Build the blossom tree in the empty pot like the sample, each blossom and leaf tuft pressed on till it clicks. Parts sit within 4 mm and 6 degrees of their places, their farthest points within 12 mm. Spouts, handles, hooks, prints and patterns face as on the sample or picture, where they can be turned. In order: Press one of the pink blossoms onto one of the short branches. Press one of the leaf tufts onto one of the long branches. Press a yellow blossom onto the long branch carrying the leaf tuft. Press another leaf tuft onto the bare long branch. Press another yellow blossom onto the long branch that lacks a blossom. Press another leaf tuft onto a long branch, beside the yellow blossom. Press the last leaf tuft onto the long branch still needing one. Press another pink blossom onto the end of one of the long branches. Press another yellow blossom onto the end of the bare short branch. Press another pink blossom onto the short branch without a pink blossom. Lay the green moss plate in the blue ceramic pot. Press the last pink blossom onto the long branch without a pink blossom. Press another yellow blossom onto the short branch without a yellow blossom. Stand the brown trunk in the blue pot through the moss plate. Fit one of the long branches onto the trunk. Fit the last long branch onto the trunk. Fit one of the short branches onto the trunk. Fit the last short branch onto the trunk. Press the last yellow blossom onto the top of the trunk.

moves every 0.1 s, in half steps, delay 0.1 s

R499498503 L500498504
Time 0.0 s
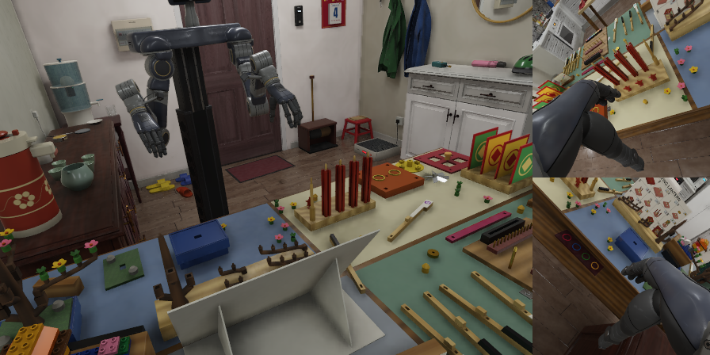C525 R388591527500600500562500422096t515488623i521606624m504606625r487607622l472604602e365599593 L506578536500600500438500578096t515512623i521394624m504394625r487393622l472396602e481579613

B502500500
L501498502 B506500498
B513501496
R504500500 B519502495
B525502493
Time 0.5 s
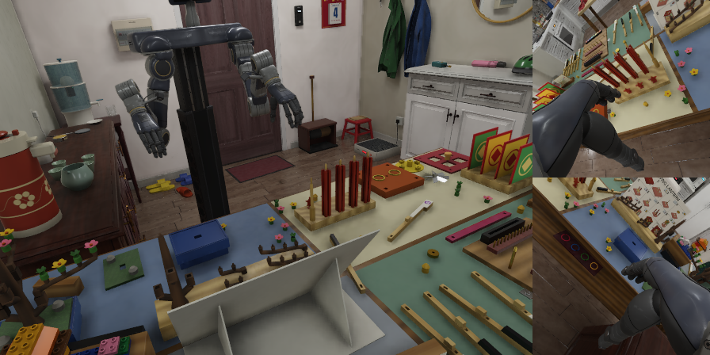C525 R390591523500600500562500421096t515488623i521606624m504606625r487607622l472604602e367599589 L507578531500600500438500579096t515512623i521394624m504394625r487393622l472396602e484579609

B531502491
B537502490
B541502489
B545502488
B549503487
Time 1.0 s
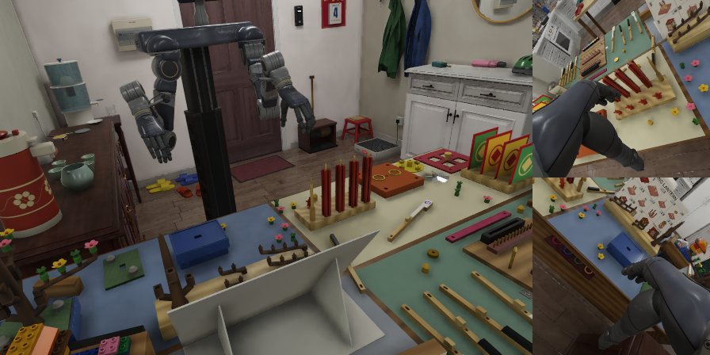C525 R399591508500600500558500419096t515488623i521606624m504606625r487607622l472604602e379599575 L517578511500600500442500581096t515512623i521394624m504394625r487393622l472396602e496579590

B552503485
L502500504 B555503484
B557503484
B559504484
B559504484
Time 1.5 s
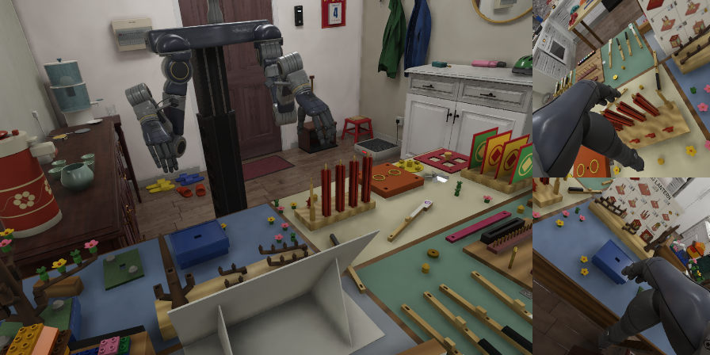C525 R411591486500600500553500415096t515488623i521606624m504606625r487607622l472604602e395599554 L529578482500600500447500585096t515512623i521394624m504394625r487393622l472396602e513579562

B559503484
B558503484
B557503484
B555503485
B553503486
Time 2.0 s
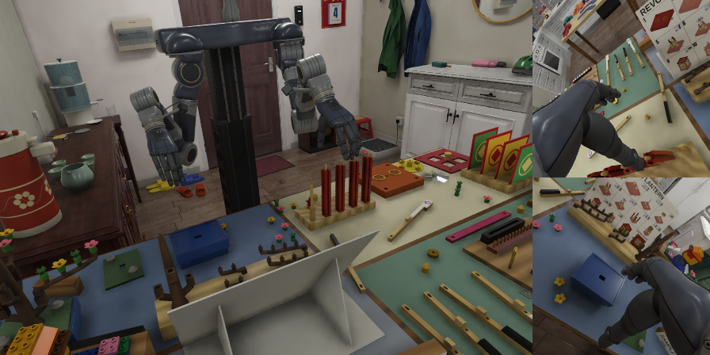C525 R422591462500600500548500412096t515488623i521606624m504606625r487607622l472604602e411599531 L540579450500600500452500588096t515512623i521394624m504394625r487393622l472396602e529579532

B549503486
B545503487
B541503489
B536502490
B531502491
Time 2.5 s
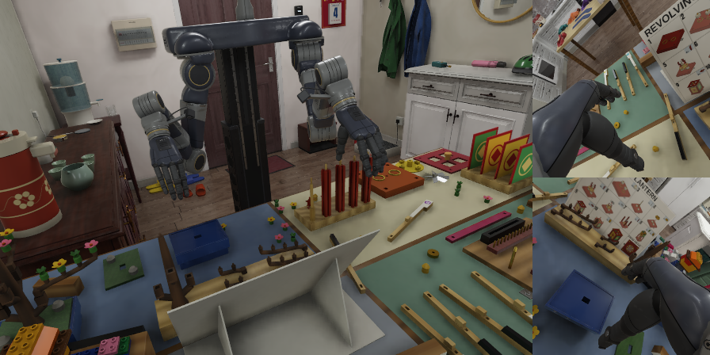C525 R430591443500600500544500410096t515488623i521606624m504606625r487607622l472604602e421599513 L547579426500600500456500590096t515512623i521394624m504394625r487393622l472396602e539579508

B525502493
B519501495
B513500497
B507500498
hold
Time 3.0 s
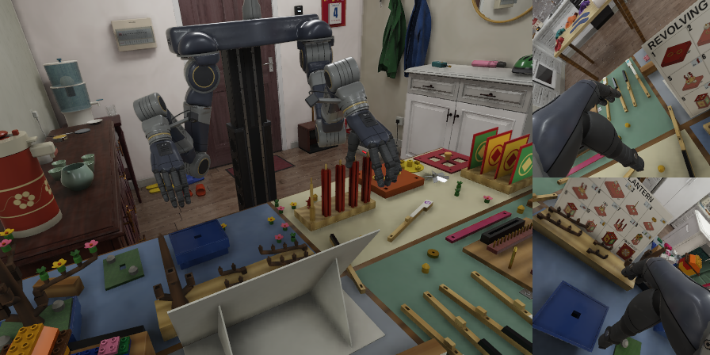C525 R432591436500600500542500409096t515488623i521606624m504606625r487607622l472604602e425599505 L549579417500600500458500591096t515512623i521394624m504394625r487393622l472396602e543579498

hold
hold
hold
hold
hold
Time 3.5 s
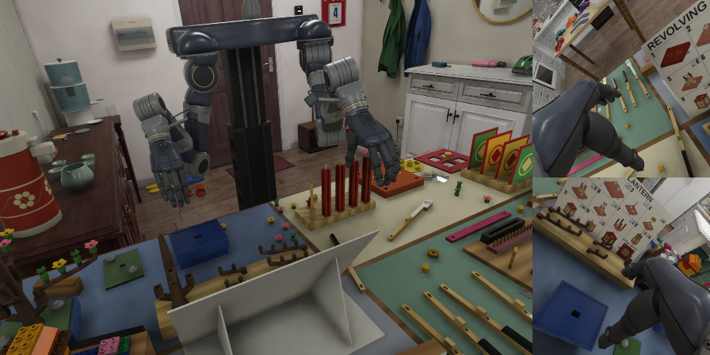C525 R432591436500600500542500409096t515488623i521606624m504606625r487607622l472604602e425599505 L549578417500600500458500591096t515512623i521394624m504394625r487393622l472396602e543579498

hold
R500498504
hold
hold
hold
Ri501500500r500492501l500499501
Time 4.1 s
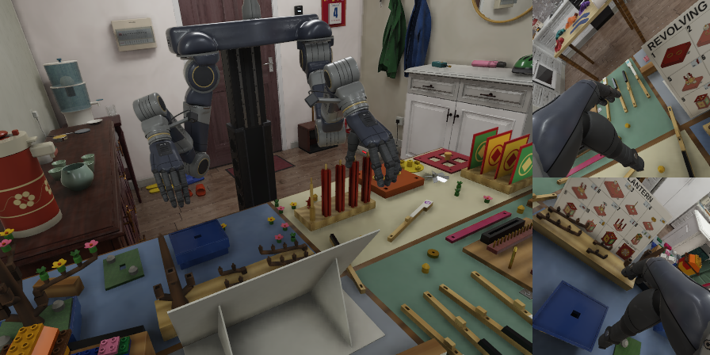C525 R432591436500600500542500409096t515488623i521606624m504606625r487607622l472604602e425599505 L549578417500600500458500591096t515512623i521394624m504394625r487393622l472396602e543579498

Ri502500500m501500500r500462496l502480507
Rm502500500r502437471l505448498
Rm502500500r502447450l507438471
Ri501500500r502474452l505459452
Rr501496473l502487464
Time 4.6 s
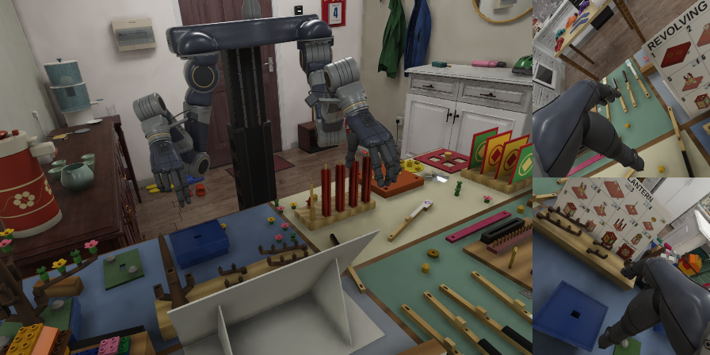C525 R432591436500600500542500409096t515488623i523606624m506606625r489540576l479538578e425599505 L549578417500600500458500591096t515512623i521394624m504394625r487393622l472396602e543579498

Rl500500483
Rr500501497
R514502498500492500500t500508501i500489501m500492500r500500499l501501497
R541510488500478500500t500512501i500485501m500488500e509502487
R565520484500460500500t500512501i500487500m500488500
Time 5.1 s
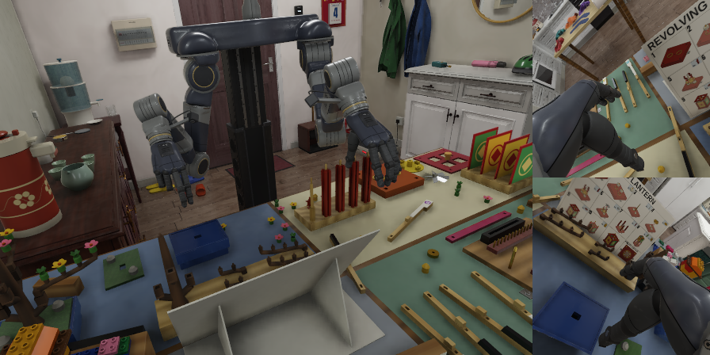C525 R436592435500600500549500413087t515495624i524595626m506599625r490540566l479539560e426599504 L549578417500600500458500591096t515512623i521394624m504394625r487393622l472396602e543579498

R583526484500442500500t500512500i500489500m500488500l500500499
R589528488498430501500t500513500i500488500m500488500e473490475
R584528492498426501500t500513500i500488500m500488500e465486466
R575526496499428498500t500511500i500495500m500489500e465482457
R572526500499428498500t500504500i500496500m500495500
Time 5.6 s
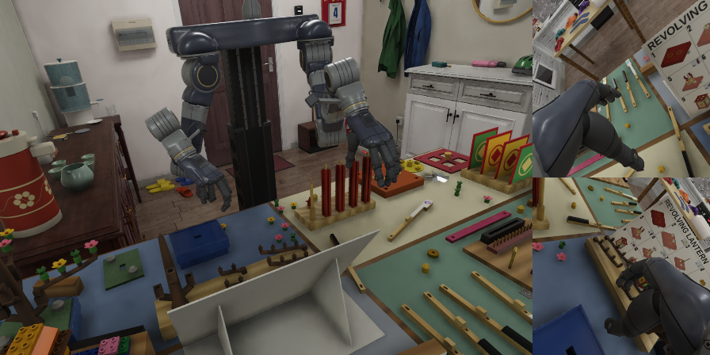C525 R459600431499600501591501460051t515514624i524578625m506581625r490540566l479539560e419596496 L549579417500600500458500591096t515512623i521394624m504394625r487393622l472396602e543579498

R569526506499428498500t500503500i500498500m500496500
R566526514499426498500
R561528523500426500500t501512498i500493499m500493498r500500498l500500498
R558528531500428500500t500503500i500498500m500498500r500500499l501500500
R556530536499428498500t500499500i500501500m500501500r500500501l500500501
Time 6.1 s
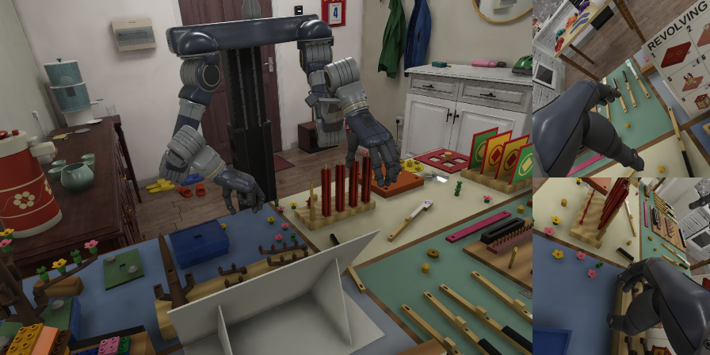C525 R476608435499600500596501529036t516522624i524572625m506574624r490540565l479539558e417591481 L549578417500600500458500591096t515512623i521394624m504394625r487393622l472396602e543579498

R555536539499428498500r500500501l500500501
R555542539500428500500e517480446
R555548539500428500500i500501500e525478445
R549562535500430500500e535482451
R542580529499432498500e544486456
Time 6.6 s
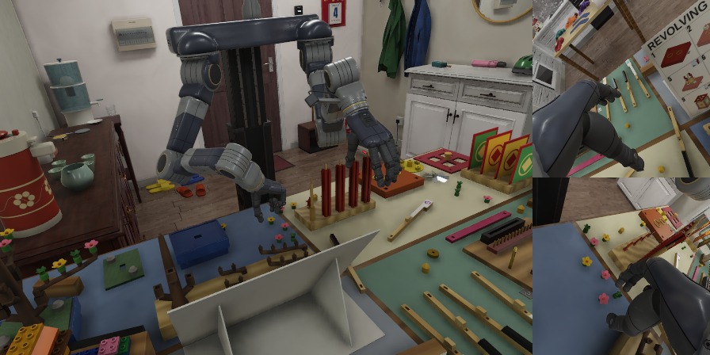C525 R491622445499600500555501584043t515518624i524576625m506576625r490540566l478539560e423586467 L549578417500600500458500591096t515512623i521394624m504394625r487393622l472396602e543579498

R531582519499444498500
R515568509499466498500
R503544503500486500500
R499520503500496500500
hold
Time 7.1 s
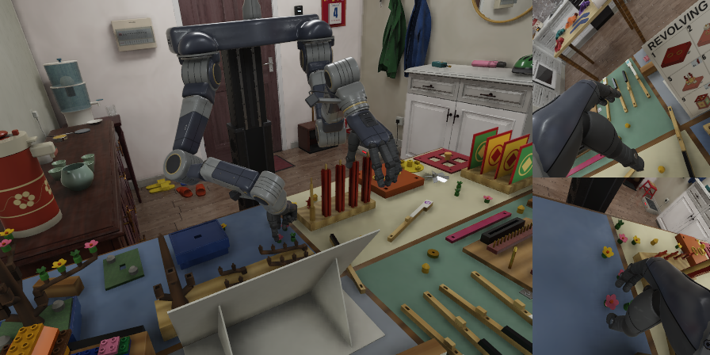C525 R495638447499600500528500596044t515518624i524576625m506576625r490540566l478539560e430585463 L549578417500600500458500591096t515512623i521394624m504394625r487393622l472396602e543579498

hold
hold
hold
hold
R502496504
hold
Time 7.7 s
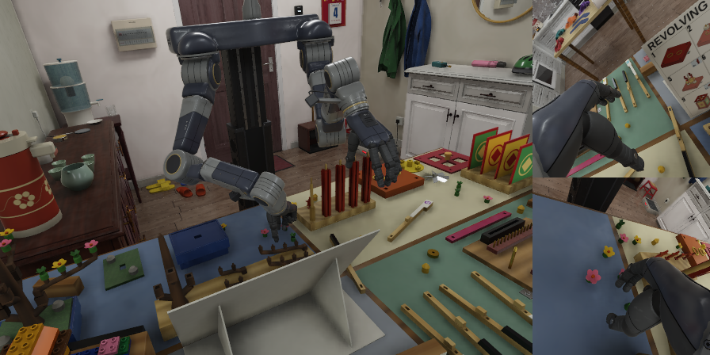C525 R495638447500600500528500596044t515518624i524576625m506576625r490540566l478539560e430585463 L549578417500600500458500591096t515512623i521394624m504394625r487393622l472396602e543579498

hold
hold
R500470504
R496442506
R485430511e475478483
R474432521e455468479
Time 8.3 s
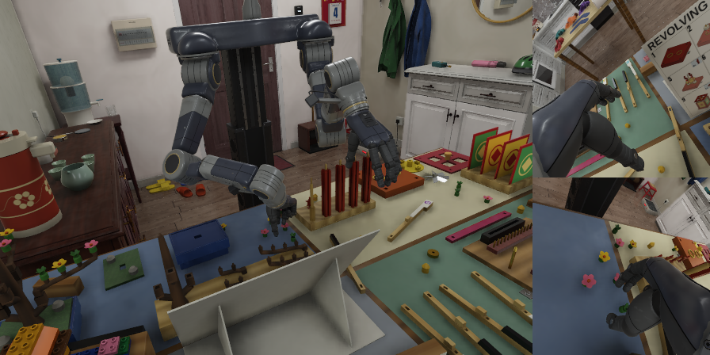C525 R495629448500600500528500596044t515518624i524576625m506577625r490540566l478539560e427583462 L549578417500600500458500591096t515512623i521394624m504394625r487393622l472396602e543579498

R462456533500500500500e444472493
R454492539e442482509
R464536532e460498523
R478568519
R489570509
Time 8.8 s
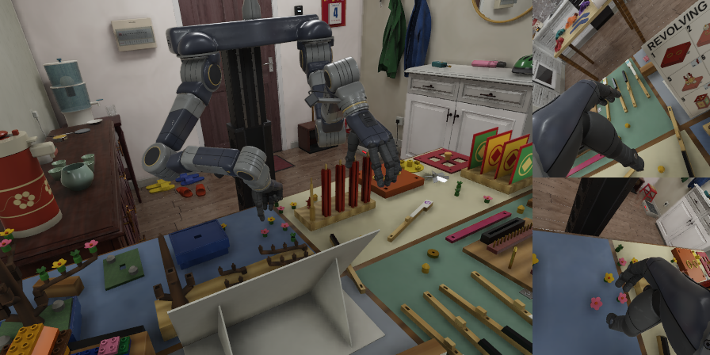C525 R485627456500600499528500596044t515518624i524576625m506577625r490540566l478539560e415581465 L549578417500600500458500591096t515512623i521394624m504394625r487393622l472396602e543579498

R498556505
R501532502
hold
hold
hold
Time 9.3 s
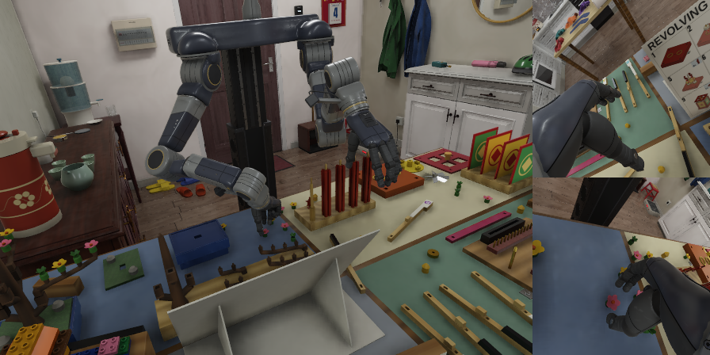C525 R484638456500600500528500596044t515518624i524576625m506577625r490540566l478539560e415583467 L549578417500600500458500591096t515512623i521394624m504394625r487393622l472396602e543579498

R501514502
R501530502
R502530504
R502522504
R501512502
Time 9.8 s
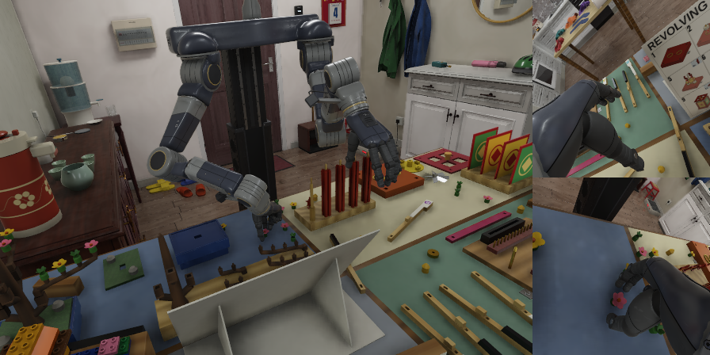C525 R484644456500600500528500596044t515518624i524576625m506576625r490540566l478539560e417584469 L549578417500600500458500591096t515512623i521394624m504394625r487393622l472396602e543579498

hold
hold
hold
R500504500t500508500i500492500m500492500
R500502500t500512500i500489500m500489500
Ri500488500m500489500
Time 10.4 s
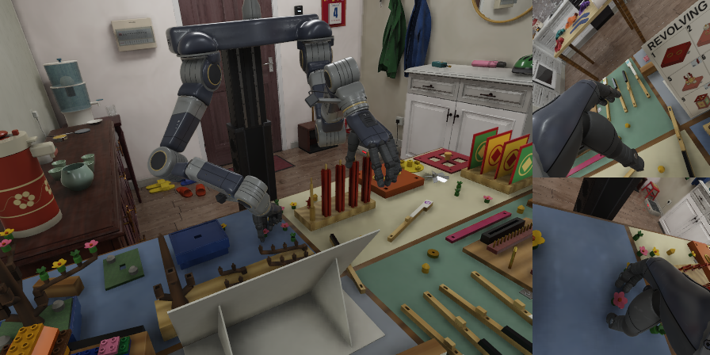C525 R484644456500600500528500596034t515522624i524571625m506570625r490540566l478539560e417584468 L549578417500600500458500591096t515512623i521394624m504394625r487393622l472396602e543579498

Rt500511500i500488500m500489500
R499504503t500511500i500490500m500490500
Rt500511500i500495500m500495500
Rt500507499i500496500m500496500
Ri500499500m501500500
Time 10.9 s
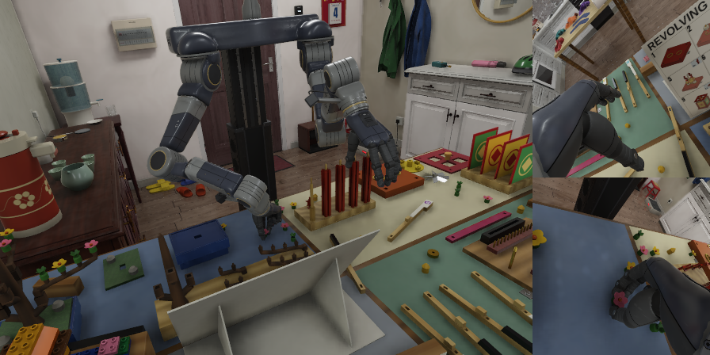C525 R484643456500600499528501596012t515531625i524558626m506558625r490540566l478539560e416584468 L549578417500600500458500591096t515512623i521394624m504394625r487393622l472396602e543579498

Rt501509497i499495499m500496499r500500499
Rt501515495i498493497m500494497r500500497l501500497
Rt502518494i498491497m499492496
Rr500500497
Rr500500497l501500497
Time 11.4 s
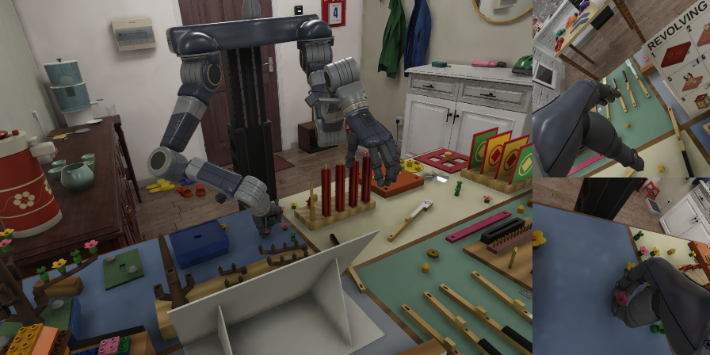C525 R484644456500600500528500596005t515535624i524556625m506555624r490540563l479539557e417584468 L549578417500600500458500591096t515512623i521394624m504394625r487393622l472396602e543579498

hold
R501502502500500500500r500500497
Rr500500497l500500498
hold
hold
Rr500501498l500501498 L501496502
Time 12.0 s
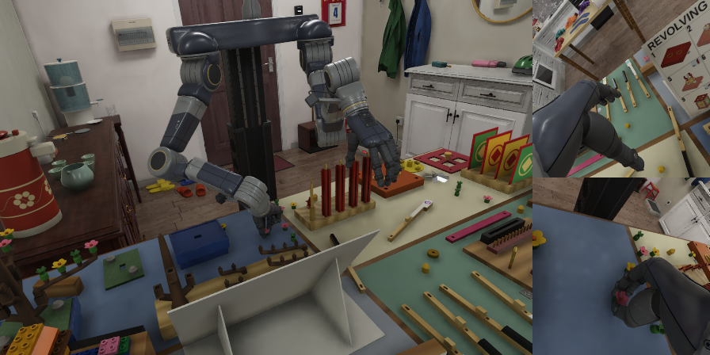C525 R484644456500600500528500596005t515535624i524556625m506555624r490539559l479539553e417584468 L549578417500600500458500591096t515512623i521394624m504394625r487393622l472396602e543579498

L497490499498500501500
L492478493495502502500e517488490
Rt502515495i498491497r499501499l500501499 L488464488493504503500e535480484
L486454489491504504500e545472482
L484450490491504504500e551466481
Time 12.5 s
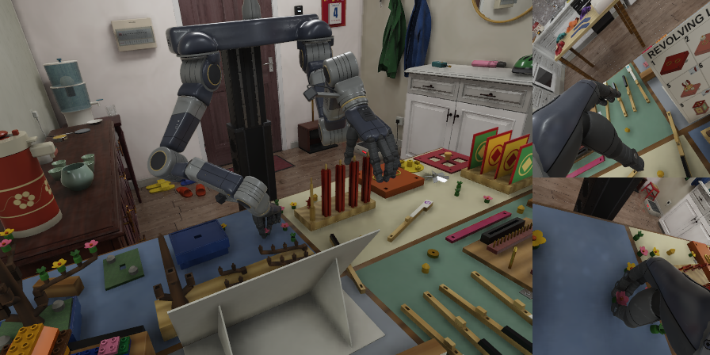C525 R484644456500600500528500596005t515535624i524556625m506555624r490541557l478541551e417584468 L547572414498600496459503591096t515512623i521394624m504394625r487393622l472396602e549575495

Rr500502499l500501500 L488454492493504503500e560460482
L493462499e566456485
L500474504502500499500e568454489
L507486510505500498500e566454494
L513496514508498499500e562456500
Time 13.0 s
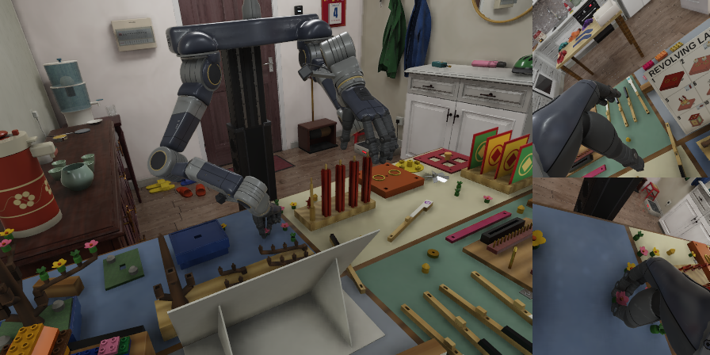C525 R484644456500600500528500596005t514535624i524556625m506555624r490543556l478542551e417584468 L544563413498600494461505592096t515512623i521394624m504394625r487393622l472396602e567563492

L517504514508496499500e553462505
L518508516507494497500e543470507
L515506513505496498500e529478506
L508502507e514488502
L503500503
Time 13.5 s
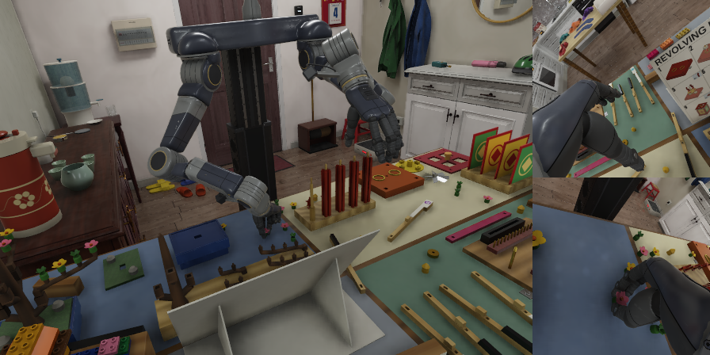C525 R484644456500600500528500596005t514535624i524556625m506555624r490543556l478542551e417584468 L549564416500600500458500591096t515512623i521394624m504394625r487393622l472396602e577556493

hold
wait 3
L500498504
hold
hold
hold
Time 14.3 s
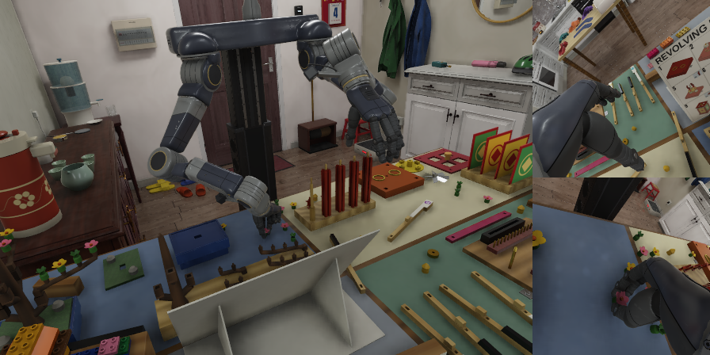C525 R484644456500600500528500596005t514535624i524556625m506555624r490543556l478542551e417584468 L549564417500600500458500591096t515512623i521394624m504394625r487393622l472396602e577556494

hold
Li501500500r500513502l500503502
Li502500500m501500500r501546492l502524507
Li502500500m502500500r502561468l506556494
Lr502549450l507560465
Lr502521458l504537454
Ll501508467
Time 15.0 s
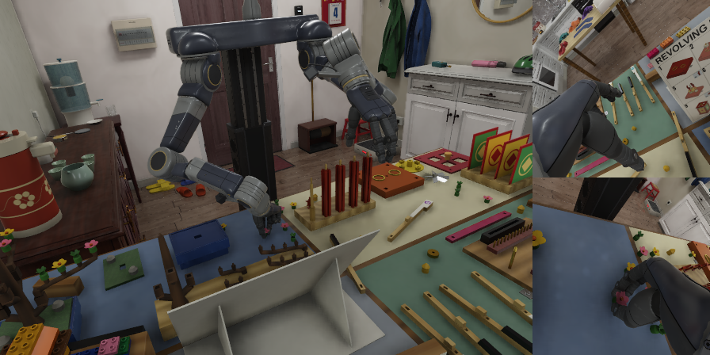C525 R484644456500600500528500596005t514535624i524556625m506555624r490543556l478542551e417584468 L549564417500600500458500591096t515512623i523394624m506394625r490459582l478460584e577556494

Ll500499486
L502498504t500499501i501503501m500502500r500499495l501499494
R500482500500502500500 L516494515500496500500t500490501i500513501m500510500
R498454501500508500500e489488494 L534490531500490500500t500489501i500515501m500512500
R487430482499524498500 L560500550500484500500t500485501i500511500m500512500
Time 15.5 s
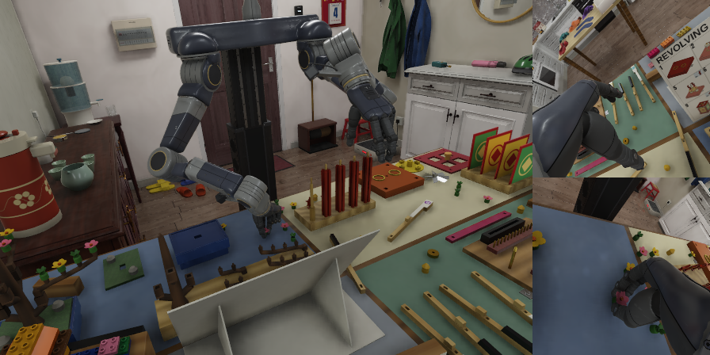C525 R484641456500600501529500596005t514535624i524556625m506555624r490543556l478542551e415583468 L551563419500600500456500590089t515506624i523404626m506400625r490460567l479461559e579556495

R472416453501542497500 L582516568500476500500t500487500i500510500m500512500
R462420431503556497500 L593532579500470500500t500487500i500511500m500512500e542542564
R457434416502566495500 L596540580500466500500t500488500i500511500m500512500e539544570
R461448410501570493500 L595544578502464499500t500495500i500505500e529546573
R469456408501570493500t501514496i498490496m500494498 L594546576503460501500t500490499i500504499m500504499r500500498l500500499e520544572
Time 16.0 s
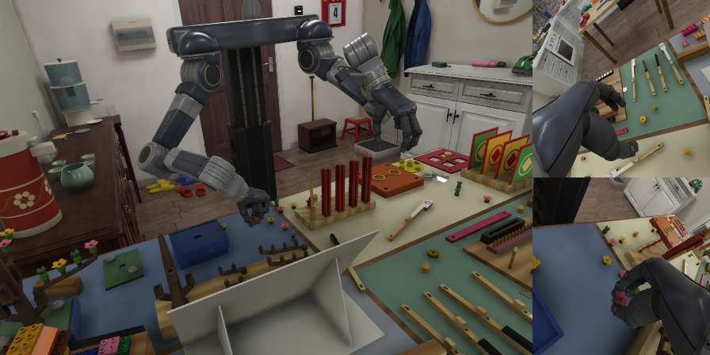C525 R475621439504600501571497571005t514535624i524556625m506555624r490543556l478542551e406580472 L574571438500600499434500575051t515487624i523421626m506419625r490460567l479461559e589568513

R482462407499570494500 L594548576502458499500t500498500i500503500m500504500r500500499l500500501
R492468405498570495500 L592550577502456499500t500497500l500500501
R500474399496570495500e501494488 L592548577500454500500t501490498i500507499m500507499r500500499l500500499
R504480393496570495500e505492482 L594548576500452500500t500501500i500501500m500501500l500501500
R504496393496566495500t503513496i498492497m500495498e513496481 L594550576502452499500t500502500r500500501
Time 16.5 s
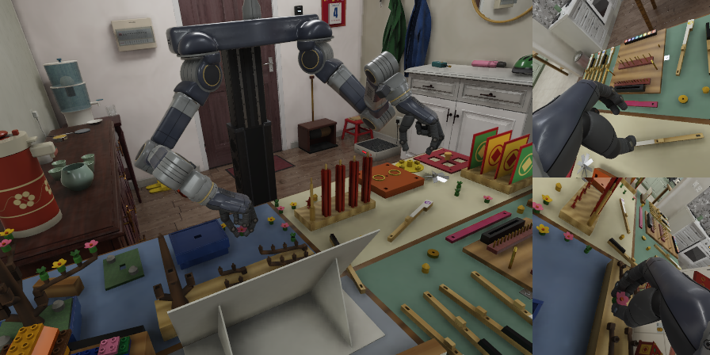C525 R472612411509600496599492511005t513535624i524555625m506555625r490543556l478542551e406579471 L600584458500600500409500541035t516477623i523427625m506426625r490460565l479461559e589580533

R500518394494558496500t503512496e520500480 L592550577502452499500t499505501r500500501l500500501
R495536421495542498500i498493497e520506491 L592548577501452497500
R493546459496526500500t502511496m500496497e515514504 L594548576501452497500
R497536488496512500500t502512496e509512509 L592550577500454500500
R498516501t502514496i498491497m499495497 L589552576500456500500
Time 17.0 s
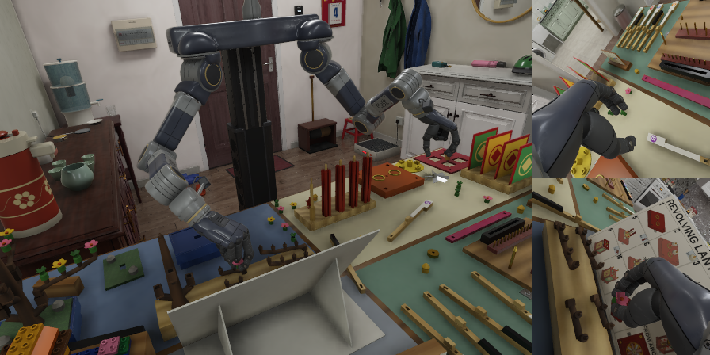C525 R471619390509599490595489470006t514535624i523556625m506555625r490543556l478542551e409581469 L626598479500600500400500496042t515482624i523425625m506424625r490460566l478461560e586586546

Rt502515495m499494497 L591554575499456498500e496504524
L590558573499458498500e502500519
Ri498490496 L587562570501462497500e504500514
L582570568502466499500e504498509
L571578560500470500500e505496502
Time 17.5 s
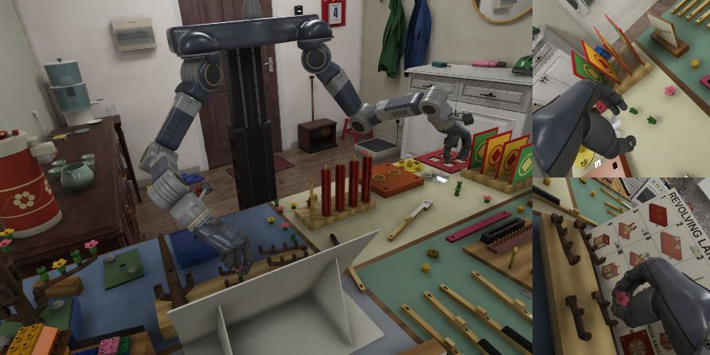C525 R471620390508599488595488470005t514535624i523556625m506555624r490543556l478542551e409581470 L651615500500600501409500458042t515482624i523425625m506424625r490460566l478461560e585587551

Rt501511497i499492497m500495498 L561586551499474498500e505494498
Rt501509498m500496499 L539580533499482498500
L517564514499490498500
Rt502510497i499493497 L503540501
L497514499
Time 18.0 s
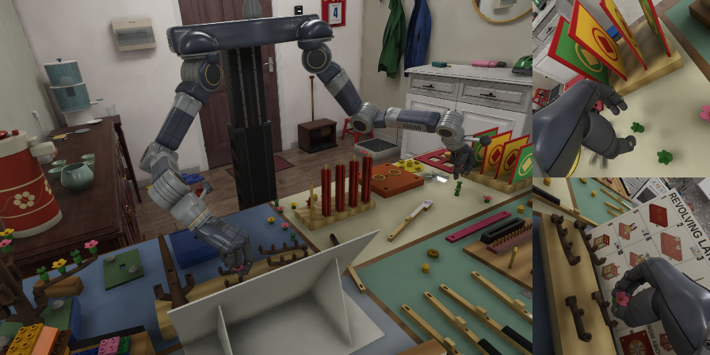C525 R471620390508599488595488470006t514535624i523556625m506555625r490543556l478542551e409581470 L663636509499600500419500442042t515482624i523425625m506424625r490460566l478461560e585586550

hold
hold
hold
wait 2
L497498499
R498500501
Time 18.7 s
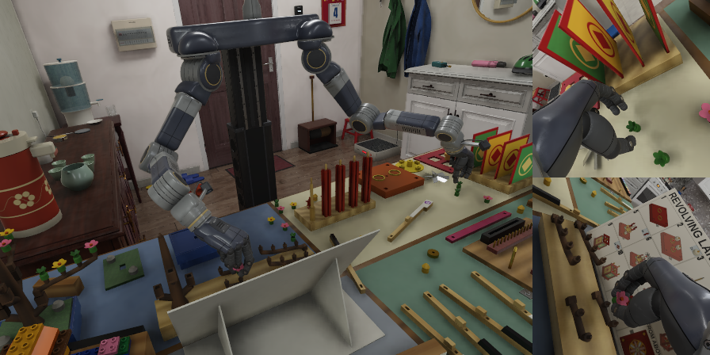C525 R471620390508599488595488470006t514535624i524556625m506555625r490543556l478542551e409581470 L663637509500600500418500442042t515482624i523425625m506424625r490460566l478461560e585586550

hold
hold
R498508505498506501500
R499516507495510502500
R499516507
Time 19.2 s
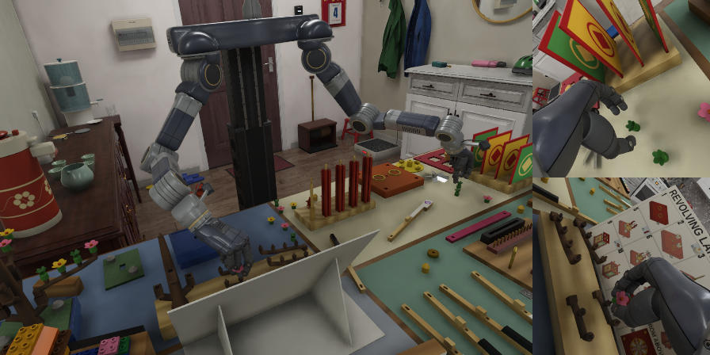C525 R471622390507599486594489467006t514535624i524556625m506555625r490543556l478542551e410583472 L663636509500600500418500442042t515482624i523425625m506424625r490460566l478461560e585586550

R499512503498502501500
hold
hold
R498500501
hold
R499500503
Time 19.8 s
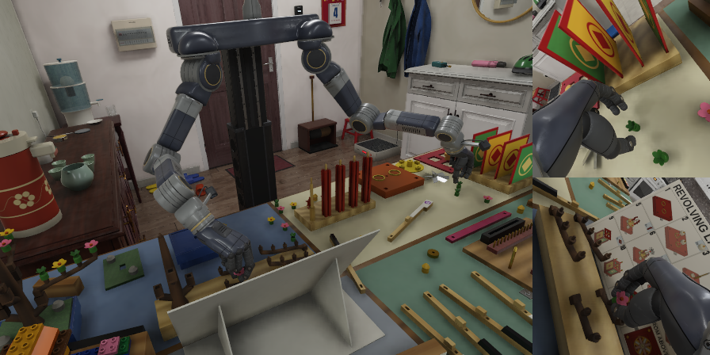C525 R471624390507599486593489466006t514535624i524556625m506555625r490543556l478542551e410583473 L663636509500600500418500442042t515482624i523425625m506424625r490460566l478461560e585586550

R497510503
R497520503m500495497
R499516503
R499514503t503511497i498493498
Rt503513496i498492497m500495497
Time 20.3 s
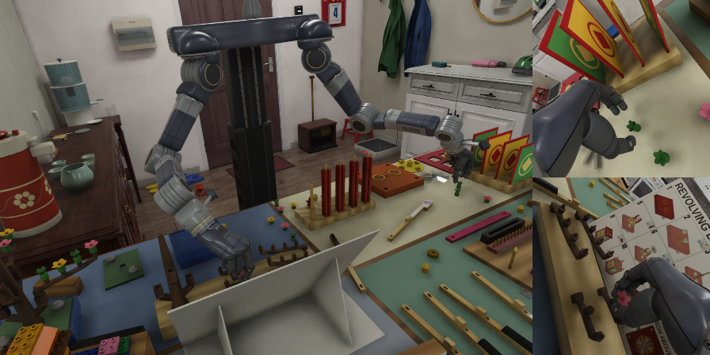C525 R471626390507599485593488466005t514535624i524555624m506555624r490543556l478542551e411584474 L663636509500600500418500442042t515482624i523425625m506424625r490460566l478461560e585586550

Rt503514496i498491497m500494498
L499500498t500495500i500504500m500504500
L498512496500498500500t500487500i500512500m500512500
L497526493i500512500
L498530495500498500500t500489500i500513500m500512500
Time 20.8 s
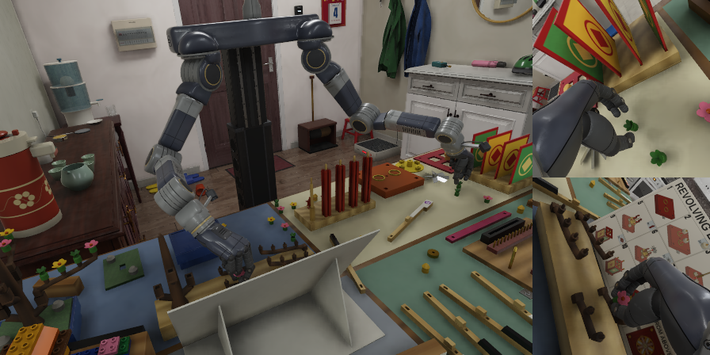C525 R471626390507599485593488466004t514535624i524555625m506554624r490543556l478542551e411584474 L663640508500600500419500441022t515472624i524435626m506434625r490460566l478461560e585586549

L497526497t500491500i500506500m500505500
L498514501t500497500i500506500m500505500
Lt500496500m500504500
Lt501497499i500504499m500503499
Lt501490497i499506498m500505498r500500498l501500498
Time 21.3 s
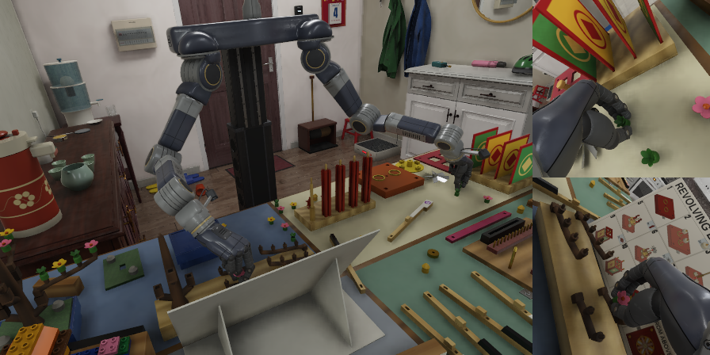C525 R471626390507599485593488466004t514535624i524555625m506554624r490543556l478542551e411584474 L663643508500600500419500441008t515465625i524443626m506442626r490460566l478461560e585586548

Lt502484494i498508497m500507496r500500497
Lr500500497l501500497
Lt501485495i498508497m500507497r500500497
Li499509497r500500497l501500497
Lr500500497
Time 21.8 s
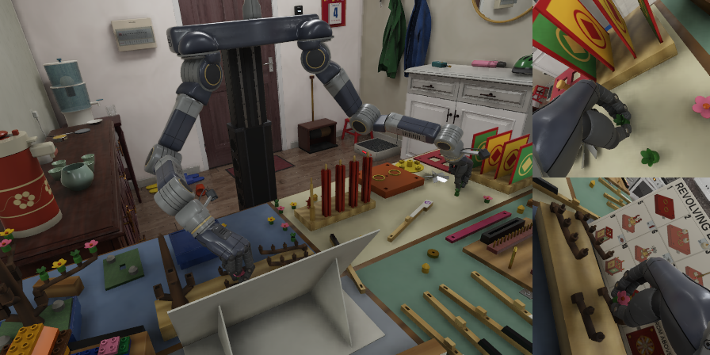C525 R471626390507599485593488466004t514535624i524555625m506554624r490543556l478542551e411584474 L663643508500600500419500441004t515463624i524444625m506442625r490460562l479461556e585586548

Lr500500497l500500498
Li498507497r500499497l500500498
Lt501487495l500500498
R497510503t502511497i498494498m500496498 Lt501488496i498506498r500499498l500499498
R499504503t501504499i499498499m500499499
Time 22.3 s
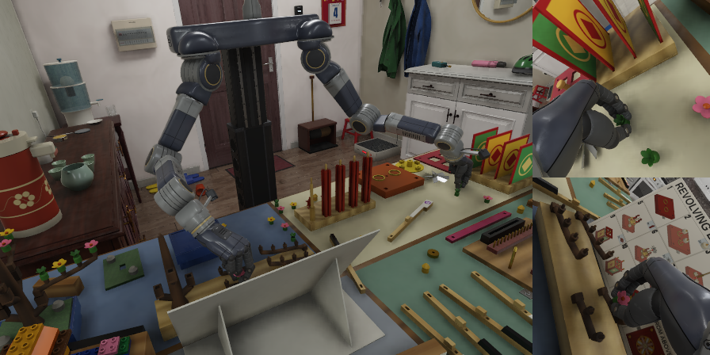C525 R471626390507599485593488466005t514535624i524555625m506554624r490543556l478542551e411584474 L662643508500600500419500441004t515463624i524445625m506442625r490459558l479460553e585586548

R499500503t500499500i500501500m500501500 Lt501487495r500499498l500499499
R498498501500500500500t500498500i500502500m500502500 Ll500499499
Rt500497500i500503500m500503500
R499498503t500496500i500504500m500504500 Lt501488496m500506497r499498499l500499499
Rt500488500i501514500m500514501r500500503l501498502
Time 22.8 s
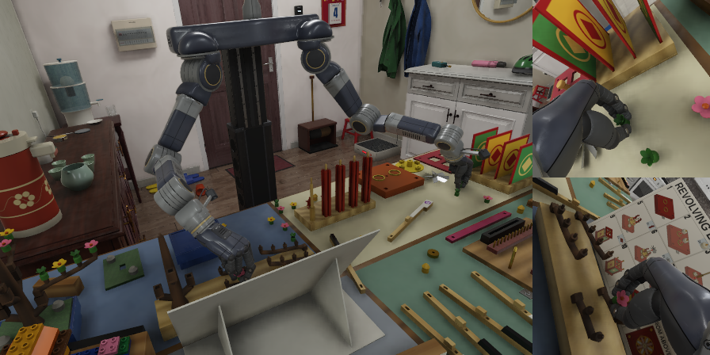C525 R471626390507599485593489466012t514532624i524559625m506558624r490543556l478542551e411584474 L662643507500600500419500441004t515463624i524444626m506442625r490458556l478459551e585586548

R499496503t501485500i500518500m500518501r500499504l500499503
R499492503t501489500i500514500r500498507l501498506
R499468503500498500500r500499504l500499504
R501444506500494500500t500498500r500500504
R509428533503482501500r500500502l500500502e480478485
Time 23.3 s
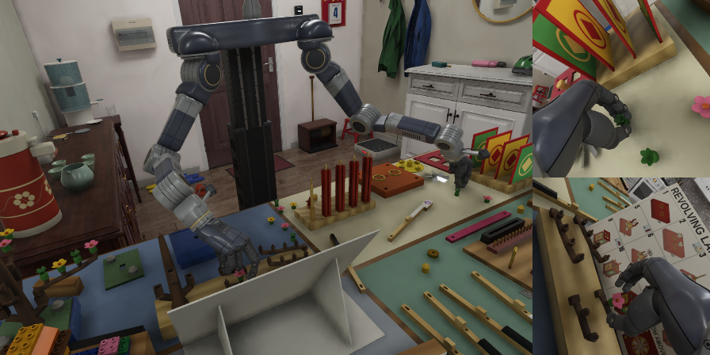C525 R471619391507599485594489468044t515518624i524576625m506576625r490541563l478539557e409582472 L662643507500600500419500441004t515463624i524444626m507442625r490457555l478458551e585586548

R516424565503470501500r500500502e476478491
R524440592503456503500r500500502
R532462613506446504500l501500501
R533482621506440504500r500499501l501500501
R530500625506436504500r500499501
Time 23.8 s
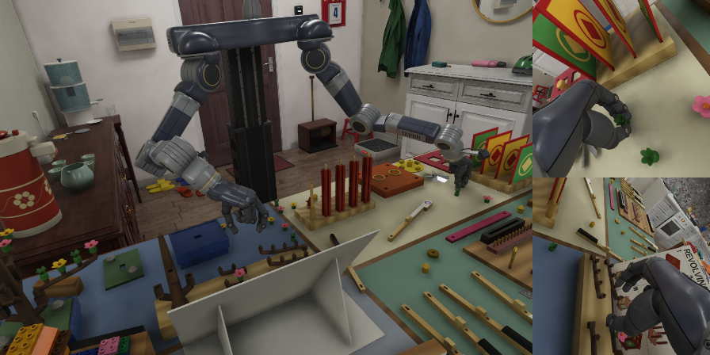C525 R478605416509599492599492510044t515517624i524577625m506576625r490541565l479539559e405580473 L662643508500600500419500441004t515463624i524445625m507442625r490457555l478458551e585586548

R528516624505432506500l500500501e502502499
R526526624505430506500e505502496
R523534623505430506500e512506497
R524542621503432507500e517510499
R523552617501436506500e520514500
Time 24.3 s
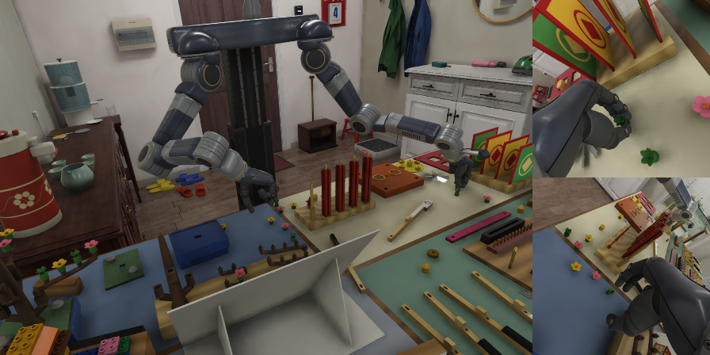C525 R485613450504600500574497568044t515517624i524577625m506576625r490540566l479539560e407582473 L662643508500600500419500441004t515463624i524445625m507442625r490457555l478458551e585586548

R520560612501442506500e521516503
R516574594500450504500e522516505
R512584574502460504500e520516506
R505576544501474502500
R501558517500488500500
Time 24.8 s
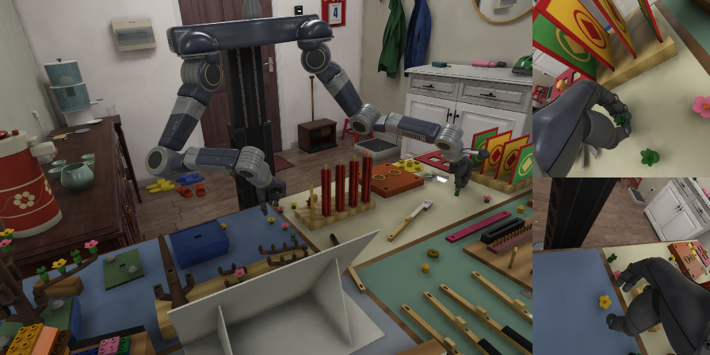C525 R489633473500600500539500592044t515517624i524577625m506576625r490540566l479539560e413586475 L663643508500600500419500441004t515463624i524445625m507442625r490457555l478458551e585587548

R500530504
R498508501
R498500501
hold
R498500501t500504500i500496500m500496500
R498512501t500512500i500489500m500488500
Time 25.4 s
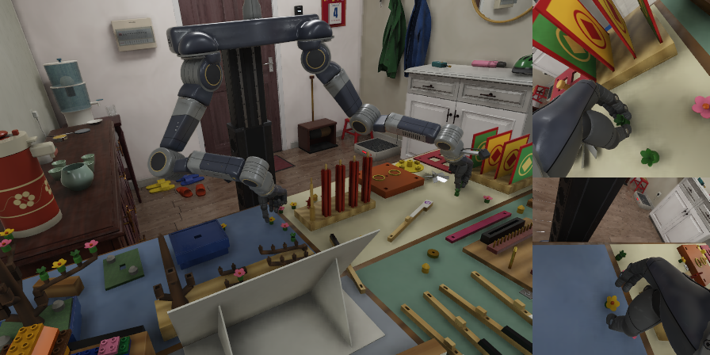C525 R489637473500600501537499593044t515517624i524576625m506576625r490540566l479539560e413587476 L663643508500600500419500441004t515463624i524445625m507442625r490457555l478458551e585587548

R500524500t500512500i500489500m500488500
R500528500t500511500i500489500m500488500
R498524501498500501500t500510500i500489500m500495500
R497512499t500499500i500498500m500494500
R498502501t500501499i499499499m500497499
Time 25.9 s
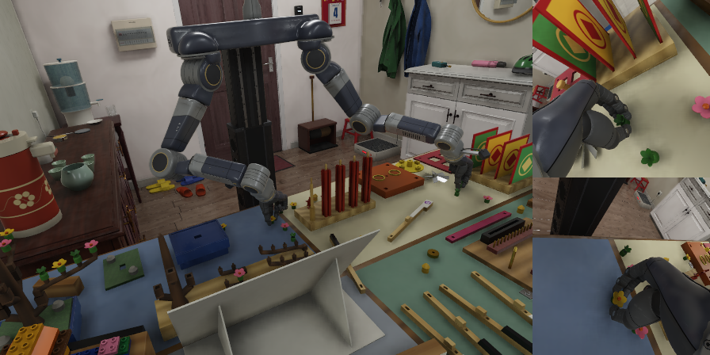C525 R489643473499600500537500593013t515533625i524560625m506561626r490540566l479539560e414588477 L663643508500600500419500441004t515463624i524445625m507442625r490457555l478458551e585587548

Rt501508498i499496499m500493498r500500498l500500498
Rt500504500i500496500m500497500r500501500l501500500
Rt500500501
Rt500502499i499500500m500499499
Rt501510496i499498498m499496497r500500497l500500498
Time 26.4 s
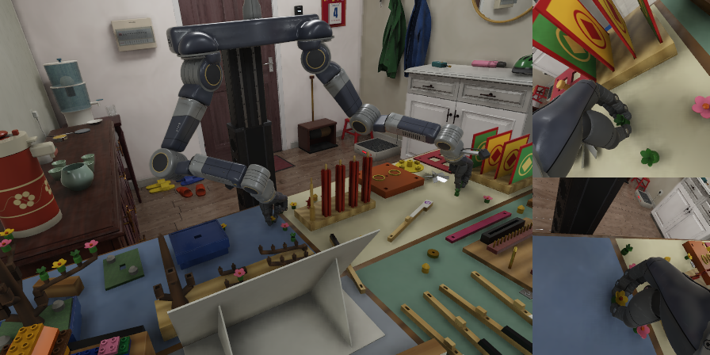C525 R489643473500600500537500593009t515533625i524558625m506557626r490541566l479539559e414588477 L663643508500600500419500441004t515463624i524445625m507442625r490457555l478458551e585587548

Rt502517494i499495498m499493496
Rt501514495i499494498l500500497
Ri499493498r500500497l501500498
Ri498492497l501501498
Rr500500497l501501498
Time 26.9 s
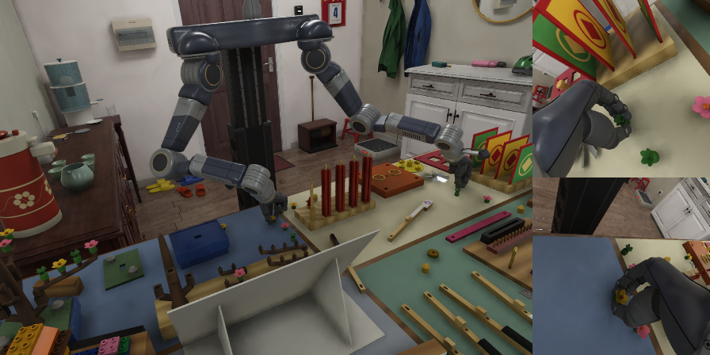C525 R489643473500600500537500593005t516537623i524559625m506556624r490541562l479540556e414588477 L663643508500600500419500441004t515463624i524445625m507442625r490457555l478458551e585587548

R498500501r500500497l500500498
Lt502487496m499507497
Ri499493498r500501497l500500498
hold
R498486501500502500500 L496484500
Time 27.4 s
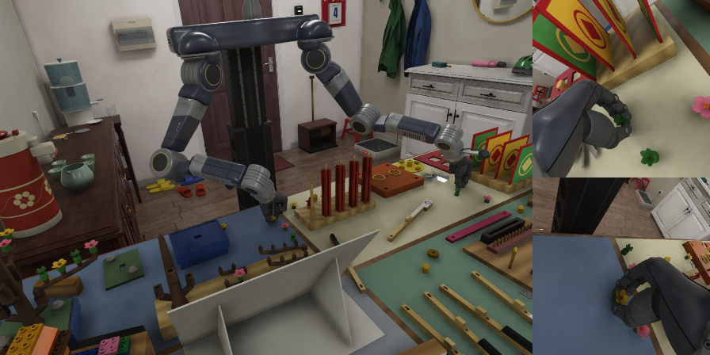C525 R489643473500600500537500593005t516537623i524558625m506555624r491541558l479540553e414588477 L663643508500600500419500441004t516463624i524445625m506443625r490457555l478458551e585587548

R500460500500504500500r499501499l500501499 L494458496500504500500t501488496m500505498
R499432492500514500500 L481436482499510498500
R495408480500528500500 L457422464499518498500t501489496e495504509
R493402459500540500500t500512496r500501499l500501499 L433424449502524499500t501490497e492506506
R493408435500550500500 L417438439502530499500e486510498
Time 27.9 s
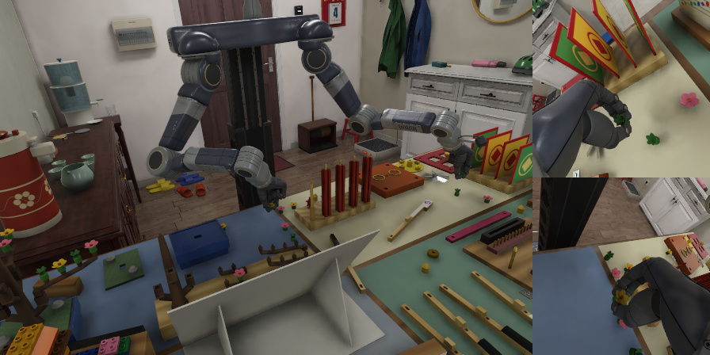C525 R489624468500600500555500583005t515537623i524558625m506555624r490542557l478541552e411586476 L654627500501600500413501452004t516463624i524444626m506443625r490457555l478458551e583588550

R493424413500558500500 L407456430500534500500e480514494
R491440399500562500500 L401468428500538500500e479514492
R491454390500566500500 L399476427500540500500t501490497i499505498m500504499e480512489
R492460387498568501500 L400484429500542500500e482510489
R490464386498564501500 L397490428500544500500t501491497m500504498e485508487
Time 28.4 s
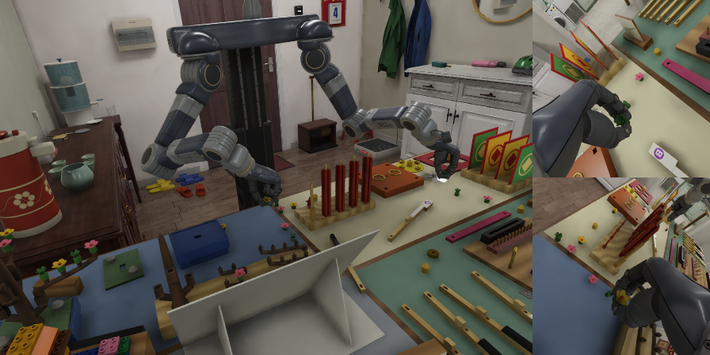C525 R487608439499600501593500537005t515537623i524558625m506555624r490543556l478542551e409582471 L627618480502600500401502486005t516463624i524444625m506442625r490457555l478458551e577592548

R490466386497562499500 L397494428500546500500e487506486
R493468389497556499500 L398496430500548500500t500492497e491504484
R492472391498548501500 L397500433500548500500t500491497e493502484
R493484408498536501500 L396500435499550498500t501489497m499505498e495500480
R494498433497524499500 L395500438497550499500t501487496i498506498m499506498e497498479
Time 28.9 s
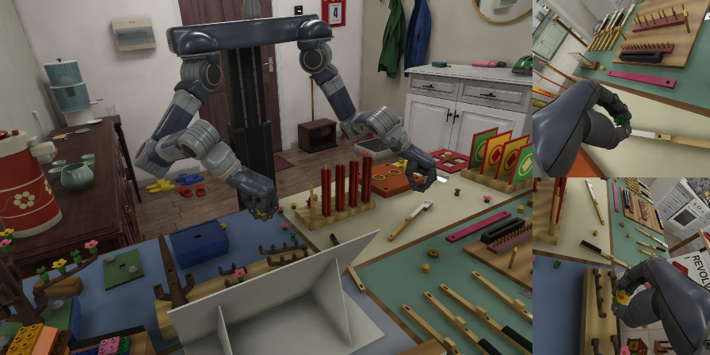C525 R485600410499600501599501490005t515537623i524558625m506555624r490543556l478542551e410575462 L598618460503600500405503532005t515464624i524445625m506442625r490457555l478458551e575593544

R498504461497514499500 L392500441498550501500i498507497e499496474
R499504487 L389498445498550501500e501494469
L387498450498548501500t501488496e502492466
R499500503 L386500453497548499500t501489497i499507498e502490462
Rt501512496i498492497m500494498 L386500453497548499500i499506498
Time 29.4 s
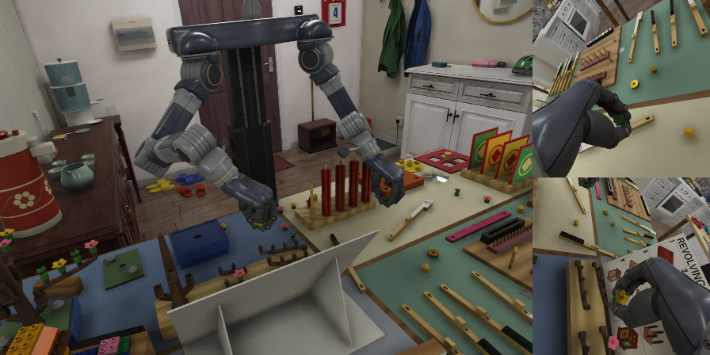C525 R485601404500600500599500484005t515537623i524558625m506555624r490543556l478542551e411574460 L567618444503600498431504572004t515463624i524445625m505443625r490457555l478458551e575591535

L386500453498546501500m500505498
L387498455498542501500t501491497i499505498m500504498
L387498455498540501500t500493498i499504499m501503499e493476437
L385498456498540501500t500494498i499503499r500500501e489472432
L386498457498536501500t500495498m500502499l501500501e477472431
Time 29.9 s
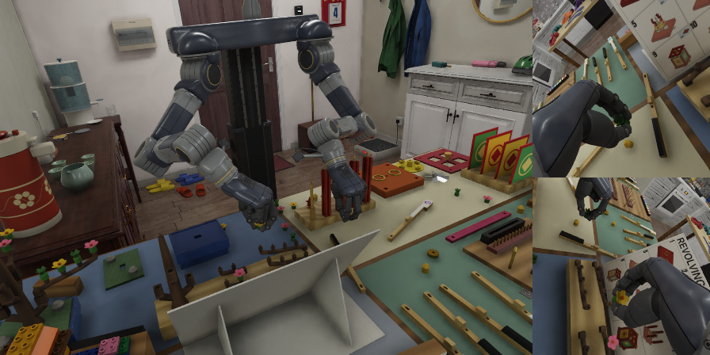C525 R485601404500600500599500484005t515537623i523558625m506555625r490543556l478542551e411574460 L535618431502600496465505594005t515464624i524444626m506442626r490457556l478458551e573586519

L389498458498532501500t500496499i499503499r500501502l501501502e469472431
L393498459498528501500t500497499m500502499r500501502l501501502e461470434
L409502464498522501500t500494498m500503499r500501502e460474446
L434506475498514501500t501492498i499504499r500500501e466482463
L462506489498508501500m500504499r500500499l500499499e480492480
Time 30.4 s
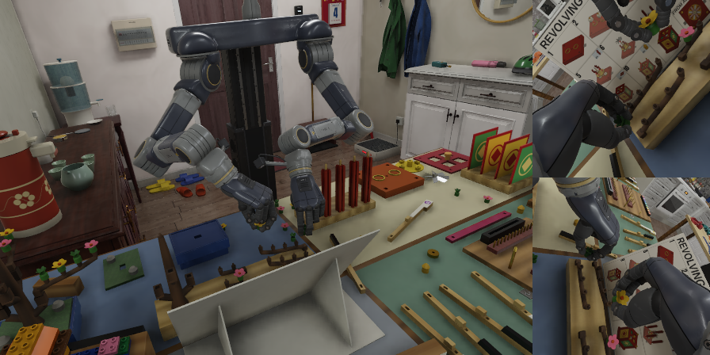C525 R485601404500600500599500484005t515537623i523558625m506555625r490543556l478542551e411574460 L508619420502600495489505599005t515464624i524444626m506442626r490458559l479459553e563578503

L486502498t501492498m500505498r500499498
Lm500504498
Lt500495498m500503498
Lt500496499i500503499m500502499r500501501l500500501
R501498502 Lt500497499i500502499r500501502l501501502
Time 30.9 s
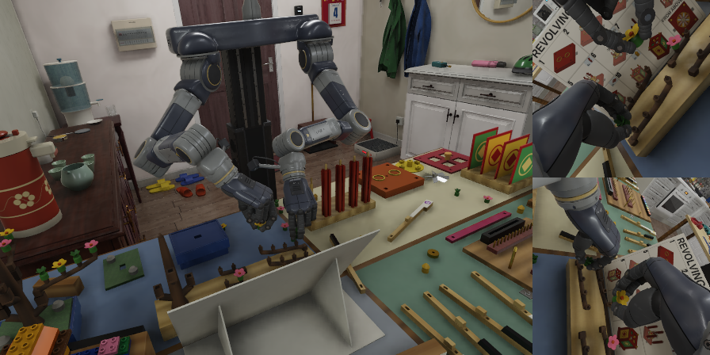C525 R485601404500600500599500484005t515537623i523558625m506555625r490543556l478542551e411574460 L506619419501600494490506599006t515464624i524445626m506442625r490457557l478458552e562578502

Lt500495498r500501502
L504500505t500494498i499502499
R502498504 Lt500493498i499503499m500503499
Lt501490497i499505498m500505498r500499499l500499499
Lt501487496i499506498m500506497r500499498l500499498
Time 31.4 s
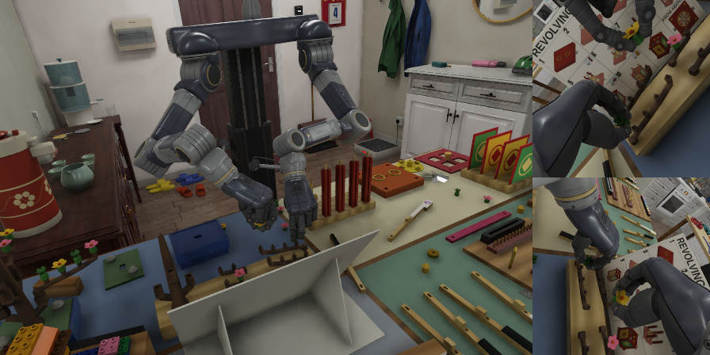C525 R485601404500600500599500484005t515537623i523558625m506555625r490543556l478542551e411574460 L507619420501600494490506599005t515464624i524445625m506442626r490458559l479459553e562578502

Lt501488496
Lr500499498
L497508508499498498500t501489497l500500499
L496518511498498495500t501490497
L497520508498500495500
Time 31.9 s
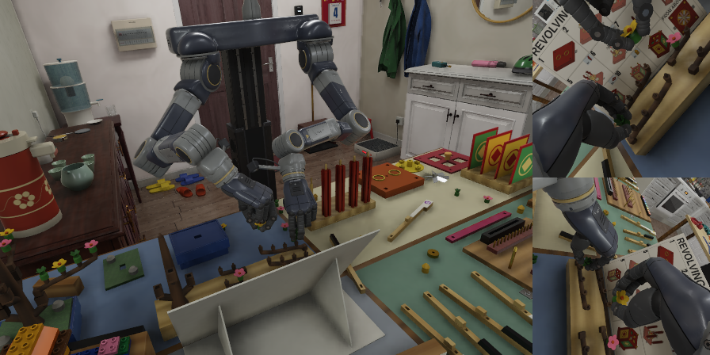C525 R485601404500600500599500484005t515537623i523558625m506555625r490543556l478542551e411574460 L506621420503600494489507599004t515463624i524445625m506443625r490457556l478459551e561579503

L498516505t501491497i498505498
Lt501492497i498504498m499505498
Lt501492498i499504499
L501498502500500500500
Lt501488497i499506498m500505498
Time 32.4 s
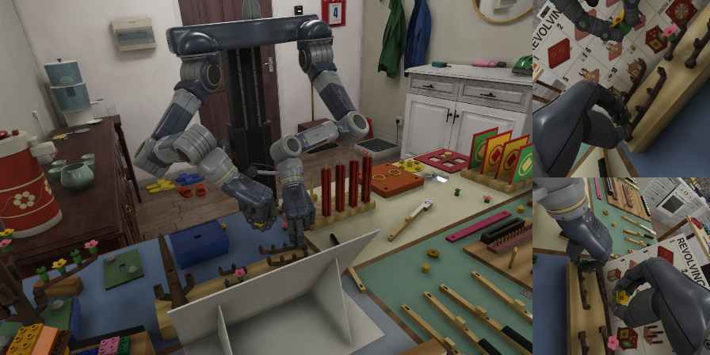C525 R485601404500600500599500484005t515537623i523558625m506555625r490543556l478542551e411574460 L506624421504600494490507599005t515464624i524445626m506443625r490457556l478459551e561580503

Lt501490497
L502504504t500492497i499504498m500504498
L503508503t500495498i499503499m500503499
Lt500496498i499502499m500502499r500501501l501500501
L502504504t501494498i499503499m500503499
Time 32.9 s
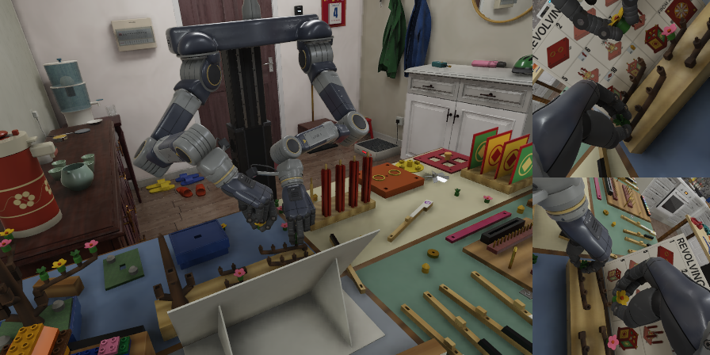C525 R485601404500600500599500484005t515537623i523558625m506555625r490543556l478542551e411574460 L506624421504600493490507599005t515464624i524444625m506443625r490457557l478459551e561580503

Lt501490497i498505498m500505498
Lt501486496i498507498m500507497r499500500
Lt501489497i499506498m500505498r500500499
L503502501t500497499i500502499m500502499
L502498499t500501500i500499500m500499500r501500500
Lt500503500i500497500m500497500
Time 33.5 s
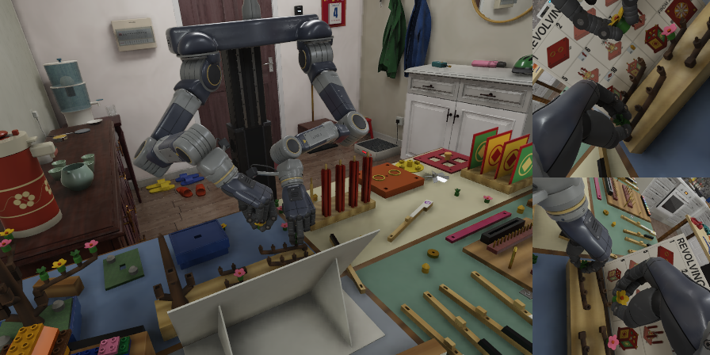C525 R485601404500600500599500484005t515537623i523558625m506555625r490543556l478542551e411574460 L506624421504600493490507599005t515464624i524445625m506443625r490458557l479459552e560580503

Lt500503500i500496500m500496500
Lt500504500i500495500m500495500
R502498504 L501496502t500507500i500492500m500494500r499501504l500501503
L501480502t500504500
L501466502501500502500
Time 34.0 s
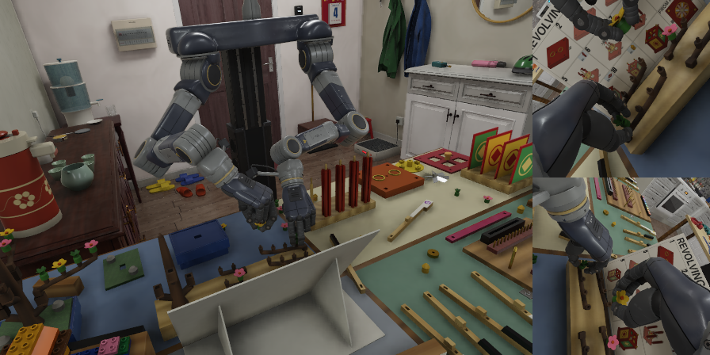C525 R485601404500600500599500484005t515537623i523558625m506555625r490543556l478542551e411574460 L506624420504600494489507599019t515471624i524437625m506436625r490458559l479459554e561580503

L501464497507500506500r500500502l500500502
L500472496513500509500r500500502
L501484497510500507500l500500502
L501494502r500500502
Lr500500502l500500502
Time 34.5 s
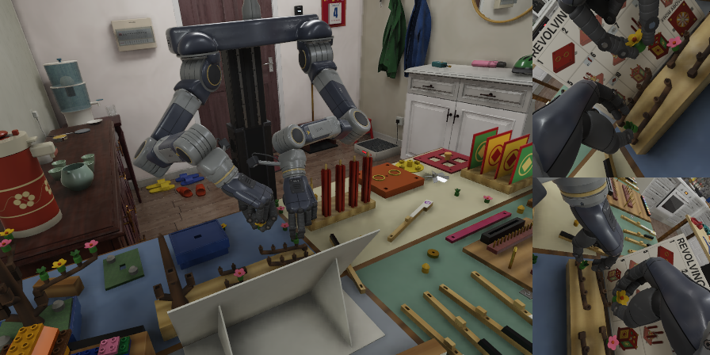C525 R485601404500600500599500484005t515537623i523558625m506555625r490543556l478542551e411574460 L506617419499600500489500599022t515472624i524434625m506434625r490459563l478460557e561577500

L502498504500500500500r500500502
Lt500496500i500504500m500504500r500501502l501501502
L501498502r500501502
Lt500496500i500505500m500504500
Lt500496500i499505500m501505500
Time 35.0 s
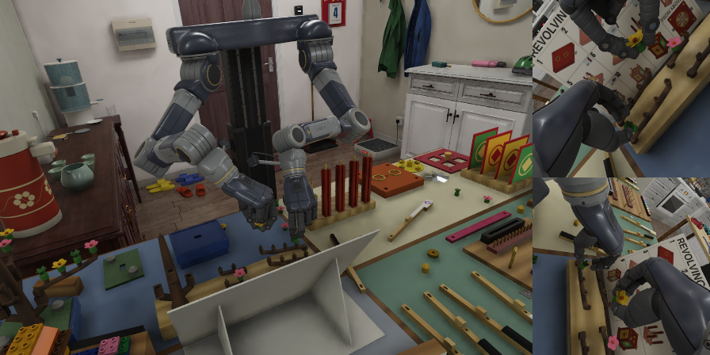C525 R485601404500600500599500484005t515537623i523558625m506555625r490543556l478542551e411574460 L506617419499600501489499599014t515468624i524438625m506438625r490460566l479461559e561577500

Li500505500
Lt500496500i500505500m500505500
Lt500496500i500505500m500505500
Lt500496500i500505500m500505500
Lt500496500i500505500m500505500
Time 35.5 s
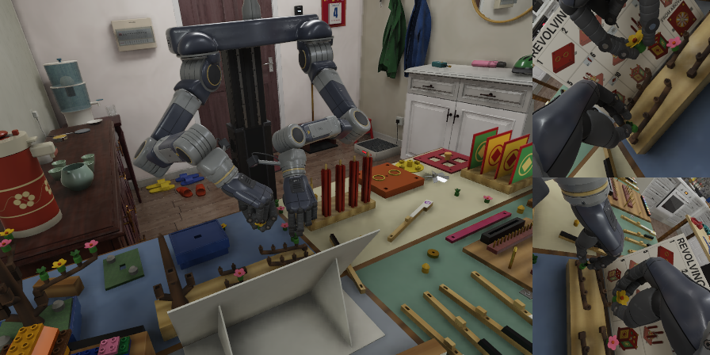C525 R485601404500600500599500484005t515537623i523558625m506555625r490543556l478542551e411574460 L506617419499600500489499599001t515462624i524446626m507446625r490460566l479461559e561577500

Lt500496500m500504500
L501500502t500496500
L502504504t500498499i499503499m500502499
L502510504t500493497i499505498m499504498r500500498l500500499
L502512504t501488496i498507498m499506497r500500497l500500497
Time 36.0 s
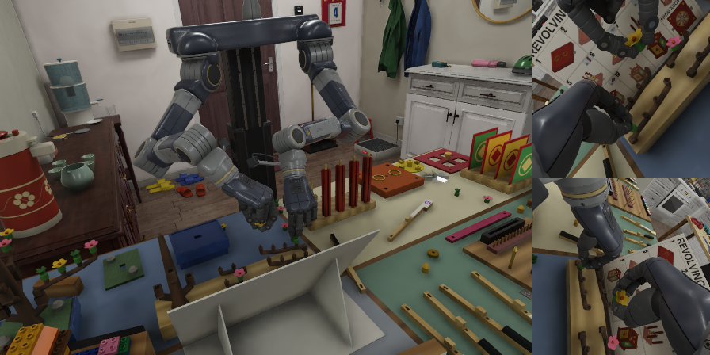C525 R485601404500600500599500484005t515537623i523558625m506555625r490543556l478542551e411574460 L506618419499600500489500599000t515459624i524450625m506450625r490460566l479461559e561577500

L502516504t501490497i498505498l501500497
L502522505t501487495i498507497m500506497r500500497e503500501
L505526506502500499500r500500497l501499498
L506524504l500500498
L506524504t501488496i498504498m499504499r500500497l500500498
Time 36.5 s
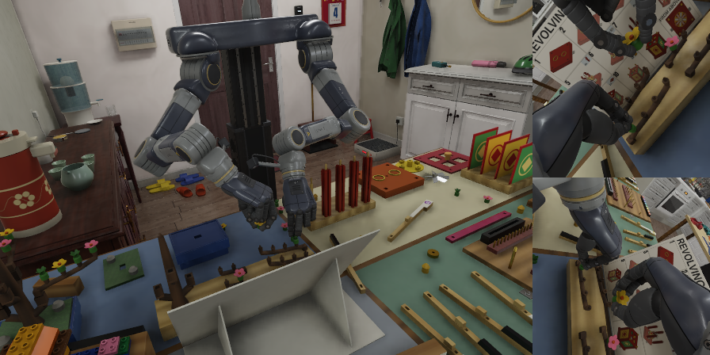C525 R485601405500600500599500484005t515537623i523558625m506555625r490543556l478542551e411574460 L506618420499600499490501599000t516458624i524452625m507452624r490460561l479460555e561577500

Lt501487495m499504498l500500498
Lr500499497l500499498
L506522504i499502499r500500498
L506510504t501495498i500496501m500496500r500500501l500500501
L506494504501500497500t500511500i501484501m500487501r500502503l501501504
L502474514499508498500t500524501i502478500m501475502r500500506l500501503
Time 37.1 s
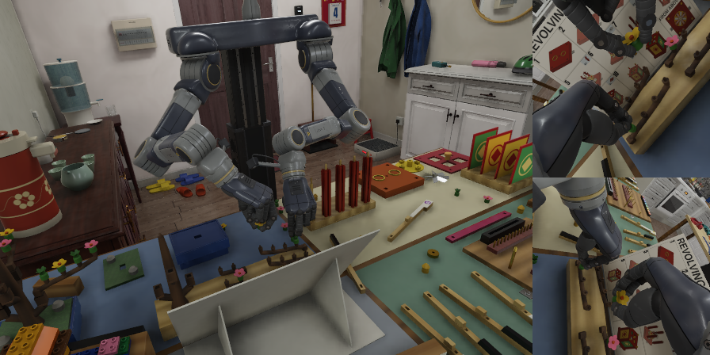C525 R485601404500600500599500484005t515537623i523558625m506555625r490543556l478542551e411574460 L506618420500600501490499599000t515459623i523447626m506447624r491460560l479460554e561577500

L498456534500518500500i501480500m500481501
Rt501511497m500493497 L492462570500534500500i500485499m500486500l500500502
L487478598500550500500m500494500r500500502e547522551
L485494612500562500500r500500502e552524562
L485504612501570502500l500500502e550522567
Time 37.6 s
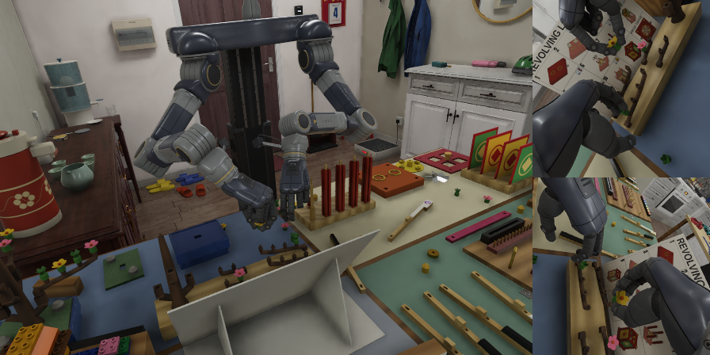C525 R485601404500600500599500484005t515536624i523558624m506555625r490543556l478542551e411574460 L503611439500600500527500596041t515481624i524425625m507425625r491460565l479461558e571581511

L485510608501574502500e546514563
L487510602500576500500
L486510599502576499500
L486512599503574501500
L487512598503574501500
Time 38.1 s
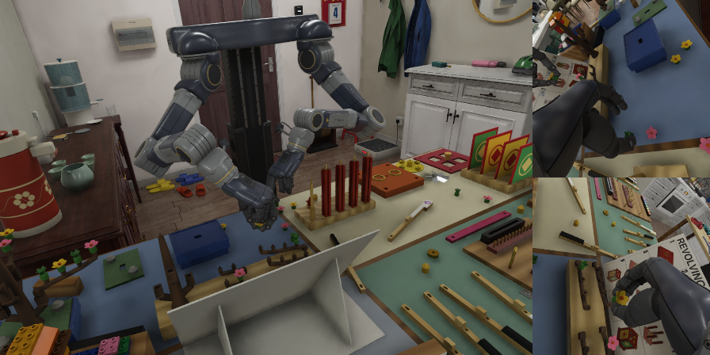C525 R485601404500600500599500484005t515536624i523558624m506555625r490543556l478542551e411574460 L499614467500600500583500555042t515482624i524425625m507425625r491460566l479461559e582582524

L488516600500574500500
L488524604500576500500e524482504
L486536605502574499500e516484497
L488560595502568499500e505494496
L490580579503560501500
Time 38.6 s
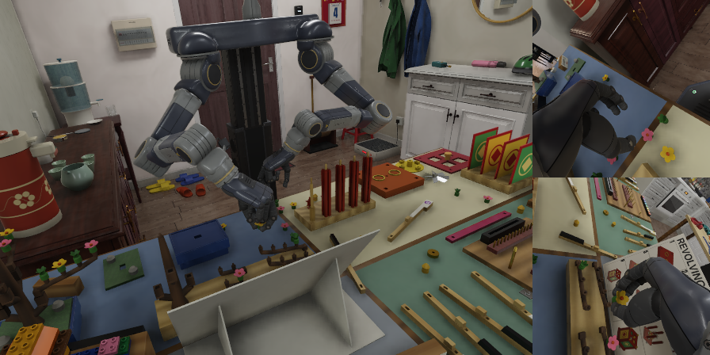C525 R485601404500600500599500484005t515536624i523558624m506555625r490543556l478542551e411574460 L495623494500600500599500489042t515482624i524425625m507425625r491460566l479461559e587579526

L493578547503540501500
L498562519500520500500
L501536506500508500500
hold
Rt500513496m500494497
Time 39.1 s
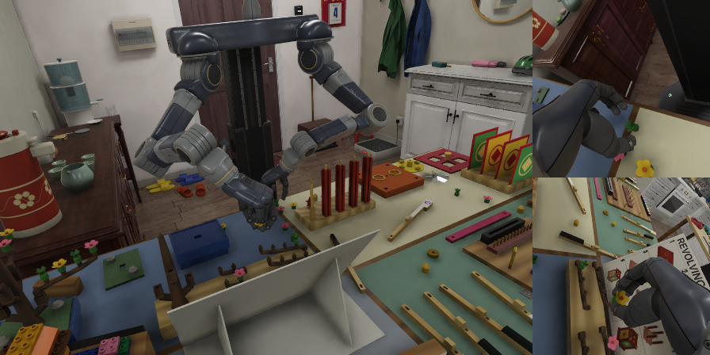C525 R485601404500600500599500484005t515536624i523558624m506555625r490543556l478542551e411574460 L494636500500600501595501469042t515482624i524425625m507425625r491460566l479461559e585581526

hold
hold
hold
L503516501500502500500t500491500i500508500m500508500
L503530501499504498500t500488500i500511500m500512500
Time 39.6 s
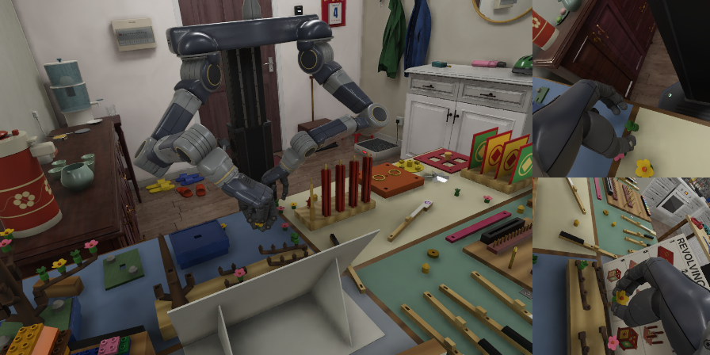C525 R485601404500600500599500484005t515536624i523558624m506555625r490543556l478542551e411574460 L494638500500600501595500469038t515480624i524426625m507426625r491460566l479461559e585581526

L501532502t500488500i500511500m500512500
L501526502498502501500t500489500i500512500m500512500
L501516502498502501500t500499500i500501500m500501500
Lt500493498i499504499m499504498r500500498l500500499
Lt500496500i500504500m500503500r499500500l500500501
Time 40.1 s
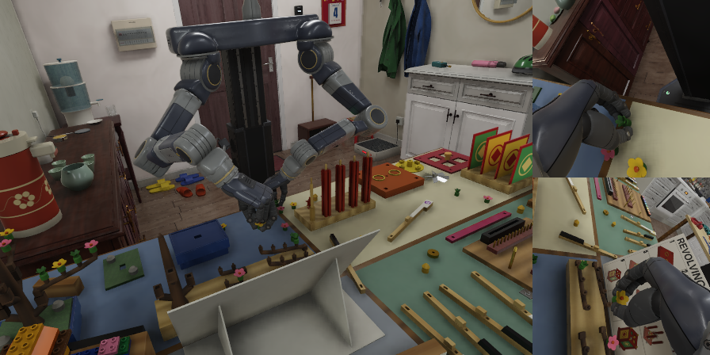C525 R485601404500600500599500484005t515536624i523558624m506555625r490543556l478542551e411574460 L495643500500600500594500467013t515467624i524439625m506439625r491460566l479461559e584582527

Lt500494498i499504499m500504499l501500500
Lt501490496i499505498m500505498r500499498l501500498
Lt501485494i498507497m499507496r500500497
Lm499506497r500500497
Lt501488496r500500497l500500498
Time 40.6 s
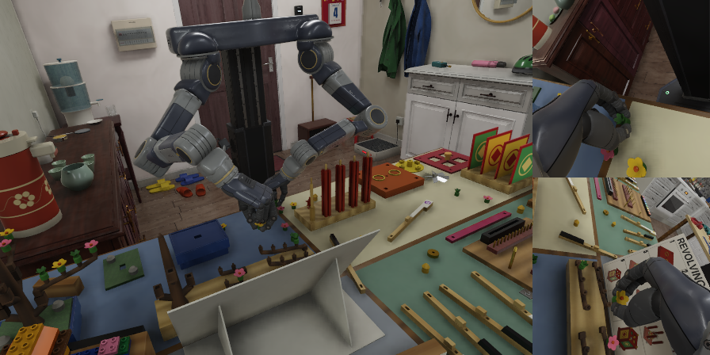C525 R485601404500600500599500484005t515536624i523558624m506555625r490543556l478542551e411574460 L495644500500600500594500467005t515462623i523442625m506444624r490460563l479461557e584582527

Lm500505498l501500498
Li499507498r500500497l501500498
Lr500500497l500499498
hold
R502500505500502500500 Li499508498m500506498r500499497l500500498
R514504516500516500500 Ll500499498
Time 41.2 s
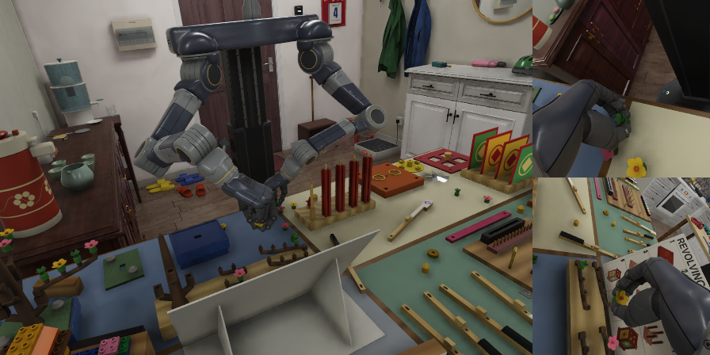C525 R485601404500600500599500483005t515536624i523558624m506555625r490543556l478542551e411574460 L495643500500600500594500467005t515462623i523442625m506443624r490460559l479460554e584582527

R528508527497534499500
R531508530497546499500e504530533
R528506529495552498500 Lt501487496r499499499l500499499
R529504526495554498500
R528504522495554498500
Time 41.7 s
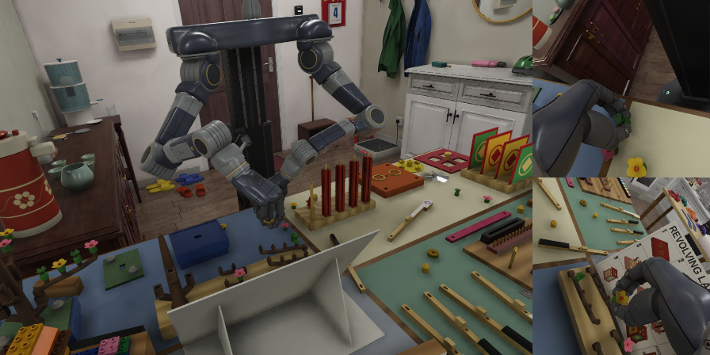C525 R492603411501600497586498448005t515536624i523558624m506555625r490543556l478542551e414583469 L495643500500600500594500467004t515463623i524443625m506444624r490458556l478458551e584582527

R524510520496554500500
R521514517496554500500
R517520514496554500500t502513495e538524516
R513526514495556502500e537522514
R508534512495558502500e542522516
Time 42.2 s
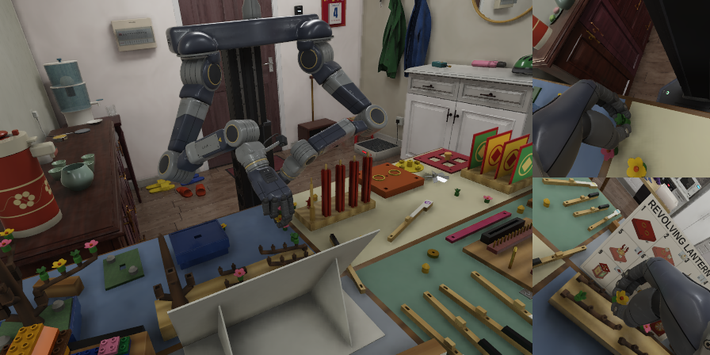C525 R498607415499600493549495413005t515536624i523558625m506555625r490543556l478542551e424591475 L495643500500600500594500467004t515463623i524443625m506444624r490458556l478458551e584582527

R502540510495560502500e543520513
R500544509495550502500e534514511
R499540507496536502500
R498522505498518501500t500512496
R499506503
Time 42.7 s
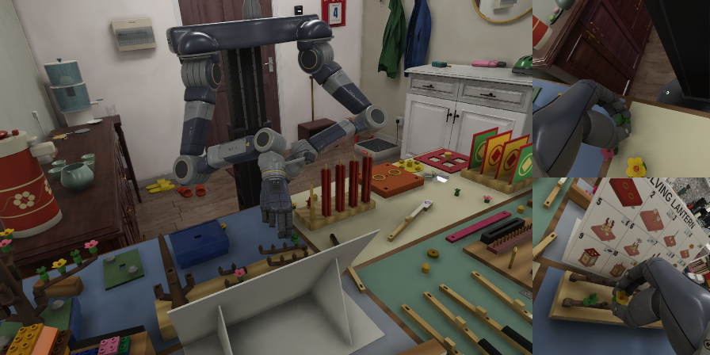C525 R498618417493599491507492401005t515536623i523558625m506555625r490543556l478542551e432595479 L495643500500600500594500467004t515463623i524443625m506444624r490458556l478458551e584582527

hold
hold
R500510500499502503500
R503520501497504503500
R503520503
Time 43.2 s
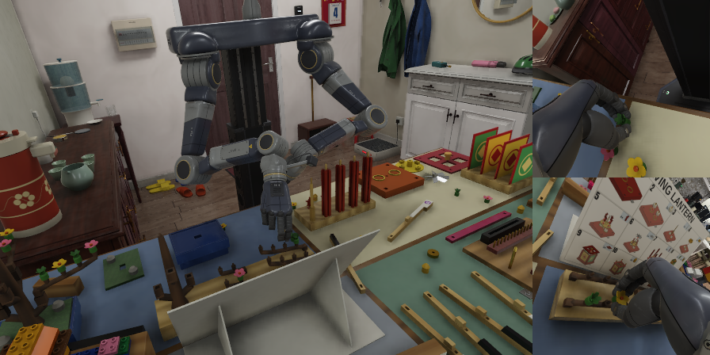C525 R498620417492599491505491401005t515536623i523558624m506555625r490543556l478542551e432595479 L495643500500600500594500467004t515463623i524443625m506444624r490458556l478458551e584582527

R501514502
R499508503
hold
R498500501
hold
R499500503 Li498508497r500499499
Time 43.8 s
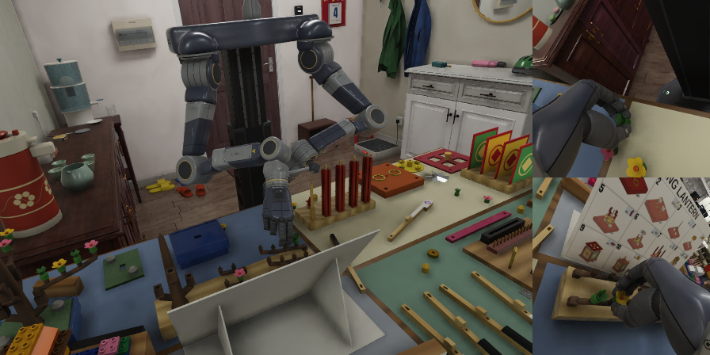C525 R499623417492599490505491401005t515536623i523558624m506555625r490543556l478542551e432595480 L495643500500600500594500467004t515463623i524443625m506444624r490458556l478458551e584582527

R499510503
R500520504
R500518504
hold
hold
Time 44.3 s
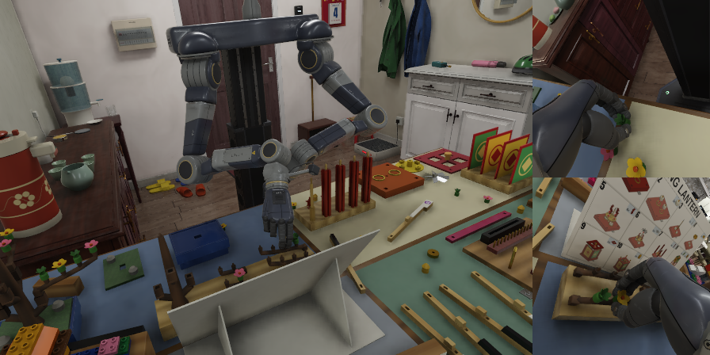C525 R499625417492599489504490401005t515536623i523557624m506554624r490543556l478542551e432596482 L495643500500600500594500467004t515463623i523443625m506444624r490457556l478458551e584582527

R501506502503500501500t500506499i500497499m500497499 L503472501
R501500502t500501500i500500501m500500501 L505448502
R501500502t500499500i500502500m500501500 L503460503
R499500503t500498500i500503500m500503500
Rt500497499i500504499m500504499
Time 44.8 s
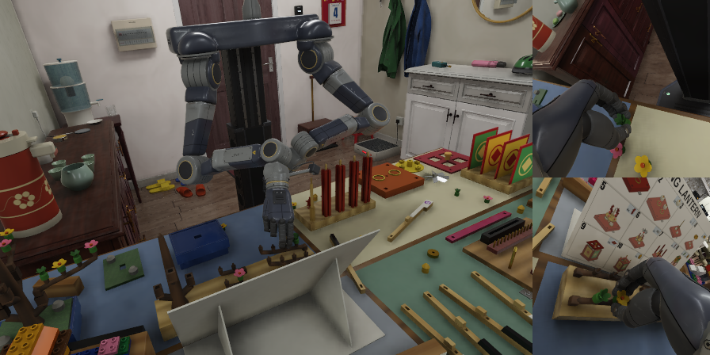C525 R499624417491599490504491401008t515534624i523559625m506555625r490543556l478542551e432596481 L496636500500600500594500467004t515463623i523443625m506444624r490457556l478458551e586580526

R498498501t500492500i500509500m500512500r500499502l500499501
R498496501t500484501i500516501m500520501r500497503l500500503
R500490500t500487501i500513501m500516501r500498506l500499503
R501468502500498500500t500491500r500499504l501498506
R502444505500490500500r500500503e496486471
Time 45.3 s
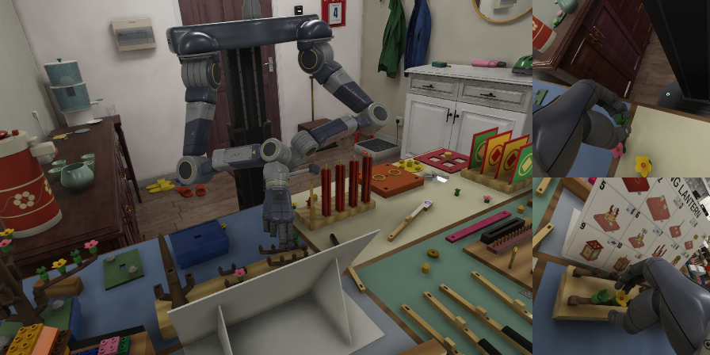C525 R499623417491599491505491401041t515520624i523575625m506575625r490540561l478541554e433595480 L496636500500600500594500467004t515463623i523443625m506444624r490457556l478458551e586580526

R504430523502470499500r500500502l500500503e483488481
R503430540502452499500r500500502l500500502e472494502
R501452555502446499500r500500502e468504526
R498476563504446498500r500500502e467508544 L501490502
R497492561504450498500r500500502e469508547 L515448500
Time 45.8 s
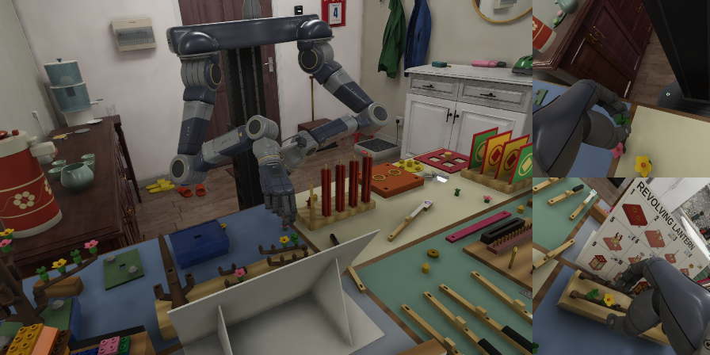C525 R500607426496599490540492409044t515517624i523576625m506576625r490540564l478540559e425595483 L496636501500600500594500467004t515463623i523443625m506444624r490457556l478458551e586580526

R498498554502452499500 L530404497500496500500
R498504554504450500500 L541384493500488500500e540458497
R495506557504446500500 L548382485502480499500e540456501
R492510561504438500500 L554386473502476499500t503487495i499508496m500505498e538458507
R490512566504432500500 L559394460500472500500e535458510
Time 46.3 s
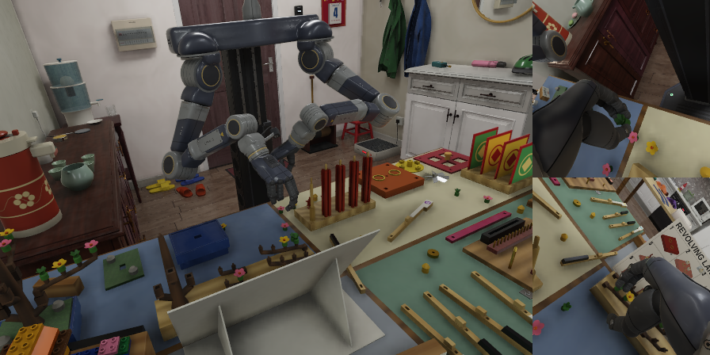C525 R499608442501600492579494439044t515517624i523576625m506576625r490540566l478540559e412592491 L506609497500600500597500477004t515463623i523443625m506444624r490457556l478458551e596570527

R491514568504430500500 L566406448500468500500e534458511
R495516566505428502500 L570416437502466499500e530458508
R499516566503428503500 L573428425502462499500e525460502
R502516567503430503500 L572436412500462500500e519460494
R507516569503430503500 L562442404500462500500e512458477
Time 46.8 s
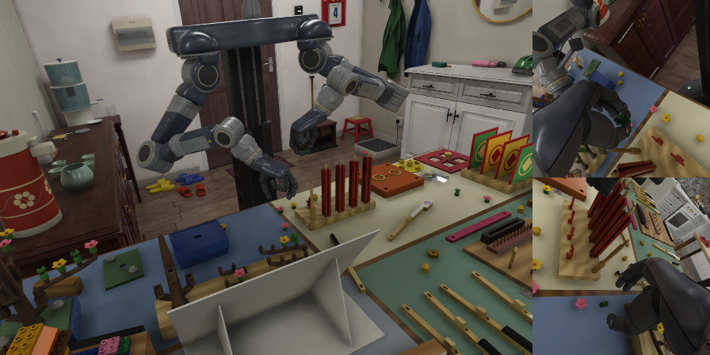C525 R498612460504600497600496502044t515517624i523576625m506576625r490540566l478540559e400582483 L525585480500600500600500510004t516463623i524443624m506444625r490457556l478458551e604559528

R514516570502428504500 L549444396499462498500e505456463
R525516570502432504500 L538448390499462498500e497454451
R533516568502438504500 L530456387500464500500e491454447
R536524569502442504500 L527480385498468501500
R538538573501448502500 L523510386497470499500
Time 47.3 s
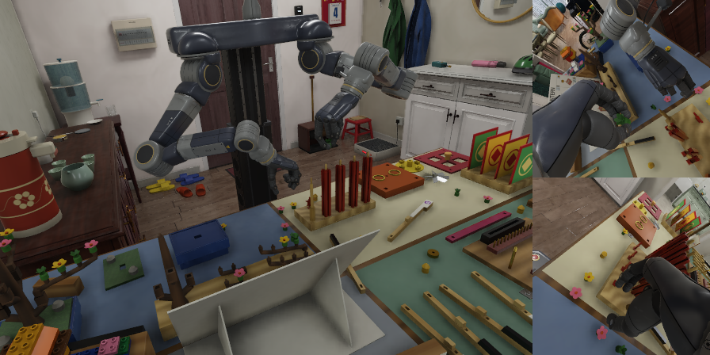C525 R504617479501600500579499562044t515517624i523576625m506576625r490540566l478540559e412580466 L537572450500600501590500543004t516463623i524443624m506444625r490457556l478458551e602547515

R531562569500468500500 L513552408497474499500
R521580561500488500500 L505584438499478498500e480526485
R510574542 L501582469499484498500
R500556520 L497564488497492499500
R498532505 L497536497
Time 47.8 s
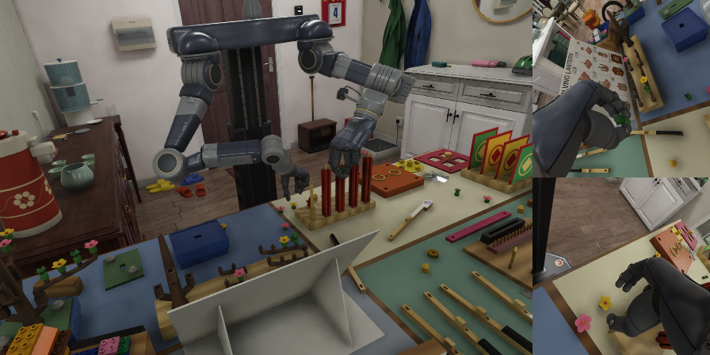C525 R510635494499600500564500577044t515517624i523576625m506576625r490540566l478540559e420585468 L540587431500600501579499561004t516463623i524443624m506444625r490457556l478458551e597553511

L498512501
L499502503
Lt501488496
hold
hold
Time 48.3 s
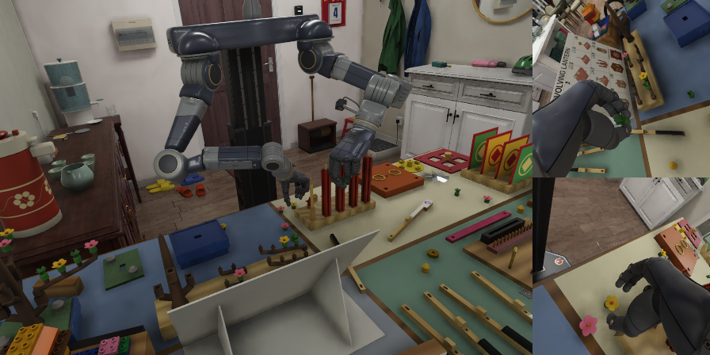C525 R510637494500600501564500577044t515517624i523576625m506576625r490540566l478540559e420585468 L539591430500600500579500561004t516463623i524443624m506444625r490457556l478458551e597554511

hold
R496500502 L497498503
hold
hold
hold
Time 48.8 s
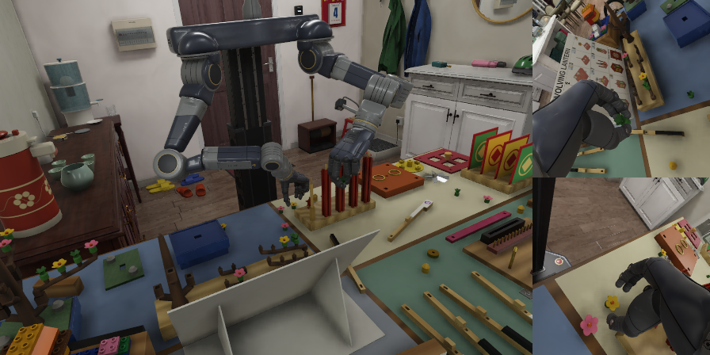C525 R510637494500600501564500576044t515517624i523576625m506576625r490540566l478540559e419585468 L539590430500600500579500561004t516463623i524443624m506444625r490457556l478458551e597554511

R501512502500498500500t500508500i501492500m500492500
R500524500t500512500i501488500m500488500
R498528501i500488500m500488500
R498524501t500510500i500488500m500488500
R499512503t500509500i500495500m500495500
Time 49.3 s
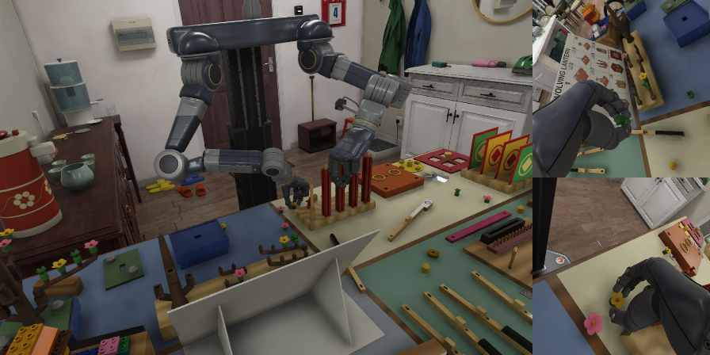C525 R510643494500600501564500577018t515529624i524562626m506562625r490540566l478540559e420586469 L539590430500600500579500561004t516463623i524443624m506444625r490457556l478458551e597554511

Rt500508500i500495500m500495500
R499500503t500503500i500497500m500497500
Rt501501499i499497499m500498499
Rt502508497i498494498m500496498r500500498l501500499
Rt502515495i498492497m500494497r500500497l501500497
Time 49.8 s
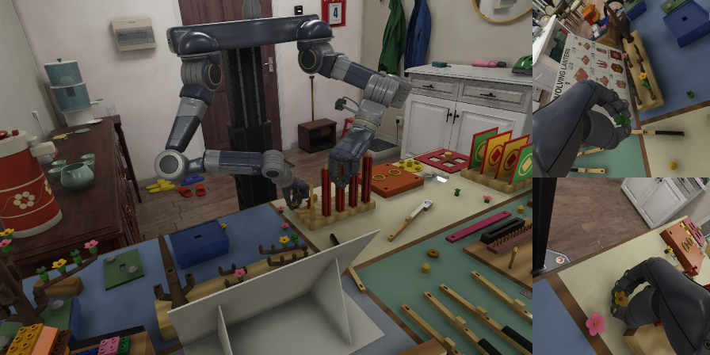C525 R510643494500600501564500577009t515534624i524558625m506558625r490540565l479540559e420586469 L539590430500600500579500561004t516463623i524443624m506444625r490457556l478458551e597554511

Rt502515495
Rt501515495i499492497m499493497r500500497
Rr500500497l500500498
Rl500500498
Rr500500497l500501498
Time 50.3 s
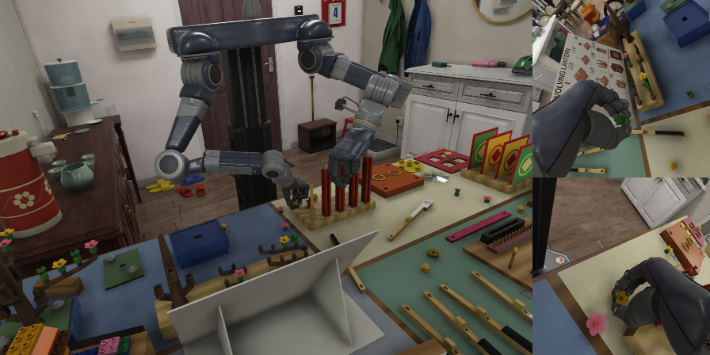C525 R510643494500600501564500577006t514536623i524557625m506557625r490540561l479540555e420586469 L539590430500600500579500561004t516463623i524443624m506444625r490457556l478458551e597554511

hold
Rr500501497l500501498
hold
L498498501500498500500
Rr500501499l500501498 L489488496500492500500
L479482488498484501500
L467502476498472501500
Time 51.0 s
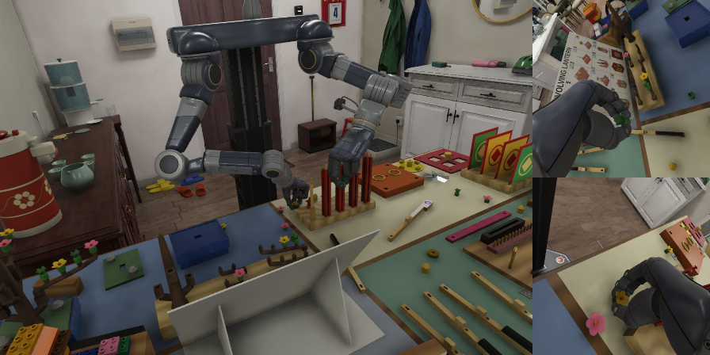C525 R510643494500600501564500577006t514536623i524557625m505557625r490541557l478542552e420586469 L538589429500600500577500564004t516463623i524443624m506444625r490457556l478458551e596553510

Rr499501499 L455528468496462502500
L452540467496458502500e476514480
L456542472496456502500e475512478
L462542474495454502500e471518480
L462542475495454502500e464524479
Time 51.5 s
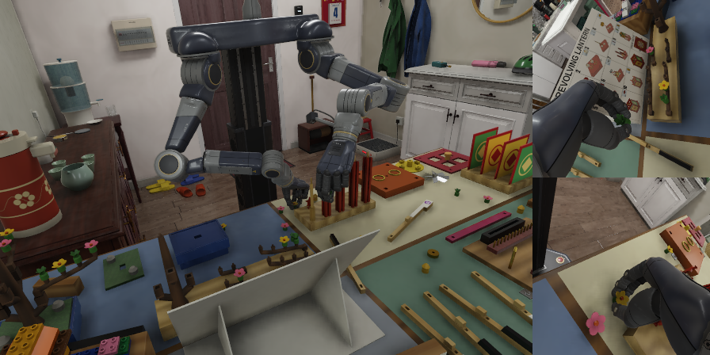C525 R510643494500600501564500577006t514536623i524557625m505557625r490542556l478542551e420586469 L527598420499600497547503588004t516463623i524443624m506444625r490457556l478458551e589556504

L462542475495454502500e455524474
L462546474496454502500
L458554471496452500500
L457558469494454501500
L468556477496466500500
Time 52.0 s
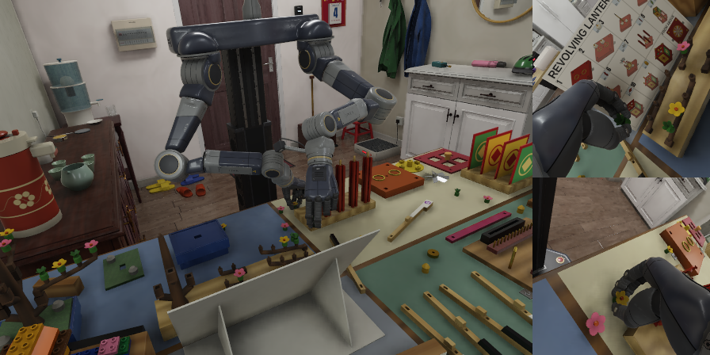C525 R510643494500600501564500577006t514536623i524557625m505557625r490542556l478542551e420586469 L516611412500600493505507600004t516463623i524443624m506444625r490457556l478458551e573564496

L482546489497478499500
L494524496
L499506503
hold
hold
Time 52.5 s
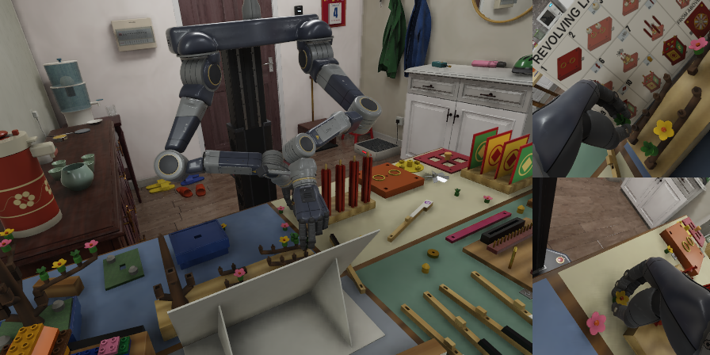C525 R510643494500600501564500577006t514536623i524557625m505557625r490542556l478542551e420586469 L512619409501600491492509599004t516463623i524443624m506444625r490457556l478458551e567566495

hold
hold
L499510503502498495500
L497520503506496489500t502487495
L497520503505496491500e481492487
L499514503
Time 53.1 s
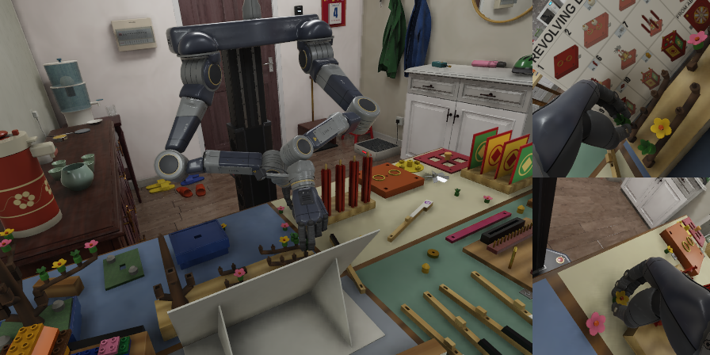C525 R510643494500600501564500577006t514536623i524557625m505557625r490542556l478542551e420586469 L512622409506600494490507599004t516463623i524443624m506444625r490457556l478458551e564566493

L501508502
hold
hold
hold
hold
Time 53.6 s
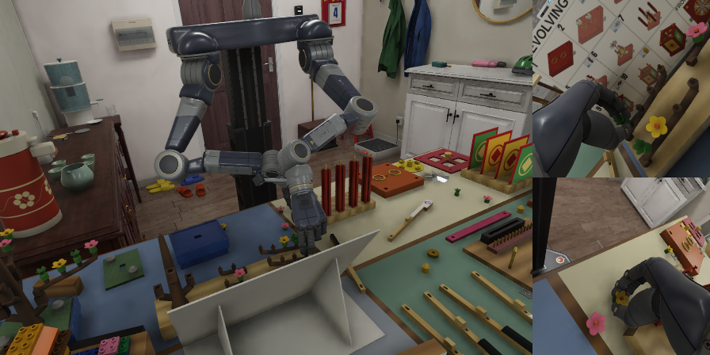C525 R510643494500600501564500577006t514536623i524557625m505557625r490542556l478542551e420586469 L512624409506600494490506599004t516463623i524443624m506444625r490457556l478458551e564566493

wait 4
L501504502
L501508502
L501506502
hold
hold
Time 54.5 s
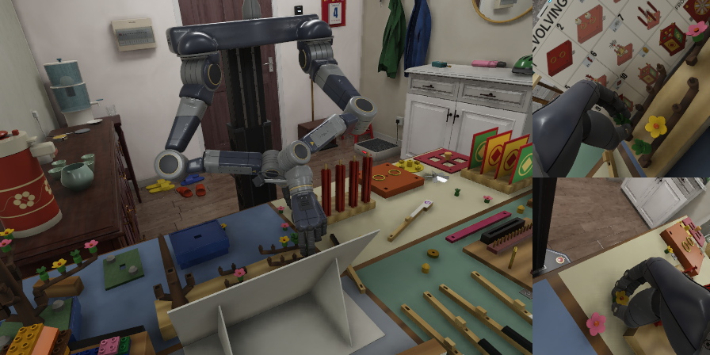C525 R510643494500600501564500577006t514536623i524557625m505557625r490542556l478542551e420586469 L512625409506600494490507599004t516463623i524443624m506444625r490457556l478458551e564566493

L501502502t501494498i499504499m500503499
L502498499t500499500i500500501m500500501
Lt500501500i500498500m500498500
Lt500502500i500497500m500497500
Lt500503499i500496499m500496499
L501496502t500505500i500495500m500493500r500501502l500501501
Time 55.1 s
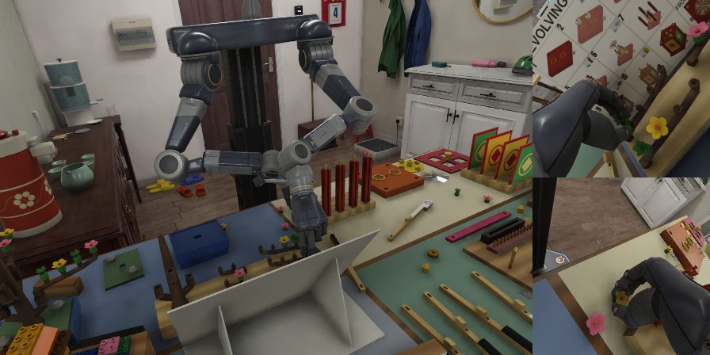C525 R510643494500600501564500577006t514536623i524557625m505557625r490542556l478542551e420586469 L512625409506600494490506599009t515466623i524440625m506441625r490457556l478458551e563566493

Ri498491497r500501500 L499480503t500506501r500502506l501502505
L498464501501500502500t500504501i500497501m500496501r500501504l500501503
L499464498508500507500r500501503l501502505
L500472496512500512500t500501500r500501505l501501504
L500484496507500510500i500499500
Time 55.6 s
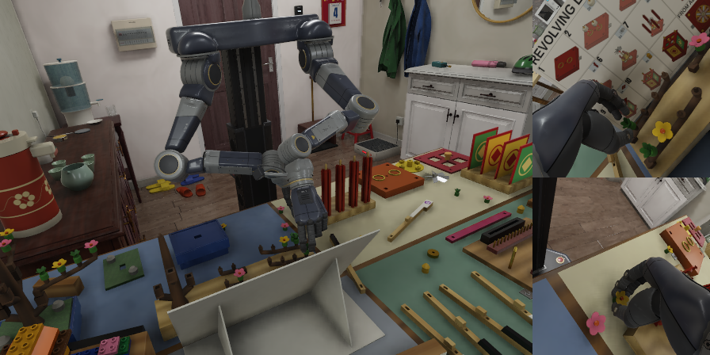C525 R510643494500600501564500577006t514536623i524557625m505557625r490543556l478542551e420586469 L512618408503600498489502599021t515471624i524435625m506435625r490459561l478460556e564563491

Lr500500504
Ll500500501
hold
Lt500497500i499503500m500505500l500500501
Lt500496500i499504500
Li500504500m500506499
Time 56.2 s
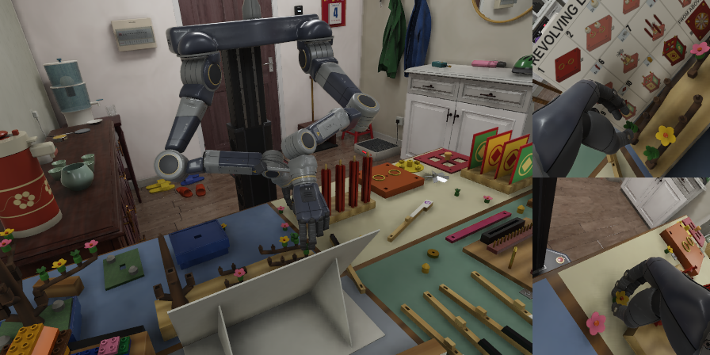C525 R510643494500600501564500577006t514536623i524557625m505557625r490543556l478542551e420586469 L511617408499600500489500599019t515470624i524436625m506437626r490460566l479461559e564563491

Lt500497500i500504500m500506499
Lt500497500i500504500m500505500
Li500504500m500504500
Lt500497500i500504500m500504500
Lt500497500i500505500m500505500
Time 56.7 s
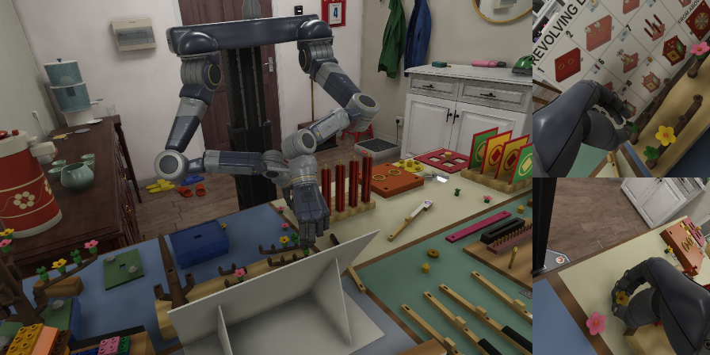C525 R510643494500600501564500577006t514536623i524557625m505557625r490543556l478542551e420586469 L511617408500600500489500599007t515466624i524442625m506445625r490460566l479461560e564563491

Lt500497500i500505500
Lt499497500i500505500
L501500502t499497500i500504500
L502506504502502499500t500496500
L500514504t500496500
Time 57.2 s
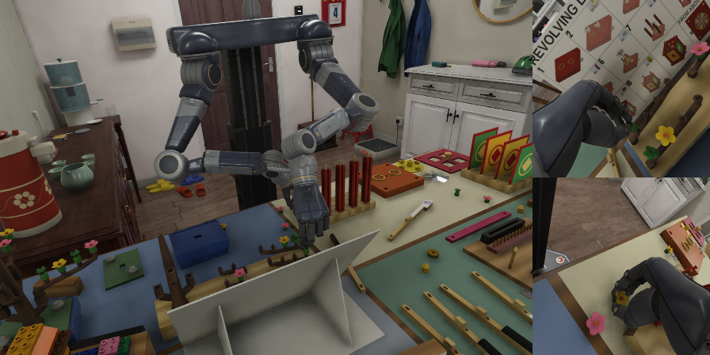C525 R510643494500600501564500577006t514536623i524557625m505557625r490543556l478542551e420586469 L512617408500600500490500599000t515461624i524449626m506449625r490460566l479461560e564563491

L500520504t500496500
L501526506t501497499i499502499m500501500
L500524504t502494497i499504498m500502499r500500498l500500498
L502524504502500499500t502492497r500500497
Lt502491497i499503499m500503500l501500497
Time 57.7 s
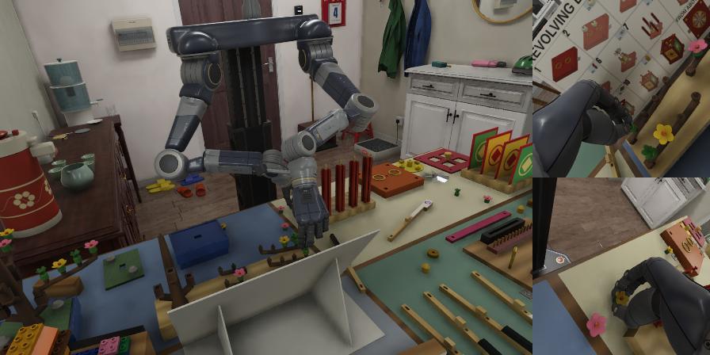C525 R510643495500600500564500577006t514536623i524557625m505557625r490543556l478542551e420586469 L511619408500600500491500600000t514461624i523452624m506451623r490460565l478461559e564564491

Lt502489497m499503500r500500497
R500494500 L502520505i499503499
R499470498498504501500 L504508505t502496498i501496501m500496501r500500499e504496498
R500440496500512500500 L504492500t501510500i502483502m501487501r500500502l500500502
R497412479499532498500 L514472487500496500500t501521501i502477501m501475502
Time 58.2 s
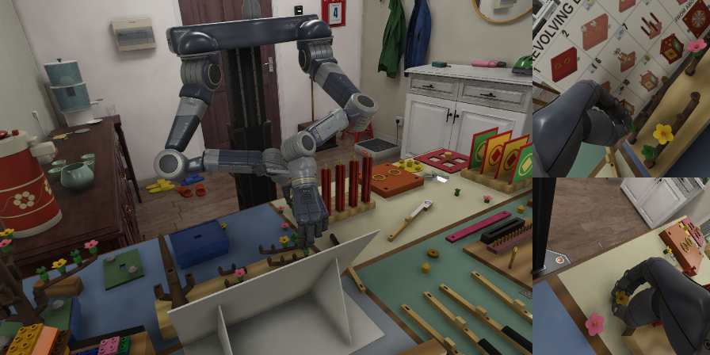C525 R510639494500600500566500575006t514536623i524557625m505557625r490543556l478542551e418585469 L511619408500600501491499600000t515460624i523450625m506450623r490460562l479461556e564563491

R491394460499550498500 L526454475498494501500t500521501i501481500r500500502
R486400440501562497500 L554450464500488500500i499487499m500486500r500500502l500500502
R481420421499568498500 L587456458500484500500m500494500r500500502
R481440410499572498500 L609470464500480500500t500501500e529476502
R484456406499572498500 L620486474500476500500e534484507
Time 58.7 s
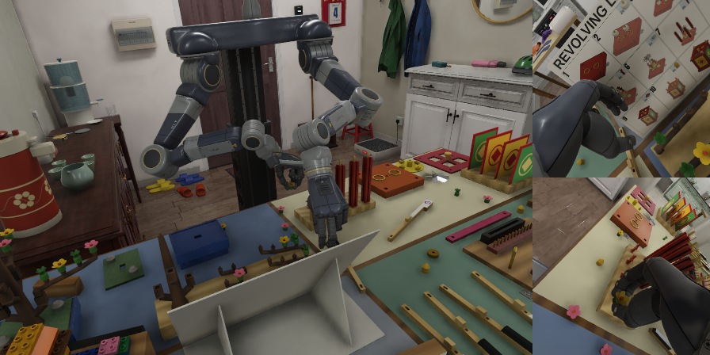C525 R506614477502600500595498531006t514536623i524557625m505557625r490543556l478542551e407583476 L527608399500600501480499598041t515482624i524426625m507425625r490460565l479461559e569556489

R487468409499572498500 L624500483498472501500e534494513
R488474411499574498500 L626508491498470501500e532498516
R490476410497574499500 L626514497499470498500
R496476409497572499500 L625520505499468498500
R501478410497570499500 L620522518500468500500
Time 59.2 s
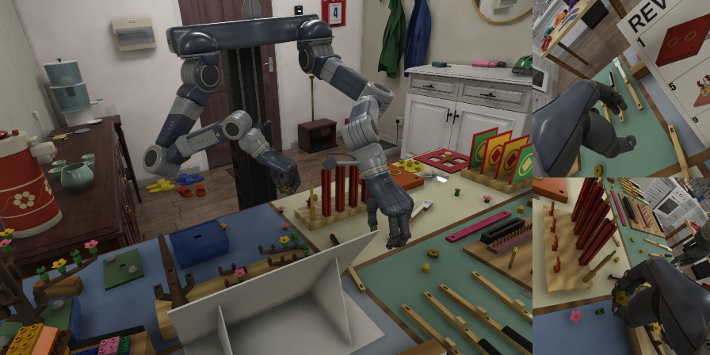C525 R503605451503600497592496462006t514536623i524557625m505557625r490543556l478542551e411588482 L561610395500600501454499589042t515482625i524425625m507424625r490460566l479461560e577556494

R505480410497570499500 L619518534500466500500e535508528
R508484411496568500500 L611514555499464498500e545510541
R508488411496564502500 L601510573499464498500e550516552
R509496404496566502500 L592506586500466500500e550522561
R508510397496568500500 L584504593500466500500e546524567
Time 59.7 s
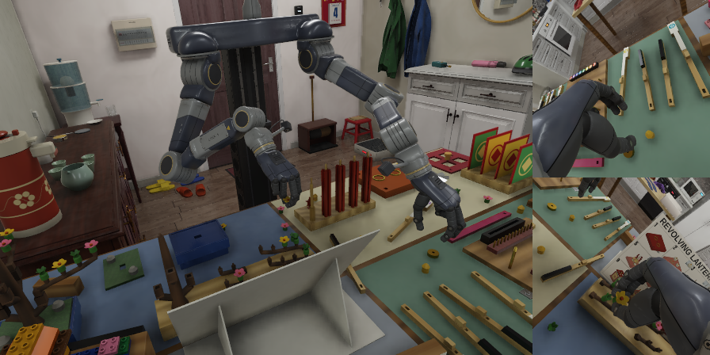C525 R504601425501600494550495414006t514536623i524557625m505557625r490543556l478542551e426588470 L592614409500600500427500569042t515482625i524425625m507424625r490460566l479461560e590561507

R504542408496562500500 L576504599502464499500e539524570
R501570429496552502500 L571500604502464499500e532522571
R498574461496536502500 L569498607502466499500e528520575
R499562487498522501500 L567500608502468499500e521520576
R499536503498510501500 L566504606500468500500e516520574
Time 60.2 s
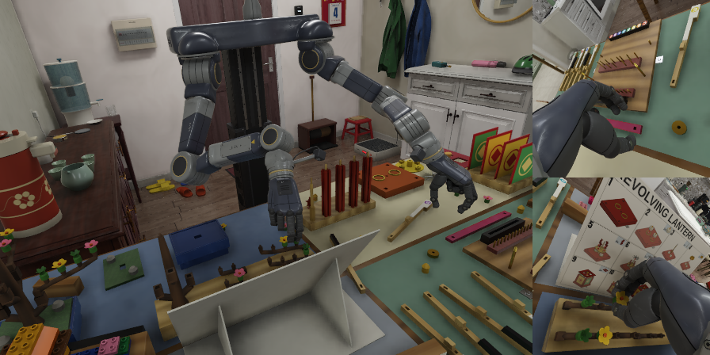C525 R504615405497600492505492400006t514536623i524557625m505557625r490543556l478542551e434588466 L613615437500600500409500541042t515482625i524425625m507424625r490460566l479461560e599567529

R500512504 L568504605500470500500e512518574
L570506605502472499500e505516573
L570510605503474501500e500514572
L569512603502476499500e497514572
L569516603502478499500e492514570
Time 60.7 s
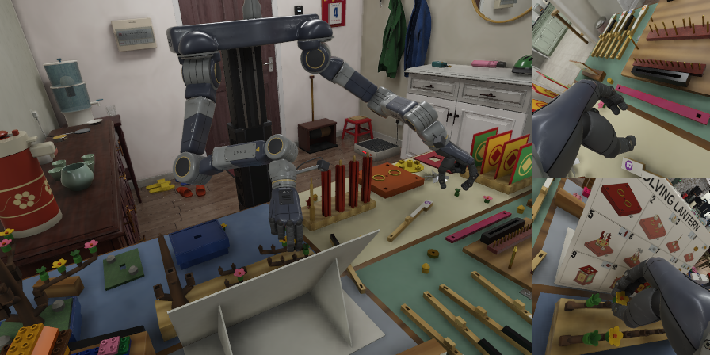C525 R504618406496600492502492400006t514536623i524557625m505557625r490543556l478542551e435589467 L633617466500600500401500514042t515482625i524425625m507424625r490460566l479461560e600572551

L568522601500484500500e489510567
L568532596500488500500e485510564
R498500501 L563548586e482512552
L554560570e482512537
L533562540e484512514
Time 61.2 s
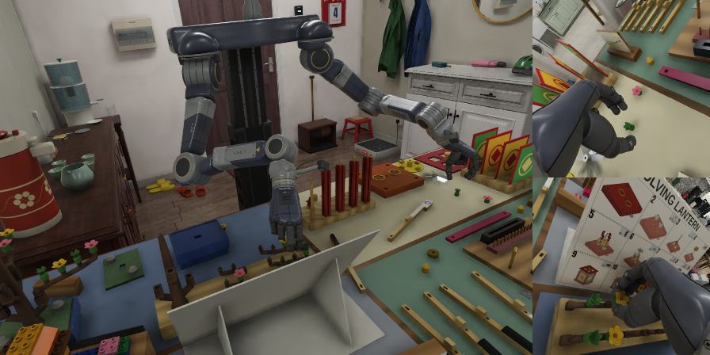C525 R504618406496600492502492400006t514536623i524557625m505557625r490543556l478542551e435589467 L651627492500600500400500503042t515482625i524425625m507424625r490460566l479461560e595576567

L512552512e489512496
L500528500
hold
L496498502
hold
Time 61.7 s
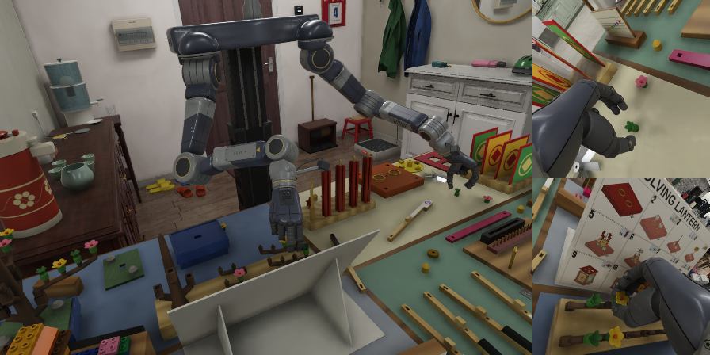C525 R504618405496600492502492400006t514536623i524557625m505557625r490543556l478542551e435589467 L655636495500600501400500503042t515482625i524425625m507424625r490460566l479461560e593577567

hold
hold
hold
L497496499
hold
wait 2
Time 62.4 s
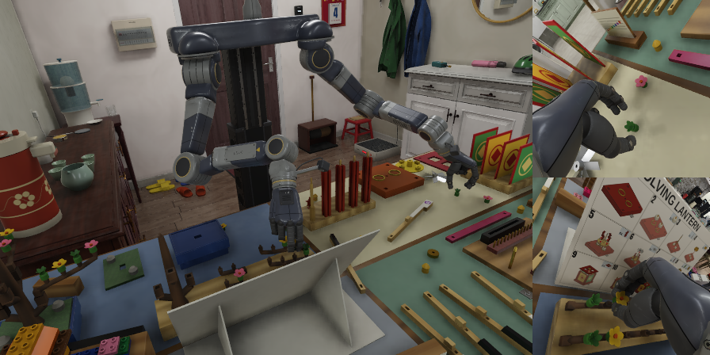C525 R504618406496600492502492400006t514536623i524557625m505557625r490543556l478542551e435589467 L654636495500600501400500503042t515482625i524425625m507424625r490460566l479461560e593577567

R496510502501500497500
R496520502500502496500
R496522502
R498516501
R498508501
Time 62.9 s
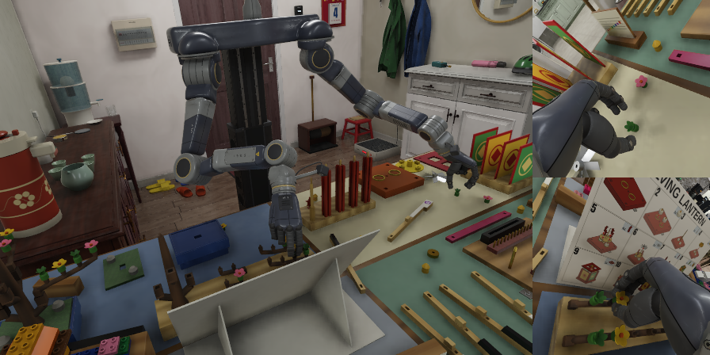C525 R504622406498600492501492400006t514536623i524557625m505557625r490543556l478542551e434590469 L654636495500600501400500503042t515482625i524425625m507424625r490460566l479461560e593577567

R498502501
Ri498490496m501495498
hold
hold
hold
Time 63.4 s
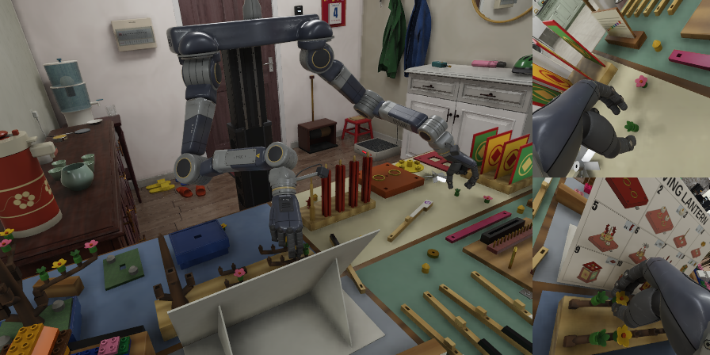C525 R504623406498600492501492400006t514536623i524556625m507557625r490543556l478542551e434590469 L654636495500600501400500503042t515482625i524425625m507424625r490460566l479461560e593577567

hold
R496498500
hold
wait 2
R499512503
R500522504
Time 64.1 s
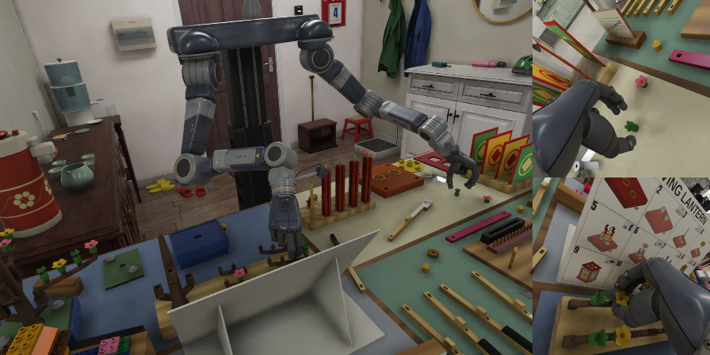C525 R504623405498600492501492400006t514536623i524556625m507557625r490543556l478542551e434591470 L654636495500600501400500503042t515482625i524425625m507424625r490460566l479461560e593577567

R497518503
hold
hold
L497514499500498500500t500495500i500503500m500504500
L496530500t500487500i500511500m500512500
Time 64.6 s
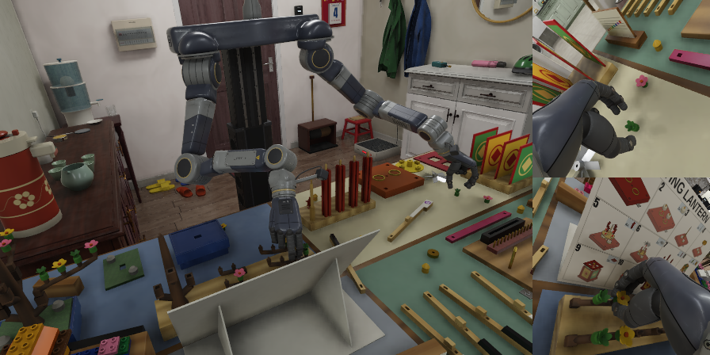C525 R504624406498600491501491400005t514536623i524555624m507557624r490543556l478542551e434591470 L654637495500600500400500503042t515482625i524425625m507424625r490460566l479461560e593578566

L495532498t500487500i500511500m500512500
L495526498t500488500i500511500m500512500
L497514499t500497500i500504501m500502500
Rt503513496i498492498 Lt500495498i500502499m499503499r500500499l500500499
L498502501500498500500t501488496i499506498m499506497r500500497l500500497
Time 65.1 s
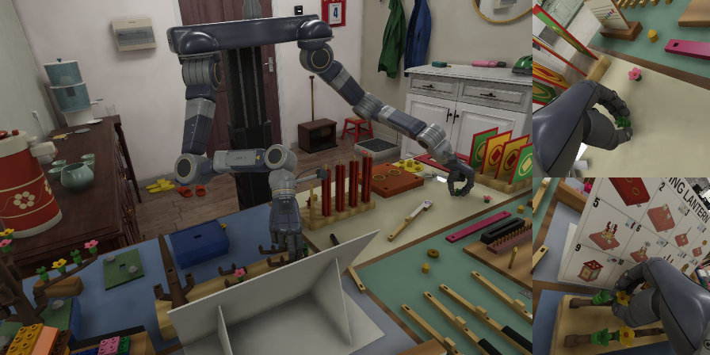C525 R504624406498600491501491400005t514536623i524555624m507557624r490543556l478542551e434591470 L654643495500600500400500502014t515468625i524438626m507438625r490460566l479461560e592580565

Lt502482494i499508497m499510496l501500497
Lt501486495r500500497
Lt501489496i499506498m500506498r500500497l501499498
Ll500500498
Li499507498r500500497l500500498
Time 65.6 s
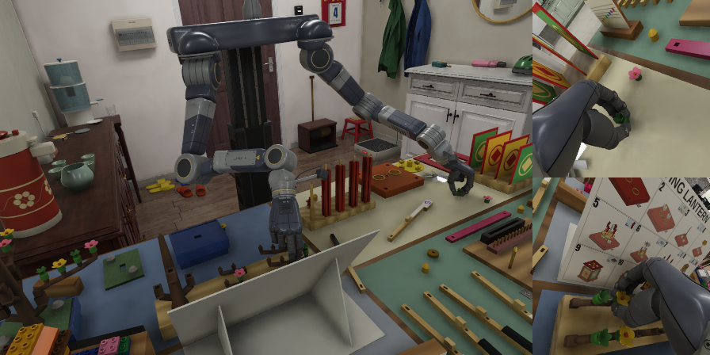C525 R504624406498600491501491400005t515536623i524555625m507556624r490543556l478542551e434591470 L654644495500600500400500501004t516461623i524441624m506442624r490460561l479460556e592580565

Ll500500498
Lr500499497l500499498
hold
Lt500489496m500506497l500499498
Rt502511497i498494498m499496499
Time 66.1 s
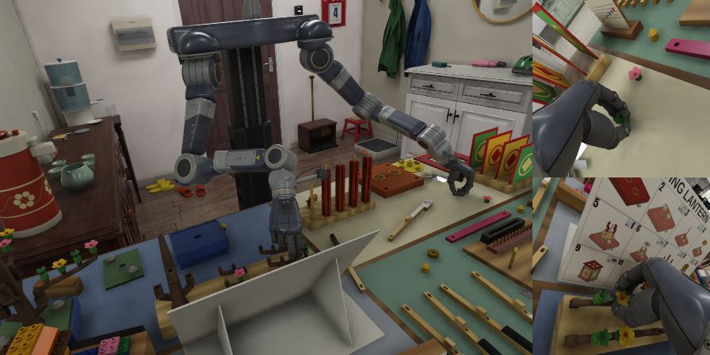C525 R504624406498600491501491400005t515536623i524555625m507556624r490543556l478542551e434591470 L654644495500600500400500501004t516461623i524441624m506442624r490459558l478459552e592580565

R498506501t501504499i499498499m500499499 Lr500499499
R498500501t500499500i500501500m500501500
R498500501t500498500i500502500m501502500
R496500500t500497500i500503500m500503500 Lm500506498r499499499l500499499
R496498502t500496500i500504500m500505500
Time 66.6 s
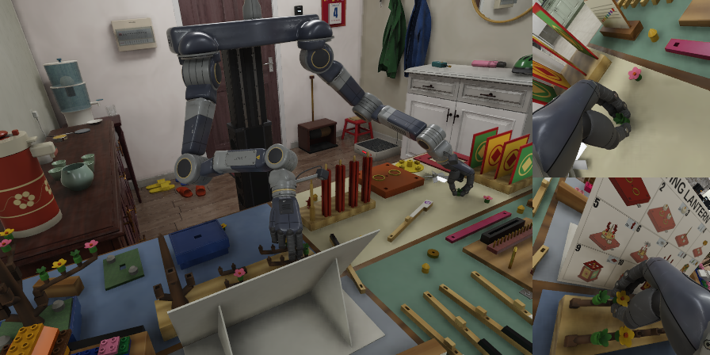C525 R504624405498600492501492400010t514533624i524558625m507558624r490543556l478542551e434591470 L654644495500600501400500501004t516461623i524442624m506442624r490458557l478459551e592580565

R498496501t500487500i500514500m500514500r500499502l500498504
R498496501t501485500i500516500m500515500r500498506l500499503
R498492501t501490500r500499504l501498506
R497468503500498500500m500505500l501500503e497490484
R498446510500492500500m500502501r500500502l500500503e493486479
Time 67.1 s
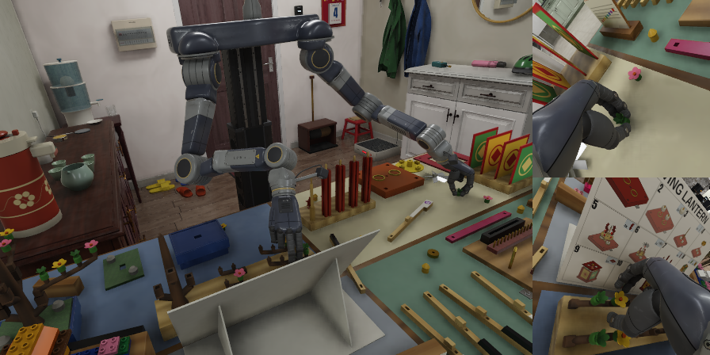C525 R504621406498600492502492400041t515519624i524574625m507575624r490541561l479540556e434590469 L654644495500600500400500501004t515461623i524442624m507442625r490458556l478458551e592580565

R500448538502480499500l500500502
R501464570504466500500r500500502
R499488590504454500500r500500502
R500508597504446500500r500500502l500500501e461526573
R502514591504446500500r500500502e463518568
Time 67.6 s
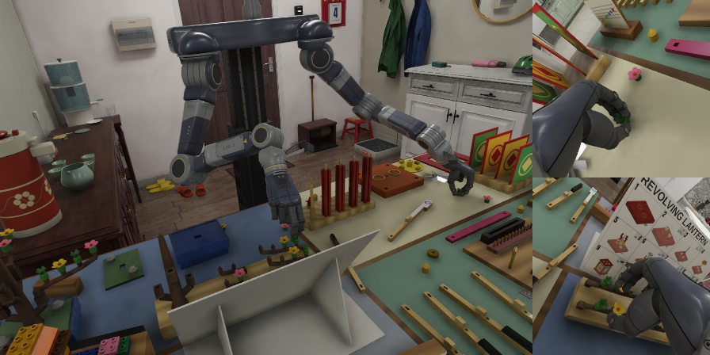C525 R504614424500600494536495407042t515519624i524575625m507576625r490541564l478540558e427594479 L654644495500600500400500501004t515461623i524442624m507442625r490458556l478458551e592580565

R502514581504450500500e467510557
R503522573504454500500r500499501l501499501e464502543
R501536565505456502500r500499501e455490523
R499560555505454502500e444478503
R498580545505456502500e445472490
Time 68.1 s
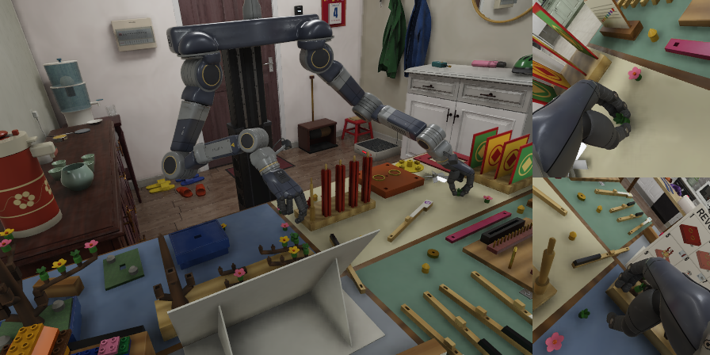C525 R506623444501600498574498432042t515519624i524575625m507576625r490540566l479539560e415593489 L654644495500600500400500501004t515461623i524442624m507442625r490458556l478458551e592580565

R496580526504470500500
R498564510503484501500
R499536503
hold
hold
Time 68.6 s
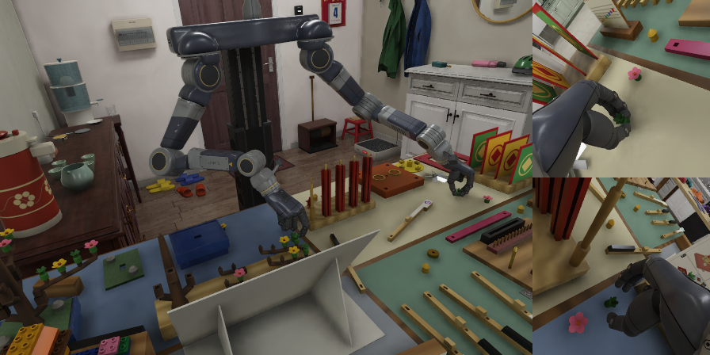C525 R506637447500600500583500444042t515519624i524575625m507576625r490540566l479539560e410590487 L654644494500600500400500501004t515461623i524442624m507442625r490458556l478458551e592580565

hold
R497514499500502500500t500507501i500492501m499491500
R497528499500504500500t500511501i500489501m499488500
R498532501500506500500t500511500i500488500m500487500
R499526503t500512500i500490500m500488500 Lt501489496m499507497r500499500
R499514503t500507500i500493500m500494500
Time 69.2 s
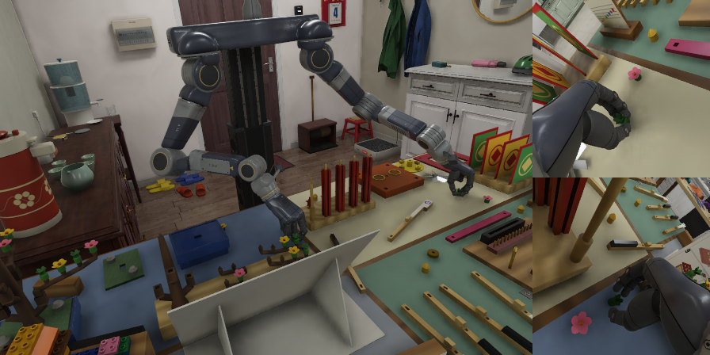C525 R506642447500600501581500442019t515529625i524563626m506563626r490540566l479539560e410591489 L654644494500600500400500501004t515461623i524442624m506442625r490458556l478458551e592580565

R498504501i500494500m500495500
Rt500501499i499497499m500498499
Rt500507498i499494498m500495498r500500499l500500499
Rt501514495i498492497m500493497r500500497l501500497
Rt501517494i498491497m499492497
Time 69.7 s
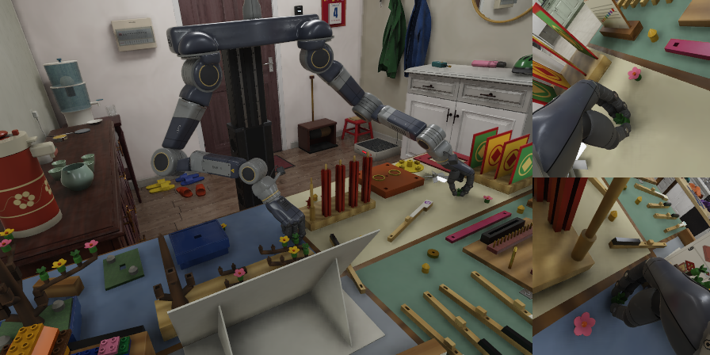C525 R506643447500600500581500442007t515535624i524557626m506556625r490540565l479539559e410591489 L654644494500600500400500501004t516461623i524442624m506442624r490457556l478458551e592580565

Rr500500497l501500497
Rr500500497l501500497
Rt502514495
Rr500500497l500500498
Rt502513496l500500498
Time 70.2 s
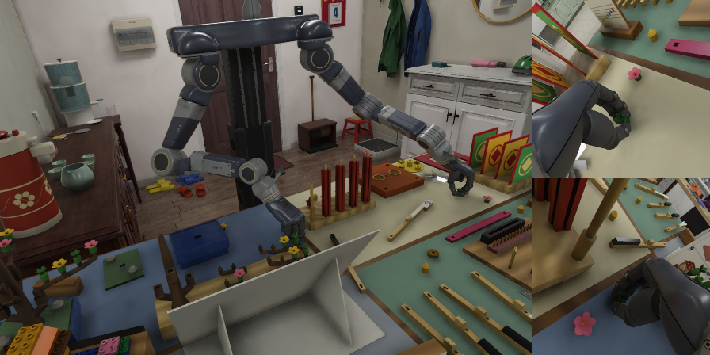C525 R506643447500600501581500442004t515537624i523557626m505555625r490540561l480539555e410591489 L654644494500600500400500501004t516461623i524442624m506442624r490457556l478458551e592580565

Rr500501497
R496496500500502500500
R496470500500506500500t501512496i499493497m501495497l500501499
R497438497499512498500t501511497i499493498m501496498r500501498l500501499
R494406487499528498500t501510497i499494498
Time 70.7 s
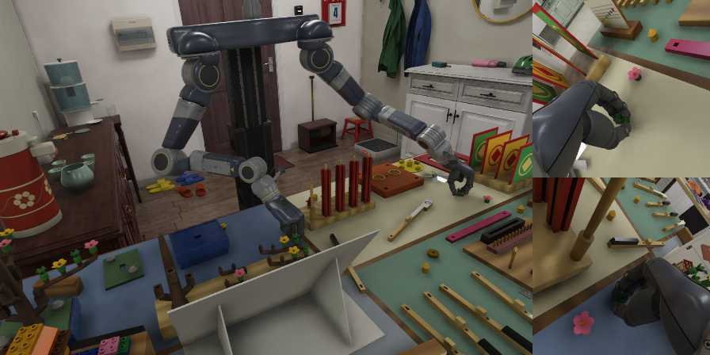C525 R505639447501600501579500439005t515536624i524556625m506555625r490541558l479539553e411591490 L654644494500600500400500501004t516461623i524442624m506442624r490457556l478458551e592580565

R489388476498544496500t501509497r499501499l500501499e552532531
R479404459498550496500t500508497i499495498m499496498r499501499e566534534
R472434443498550496500t500507498i499496499r499502499l500501499e569530526
R468462433497548497500m500497499l500501499
R462478425497546499500t501510497i499495498m500496498r500501500
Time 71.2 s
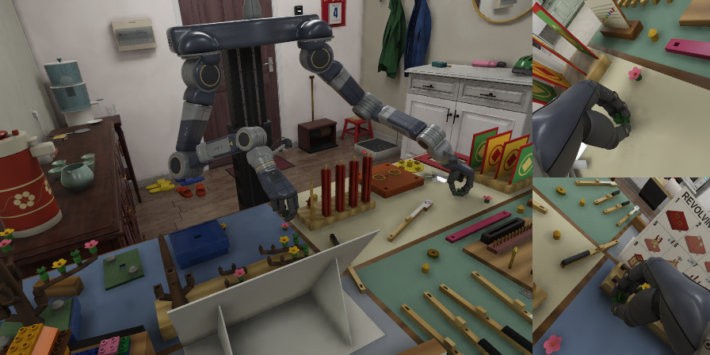C525 R501616436504600498548496412005t515535624i524556626m506555625r490543556l478541551e426599497 L654644495500600500400500501004t516461623i524442624m506442624r490457556l478458551e592580565

R457486414497546499500e507492448
R457490410497544497500t501509497e493482435
R466504430497532497500
R480518461497516499500t501510497
R491514484497506499500t502511496m500495498
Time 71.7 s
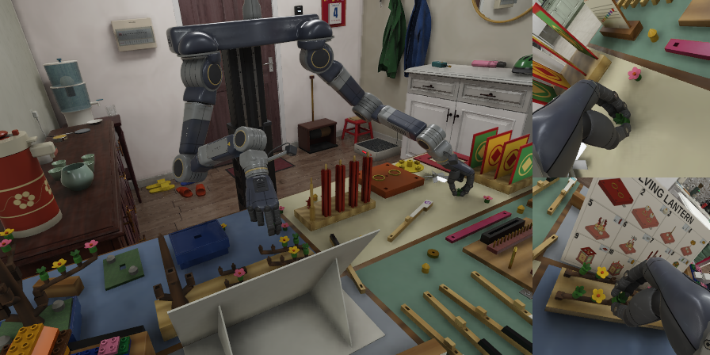C525 R491615415504600495513495401005t515536624i524556625m506555625r490543556l478541551e427596486 L654644494500600501400500501004t516461623i524442624m506442624r490457556l478458551e592580565

Rt502512496i498494498
hold
Rt501512496i498493498m499494497
hold
hold
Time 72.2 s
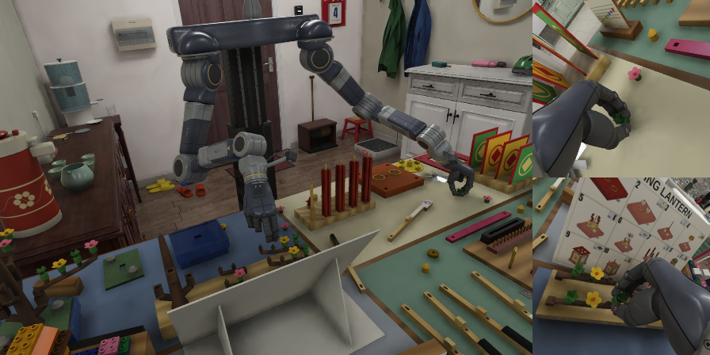C525 R491616414505600494512494401005t515536624i524557626m506555625r490543556l478541551e427596487 L654644494500600500400500501004t516461623i524442624m506442624r490457556l478458551e592580565

hold
R499500503
hold
hold
R498512501498506496500 Lt500489497
R497522499499512494500
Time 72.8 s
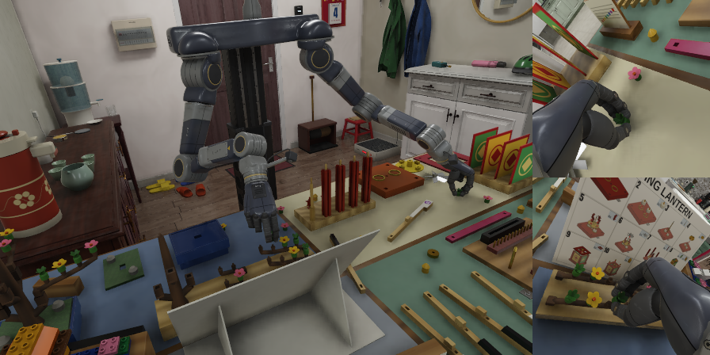C525 R491617414505600494510493401005t515536624i523557626m506555625r490543556l478541551e427597488 L654644494500600500400500501004t516462623i524442624m506442624r490457556l478458551e592580565

R498522501
R498516501499502498500 Lt500488496i498507498m500508497
R498508501
hold
hold
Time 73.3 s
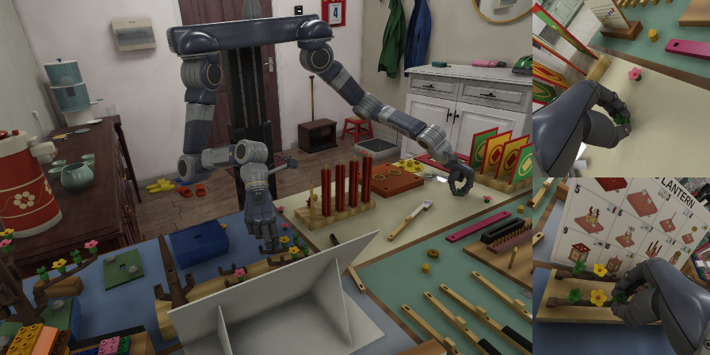C525 R491621413507600493506493400005t515536624i523557626m506555625r490543556l478541551e429598492 L654643494500600500400500501004t515462624i523442625m506443625r490457556l478458551e592580565

R498506501
R498510501t501511496m500495498
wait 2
R498506501
Rt501513496i499492497m500494498
Rt501511497i499494498m500495498
R498502501t500504499i500498499m500499499
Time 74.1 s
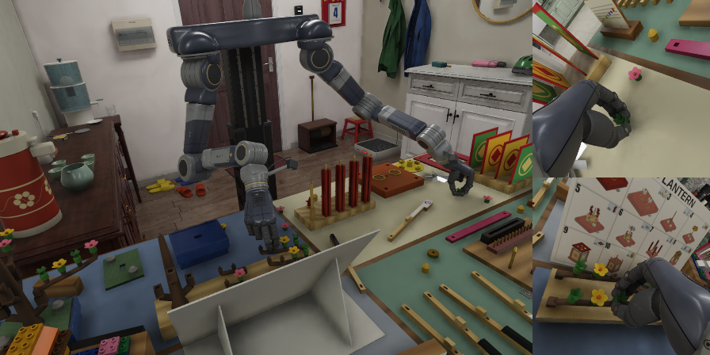C525 R491622413507599493506492400004t515536624i524556625m506555625r490543556l478541551e429598493 L654643495500600500400500501004t515462624i523442625m506443625r490457556l478458551e592580565

R497500499t500499500i499501500m500501500
Rt500498500i499503500m500502500
Rt500497500i500504500m500503500
Rt500496500i500504500m500505500
R498496501t500493500i500507500m500508500r500498503l500499503
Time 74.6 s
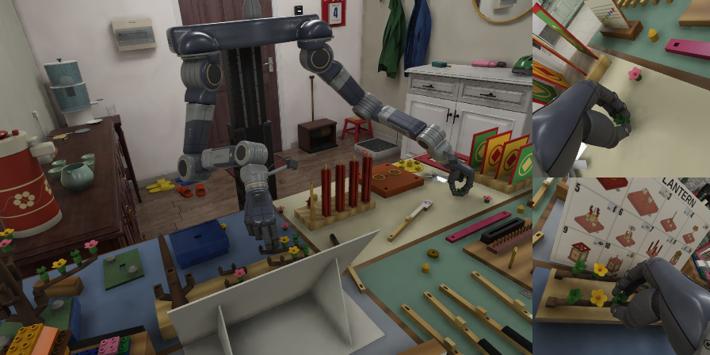C525 R491622413507600493506493400011t515533624i523560626m506558625r490543556l478541551e429598492 L654643495500600500400500501004t515462624i523442625m506443625r490457556l478458551e592580565

R498480501t500495500r500499503
R500464500501500502500t500498501r500498506l501498506
R501466497509500509500r500500504l501499503
R502474495515502513500r500500503 Lt499487495m500507496
R500484496510502508500m500501501r500500502l500500502
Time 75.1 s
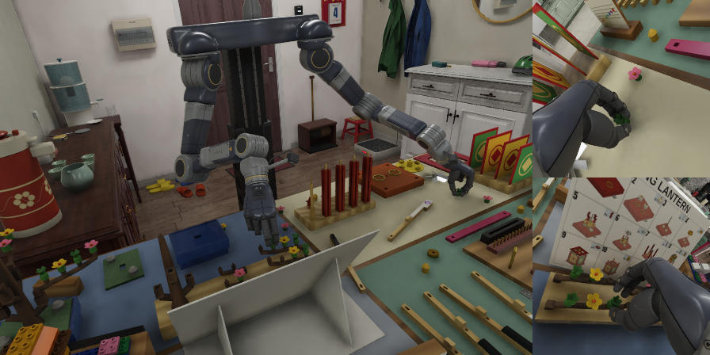C525 R491615413503600497506497400023t515528625i523566626m506565625r490541562l478539556e428594480 L654643495500600500400500501004t515462624i523442625m506443625r490457556l478458551e592580565

R500494500503500503500r500500502
Rr500500502
Rr500500502l501500502
Rt500506500i500495500m500495500r500499502
Rt500507500m500494500
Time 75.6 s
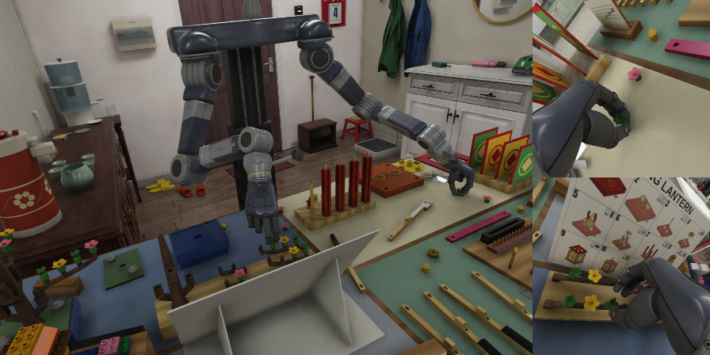C525 R491614412500600500506500400023t515528625i523566626m506566626r490541565l479539559e428593478 L654643494500600500400500501004t515462623i523442625m506442624r490457556l478458551e592580565

Rt500507500i500494500m500494500
Rt500507499i500494499m500494499
Rt500506500i500494500m501494500
Rt500506500i500495500m501494500
Rt500505500i500495500m500495500
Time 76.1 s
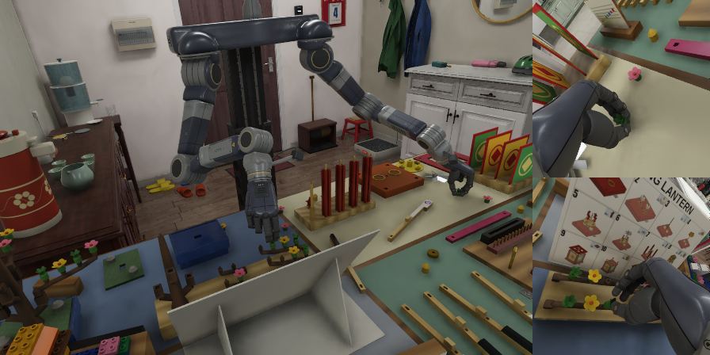C525 R491614412500600500506500400002t515539625i523556626m506556626r490540566l479539559e428593478 L654643494500600500400500501004t515462623i523442625m506442624r490457556l478458551e592580565

Ri500496500
R498500501t501506498i500498499m499497499
R496506502t501511496i499496498m500495497r500500497l500500498
R496512502t502516494i499494497m500493496e494500505
R496516502t501506498i499497499m500497498r500500497l501500497e494502507
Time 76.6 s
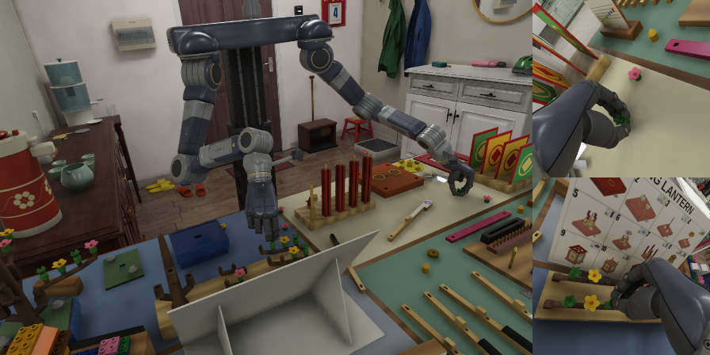C525 R491615412500600500506500400000t515545624i524553625m506552625r490540564l479539558e428593478 L654643495500600500400500501004t515462623i523442625m506442624r490457556l478458551e592580565

R496524502t501509497i499496499m499496498r500500497l501501497e499506512
R496532502t501513495i498494498m499493497r500500497e500508515
R496536500r500500497l500500498
R496536500503500503500r500500497l500500498
Rl500500498
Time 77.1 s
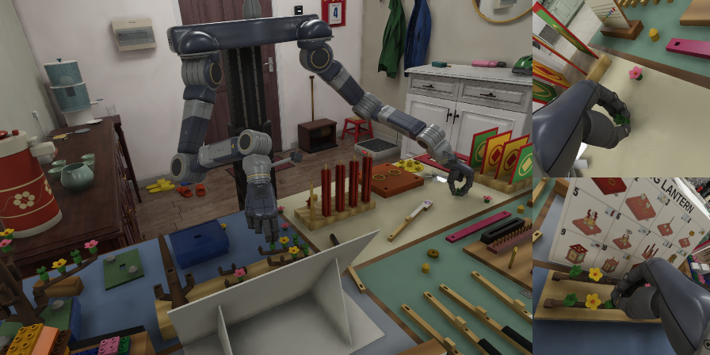C525 R491615413501600499506499400000t515547623i523553625m506552625r490540560l479540554e427594480 L654643495500600500400500501004t515462623i523442625m506442624r490457556l478458551e592579565

R496536500503500503500r500501497l500501498
Rl500501498
hold
R497532499t501510496m499494497r500501499 L498494496
R499516498t501501499i500500499m500501499r500500501l500500501 L498470495500502500500e507490510
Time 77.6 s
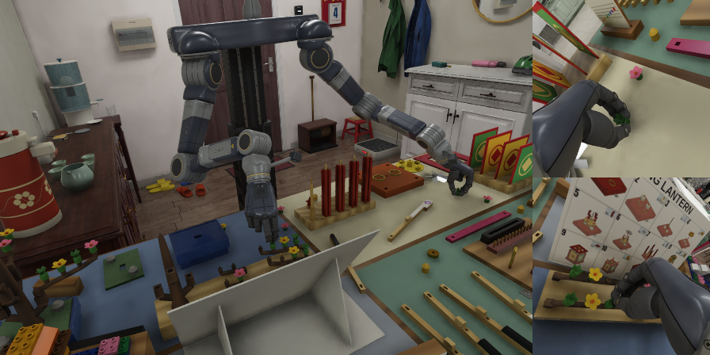C525 R491615413501600498507498400000t515547623i523553625m506552625r490541557l478541551e427594480 L654643495500600500400500501004t515462623i523442625m506442624r490457556l478458551e592580565

R498494496t500484501i500511501m500513500r500499503l501499505 L491442491499504498500e512484517
R493466494503496501500t500477502i501519501m500518501r500499508l500499504 L469422479499510498500t501487495e511484515
R481438491500488500500t500474501i500520500m500521501l500499506 L441414467500518500500e509486509
R455422479498476501500t500483500i500513499l500499504 L417424459502522499500e506492499
R428418462500466500500r500500502l501499503 L400442449501524497500e504498485
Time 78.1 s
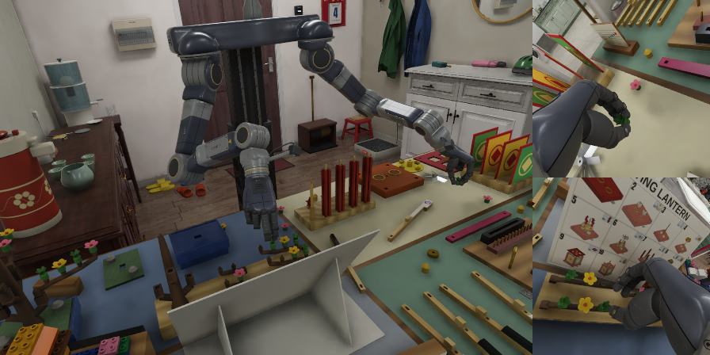C525 R488606410500600500513500401034t515523625i524573626m506572626r490540564l478540557e424590473 L645626489501600500401501511004t515462623i523442625m506442624r490457556l478458551e594576568

R414424451500462500500r500500502 L391460440499526498500e504502476
R415436449499464498500 L391472435500528500500e505504467
R433462460499474498500 L389480434500530500500e506504460
R456488476500486500500 L390484436499532498500e504502456
R478498490500494500500 L390490438499534498500e502502451
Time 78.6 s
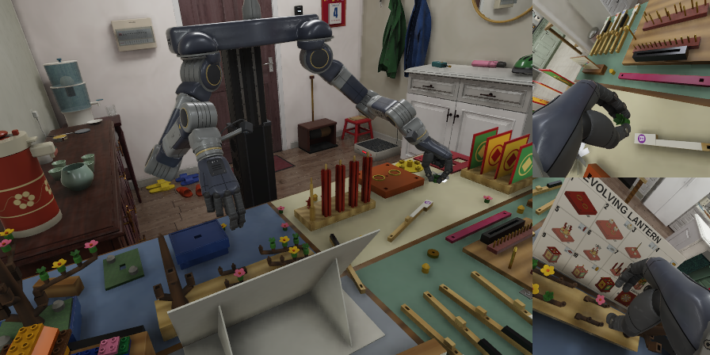C525 R468591398500600500541500409043t515518624i524576625m506576626r490540566l479539559e411582469 L615617471503600500407502537004t515462623i523442625m506442624r490457556l478458551e595577559

L391492440499536498500e501500445
L390494438499536498500e501500440
L390496436497536499500e499498435
L390496436497538499500e495496432
L390494438497538499500e491494427
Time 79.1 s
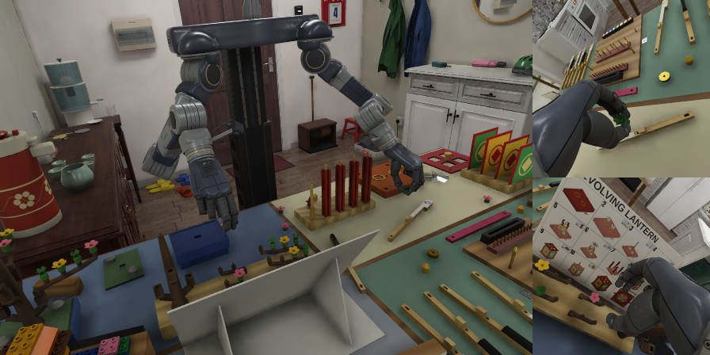C525 R467591397500600500543500410043t515518624i524576625m506576626r490540566l479539559e411582469 L585615453504600498426505567004t515462623i523442625m506442624r490457556l478458551e595577542

L391494440497536499500e485492423
L390496438497536499500e481488421
L390494438497536499500e476486419
L390494438497536499500e470484419
L390494438498534501500e463482423
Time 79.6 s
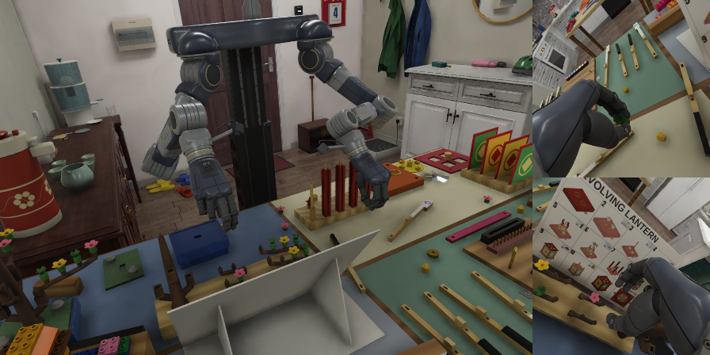C525 R467591397500600500543500410043t515518624i524576625m506576626r490540566l479539559e411582469 L554614435505600495453507588004t515462623i523442625m506442624r490457556l478458551e589573519

L390494438498534501500e456478423
L391496440496532500500e451476426
L391496440496530500500e444476429
L392498437497528499500e435474431
L394498436496524502500e426474435
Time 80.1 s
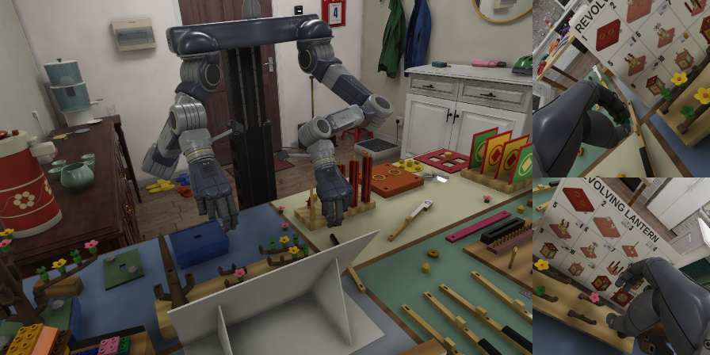C525 R467591397500600500543500410043t515518624i524576625m506576626r490540566l479539559e411582469 L523613417503600492482508598004t515462623i523442625m506442624r490457556l478458551e574566498

L398500441496520502500e422474443
L407504446498518501500e419476453
L429512460498514501500e433484469
L456518476496508502500e453494484
L484514490
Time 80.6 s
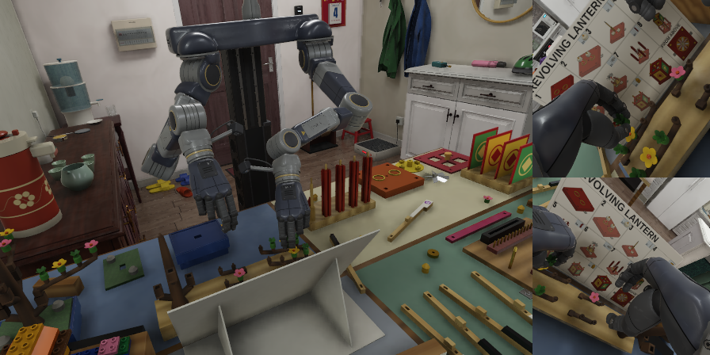C525 R466591397500600500543500410043t515518624i524576625m506576626r490540566l479539559e411581469 L498615402502600491500509600004t515462623i523442625m506442624r490457556l478458551e555561487

L499504498498500501500
hold
hold
Lt502487495m500507497
hold
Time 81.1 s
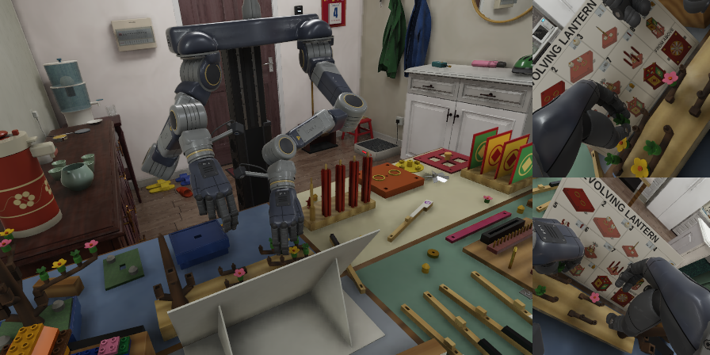C525 R467591397500600500543500410043t515518624i524576625m506576626r490540566l479539559e411581469 L497616401501600490500510600004t515462623i523442625m506442624r490457556l478458551e554561487

R502498504 L504500505
hold
hold
hold
hold
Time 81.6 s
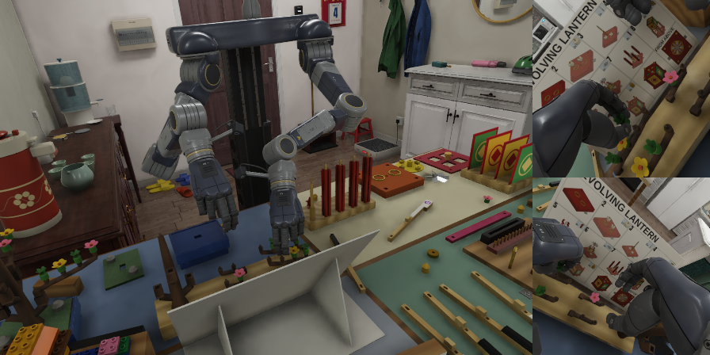C525 R467591397500600500543500410043t515518624i524576625m506576626r490540566l479539559e411581469 L497616401501599490500510600004t516462623i523442625m507442624r490457556l478458551e555561487

L499510507502508499500
L496518511505514498500
L499520507503510497500
L500514504
L502508504500502500500
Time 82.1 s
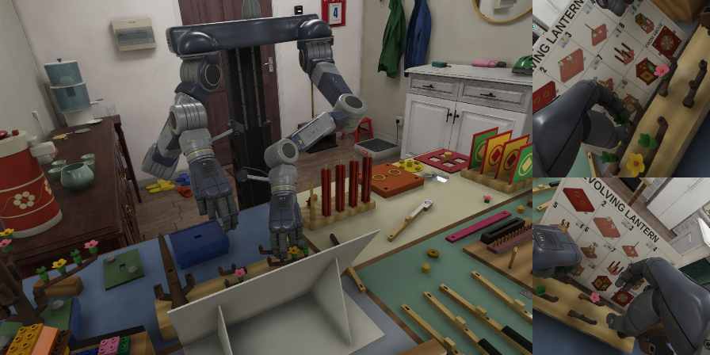C525 R467591397500600500543500410043t515518624i524576625m506576626r490540566l479539559e411581469 L497621403503600492507508599004t516462623i523442625m507442624r490457556l478458551e554563488

hold
hold
hold
L502504504
L502508504
L502506504
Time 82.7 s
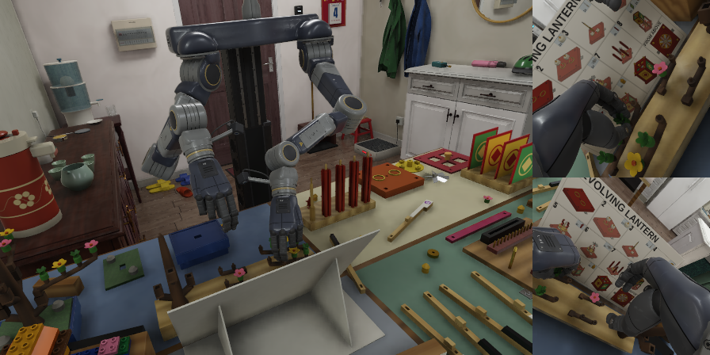C525 R467591397500600500543500410043t515518624i524576625m506576626r490540566l479539559e411581469 L497621403502600492508508599004t516462623i523442625m507442624r490457556l478458551e554563488

hold
hold
L503502501t500493498i500503499m500503499
L502500499t500499500i500500501m500500501
Lt500501500i500498500m500498500
L501500502t500502500i499497500m500497500
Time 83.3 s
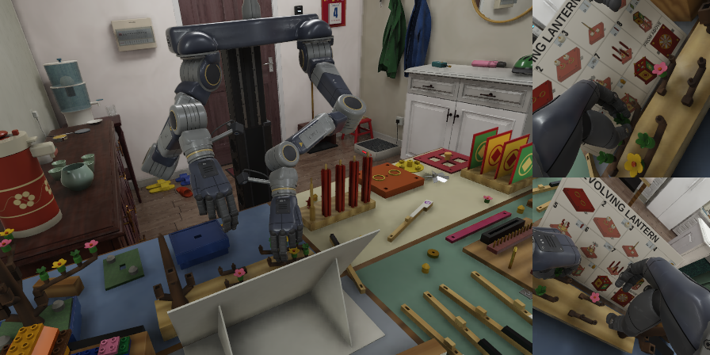C525 R467591397500600500543500410043t515518624i524576625m506576626r490540566l479539559e411581469 L497621402502600492508508599007t516463624i523440626m507441625r490457556l478458551e554563488

Lt500504499i500496499m500496499
L502496504t500506500i500495500m500494500r500501502l500501501
L501480502t500507500r500500504l501503503
L500464500t500505501r500501504l500501504
L498462496508500503500r500503504l500501503
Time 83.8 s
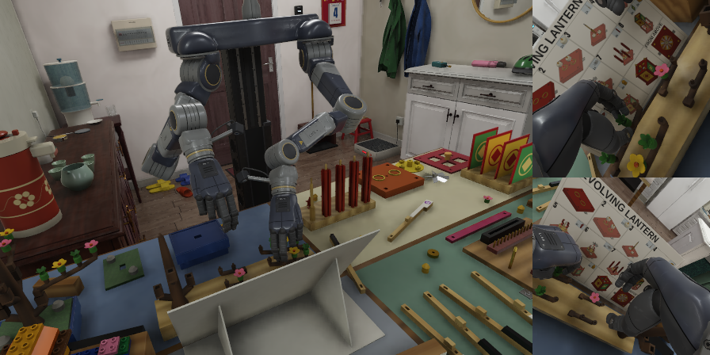C525 R467591397500600500543500410043t515518624i524576625m506576626r490540566l479539559e411581469 L496618402502600492508508599021t515471624i523435625m507435625r490458560l478460553e554562487

L498470495517500503500r500502504l501501505
L498482496512500503500r500502504
Lr500500502l501500504
Lr500500502l500500502
L502498504
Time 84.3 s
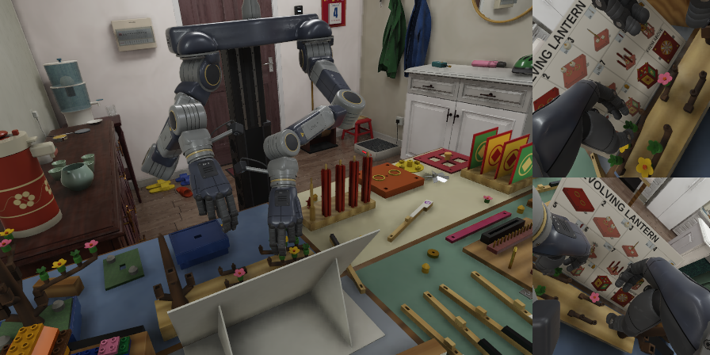C525 R467591397500600500543500410043t515518624i524576625m506576626r490540566l479539559e411581469 L496614401500600501508499600022t515472624i523435625m507434625r490460564l479461559e552558485

Lt500496500i501503500m500503500r500500502
Li501504500m500504500
Lt500496500i500504500m500504500
Lt499496500i500504500m500504500
Li500504500m500504500
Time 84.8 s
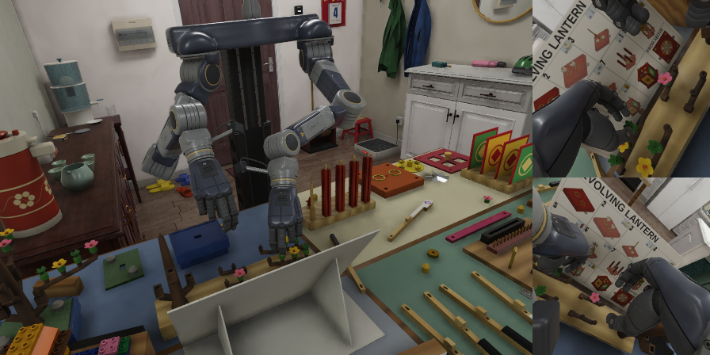C525 R467591397500600500543500410043t515518624i524576625m506576626r490540566l479539559e411581469 L496614401500600500507500600013t515467624i524439625m507439625r490460566l478461559e552558485

Lt500496500i500504500m500504500
Lt500496500i500504500m500504500
Lt500496500i500505500m500504500
Lt500496500i500505500m500504500
Lt500496500i500505500m500505500
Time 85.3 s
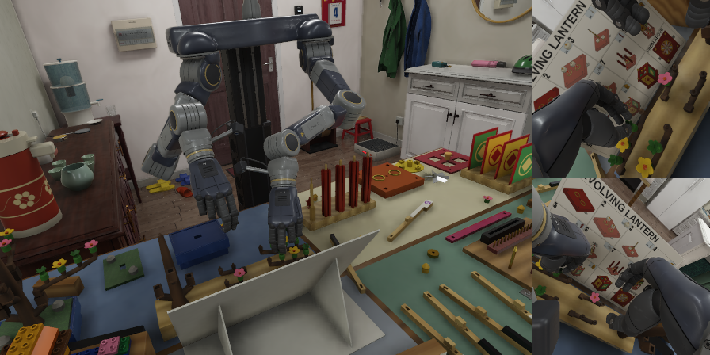C525 R467591397500600500543500410043t515518624i524576625m506576626r490540566l479539559e411581469 L496614401500600500507500600000t515461624i524446625m507445625r490460566l478461559e552558485

Lt500496500m500504500
L501506502t500498500m500501500r500499500
L501512502t501493498i499504499m499503499r500499498l500500499
L500516504t501490496i498506498m499505498r500500497l501500497
L500522504t501492498i499504499m500503499r500500497
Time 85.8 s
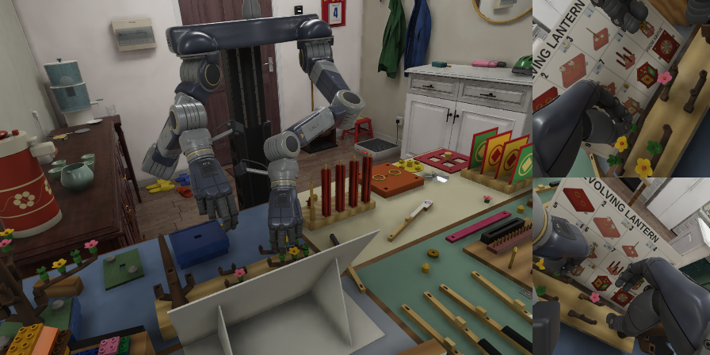C525 R467591398500600500543500410043t515518624i524576625m506576626r490540566l479539559e411581469 L496615401500600500508500600000t515459624i524450625m506449625r490460565l479461558e552559485

L500526504t501493498i499503499r500500497l501499497
L502532504e496506502
Lr500499498e498506501
L503534503503500501500
hold
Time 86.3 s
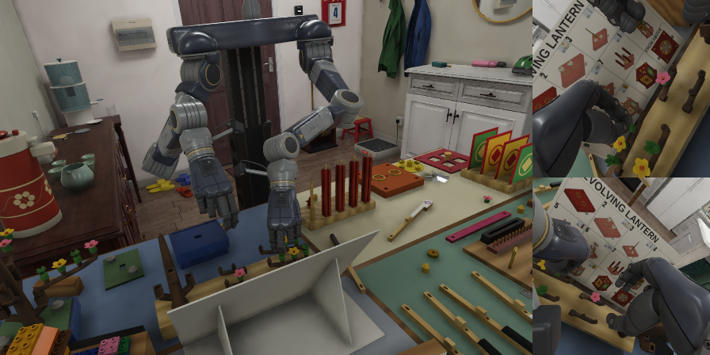C525 R467591398500600500543500410043t515518624i524576625m506576626r490540566l479539559e411582469 L495616401500600499508501600000t513459624i523451625m506450624r490459561l479460555e551558485

hold
L505512502
L510492502t502500499i501494501m500495501r500500501l500500501
L518478501t501514501i502483502m501487501r500500502l500500502
L533466505t501521501i502476501m501476502r500501505l500500503
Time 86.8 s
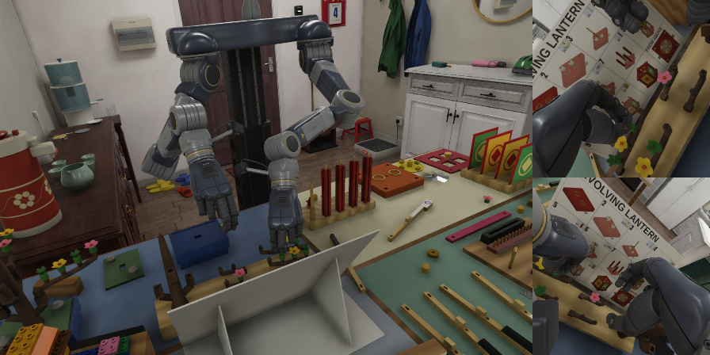C525 R467591397500600500543500410043t515518624i524576625m506576626r490540566l479539559e411582469 L497614400500600501508499600001t515461624i524445626m507445625r490459562l479460556e553558485

L560468525498498501500t500522500i500482500m500482500r500501503l500500502
L585478542i498487499m499487500r500500502l500500502e583510533
L599488554500498500500r500500501e591514546
L603496558500498500500i499497499e587520557
L602500561502496499500l500501501e583522566
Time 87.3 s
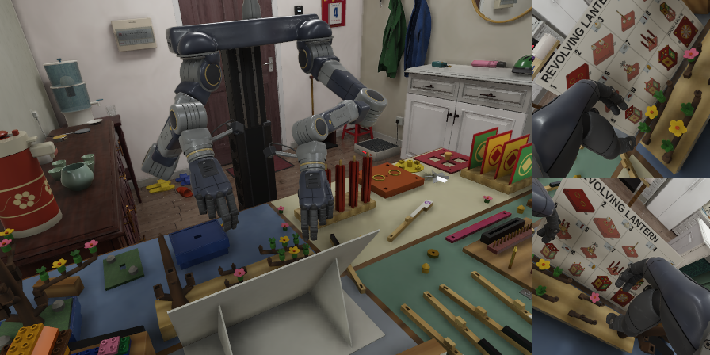C525 R467591397500600500543500410043t515518624i524576625m506576626r490540566l479539559e411581469 L520608411500600499506501600043t515483624i523424626m506424626r490460566l479460559e575562496

L602502564502496499500m500499500e575524573
L602504565502496499500e568524581
L603504567502496499500e561520586
L603506567500496500500e554516590
L602510565500496500500e545514594
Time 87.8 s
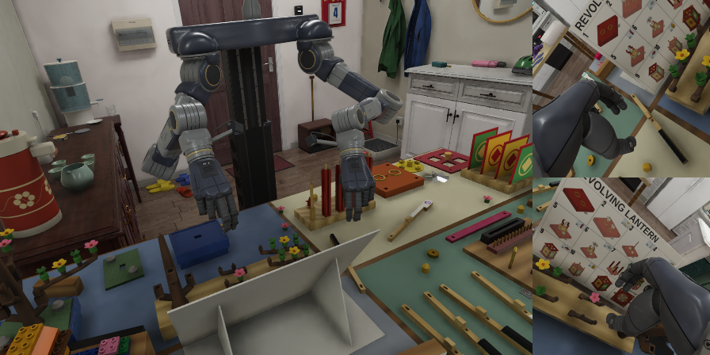C525 R467591397500600500543500410043t515518624i524576625m506576626r490540566l479539559e411582469 L548609429500600499501501600044t515483624i523424625m506423626r490460566l478461560e594568520

L603512563503496501500e536510593
L603514563503496501500e528508595
L604518565502496499500e522506596
L604520565500496500500e515500592
L602524564500496500500e508498586
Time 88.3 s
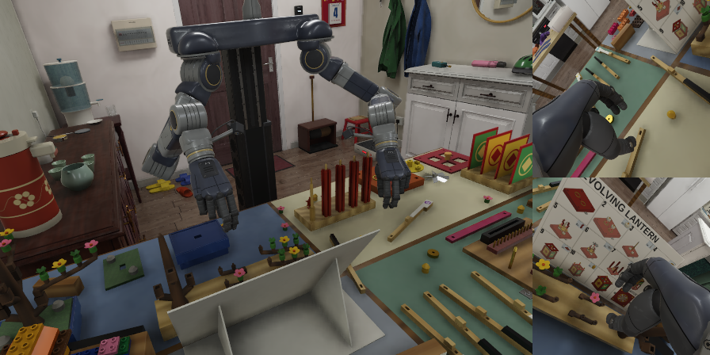C525 R467591397500600500543500410043t515518624i524576625m506576626r490540566l479539559e411582469 L577614446499600500498500600044t515483624i523424625m506423626r490460566l478461560e601570547

L593528559e503498573
L569528545502498499500e497500552
L545526530e496500530
L520516515500498500500
L506504504
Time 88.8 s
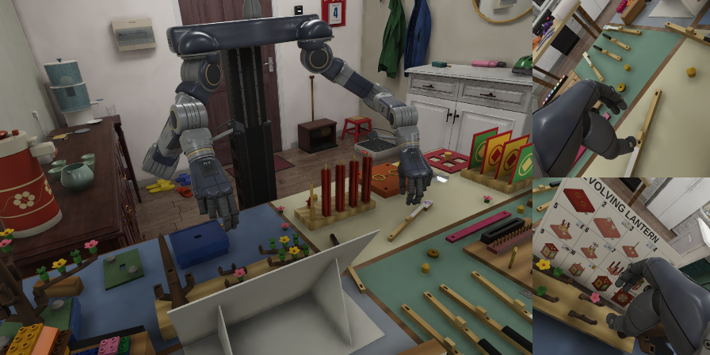C525 R467591397500600500543500410043t515518624i524576625m506576626r490540566l479539559e411581469 L594621457499600500496500600044t515483624i523424625m506423626r490460566l478461560e600570561

hold
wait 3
L498498501
L496498502
hold
hold
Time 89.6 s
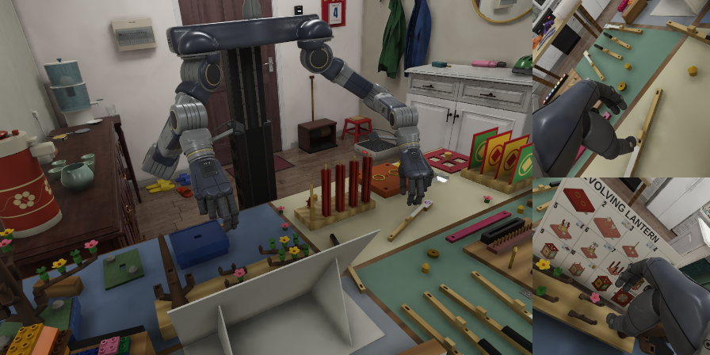C525 R467591397500600500543500410043t515518624i524576625m506576626r490540566l479539559e411582469 L593621457499600500495500600044t515483624i523424625m506423626r490460566l478461560e600571561

hold
R522508519
R547518536500504500500
R569528554500508500500
R583536567500512500500
R591540575500514500500e546528514
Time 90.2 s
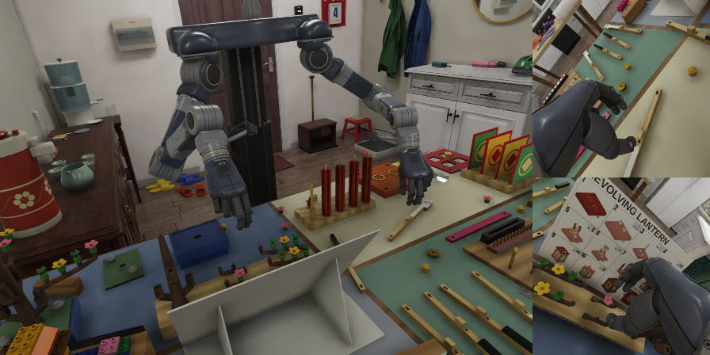C525 R478596406500600500539500408043t515518624i524576625m506576626r490540566l479539559e419588473 L593621457499600500495500600044t515483624i523424625m506423626r490460566l478461560e600571561

R591542579500516500500e547524512
R584542587500518500500e550526519
R570542596500520500500e548528529
R548542606500520500500e538530551
R526540609500520500500e529532573 L498498501
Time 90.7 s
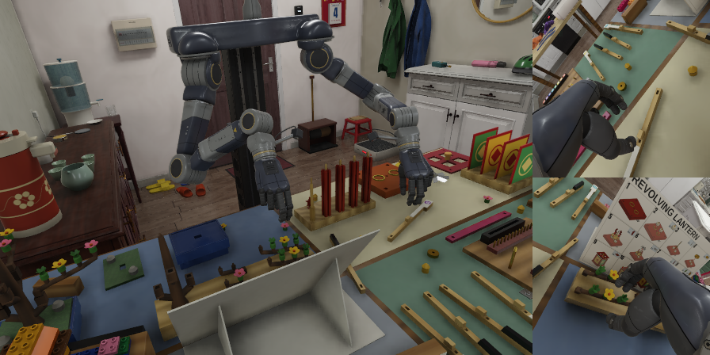C525 R501608430500600500523500403043t515518624i524576625m506576626r490540566l479539559e431595481 L593621457499600500495500600044t515483624i523424625m506423626r490460566l478461560e600571561

R510536594500516500500e519528579
R500532572500512500500e509520573
R495528553500510500500e499510551
R497526541500506500500e486500517
R496532539501506502500e474492486
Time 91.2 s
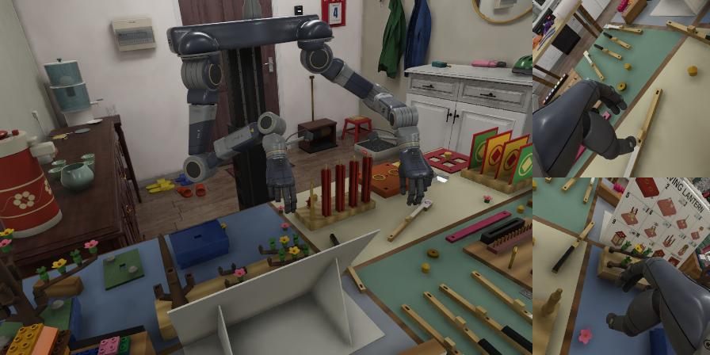C525 R504617452500600500510500400043t515518624i524576625m506576626r490540566l479539559e432600497 L593621457499600500495500600044t515483624i523424625m506423626r490460566l478461560e600571560

R492540541501506502500e466486469
R486556542502506499500e459482464
R482570537502508499500
R483568525
R488556512500504500500
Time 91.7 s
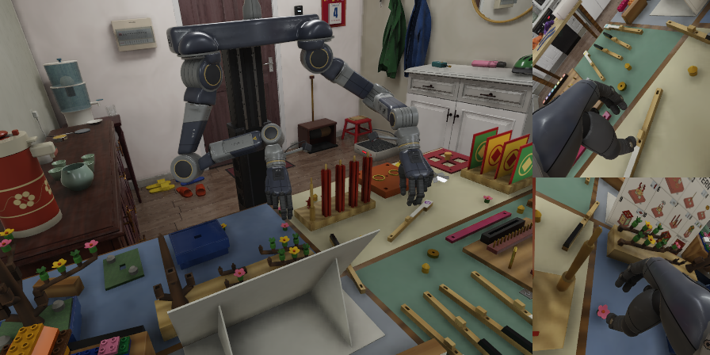C525 R501632462500600500503500400043t515518624i524576625m506576626r490540566l479539559e422595488 L593621457499600500495500600044t515483624i523424625m506423626r490460566l478461560e600571561

R494532505
hold
hold
hold
hold
hold
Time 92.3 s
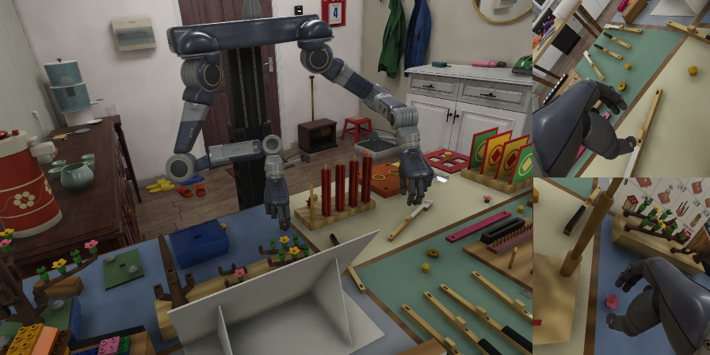C525 R500637463500600500502500400043t515518624i524576625m506576626r490540566l479539559e421595487 L593621457499600500495500600044t515483624i523424625m506423626r490460566l478461560e600571561

R497500499
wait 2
R498498501
hold
R498502501t500505500i500496500m500495500
R498512501t500512500i500488500m500487500
R501524502t500512500i500488500m500487500
R501526502t500511500i500488500m500487499
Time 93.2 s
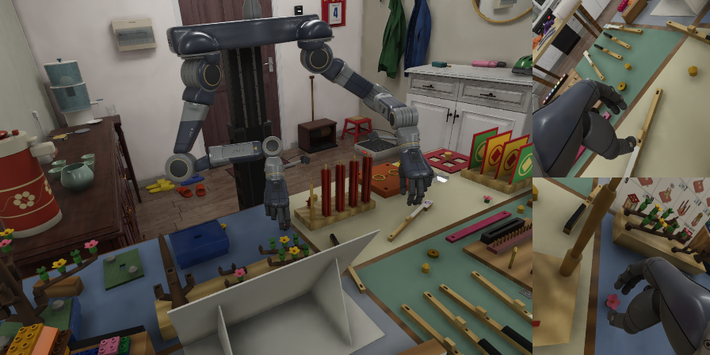C525 R500640462500600500502500400024t515527624i524566625m506566626r490540566l479539559e421594487 L593621457499600500495500600044t515483624i523424625m506423626r490460566l478461560e600571561

R500522500502498499500t500510500i500492500m500494499
R498512501t500502499i499498499m500497499
R498502501500500500500t501508497i499495498m500494498r500500498l500501498
Rt501514495i499492498m500491497r500500497l500500497
Rt501515495i499491498m500491497
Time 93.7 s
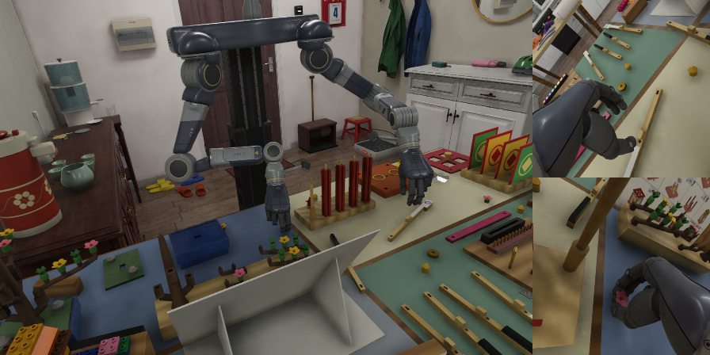C525 R500643462500600501503501400007t516536623i524558625m506557624r490540564l479539558e420594486 L593621457499600500495500600044t515483624i523424625m506423626r490460566l478461560e600571561

Rr500500497l501500497
Rr500500497
Rl501501498
Rr500500497l500500498
Rl500500498
hold
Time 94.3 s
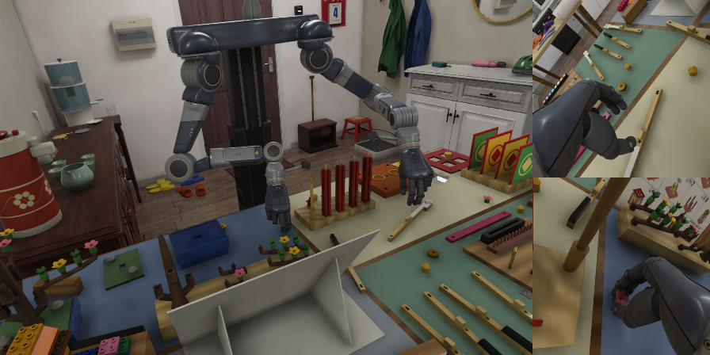C525 R500643462500600501503501400005t516536623i524558625m507556625r491540560l479540554e420594486 L593621457499600500495500600044t515483624i523424625m506423626r490460566l478461560e600571561

Rr499501498l500501498
hold
R498496501
R498470501r500501498l500501499
R497440497
R494414483498498501500e515510518
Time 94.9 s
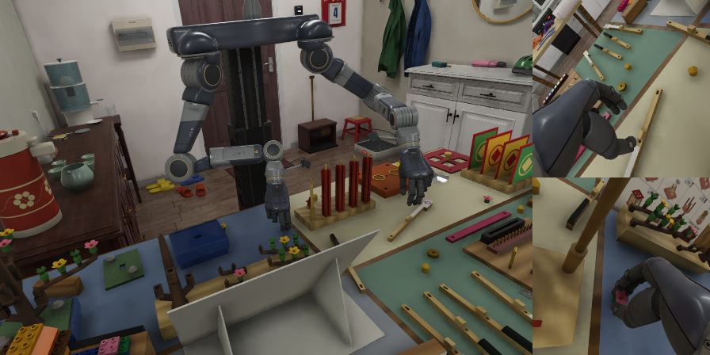C525 R500639462500600501503500400005t516536623i524558625m507556625r490541557l478541551e421594486 L593621456499600500495500600044t515483624i523424625m506423626r490460566l478461560e600571561

R493400466497498503500r500502499l500501500e526516528
R490414450495500504500e531516525
R487438438e530514522
R485460428496498502500e525510517
R483472424495498502500e520504500
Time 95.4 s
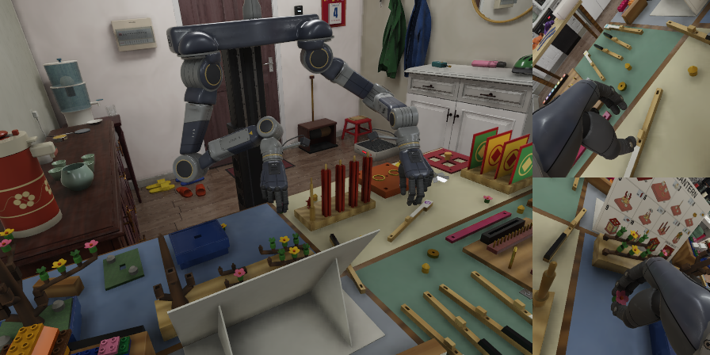C525 R498617449498600498504498400005t516536623i524558625m507556625r490543556l478542551e428598493 L593621457499600500495500600044t515483624i523424625m506423626r490460566l478461560e600571560

R481480410493498503500e508494470
R479482395493498503500e494482439
R476482384495498502500e487472423
R474482376495498502500e486466421
R476486379495500502500e488464431
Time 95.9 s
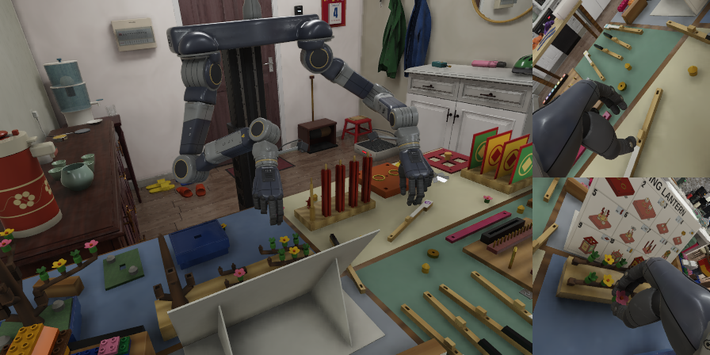C525 R493612420494600494506494400005t516536623i524558625m507556625r490543556l478542551e427593477 L593621456499600500495500600044t515483624i523424625m506423626r490460566l478461560e600571561

R477492392495500502500e490466443
R483506424
R489520457
R493516484497500499500t502513496m499493497
hold
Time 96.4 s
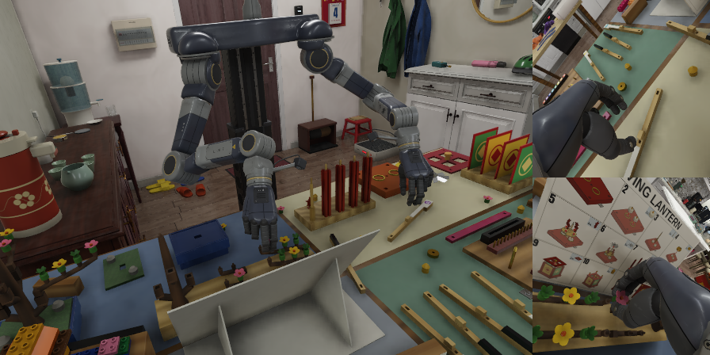C525 R489613398492599491507492401005t516536623i524558625m507556625r490543556l478542551e426588469 L593621456499600500495500600044t515483624i523424625m506423626r490460566l478461560e600571561

R499500503
hold
R498502501
R501510502500494500500
R501518502500490500500
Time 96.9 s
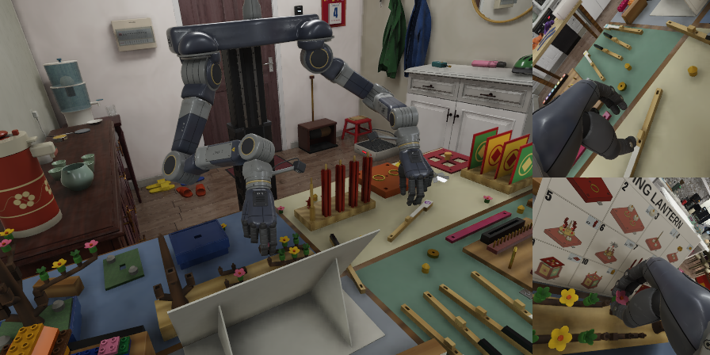C525 R488614398493599491507491401005t516536623i524558625m506556624r490543556l478542551e425588470 L593621456499600500495500600044t515483624i523424625m506423626r490460566l478461560e600571561

R499520503
R499516503500498500500
hold
R498502501
hold
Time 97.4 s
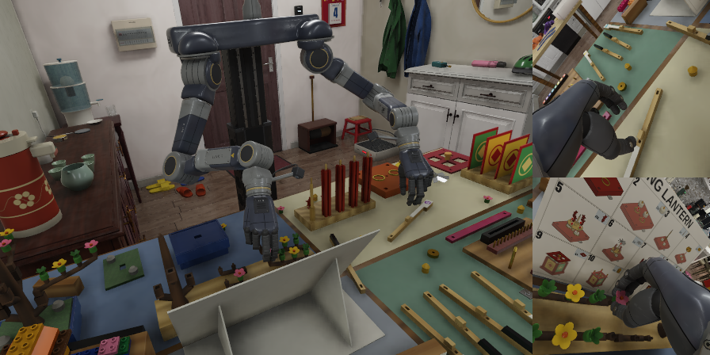C525 R489618398493599490511491401005t516536623i524558625m506556624r490543556l478542551e425589472 L593621456499600500495500600044t515483624i523424625m506423626r490460566l478461560e600571561

hold
R499510503
R500520504
R498518505
hold
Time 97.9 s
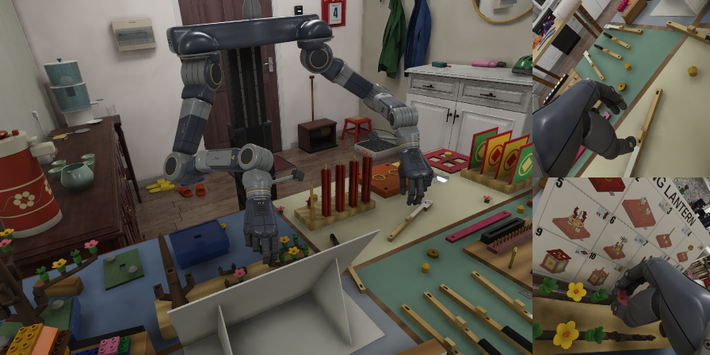C525 R488620398493599490511491401004t516537623i524557625m506555624r490543556l478542551e425590473 L593621457499600500495500600044t515483624i523424625m506423626r490460566l478461560e600571561

R501510502t501512496i498492497m500494498
hold
hold
R501504502t501509497i499494498m500496498
R501498502t500503499i500498499m500499499
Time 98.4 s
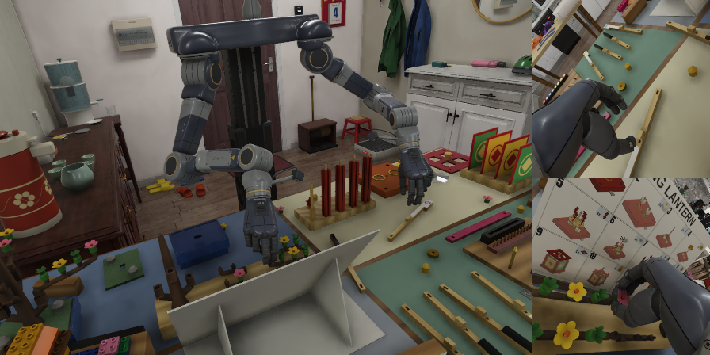C525 R489620398493599490511491401005t516537623i523557625m506556625r490543556l478542551e425590473 L593621457499600500495500600044t515483624i523424625m506423626r490460566l478461560e600571560

R500498500t500499500i500501500m500501500
Rt500498500i500502500m500502500
R499498503t500497500i500504500m500503500
R499496503t500497500i500504500m500504500
R498496501t500487500i500512500m500516500r500498504l501498503
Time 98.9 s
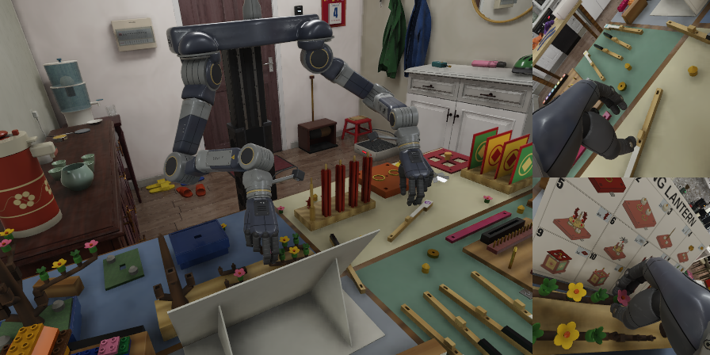C525 R489619398493599491511491401012t515533623i524561625m506559625r490543556l478542551e425590472 L593621457499600500495500600044t515483624i523424625m506423626r490460566l478461560e600571561

R498492501t500485501i500515501m500518500l500499503
R498474501m500513501r500498507l500499504e495488485
R499458503500496500500m500505500r500500504l500499502e492484477
R501454506504476498500m500501500r500500504l501498504
R502456510505454498500t500499500i500501500
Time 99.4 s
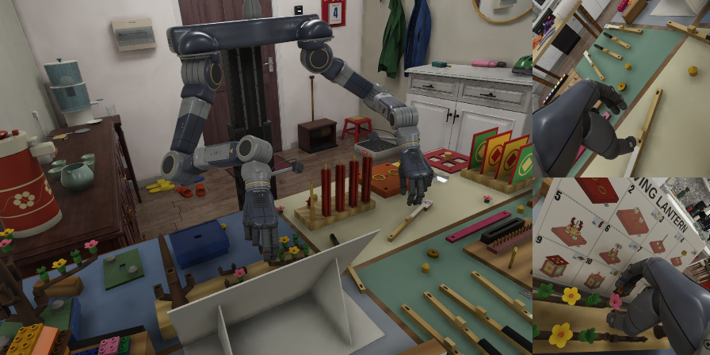C525 R489612399494599491519492402043t515518624i524576626m506576625r490541563l478540556e423587469 L593621456499600500495500600044t515483624i523424625m506423626r490460566l478461560e600571561

R501460517507442497500r500500502l501499503
R500468524509436496500r500500502e457476493
R500472529510434498500e457472489
R502476532508436499500r500499501l500500501e465470485
R502480534508446499500
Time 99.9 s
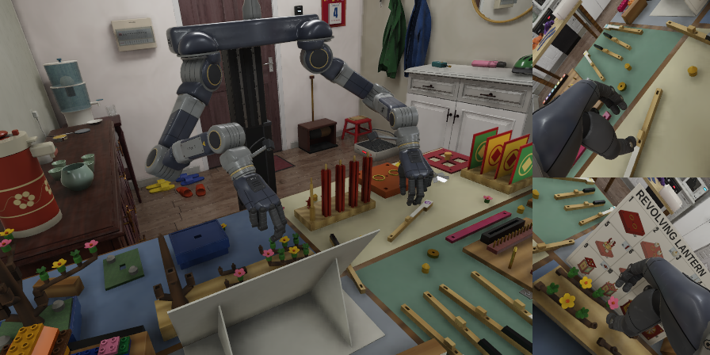C525 R490603405500600497571498429044t515518624i524576626m506576625r490541566l479539559e412581467 L593621456499600500495500600044t515483624i523424625m506423626r490460566l478461560e600571561

R503484531506456499500
R503490521504476500500
R500496509502492499500
hold
hold
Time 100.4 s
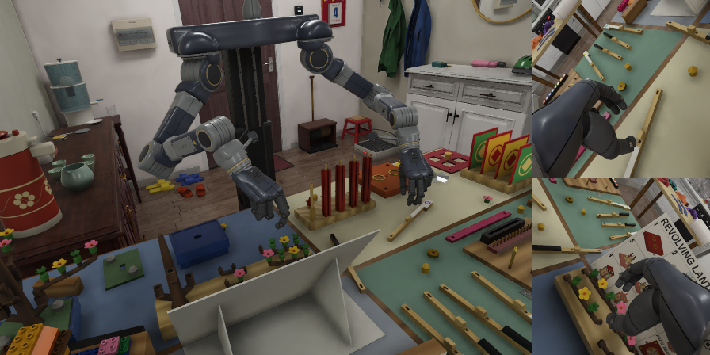C525 R491601410500600500584500445044t515518624i524576626m506576625r490540566l479539559e410579466 L593621456499600500495500600044t515483624i523424625m506423626r490460566l478461560e600571561

hold
B494504500
B483511500
B471518499
B461524499
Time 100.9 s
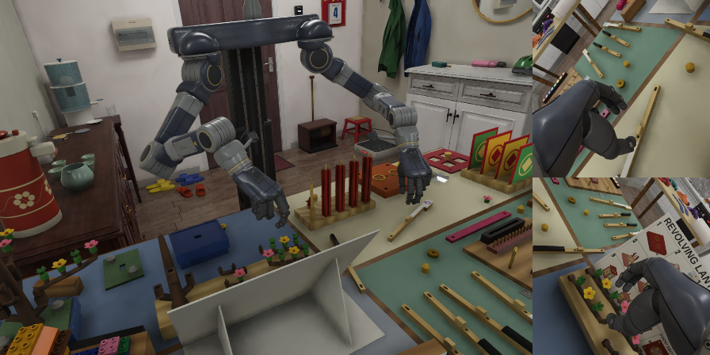C525 R491602416501600501584500445044t515518624i524576626m506576625r490540566l479539559e411579474 L594621463500600501496499600044t515483624i523424625m506423626r490460566l478461560e601571569

B454528500
B450531500
B450532499
B452530499
B458526499
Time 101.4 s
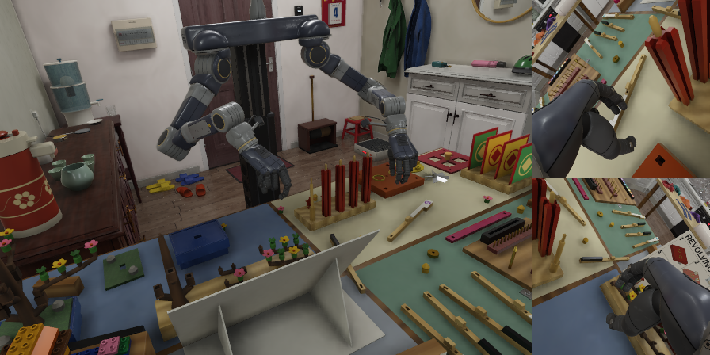C525 R495601449500600500584500445044t515518624i524576626m506576625r490540566l479539559e415579505 L598621496499600500496500600044t515483624i523424625m506423626r490460566l478461560e605571599

B466521499
B476515499
B487508500
hold
hold
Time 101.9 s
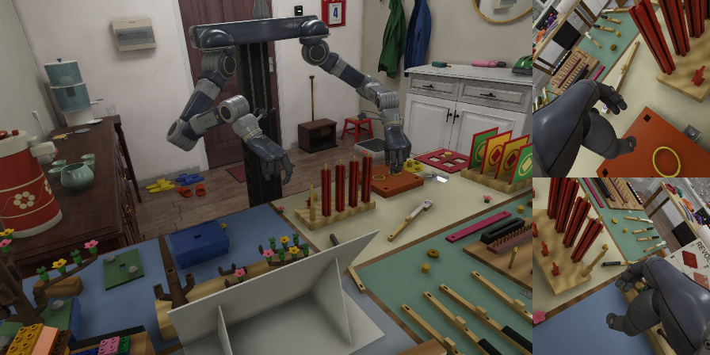C525 R496601463500600500583499445044t515518624i524576626m506576625r490540566l479539559e417579519 L599621509499600500496500600044t515483624i523424625m506423626r490460566l478461560e607571612

hold
hold
hold
hold
hold
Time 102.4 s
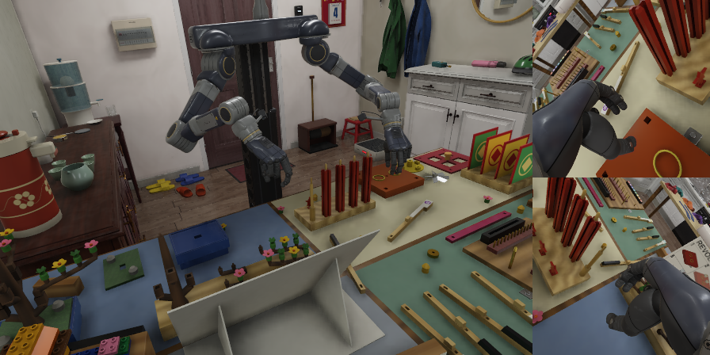C525 R496601462500600500583500445044t515518624i524576626m506576625r490540566l479539559e416579519 L599621509499600500496500600044t515483624i523424625m506423626r490460566l478461560e607571613

hold
hold
hold
R500488513500494500500 L486478508500506500500
R502482528500486500500 L470460516500512500500
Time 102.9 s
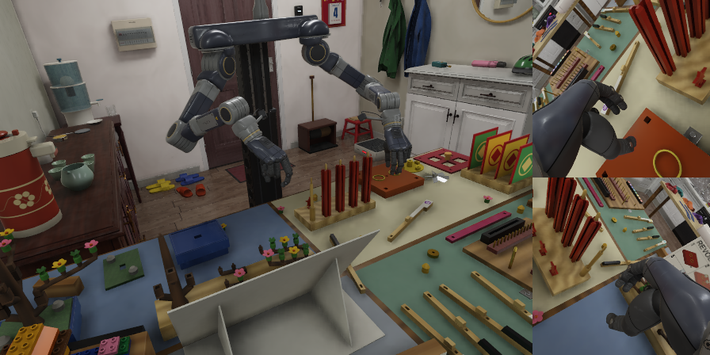C525 R496600463500600500584500446044t515518624i524576626m506576625r490540566l479539559e416578519 L598619509499600500498500600044t515483624i523424625m506423626r490460566l478461560e607570613

R501504546500476500500 L439470530500522500500
R502534563500464500500 L412492542500532500500
R505556574500450500500 L399514548500540500500e493504523
R506568576500442500500 L403534547500542500500e493504519
R504578566500440500500 L426566536500538500500e491510509
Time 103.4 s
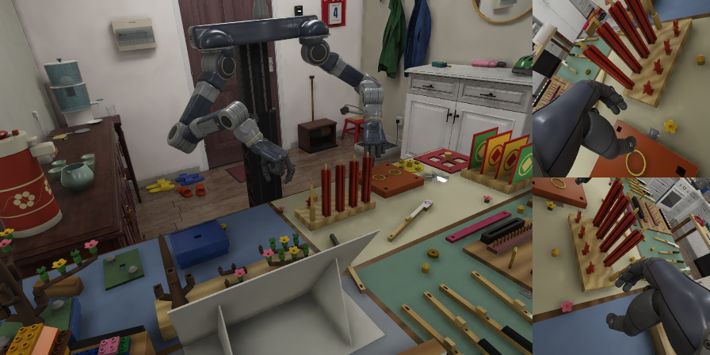C525 R498610480500600500598500482044t515518624i524576626m506576625r490540566l479539559e415583527 L576619519500600500528500596044t515483624i523424625m506423626r490460566l478461560e606570619

R504584551500440500500 L454590521500532500500
R502590534500446500500 L480582509500522500500
R501590522500456500500e512502492 L494560505500510500500
R501574511500472500500 L499532503
R498552505500486500500
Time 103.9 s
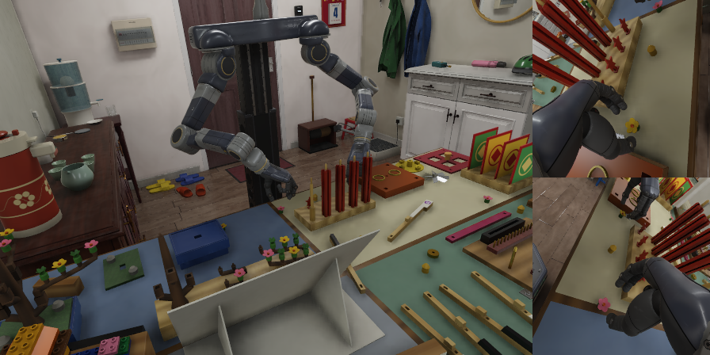C525 R499634488500600500596500526044t515518624i524576626m506576625r490540566l479539559e417586529 L570638522500600500545500590044t515483624i523424625m506423626r490460566l478461560e603574618

R497526503 L499498503500500500500
hold
R501500502
hold
hold
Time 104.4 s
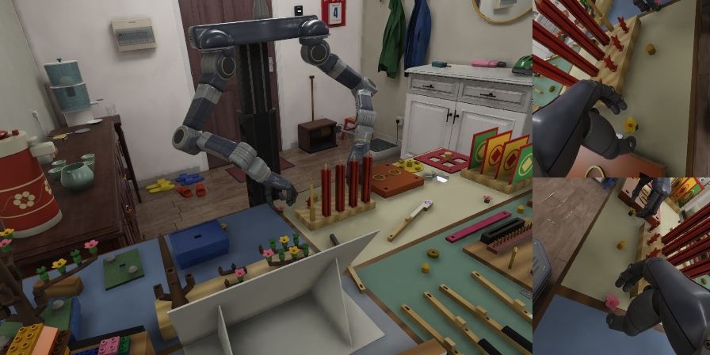C525 R498638488500600500596500528044t515518624i524576626m506576625r490540566l479539559e418586529 L570638522500600500545500590044t515483624i523424625m506423626r490460566l478461560e604574618

R498498501
R498504501t500508500i500491500m500492500 L498506501t500492500i500508500m500509500
R498516501t500512500i500488500m500488500 L499518503t500488500i500511500m500513500
R499524503t500512500i500487500m500488500 L499524503t500489500i500511500m500513499
R497524503t500511500i500487500m500488500 L499524503t500490500i500512500m500513499
R497516503i500496500m500495500 L497518503501500502500t500496500i500505500m500505500
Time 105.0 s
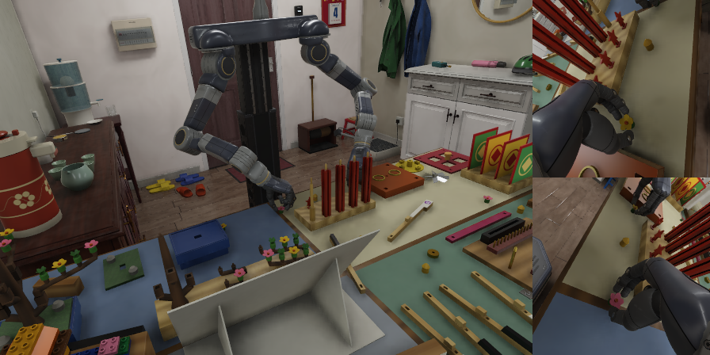C525 R498642489500600500596500528017t515530625i524562626m506563625r490540566l479539559e419587530 L570642522500600500545500590018t515471624i524437625m506439625r490460566l478461560e602575618

R498508501t500496500i500502500m500495500 Lt500504500i500497500m500505500
Rt500503499i500496499m500498499 Lt500497499i500502499m500501499
Rt501510497i499491498m500495498r500500498l500501498 Lt501490497i499507498m500505498r500500497l501499498
Rt500503500i500496500m500498500r499500500l500501500 Lt502482495i499511497m499506497l501500497
Ri500499500m499500500 Lt500503501i500498501m500500501r500500501l501500500
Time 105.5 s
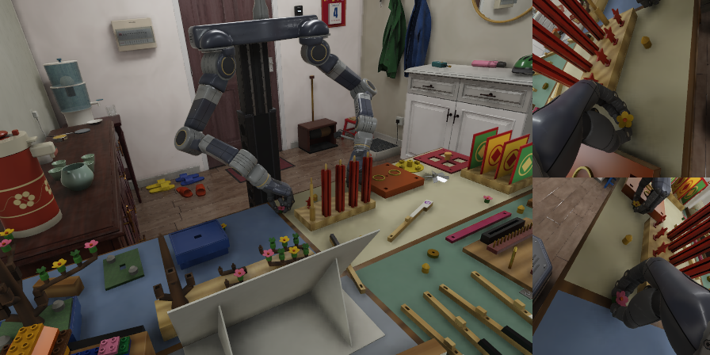C525 R498643489500600500596500528008t515535624i524557626m506557625r490540565l479539558e419588531 L569643522499600501544500590006t515465623i523441624m506445623r490460564l479461558e602575618

Rt501505499i499497499m500497499r500500499l501500500 Lt501500500i500501500m500499501r500500501l500500501
Rt501511497i499494498m500496498r500500497l501500497 Lt501493498i499505498m500501500r500499498l500499499
Rt501509497i499496498 Lt501485495i499508497m500506497r500500497l500500497
Rt501509497i499495498r500500497 Li499507498r500500497l501500497
Rr500500497l500500498 Li499508498r500500497l500500498
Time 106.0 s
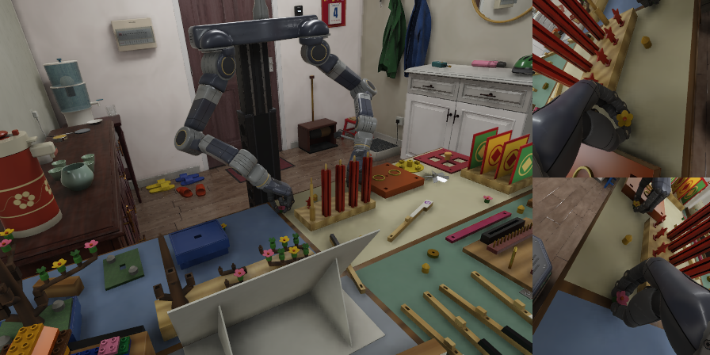C525 R498643488500600500596500528006t515536624i524557625m506557625r490540563l479539556e419588531 L569643522499600500544500590003t514463622i524441625m506448623r490460562l479461556e602575618

Rl500500498 Lt502489497l500500498
Rm499496498r500500497l500500498 Li498510497m499503499r500500497l500500498
Rr500501497l500501498 Lt503488497l500499498
Lt503488496r500499497l500499498
R499486503t501509497i499493498m500495498r500501498l500501498 L500484500500498500500
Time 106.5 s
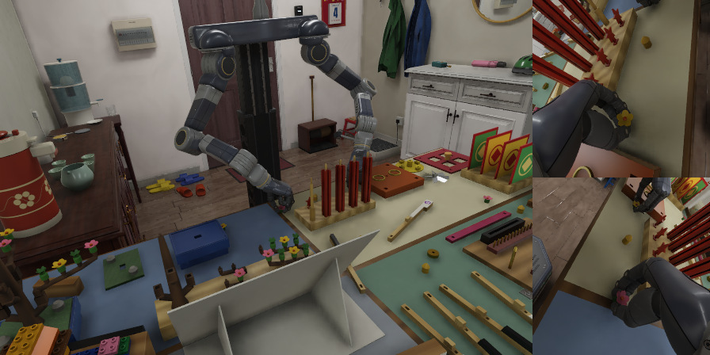C525 R498643488500600500596500528006t515536624i524557625m506556624r490541558l478540553e419588531 L569643522499600500544500590002t515462623i524441625m505450622r491460558l479460553e602575618

R499464503 L500456500500496500500t503487496i498512496m500501500l500499498
R501438497498502501500 L506422499500490500500r499499499
R503416492500506500500i498494498r500501499l500501499e487476471 L517396494500482500500
R505404487500508500500e487470462 L540400482500476500500
R508402483500508500500e492470458 L566430466500472500500i497513495r500499499
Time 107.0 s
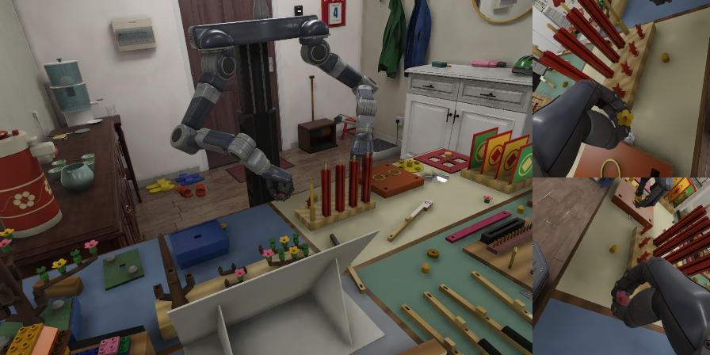C525 R499625487500600500597500525006t515536624i524556625m506556624r490542557l478542551e416583525 L574622520499600500532500595001t514462623i525440626m505450622r490458557l478459551e605571619

R508418483500508500500t501510497r500501499e498472461 L587462454500472500500
R505438487t501512496i498493497m500495498 L602486449500472500500
R503462492500502500500t501510497i499494498m500496499 L594504455499478498500
R500484500r499501500 L566518470499486498500t504487495m501500501r500499500
L535520484499492498500
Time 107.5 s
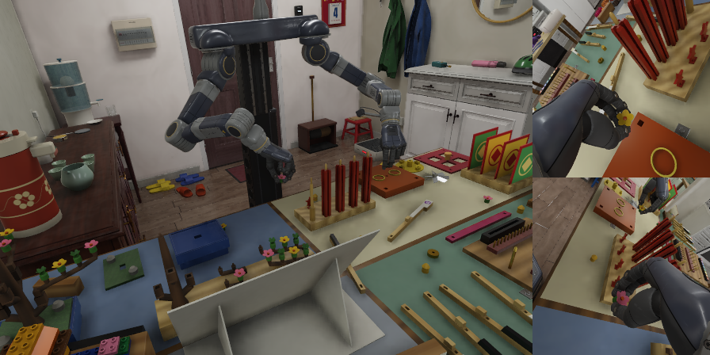C525 R500611483500600500598500521006t515536624i524556625m506556625r490543556l478542551e416578519 L598619508499600501511499599001t514462623i524441625m506450623r490457556l478459551e609568611

Rm500496498 L511510495
R498500501 Lt504488496i497512496m500499501
hold
hold
Lt503490496i498511496m500498501 B503500497
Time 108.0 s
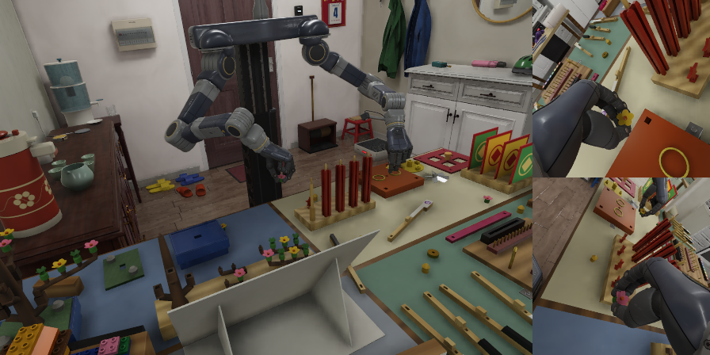C525 R500611483500600500598500521005t515536624i524556625m506556625r489543556l478542551e416578519 L600621507500600500509500600002t515462623i524440626m506451623r490457556l478459551e608569611

Lm500497501 B510500487
Lt503491497 B521499472
L500502496t503489496i497514495m500498501 B532498458
Lt503487496 B541496448
Lm500499501 B547496441
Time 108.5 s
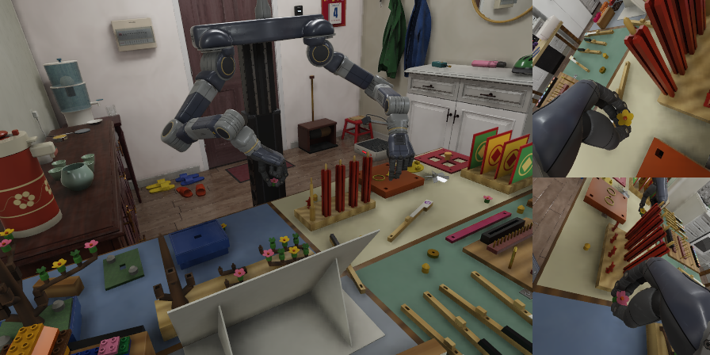C525 R491610471500600499600501509005t515536624i524556625m506556625r489543556l478542551e411578516 L592621483500600500521500598002t515462623i524440625m506450623r490457556l478459551e613569584

B550496436
B550495435
Li498512496m500498501 B547495438
Lt503489496 B542496444
B536497453
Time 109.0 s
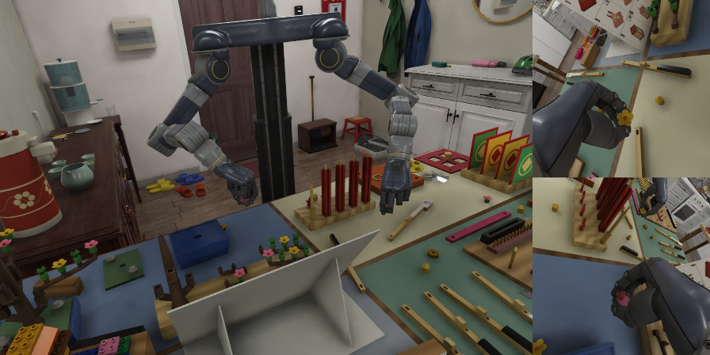C525 R467611448500600500599500485005t515536624i524556625m506556625r489543556l478542551e400578512 L568621435500600500544500590002t515462623i524440626m506450623r490457556l478459551e613569530

Lt503490496m501497501 B527498464
Lt503490497 B516499478
Li498514495
Lt503488496i497515494m500498501
hold
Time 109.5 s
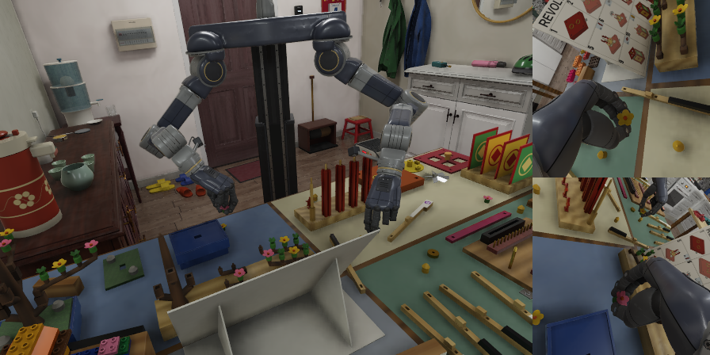C525 R458611443500600500598500478005t515536624i524556625m506556625r489543556l478542551e397578511 L559621423500600500550500586002t515462623i524440626m506450623r490457556l478459551e610569514

Lt503489496i497512496
Lm500497502
hold
Li498515495
Li498514495
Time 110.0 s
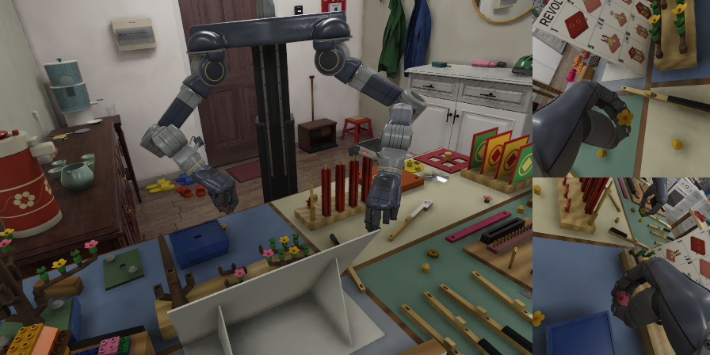C525 R459611443500600500598500478005t515536624i524556625m506556625r489543556l478542551e397578511 L559621423500600500550500586002t515462623i524440626m506449624r490457556l478459551e610569513

hold
Lt504490497i497512496
R501496497t502509498i498494498m500495498 Lt504491497i497511496
R501480484499502498500
R504468465497502497500 Lt503491497i498511496
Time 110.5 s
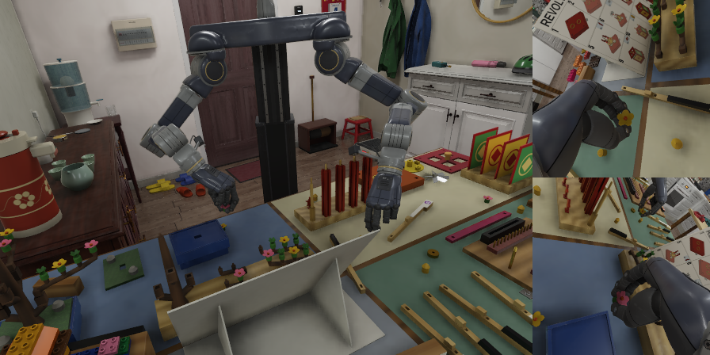C525 R459609442500600500597500477006t515535624i524556625m506556625r489543556l478542551e397577509 L559621423500600500550500586003t516463623i524440626m506449624r490457556l478459551e610569513

R511482433493504494500 Li498512496
R516506405490506493500 Lt503489496i498513495
R517520393490506493500t501510497e529482434 Lm501500500
R517526393490508492500t501512496i499493497m499495497e533482437
R516532400490508492500t501513495i498492497e539488445 Lt503487495i497513495m500501499
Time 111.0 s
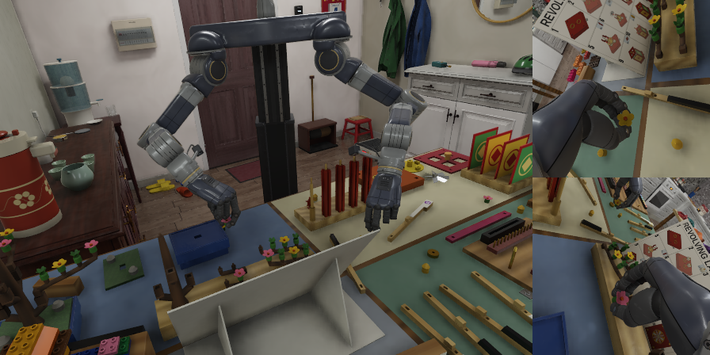C525 R463610416506600493596492472006t516535624i524556625m506555625r489543556l478542551e403572493 L559621423500600500550500586003t516463623i524441625m507448625r490457556l478459551e610569513

R514534415490506493500t502514495m500494497e541490450 Lt503486495
R508538441492504497500i498491497m500494497
R503536468
R501522488497502499500t501514495
Rt501511496i499492497m500495497
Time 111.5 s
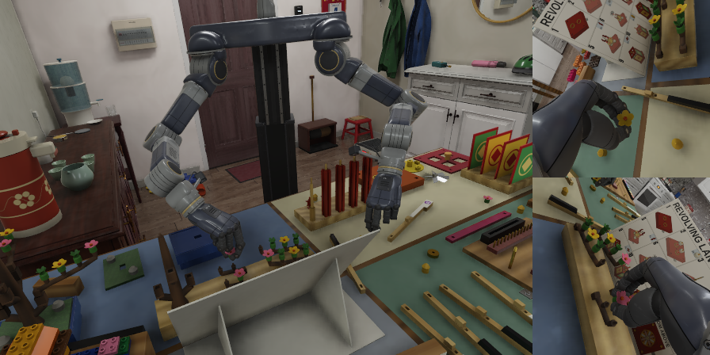C525 R466619401509599488595488470005t516536624i524556625m506555624r489543556l478542551e411571485 L559621423500600500550500586003t515463623i524441625m506448624r490457556l478459551e610569514

Rt500509497i499494497m500496498
hold
R499502503i498494498
R500512504t501509497
R500522504498500501500
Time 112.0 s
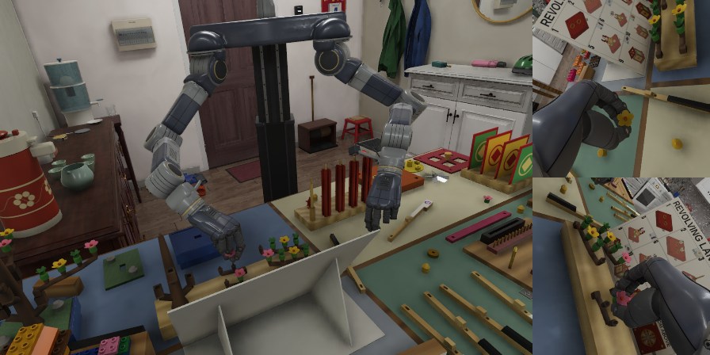C525 R466621402509599487594488469005t515535624i524556625m506555624r489543556l478542551e411572486 L559621423500600500550500586003t515463623i524441625m506448624r490457556l478459551e610569513

R499522503
R499516503
R499508503
hold
hold
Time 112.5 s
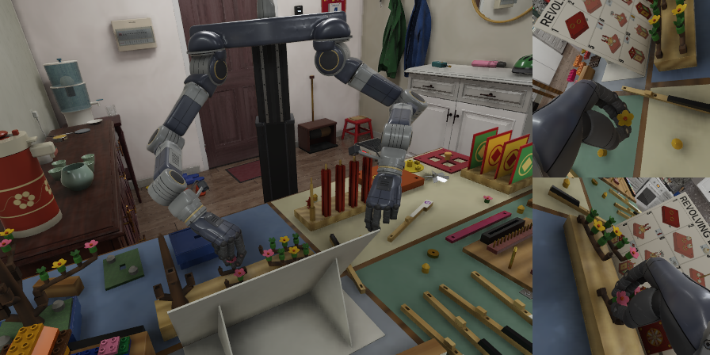C525 R466625402508599487594488470006t515535624i523556625m506555624r489543556l478542551e412574486 L559621423500600500550500586003t515463623i524441625m506448624r490457556l478459551e610569513

R499500503
R499510503
R497520503
R497516503
Rt501511497
Rt501512496i499492497m500495497
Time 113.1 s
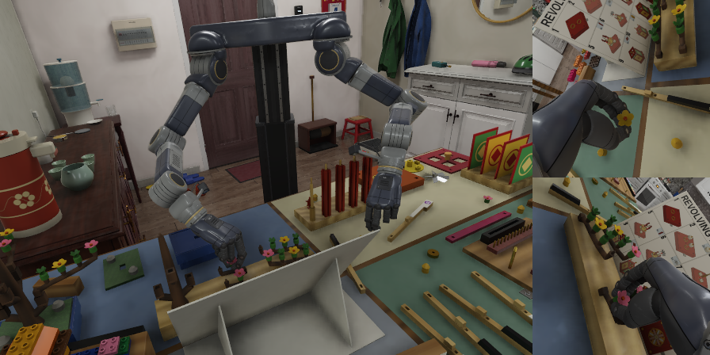C525 R466626402509599486594487470005t515536623i523556625m506555624r489543556l478542551e413574487 L559621423500600500550500586003t515463623i524441625m506448624r490457556l478459551e610569513

Rt501514496m500494498
Rt501510497i499494498m500496498 L495498498
R499506503t500503499i499498500m500499500 L473492495500498500500
R499500503t500499500i499501500m500501500 L446488487501492502500
R499500503t500498500i499502500m500502500 L416482479504484505500
R499500503t500497500i500503500m500503500 L396478475505476506500e457506430
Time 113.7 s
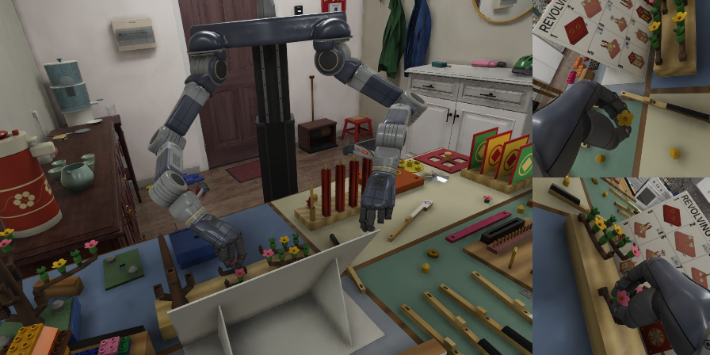C525 R466626402508599487594488470007t515534624i524557625m506556624r489543556l478542551e413574486 L551619421499600501547500589003t515463623i524441625m506448624r490457556l478459551e606570506

R499498503t500496500i500504500m500504500 L386476473504470509500e445506424
Rt500487501i501514500m500515501r500498503l501498502 L386476473505466511500e435508424
R499496503t500482501i500519500m500520501r500499503l500499503 L392476475506464513500e427506428
R499490503i500516500r500498506l501498506 L394476476504462514500e424502434
R500470504r500500504 L396476475502460514500e419498438
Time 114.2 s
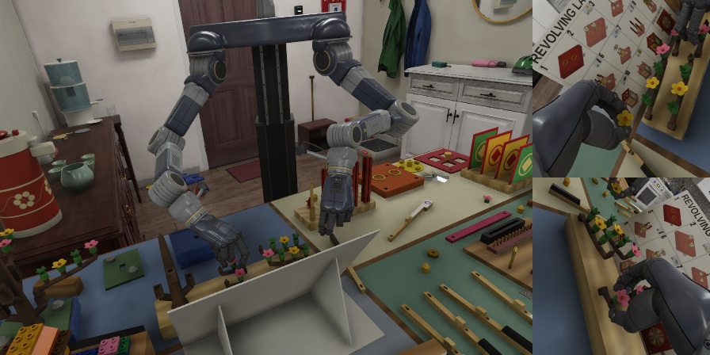C525 R465626402508599487594488470040t515519625i524574626m506574625r490542559l478540553e412574487 L520613413488599505518497598003t515463623i524441625m506448624r490457556l478459551e588571486

R494450505500502500500r500500502l500500502 L396478475502460514500e414494442
R465450514501508502500m500501500r500500502l500500502 L399478476502460514500e410488447
R434460528503516501500 L399476476500460515500e406484453
R407474538504524500500r500500502e451506555 L397480477498462514500e402480459
R389488542505530502500r500500502l501500501e452510568 L398486478497464512500e397476468
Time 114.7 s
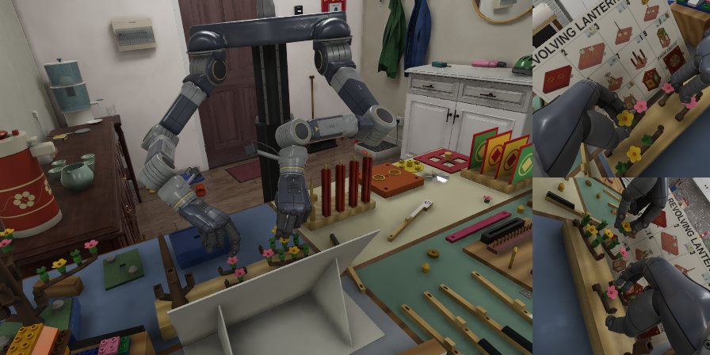C525 R455615405507599487591489461050t515514625i524579625m506579625r490541564l478539558e403573495 L491607405474596500481495598003t515463623i524441625m506448624r490457556l478459551e563568472

R383496542505536502500l501500501e461514573 L401496481497468512500e395476477
R384502544505540502500e470516573 L405510484497472512500e396478488
R386504543505542502500r500499501e478516572 L416528490498476510500e401484499
R387506542507544501500e483512565 L430542497497480508500e412490509
R386506543507544501500 L454550501496486506500e436498514
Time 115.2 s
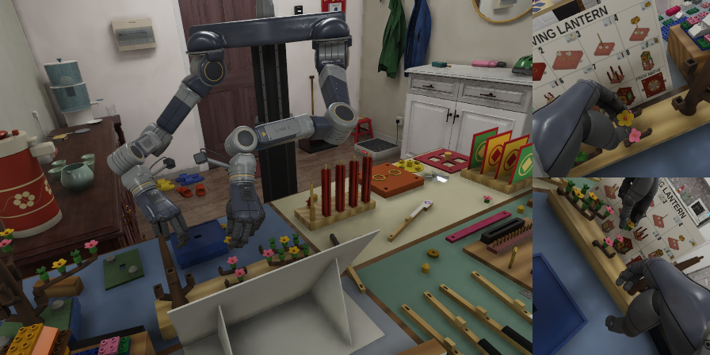C525 R422615417501600490571492430050t515514625i524579625m506579625r490541566l479539559e395578516 L464611399466593490455493589003t515463623i524441625m506448624r490457556l478459551e536563470

R386504543507544501500 L477546504497490503500e460504514
R386506543507544501500 L494528505e481502506
R385508541506542499500 Le495500502
R385516541504538500500
R389528542504536500500
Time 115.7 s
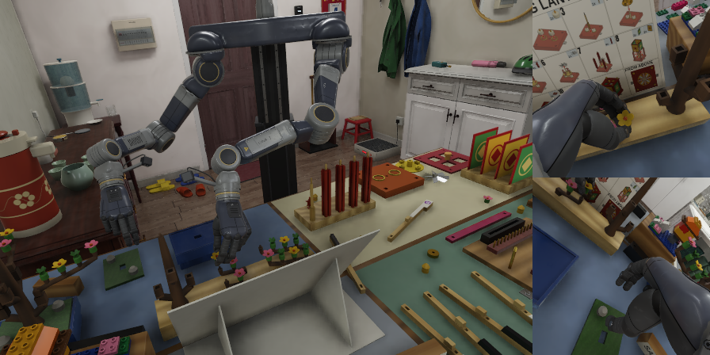C525 R389617429499600497536497407050t515514625i524579625m506579625r490540566l479539559e393579529 L459619399465593486450494586003t515463623i524441625m506448624r490457556l478459551e531563471

R402546536504530498500
R421562529504524498500
R455562518503516501500
R484552507501508502500e507506497
R499528503 L503498503
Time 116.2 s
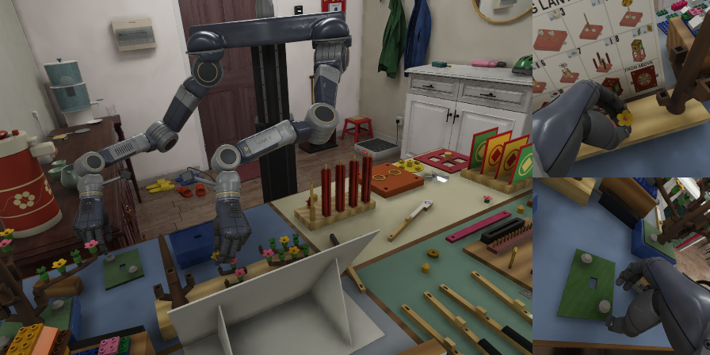C525 R368632436500600500514500401050t515514625i524579625m506579625r490540566l479539559e395581531 L459619399465593486450494586003t515463623i524441625m506448624r490457556l478459551e531563471

hold
hold
R503498501
L503500501
L503510501500508500500
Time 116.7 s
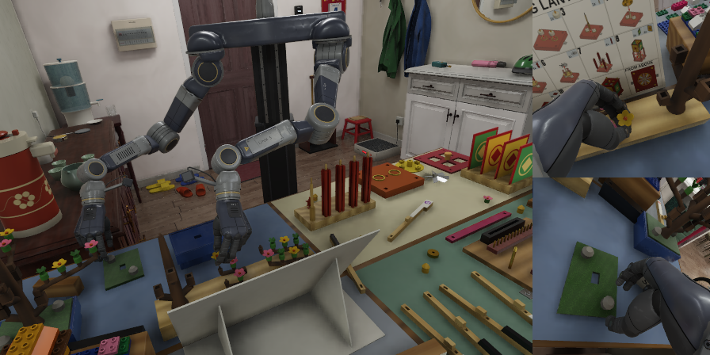C525 R368635436500600500513500401050t515514625i524579625m506579625r490540566l479539559e395581531 L459619399465593486450494586003t515463623i524441625m506448624r490457556l478459551e531563471

L504518500500514500500
L504520500500510500500
L503516503500504500500
L502508504t504487496i497514495m500500501
hold
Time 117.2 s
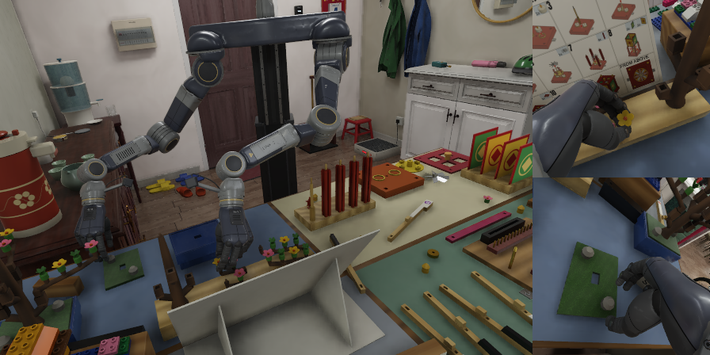C525 R368635436500600500513500401050t515514625i524579625m506579625r490540566l479539559e395581531 L460623399464593489456494590003t515463623i523441625m506448624r490457556l478459551e533565472

hold
hold
L501504502t503488496i499512496m500499501
L501508502
Lt503490497i499511496m500498501
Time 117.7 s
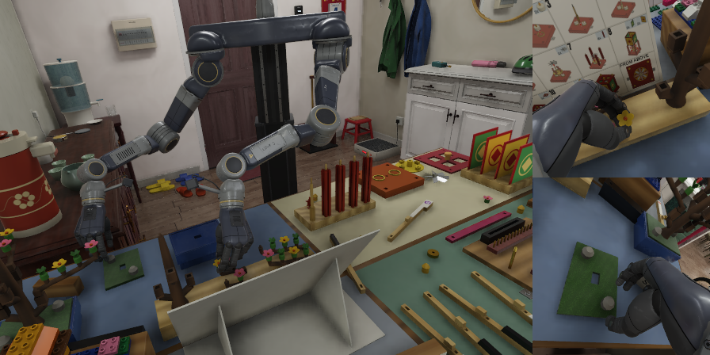C525 R368635436500600500513500401050t515514625i524579625m506579625r490540566l479539559e395581531 L460624399464593489456494590003t516463624i524441626m506449625r490457556l478459551e532565472

Li498510496
Lt502491497
Lt502492497
L503502503t502494498i498508497m500499500
L503500501t501498499i499503499
L504498500t500501500i500499500
Lt500502500i500498500m500498500
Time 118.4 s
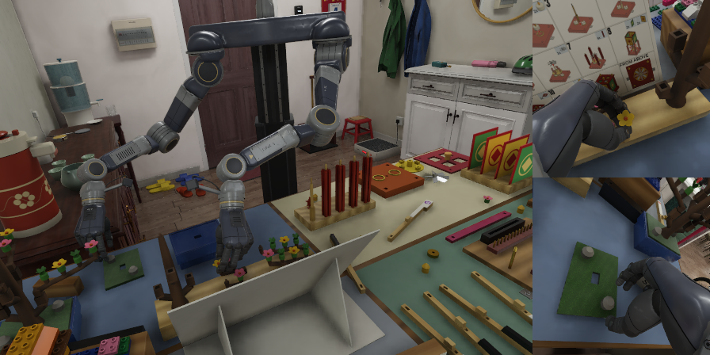C525 R368635436500600500513500401050t515514625i524579625m506579625r490540566l479539559e395581531 L460624399464593489456494590005t516465623i524440625m506448624r490457556l478459551e532565472

L503498501t500503500i500497500m500496500
Lt500504500i500496500m500495500
Lt500512501i500489500m500483501r500502503l500500503
Lt500510501i500491500r500501503l500501503
Lr500502506l501502506
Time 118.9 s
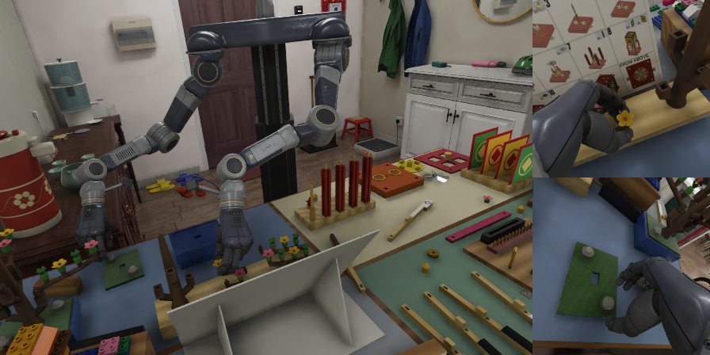C525 R368635436500600500513500401050t515514625i524579625m506579625r490540566l479539559e395581531 L460624399464593489456494590028t516475624i524430625m506433625r490458559l478459553e532565472

Lm500495500
L503496501r500500502l500500503
L503480501500500496500m501497500r500500502l500500502
L500464500502500490500r500500502l500500502
L496468500505502482500m501500500
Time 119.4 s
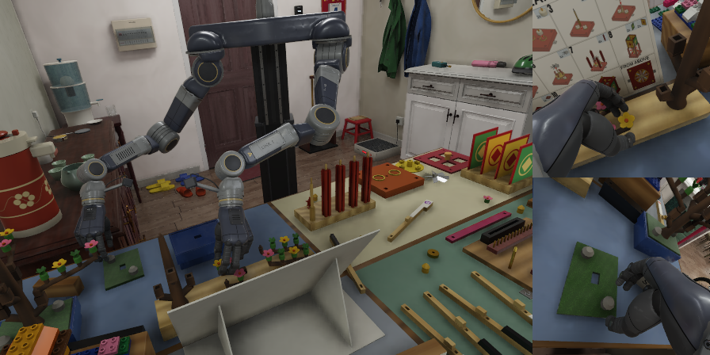C525 R368635436500600500513500401050t515514625i524579625m506579625r490540566l479539559e395581531 L460620398468594489456495590034t515478624i524429625m507428625r490459564l478461559e531563471

L495484498508502474500m500501500r500500502
L494490496510500469500
L495490498509500472500r500501501
L497490503504502480500
L504494505502500490500
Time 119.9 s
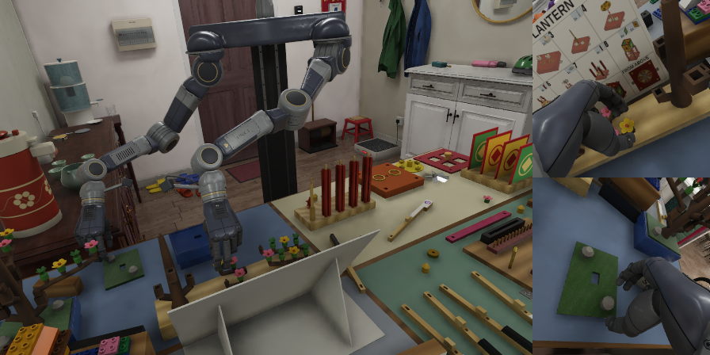C525 R368635436500600500513500401050t515514625i524579625m506579625r490540566l479539559e395581531 L458618398491600497457498590034t515478624i524429625m507429625r490460566l478461559e510550476

hold
hold
hold
L504498505
hold
Lt500497500i500502500m500502500
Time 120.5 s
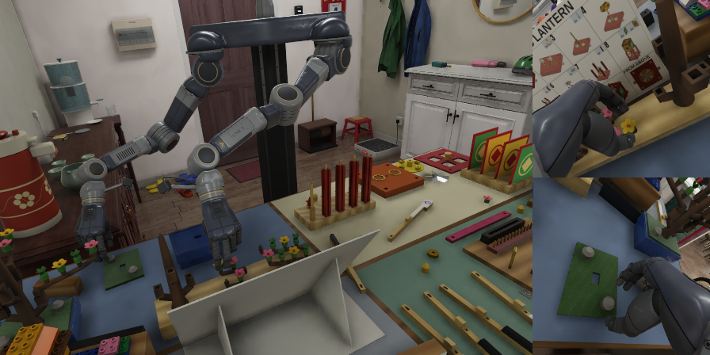C525 R368635436500600500513500401050t515514625i524579625m506579625r490540566l479539559e395581531 L459618398492600498456498590034t515478624i524429625m507429625r490460566l478461559e507549477

L504496505499510498500i500501500m500501500
L503496503499524498500t500498500i500501500m500501500
L505498502500534496500t500497500i500502500m500502500
L503496501499542494500t500490498i499505499m499505499r500499498l501500498
L498496501499546494500t499499500i500501500m500501500r500500501l501500500
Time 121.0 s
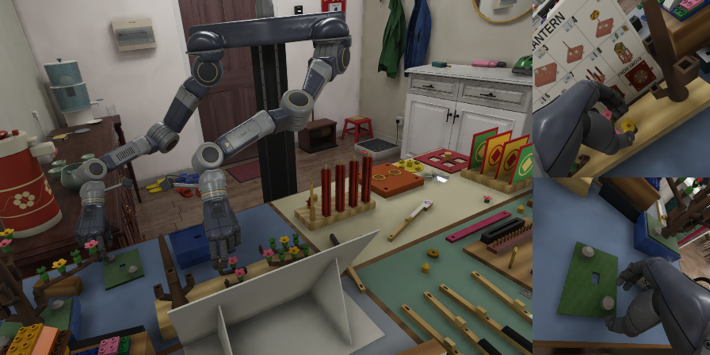C525 R368635436500600500513500401050t515514625i524579625m506579625r490540566l479539559e395581531 L459617398495600499475500597027t516474624i524431625m507431625r490460566l478461559e519555472

L499496503499544494500i500501500m500501500r500500501l500500501
L501496502499536494500
L503498501500526496500e516498493
L501498502500514500500t500501500
hold
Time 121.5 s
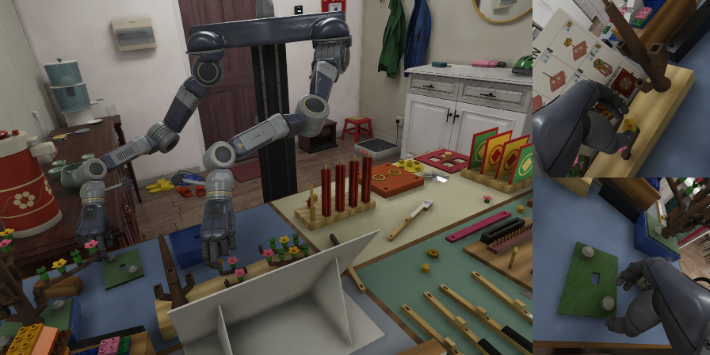C525 R368635436500600500513500401050t515514625i524579625m506579625r490540566l479539559e395582531 L458617397500600500508500600025t515473624i524433625m506433625r490460566l478461560e526557470

L502498504500500500500
hold
Lt500497500i500501500m500502500
Lt500495500i500504500m500504500
Lt500495500m500504500
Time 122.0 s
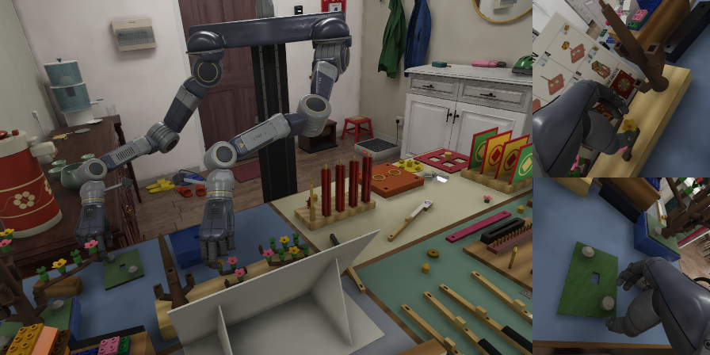C525 R368635436500600500513500401050t515514625i524579625m506579625r490540566l479539559e395582531 L458617397500600500509500600023t515472624i524434625m506434625r490460566l478461560e526557470

Lt500496500i500504500m500504500
Lt500496500i500504500m500504500
Lt500496500i500504500m500504500
Lt500496500i500504500m500504500
Lt500496500i500504500m500505500
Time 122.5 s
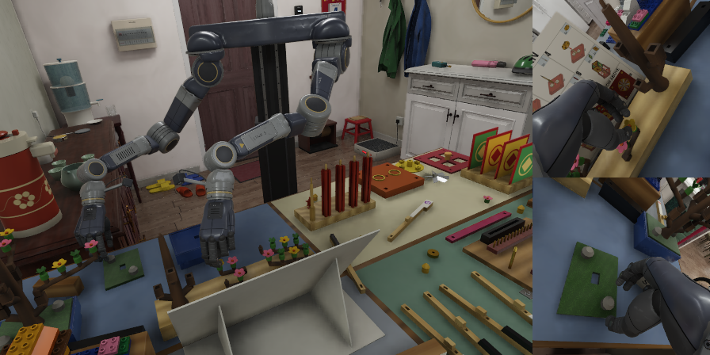C525 R368635436500600500513500401050t515514625i524579625m506579625r490540566l479539559e395582531 L458617397500600500509500600010t515466624i524440625m506440625r490460566l478461560e526557470

Lt500496500i500504500m500505500
Lt500495500i500505500m500505500
Lt500495500i500505500m500505500
Lt500495500i500505500m500504500
Lt500496499i499502500
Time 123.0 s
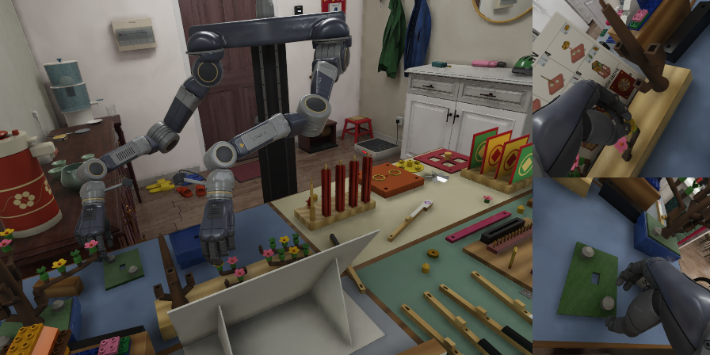C525 R368635436500600500513500401050t515514625i524579625m506579625r490540566l479539559e395582531 L458617397500600500509500600000t515459625i524447625m506448625r490460566l478461560e526557470

L503504503t501491497i499504498m499504498r500500498l501500498
L503510501503500501500t501489496i499505498m499506497r500500497l501500497
L501512502t500496499i500502500m500503499
L502516505t500495498i499502499r500500497l500500497
L502522505t501490496i498505498m500504498r500500497
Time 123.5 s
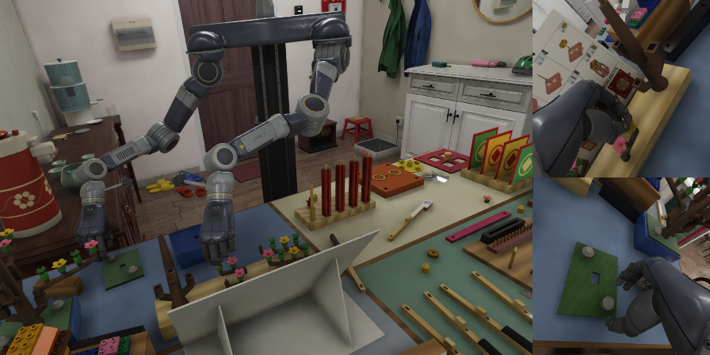C525 R368635436500600500513500401050t515514625i524579625m506579625r490540566l479539559e395581531 L458618397499600500509500600000t515457624i524448626m506450625r490460563l479461557e524556470

L504528505t501486495i498507497m499506497r500500497l500500498
Lr500500497l500499498
L504528505t502486495l501499498
Lr500499497l500499498
L507526506l500499498
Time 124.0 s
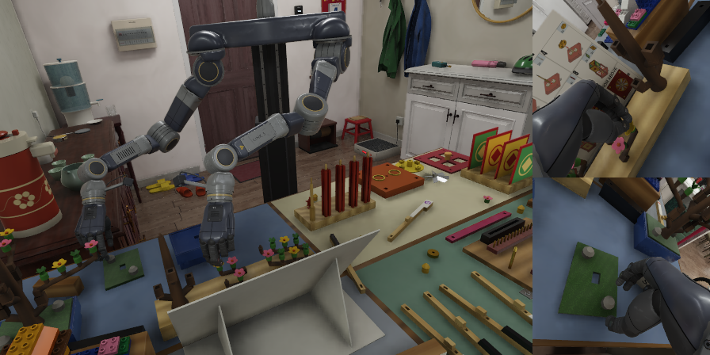C525 R368635436500600500513500401050t515514625i524579625m506579625r490540566l479539559e395581531 L457618397499600500509500600000t514456624i523449625m505450624r491460559l479460553e523556471

hold
L507526506501500497500r499499499l500499498
Rt500503500i500497500m500498500
R503512501t500505500i500495500m500496500 Lr499499499
R503528501t500505500i500495500m500496500 Lr500499499
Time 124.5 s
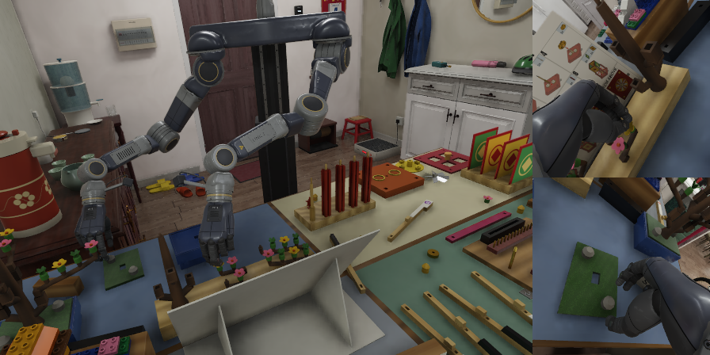C525 R368635436500600500513500401048t515515625i524578625m506578625r490540566l479539559e396582531 L457618397500600500510500600000t514455624i523449625m505450624r490459557l478458551e523556471

R503534501t500505500i500495500m500496500 Lr500498499
R503530501502502499500t500505500i500495500m500496501
R503520501t500504500i500495500m500496501
R503506501500500500500t500505500i500495500m500495500
Rt500505500i500495500m500494500
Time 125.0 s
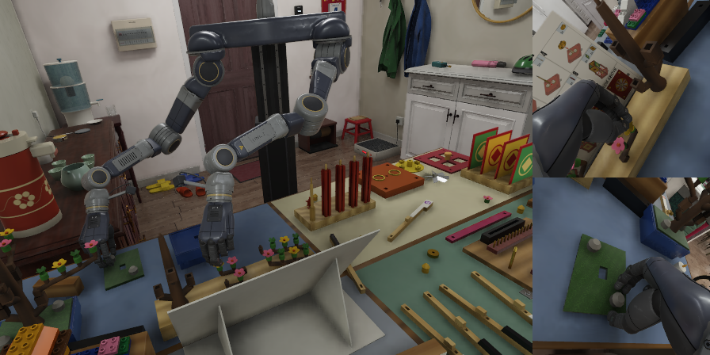C525 R369642436500600500513500401033t515523625i524570625m506572626r490540566l479539559e397583530 L457618397500600500510500600000t514455624i523449625m505450624r490457556l478458551e523556471

Rt500505500i500495500m500495500
R500502500t500505500i500495500m500495500
Rt500500499i500494500m500495500
Ri500494500m500495500
Rt500506499i499497499m500498499
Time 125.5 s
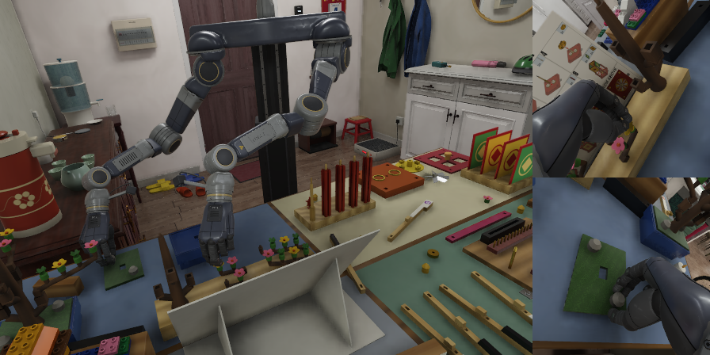C525 R369642437500600500513500401024t515525625i524563626m506564626r490540566l479539559e397583530 L457618397500600500510500600000t514455624i523449625m505450624r490457556l478458551e523556471

Rt501514497i499496498m500497498r500500498l500500499
Rt502520495i498493497m500494497r500500497l500500497
Rt502520494i498491497m499492497l501500497
Ri498490496m499491496r500500497
Rr500500497l501501498
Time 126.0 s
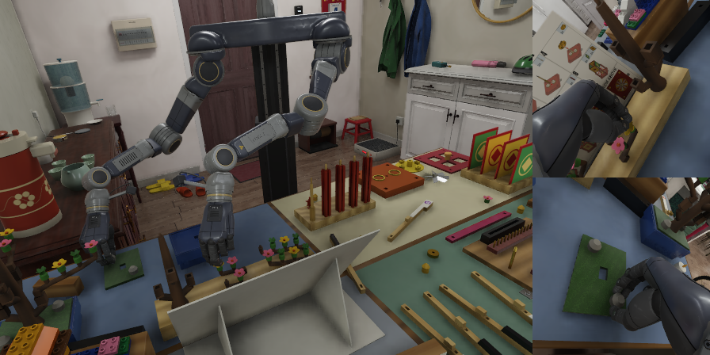C525 R369642437500600500513500401017t515530624i523562625m506562625r490540562l479539556e397583530 L457618397500600500510501600000t514455624i523449625m505450624r490457556l478458551e523556471

Ri499490497l501500498
R501500497m500492497r500500497l500500498
R501478497l500500498 L508514503t502494497i499501499m500500499r500501501l500501501
R502450499t501514496i499492498m500494498r500501497l500500498 L508496503t501511501i502488501m501487501r500502504l501501503
R512418497500486500500t501513497i499493498m500495498l500501498e475476507 L508472503t501524501i502475502m501478502r500501506l501503506
R527396497500468500500t501514496r500501498e463462497 L510448507t500524502i502479501m501482501r500502508l500502505
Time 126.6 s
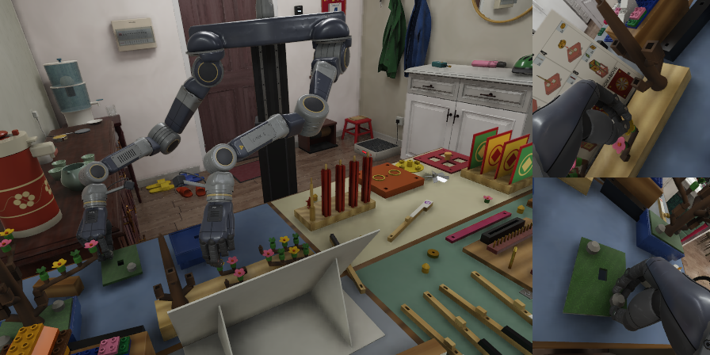C525 R369632436500600501517501401017t515530624i524562625m506562625r490541558l479540552e394581531 L458616397500600501509499600011t515465624i525438626m506438625r490458560l479460554e525556470

R556406492498450501500t501516495i498491497m500493497r500501498l500501499e467464480 L521436517t500518500i499486499m500485500l500501503
R583434484500436500500t502518495i498490497m500492497r500501499l500501499e476470462 L537440523l500500502
R596462478500430500500t502519494i498490496m500491496r500501499e483472448 L550450523r500500502
R593480477499430498500r500502499 L561460523l501500502
R591490478501430497500 L573468524
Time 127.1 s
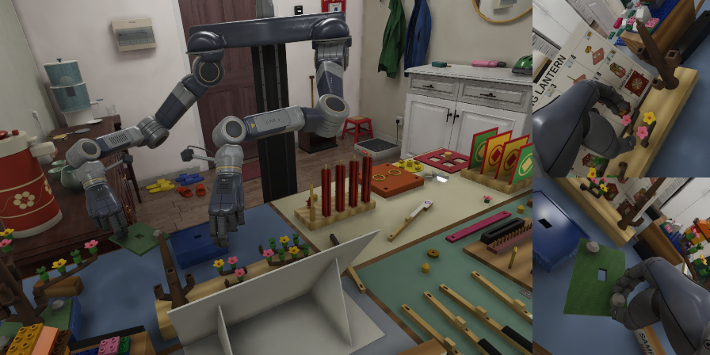C525 R390616431499600500569501427017t515530624i524562625m507563625r490542556l478541551e389573521 L468602402500600500509500600043t515482624i524424625m506424625r490460566l479461558e541558466

R590492481501430497500 L582474526l500500502e580516501
R594492479499430498500 L597482529l500500501e590520510
R596492480500430500500 L609488532502498499500e593528521
R600496479500434500500 L620496531502488499500e589532532
R602500478499442498500 L624502531502478499500e584532539
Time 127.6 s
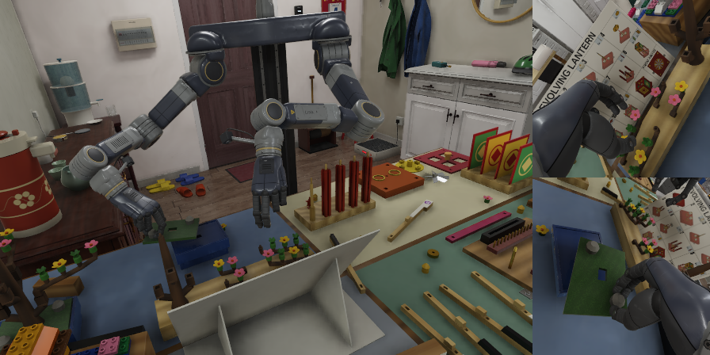C525 R416615425500600501599500486017t515530624i524562625m507563625r490543556l478541551e392566500 L495597410500600500505500600044t515482624i524424625m506424625r490460566l479461559e566565471

R578512484499458498500 L626508531502472499500e576534547
R546522490500476500500 L628514530502468499500e570534552
R521518497500490500500 L626516531502464499500e561532558
L626518531502460499500e554530561
L626522531501458497500e546528563
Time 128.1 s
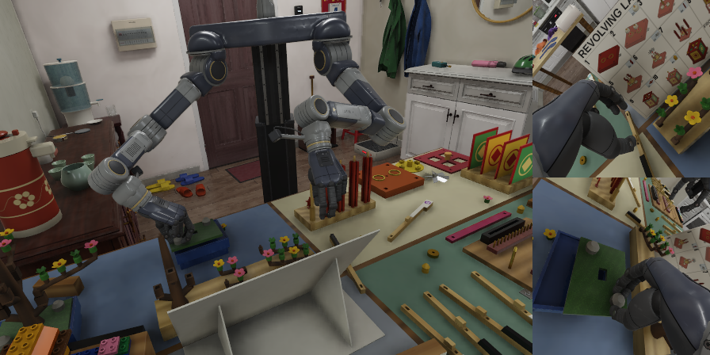C525 R428619422500600500600500508017t515530624i524562625m507563625r490543556l478541551e398565491 L530600418499600500474499597044t515482624i524424625m506424625r490460566l479461559e585575487

L626522531501456497500e539528561
L626520531500452500500e533526562
L625520533500450500500e526524561
L623518538502450499500e518520560
R502498504 L621516544501450497500e515518557
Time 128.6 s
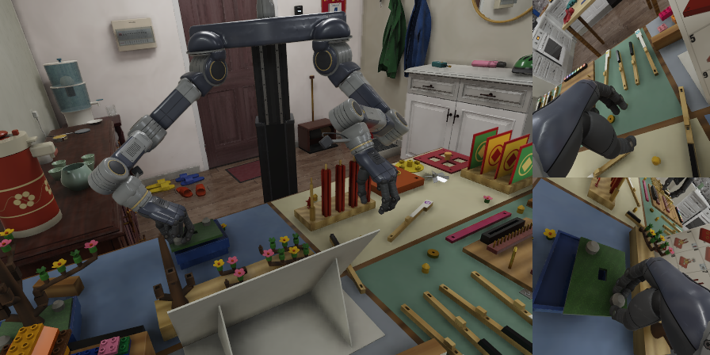C525 R428619422500600500600500508017t515530624i524562625m507563625r490543556l478541551e398565491 L564606427499600500434499575044t515482624i524424625m506424625r490460566l479461559e593582505

L620514546501448497500e511516552
L618514547502448499500e508514547
L618512552502448499500e505510546
L617510554501448497500e504508542
Rm499492497 L616508557499448498500e504506538
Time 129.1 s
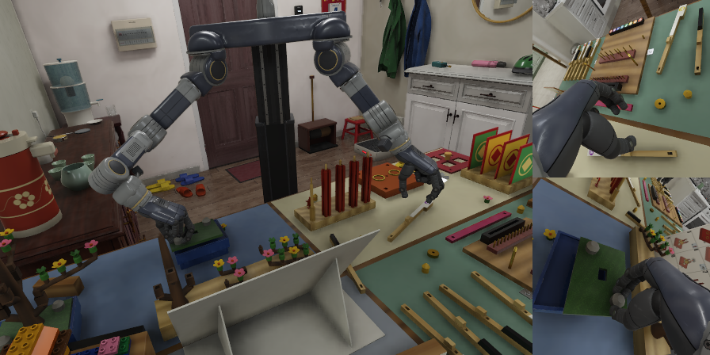C525 R428619422500600500600500508017t515530624i524562625m507563625r490543556l478541551e398565491 L597609440500600500406499534044t515482624i524424625m506424625r490460566l479461559e595586520

L615510560500448500500e506504532
L613512561502448499500e507500525
L611512561502450499500e507496521
L613514561499452498500e510494517
L612516559499454498500e513492514
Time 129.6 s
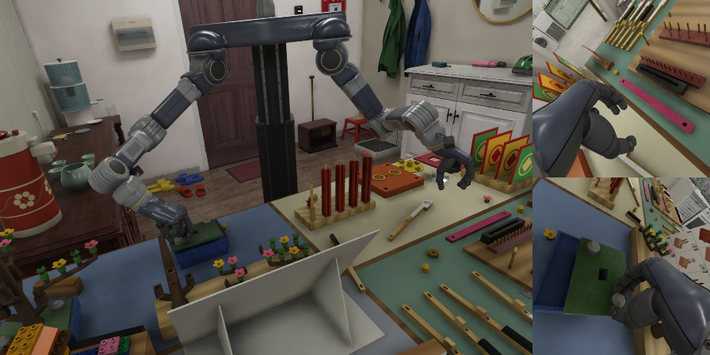C525 R428619422500600500600500508017t515531624i524562625m506563625r490543556l478541551e398565491 L629613457499600500401499485044t515482624i524424625m506424625r490460566l479461559e597586528

L611520560501458497500e515490509
L609526560502460499500e518486505
L609534560500462500500e519484502
L603540558499466498500e519484498
L592552553499470498500e517486494
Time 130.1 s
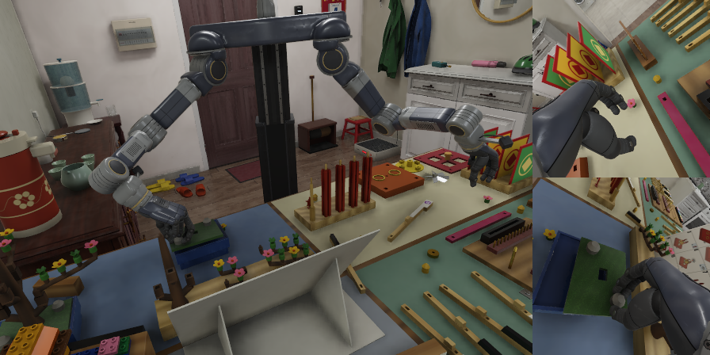C525 R428619422500600500600500508017t515531624i524562625m506563625r490543556l478541551e398565491 L659622473499600501414500450044t515482624i524424625m506424625r490460566l479461559e602582529

L576564547499474498500e512488488
L547564531499484498500e505492487
L520556515501492497500
L504536505
hold
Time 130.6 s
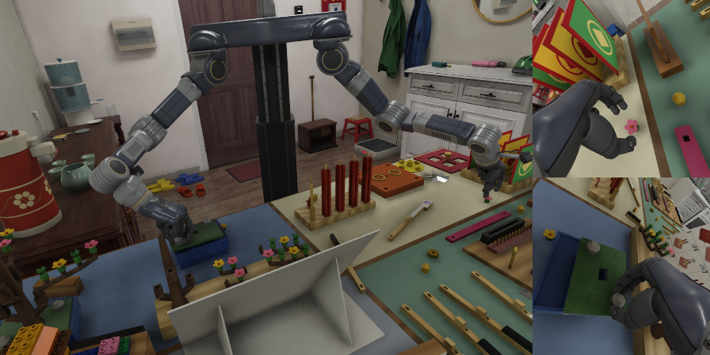C525 R428619422500600500600500508017t515531624i524562625m506563625r490543556l478541551e398565491 L671637480500600501422500438044t515482624i524424625m506424625r490460566l479461559e603581527

L498500501
hold
hold
R499508516504500498500
R495520533510500498500
R494528540510498498500
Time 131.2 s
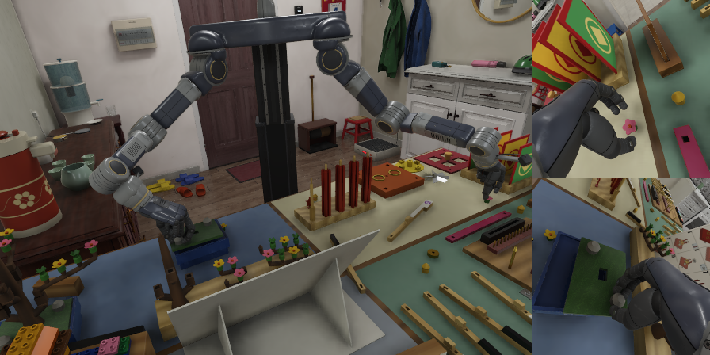C525 R428620424501600503600499508017t515531624i524562625m506563625r490543556l478541551e398566493 L671637480500600501422501438044t515482624i524424625m506424625r490460566l479461559e603581527

R496530539510498498500
R496526526
R499522512
R499512503
Rt502520493m500493498
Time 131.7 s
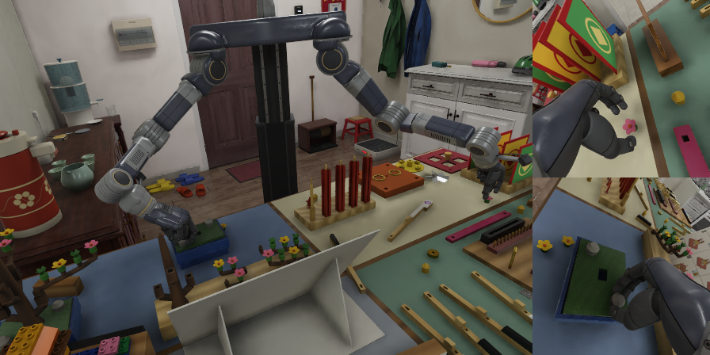C525 R427627431502600508600498509017t515530624i524562625m506562624r490543556l478541551e398569496 L671637480500600501422501438044t515482624i524424625m506424625r490460566l479461559e603581527

R500506500503500501500
hold
hold
R499494503m500494499
R499480503
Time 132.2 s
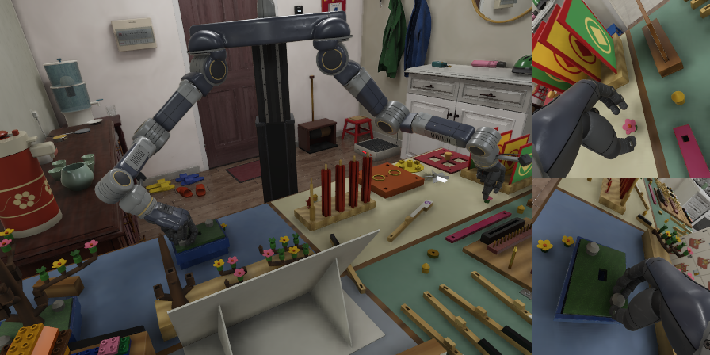C525 R427627431501600508600498509017t515531624i524562625m506562624r490543556l478541551e398569495 L671637480500600501421501438044t515482624i524424625m506424625r490460566l479461559e603581527

R500468500
R499466503t502519494m500491497e488486499
R500476504
R499490503
hold
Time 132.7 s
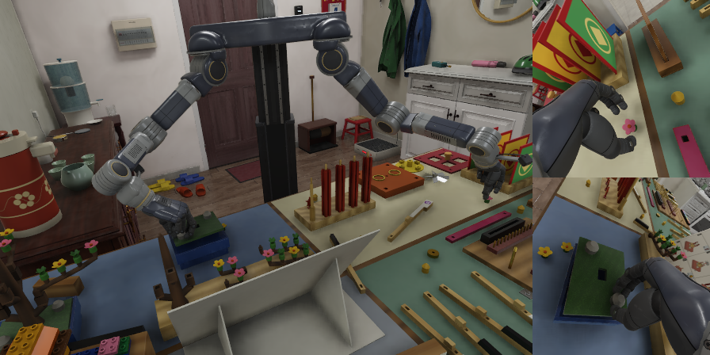C525 R427620431501600509600498509017t514531624i524562625m506563625r490543556l478541551e396567496 L671637480500600501421501438044t515482624i524424625m506424625r490460566l479461559e603581527

hold
R499512503497504497500
R497524503494506496500
R497526503496504495500
R497522503
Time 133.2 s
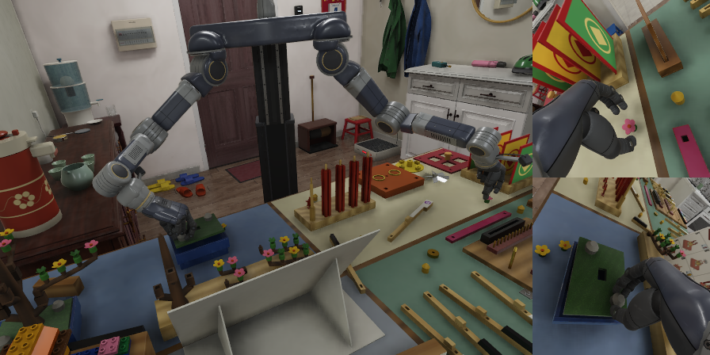C525 R427624431503600506600496506017t514531624i524562625m506563625r490543556l478541551e397570498 L671637480500600501421501438044t515482624i524424625m506424625r490460566l479461559e603581527

R499518503500502500500
R501514502
hold
R499502503
hold
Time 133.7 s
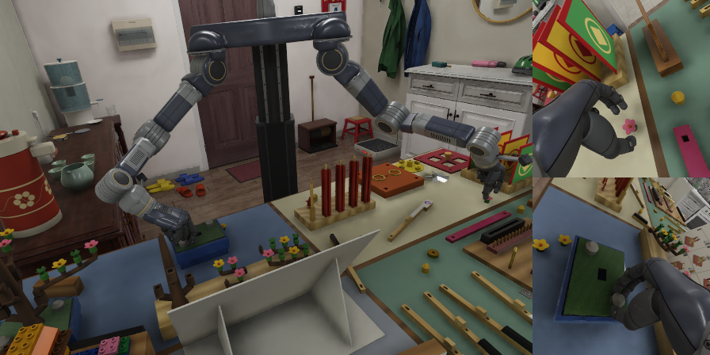C525 R427627431503600506600496505017t514531624i524562625m506563625r490543556l478541551e398571498 L671637480500600501422501438044t515482624i524424625m506424625r490460566l479461559e603581527

hold
L498510501498500501500t500492500i500508500m500509500
L496522502t500488500i500512500m500512500
Rt503519494 L494526501t500489500i500512500m500512500
R499502503499500498500 L494522501t500490500i500512500m500513500
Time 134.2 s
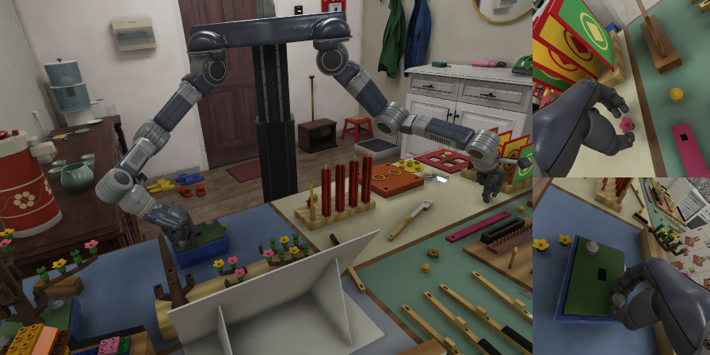C525 R427627431503600506600496505017t515531624i524562625m506563625r490543556l478541551e398571498 L671642480499600500421500438023t515472624i524434625m506435626r490460566l479461559e602582526

Lt500490500i500505500m500505500
L499502503t500497500i500506500m500506500
Lt500496500
Lt500498499i499502499m500503499
Lt501490496i499504498m500504497r500500497l500500498
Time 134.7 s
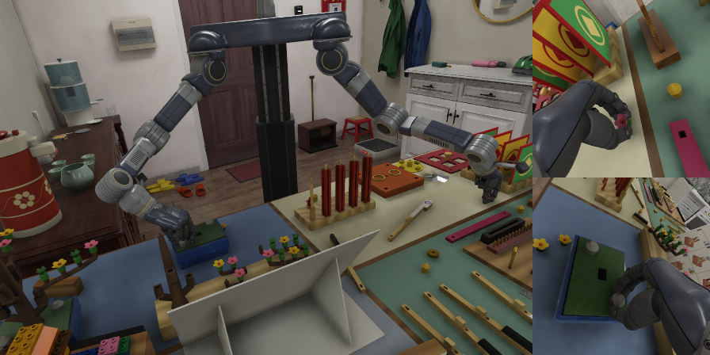C525 R427627431504600505600496505017t515531624i524562625m506563625r490543556l478541551e398571498 L671643480500600500422500438009t515466625i524442626m506442626r490460566l479461559e602582526

Lt501484494i498506497m500506496l501500497
Lt501484494i499507497r500500497
Lt501486495m500507497r500500497l501499497
Li499507498r500500497
Lr500500497l500500498
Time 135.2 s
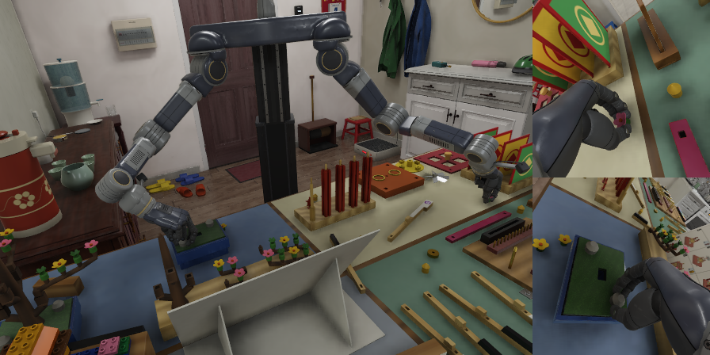C525 R427627431504600505600496505017t515531624i524562625m506563625r490543556l478541551e398571498 L671643480500600500422500438005t516463623i524442625m507443625r490460561l479460555e602582526

Lm499507497r500500497l500500498
hold
Lr500499497l500499498
hold
Rt503514495i499492498m499493497 L498494501498502501500
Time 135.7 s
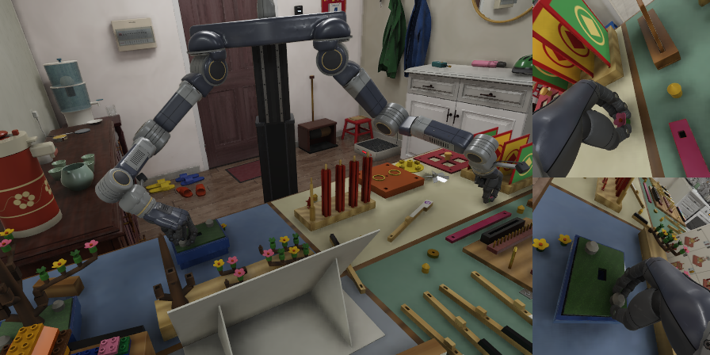C525 R427627431504600505600496505017t515531624i524562625m506563625r490543556l478541551e398571498 L671643480500600500422500438005t516463623i524442625m506443625r490459558l479460552e602582526

Rt501505499i500497499m500498499 L496470502500504500500r500499499l500499499
R499500503t500499500i500501500m500501500 L492442501500506500500
Rt500498500i500502500m500502500 L475420489500512500500e503498521
Rt500497500i499503500m500503500 L455410479502518499500r499499499e502500519
Rt500496500i500504500m500504500 L434416462502526499500e497504508
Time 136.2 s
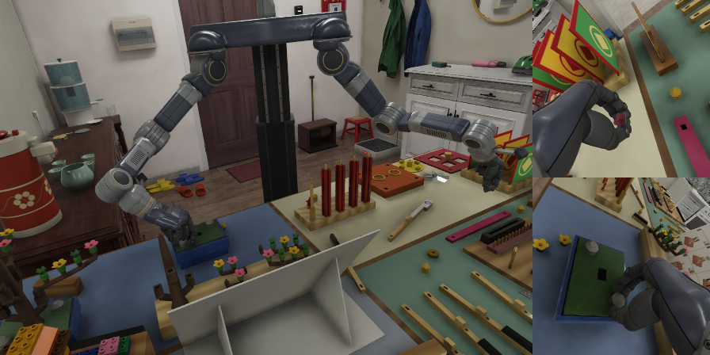C525 R427627431504600506600496505021t515529624i524565625m506566625r490543556l478541551e398571498 L665627478500600500416500446005t516463623i524442625m506443625r490458557l478459551e602582530

R499496503t500487501i500511500m500511500r500498504l500500503 L418428445502532499500e494504496
R499474503t500485501i500510500l500499503 L407444435503534501500e496502486
R502450505t500490500r500498507l501498506 L400456429503536501500e496502477
R513448525499500503500t500498500r500500504l500499503 L399466427503540501500e496500471
R525458546498498505500r500500504l500500503 L399472427503542501500e497498469
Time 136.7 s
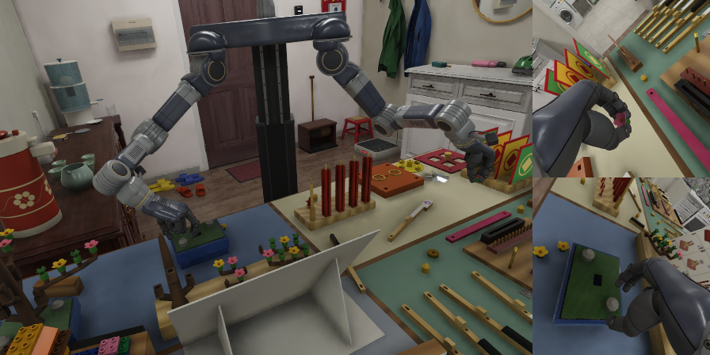C525 R429619433503600505600497505046t514516624i524576625m506577625r490541562l478540556e395570501 L640612459501600502403502477005t516463623i524442625m506443625r490458556l478459551e600583527

R534476561498498505500l500500502 L398478426502544499500e499496463
R540492569498498505500r500500502 L399482423502546499500e499494459
R546502576498496505500r500500502e500528557 L399486423502548499500e496492453
R548506581497496508500l501500501 L397490424502548499500e496490452
R551518587497496508500r500499501 L398492426501550497500e495488450
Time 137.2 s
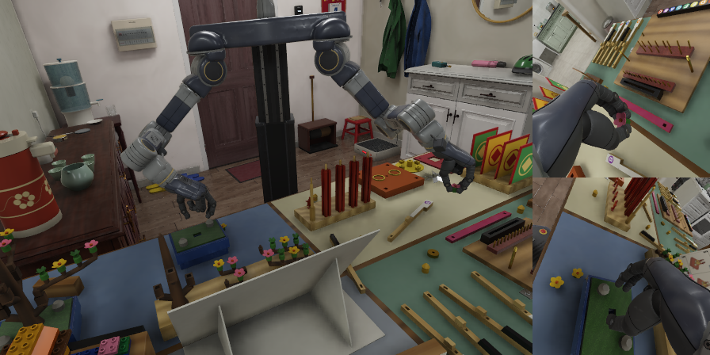C525 R440617452496600502600504508045t515517625i524576625m506577625r490541566l478540558e394578517 L612608438504600504402503521005t516463623i524442625m506443625r490458556l478459551e600581515

R553532588497496508500 L397494428501550497500e492486449
R543558570497496508500l500499501 L392494433500550500500e488486449
R529582548496496506500 L387494439500550500500e483484448
R516578526497496503500 L384494447501550497500e482486451
R504558509 L381494455498548496500t501487496i498508497r500499499e478488453
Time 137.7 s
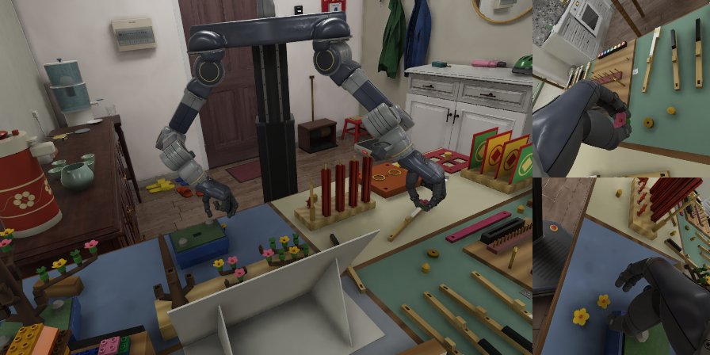C525 R449633468490599498599510511045t515517625i524576625m506577625r490540566l479539560e402587533 L581606419508600503424504565005t516463623i524442625m506443625r490458556l478459551e596577500

R499532503 L377494466499548498500e475490454
L375492476499548498500e471488456
L374494485499546498500e469488457
L373496492499544498500e463490457
L372496494499542498500e459488457
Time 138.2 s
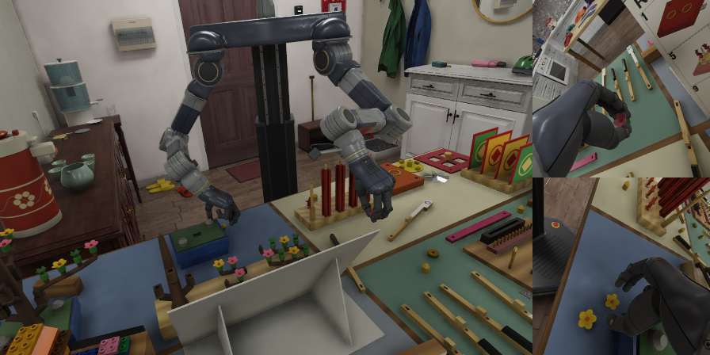C525 R449638468490599498599510512045t515517625i524576625m506577625r490540566l479539560e403588533 L546605412511599498460506591005t516463624i524443625m506443625r490457556l478459551e588574488

L372496494499540498500e453486455
L372500494497536499500e447486456
L372500494497534499500e441484457
L373502496500530500500e434482457
L376506497498526501500e428482462
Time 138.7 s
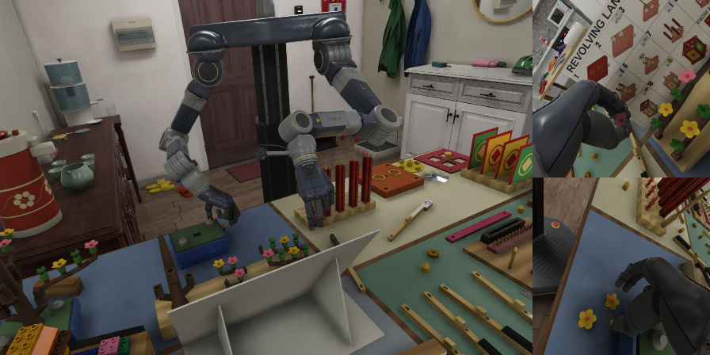C525 R449638468490599498599510512045t515517625i524576625m506577625r490540566l479539560e403588533 L510605410512599494493507600005t516463624i524443625m506443625r490457556l478459551e572569475

L379514500498520501500e420484468
L391520501498512501500e417486476
L418526504
L449526504498502501500
L479518503
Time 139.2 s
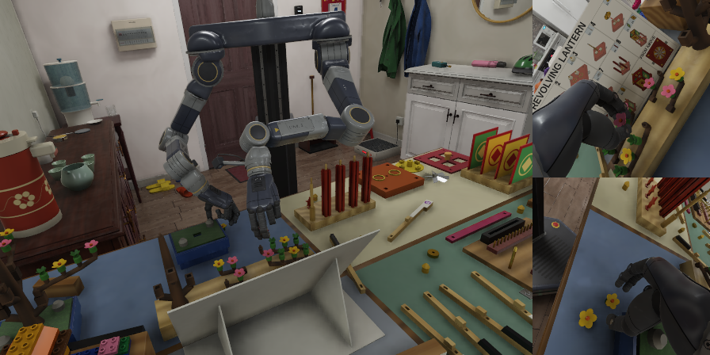C525 R449638468490599498599510512045t515517625i524576625m506577625r490540566l479539560e403588533 L484611409512599492504508600005t516463624i524443625m506443625r490457556l478459551e553567470

hold
L503498503
L503498503
hold
hold
hold
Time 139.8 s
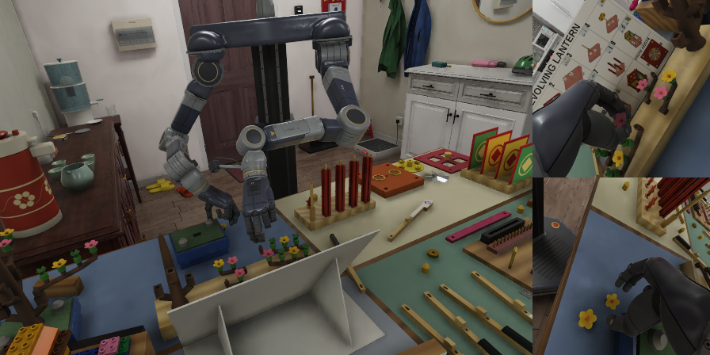C525 R449638468490599499599510511045t515517625i524576625m506577625r490540566l479539560e403588533 L483612410512599492504508600005t516463624i524443625m506443625r490457556l478459551e552567471

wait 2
R502512504501500502500t500509500i500491500m500491500 L503508503501498497500
R502524504t500513500i500488500m500488500 L502516504500498496500
R502526504t500512500i500487500m500487500 L500518504500498496500
R502520504t500512500i500487500m500487500 L500516504
R501510502t500509500i500494500m500494500 L502514504
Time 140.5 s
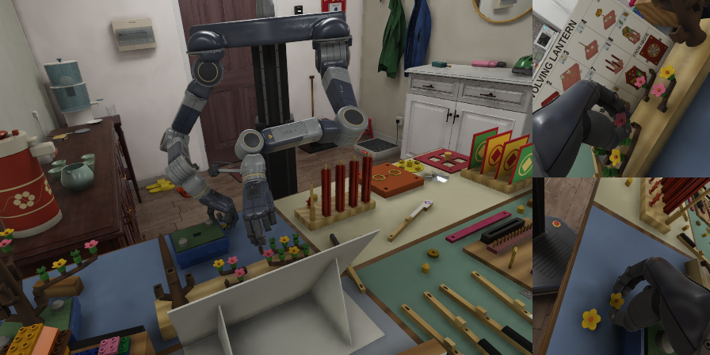C525 R449642468489599499599511512019t515529625i524563626m506564626r490540566l479539560e404589534 L483615410514599492502507600005t516463624i524443625m506443625r490457556l478459551e550568471

Rt500504500i499495500m500494500 L503512503t500487495m500506497
R501500502t501502499i499497499m500498499
Rt501509497i499493498m500494497r500500498l500501498
Rt502516494i498491497m500493496r500500497l501500497
Rt502517494m499493497l501500497 L501498502
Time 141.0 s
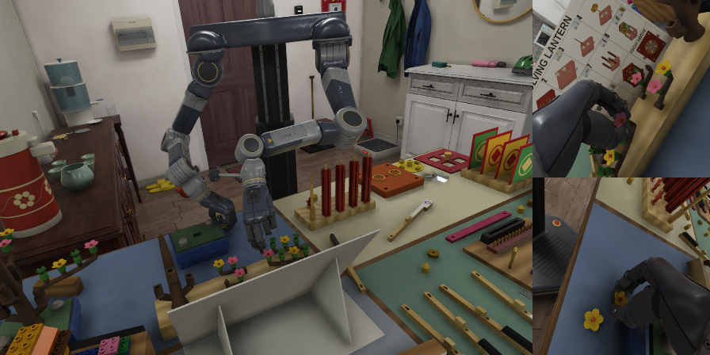C525 R449643468489599499599511512009t515534624i524557626m506558625r490540565l479539559e404589534 L484618410514599492502507600005t515463623i524443625m506443625r490457556l478459551e550569471

Ri498491497m499492497r500500497l501501497
Rr500500497l501500497
Rl500500498
Rt501515495r500500497l500500498
hold
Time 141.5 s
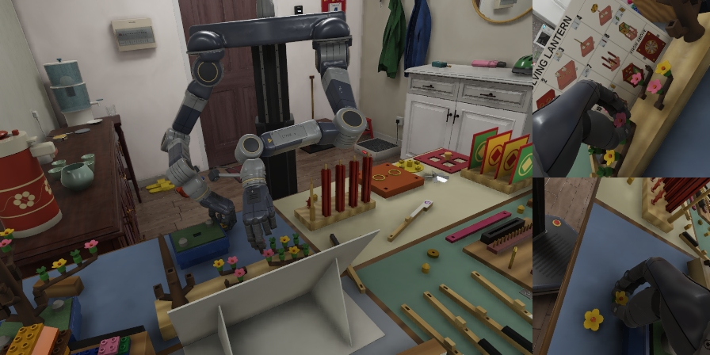C525 R449643468489599499599511512006t515536624i524557626m506557625r491540561l479539555e404589534 L484618410514599492502507600005t515463623i524443625m506443625r490457556l478459551e550569471

Rr499500497l500501498
hold
hold
R503500501r500501499l500501499
hold
R503500501
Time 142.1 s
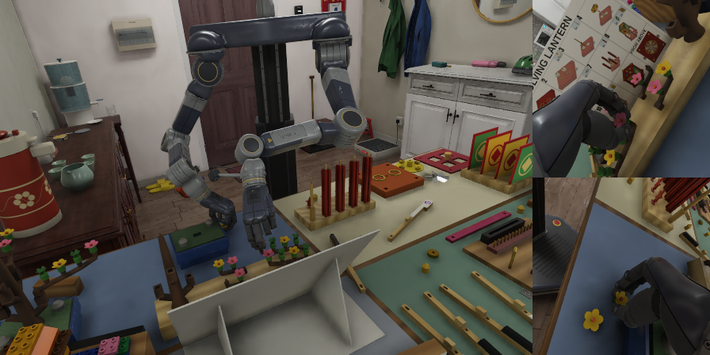C525 R449643468489599499599511512006t514536624i524557625m506557625r490541557l478542551e404589534 L483618410514599492502507600005t515463623i524443625m506443625r490457556l478459551e550569471

Rr500501499l500501499
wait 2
Rr500502499 L502512504
L502522505
L504516505
hold
Lt502488496m500506498
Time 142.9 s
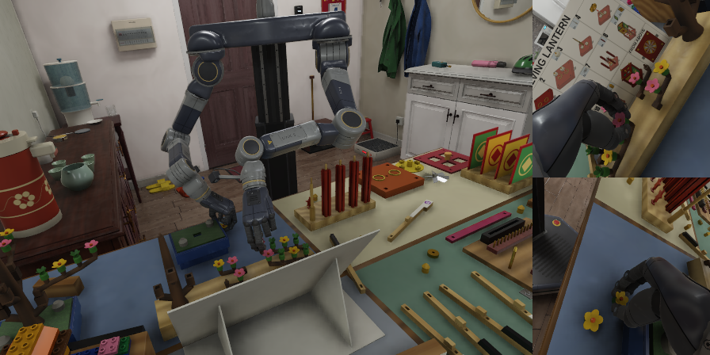C525 R449643468489599499599511512006t514536624i524557625m506557625r490543556l478542551e404589534 L483619410514599491503508600004t515463623i524443625m506443624r490457556l478459551e550569472

hold
L504514505t502485495i498509497m499507498
L504518505t503482493i498510496m499509496
L505522506i498511496
Lt503482493
Lm500508497
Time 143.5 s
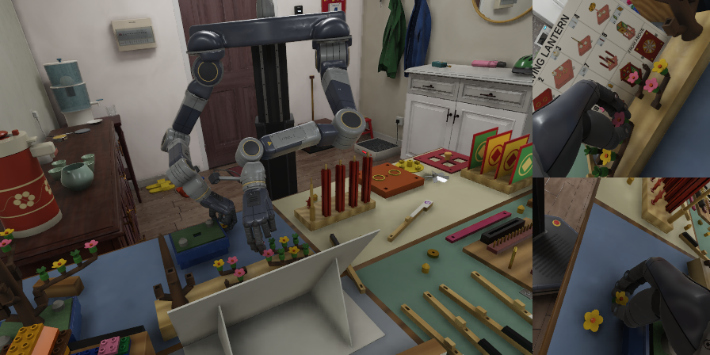C525 R449643468489599499599511512006t514536624i524557625m506557625r490543556l478542551e404589534 L483620410514599491503509600003t515462623i524443625m506444624r490457556l478459551e550570472

hold
hold
R505470502500504500500 L506506504t501491497i498506498m500504498
R507446501500508500500 L505498502t500501500i500501500m500501500
R505460502 L505498502t500501500i500499500m500499500
L505498502t500502500i500497500m500498500
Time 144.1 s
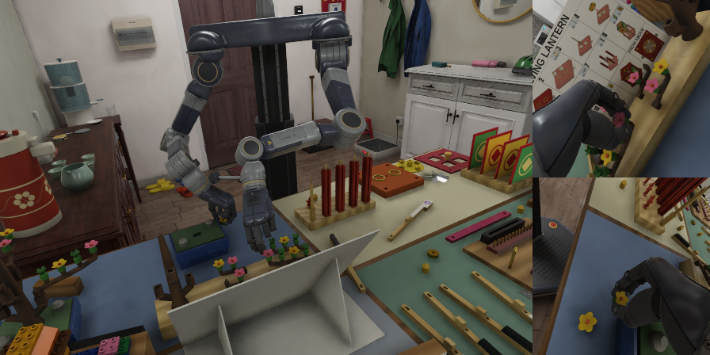C525 R450636468489599499599511508006t514536624i524557625m506557625r490543556l478542551e404588534 L483619410514599492503508600006t515464623i525443625m506443624r490457556l478459551e550569472

Lt500503500i500496500m500496500
L503496501t500509500i500491500m500491500r500501502l500501502
Lt500510501i500488500m500489501r500503503l500501504
L503490501t500508501i499492500r500502506l500501503
L503466503t500505501r500501504l501501505e506484489
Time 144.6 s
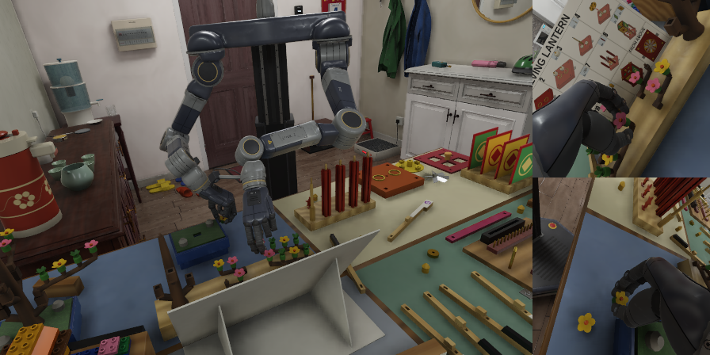C525 R450636468489599499599511508006t514536624i524557625m506557625r490543556l478542551e404588534 L484618410514599492502507600028t515474624i524430625m506431625r490460559l478460554e550569472

R504490500500504500500 L507440501500504500500l501501504e515476484
R515448489499518498500 L531426501501516502500r500500502l501501504e548482489
R528408474498536496500 L561424503502528504500r500500502e583490499
R533398448498550496500 L581442505504534505500r500500502e601500515
R532410422498560495500 L590464505504536505500r500500502e602506531
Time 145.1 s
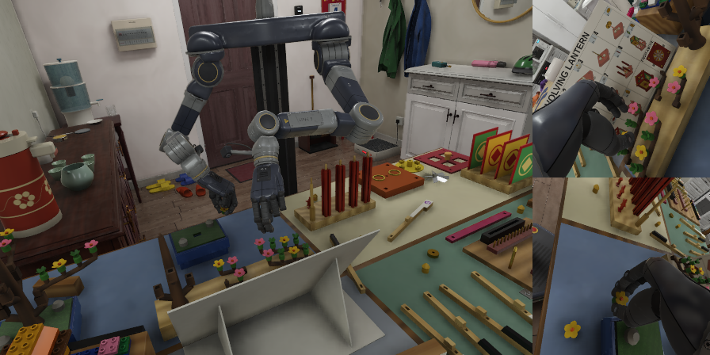C525 R455620462492600501598508483006t514536624i524557625m506557625r490543556l478542551e404589529 L495601410511599491520506598031t515476624i524430625m506430625r490460564l479461559e567566471

R529436399495566494500 L593482506504540505500r500500502e603508543
R525458385493570494500 L593490506506542504500r500500502e598504550
R520472379493572494500 L592494509506542504500e588502552
R515480374491572495500 L591498511506542504500e576498551
R513488373490570498500 L588500515505542502500
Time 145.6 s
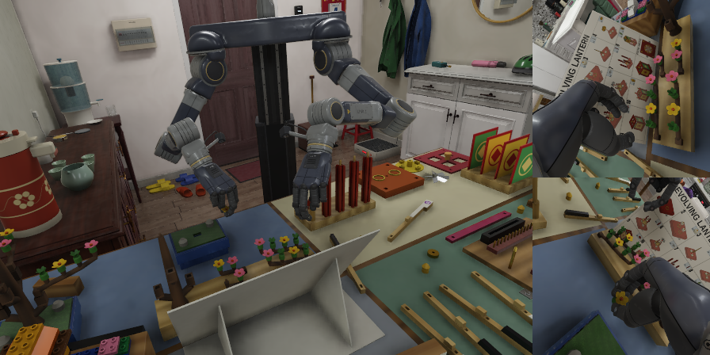C525 R461608430498600500568502426006t514536624i524557625m506557625r490543556l478542551e407585509 L520598412504600493556503583031t515476624i524430625m506430625r490460566l479461559e592567485

R510494372488570499500 L587500517505542502500
R508500373488566499500e535474423 L588504524505542502500
R506506379489558501500e541468420 L590506529507542501500
R505520390492548501500e545470429 L596508533507540501500
R504534408494536501500 L597508535507538501500
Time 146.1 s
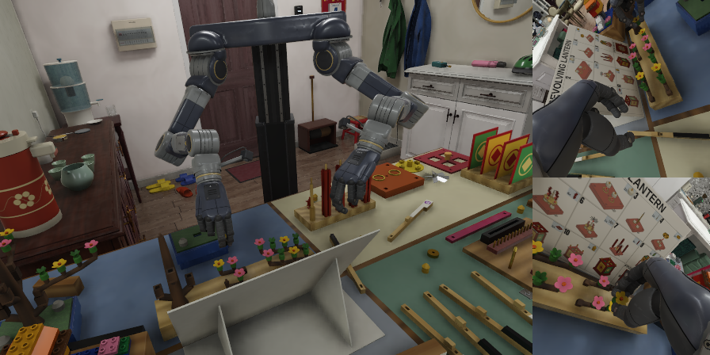C525 R464609396497600495517495402006t514536624i524557625m506557625r490543556l478542551e417578488 L545600419500600498583501555031t515476624i524430625m506430625r490460566l479461559e605566498

R499544439494524501500 L582506531504530500500
R495546469496514502500t502514495i498490496m500492496 L561504523502518499500
R493532490 L530500513502508499500
hold
R496502502498500501500
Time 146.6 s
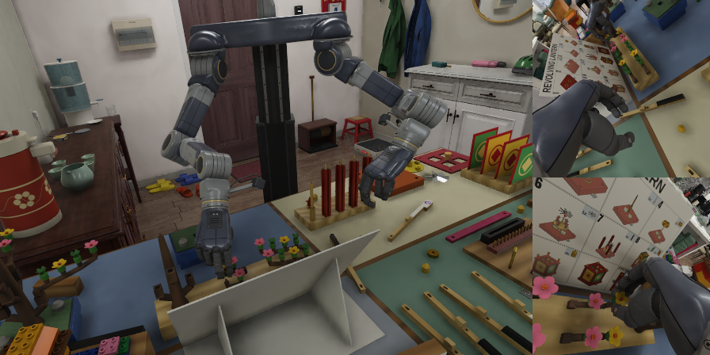C525 R464618387496600493505494400006t514535624i524556625m506557625r490543556l478542551e423577484 L559601424499600500591501542031t515476624i524430625m506430625r490460566l479461559e608566503

hold
L499500503
R499498503
R497498503
L497500503
R496498502
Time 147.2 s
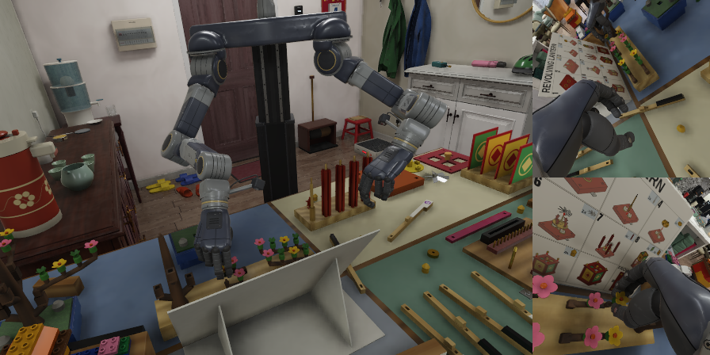C525 R464618387495600493505493400006t514535624i524556625m506557625r490543556l478542551e423577484 L559601424500600501591500542031t515476624i524430625m506430625r490460566l479461559e608566503

hold
hold
R499498503
R499504503
R499514503
R499518503497500499500
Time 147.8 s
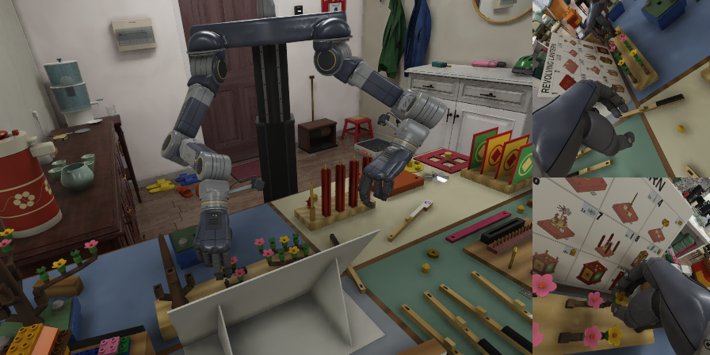C525 R464620387495600493505493400006t514535624i524556625m506556625r490543556l478542551e423578484 L559601424500600501591500542031t515476624i524430625m506430625r490460566l479461559e608566503

R499516503
R499512503
hold
hold
hold
R500510504
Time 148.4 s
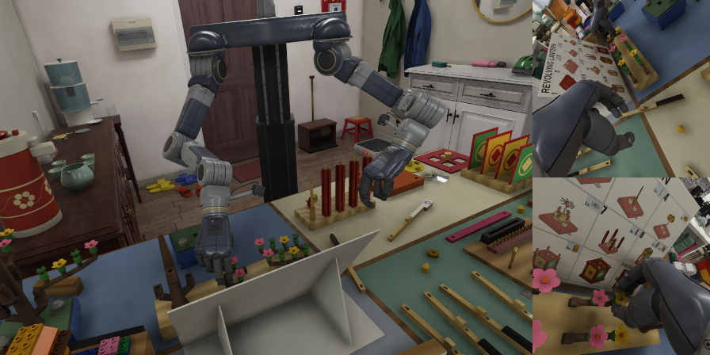C525 R464622387496600492505492400006t514535624i524556625m506556625r490543556l478542551e423579485 L559601424500600501591500542031t515476624i524430625m506430625r490460566l479461559e608566503

R500520504
R500516504
hold
hold
R500518504t503517495i498491497m500492497
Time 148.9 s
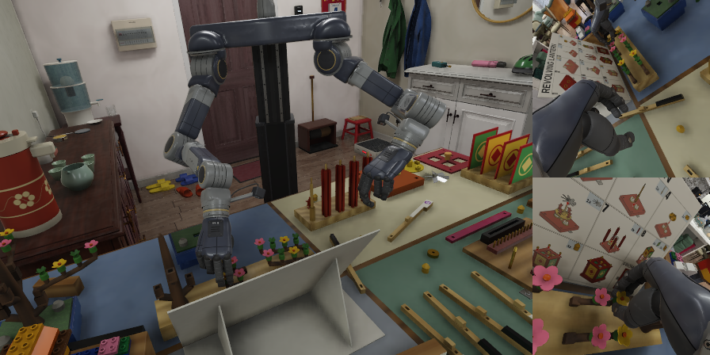C525 R464624387496599491505491401005t514536623i524555625m506556624r490543556l478542551e424579486 L559601424500600500591500542031t515476624i524430625m506430625r490460566l479461559e608566503

R499520507t504520493i498490496m499491496
R499520507t504521492
Ri497490496m499490495
hold
R501516506
Rt504515495i499491497m500493497
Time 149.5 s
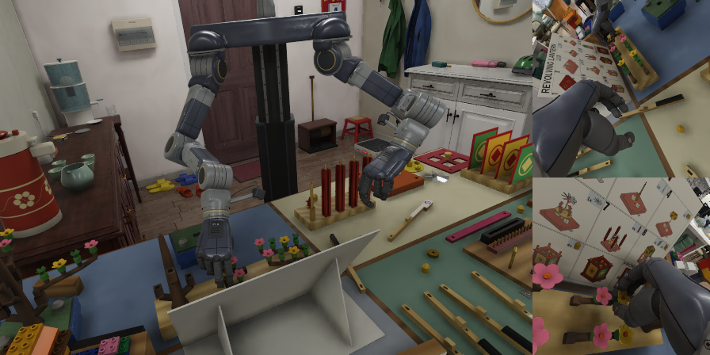C525 R464625387496599491505491401004t513537623i523555625m505556624r490543556l478542551e424580486 L559601424500600501591500542031t515476624i524430625m506430625r490460566l479461559e608566503

R500506504t501505499i500497499m500497499
R500498504t500499500i500501500m500501500
R499498503t500498500i499502500m500502500
R499496503t500497500i500503500m500503500
Rt500496500i500504500m500504500
R498494501t501487500i501514500m500514500r500498504l501498503
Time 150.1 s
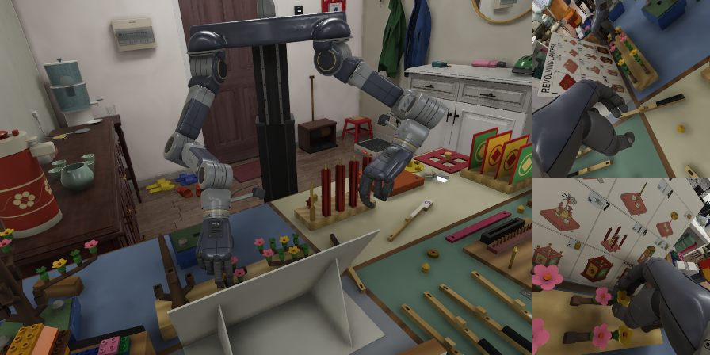C525 R464624387496600492505492400010t513534624i524558625m505559625r490543556l478542551e424580486 L559601424500600501591500542031t515476624i524430625m506430625r490460566l479461559e608566503

R498494501t502480500i500520500m501520500r500499504l500499503
R501490502t502474501i499524501m501522501r500498507l501498505
R501464502500498500500t501474501i499526501m501526501l500499503e491484489
R496434502502494499500t501475499i500526499m501527500r499500504
R481404502504484498500t500482498i500518498m501520499r500500502l500500502
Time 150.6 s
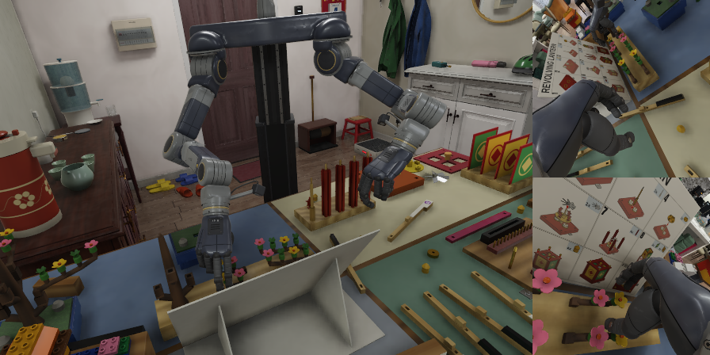C525 R464618387496600492507492401074t515502625i523592626m506591626r490541563l478540556e422577484 L559601424500600501591500542031t515476624i524430625m506430625r490460566l479461559e608566503

R463386501505472498500t500489498i500510498r500500502
R432394491507466497500
R408416482510464498500t500499500m500501500r500500501l500500502
R398442478508468499500
R406466477505474498500e475450483
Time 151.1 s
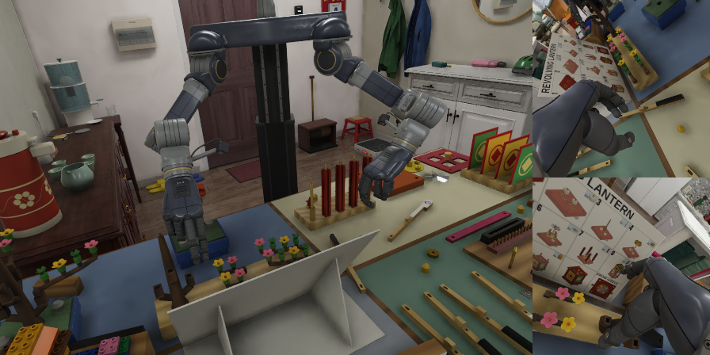C525 R448592384499600498533498406096t515487623i524606624m507606625r490541565l478540559e411563479 L559601424500600501591500542031t515476624i524430625m506430625r490460566l479461559e608566503

R437500487504486498500l501499501e487472491
R470524496500494500500
R490524502
hold
hold
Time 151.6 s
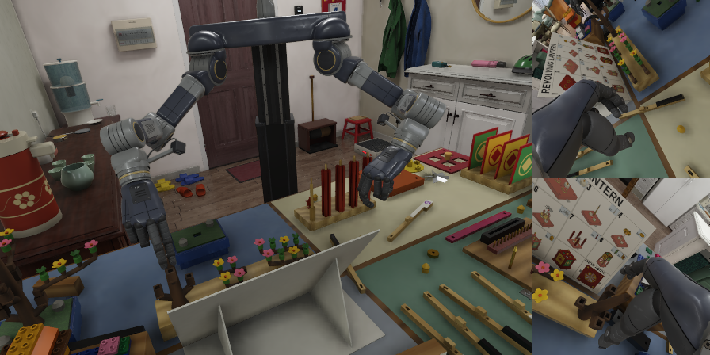C525 R436594382500600500543500410096t515488623i524606624m507606625r490541566l479539560e409561479 L559601424500600501591500542031t515476624i524430625m506430625r490460566l479461559e608566503

hold
hold
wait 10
R501512502
R502528504
R500538504502500499500
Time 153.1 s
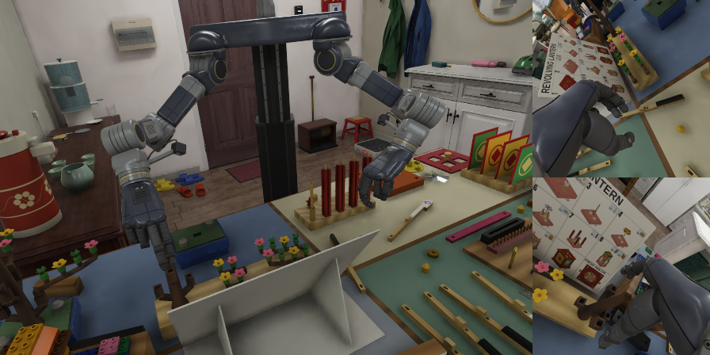C525 R436596381500600500542500409096t515488623i524606624m507606625r490541566l479539560e410562479 L559601424500600501591500542031t515476624i524430625m506430625r490460566l479461559e608566503

R500538504
R502532504
R500526504
R499512503 L499498503
hold
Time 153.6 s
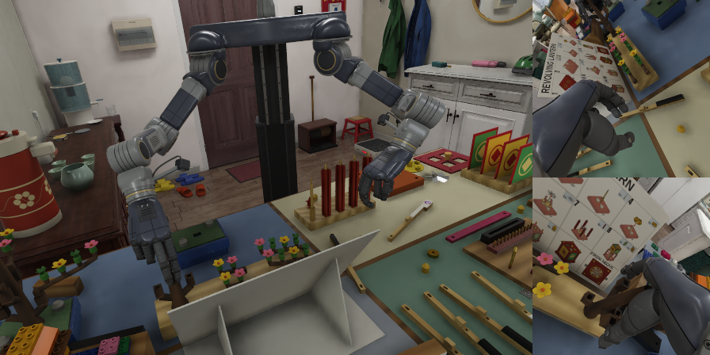C525 R436605382500600501542500409096t515488623i524606624m507606625r490541566l479539560e411565480 L559601424500600501591500542031t515476624i524430625m506430625r490460566l479461559e608566503

hold
Rt500504501i500493501m500495500
Ri500492501m500494500
Ri500493500m500494500
Rt500506500i500495500m500494500
Rt500506500i500494500m500494500
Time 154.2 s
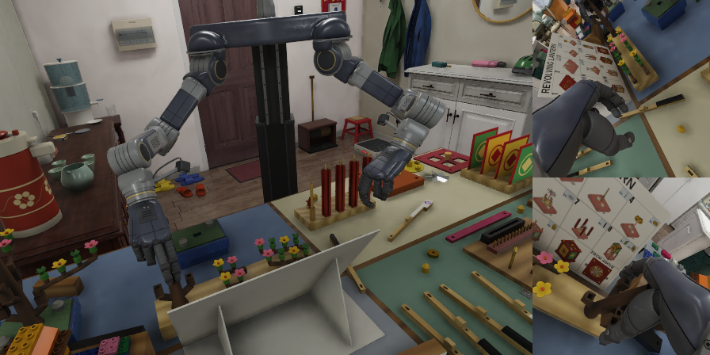C525 R436605382500600501542500409091t515492624i523597625m507600625r490541566l479539560e411565480 L559601424500600501591500542031t515476624i524430625m506430625r490460566l479461559e608566503

Rt500506500i500494500m500494500
Rt500500501i500499500m500494500
Rt500503501i500498501m500499501
Rt500509501i500496501m500499500l500500499
Rt500515501i500494501m500497500r500500497l500500498
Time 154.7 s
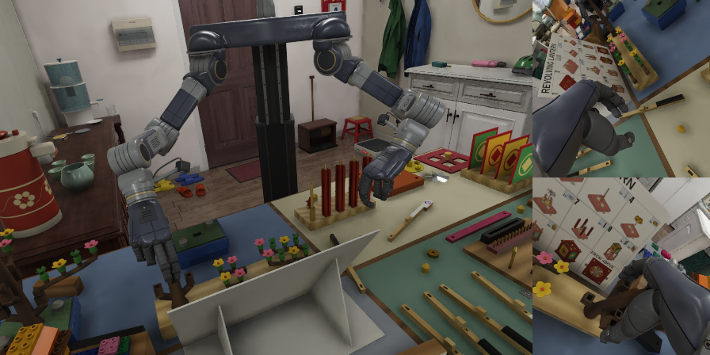C525 R436605382500600500542500409085t515495624i524595625m506595625r490541566l479539560e411565480 L559601424500600501591500542031t515476624i524430625m506430625r490460566l479461559e608566503

Rt500515501i500492501m500493500l501500497
Ri499491501r500500497
Rr500500497l501501497
Rt501513501r500500497
Rr500500497l500500498
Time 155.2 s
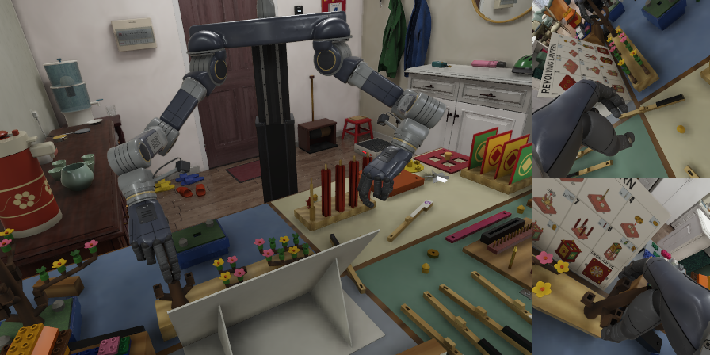C525 R436605382500600500542500409082t515498624i524595625m507595625r490541561l479539556e411565480 L559601424500600501591500542031t515476624i524430625m506430625r490460566l479461559e608566503

Rr500500497l500500498
hold
Rr500501498l500501498
hold
R500494504
R501472502r499501499l500501499
R500444504
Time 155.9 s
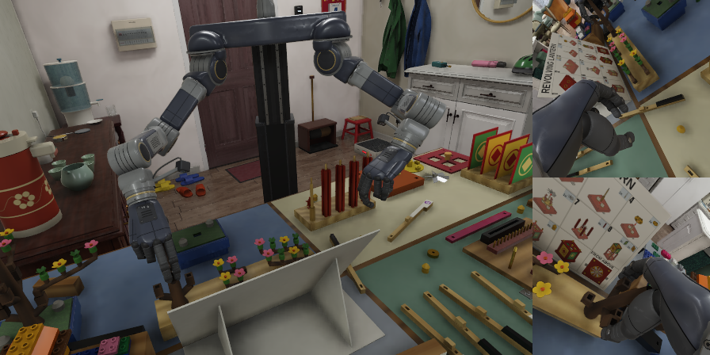C525 R436604382500600501542500409082t515498624i524594625m506595625r491541557l479540552e411565480 L559601424500600501591500542031t515476624i524430625m506430625r490460566l479461559e608566503

R500420513
R498408529r500501499l500501499e474470496
R497420552
R497444572
R497462585
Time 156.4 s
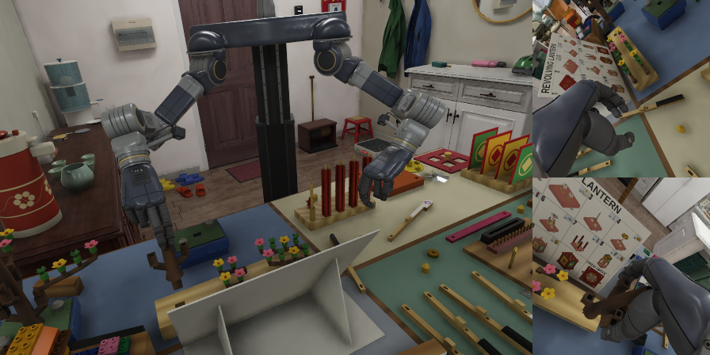C525 R436584390500600500542500409082t515498624i524594626m506595625r490543556l478542551e403562484 L559601424500600501591500542031t515476624i524430625m506430625r490460566l479461559e608566503

R498474591
R498484597
R500490601e479530556
R501496607e482532561
R500502612504500498500
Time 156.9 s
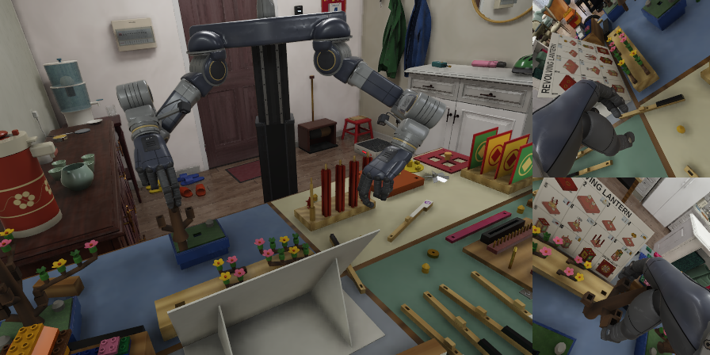C525 R435578416500600500542500409082t515497624i524594626m506595625r490543556l478542551e397572500 L559601424500600501591500542031t515476624i524430625m506430625r490460566l479461559e608566503

R502514611
R502524605
R501536574
R500540539
R500526515
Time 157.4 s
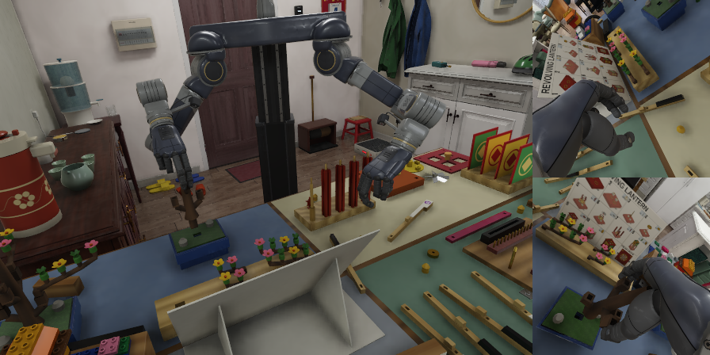C525 R435584441501600501542500409082t515497624i524594626m506595625r490543556l478542551e402585518 L559601424500600501591500542031t515476624i524430625m506430625r490460566l479461559e608566503

hold
hold
hold
hold
R499502503
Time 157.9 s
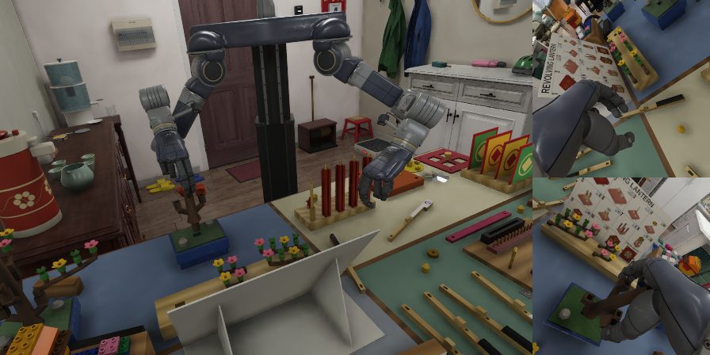C525 R435587442501600501542501409082t515497624i524594626m506595625r490543556l478542551e402585519 L559601424500600501591500542031t515476624i524430625m506430625r490460566l479461559e608566503

R500508500
R500510500e498500505
R500510500
R498508501
R500508500
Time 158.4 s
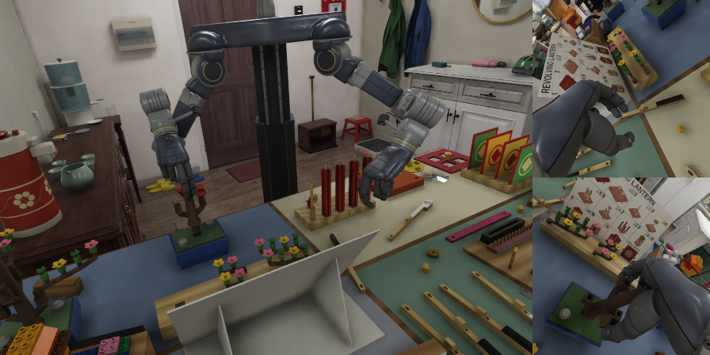C525 R435589441501600501542501409082t515497624i524594626m506595625r490543556l478542551e403586520 L559601424500600501591500542031t515476624i524430625m506430625r490460566l479461559e608566503

R500510500
R501510502
R499508503
R499508503
R499510503
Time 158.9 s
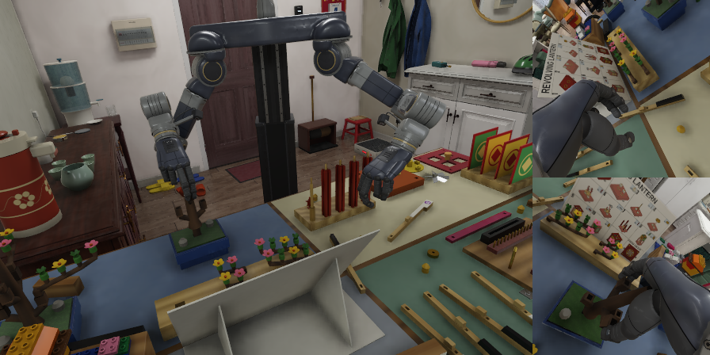C525 R435592441501600501542501409082t515497624i524594626m506595625r490543556l478542551e404587521 L559601424500600501591500542031t515476624i524430625m506430625r490460566l479461559e608566503

R499512503
R501512502
R501512502
R498494501
hold
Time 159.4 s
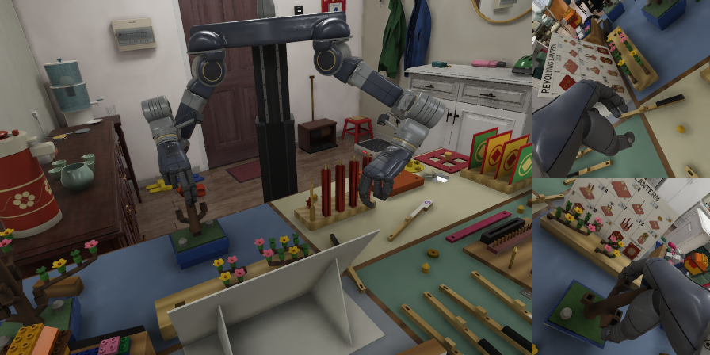C525 R435593441501600502542501409082t515497624i524594626m506594625r490543556l478542551e405588522 L559601424500600501591500542031t515476624i524430625m506430625r490460566l479461559e608566503

hold
hold
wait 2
R501492502498500501500
R499484503
R499482503
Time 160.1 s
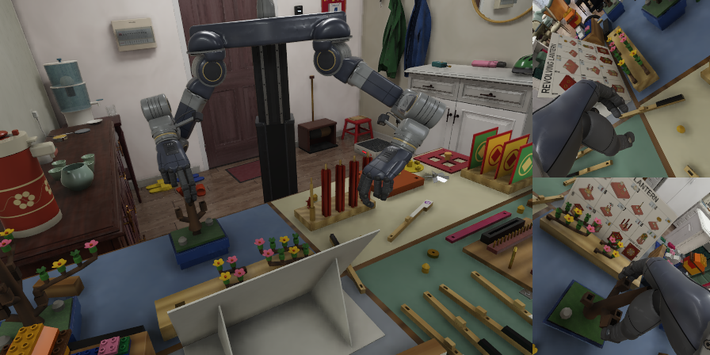C525 R435592441501600501542501409082t515497624i524594626m506594625r490543556l478542551e404587521 L559601424500600501591500542031t515476624i524430625m506430625r490460566l479461559e608566503

R499484503
R500490504
hold
R501498502
hold
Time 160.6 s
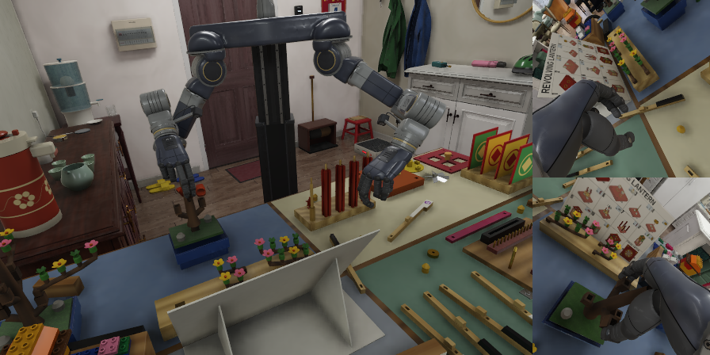C525 R435590441501600501542501409082t515497624i524594626m506594625r490543556l478542551e403587520 L559601424500600501591500542031t515476624i524430625m506430625r490460566l479461559e608566503

hold
hold
R499498503
hold
hold
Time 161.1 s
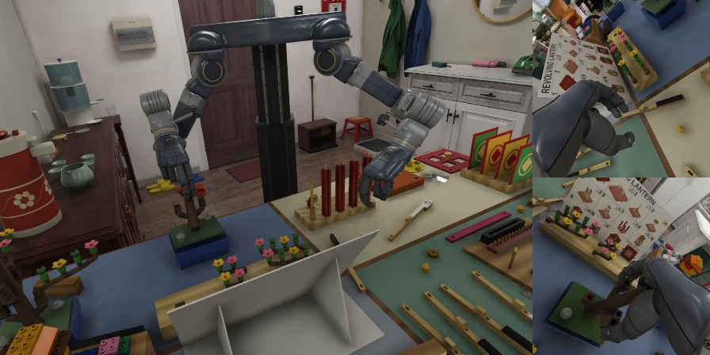C525 R435589441501600501542501409082t515497624i524594626m506594625r490543556l478542551e403586520 L559601424500600501591500542031t515476624i524430625m506430625r490460566l479461559e608566503

hold
hold
R502500504
R504504505t499514501
R503506503498500501500
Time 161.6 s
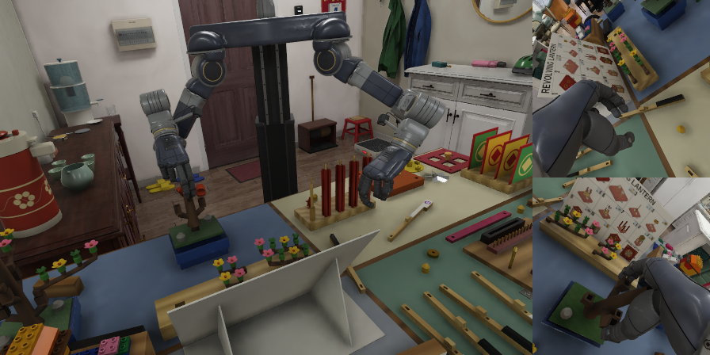C525 R435590441501600501542501409082t515497624i524594626m506594625r490543556l478542551e404587521 L559601424500600501591500542031t515476624i524430625m506430625r490460566l479461559e608566503

R501508502
R499508503
R499508503
R499508503
R499510503
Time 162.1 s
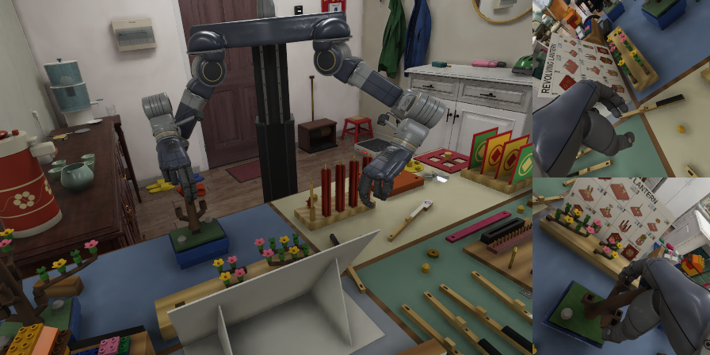C525 R435593441500600500542500409082t514497624i524594626m506595625r490543556l478542551e405589522 L559601424500600501591500542031t515476624i524430625m506430625r490460566l479461559e608566503

R501510502t502514501
R501508502
R501508502
R501512502
R499514503
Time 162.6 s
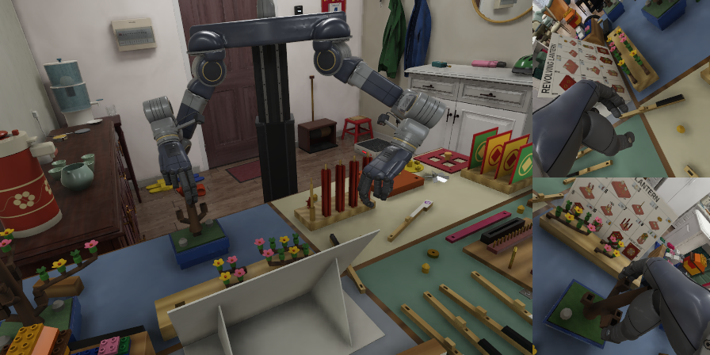C525 R436595441500600500542500409082t515497624i524594626m506594625r490543556l478542551e407590524 L559601424500600501591500542031t515476624i524430625m506430625r490460566l479461559e608566503

R499514503
R499512503
R499512503
R499512503
R499512503
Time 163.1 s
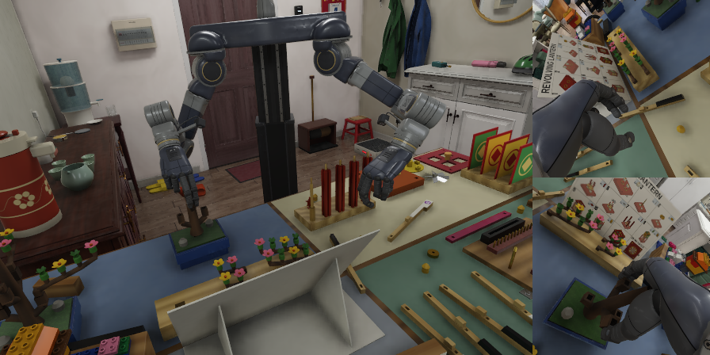C525 R435598441500600500542500409082t515497624i524594626m506594625r490543556l478542551e409591525 L559601424500600501591500542031t515476624i524430625m506430625r490460566l479461559e608566503

R501510502
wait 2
Rt500513501i499493500
Rt500506501i500496500m500497500
R499498503t500499500i500501500m500501500
Rt500499500i500502500m500502500
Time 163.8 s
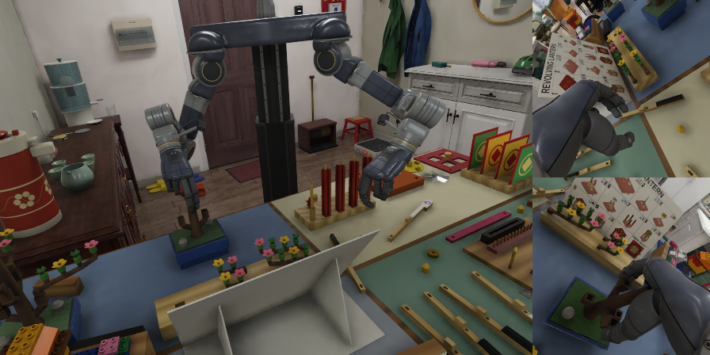C525 R436599441500600500542500409085t515495624i524596625m506596625r490543556l478542551e410592526 L559601424500600501591500542031t515476624i524430625m506430625r490460566l479461559e608566503

Rt500498500i500503500m500503500
Rt500497500i500504500m500504500
R499494503t500493499i500505500m500508500r500499502l500499502
R499472503t500493499i500505500m500509500r500499504l500499503
R503448501i500504500m500506500r500497505l501498506
R514440496t500499500i500504499r500499506l500499504e459464457
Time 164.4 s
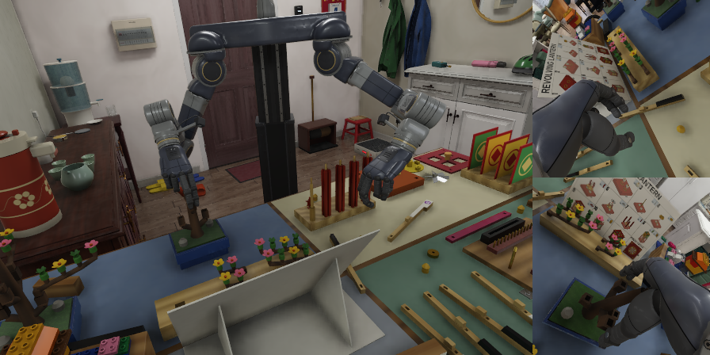C525 R436593441500600500542500409096t515487623i524603625m507606626r490541560l478541554e407589523 L559601424500600501591500542031t515476624i524430625m506430625r490460566l479461559e608566503

R529448491l500500503
R561476479502498499500r500501503l500500502
R593504467501498497500r500500502
R609524459500500496500r500500502
R612534460l501500501
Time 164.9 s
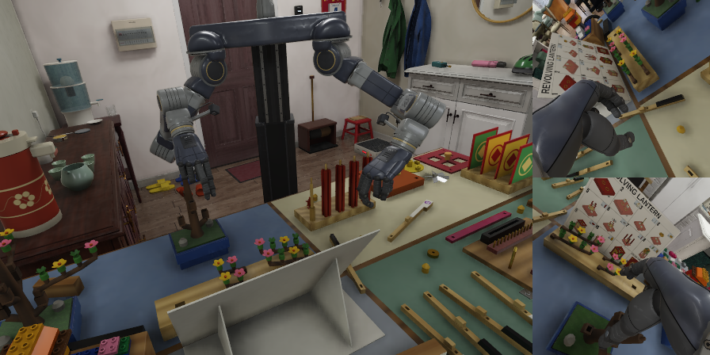C525 R455589434502600501543500410096t515488623i524603625m507606626r490540565l478540558e406584507 L559601424500600501591500542031t515476624i524430625m506430625r490460566l479461559e608566503

R612538460501500497500r500500501e536494444
R612540460500500496500l500499501e540492442
R611542458500500496500l500499501e547492444
R611542458500500496500e554490445
R611542458500500496500e557488447
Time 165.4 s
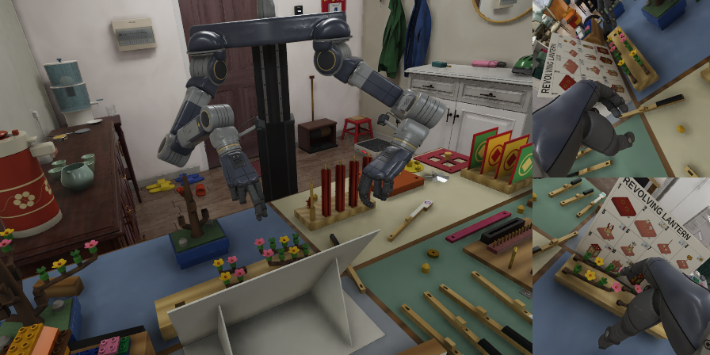C525 R486601422505600503543501410096t515488623i524603625m507606626r490540566l479539560e418582491 L559601424500600501591500542031t515476624i524430625m506430625r490460566l479461559e608566503

R609544459500500496500e562486448
R605546461500500496500e564484453
R595544463498500496500e564482462
R571540472e553488476
R544536485498500496500e534494489
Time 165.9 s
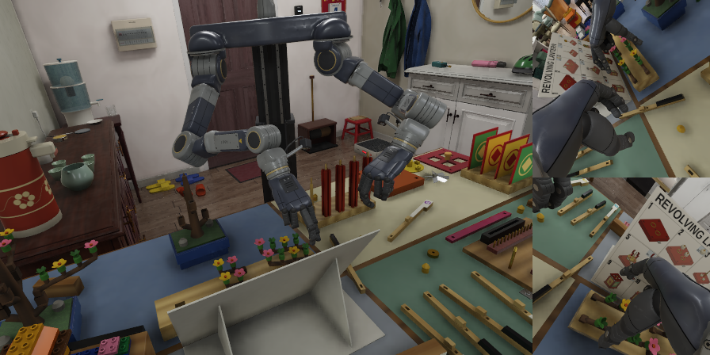C525 R514613412507600504544501410096t515488623i524603625m507606626r490540566l479539560e436577479 L559601424500600501591500542031t515476624i524430625m506430625r490460566l479461559e608566503

R518520492e515498495
hold
hold
hold
hold
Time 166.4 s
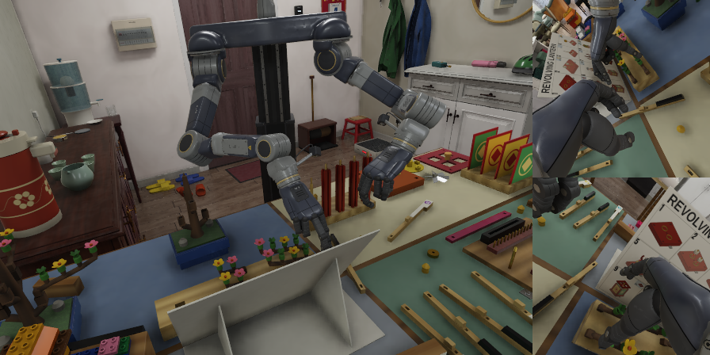C525 R516616411508600504544500410096t515488623i524603625m507606626r490540566l479539560e437577479 L559601424500600501591500542031t515476624i524430625m506430625r490460566l479461559e608566503

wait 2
Ri499503499m499500500r500500503l501500501
Ri498503499r499501525l501498514
Ri498502499m498500500r496526550l499510538
Rr496552550l495542546
Rr498563528l492566526
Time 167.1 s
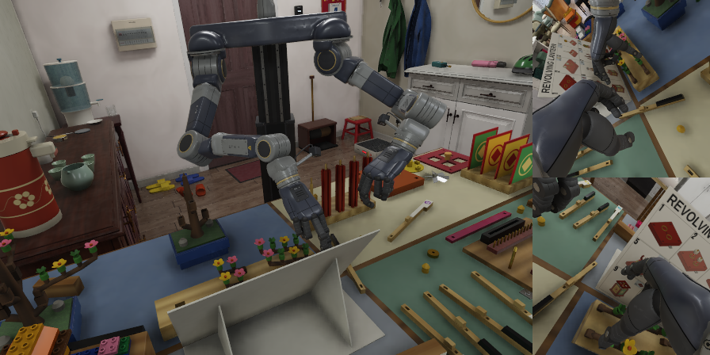C525 R516616411508600504544500410096t515488623i522605624m505606626r487563616l478550599e437577479 L559601424500600501591500542031t515476624i524430625m506430625r490460566l479461559e608566503

Rr501536507l492554504
Rr501517498l498524494
Rr500508498l500507496
R500512504t500508501i500487501m500492499r500496499l501492504
R502536505t500511501i500484501m500488499r500489500l500489505
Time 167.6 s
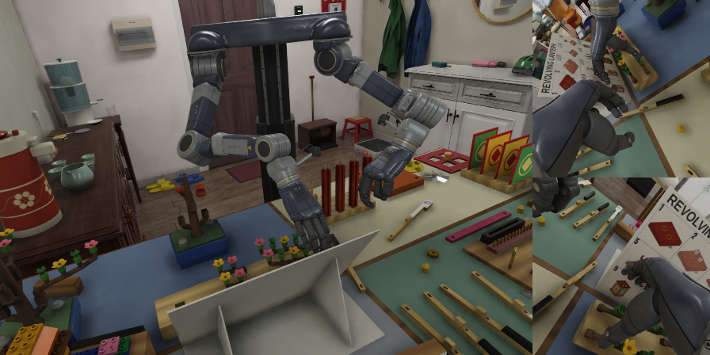C525 R517617411508600504544500410096t515490624i521602625m504604625r487604622l472599605e438577479 L559601424500600501591500542031t515476624i524430625m506430625r490460566l479461559e608566503

R502548504t500514501i500486501m500488500l500488504
R496548502t500513500i500488500m500487500r500489500l500488501
R496534500t500513500i500488500m499487500r500489500l500488500
R496514500t500513500i500489500m499488500r500489500l500489500
R496502502t500512500i500488500m500488500r500489500l500495500
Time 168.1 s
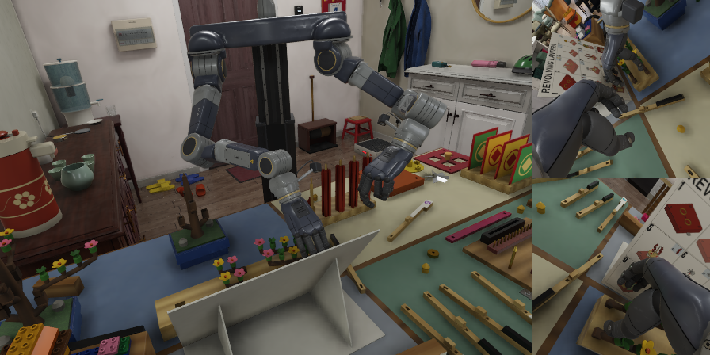C525 R516627411508600504544500410055t515511624i521579625m504583625r487584622l472578609e439580482 L559601424500600501591500542031t515476624i524430625m506430625r490460566l479461559e608566503

Rt500510500i500495500m500488500r500488500l500495500
Rt500509500i500495500m500495500r500495500
Rt500503500i500497500m500495500r500494500
Rt500503500
Rt500502500i500498500m500498500
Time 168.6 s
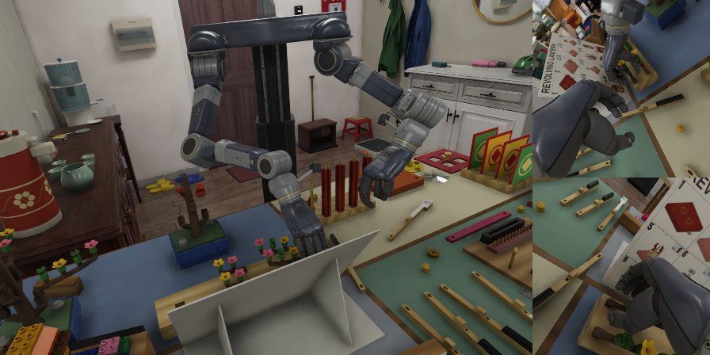C525 R516627411508600504544500410034t515522624i521571625m504571625r487572622l472573609e439580482 L559601424500600501591500542031t515476624i524430625m506430625r490460566l479461559e608566503

Rm500499500
Rt500501500
hold
Ri500501500
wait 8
R499510503500502500500t500505500i500494500m500495500r500494500l500495500
R498522501
R496526502t500505500i500494500m500495500r500494500l501495500
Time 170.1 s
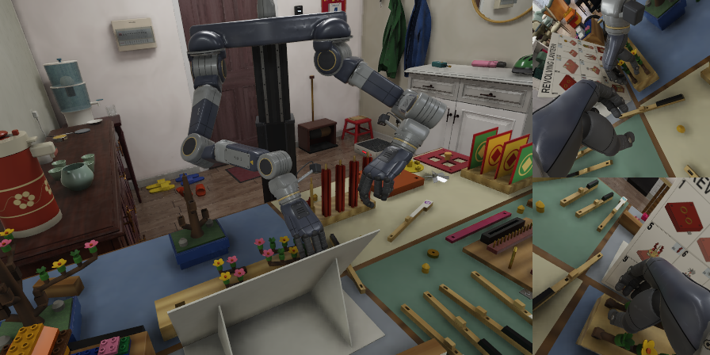C525 R516629411508600504543500410027t515526624i521568626m504568625r487568622l472570609e439581482 L559601424500600501591500542031t515476624i524430625m506430625r490460566l479461559e608566503

R496520502500502500500t500505500i500494500m500495500r500494500l501494500
R497510503t500504500i500494500m500495500r500494500
Rt500504500i500494500m500495500r500494499l500495500
Rt500505500i500494500m500495500r500494499l500495500
Rt500505500i500499500m500495500r500494500l500495500
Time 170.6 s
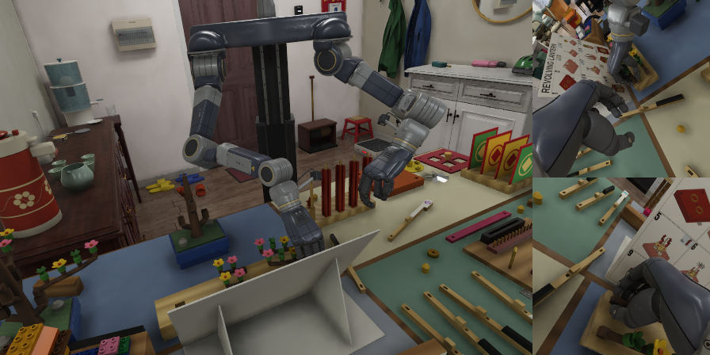C525 R516633411508600504542500409012t515532625i521559626m504560625r487558622l473562609e440581483 L559601424500600501591500542031t515476624i524430625m506430625r490460566l479461559e608566503

Rt500500499m500495500l500495500
R499500503t500499499m500495500r500495500l500495500
Rt500505499i499495499m500500499r500497500l500495500
Rt501513497i499492498m500500499
Rt501519495i499490497m500499499
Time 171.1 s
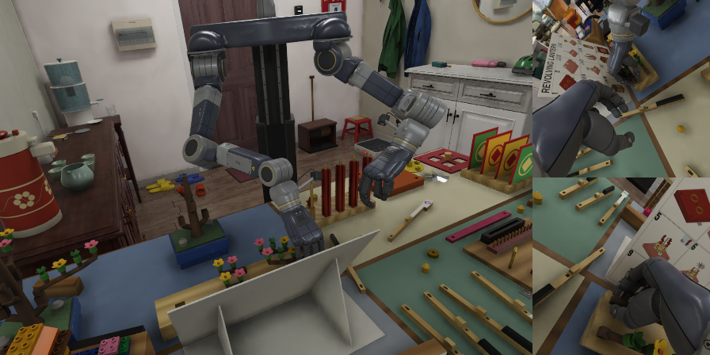C525 R516633411508600504542500409009t515533625i521558626m504556625r487552622l472555610e440581483 L559601424500600501591500542031t515476624i524430625m506430625r490460566l479461559e608566503

Rt502520493i499489496m500496498
Rr500499499l501498499
Ri500488495
Rt501518494
Rl500499500
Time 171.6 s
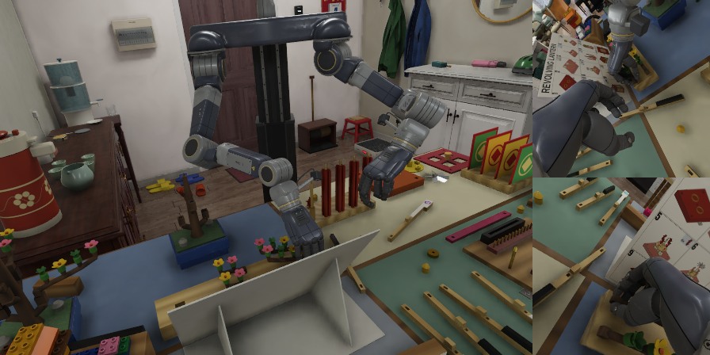C525 R516633411508600504542500409007t516535624i521559626m504555625r487551621l472553609e440581483 L559601424500600501591500542031t515476624i524430625m506430625r490460566l479461559e608566503

hold
R498494501
R498472501i499488496r501498499
R498442501499498498500
R498412501499490498500e484472474
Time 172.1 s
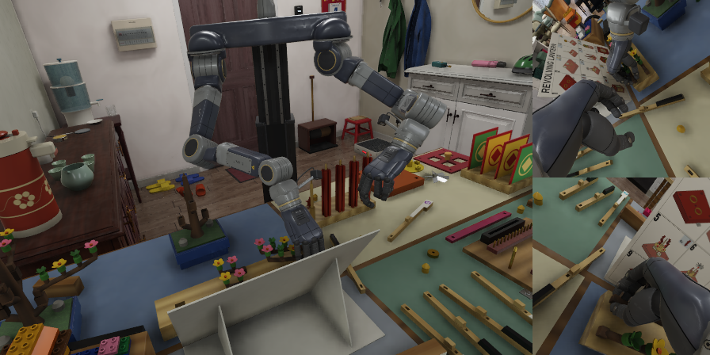C525 R516629411508600504542500409007t516535625i522559626m504555624r488551621l472554610e439581482 L559601424500600501591500542031t515476624i524430625m506430625r490460566l479461559e608566503

R499392503500480500500
R499386503500472500500
R499390503502470499500
R499412503502478499500
R499438503500488500500
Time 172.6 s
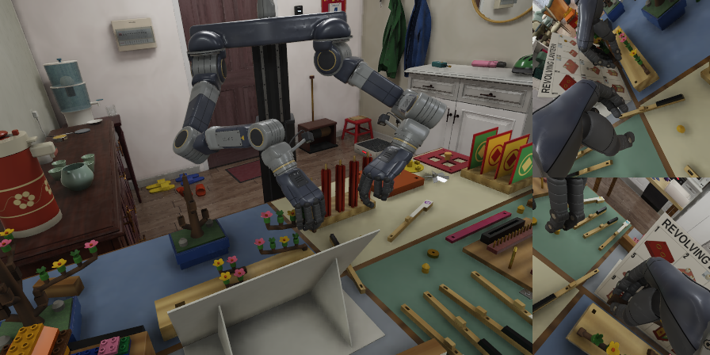C525 R516600411508600506560500420007t516535625i522559626m504555624r488551621l472553609e436570473 L559601424500600501591500542031t515476624i524430625m506430625r490460566l479461559e608566503

R499468503500494500500
Rt500518494r500499500
R496498502
hold
hold
hold
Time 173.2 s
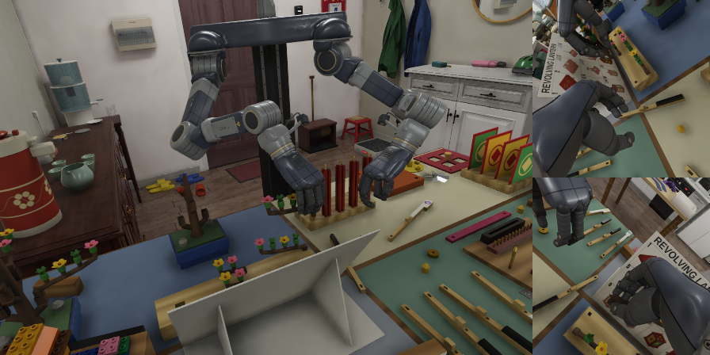C525 R516595411508600506563500423007t516535625i522559626m504555625r488551622l472553609e436568472 L559601424500600501591500542031t515476624i524430625m506430625r490460566l479461559e608566503

hold
R496500502
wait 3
B500500496
B500500485
B499500470
Rt499518494l501498499 B499500455
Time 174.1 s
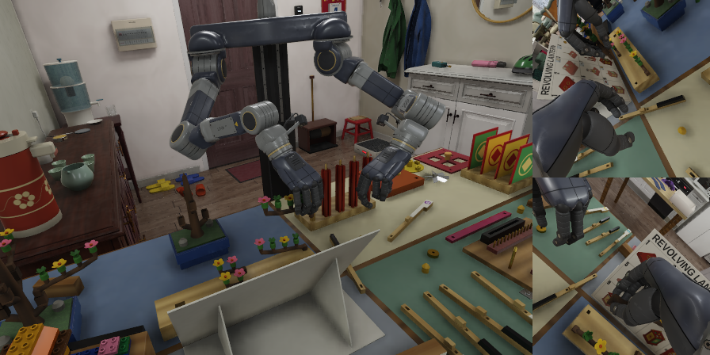C525 R512595411508600506561500421007t516535625i522559626m504555625r488551622l472553609e432568475 L555601422499600501592500539031t515476624i524430625m506430625r490460566l479461559e605566498

B499500444
B499500436
B499499432
B499499433
B499500437
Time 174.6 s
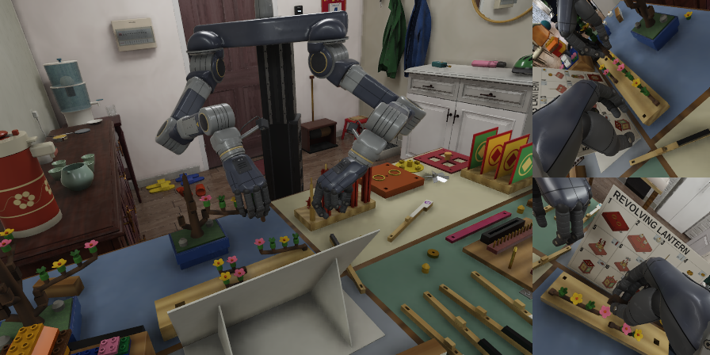C525 R478595412509600504541500409007t515535625i522559626m504555624r488551622l473553609e415568495 L522601413500600501599500516031t515476624i524430625m506430625r490460566l479461559e588566475

B499500445
B499500457
B499500472
B499500487
hold
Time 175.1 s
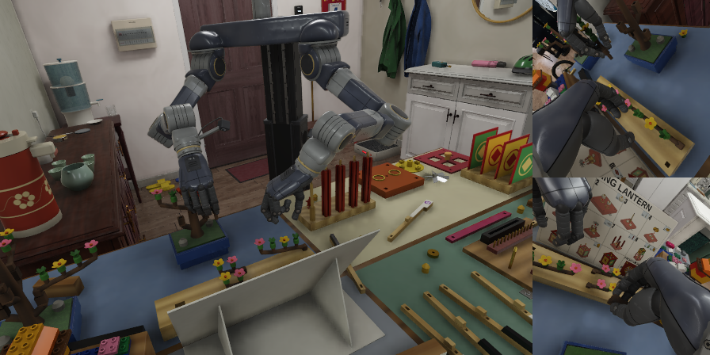C525 R454595418510599503525500403007t515535625i522559626m504555624r488551622l473553609e407568508 L499601412500600501600500500031t515476624i524430625m506430625r490460566l479461559e576566463

hold
hold
Rm501497499l500499500
hold
hold
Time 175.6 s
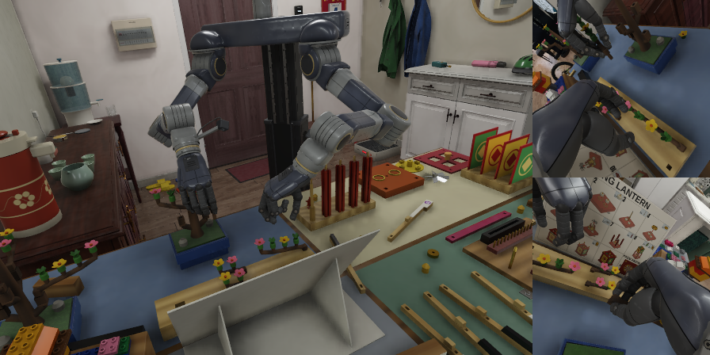C525 R455595418510600503525500403007t515535625i522559626m504555625r488551622l472553609e407568508 L499601412500600501600500500031t515476624i524430625m506430625r490460566l479461559e576566463

hold
Lt500501500i500499501
Lt500507501i500492502m500496501r500501503l500500501
Lt500519502i499481502m500485502r500503518l502504509
Lt500529500i498471499m499479502r498482546l500495533
Lt500527498i498474497m498475500r497443551l496465547
Lt500518497i498484497m498479499r498438535l492436532
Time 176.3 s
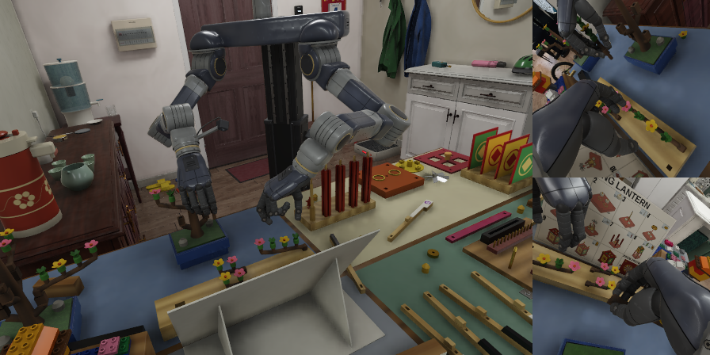C525 R455595418510600503525500403007t515535625i522559626m504555625r488551622l472553609e407568508 L499601412500600501600500500076t515500626i522405627m505412628r489455602l480463583e576566463

Lm499485498r500454509l494444510
Lr500480498
Lr500491498l500491496
R488496503500498500500 L508502507500508500500t500492501i500506501m500506499r500504499l500508503
R462488504500494500500 L527510521502526499500t500484501i500512501m500512499r500511500l500507503
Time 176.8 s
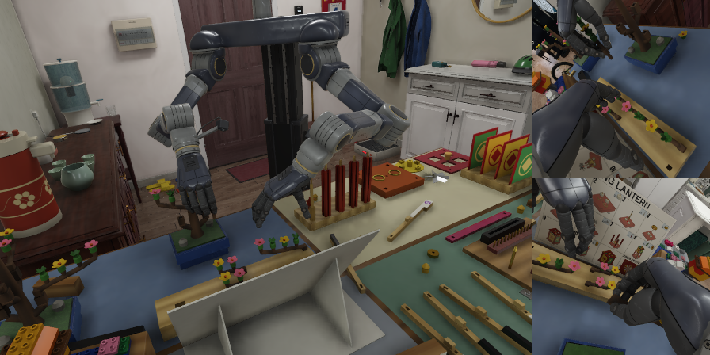C525 R455595418510600503526500403007t515535625i522559626m504555625r488551622l472553609e407568508 L499601412500600501600500499096t515512623i521395624m504394626r488394622l473400604e577566463

R431486514499488498500 L543518531504544498500t500484501i500513501m500512500r500511500l500505502
R403496533499480498500 L548524533505562498500t500487500i500512500m500513500r500511500l500508502
R397508558499476498500 L542528529505572498500t500487500i500511500m500513500r500511500l500516502
R414516581499476498500e460528571 L526538523505576496500t500486500i500511500m500512500r500511500l500516501e467476460
R441522582500480500500e472528570 L511550519504576494500t500488500i500511500m500512500r500511500l500512500e451476454
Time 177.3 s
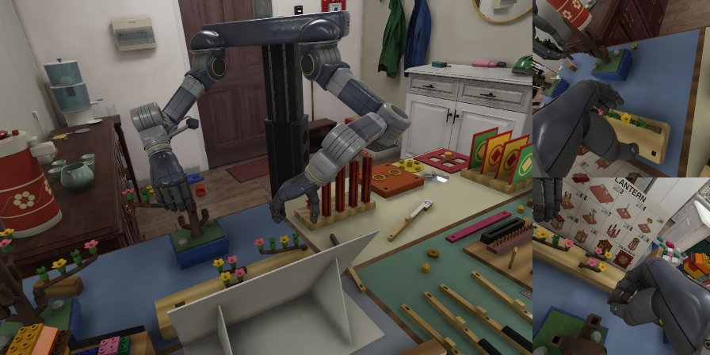C525 R433595427510599504540499409007t515535625i522559626m504555625r488551622l472553609e397572521 L510608419502600504586500449059t515489624i521415626m504415625r488413622l472418609e574563460

R468530556500486500500e490524546 L503560516504576494500t500490500i500512500m500512500r500512500l500504500e436484457
R488530527 L500564513504566494500t500501500i500501500m500501500r500507500l500499500e435492464
R498518510 L496562511503544497500t501493499i500504499m500502500r500506500l500501500e448502478
L496548506502524499500t500498500i500504500m500504500r500504500l500502500
L500524504500510500500t501493499i500507500m500504500
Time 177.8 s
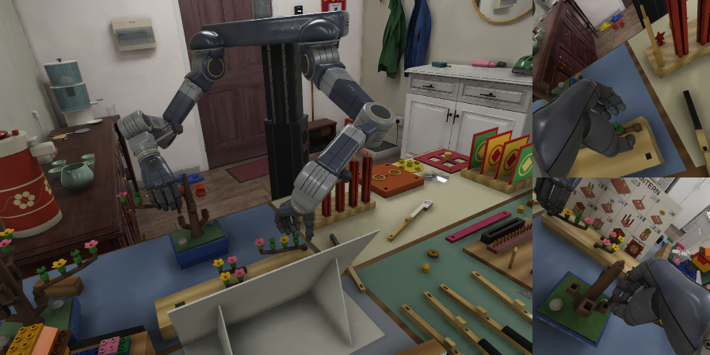C525 R426601437510599504548499412007t515535625i522559626m504555625r488551622l472553609e396577529 L511625423509599504545500411037t515477624i521425625m504424625r488427622l472425609e561562453

Lt500501500i500501500m500501500
Lt500496500i500502500m500501500
Rl502499499 Lt499502501i501500500m500502500
Li500501500
hold
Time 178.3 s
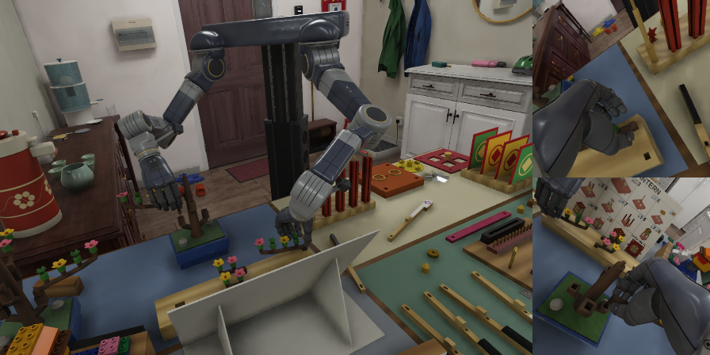C525 R426601437510599504548499412007t515535625i522559626m504555625r488551622l473553609e396577529 L511626423509599504542500409030t515475624i521430625m504429625r488429622l472427609e560563453

Rl500500499 Lt500501500
hold
hold
Rl500501500
hold
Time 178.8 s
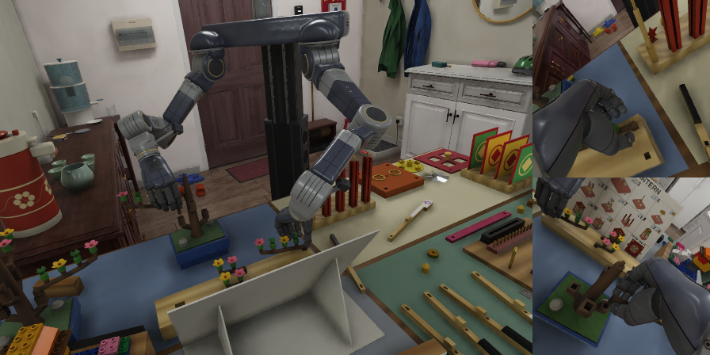C525 R426601437510599504548499412007t515535625i522559626m504555625r488551622l473554608e396577529 L511626423509599504543500410031t515476625i521430625m504430625r488429622l472427609e560563453

hold
hold
R499500503
R500504504502502504500
R500508504
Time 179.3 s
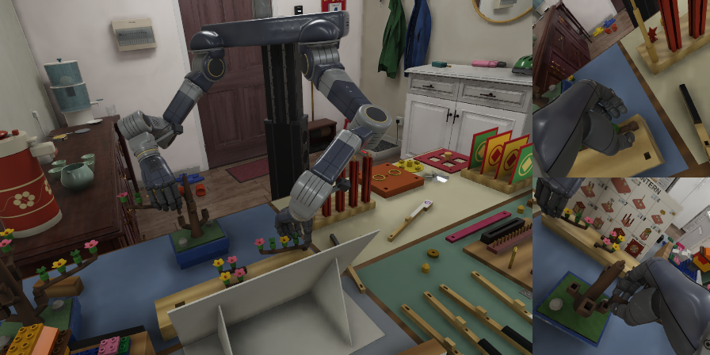C525 R426601437509599505547500412007t515535625i522558626m504555625r488551622l473555609e396577529 L511626423509599504543500410031t515476625i521430625m504430625r488429622l472427609e560563453

R502510504503502503500
R499510503
R501508502
R501508502t501518493
R501510502
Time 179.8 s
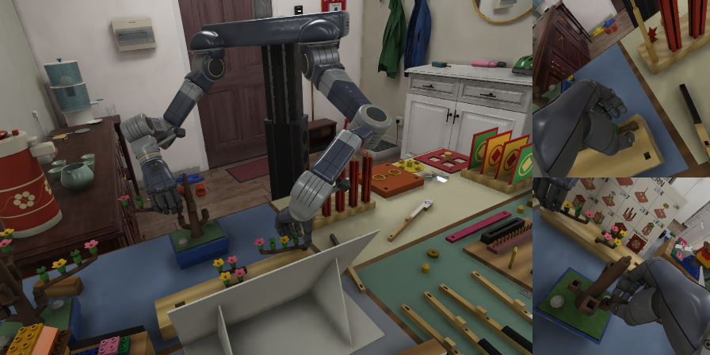C525 R426604437508599507547502412007t515535625i522558626m504555625r488551622l473555609e396577529 L511626423509599504543500410031t515476625i521430625m504430625r488429622l472427609e560563453

R499510503
R499508503l499500500
R501508502
R501510502
R501510502
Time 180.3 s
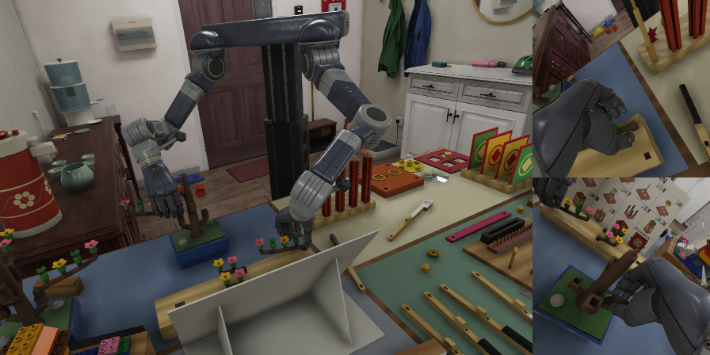C525 R426607437508599507547502412007t515535624i522558626m504555625r488551622l472556609e397578529 L511626423509599504543500410031t515476625i521430625m504430625r488429622l472427609e560563453

R499510503
R500508504
hold
hold
L501512502t500497500i500502500m500502500r500503500l500503500
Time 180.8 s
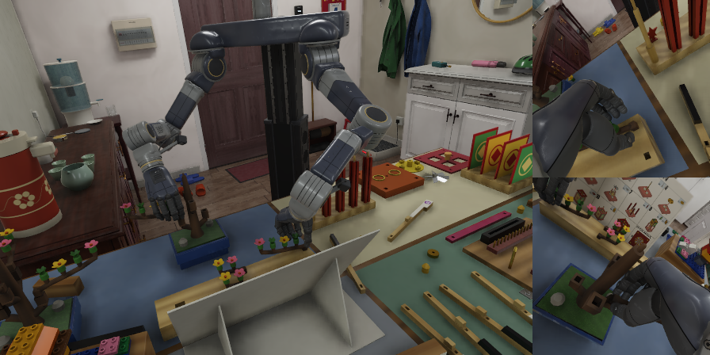C525 R426609438508599506547502412007t515535624i522558626m504555625r488551622l472556609e398579530 L511626423509599504543500410031t515476625i521430625m504430625r488429622l472427609e560563453

L501524502t500494500i500505500m500505500r500506500l500505500
L502526504l500505500
L503522503t500495500i500505500m500505500r500506500l500505500
L503512501t500495500i500505500m500505500r500506500l500505500
Rt501518494m500496498l501500500 L501502502t500495500i500505500m500505500r500506500l500505500
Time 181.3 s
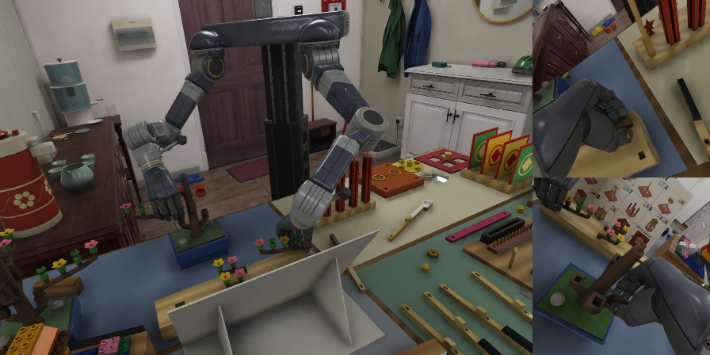C525 R426609438508599507547502412007t515535624i522558626m504555625r488551622l472556609e398579530 L511632423510599504543500410017t515469625i521437625m504436625r488437622l472434609e558565453

Lt500495500i500505500m500505500r500506500l500505500
Lt500495500i500505500m500505500r500506500l500505500
Lt500499500i500501500m500505500r500506500l501505500
Lm500505500r500506500l501506500
Lt500497499i500502499m500501500r500503499l500506500
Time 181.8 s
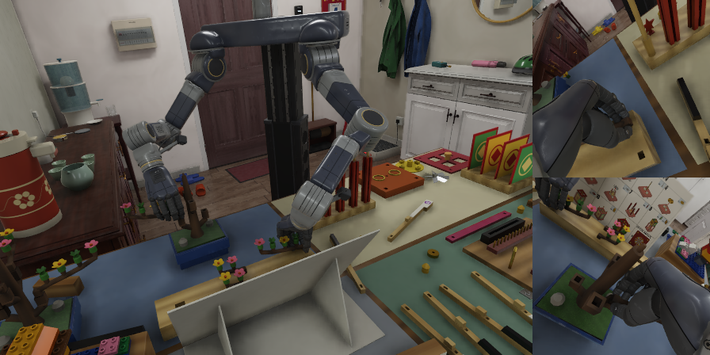C525 R426609438508599507547502412007t515535625i522558626m504555625r488551622l473556609e398579530 L511632423509599504543500410010t515467625i521440626m504443626r488446622l473442609e559565453

Lt501489497i500506498m500500499l500504500
Lt501483494i500509497m500502498
Lt501479493i499511497m500504498
Lt501481493
Li499512496r500501500
hold
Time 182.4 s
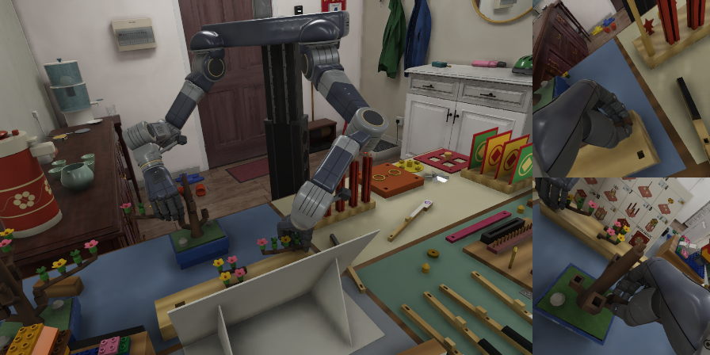C525 R426609438508599507547502412007t515535625i522558626m504555625r488551622l473556609e398579530 L511632423510599504543500409007t516465625i521441626m504444625r488448622l473446609e559565453

Ll501502499
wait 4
L497498503
hold
hold
R501498502500502500500t501509497i499494498m500498499 L497470503
R501496502t500501500i500500501m500499500r500499500 L496438502498496501500
Rt500499500i500502500m500502500r500502500l500502500 L495408498498476501500e534474498
Rt500498500i500503500m500503500r500503500l500503500 L494392496500454500500e543474502
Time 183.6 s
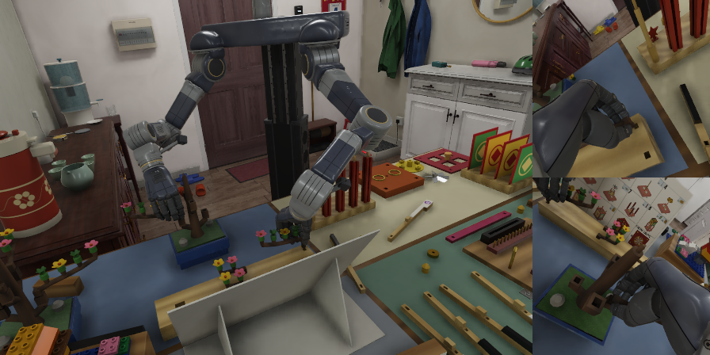C525 R426609438508599507546502411010t515533625i522560627m504556625r488551622l473556609e398579530 L510621422509599504549499413006t516464624i521441626m504444625r488448622l473446609e563562453

Rt500497499i500504499m500504499r500504500l500505500 L489392496500442500500t500482494e544482511
R501496502t500493499i500507499m500508500r500509500l499510500 L484400499500436500500e542490514
R501476502t500490500i500509500m500511501r500512500l500510501 L478410501503432501500e536494517
R501450502t500493500i500507500m500509501r500509499l500510500 L474418501503432501500e532496516
R502424499499500503500r500509500l500506500 L469428503500434500500e526498514
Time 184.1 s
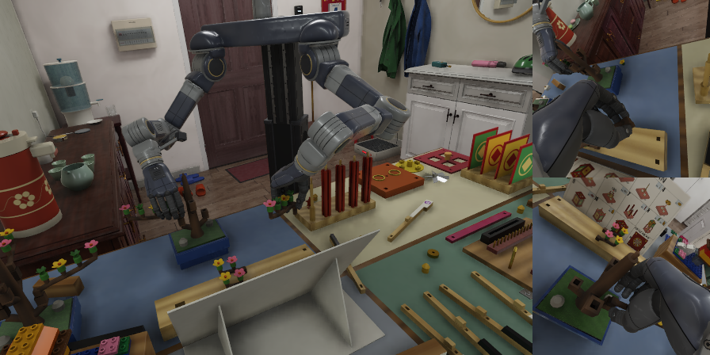C525 R426603437508599506546502411030t515524624i522570626m504568625r488564622l473569609e396577528 L505594421505599509590500457007t515464625i520441626m504444625r488448622l473446609e575558457

R503406497m500502500r500507500 L463438506500436500500e521498512
R494396496497500503500i499500500r500505500l500502500 L458448508501438502500
R478398499495500504500l500501500 L454460510500442500500
R453420504495500504500 L449470512500444500500
R428446506496498506500e471462504 L447478513501444502500
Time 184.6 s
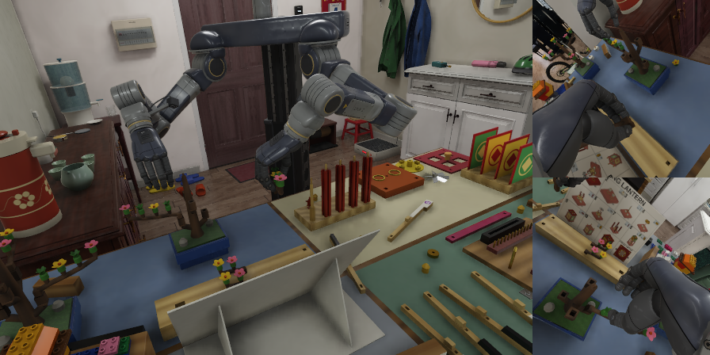C525 R421578436504600504546501411032t515523624i521570626m504570625r488571621l473573609e390565522 L493581423499600510599499513007t515464625i520441626m504444625r488448622l473446609e578558459

R412464505496498506500e471466509 L448488515501448502500
R410472499495500504500e476470506 L448494517500450500500
R425480495497500503500 L450498516500452500500
R448486493 L454498514498452501500t499482494
R474494496498500501500 L455500518499452503500e468492477
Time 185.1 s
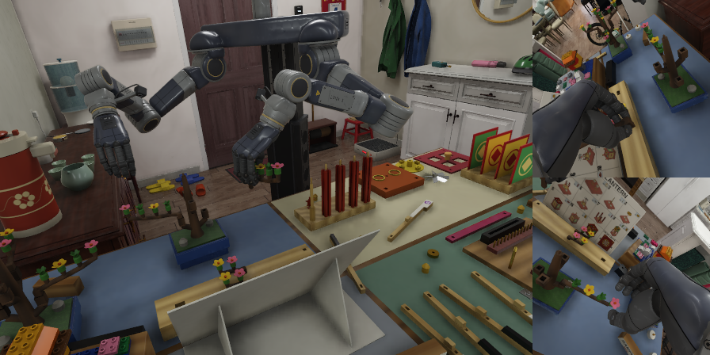C525 R400571435500600501546501411032t515523624i521570626m504570625r488571621l473573609e385557523 L479579426494600508582500557007t515465625i520441626m504444625r488448622l473446609e573558456

L456500520501452502500
L456498524500452500500
L453498528500452500500
L450498529500450500500
L449500532500448500500
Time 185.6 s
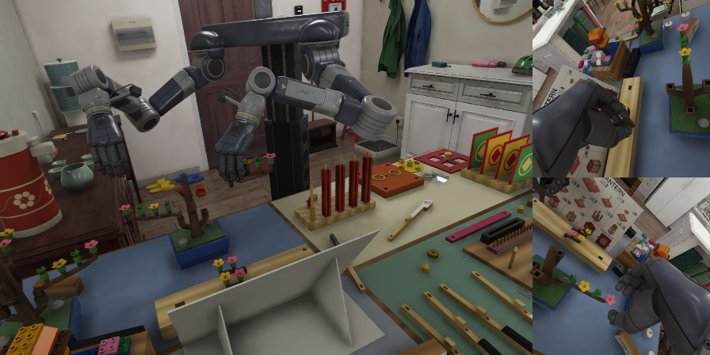C525 R399571435500600500546500411032t515523624i521570626m504570625r488571621l473573609e385558523 L465579432491599505548500588007t515465625i520441626m504444625r488448622l473446609e557556448

L446504536500446500500e393486476
L444510536500444500500
L444520536498444501500
L447534537498446501500t499482493l500501500
L452558535500444500500
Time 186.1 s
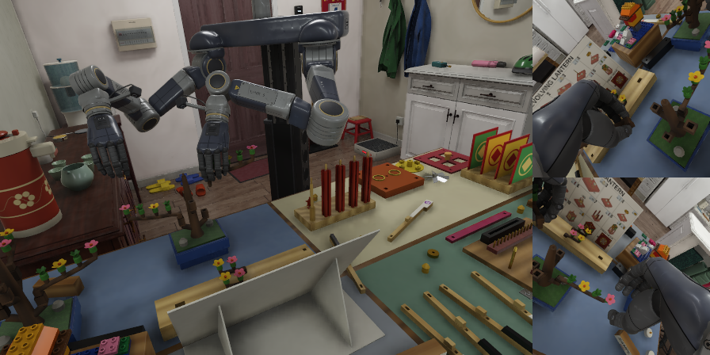C525 R399571435500600500546500411032t515523624i521570626m504570625r488571621l473573609e385557523 L450584441490599499497501600007t515465625i520441626m504444625r488448622l472446609e526556447

L461576531500446500500e415530536
L477572522498460501500e448526530
L493556510498474501500
L502530504501488502500
hold
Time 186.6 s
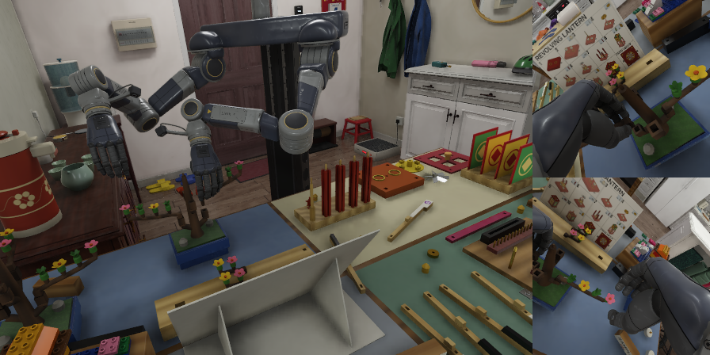C525 R399571435500600500546500411032t515523624i521570626m504570625r488571621l473573609e385558523 L444601446491599495465502594007t515464625i520441626m504444625r488448622l472446609e513563454

L503498501
hold
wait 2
R505498502
R507498501 L504498500
hold
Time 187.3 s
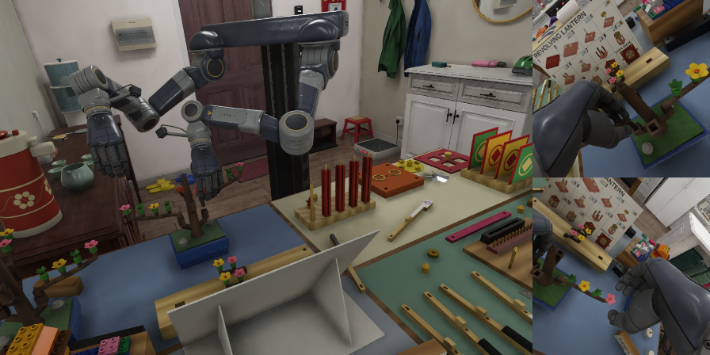C525 R399571435500600500546500411032t515523624i521570626m504570625r488571621l473573609e385558523 L444601446490599495465501594007t515464625i520441626m504444625r488448622l472446609e513563454

hold
hold
L503502501502498499500
R503498501 L501506502504496498500
L501508502504496498500
L501508502
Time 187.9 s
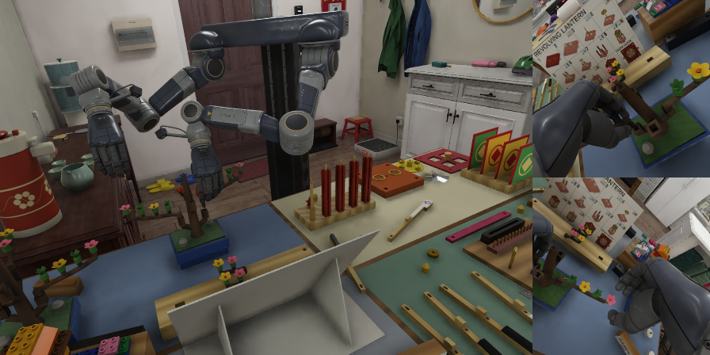C525 R400571435500600500546500411032t515523624i521570626m504570625r488571621l473573609e385558523 L444602446491600497463500593007t515464625i520441626m504444625r488448622l472446609e513563454

L503508501503498501500
L503510501
L503510501m500502499l502501499
L503508501
L503508501
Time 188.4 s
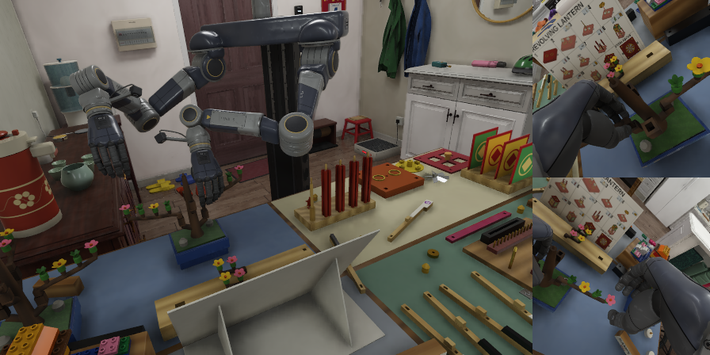C525 R400571435500600500546500411032t515523624i521570626m504570625r488571621l473573609e385558523 L444605446491600498462498593007t515464625i520441626m504444625r488448622l473446609e513565455

L503510501
L503510501l500501500
L503508501
L503508503
L503510503
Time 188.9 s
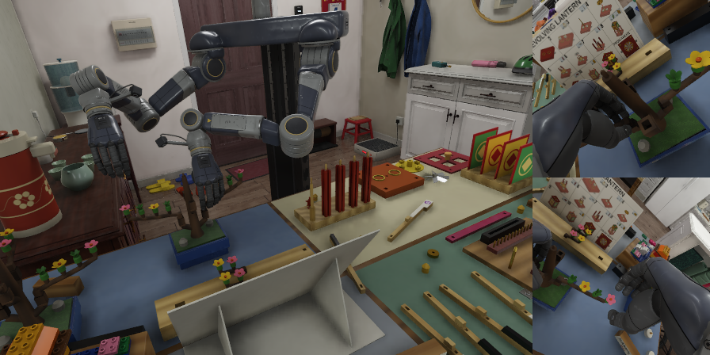C525 R400571435500600500546500411032t515523624i521570626m504570625r488571621l473573609e385558523 L444607446491600498462498593007t515464625i520441626m504444625r488448622l472445609e514566456

L503508501r500502499
hold
hold
Lt500491497i500506498m500501499r500501500
L502498499t499500500i500501500m500500501r500499500l500499500
Lt500501500i500498500m500498500r500498500l500498500
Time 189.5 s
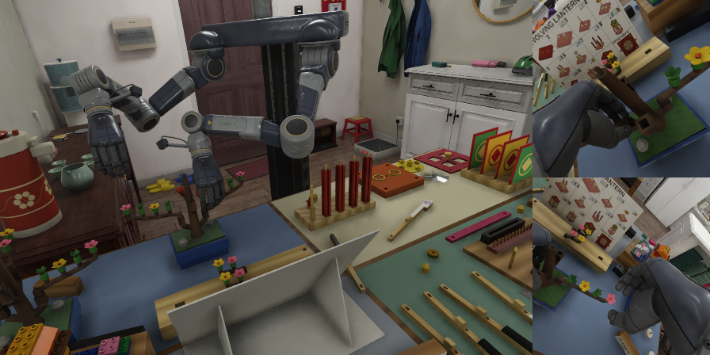C525 R400571435500600500546500411032t515523624i521570626m504570625r488571621l473573609e385558523 L444609446491600498462498593008t515466625i521441626m504444625r487448622l472445609e514566456

Lt500502500i500497500m500497500r500497500
Lt500503500i500496500m500496500r500496500l500496500
L503494501t500507500i500493500m500492500r500489500l500490500
L503470501t501510500i500491500m500489500r500485500l500486500
L503444501500506500500e495472485
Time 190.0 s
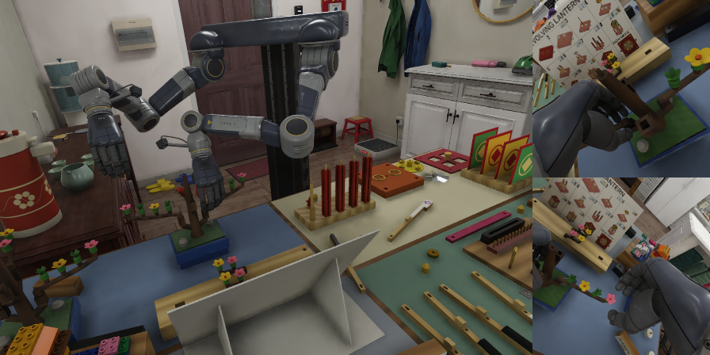C525 R400571435500600500546500411032t515523624i521570626m504570625r488571621l473573609e385558523 L444606446491600498462498593024t515473625i521433626m504435625r487436622l472435609e513566456

L503426501499526498500t500504499i500497499r500493500l501493500e507460473
L506420499498548496500e528458465
L521438484500562496500l500498500e560466464
L536462468500568496500e593476467
L545484460500568496500e610488476
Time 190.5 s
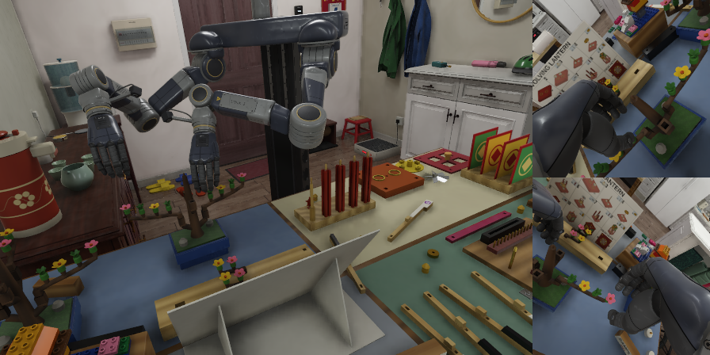C525 R399571435500600500546500411032t515523624i521570626m504570625r488571621l473573609e385557523 L447589442494600501507499600032t515477624i521430625m504430625r487430622l472427609e526556447

L547498459498568496500e613494488
L544506460498566496500e609496499
L540512462498562496500e599502510
L535524466497560497500e587506517
L531536473497556499500e573508520
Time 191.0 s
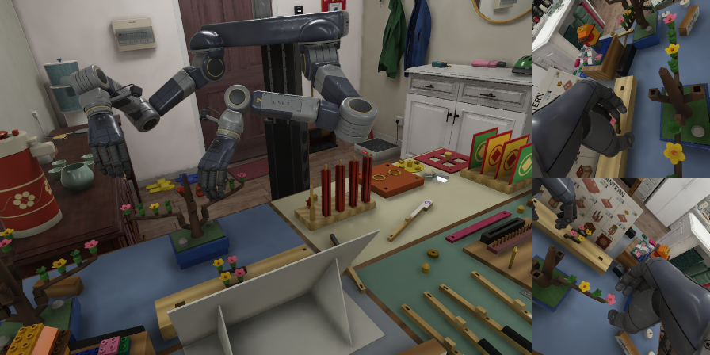C525 R400571435500600500546500411032t515523624i521570626m504570625r488571621l473573609e385557523 L459592431499600502563499577032t515477624i521430625m504430625r487430622l472427609e554556447

L522544481497546499500e550510519
L511546491496536500500
L504528498498520501500
hold
hold
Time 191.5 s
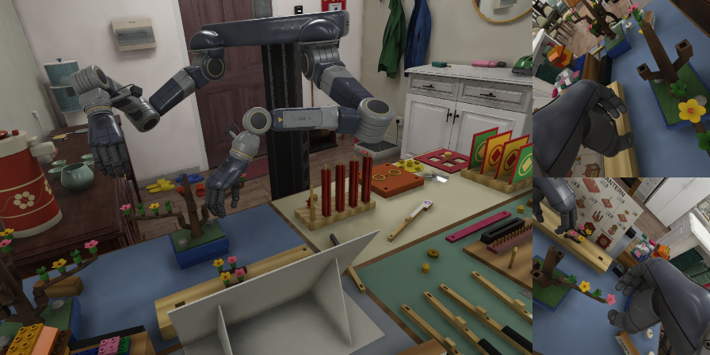C525 R400571435500600500546500411032t515523624i521570626m504570625r488571621l473573609e385557523 L462601428499600500582500557032t515477624i521430625m504430625r487430622l472427609e562558451

hold
L501500502
hold
L499502503
hold
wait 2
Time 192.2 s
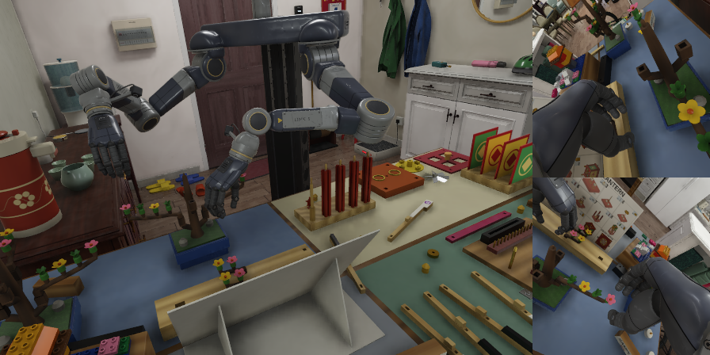C525 R400571435500600500546500411032t515523624i521570626m504570625r488571621l473573609e385557523 L462601428499600500582500558032t515477624i521430625m504430625r487430622l472427609e562558451

B502498503
B507491510
B514482520
L496500500499500498500 B522473531
B529465540
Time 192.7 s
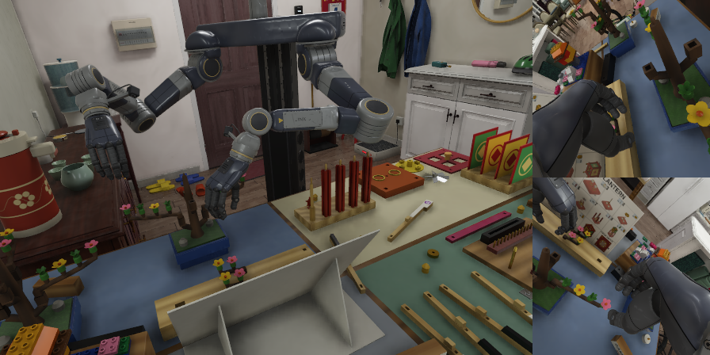C525 R399570427500600500552500414032t515523624i521570626m504570625r488571621l473573609e378557514 L461601424499600500578501562032t515477624i521430625m504430625r487430622l472427609e559558452

B534459547
B538455552
B540453555
B541453557
B540454556
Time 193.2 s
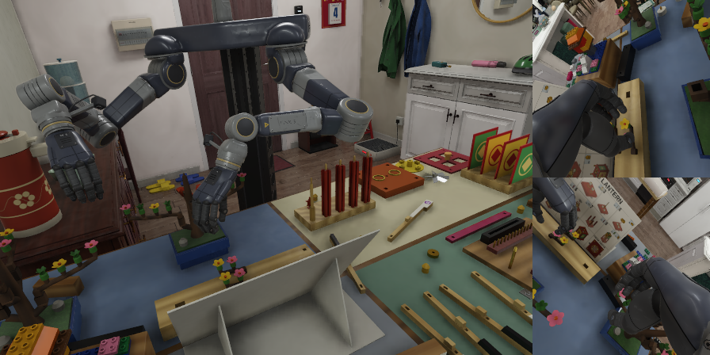C525 R395571399500600500568500426032t515523624i521570626m504570625r488571621l473573609e358557480 L456601408500600500564500577032t515477624i521430625m504430625r487430622l472427609e547558456

B537456552
B533461546
B528467539
B522474530
B514482521
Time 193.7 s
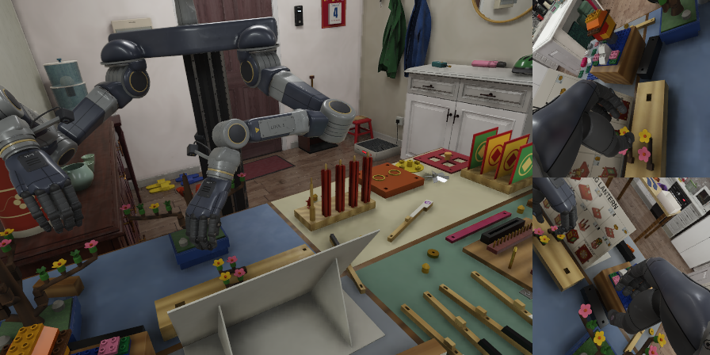C525 R396571375500600500579500439032t515523624i521570626m504570625r488571621l473573609e347557450 L456601395500600500550500586032t515477624i521430625m504430625r487430622l472427609e538558458

B506492510
hold
hold
hold
hold
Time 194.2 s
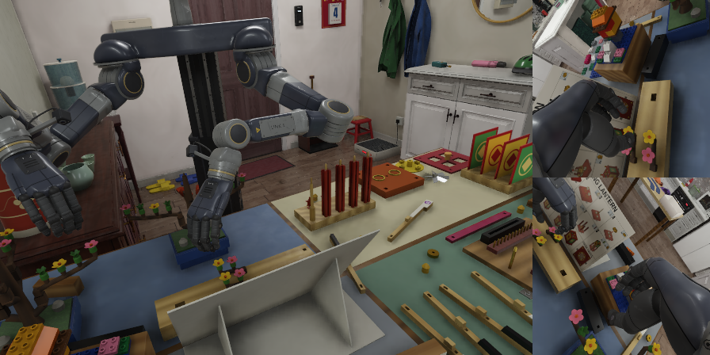C525 R398570374500600500580500440032t515523624i521570626m504570625r488571621l473573609e346558447 L457601395500600500549500587032t515477624i521430625m504430625r487430622l472427609e537558458

hold
hold
hold
hold
hold
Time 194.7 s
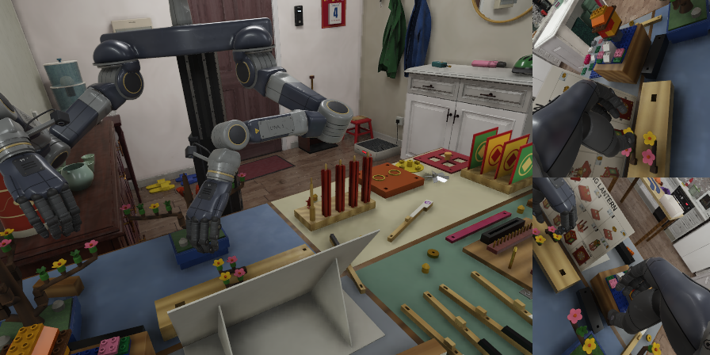C525 R398571373500600500580500440032t515523624i521570626m504570625r488571621l473573609e346557447 L457601394500600500549500587032t515477624i521430625m504430625r487430622l472427609e537558458

R523504498500502500500 L510476502500512500500
R550514495500504500500 L522452501500524500500
R578530502502508499500 L538450500500534500500
R595542512502512499500 L547458503500538500500
R603550519501516497500 L550466504500540500500
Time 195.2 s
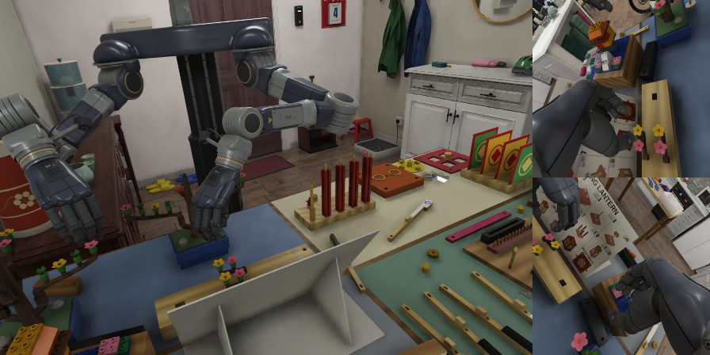C525 R413577373500600502576501435032t515523624i521570626m504570625r488571621l473573609e353561444 L464592394500600500568500573032t515477624i521430625m504430625r487430622l472427609e543552461

R603554523501520497500e541530499 L550472504500542500500
R600556527503522497500e544528500 L549476502500544500500
R600554527502524495500e550526499 L551478501500546500500
R602554526502524495500e555524499 L555476501500550500500
R603552528502524495500e560520497 L561474503500552500500
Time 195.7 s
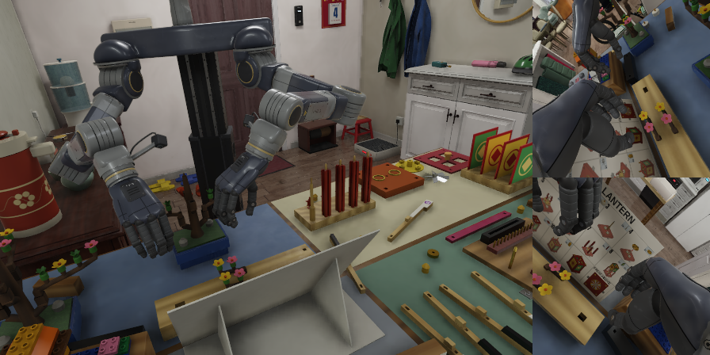C525 R442593380504600504561500421032t515523624i521570626m504570625r488571621l473573609e366569444 L479585394500600500592500538032t515477624i521430625m504430625r487430622l472427609e547549464

R604552530500524496500 L568472504500554500500
R602552531501522497500 L572474503500554500500
R596558531501520497500 L563486502499542498500
R587568531500518496500 L546502503499528498500e497484488
R565580532500512496500 L523504503
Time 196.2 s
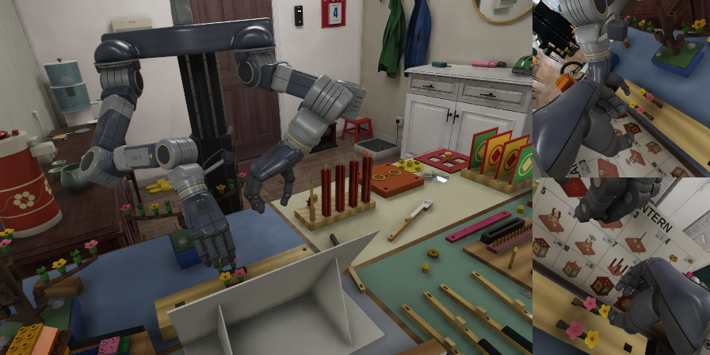C525 R470609388508600504544500410032t515523624i521570626m504570625r488571621l473573609e385573445 L496581395499600500600501497032t515477624i521430625m504430625r487430622l472427609e546545461

R542586529
R518572520e516514515
R502552510
R497528503
R497508503
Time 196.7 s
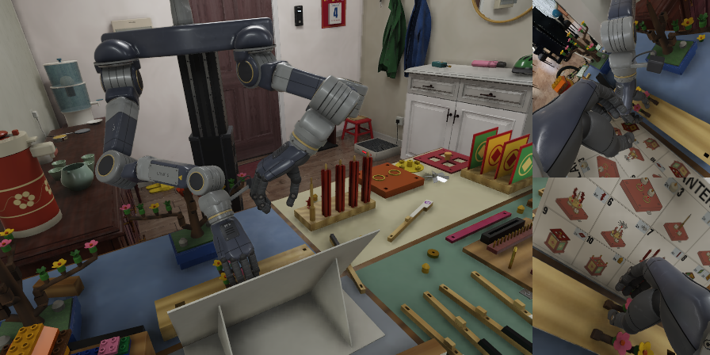C525 R476627392509600504542499409032t515523624i521570626m504570625r488571621l473573609e389578450 L497581394500600500600500496032t515477624i521430625m504430625r487430622l472427609e546544461

hold
hold
L497498503500502500500
hold
R496498500 L498498501500500500500
R494498501
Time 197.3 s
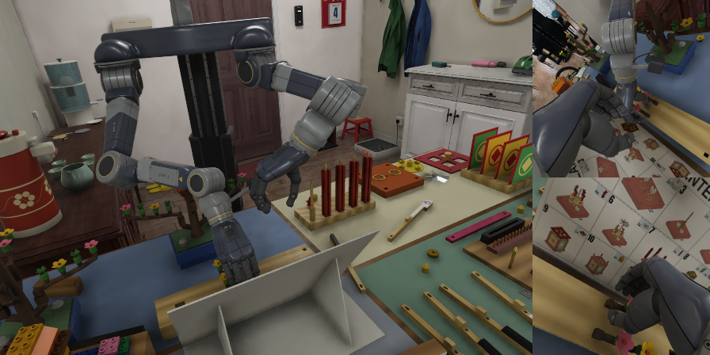C525 R476627392509600503542499409032t515523624i521570626m504570625r488571621l473573609e389578450 L497581395500600500600500496032t515477624i521430625m504430625r487430622l472427609e546544461

R496498502500502500500
L497498503
hold
hold
R496512502t500505500i500493500m500495500r500496500l500495500
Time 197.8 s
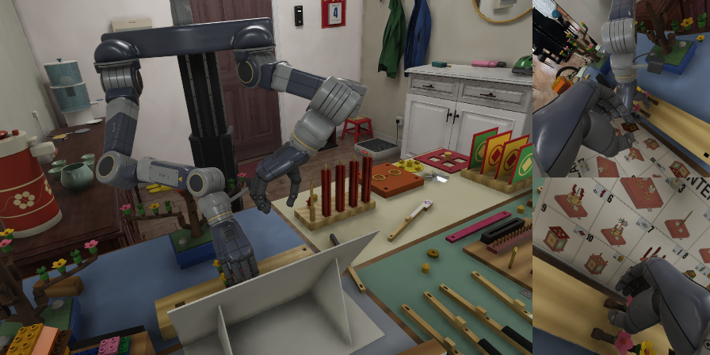C525 R476626392509600503542499409032t515523624i521570626m504570625r488571621l473573609e389578450 L497581394500600500600500496032t515477624i521430625m504430625r487430622l472427609e546544461

R497524503
R500526504i500493499m500495499r500496500l500495500
R499520503t500504500i500493499m500494499r500496500l500495500
R499512503i500494500m500495500r500496500l500495500
Rt500504500r500496500l500495500
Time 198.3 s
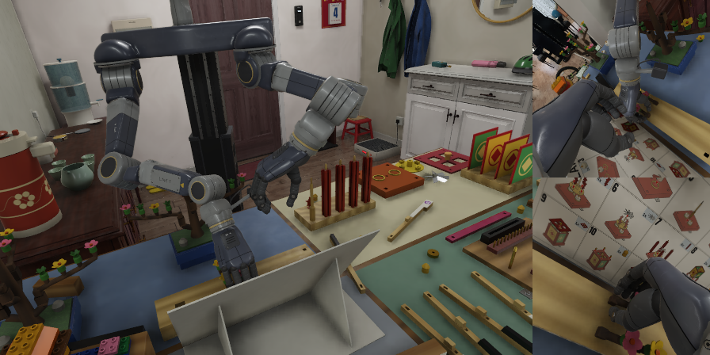C525 R476632392509600504542499409017t515529624i521560625m504562625r488565621l473565609e389579451 L497581394500600500600500496032t515477624i521430625m504430625r487430622l472427609e546544461

Rt500504500i500495500m500496500r500496500l500495500
Rt500504500i500500499m500495500r500496500l500495500
Rt500504500m500495500r500496500l500495500
Rt500499500m500495500r500495500l500495500
Rt500501500m500499500r500494500l500496500
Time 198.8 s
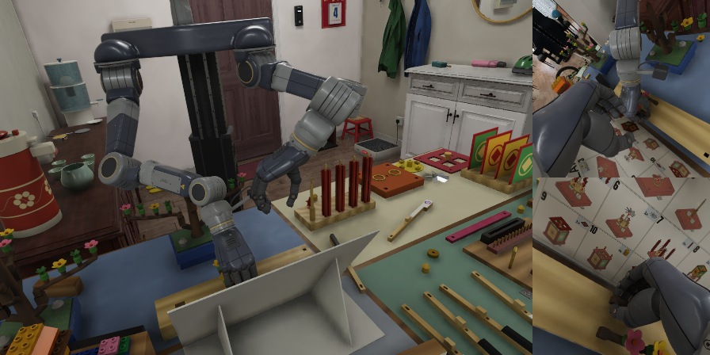C525 R476632392509600503542499409010t515533625i521559625m504556626r488559621l473558609e390579451 L497581394500600500600500496032t515477624i521430625m504430625r487430622l472427609e546544461

Rt500508498i500496499m500499499r500494500
Rt501515495i500493498m500498498l500499500
Rt501518493i500491497m500496497
Rt501516494i499490497l500499500
Rm500495498
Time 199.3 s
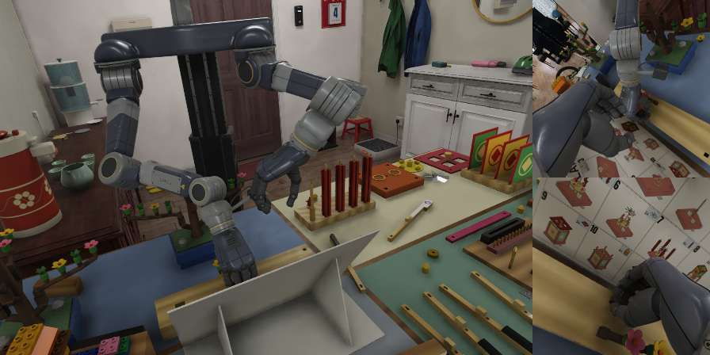C525 R476633393509600504542500409007t516535624i521559625m504556625r488553622l473555609e389579451 L497581395500600500600500496032t515477624i521430625m504430625r487430622l472427609e546544461

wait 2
Rl501499499
R498494501 L494500505500502500500
R498472501 L472510515502512499500
R496446500t500516495l499500500 L454520525502522499500
R482420495500504500500 L464514518
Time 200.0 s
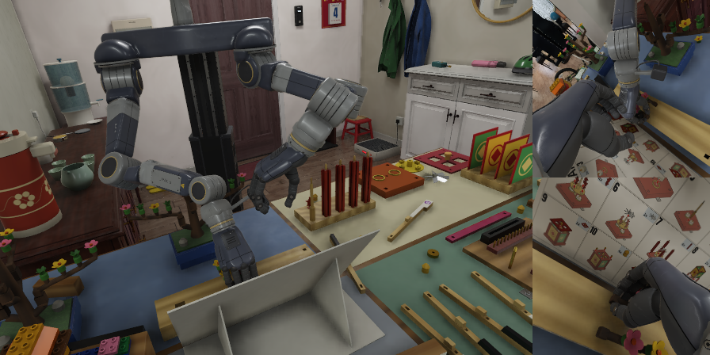C525 R476629392509600503542499409007t516535624i520559625m503555625r488553622l473555609e389578450 L494583396500600501599500489032t515477624i521430625m504430625r487430622l472427609e544546460

R466402489500510500500e480476476 L486504508500506500500
R450400481500518500500e475474474
R437404474500522500500 L499498503500500500500
R430408468500524500500
R426410468503524501500
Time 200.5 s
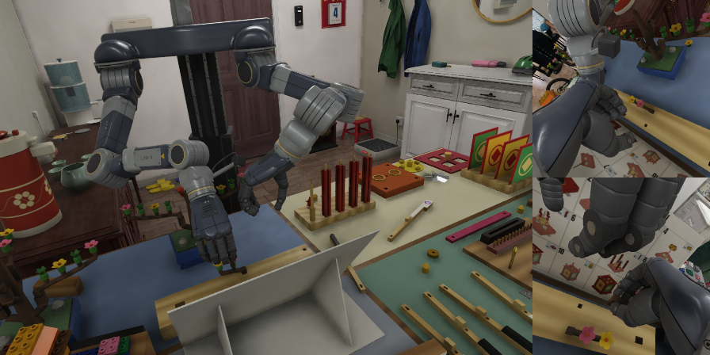C525 R464603387510599502528499404007t515535624i520559625m503555625r488552622l472555609e382573445 L491584398500600501599500485032t515477624i521430625m504430625r487430622l472427609e544546459

R426410468503524501500m501496498l501499500
R426412468500524500500e478462475 L491502504500504500500
R429418469498522501500e476460476 L455520518502530499500
R432428472500518500500 L420542532505558498500
R445454477500512500500 L414558537506572495500e431508439
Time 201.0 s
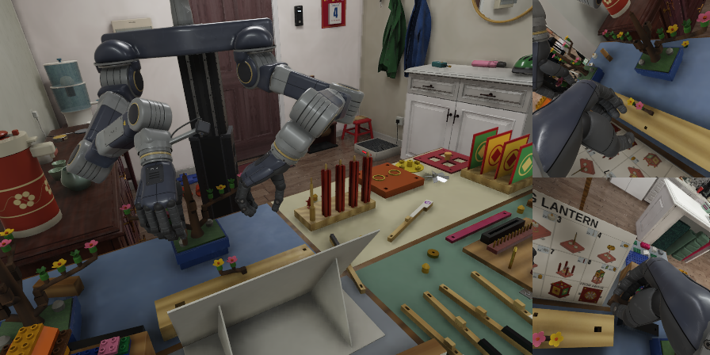C525 R444579377510600500506499400007t515535624i520559625m504555625r488552622l473554609e376563439 L484587400500600502595500469032t515477624i521430625m504430625r487430622l472427609e538548453

R459478483500506500500 L430570539505574496500e429510446
R479490492 L454586534505574496500e429514455
L474600525505572496500e423520460
L488600503503558497500e421520466
L495592485501540497500e421518472
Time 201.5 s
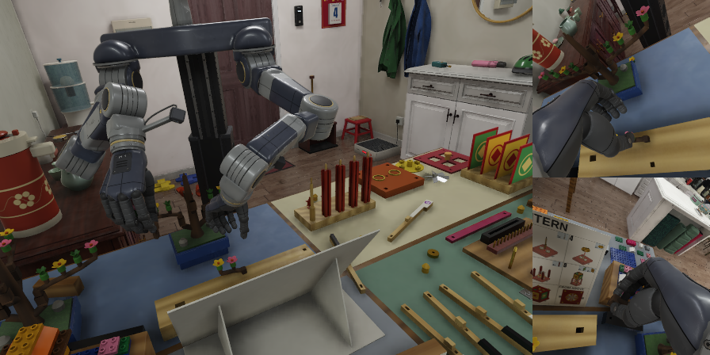C525 R437575374510599500502500400007t515535624i520559625m504555625r488552622l473554609e374562438 L470611408507600505553500415032t515477624i521430625m504430625r487430622l472427609e518552442

L498576481499522498500e436516481
L499556487e458510490
L500528496e476508496
hold
hold
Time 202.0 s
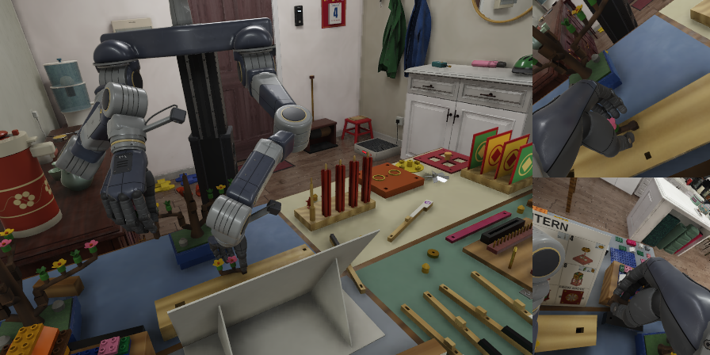C525 R437575373510599500502500400007t515535624i520559625m504555625r488552622l473554609e374562439 L470627404509600504541500409032t515477624i521430625m504430625r487430622l472427609e509555439

L501498502
hold
hold
L499496503
L498496501
R502500504
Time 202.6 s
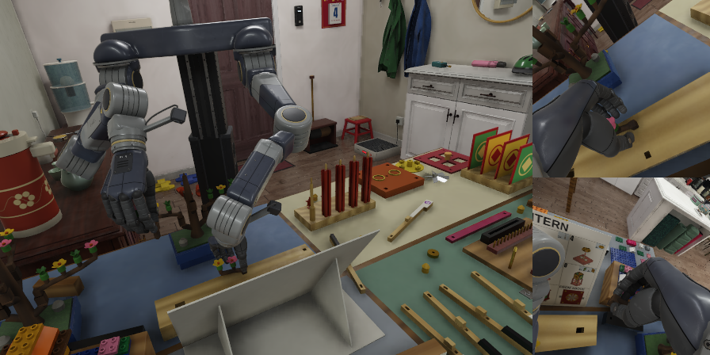C525 R437575374510599500502500400007t515535624i520559625m504555625r488552622l473554609e374562439 L470626404509600504541500409032t515477624i521430625m504430625r487430622l472427609e509555439

L499498503
hold
R499498503
L500506504t500496500i500503500m500505500r500505500l500505500
L503518507499502498500
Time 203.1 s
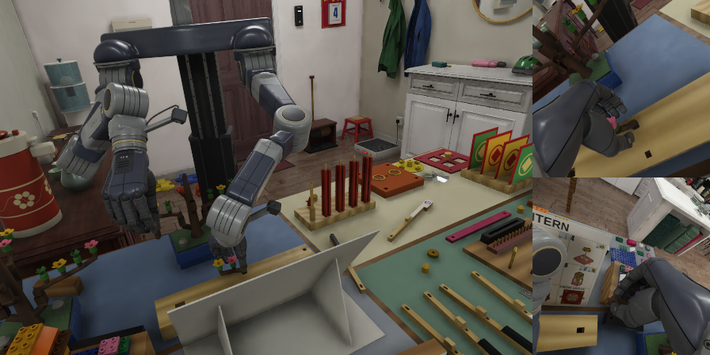C525 R438575374510599500502500400007t515535624i520559625m504555625r488552622l473554609e374562439 L470627404509600504541500409030t515476624i521430625m504431625r487431622l472428609e508555439

L503524507i500503500m500505500r500505500l500505500
Rt499515494i500489496 L502524504500502500500t500497500i500503500m500505500r500505500l500506500
L499518503t500497500i500503500m500505500r500505500l500506500
L499508503i500503501m500505500r500505500l501506500
Lt500497501i500503501m500505500r500505500l501506500
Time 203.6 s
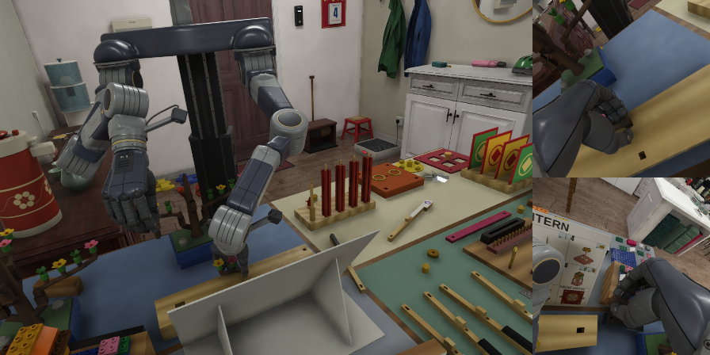C525 R438575374510599500502499400007t515535624i521558625m504555625r488552622l473554609e374562439 L471632404510599503540499408018t515471624i521435625m504439625r487439622l472438609e506557439

R499498503t500515495m500497499 Lt500497500i500504500m500505500r500505500l500506500
Lt500496500i500507500m500505500r500505500l500506500
Lt500495500i500506500m500505500r500505500l500506500
Li500506500m500506500r500505500
Lt500497499i500503499m501501499r500504500
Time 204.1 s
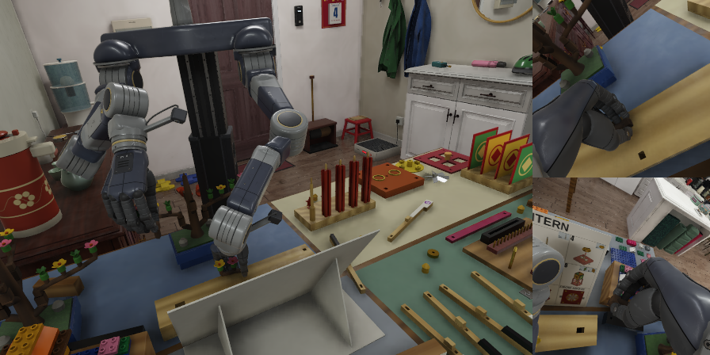C525 R437575374510599500502499400007t515535624i521558625m504555625r488552622l473554609e374562439 L471632404510599503540499408009t515468625i521442626m503446626r487447622l472447610e506557439

Lt501491497i500506498m501502498
Lt501484494i500509496m501503497
Lt501483494i500510496m500505498
L500484504t501483494i499511496m500506498r500502500l500502499
L500458504
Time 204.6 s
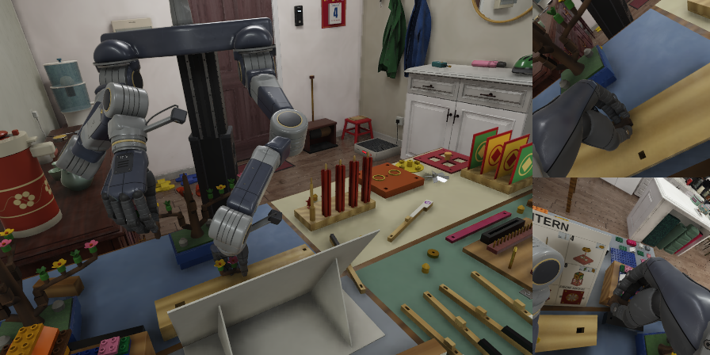C525 R437575373510599500502500400007t515535624i521558625m504555625r488552622l473554609e374562439 L471631404510599503540499408006t516466624i521442626m504446625r487449622l472447609e507557440

L499430498500490500500
L497404493500470500500l501500500e539466498
L496392486500452500500e547462503
L498394481500440500500e547468507
L496398477500434500500e544472511
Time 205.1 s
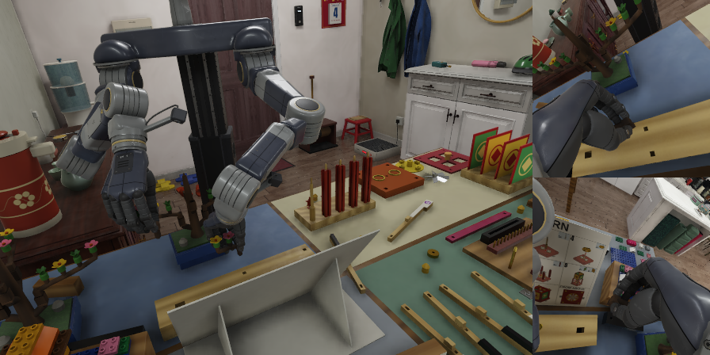C525 R437575374510599500502499400007t515535624i521558625m504555625r488552622l473554609e374562438 L470606401508599506568499426006t516466624i520442626m504446626r487450622l473448609e519549441

L496402476500434500500e542472514
L496402476501436502500e536472512
L496402476501438502500e530470508
L495412478500450500500e522466505
L494432483500466500500
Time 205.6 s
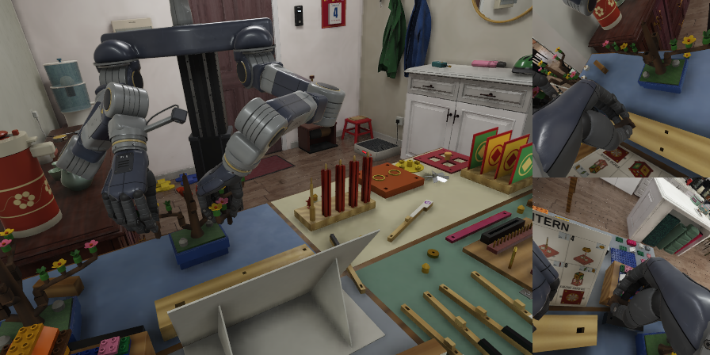C525 R438575374510599500502499400007t515535624i521558625m504555625r488552622l473554609e374562439 L469580394503600509597499475006t516466624i520442626m504446626r487450622l473448609e529540444

L495458489500482500500
L498482496500492500500
hold
L499500503
hold
hold
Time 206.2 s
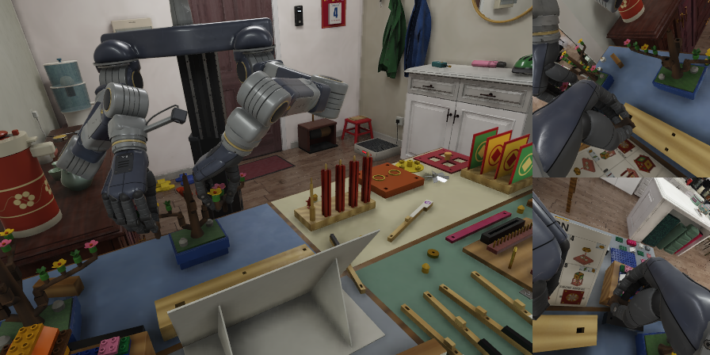C525 R438575374510599500502499400007t515535624i521558625m504555625r488552622l473554609e374562439 L469574392502600510599499484006t516466624i520442626m504446626r487450622l473448609e530538444

Lt500484495i500512496l499500500
L499500503
hold
hold
hold
B498501498
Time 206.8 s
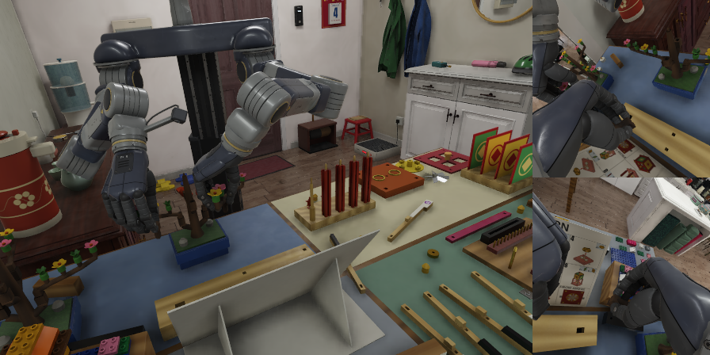C525 R438575374510599500502499400007t515535624i521558625m504555625r488552622l473554609e374562439 L469575392502600510599499484006t515466624i521443626m504447626r487450622l472447609e530538444

B491504492
L498498505 B481509484
B471514475
B462519468
B455523461
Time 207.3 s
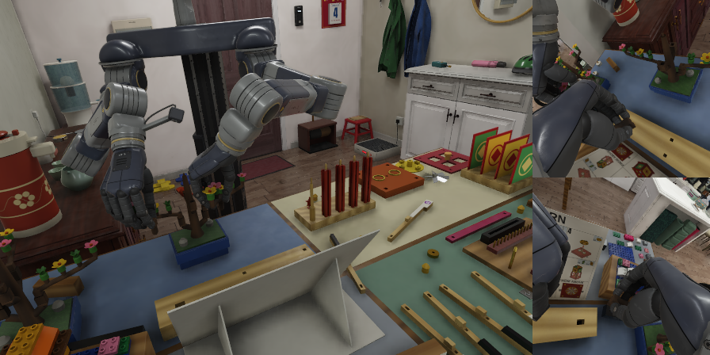C525 R433575383510599499496500400007t515535624i521558625m504555625r488552622l473554609e373562455 L465575399503599510598499478006t515466624i521443626m504447626r487450622l472447609e530538450

Lt499483494i500511496l501501500 B450526456
B446528453
B444529451
B443530449
B444530450
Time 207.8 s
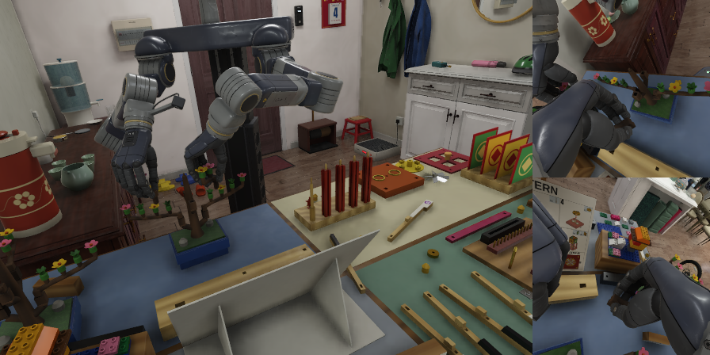C525 R424575415510599497478500402007t515535624i521558625m504555625r488552622l473554609e379562497 L459575425505599509592499461006t515466624i522443626m504447626r487450622l473448610e531538463

B446528453
L503500501 B450526456
B456523461
B463519468
B471514475
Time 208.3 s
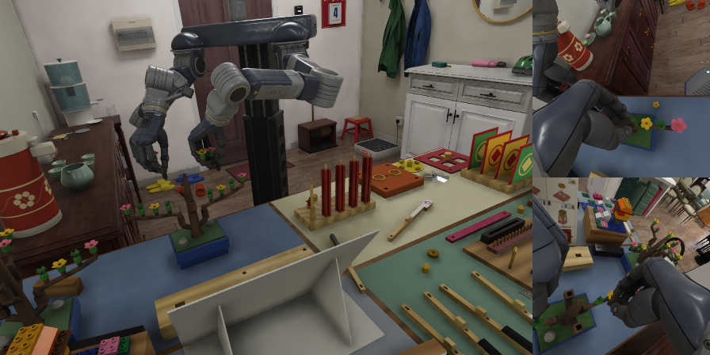C525 R422575446509599495462499407007t515535624i521558625m504555625r488552622l473554609e390562533 L457574450506600508584499446006t515466624i522443626m504447626r487450622l473448610e534538474

B480509483
B491504491
hold
hold
hold
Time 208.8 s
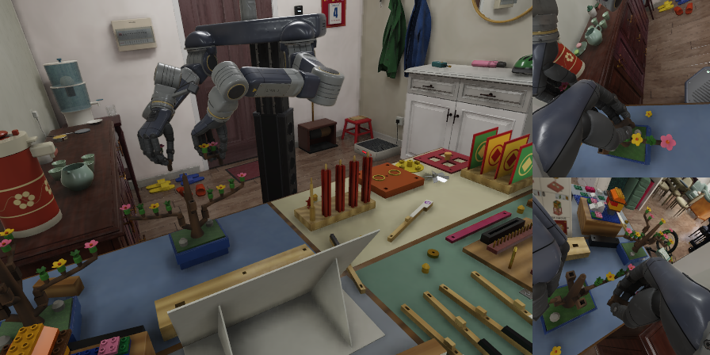C525 R421575453509599495458499409007t515535624i521558625m504555625r488552622l473554609e392562540 L457575456506600508582499442006t515466624i522443626m504447626r487450622l473448610e535538476

hold
hold
hold
hold
hold
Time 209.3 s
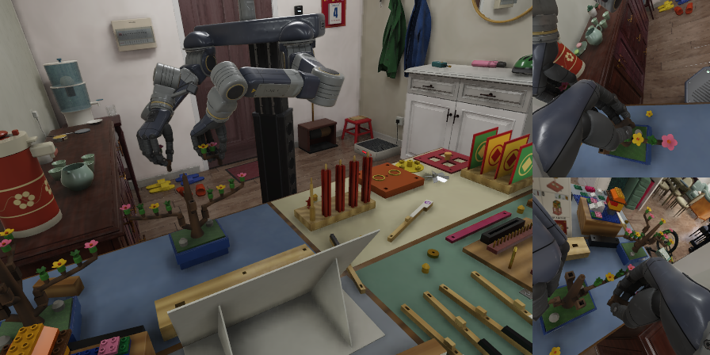C525 R421575454509599495458499409007t515535624i521558625m504555625r488552622l473554609e392562540 L457574456506600507582499442006t515466624i522443626m504447626r487450622l473448610e535538476

Lt500483494i498511496r501501499
hold
R512504501500514500500 L507486497500496500500r501503499
R529514496500536500500 L515470484500490500500
R530514493500534500500 L531480457500478500500
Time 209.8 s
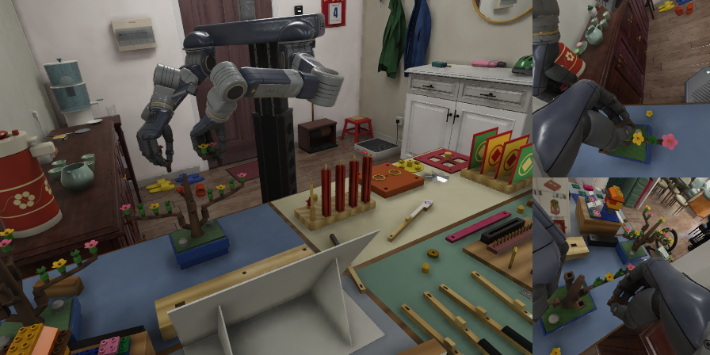C525 R422576453509599495451500413007t515535624i521558625m504555625r488552622l473554609e396562537 L458573455506599508583499444006t515466624i520442626m504447626r488451622l473448609e536537476

R514506498498516501500 L548508427500464500500
L558534410500454500500r500500499e533506509
L561546406500450500500
R509508500501520497500 L551548424498458501500
R524522496501550497500 L535544451497474499500
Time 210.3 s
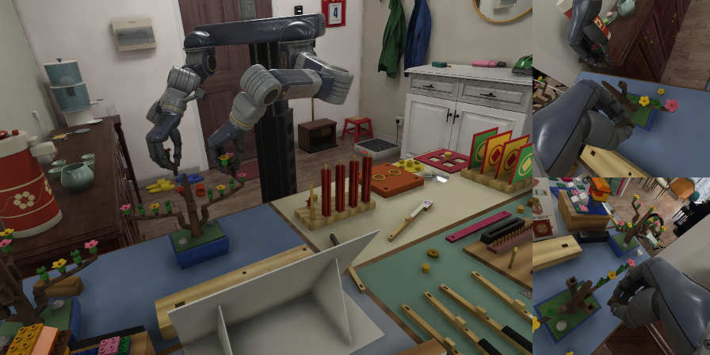C525 R426578452508599493439499421007t515535624i521558625m504555625r488552622l473554609e399562535 L472579433503599510598500479006t515466624i520442626m504447626r488451621l473448609e544540478

R529532496500558500500 L518530476497488499500
R519540498498548501500 L506512493
R507532501497530499500
R499514503
hold
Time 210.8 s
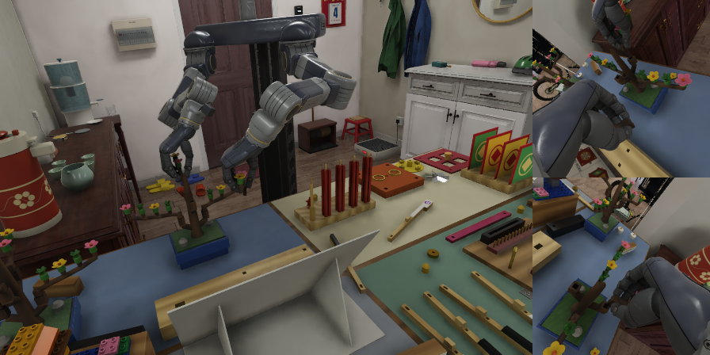C525 R431587450506599490413500451007t515535624i521558625m504555625r488552622l473554609e410562531 L476585428502600509599499488006t515466624i520442626m504447626r488451621l473448609e544541479

hold
hold
L501498502500498500500
hold
R500502504501500502500 L500498504500500500500
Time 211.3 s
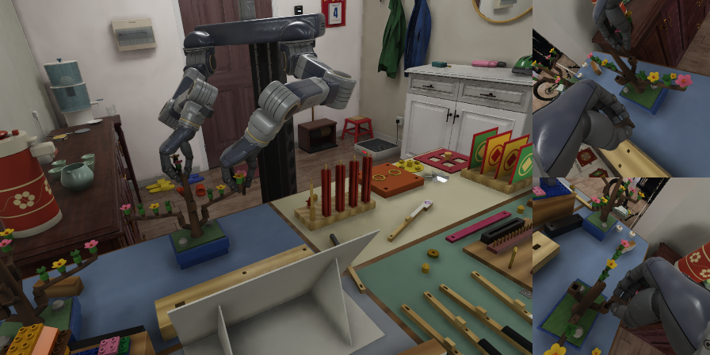C525 R431587450506599490413500451007t515535624i521558625m504555625r488552622l473554609e410562531 L475585428502600509599499488006t515466624i520442626m504447626r488451621l473448609e544541479

R501506506
R501510506
R500510504498500501500t500514495l499499500
R499508503
R499508503e497498499
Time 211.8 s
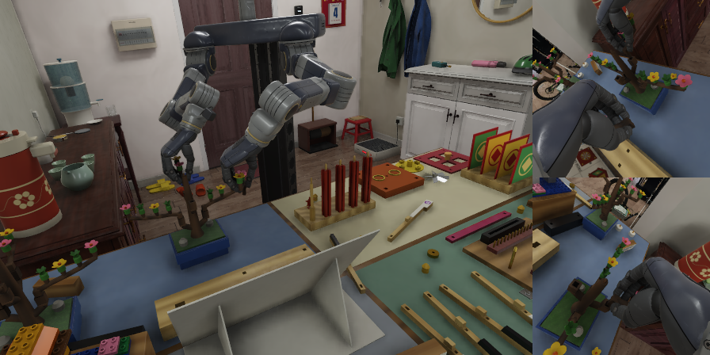C525 R431589451505599490413499451007t515535624i521558625m504555625r488552622l472554609e410563532 L475585428502600510599499488006t515466624i520442626m504447626r488451621l473448609e544541479

R500510504e497498499
R499508503t500514496l501498499 Lt500483494r500500501l501501499
R499508503
R499510503
R499510503 Lr500502499
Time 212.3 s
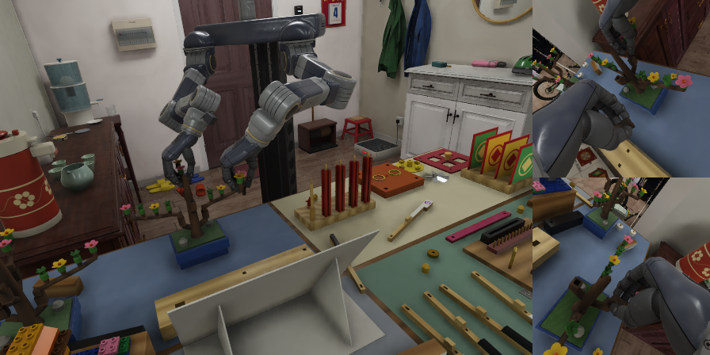C525 R431592450505599490413499451007t515534624i521558625m504555625r488552622l472553609e410564532 L475585428502600510599499488006t515466624i520442626m504447626r488451622l473448609e544541479

R498508505 Lr500501499l500499500
R498508505
R499508503
hold
hold
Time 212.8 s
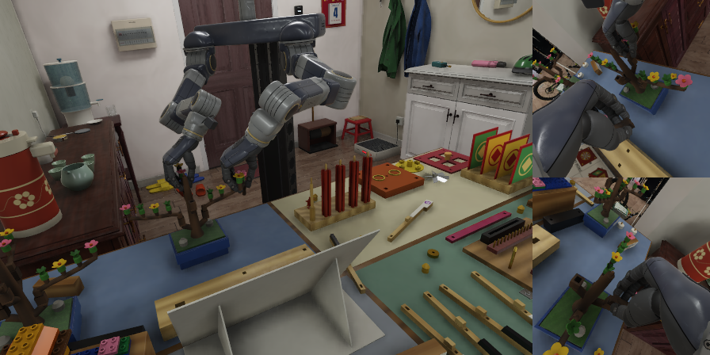C525 R431594451504599490413499451007t515534624i521558625m504555625r488552622l472553609e410565533 L475585428502600510599499488006t515466624i520442626m504447626r487451621l473447609e544541479

Ri500490497
Rt500507498i500495498m500499499l501500500
R497500503t500499500i499500500m500501500l500501500
Rt500498500i500502500m500502500r500502500l500502500
R497498503500502500500t500497500i500503500m500503500r500504500l500502500
Rt500497500i500504500m500504500r500505500l500504500
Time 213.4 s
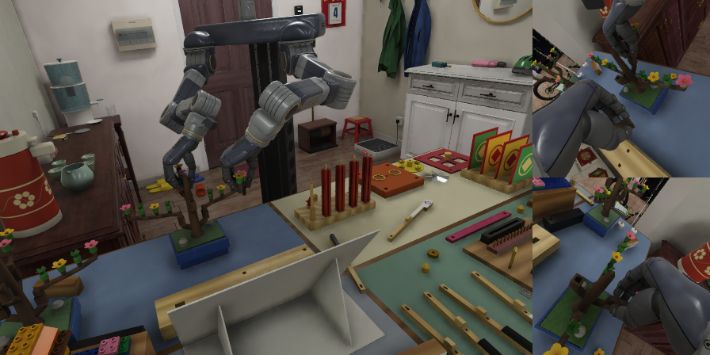C525 R431594451505599490413499451011t515532625i521560625m504557625r488553621l473555609e410565533 L475585428502600510599499488006t515466624i520442626m504447626r487451621l473447609e544541479

R499494503t500493500i500508500m500511500r500511500l499512500
R500470504t500486500i500516500m500513500r500521500l498519501
R502442504t500479500i500522500m500523500r500525500l500522501
R509426505t500475500i500526500m500525501r500527500l498525499
R516428510t500481500m500521500r500519500l500520497
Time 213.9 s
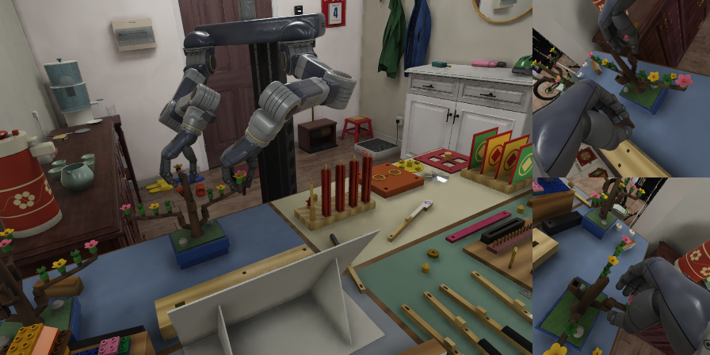C525 R431586451505599490412499452050t515514625i521581626m504578625r488579622l471578610e411561530 L475585428502600510599499488006t515466624i520442626m504447626r487451621l473447609e544541479

R510444531500496500500m500512500r500512500l501512497 Lr500502499l499500500
R493466552502494499500i500502500l502505498e472504511
R466500570503492501500l501502499e449528532
R444530580503490501500
R431552584505486502500l500501500
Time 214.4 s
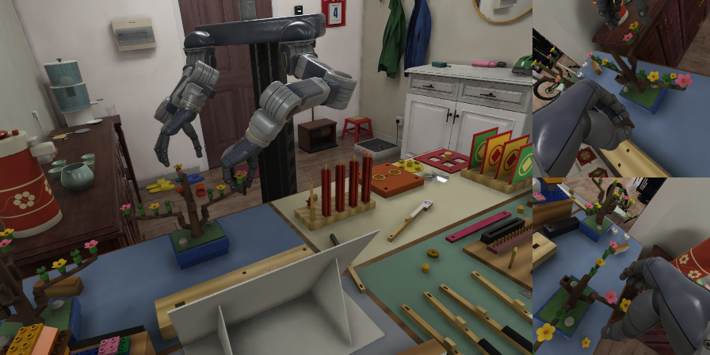C525 R428578463504599490415499447080t515499625i521594626m504594626r488595622l472595607e401565537 L476585428502600510599499488006t515466624i520442626m504447626r487452621l472447609e544542479

R429564585505484502500
R446576579505482502500l500499500e455566600
R470584569506482504500l500499500e475558595
R515586544506482504500e503546565
R558586517505482502500l500499501e522534529
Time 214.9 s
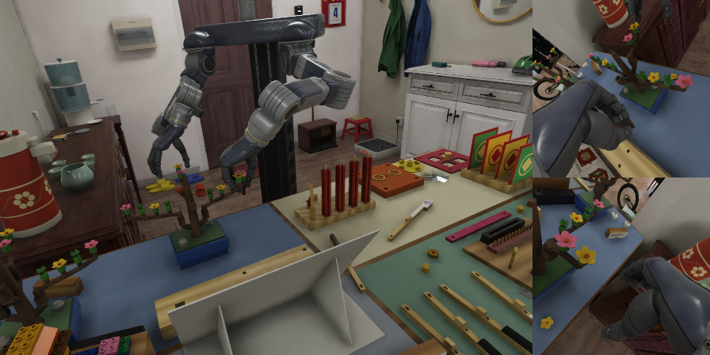C525 R415598483503600496425500434080t515499625i521594626m504594626r488595622l472595607e392583561 L475584428502600510599499488006t515466624i520442626m504447626r487452621l472447609e544541479

R580590497504484505500e532522503
R583594484504484505500l500499500e536514488
R571596472503486503500l500501499e535506480
R553592463501490502500e532500474
R531574462500494500500e524496476
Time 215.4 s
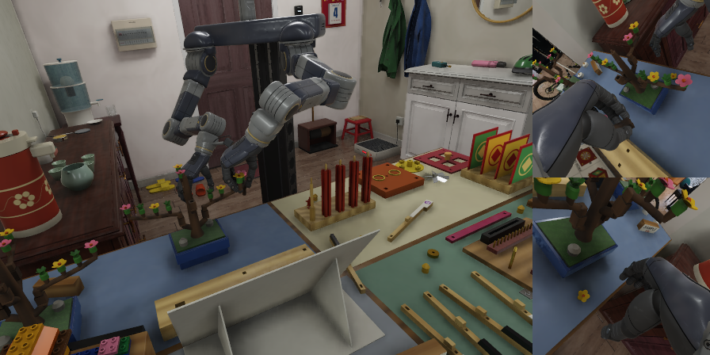C525 R435624480500600501436501423080t515499625i521594626m504594626r488595622l473592608e402586558 L475585428502600510599499488006t515466624i520442626m504447626r487452621l472447609e544541479

R509550467e515494480
R500524480
hold
hold
hold
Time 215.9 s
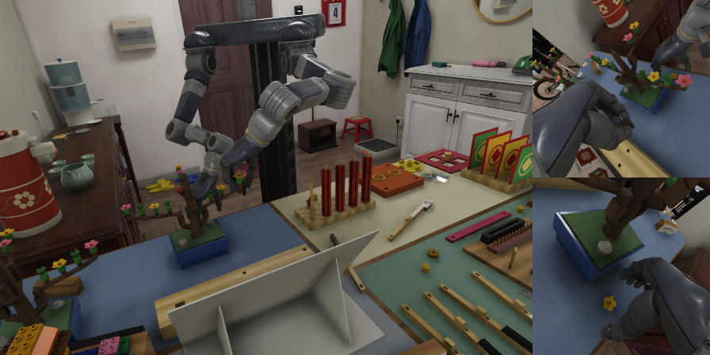C525 R438634474500600501437501422080t515499625i521594626m504594626r488595622l473592608e404585555 L475585428502600510599499488006t515466624i520442626m504447626r487452621l472447609e544541479

hold
Rt500499500i500502500m500501500r500498500
Rt500496500i501506500m501504500r500482497l500498501
Rt500492499i502507500m502508500r501455480l503468499
Rt500491499i503508499m502510500r502450456l506447479
Rt500493499i502505499m502508500r502468451l505454455 Lr501500500
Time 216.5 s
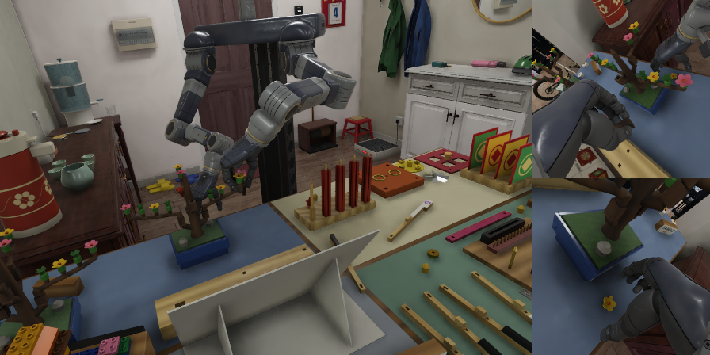C525 R438634474500600501437501422093t515493624i522602626m505600626r488560610l475571610e404585556 L475585428502600510599499488006t515466624i520442626m504447626r487452621l472447609e544541479

Ri501503499r501490466l502481455
Rl501499476
Rl500501494
Rl501500498
R499502503t500509502i500496501m500496500l500501497 L494498505
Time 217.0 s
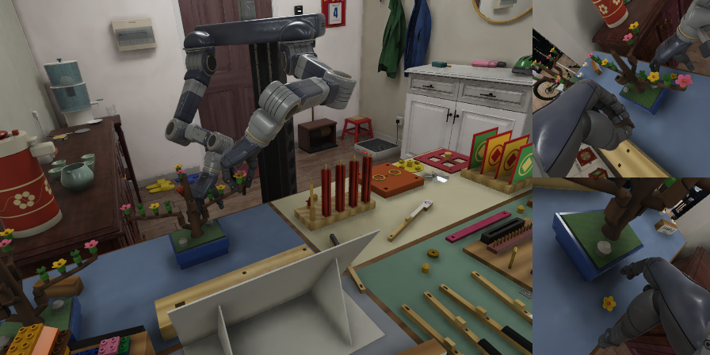C525 R438634474500600501437501422096t515488623i524605624m507606626r490540567l479538563e404585556 L475585428502600510599499488006t515466624i520442626m504447626r488451621l472447609e544541479

R499514503t500517502i500488501m500488500 L468494508500492500500
R499524503t500516501i500488500 L439492510500484500500e480494496
R499516503t500511500m500489500 L412488514501470502500
Rt500510499i500492499m500489499 L393484516501456502500
Rt500512500i500488500m500488500 L387488516499450503500
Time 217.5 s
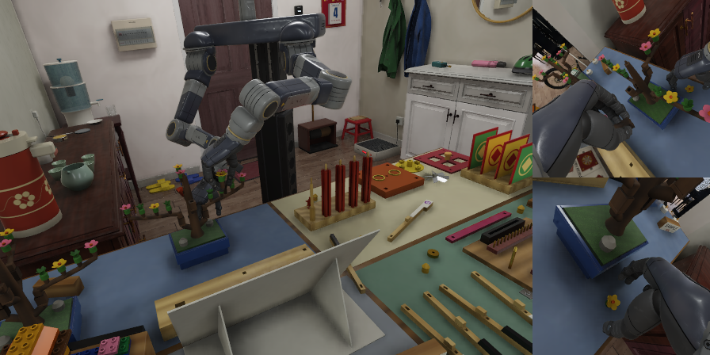C525 R438638474500600501437501422067t515508624i524590625m507590625r490540567l479539560e405586556 L457583430499599511599500511006t515466624i520442626m504447626r488451621l472447609e539541478

Rt500507500i500487500m500488500 L395496515499454503500e461488491
Rt500504500i500495500m500495500 L425514514499468503500
Rt500502500i500495500m500495500 L458528515498480501500
R501500502i500499500m500499500r500500499 L483524512
Rt500507499i500495500m500496499r500500497l500500498
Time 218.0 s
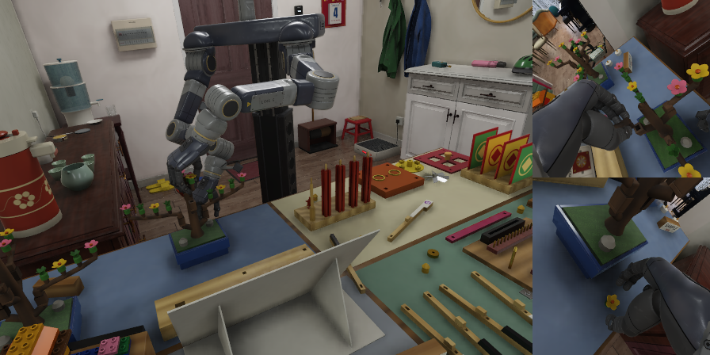C525 R438638474500600501437501422047t515516624i524578625m507578625r490540566l479539560e405586556 L439586433495599509593501537006t515466624i520442626m504447626r488451621l472447609e533541477

Rt500501500i500499500m500498500r501500500l500500499
R499498503t500507499i500495500m500495499r500500499l501500499
Rt500498500i500501500m500500501r500500501l501500501
Rm500501500 L499498503
hold
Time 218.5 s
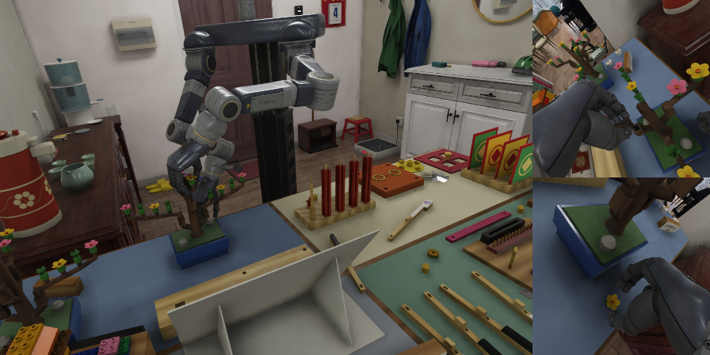C525 R438638474500600501437501422041t515519624i524576625m507576625r490540566l479539559e405586556 L439586433495599509593501536006t515466624i520442626m504447626r488451621l472447609e533541477

hold
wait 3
L501500502503500501500
L499506503506498499500
L499510503507498497500
L499508503507500497500
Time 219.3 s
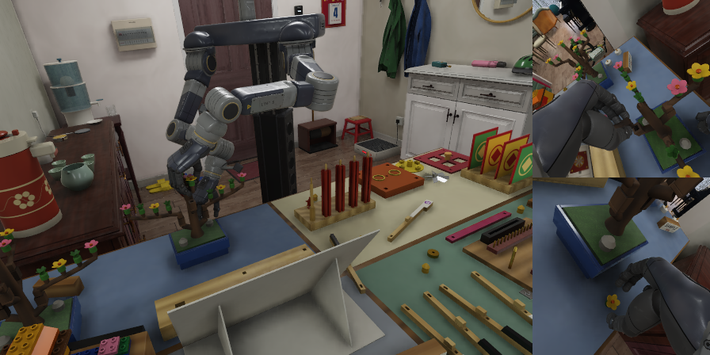C525 R438638474500600501437501422044t515518624i524577625m507577625r490540566l479539560e404586556 L439587433496599512593500537006t515466624i520442626m504447626r488451621l472447609e531541476

L499508503
L500508504
L502508504
L501508502
L501510502
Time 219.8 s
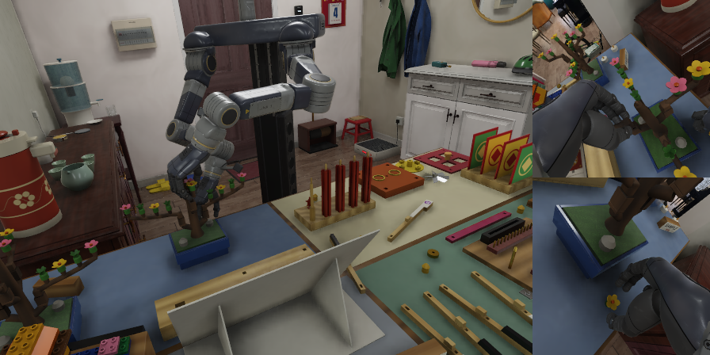C525 R438638474500600501437501422044t515518624i524577625m507577625r490540566l479539560e404586556 L439590433497599515593498537006t515466624i520442626m504447626r488451621l472447609e530543477

L499510503
L499508503
L500508504
L502508504
L501508502
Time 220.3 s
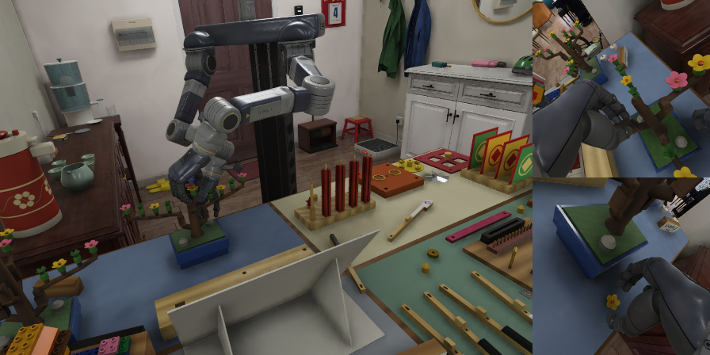C525 R438638474500600501437501422044t515518624i524577625m507577625r490540566l479539560e404586556 L439593433497599515593498537006t515466624i520442626m504447626r488451621l472447609e530544477

L501506502
hold
hold
hold
R501512502t500508500i500492500m500492500 L499500503
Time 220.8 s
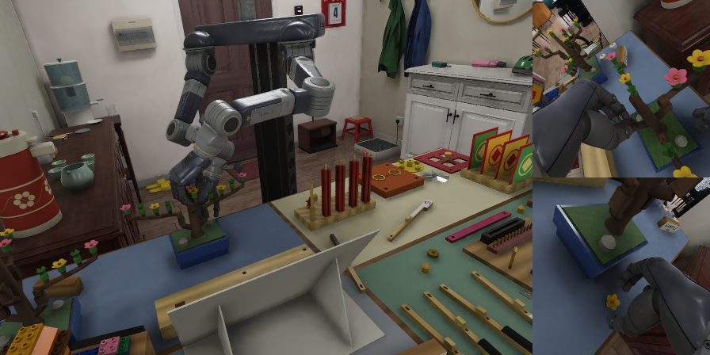C525 R438638474500600501437501422044t515518624i524577625m507577625r490540566l479539560e404586556 L439594433497599515593498537006t515466624i520442626m504447626r488451621l472447609e530545477

R499524503498498501500t500511500i500488500m500488500
R499526503t500511500i500488500m500488500
R498522501t500509500i500488500m500488500
Rt500509500i500495500m500493500
R499502503t500507500i500494500m500495500
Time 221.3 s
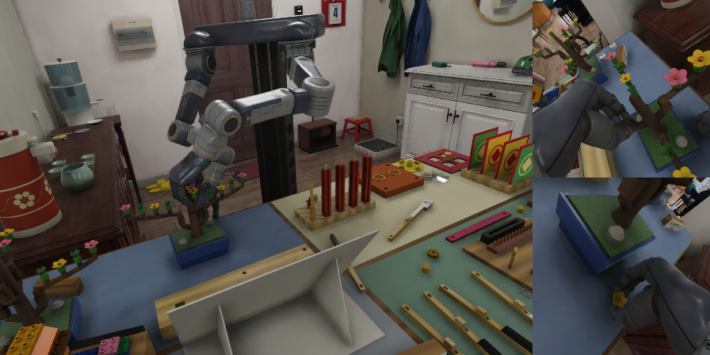C525 R438643474500600500438500422013t515532624i524560626m507560625r490540566l479539560e406587557 L439594433497599515593498537006t515466624i520442626m504447626r488451621l472447609e530545477

Rt500503500i500496500m500497500
Rt500500499i500498499m500498499
Rt501507497i499496498m499496498r500501498l500500499
Rt501515495i498494498m499494497r500500497l500500497
Rt501516495i498494498m499493497
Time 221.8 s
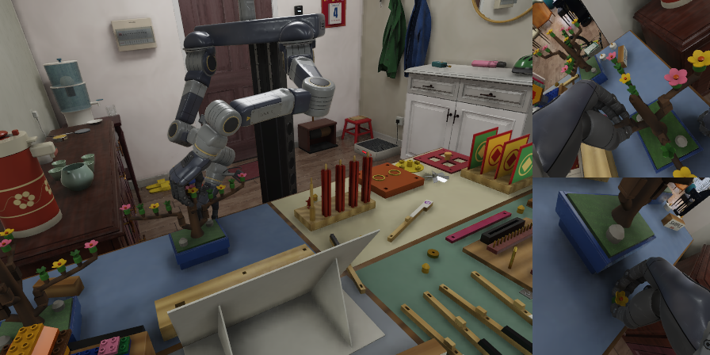C525 R438643474500600500438500422007t515535623i524558625m506558625r490540564l479539558e405587557 L439594433497599515593498537006t515466624i520442626m504447626r488451621l472447609e530545477

Ri499493497r500500497l501500497
Ri499491497m500493497r500500497
Rl501501498
Rr500500497l500501498
hold
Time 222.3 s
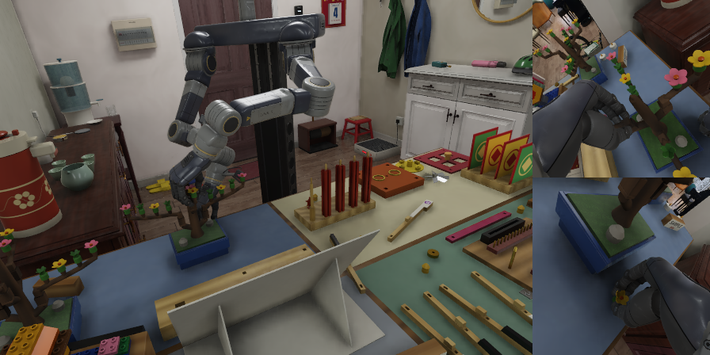C525 R438643474500600500438500422006t515537623i524558625m506557624r490540560l479540554e405587557 L439594433497599515593498537006t515466624i520442626m504447626r488451621l472447609e530545477

Rr500501497l500500498
hold
R501494502t502514495r500501498l500501498 Lt501487496i500509497m500503498
R501470502 Lt500496499i500503499m500501499
R501448502 L497498503t500501500i500499500m500499500r500499500l500499500
R499462503r500501499l500501499e491488489 Lt500502500i500498500m500498500r500497500l500497500
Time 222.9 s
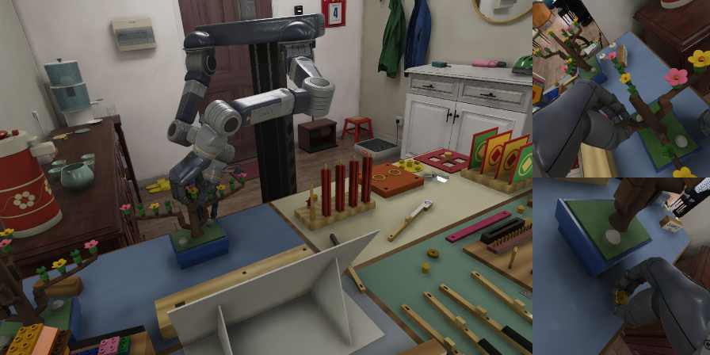C525 R438637474500600500438500422006t515537623i524558625m506557624r490541557l478541552e405587557 L439594433497599515593498537008t515467624i521442626m504446625r488451621l472447609e530545477

R499486503e492492493 Lt500503500i500497500m500497500r500496500l500496500
Lt500504500i500496500m500496500r500495500l500495500
R501490502r499502499 L500494504t500511500i500489500m500485500r500484501l500484500
R505446502 L502472504t500517500i500482500m500480500r500474500l499479501e498480495
R509398500500496500500 L501446502t500514500m501485500l499483501
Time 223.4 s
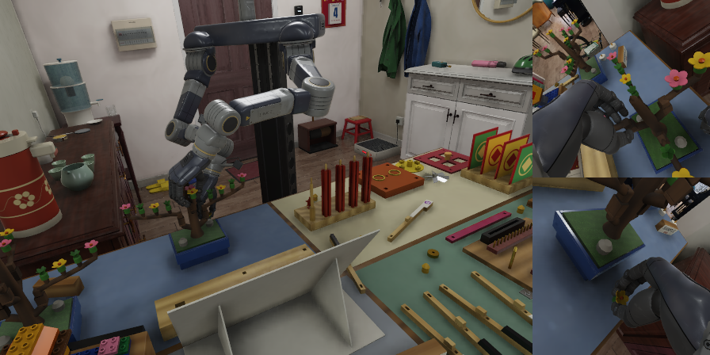C525 R438631474500600500437500422006t515537623i524558625m506557624r490543556l478542551e403585555 L439592433497599515593498537033t515478625i521429626m503431625r488433622l472430610e530543477

R514374498501486502500 L501418497t500507500i500491499m500489500l501489500
R524372496502476504500e487458453 L502400490t500502500m500495500r500495500l501494499
R538378487500468504500e492448444 L516406467499498498500
R546386477499462507500e499442441 L534426445497500497500
R540396458499458507500e505436443 L561458435493500499500
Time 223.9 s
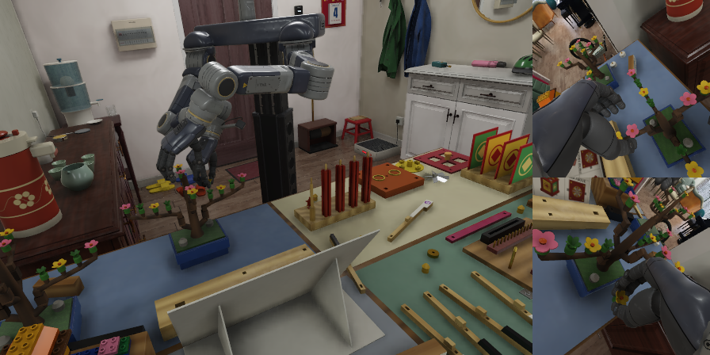C525 R446597470496600499458497409006t515537623i524558625m506557624r490543555l478542551e402573542 L443569425498599514593497537050t515486625i521421625m504421626r488420622l472418609e528531475

R526408437498458505500e503434448 L583488436490500498500
R501416420498460505500e494434459 L593522444488500499500
R474422413497460503500e490436467 L587550460488500499500
R451434417496466502500e483446481 L562576476489500496500
R435454431495472502500 L534590489492500497500
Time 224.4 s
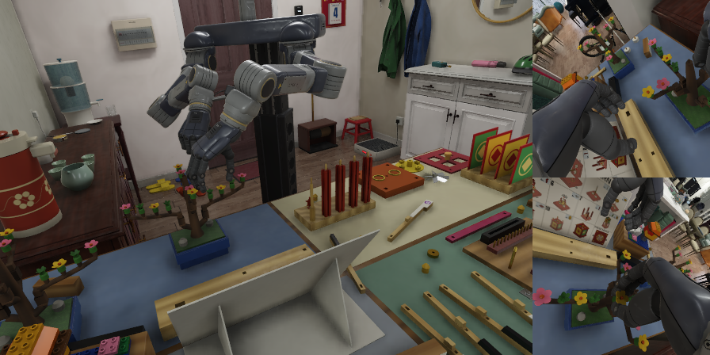C525 R445575448492600496495495400006t515537623i524558625m506557624r490543555l478542551e400555531 L465578411499600504593499538050t515486625i521421625m504421626r488420622l472418609e538536477

R441486461496482502500 L514578498493500499500
R457512487498492501500 L503554503e502524505
R478514501 L500526504497500499500
hold
Ri498491497
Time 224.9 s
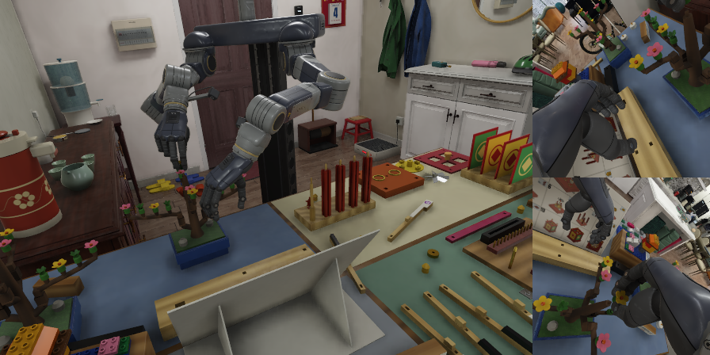C525 R435574442492599493504494400006t515537623i524558625m506557624r490543555l478542551e397554532 L467591410500600501593500537050t515486625i521421625m504421626r488420622l472418609e540542478

R499500503
hold
hold
hold
L498496505
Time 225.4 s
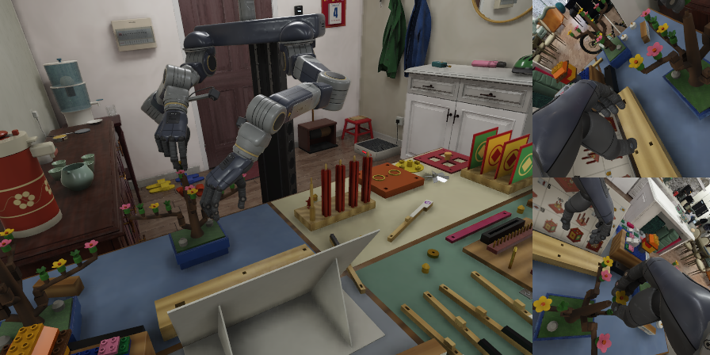C525 R435574442492599493504494400006t515537623i524558625m506557624r490543555l478542551e397554532 L467591410500600501593500538050t515486625i521421625m504421626r488420622l472418609e540542478

hold
hold
hold
R497508503499500498500 L499498503
R497518503497502497500
R497520503
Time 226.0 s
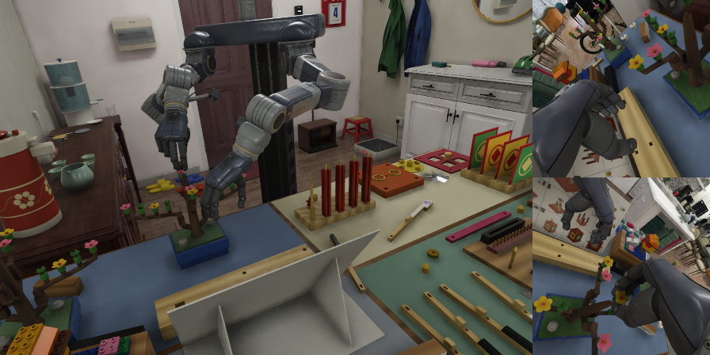C525 R435576442492599493504493400006t515537623i524558625m506557624r490543555l478542551e397556533 L467591410500600501593500538050t515486625i521421625m504421626r488420622l472418609e540542478

R497516503500500500500
R497508503
hold
hold
R500508504t503516494i497489495m500493497
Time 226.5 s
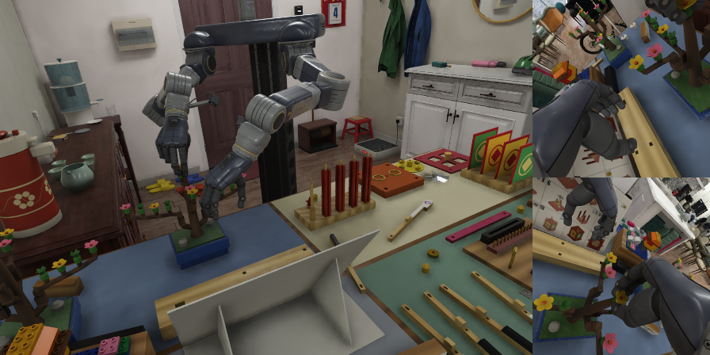C525 R435579442493599493503493400006t515537623i524558625m506557624r490543555l478542551e397557534 L467591410500600501593500538050t515486625i521421625m504421626r488420622l472418609e540542478

R500518504t503519493i497487495m500492497
R498520505t503520492m500492496
R499524507
hold
R498522505
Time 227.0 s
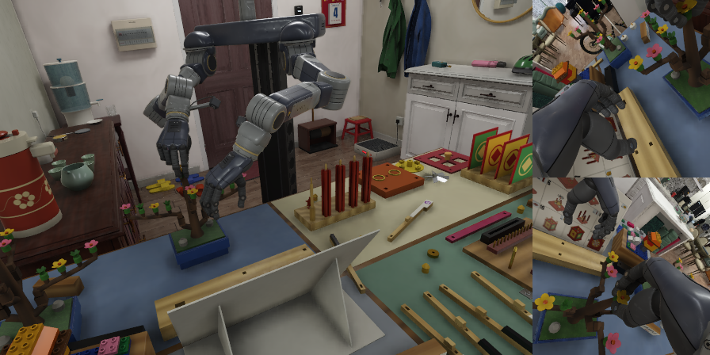C525 R435581443493599491503491400004t516538623i524557625m506556624r490543555l478542551e397559535 L467591411500600501593500538050t515486625i521421625m504421626r488420622l472418609e540542478

hold
hold
R497512503t501514495i498490496m500494498
R499504503t500505499i499497499m500498500
R499502503t500499500i500501500m500501500
R499502503t500498500i500502500m500502500
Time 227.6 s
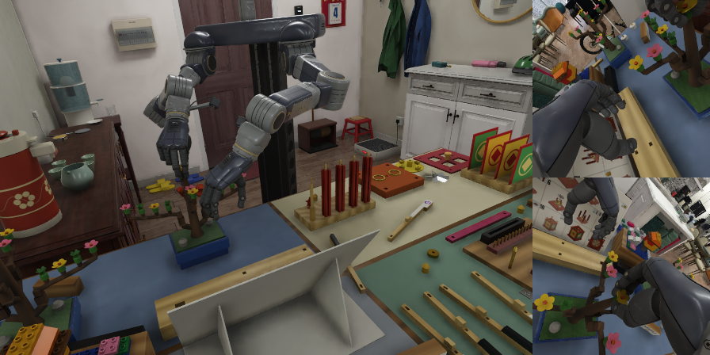C525 R435580442493599492503492400006t516536624i524558625m506557624r490543555l478542551e397558534 L466591410500600501593500538050t515486625i521421625m504421626r488420622l472418609e540542478

R499500503t500498500i500503500m500503500
R500496504t500497500i500504500m500504500
Rt499486500i500513500m500515500r500498504l500498504
R499490503t499480500i500518500m500520500l500499503
R499466503t499484501m500516501r500498507l501498505
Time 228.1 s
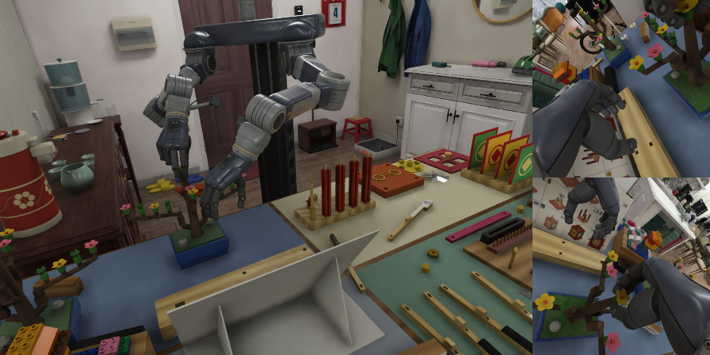C525 R435580443493599493503493400026t516527624i524568625m506567624r490542558l478541553e397558534 L467591410500600501593500538050t515486625i521421625m504421626r488420622l472418609e540542478

R493440510r500500504l501500503e490468492
R478432539501498497500r500500502l500500503
R457434570505498496500t500499500r500500502l500500502
R440448595506496495500r500500502
R432462610507494492500r500500502l501500501
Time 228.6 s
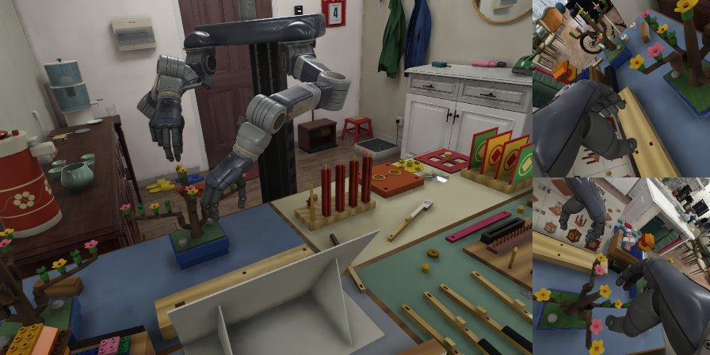C525 R429565452495600494504494400049t515515624i524579625m506579625r490541563l478540558e388554538 L467591410500600501593500538050t515486625i521421625m504421626r488420622l472418609e540542478

R431472613507494492500r500500502l501500501e440518562
R434480607506496495500e448516563
R450496584507496497500r500499501l500499501
R468510556r500499501
R485510529
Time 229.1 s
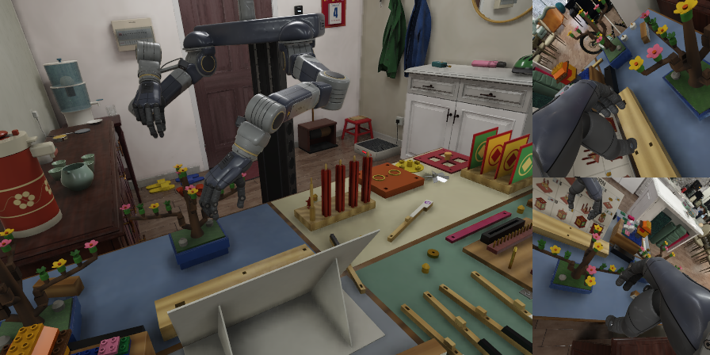C525 R413560479500600499509499400050t515514624i524579625m506579625r490541566l478539559e376561554 L466591411500600501593500538050t515486625i521421625m504421626r488420622l472418609e540542478

hold
hold
R501498502
hold
hold
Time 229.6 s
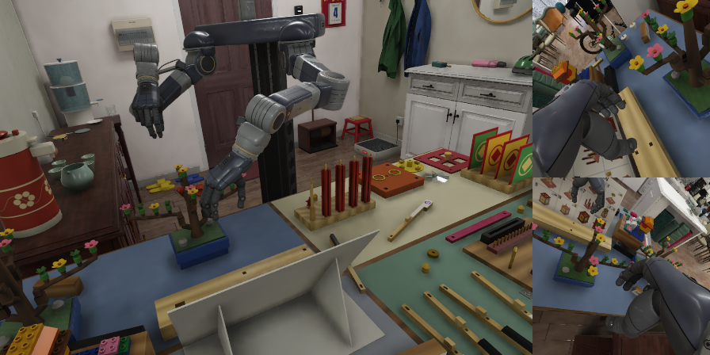C525 R411561481500600500509500400050t515514624i524579625m506579625r490540566l478539559e376561555 L466591410500600501593500538050t515486625i521421625m504421626r488420622l472418609e540542478

hold
hold
hold
hold
hold
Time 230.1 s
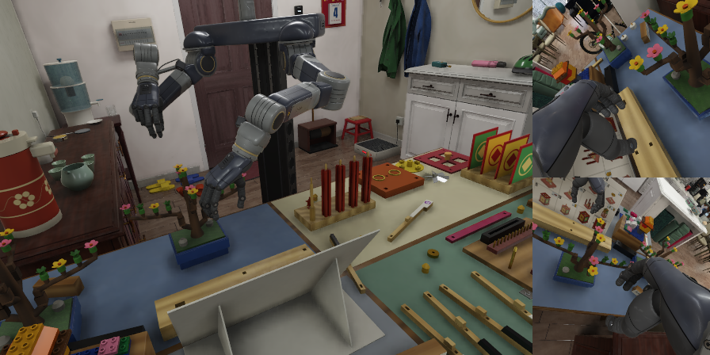C525 R411561481500600500509500400050t515514624i524579625m506579625r490540566l478539559e376561555 L466591410500600501593500538050t515486625i521421625m504421626r488420622l472418609e540542478

hold
hold
hold
hold
hold
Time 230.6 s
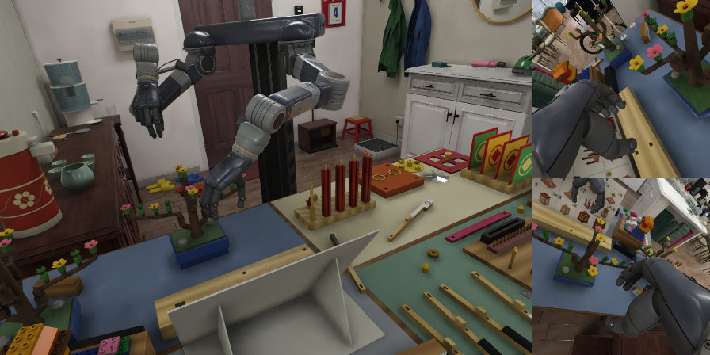C525 R411561481500600500509500400050t515514624i524579625m506579625r490540566l478539559e376561555 L466591410500600501593500538050t515486625i521421625m504421626r488420622l472418609e540542478

done
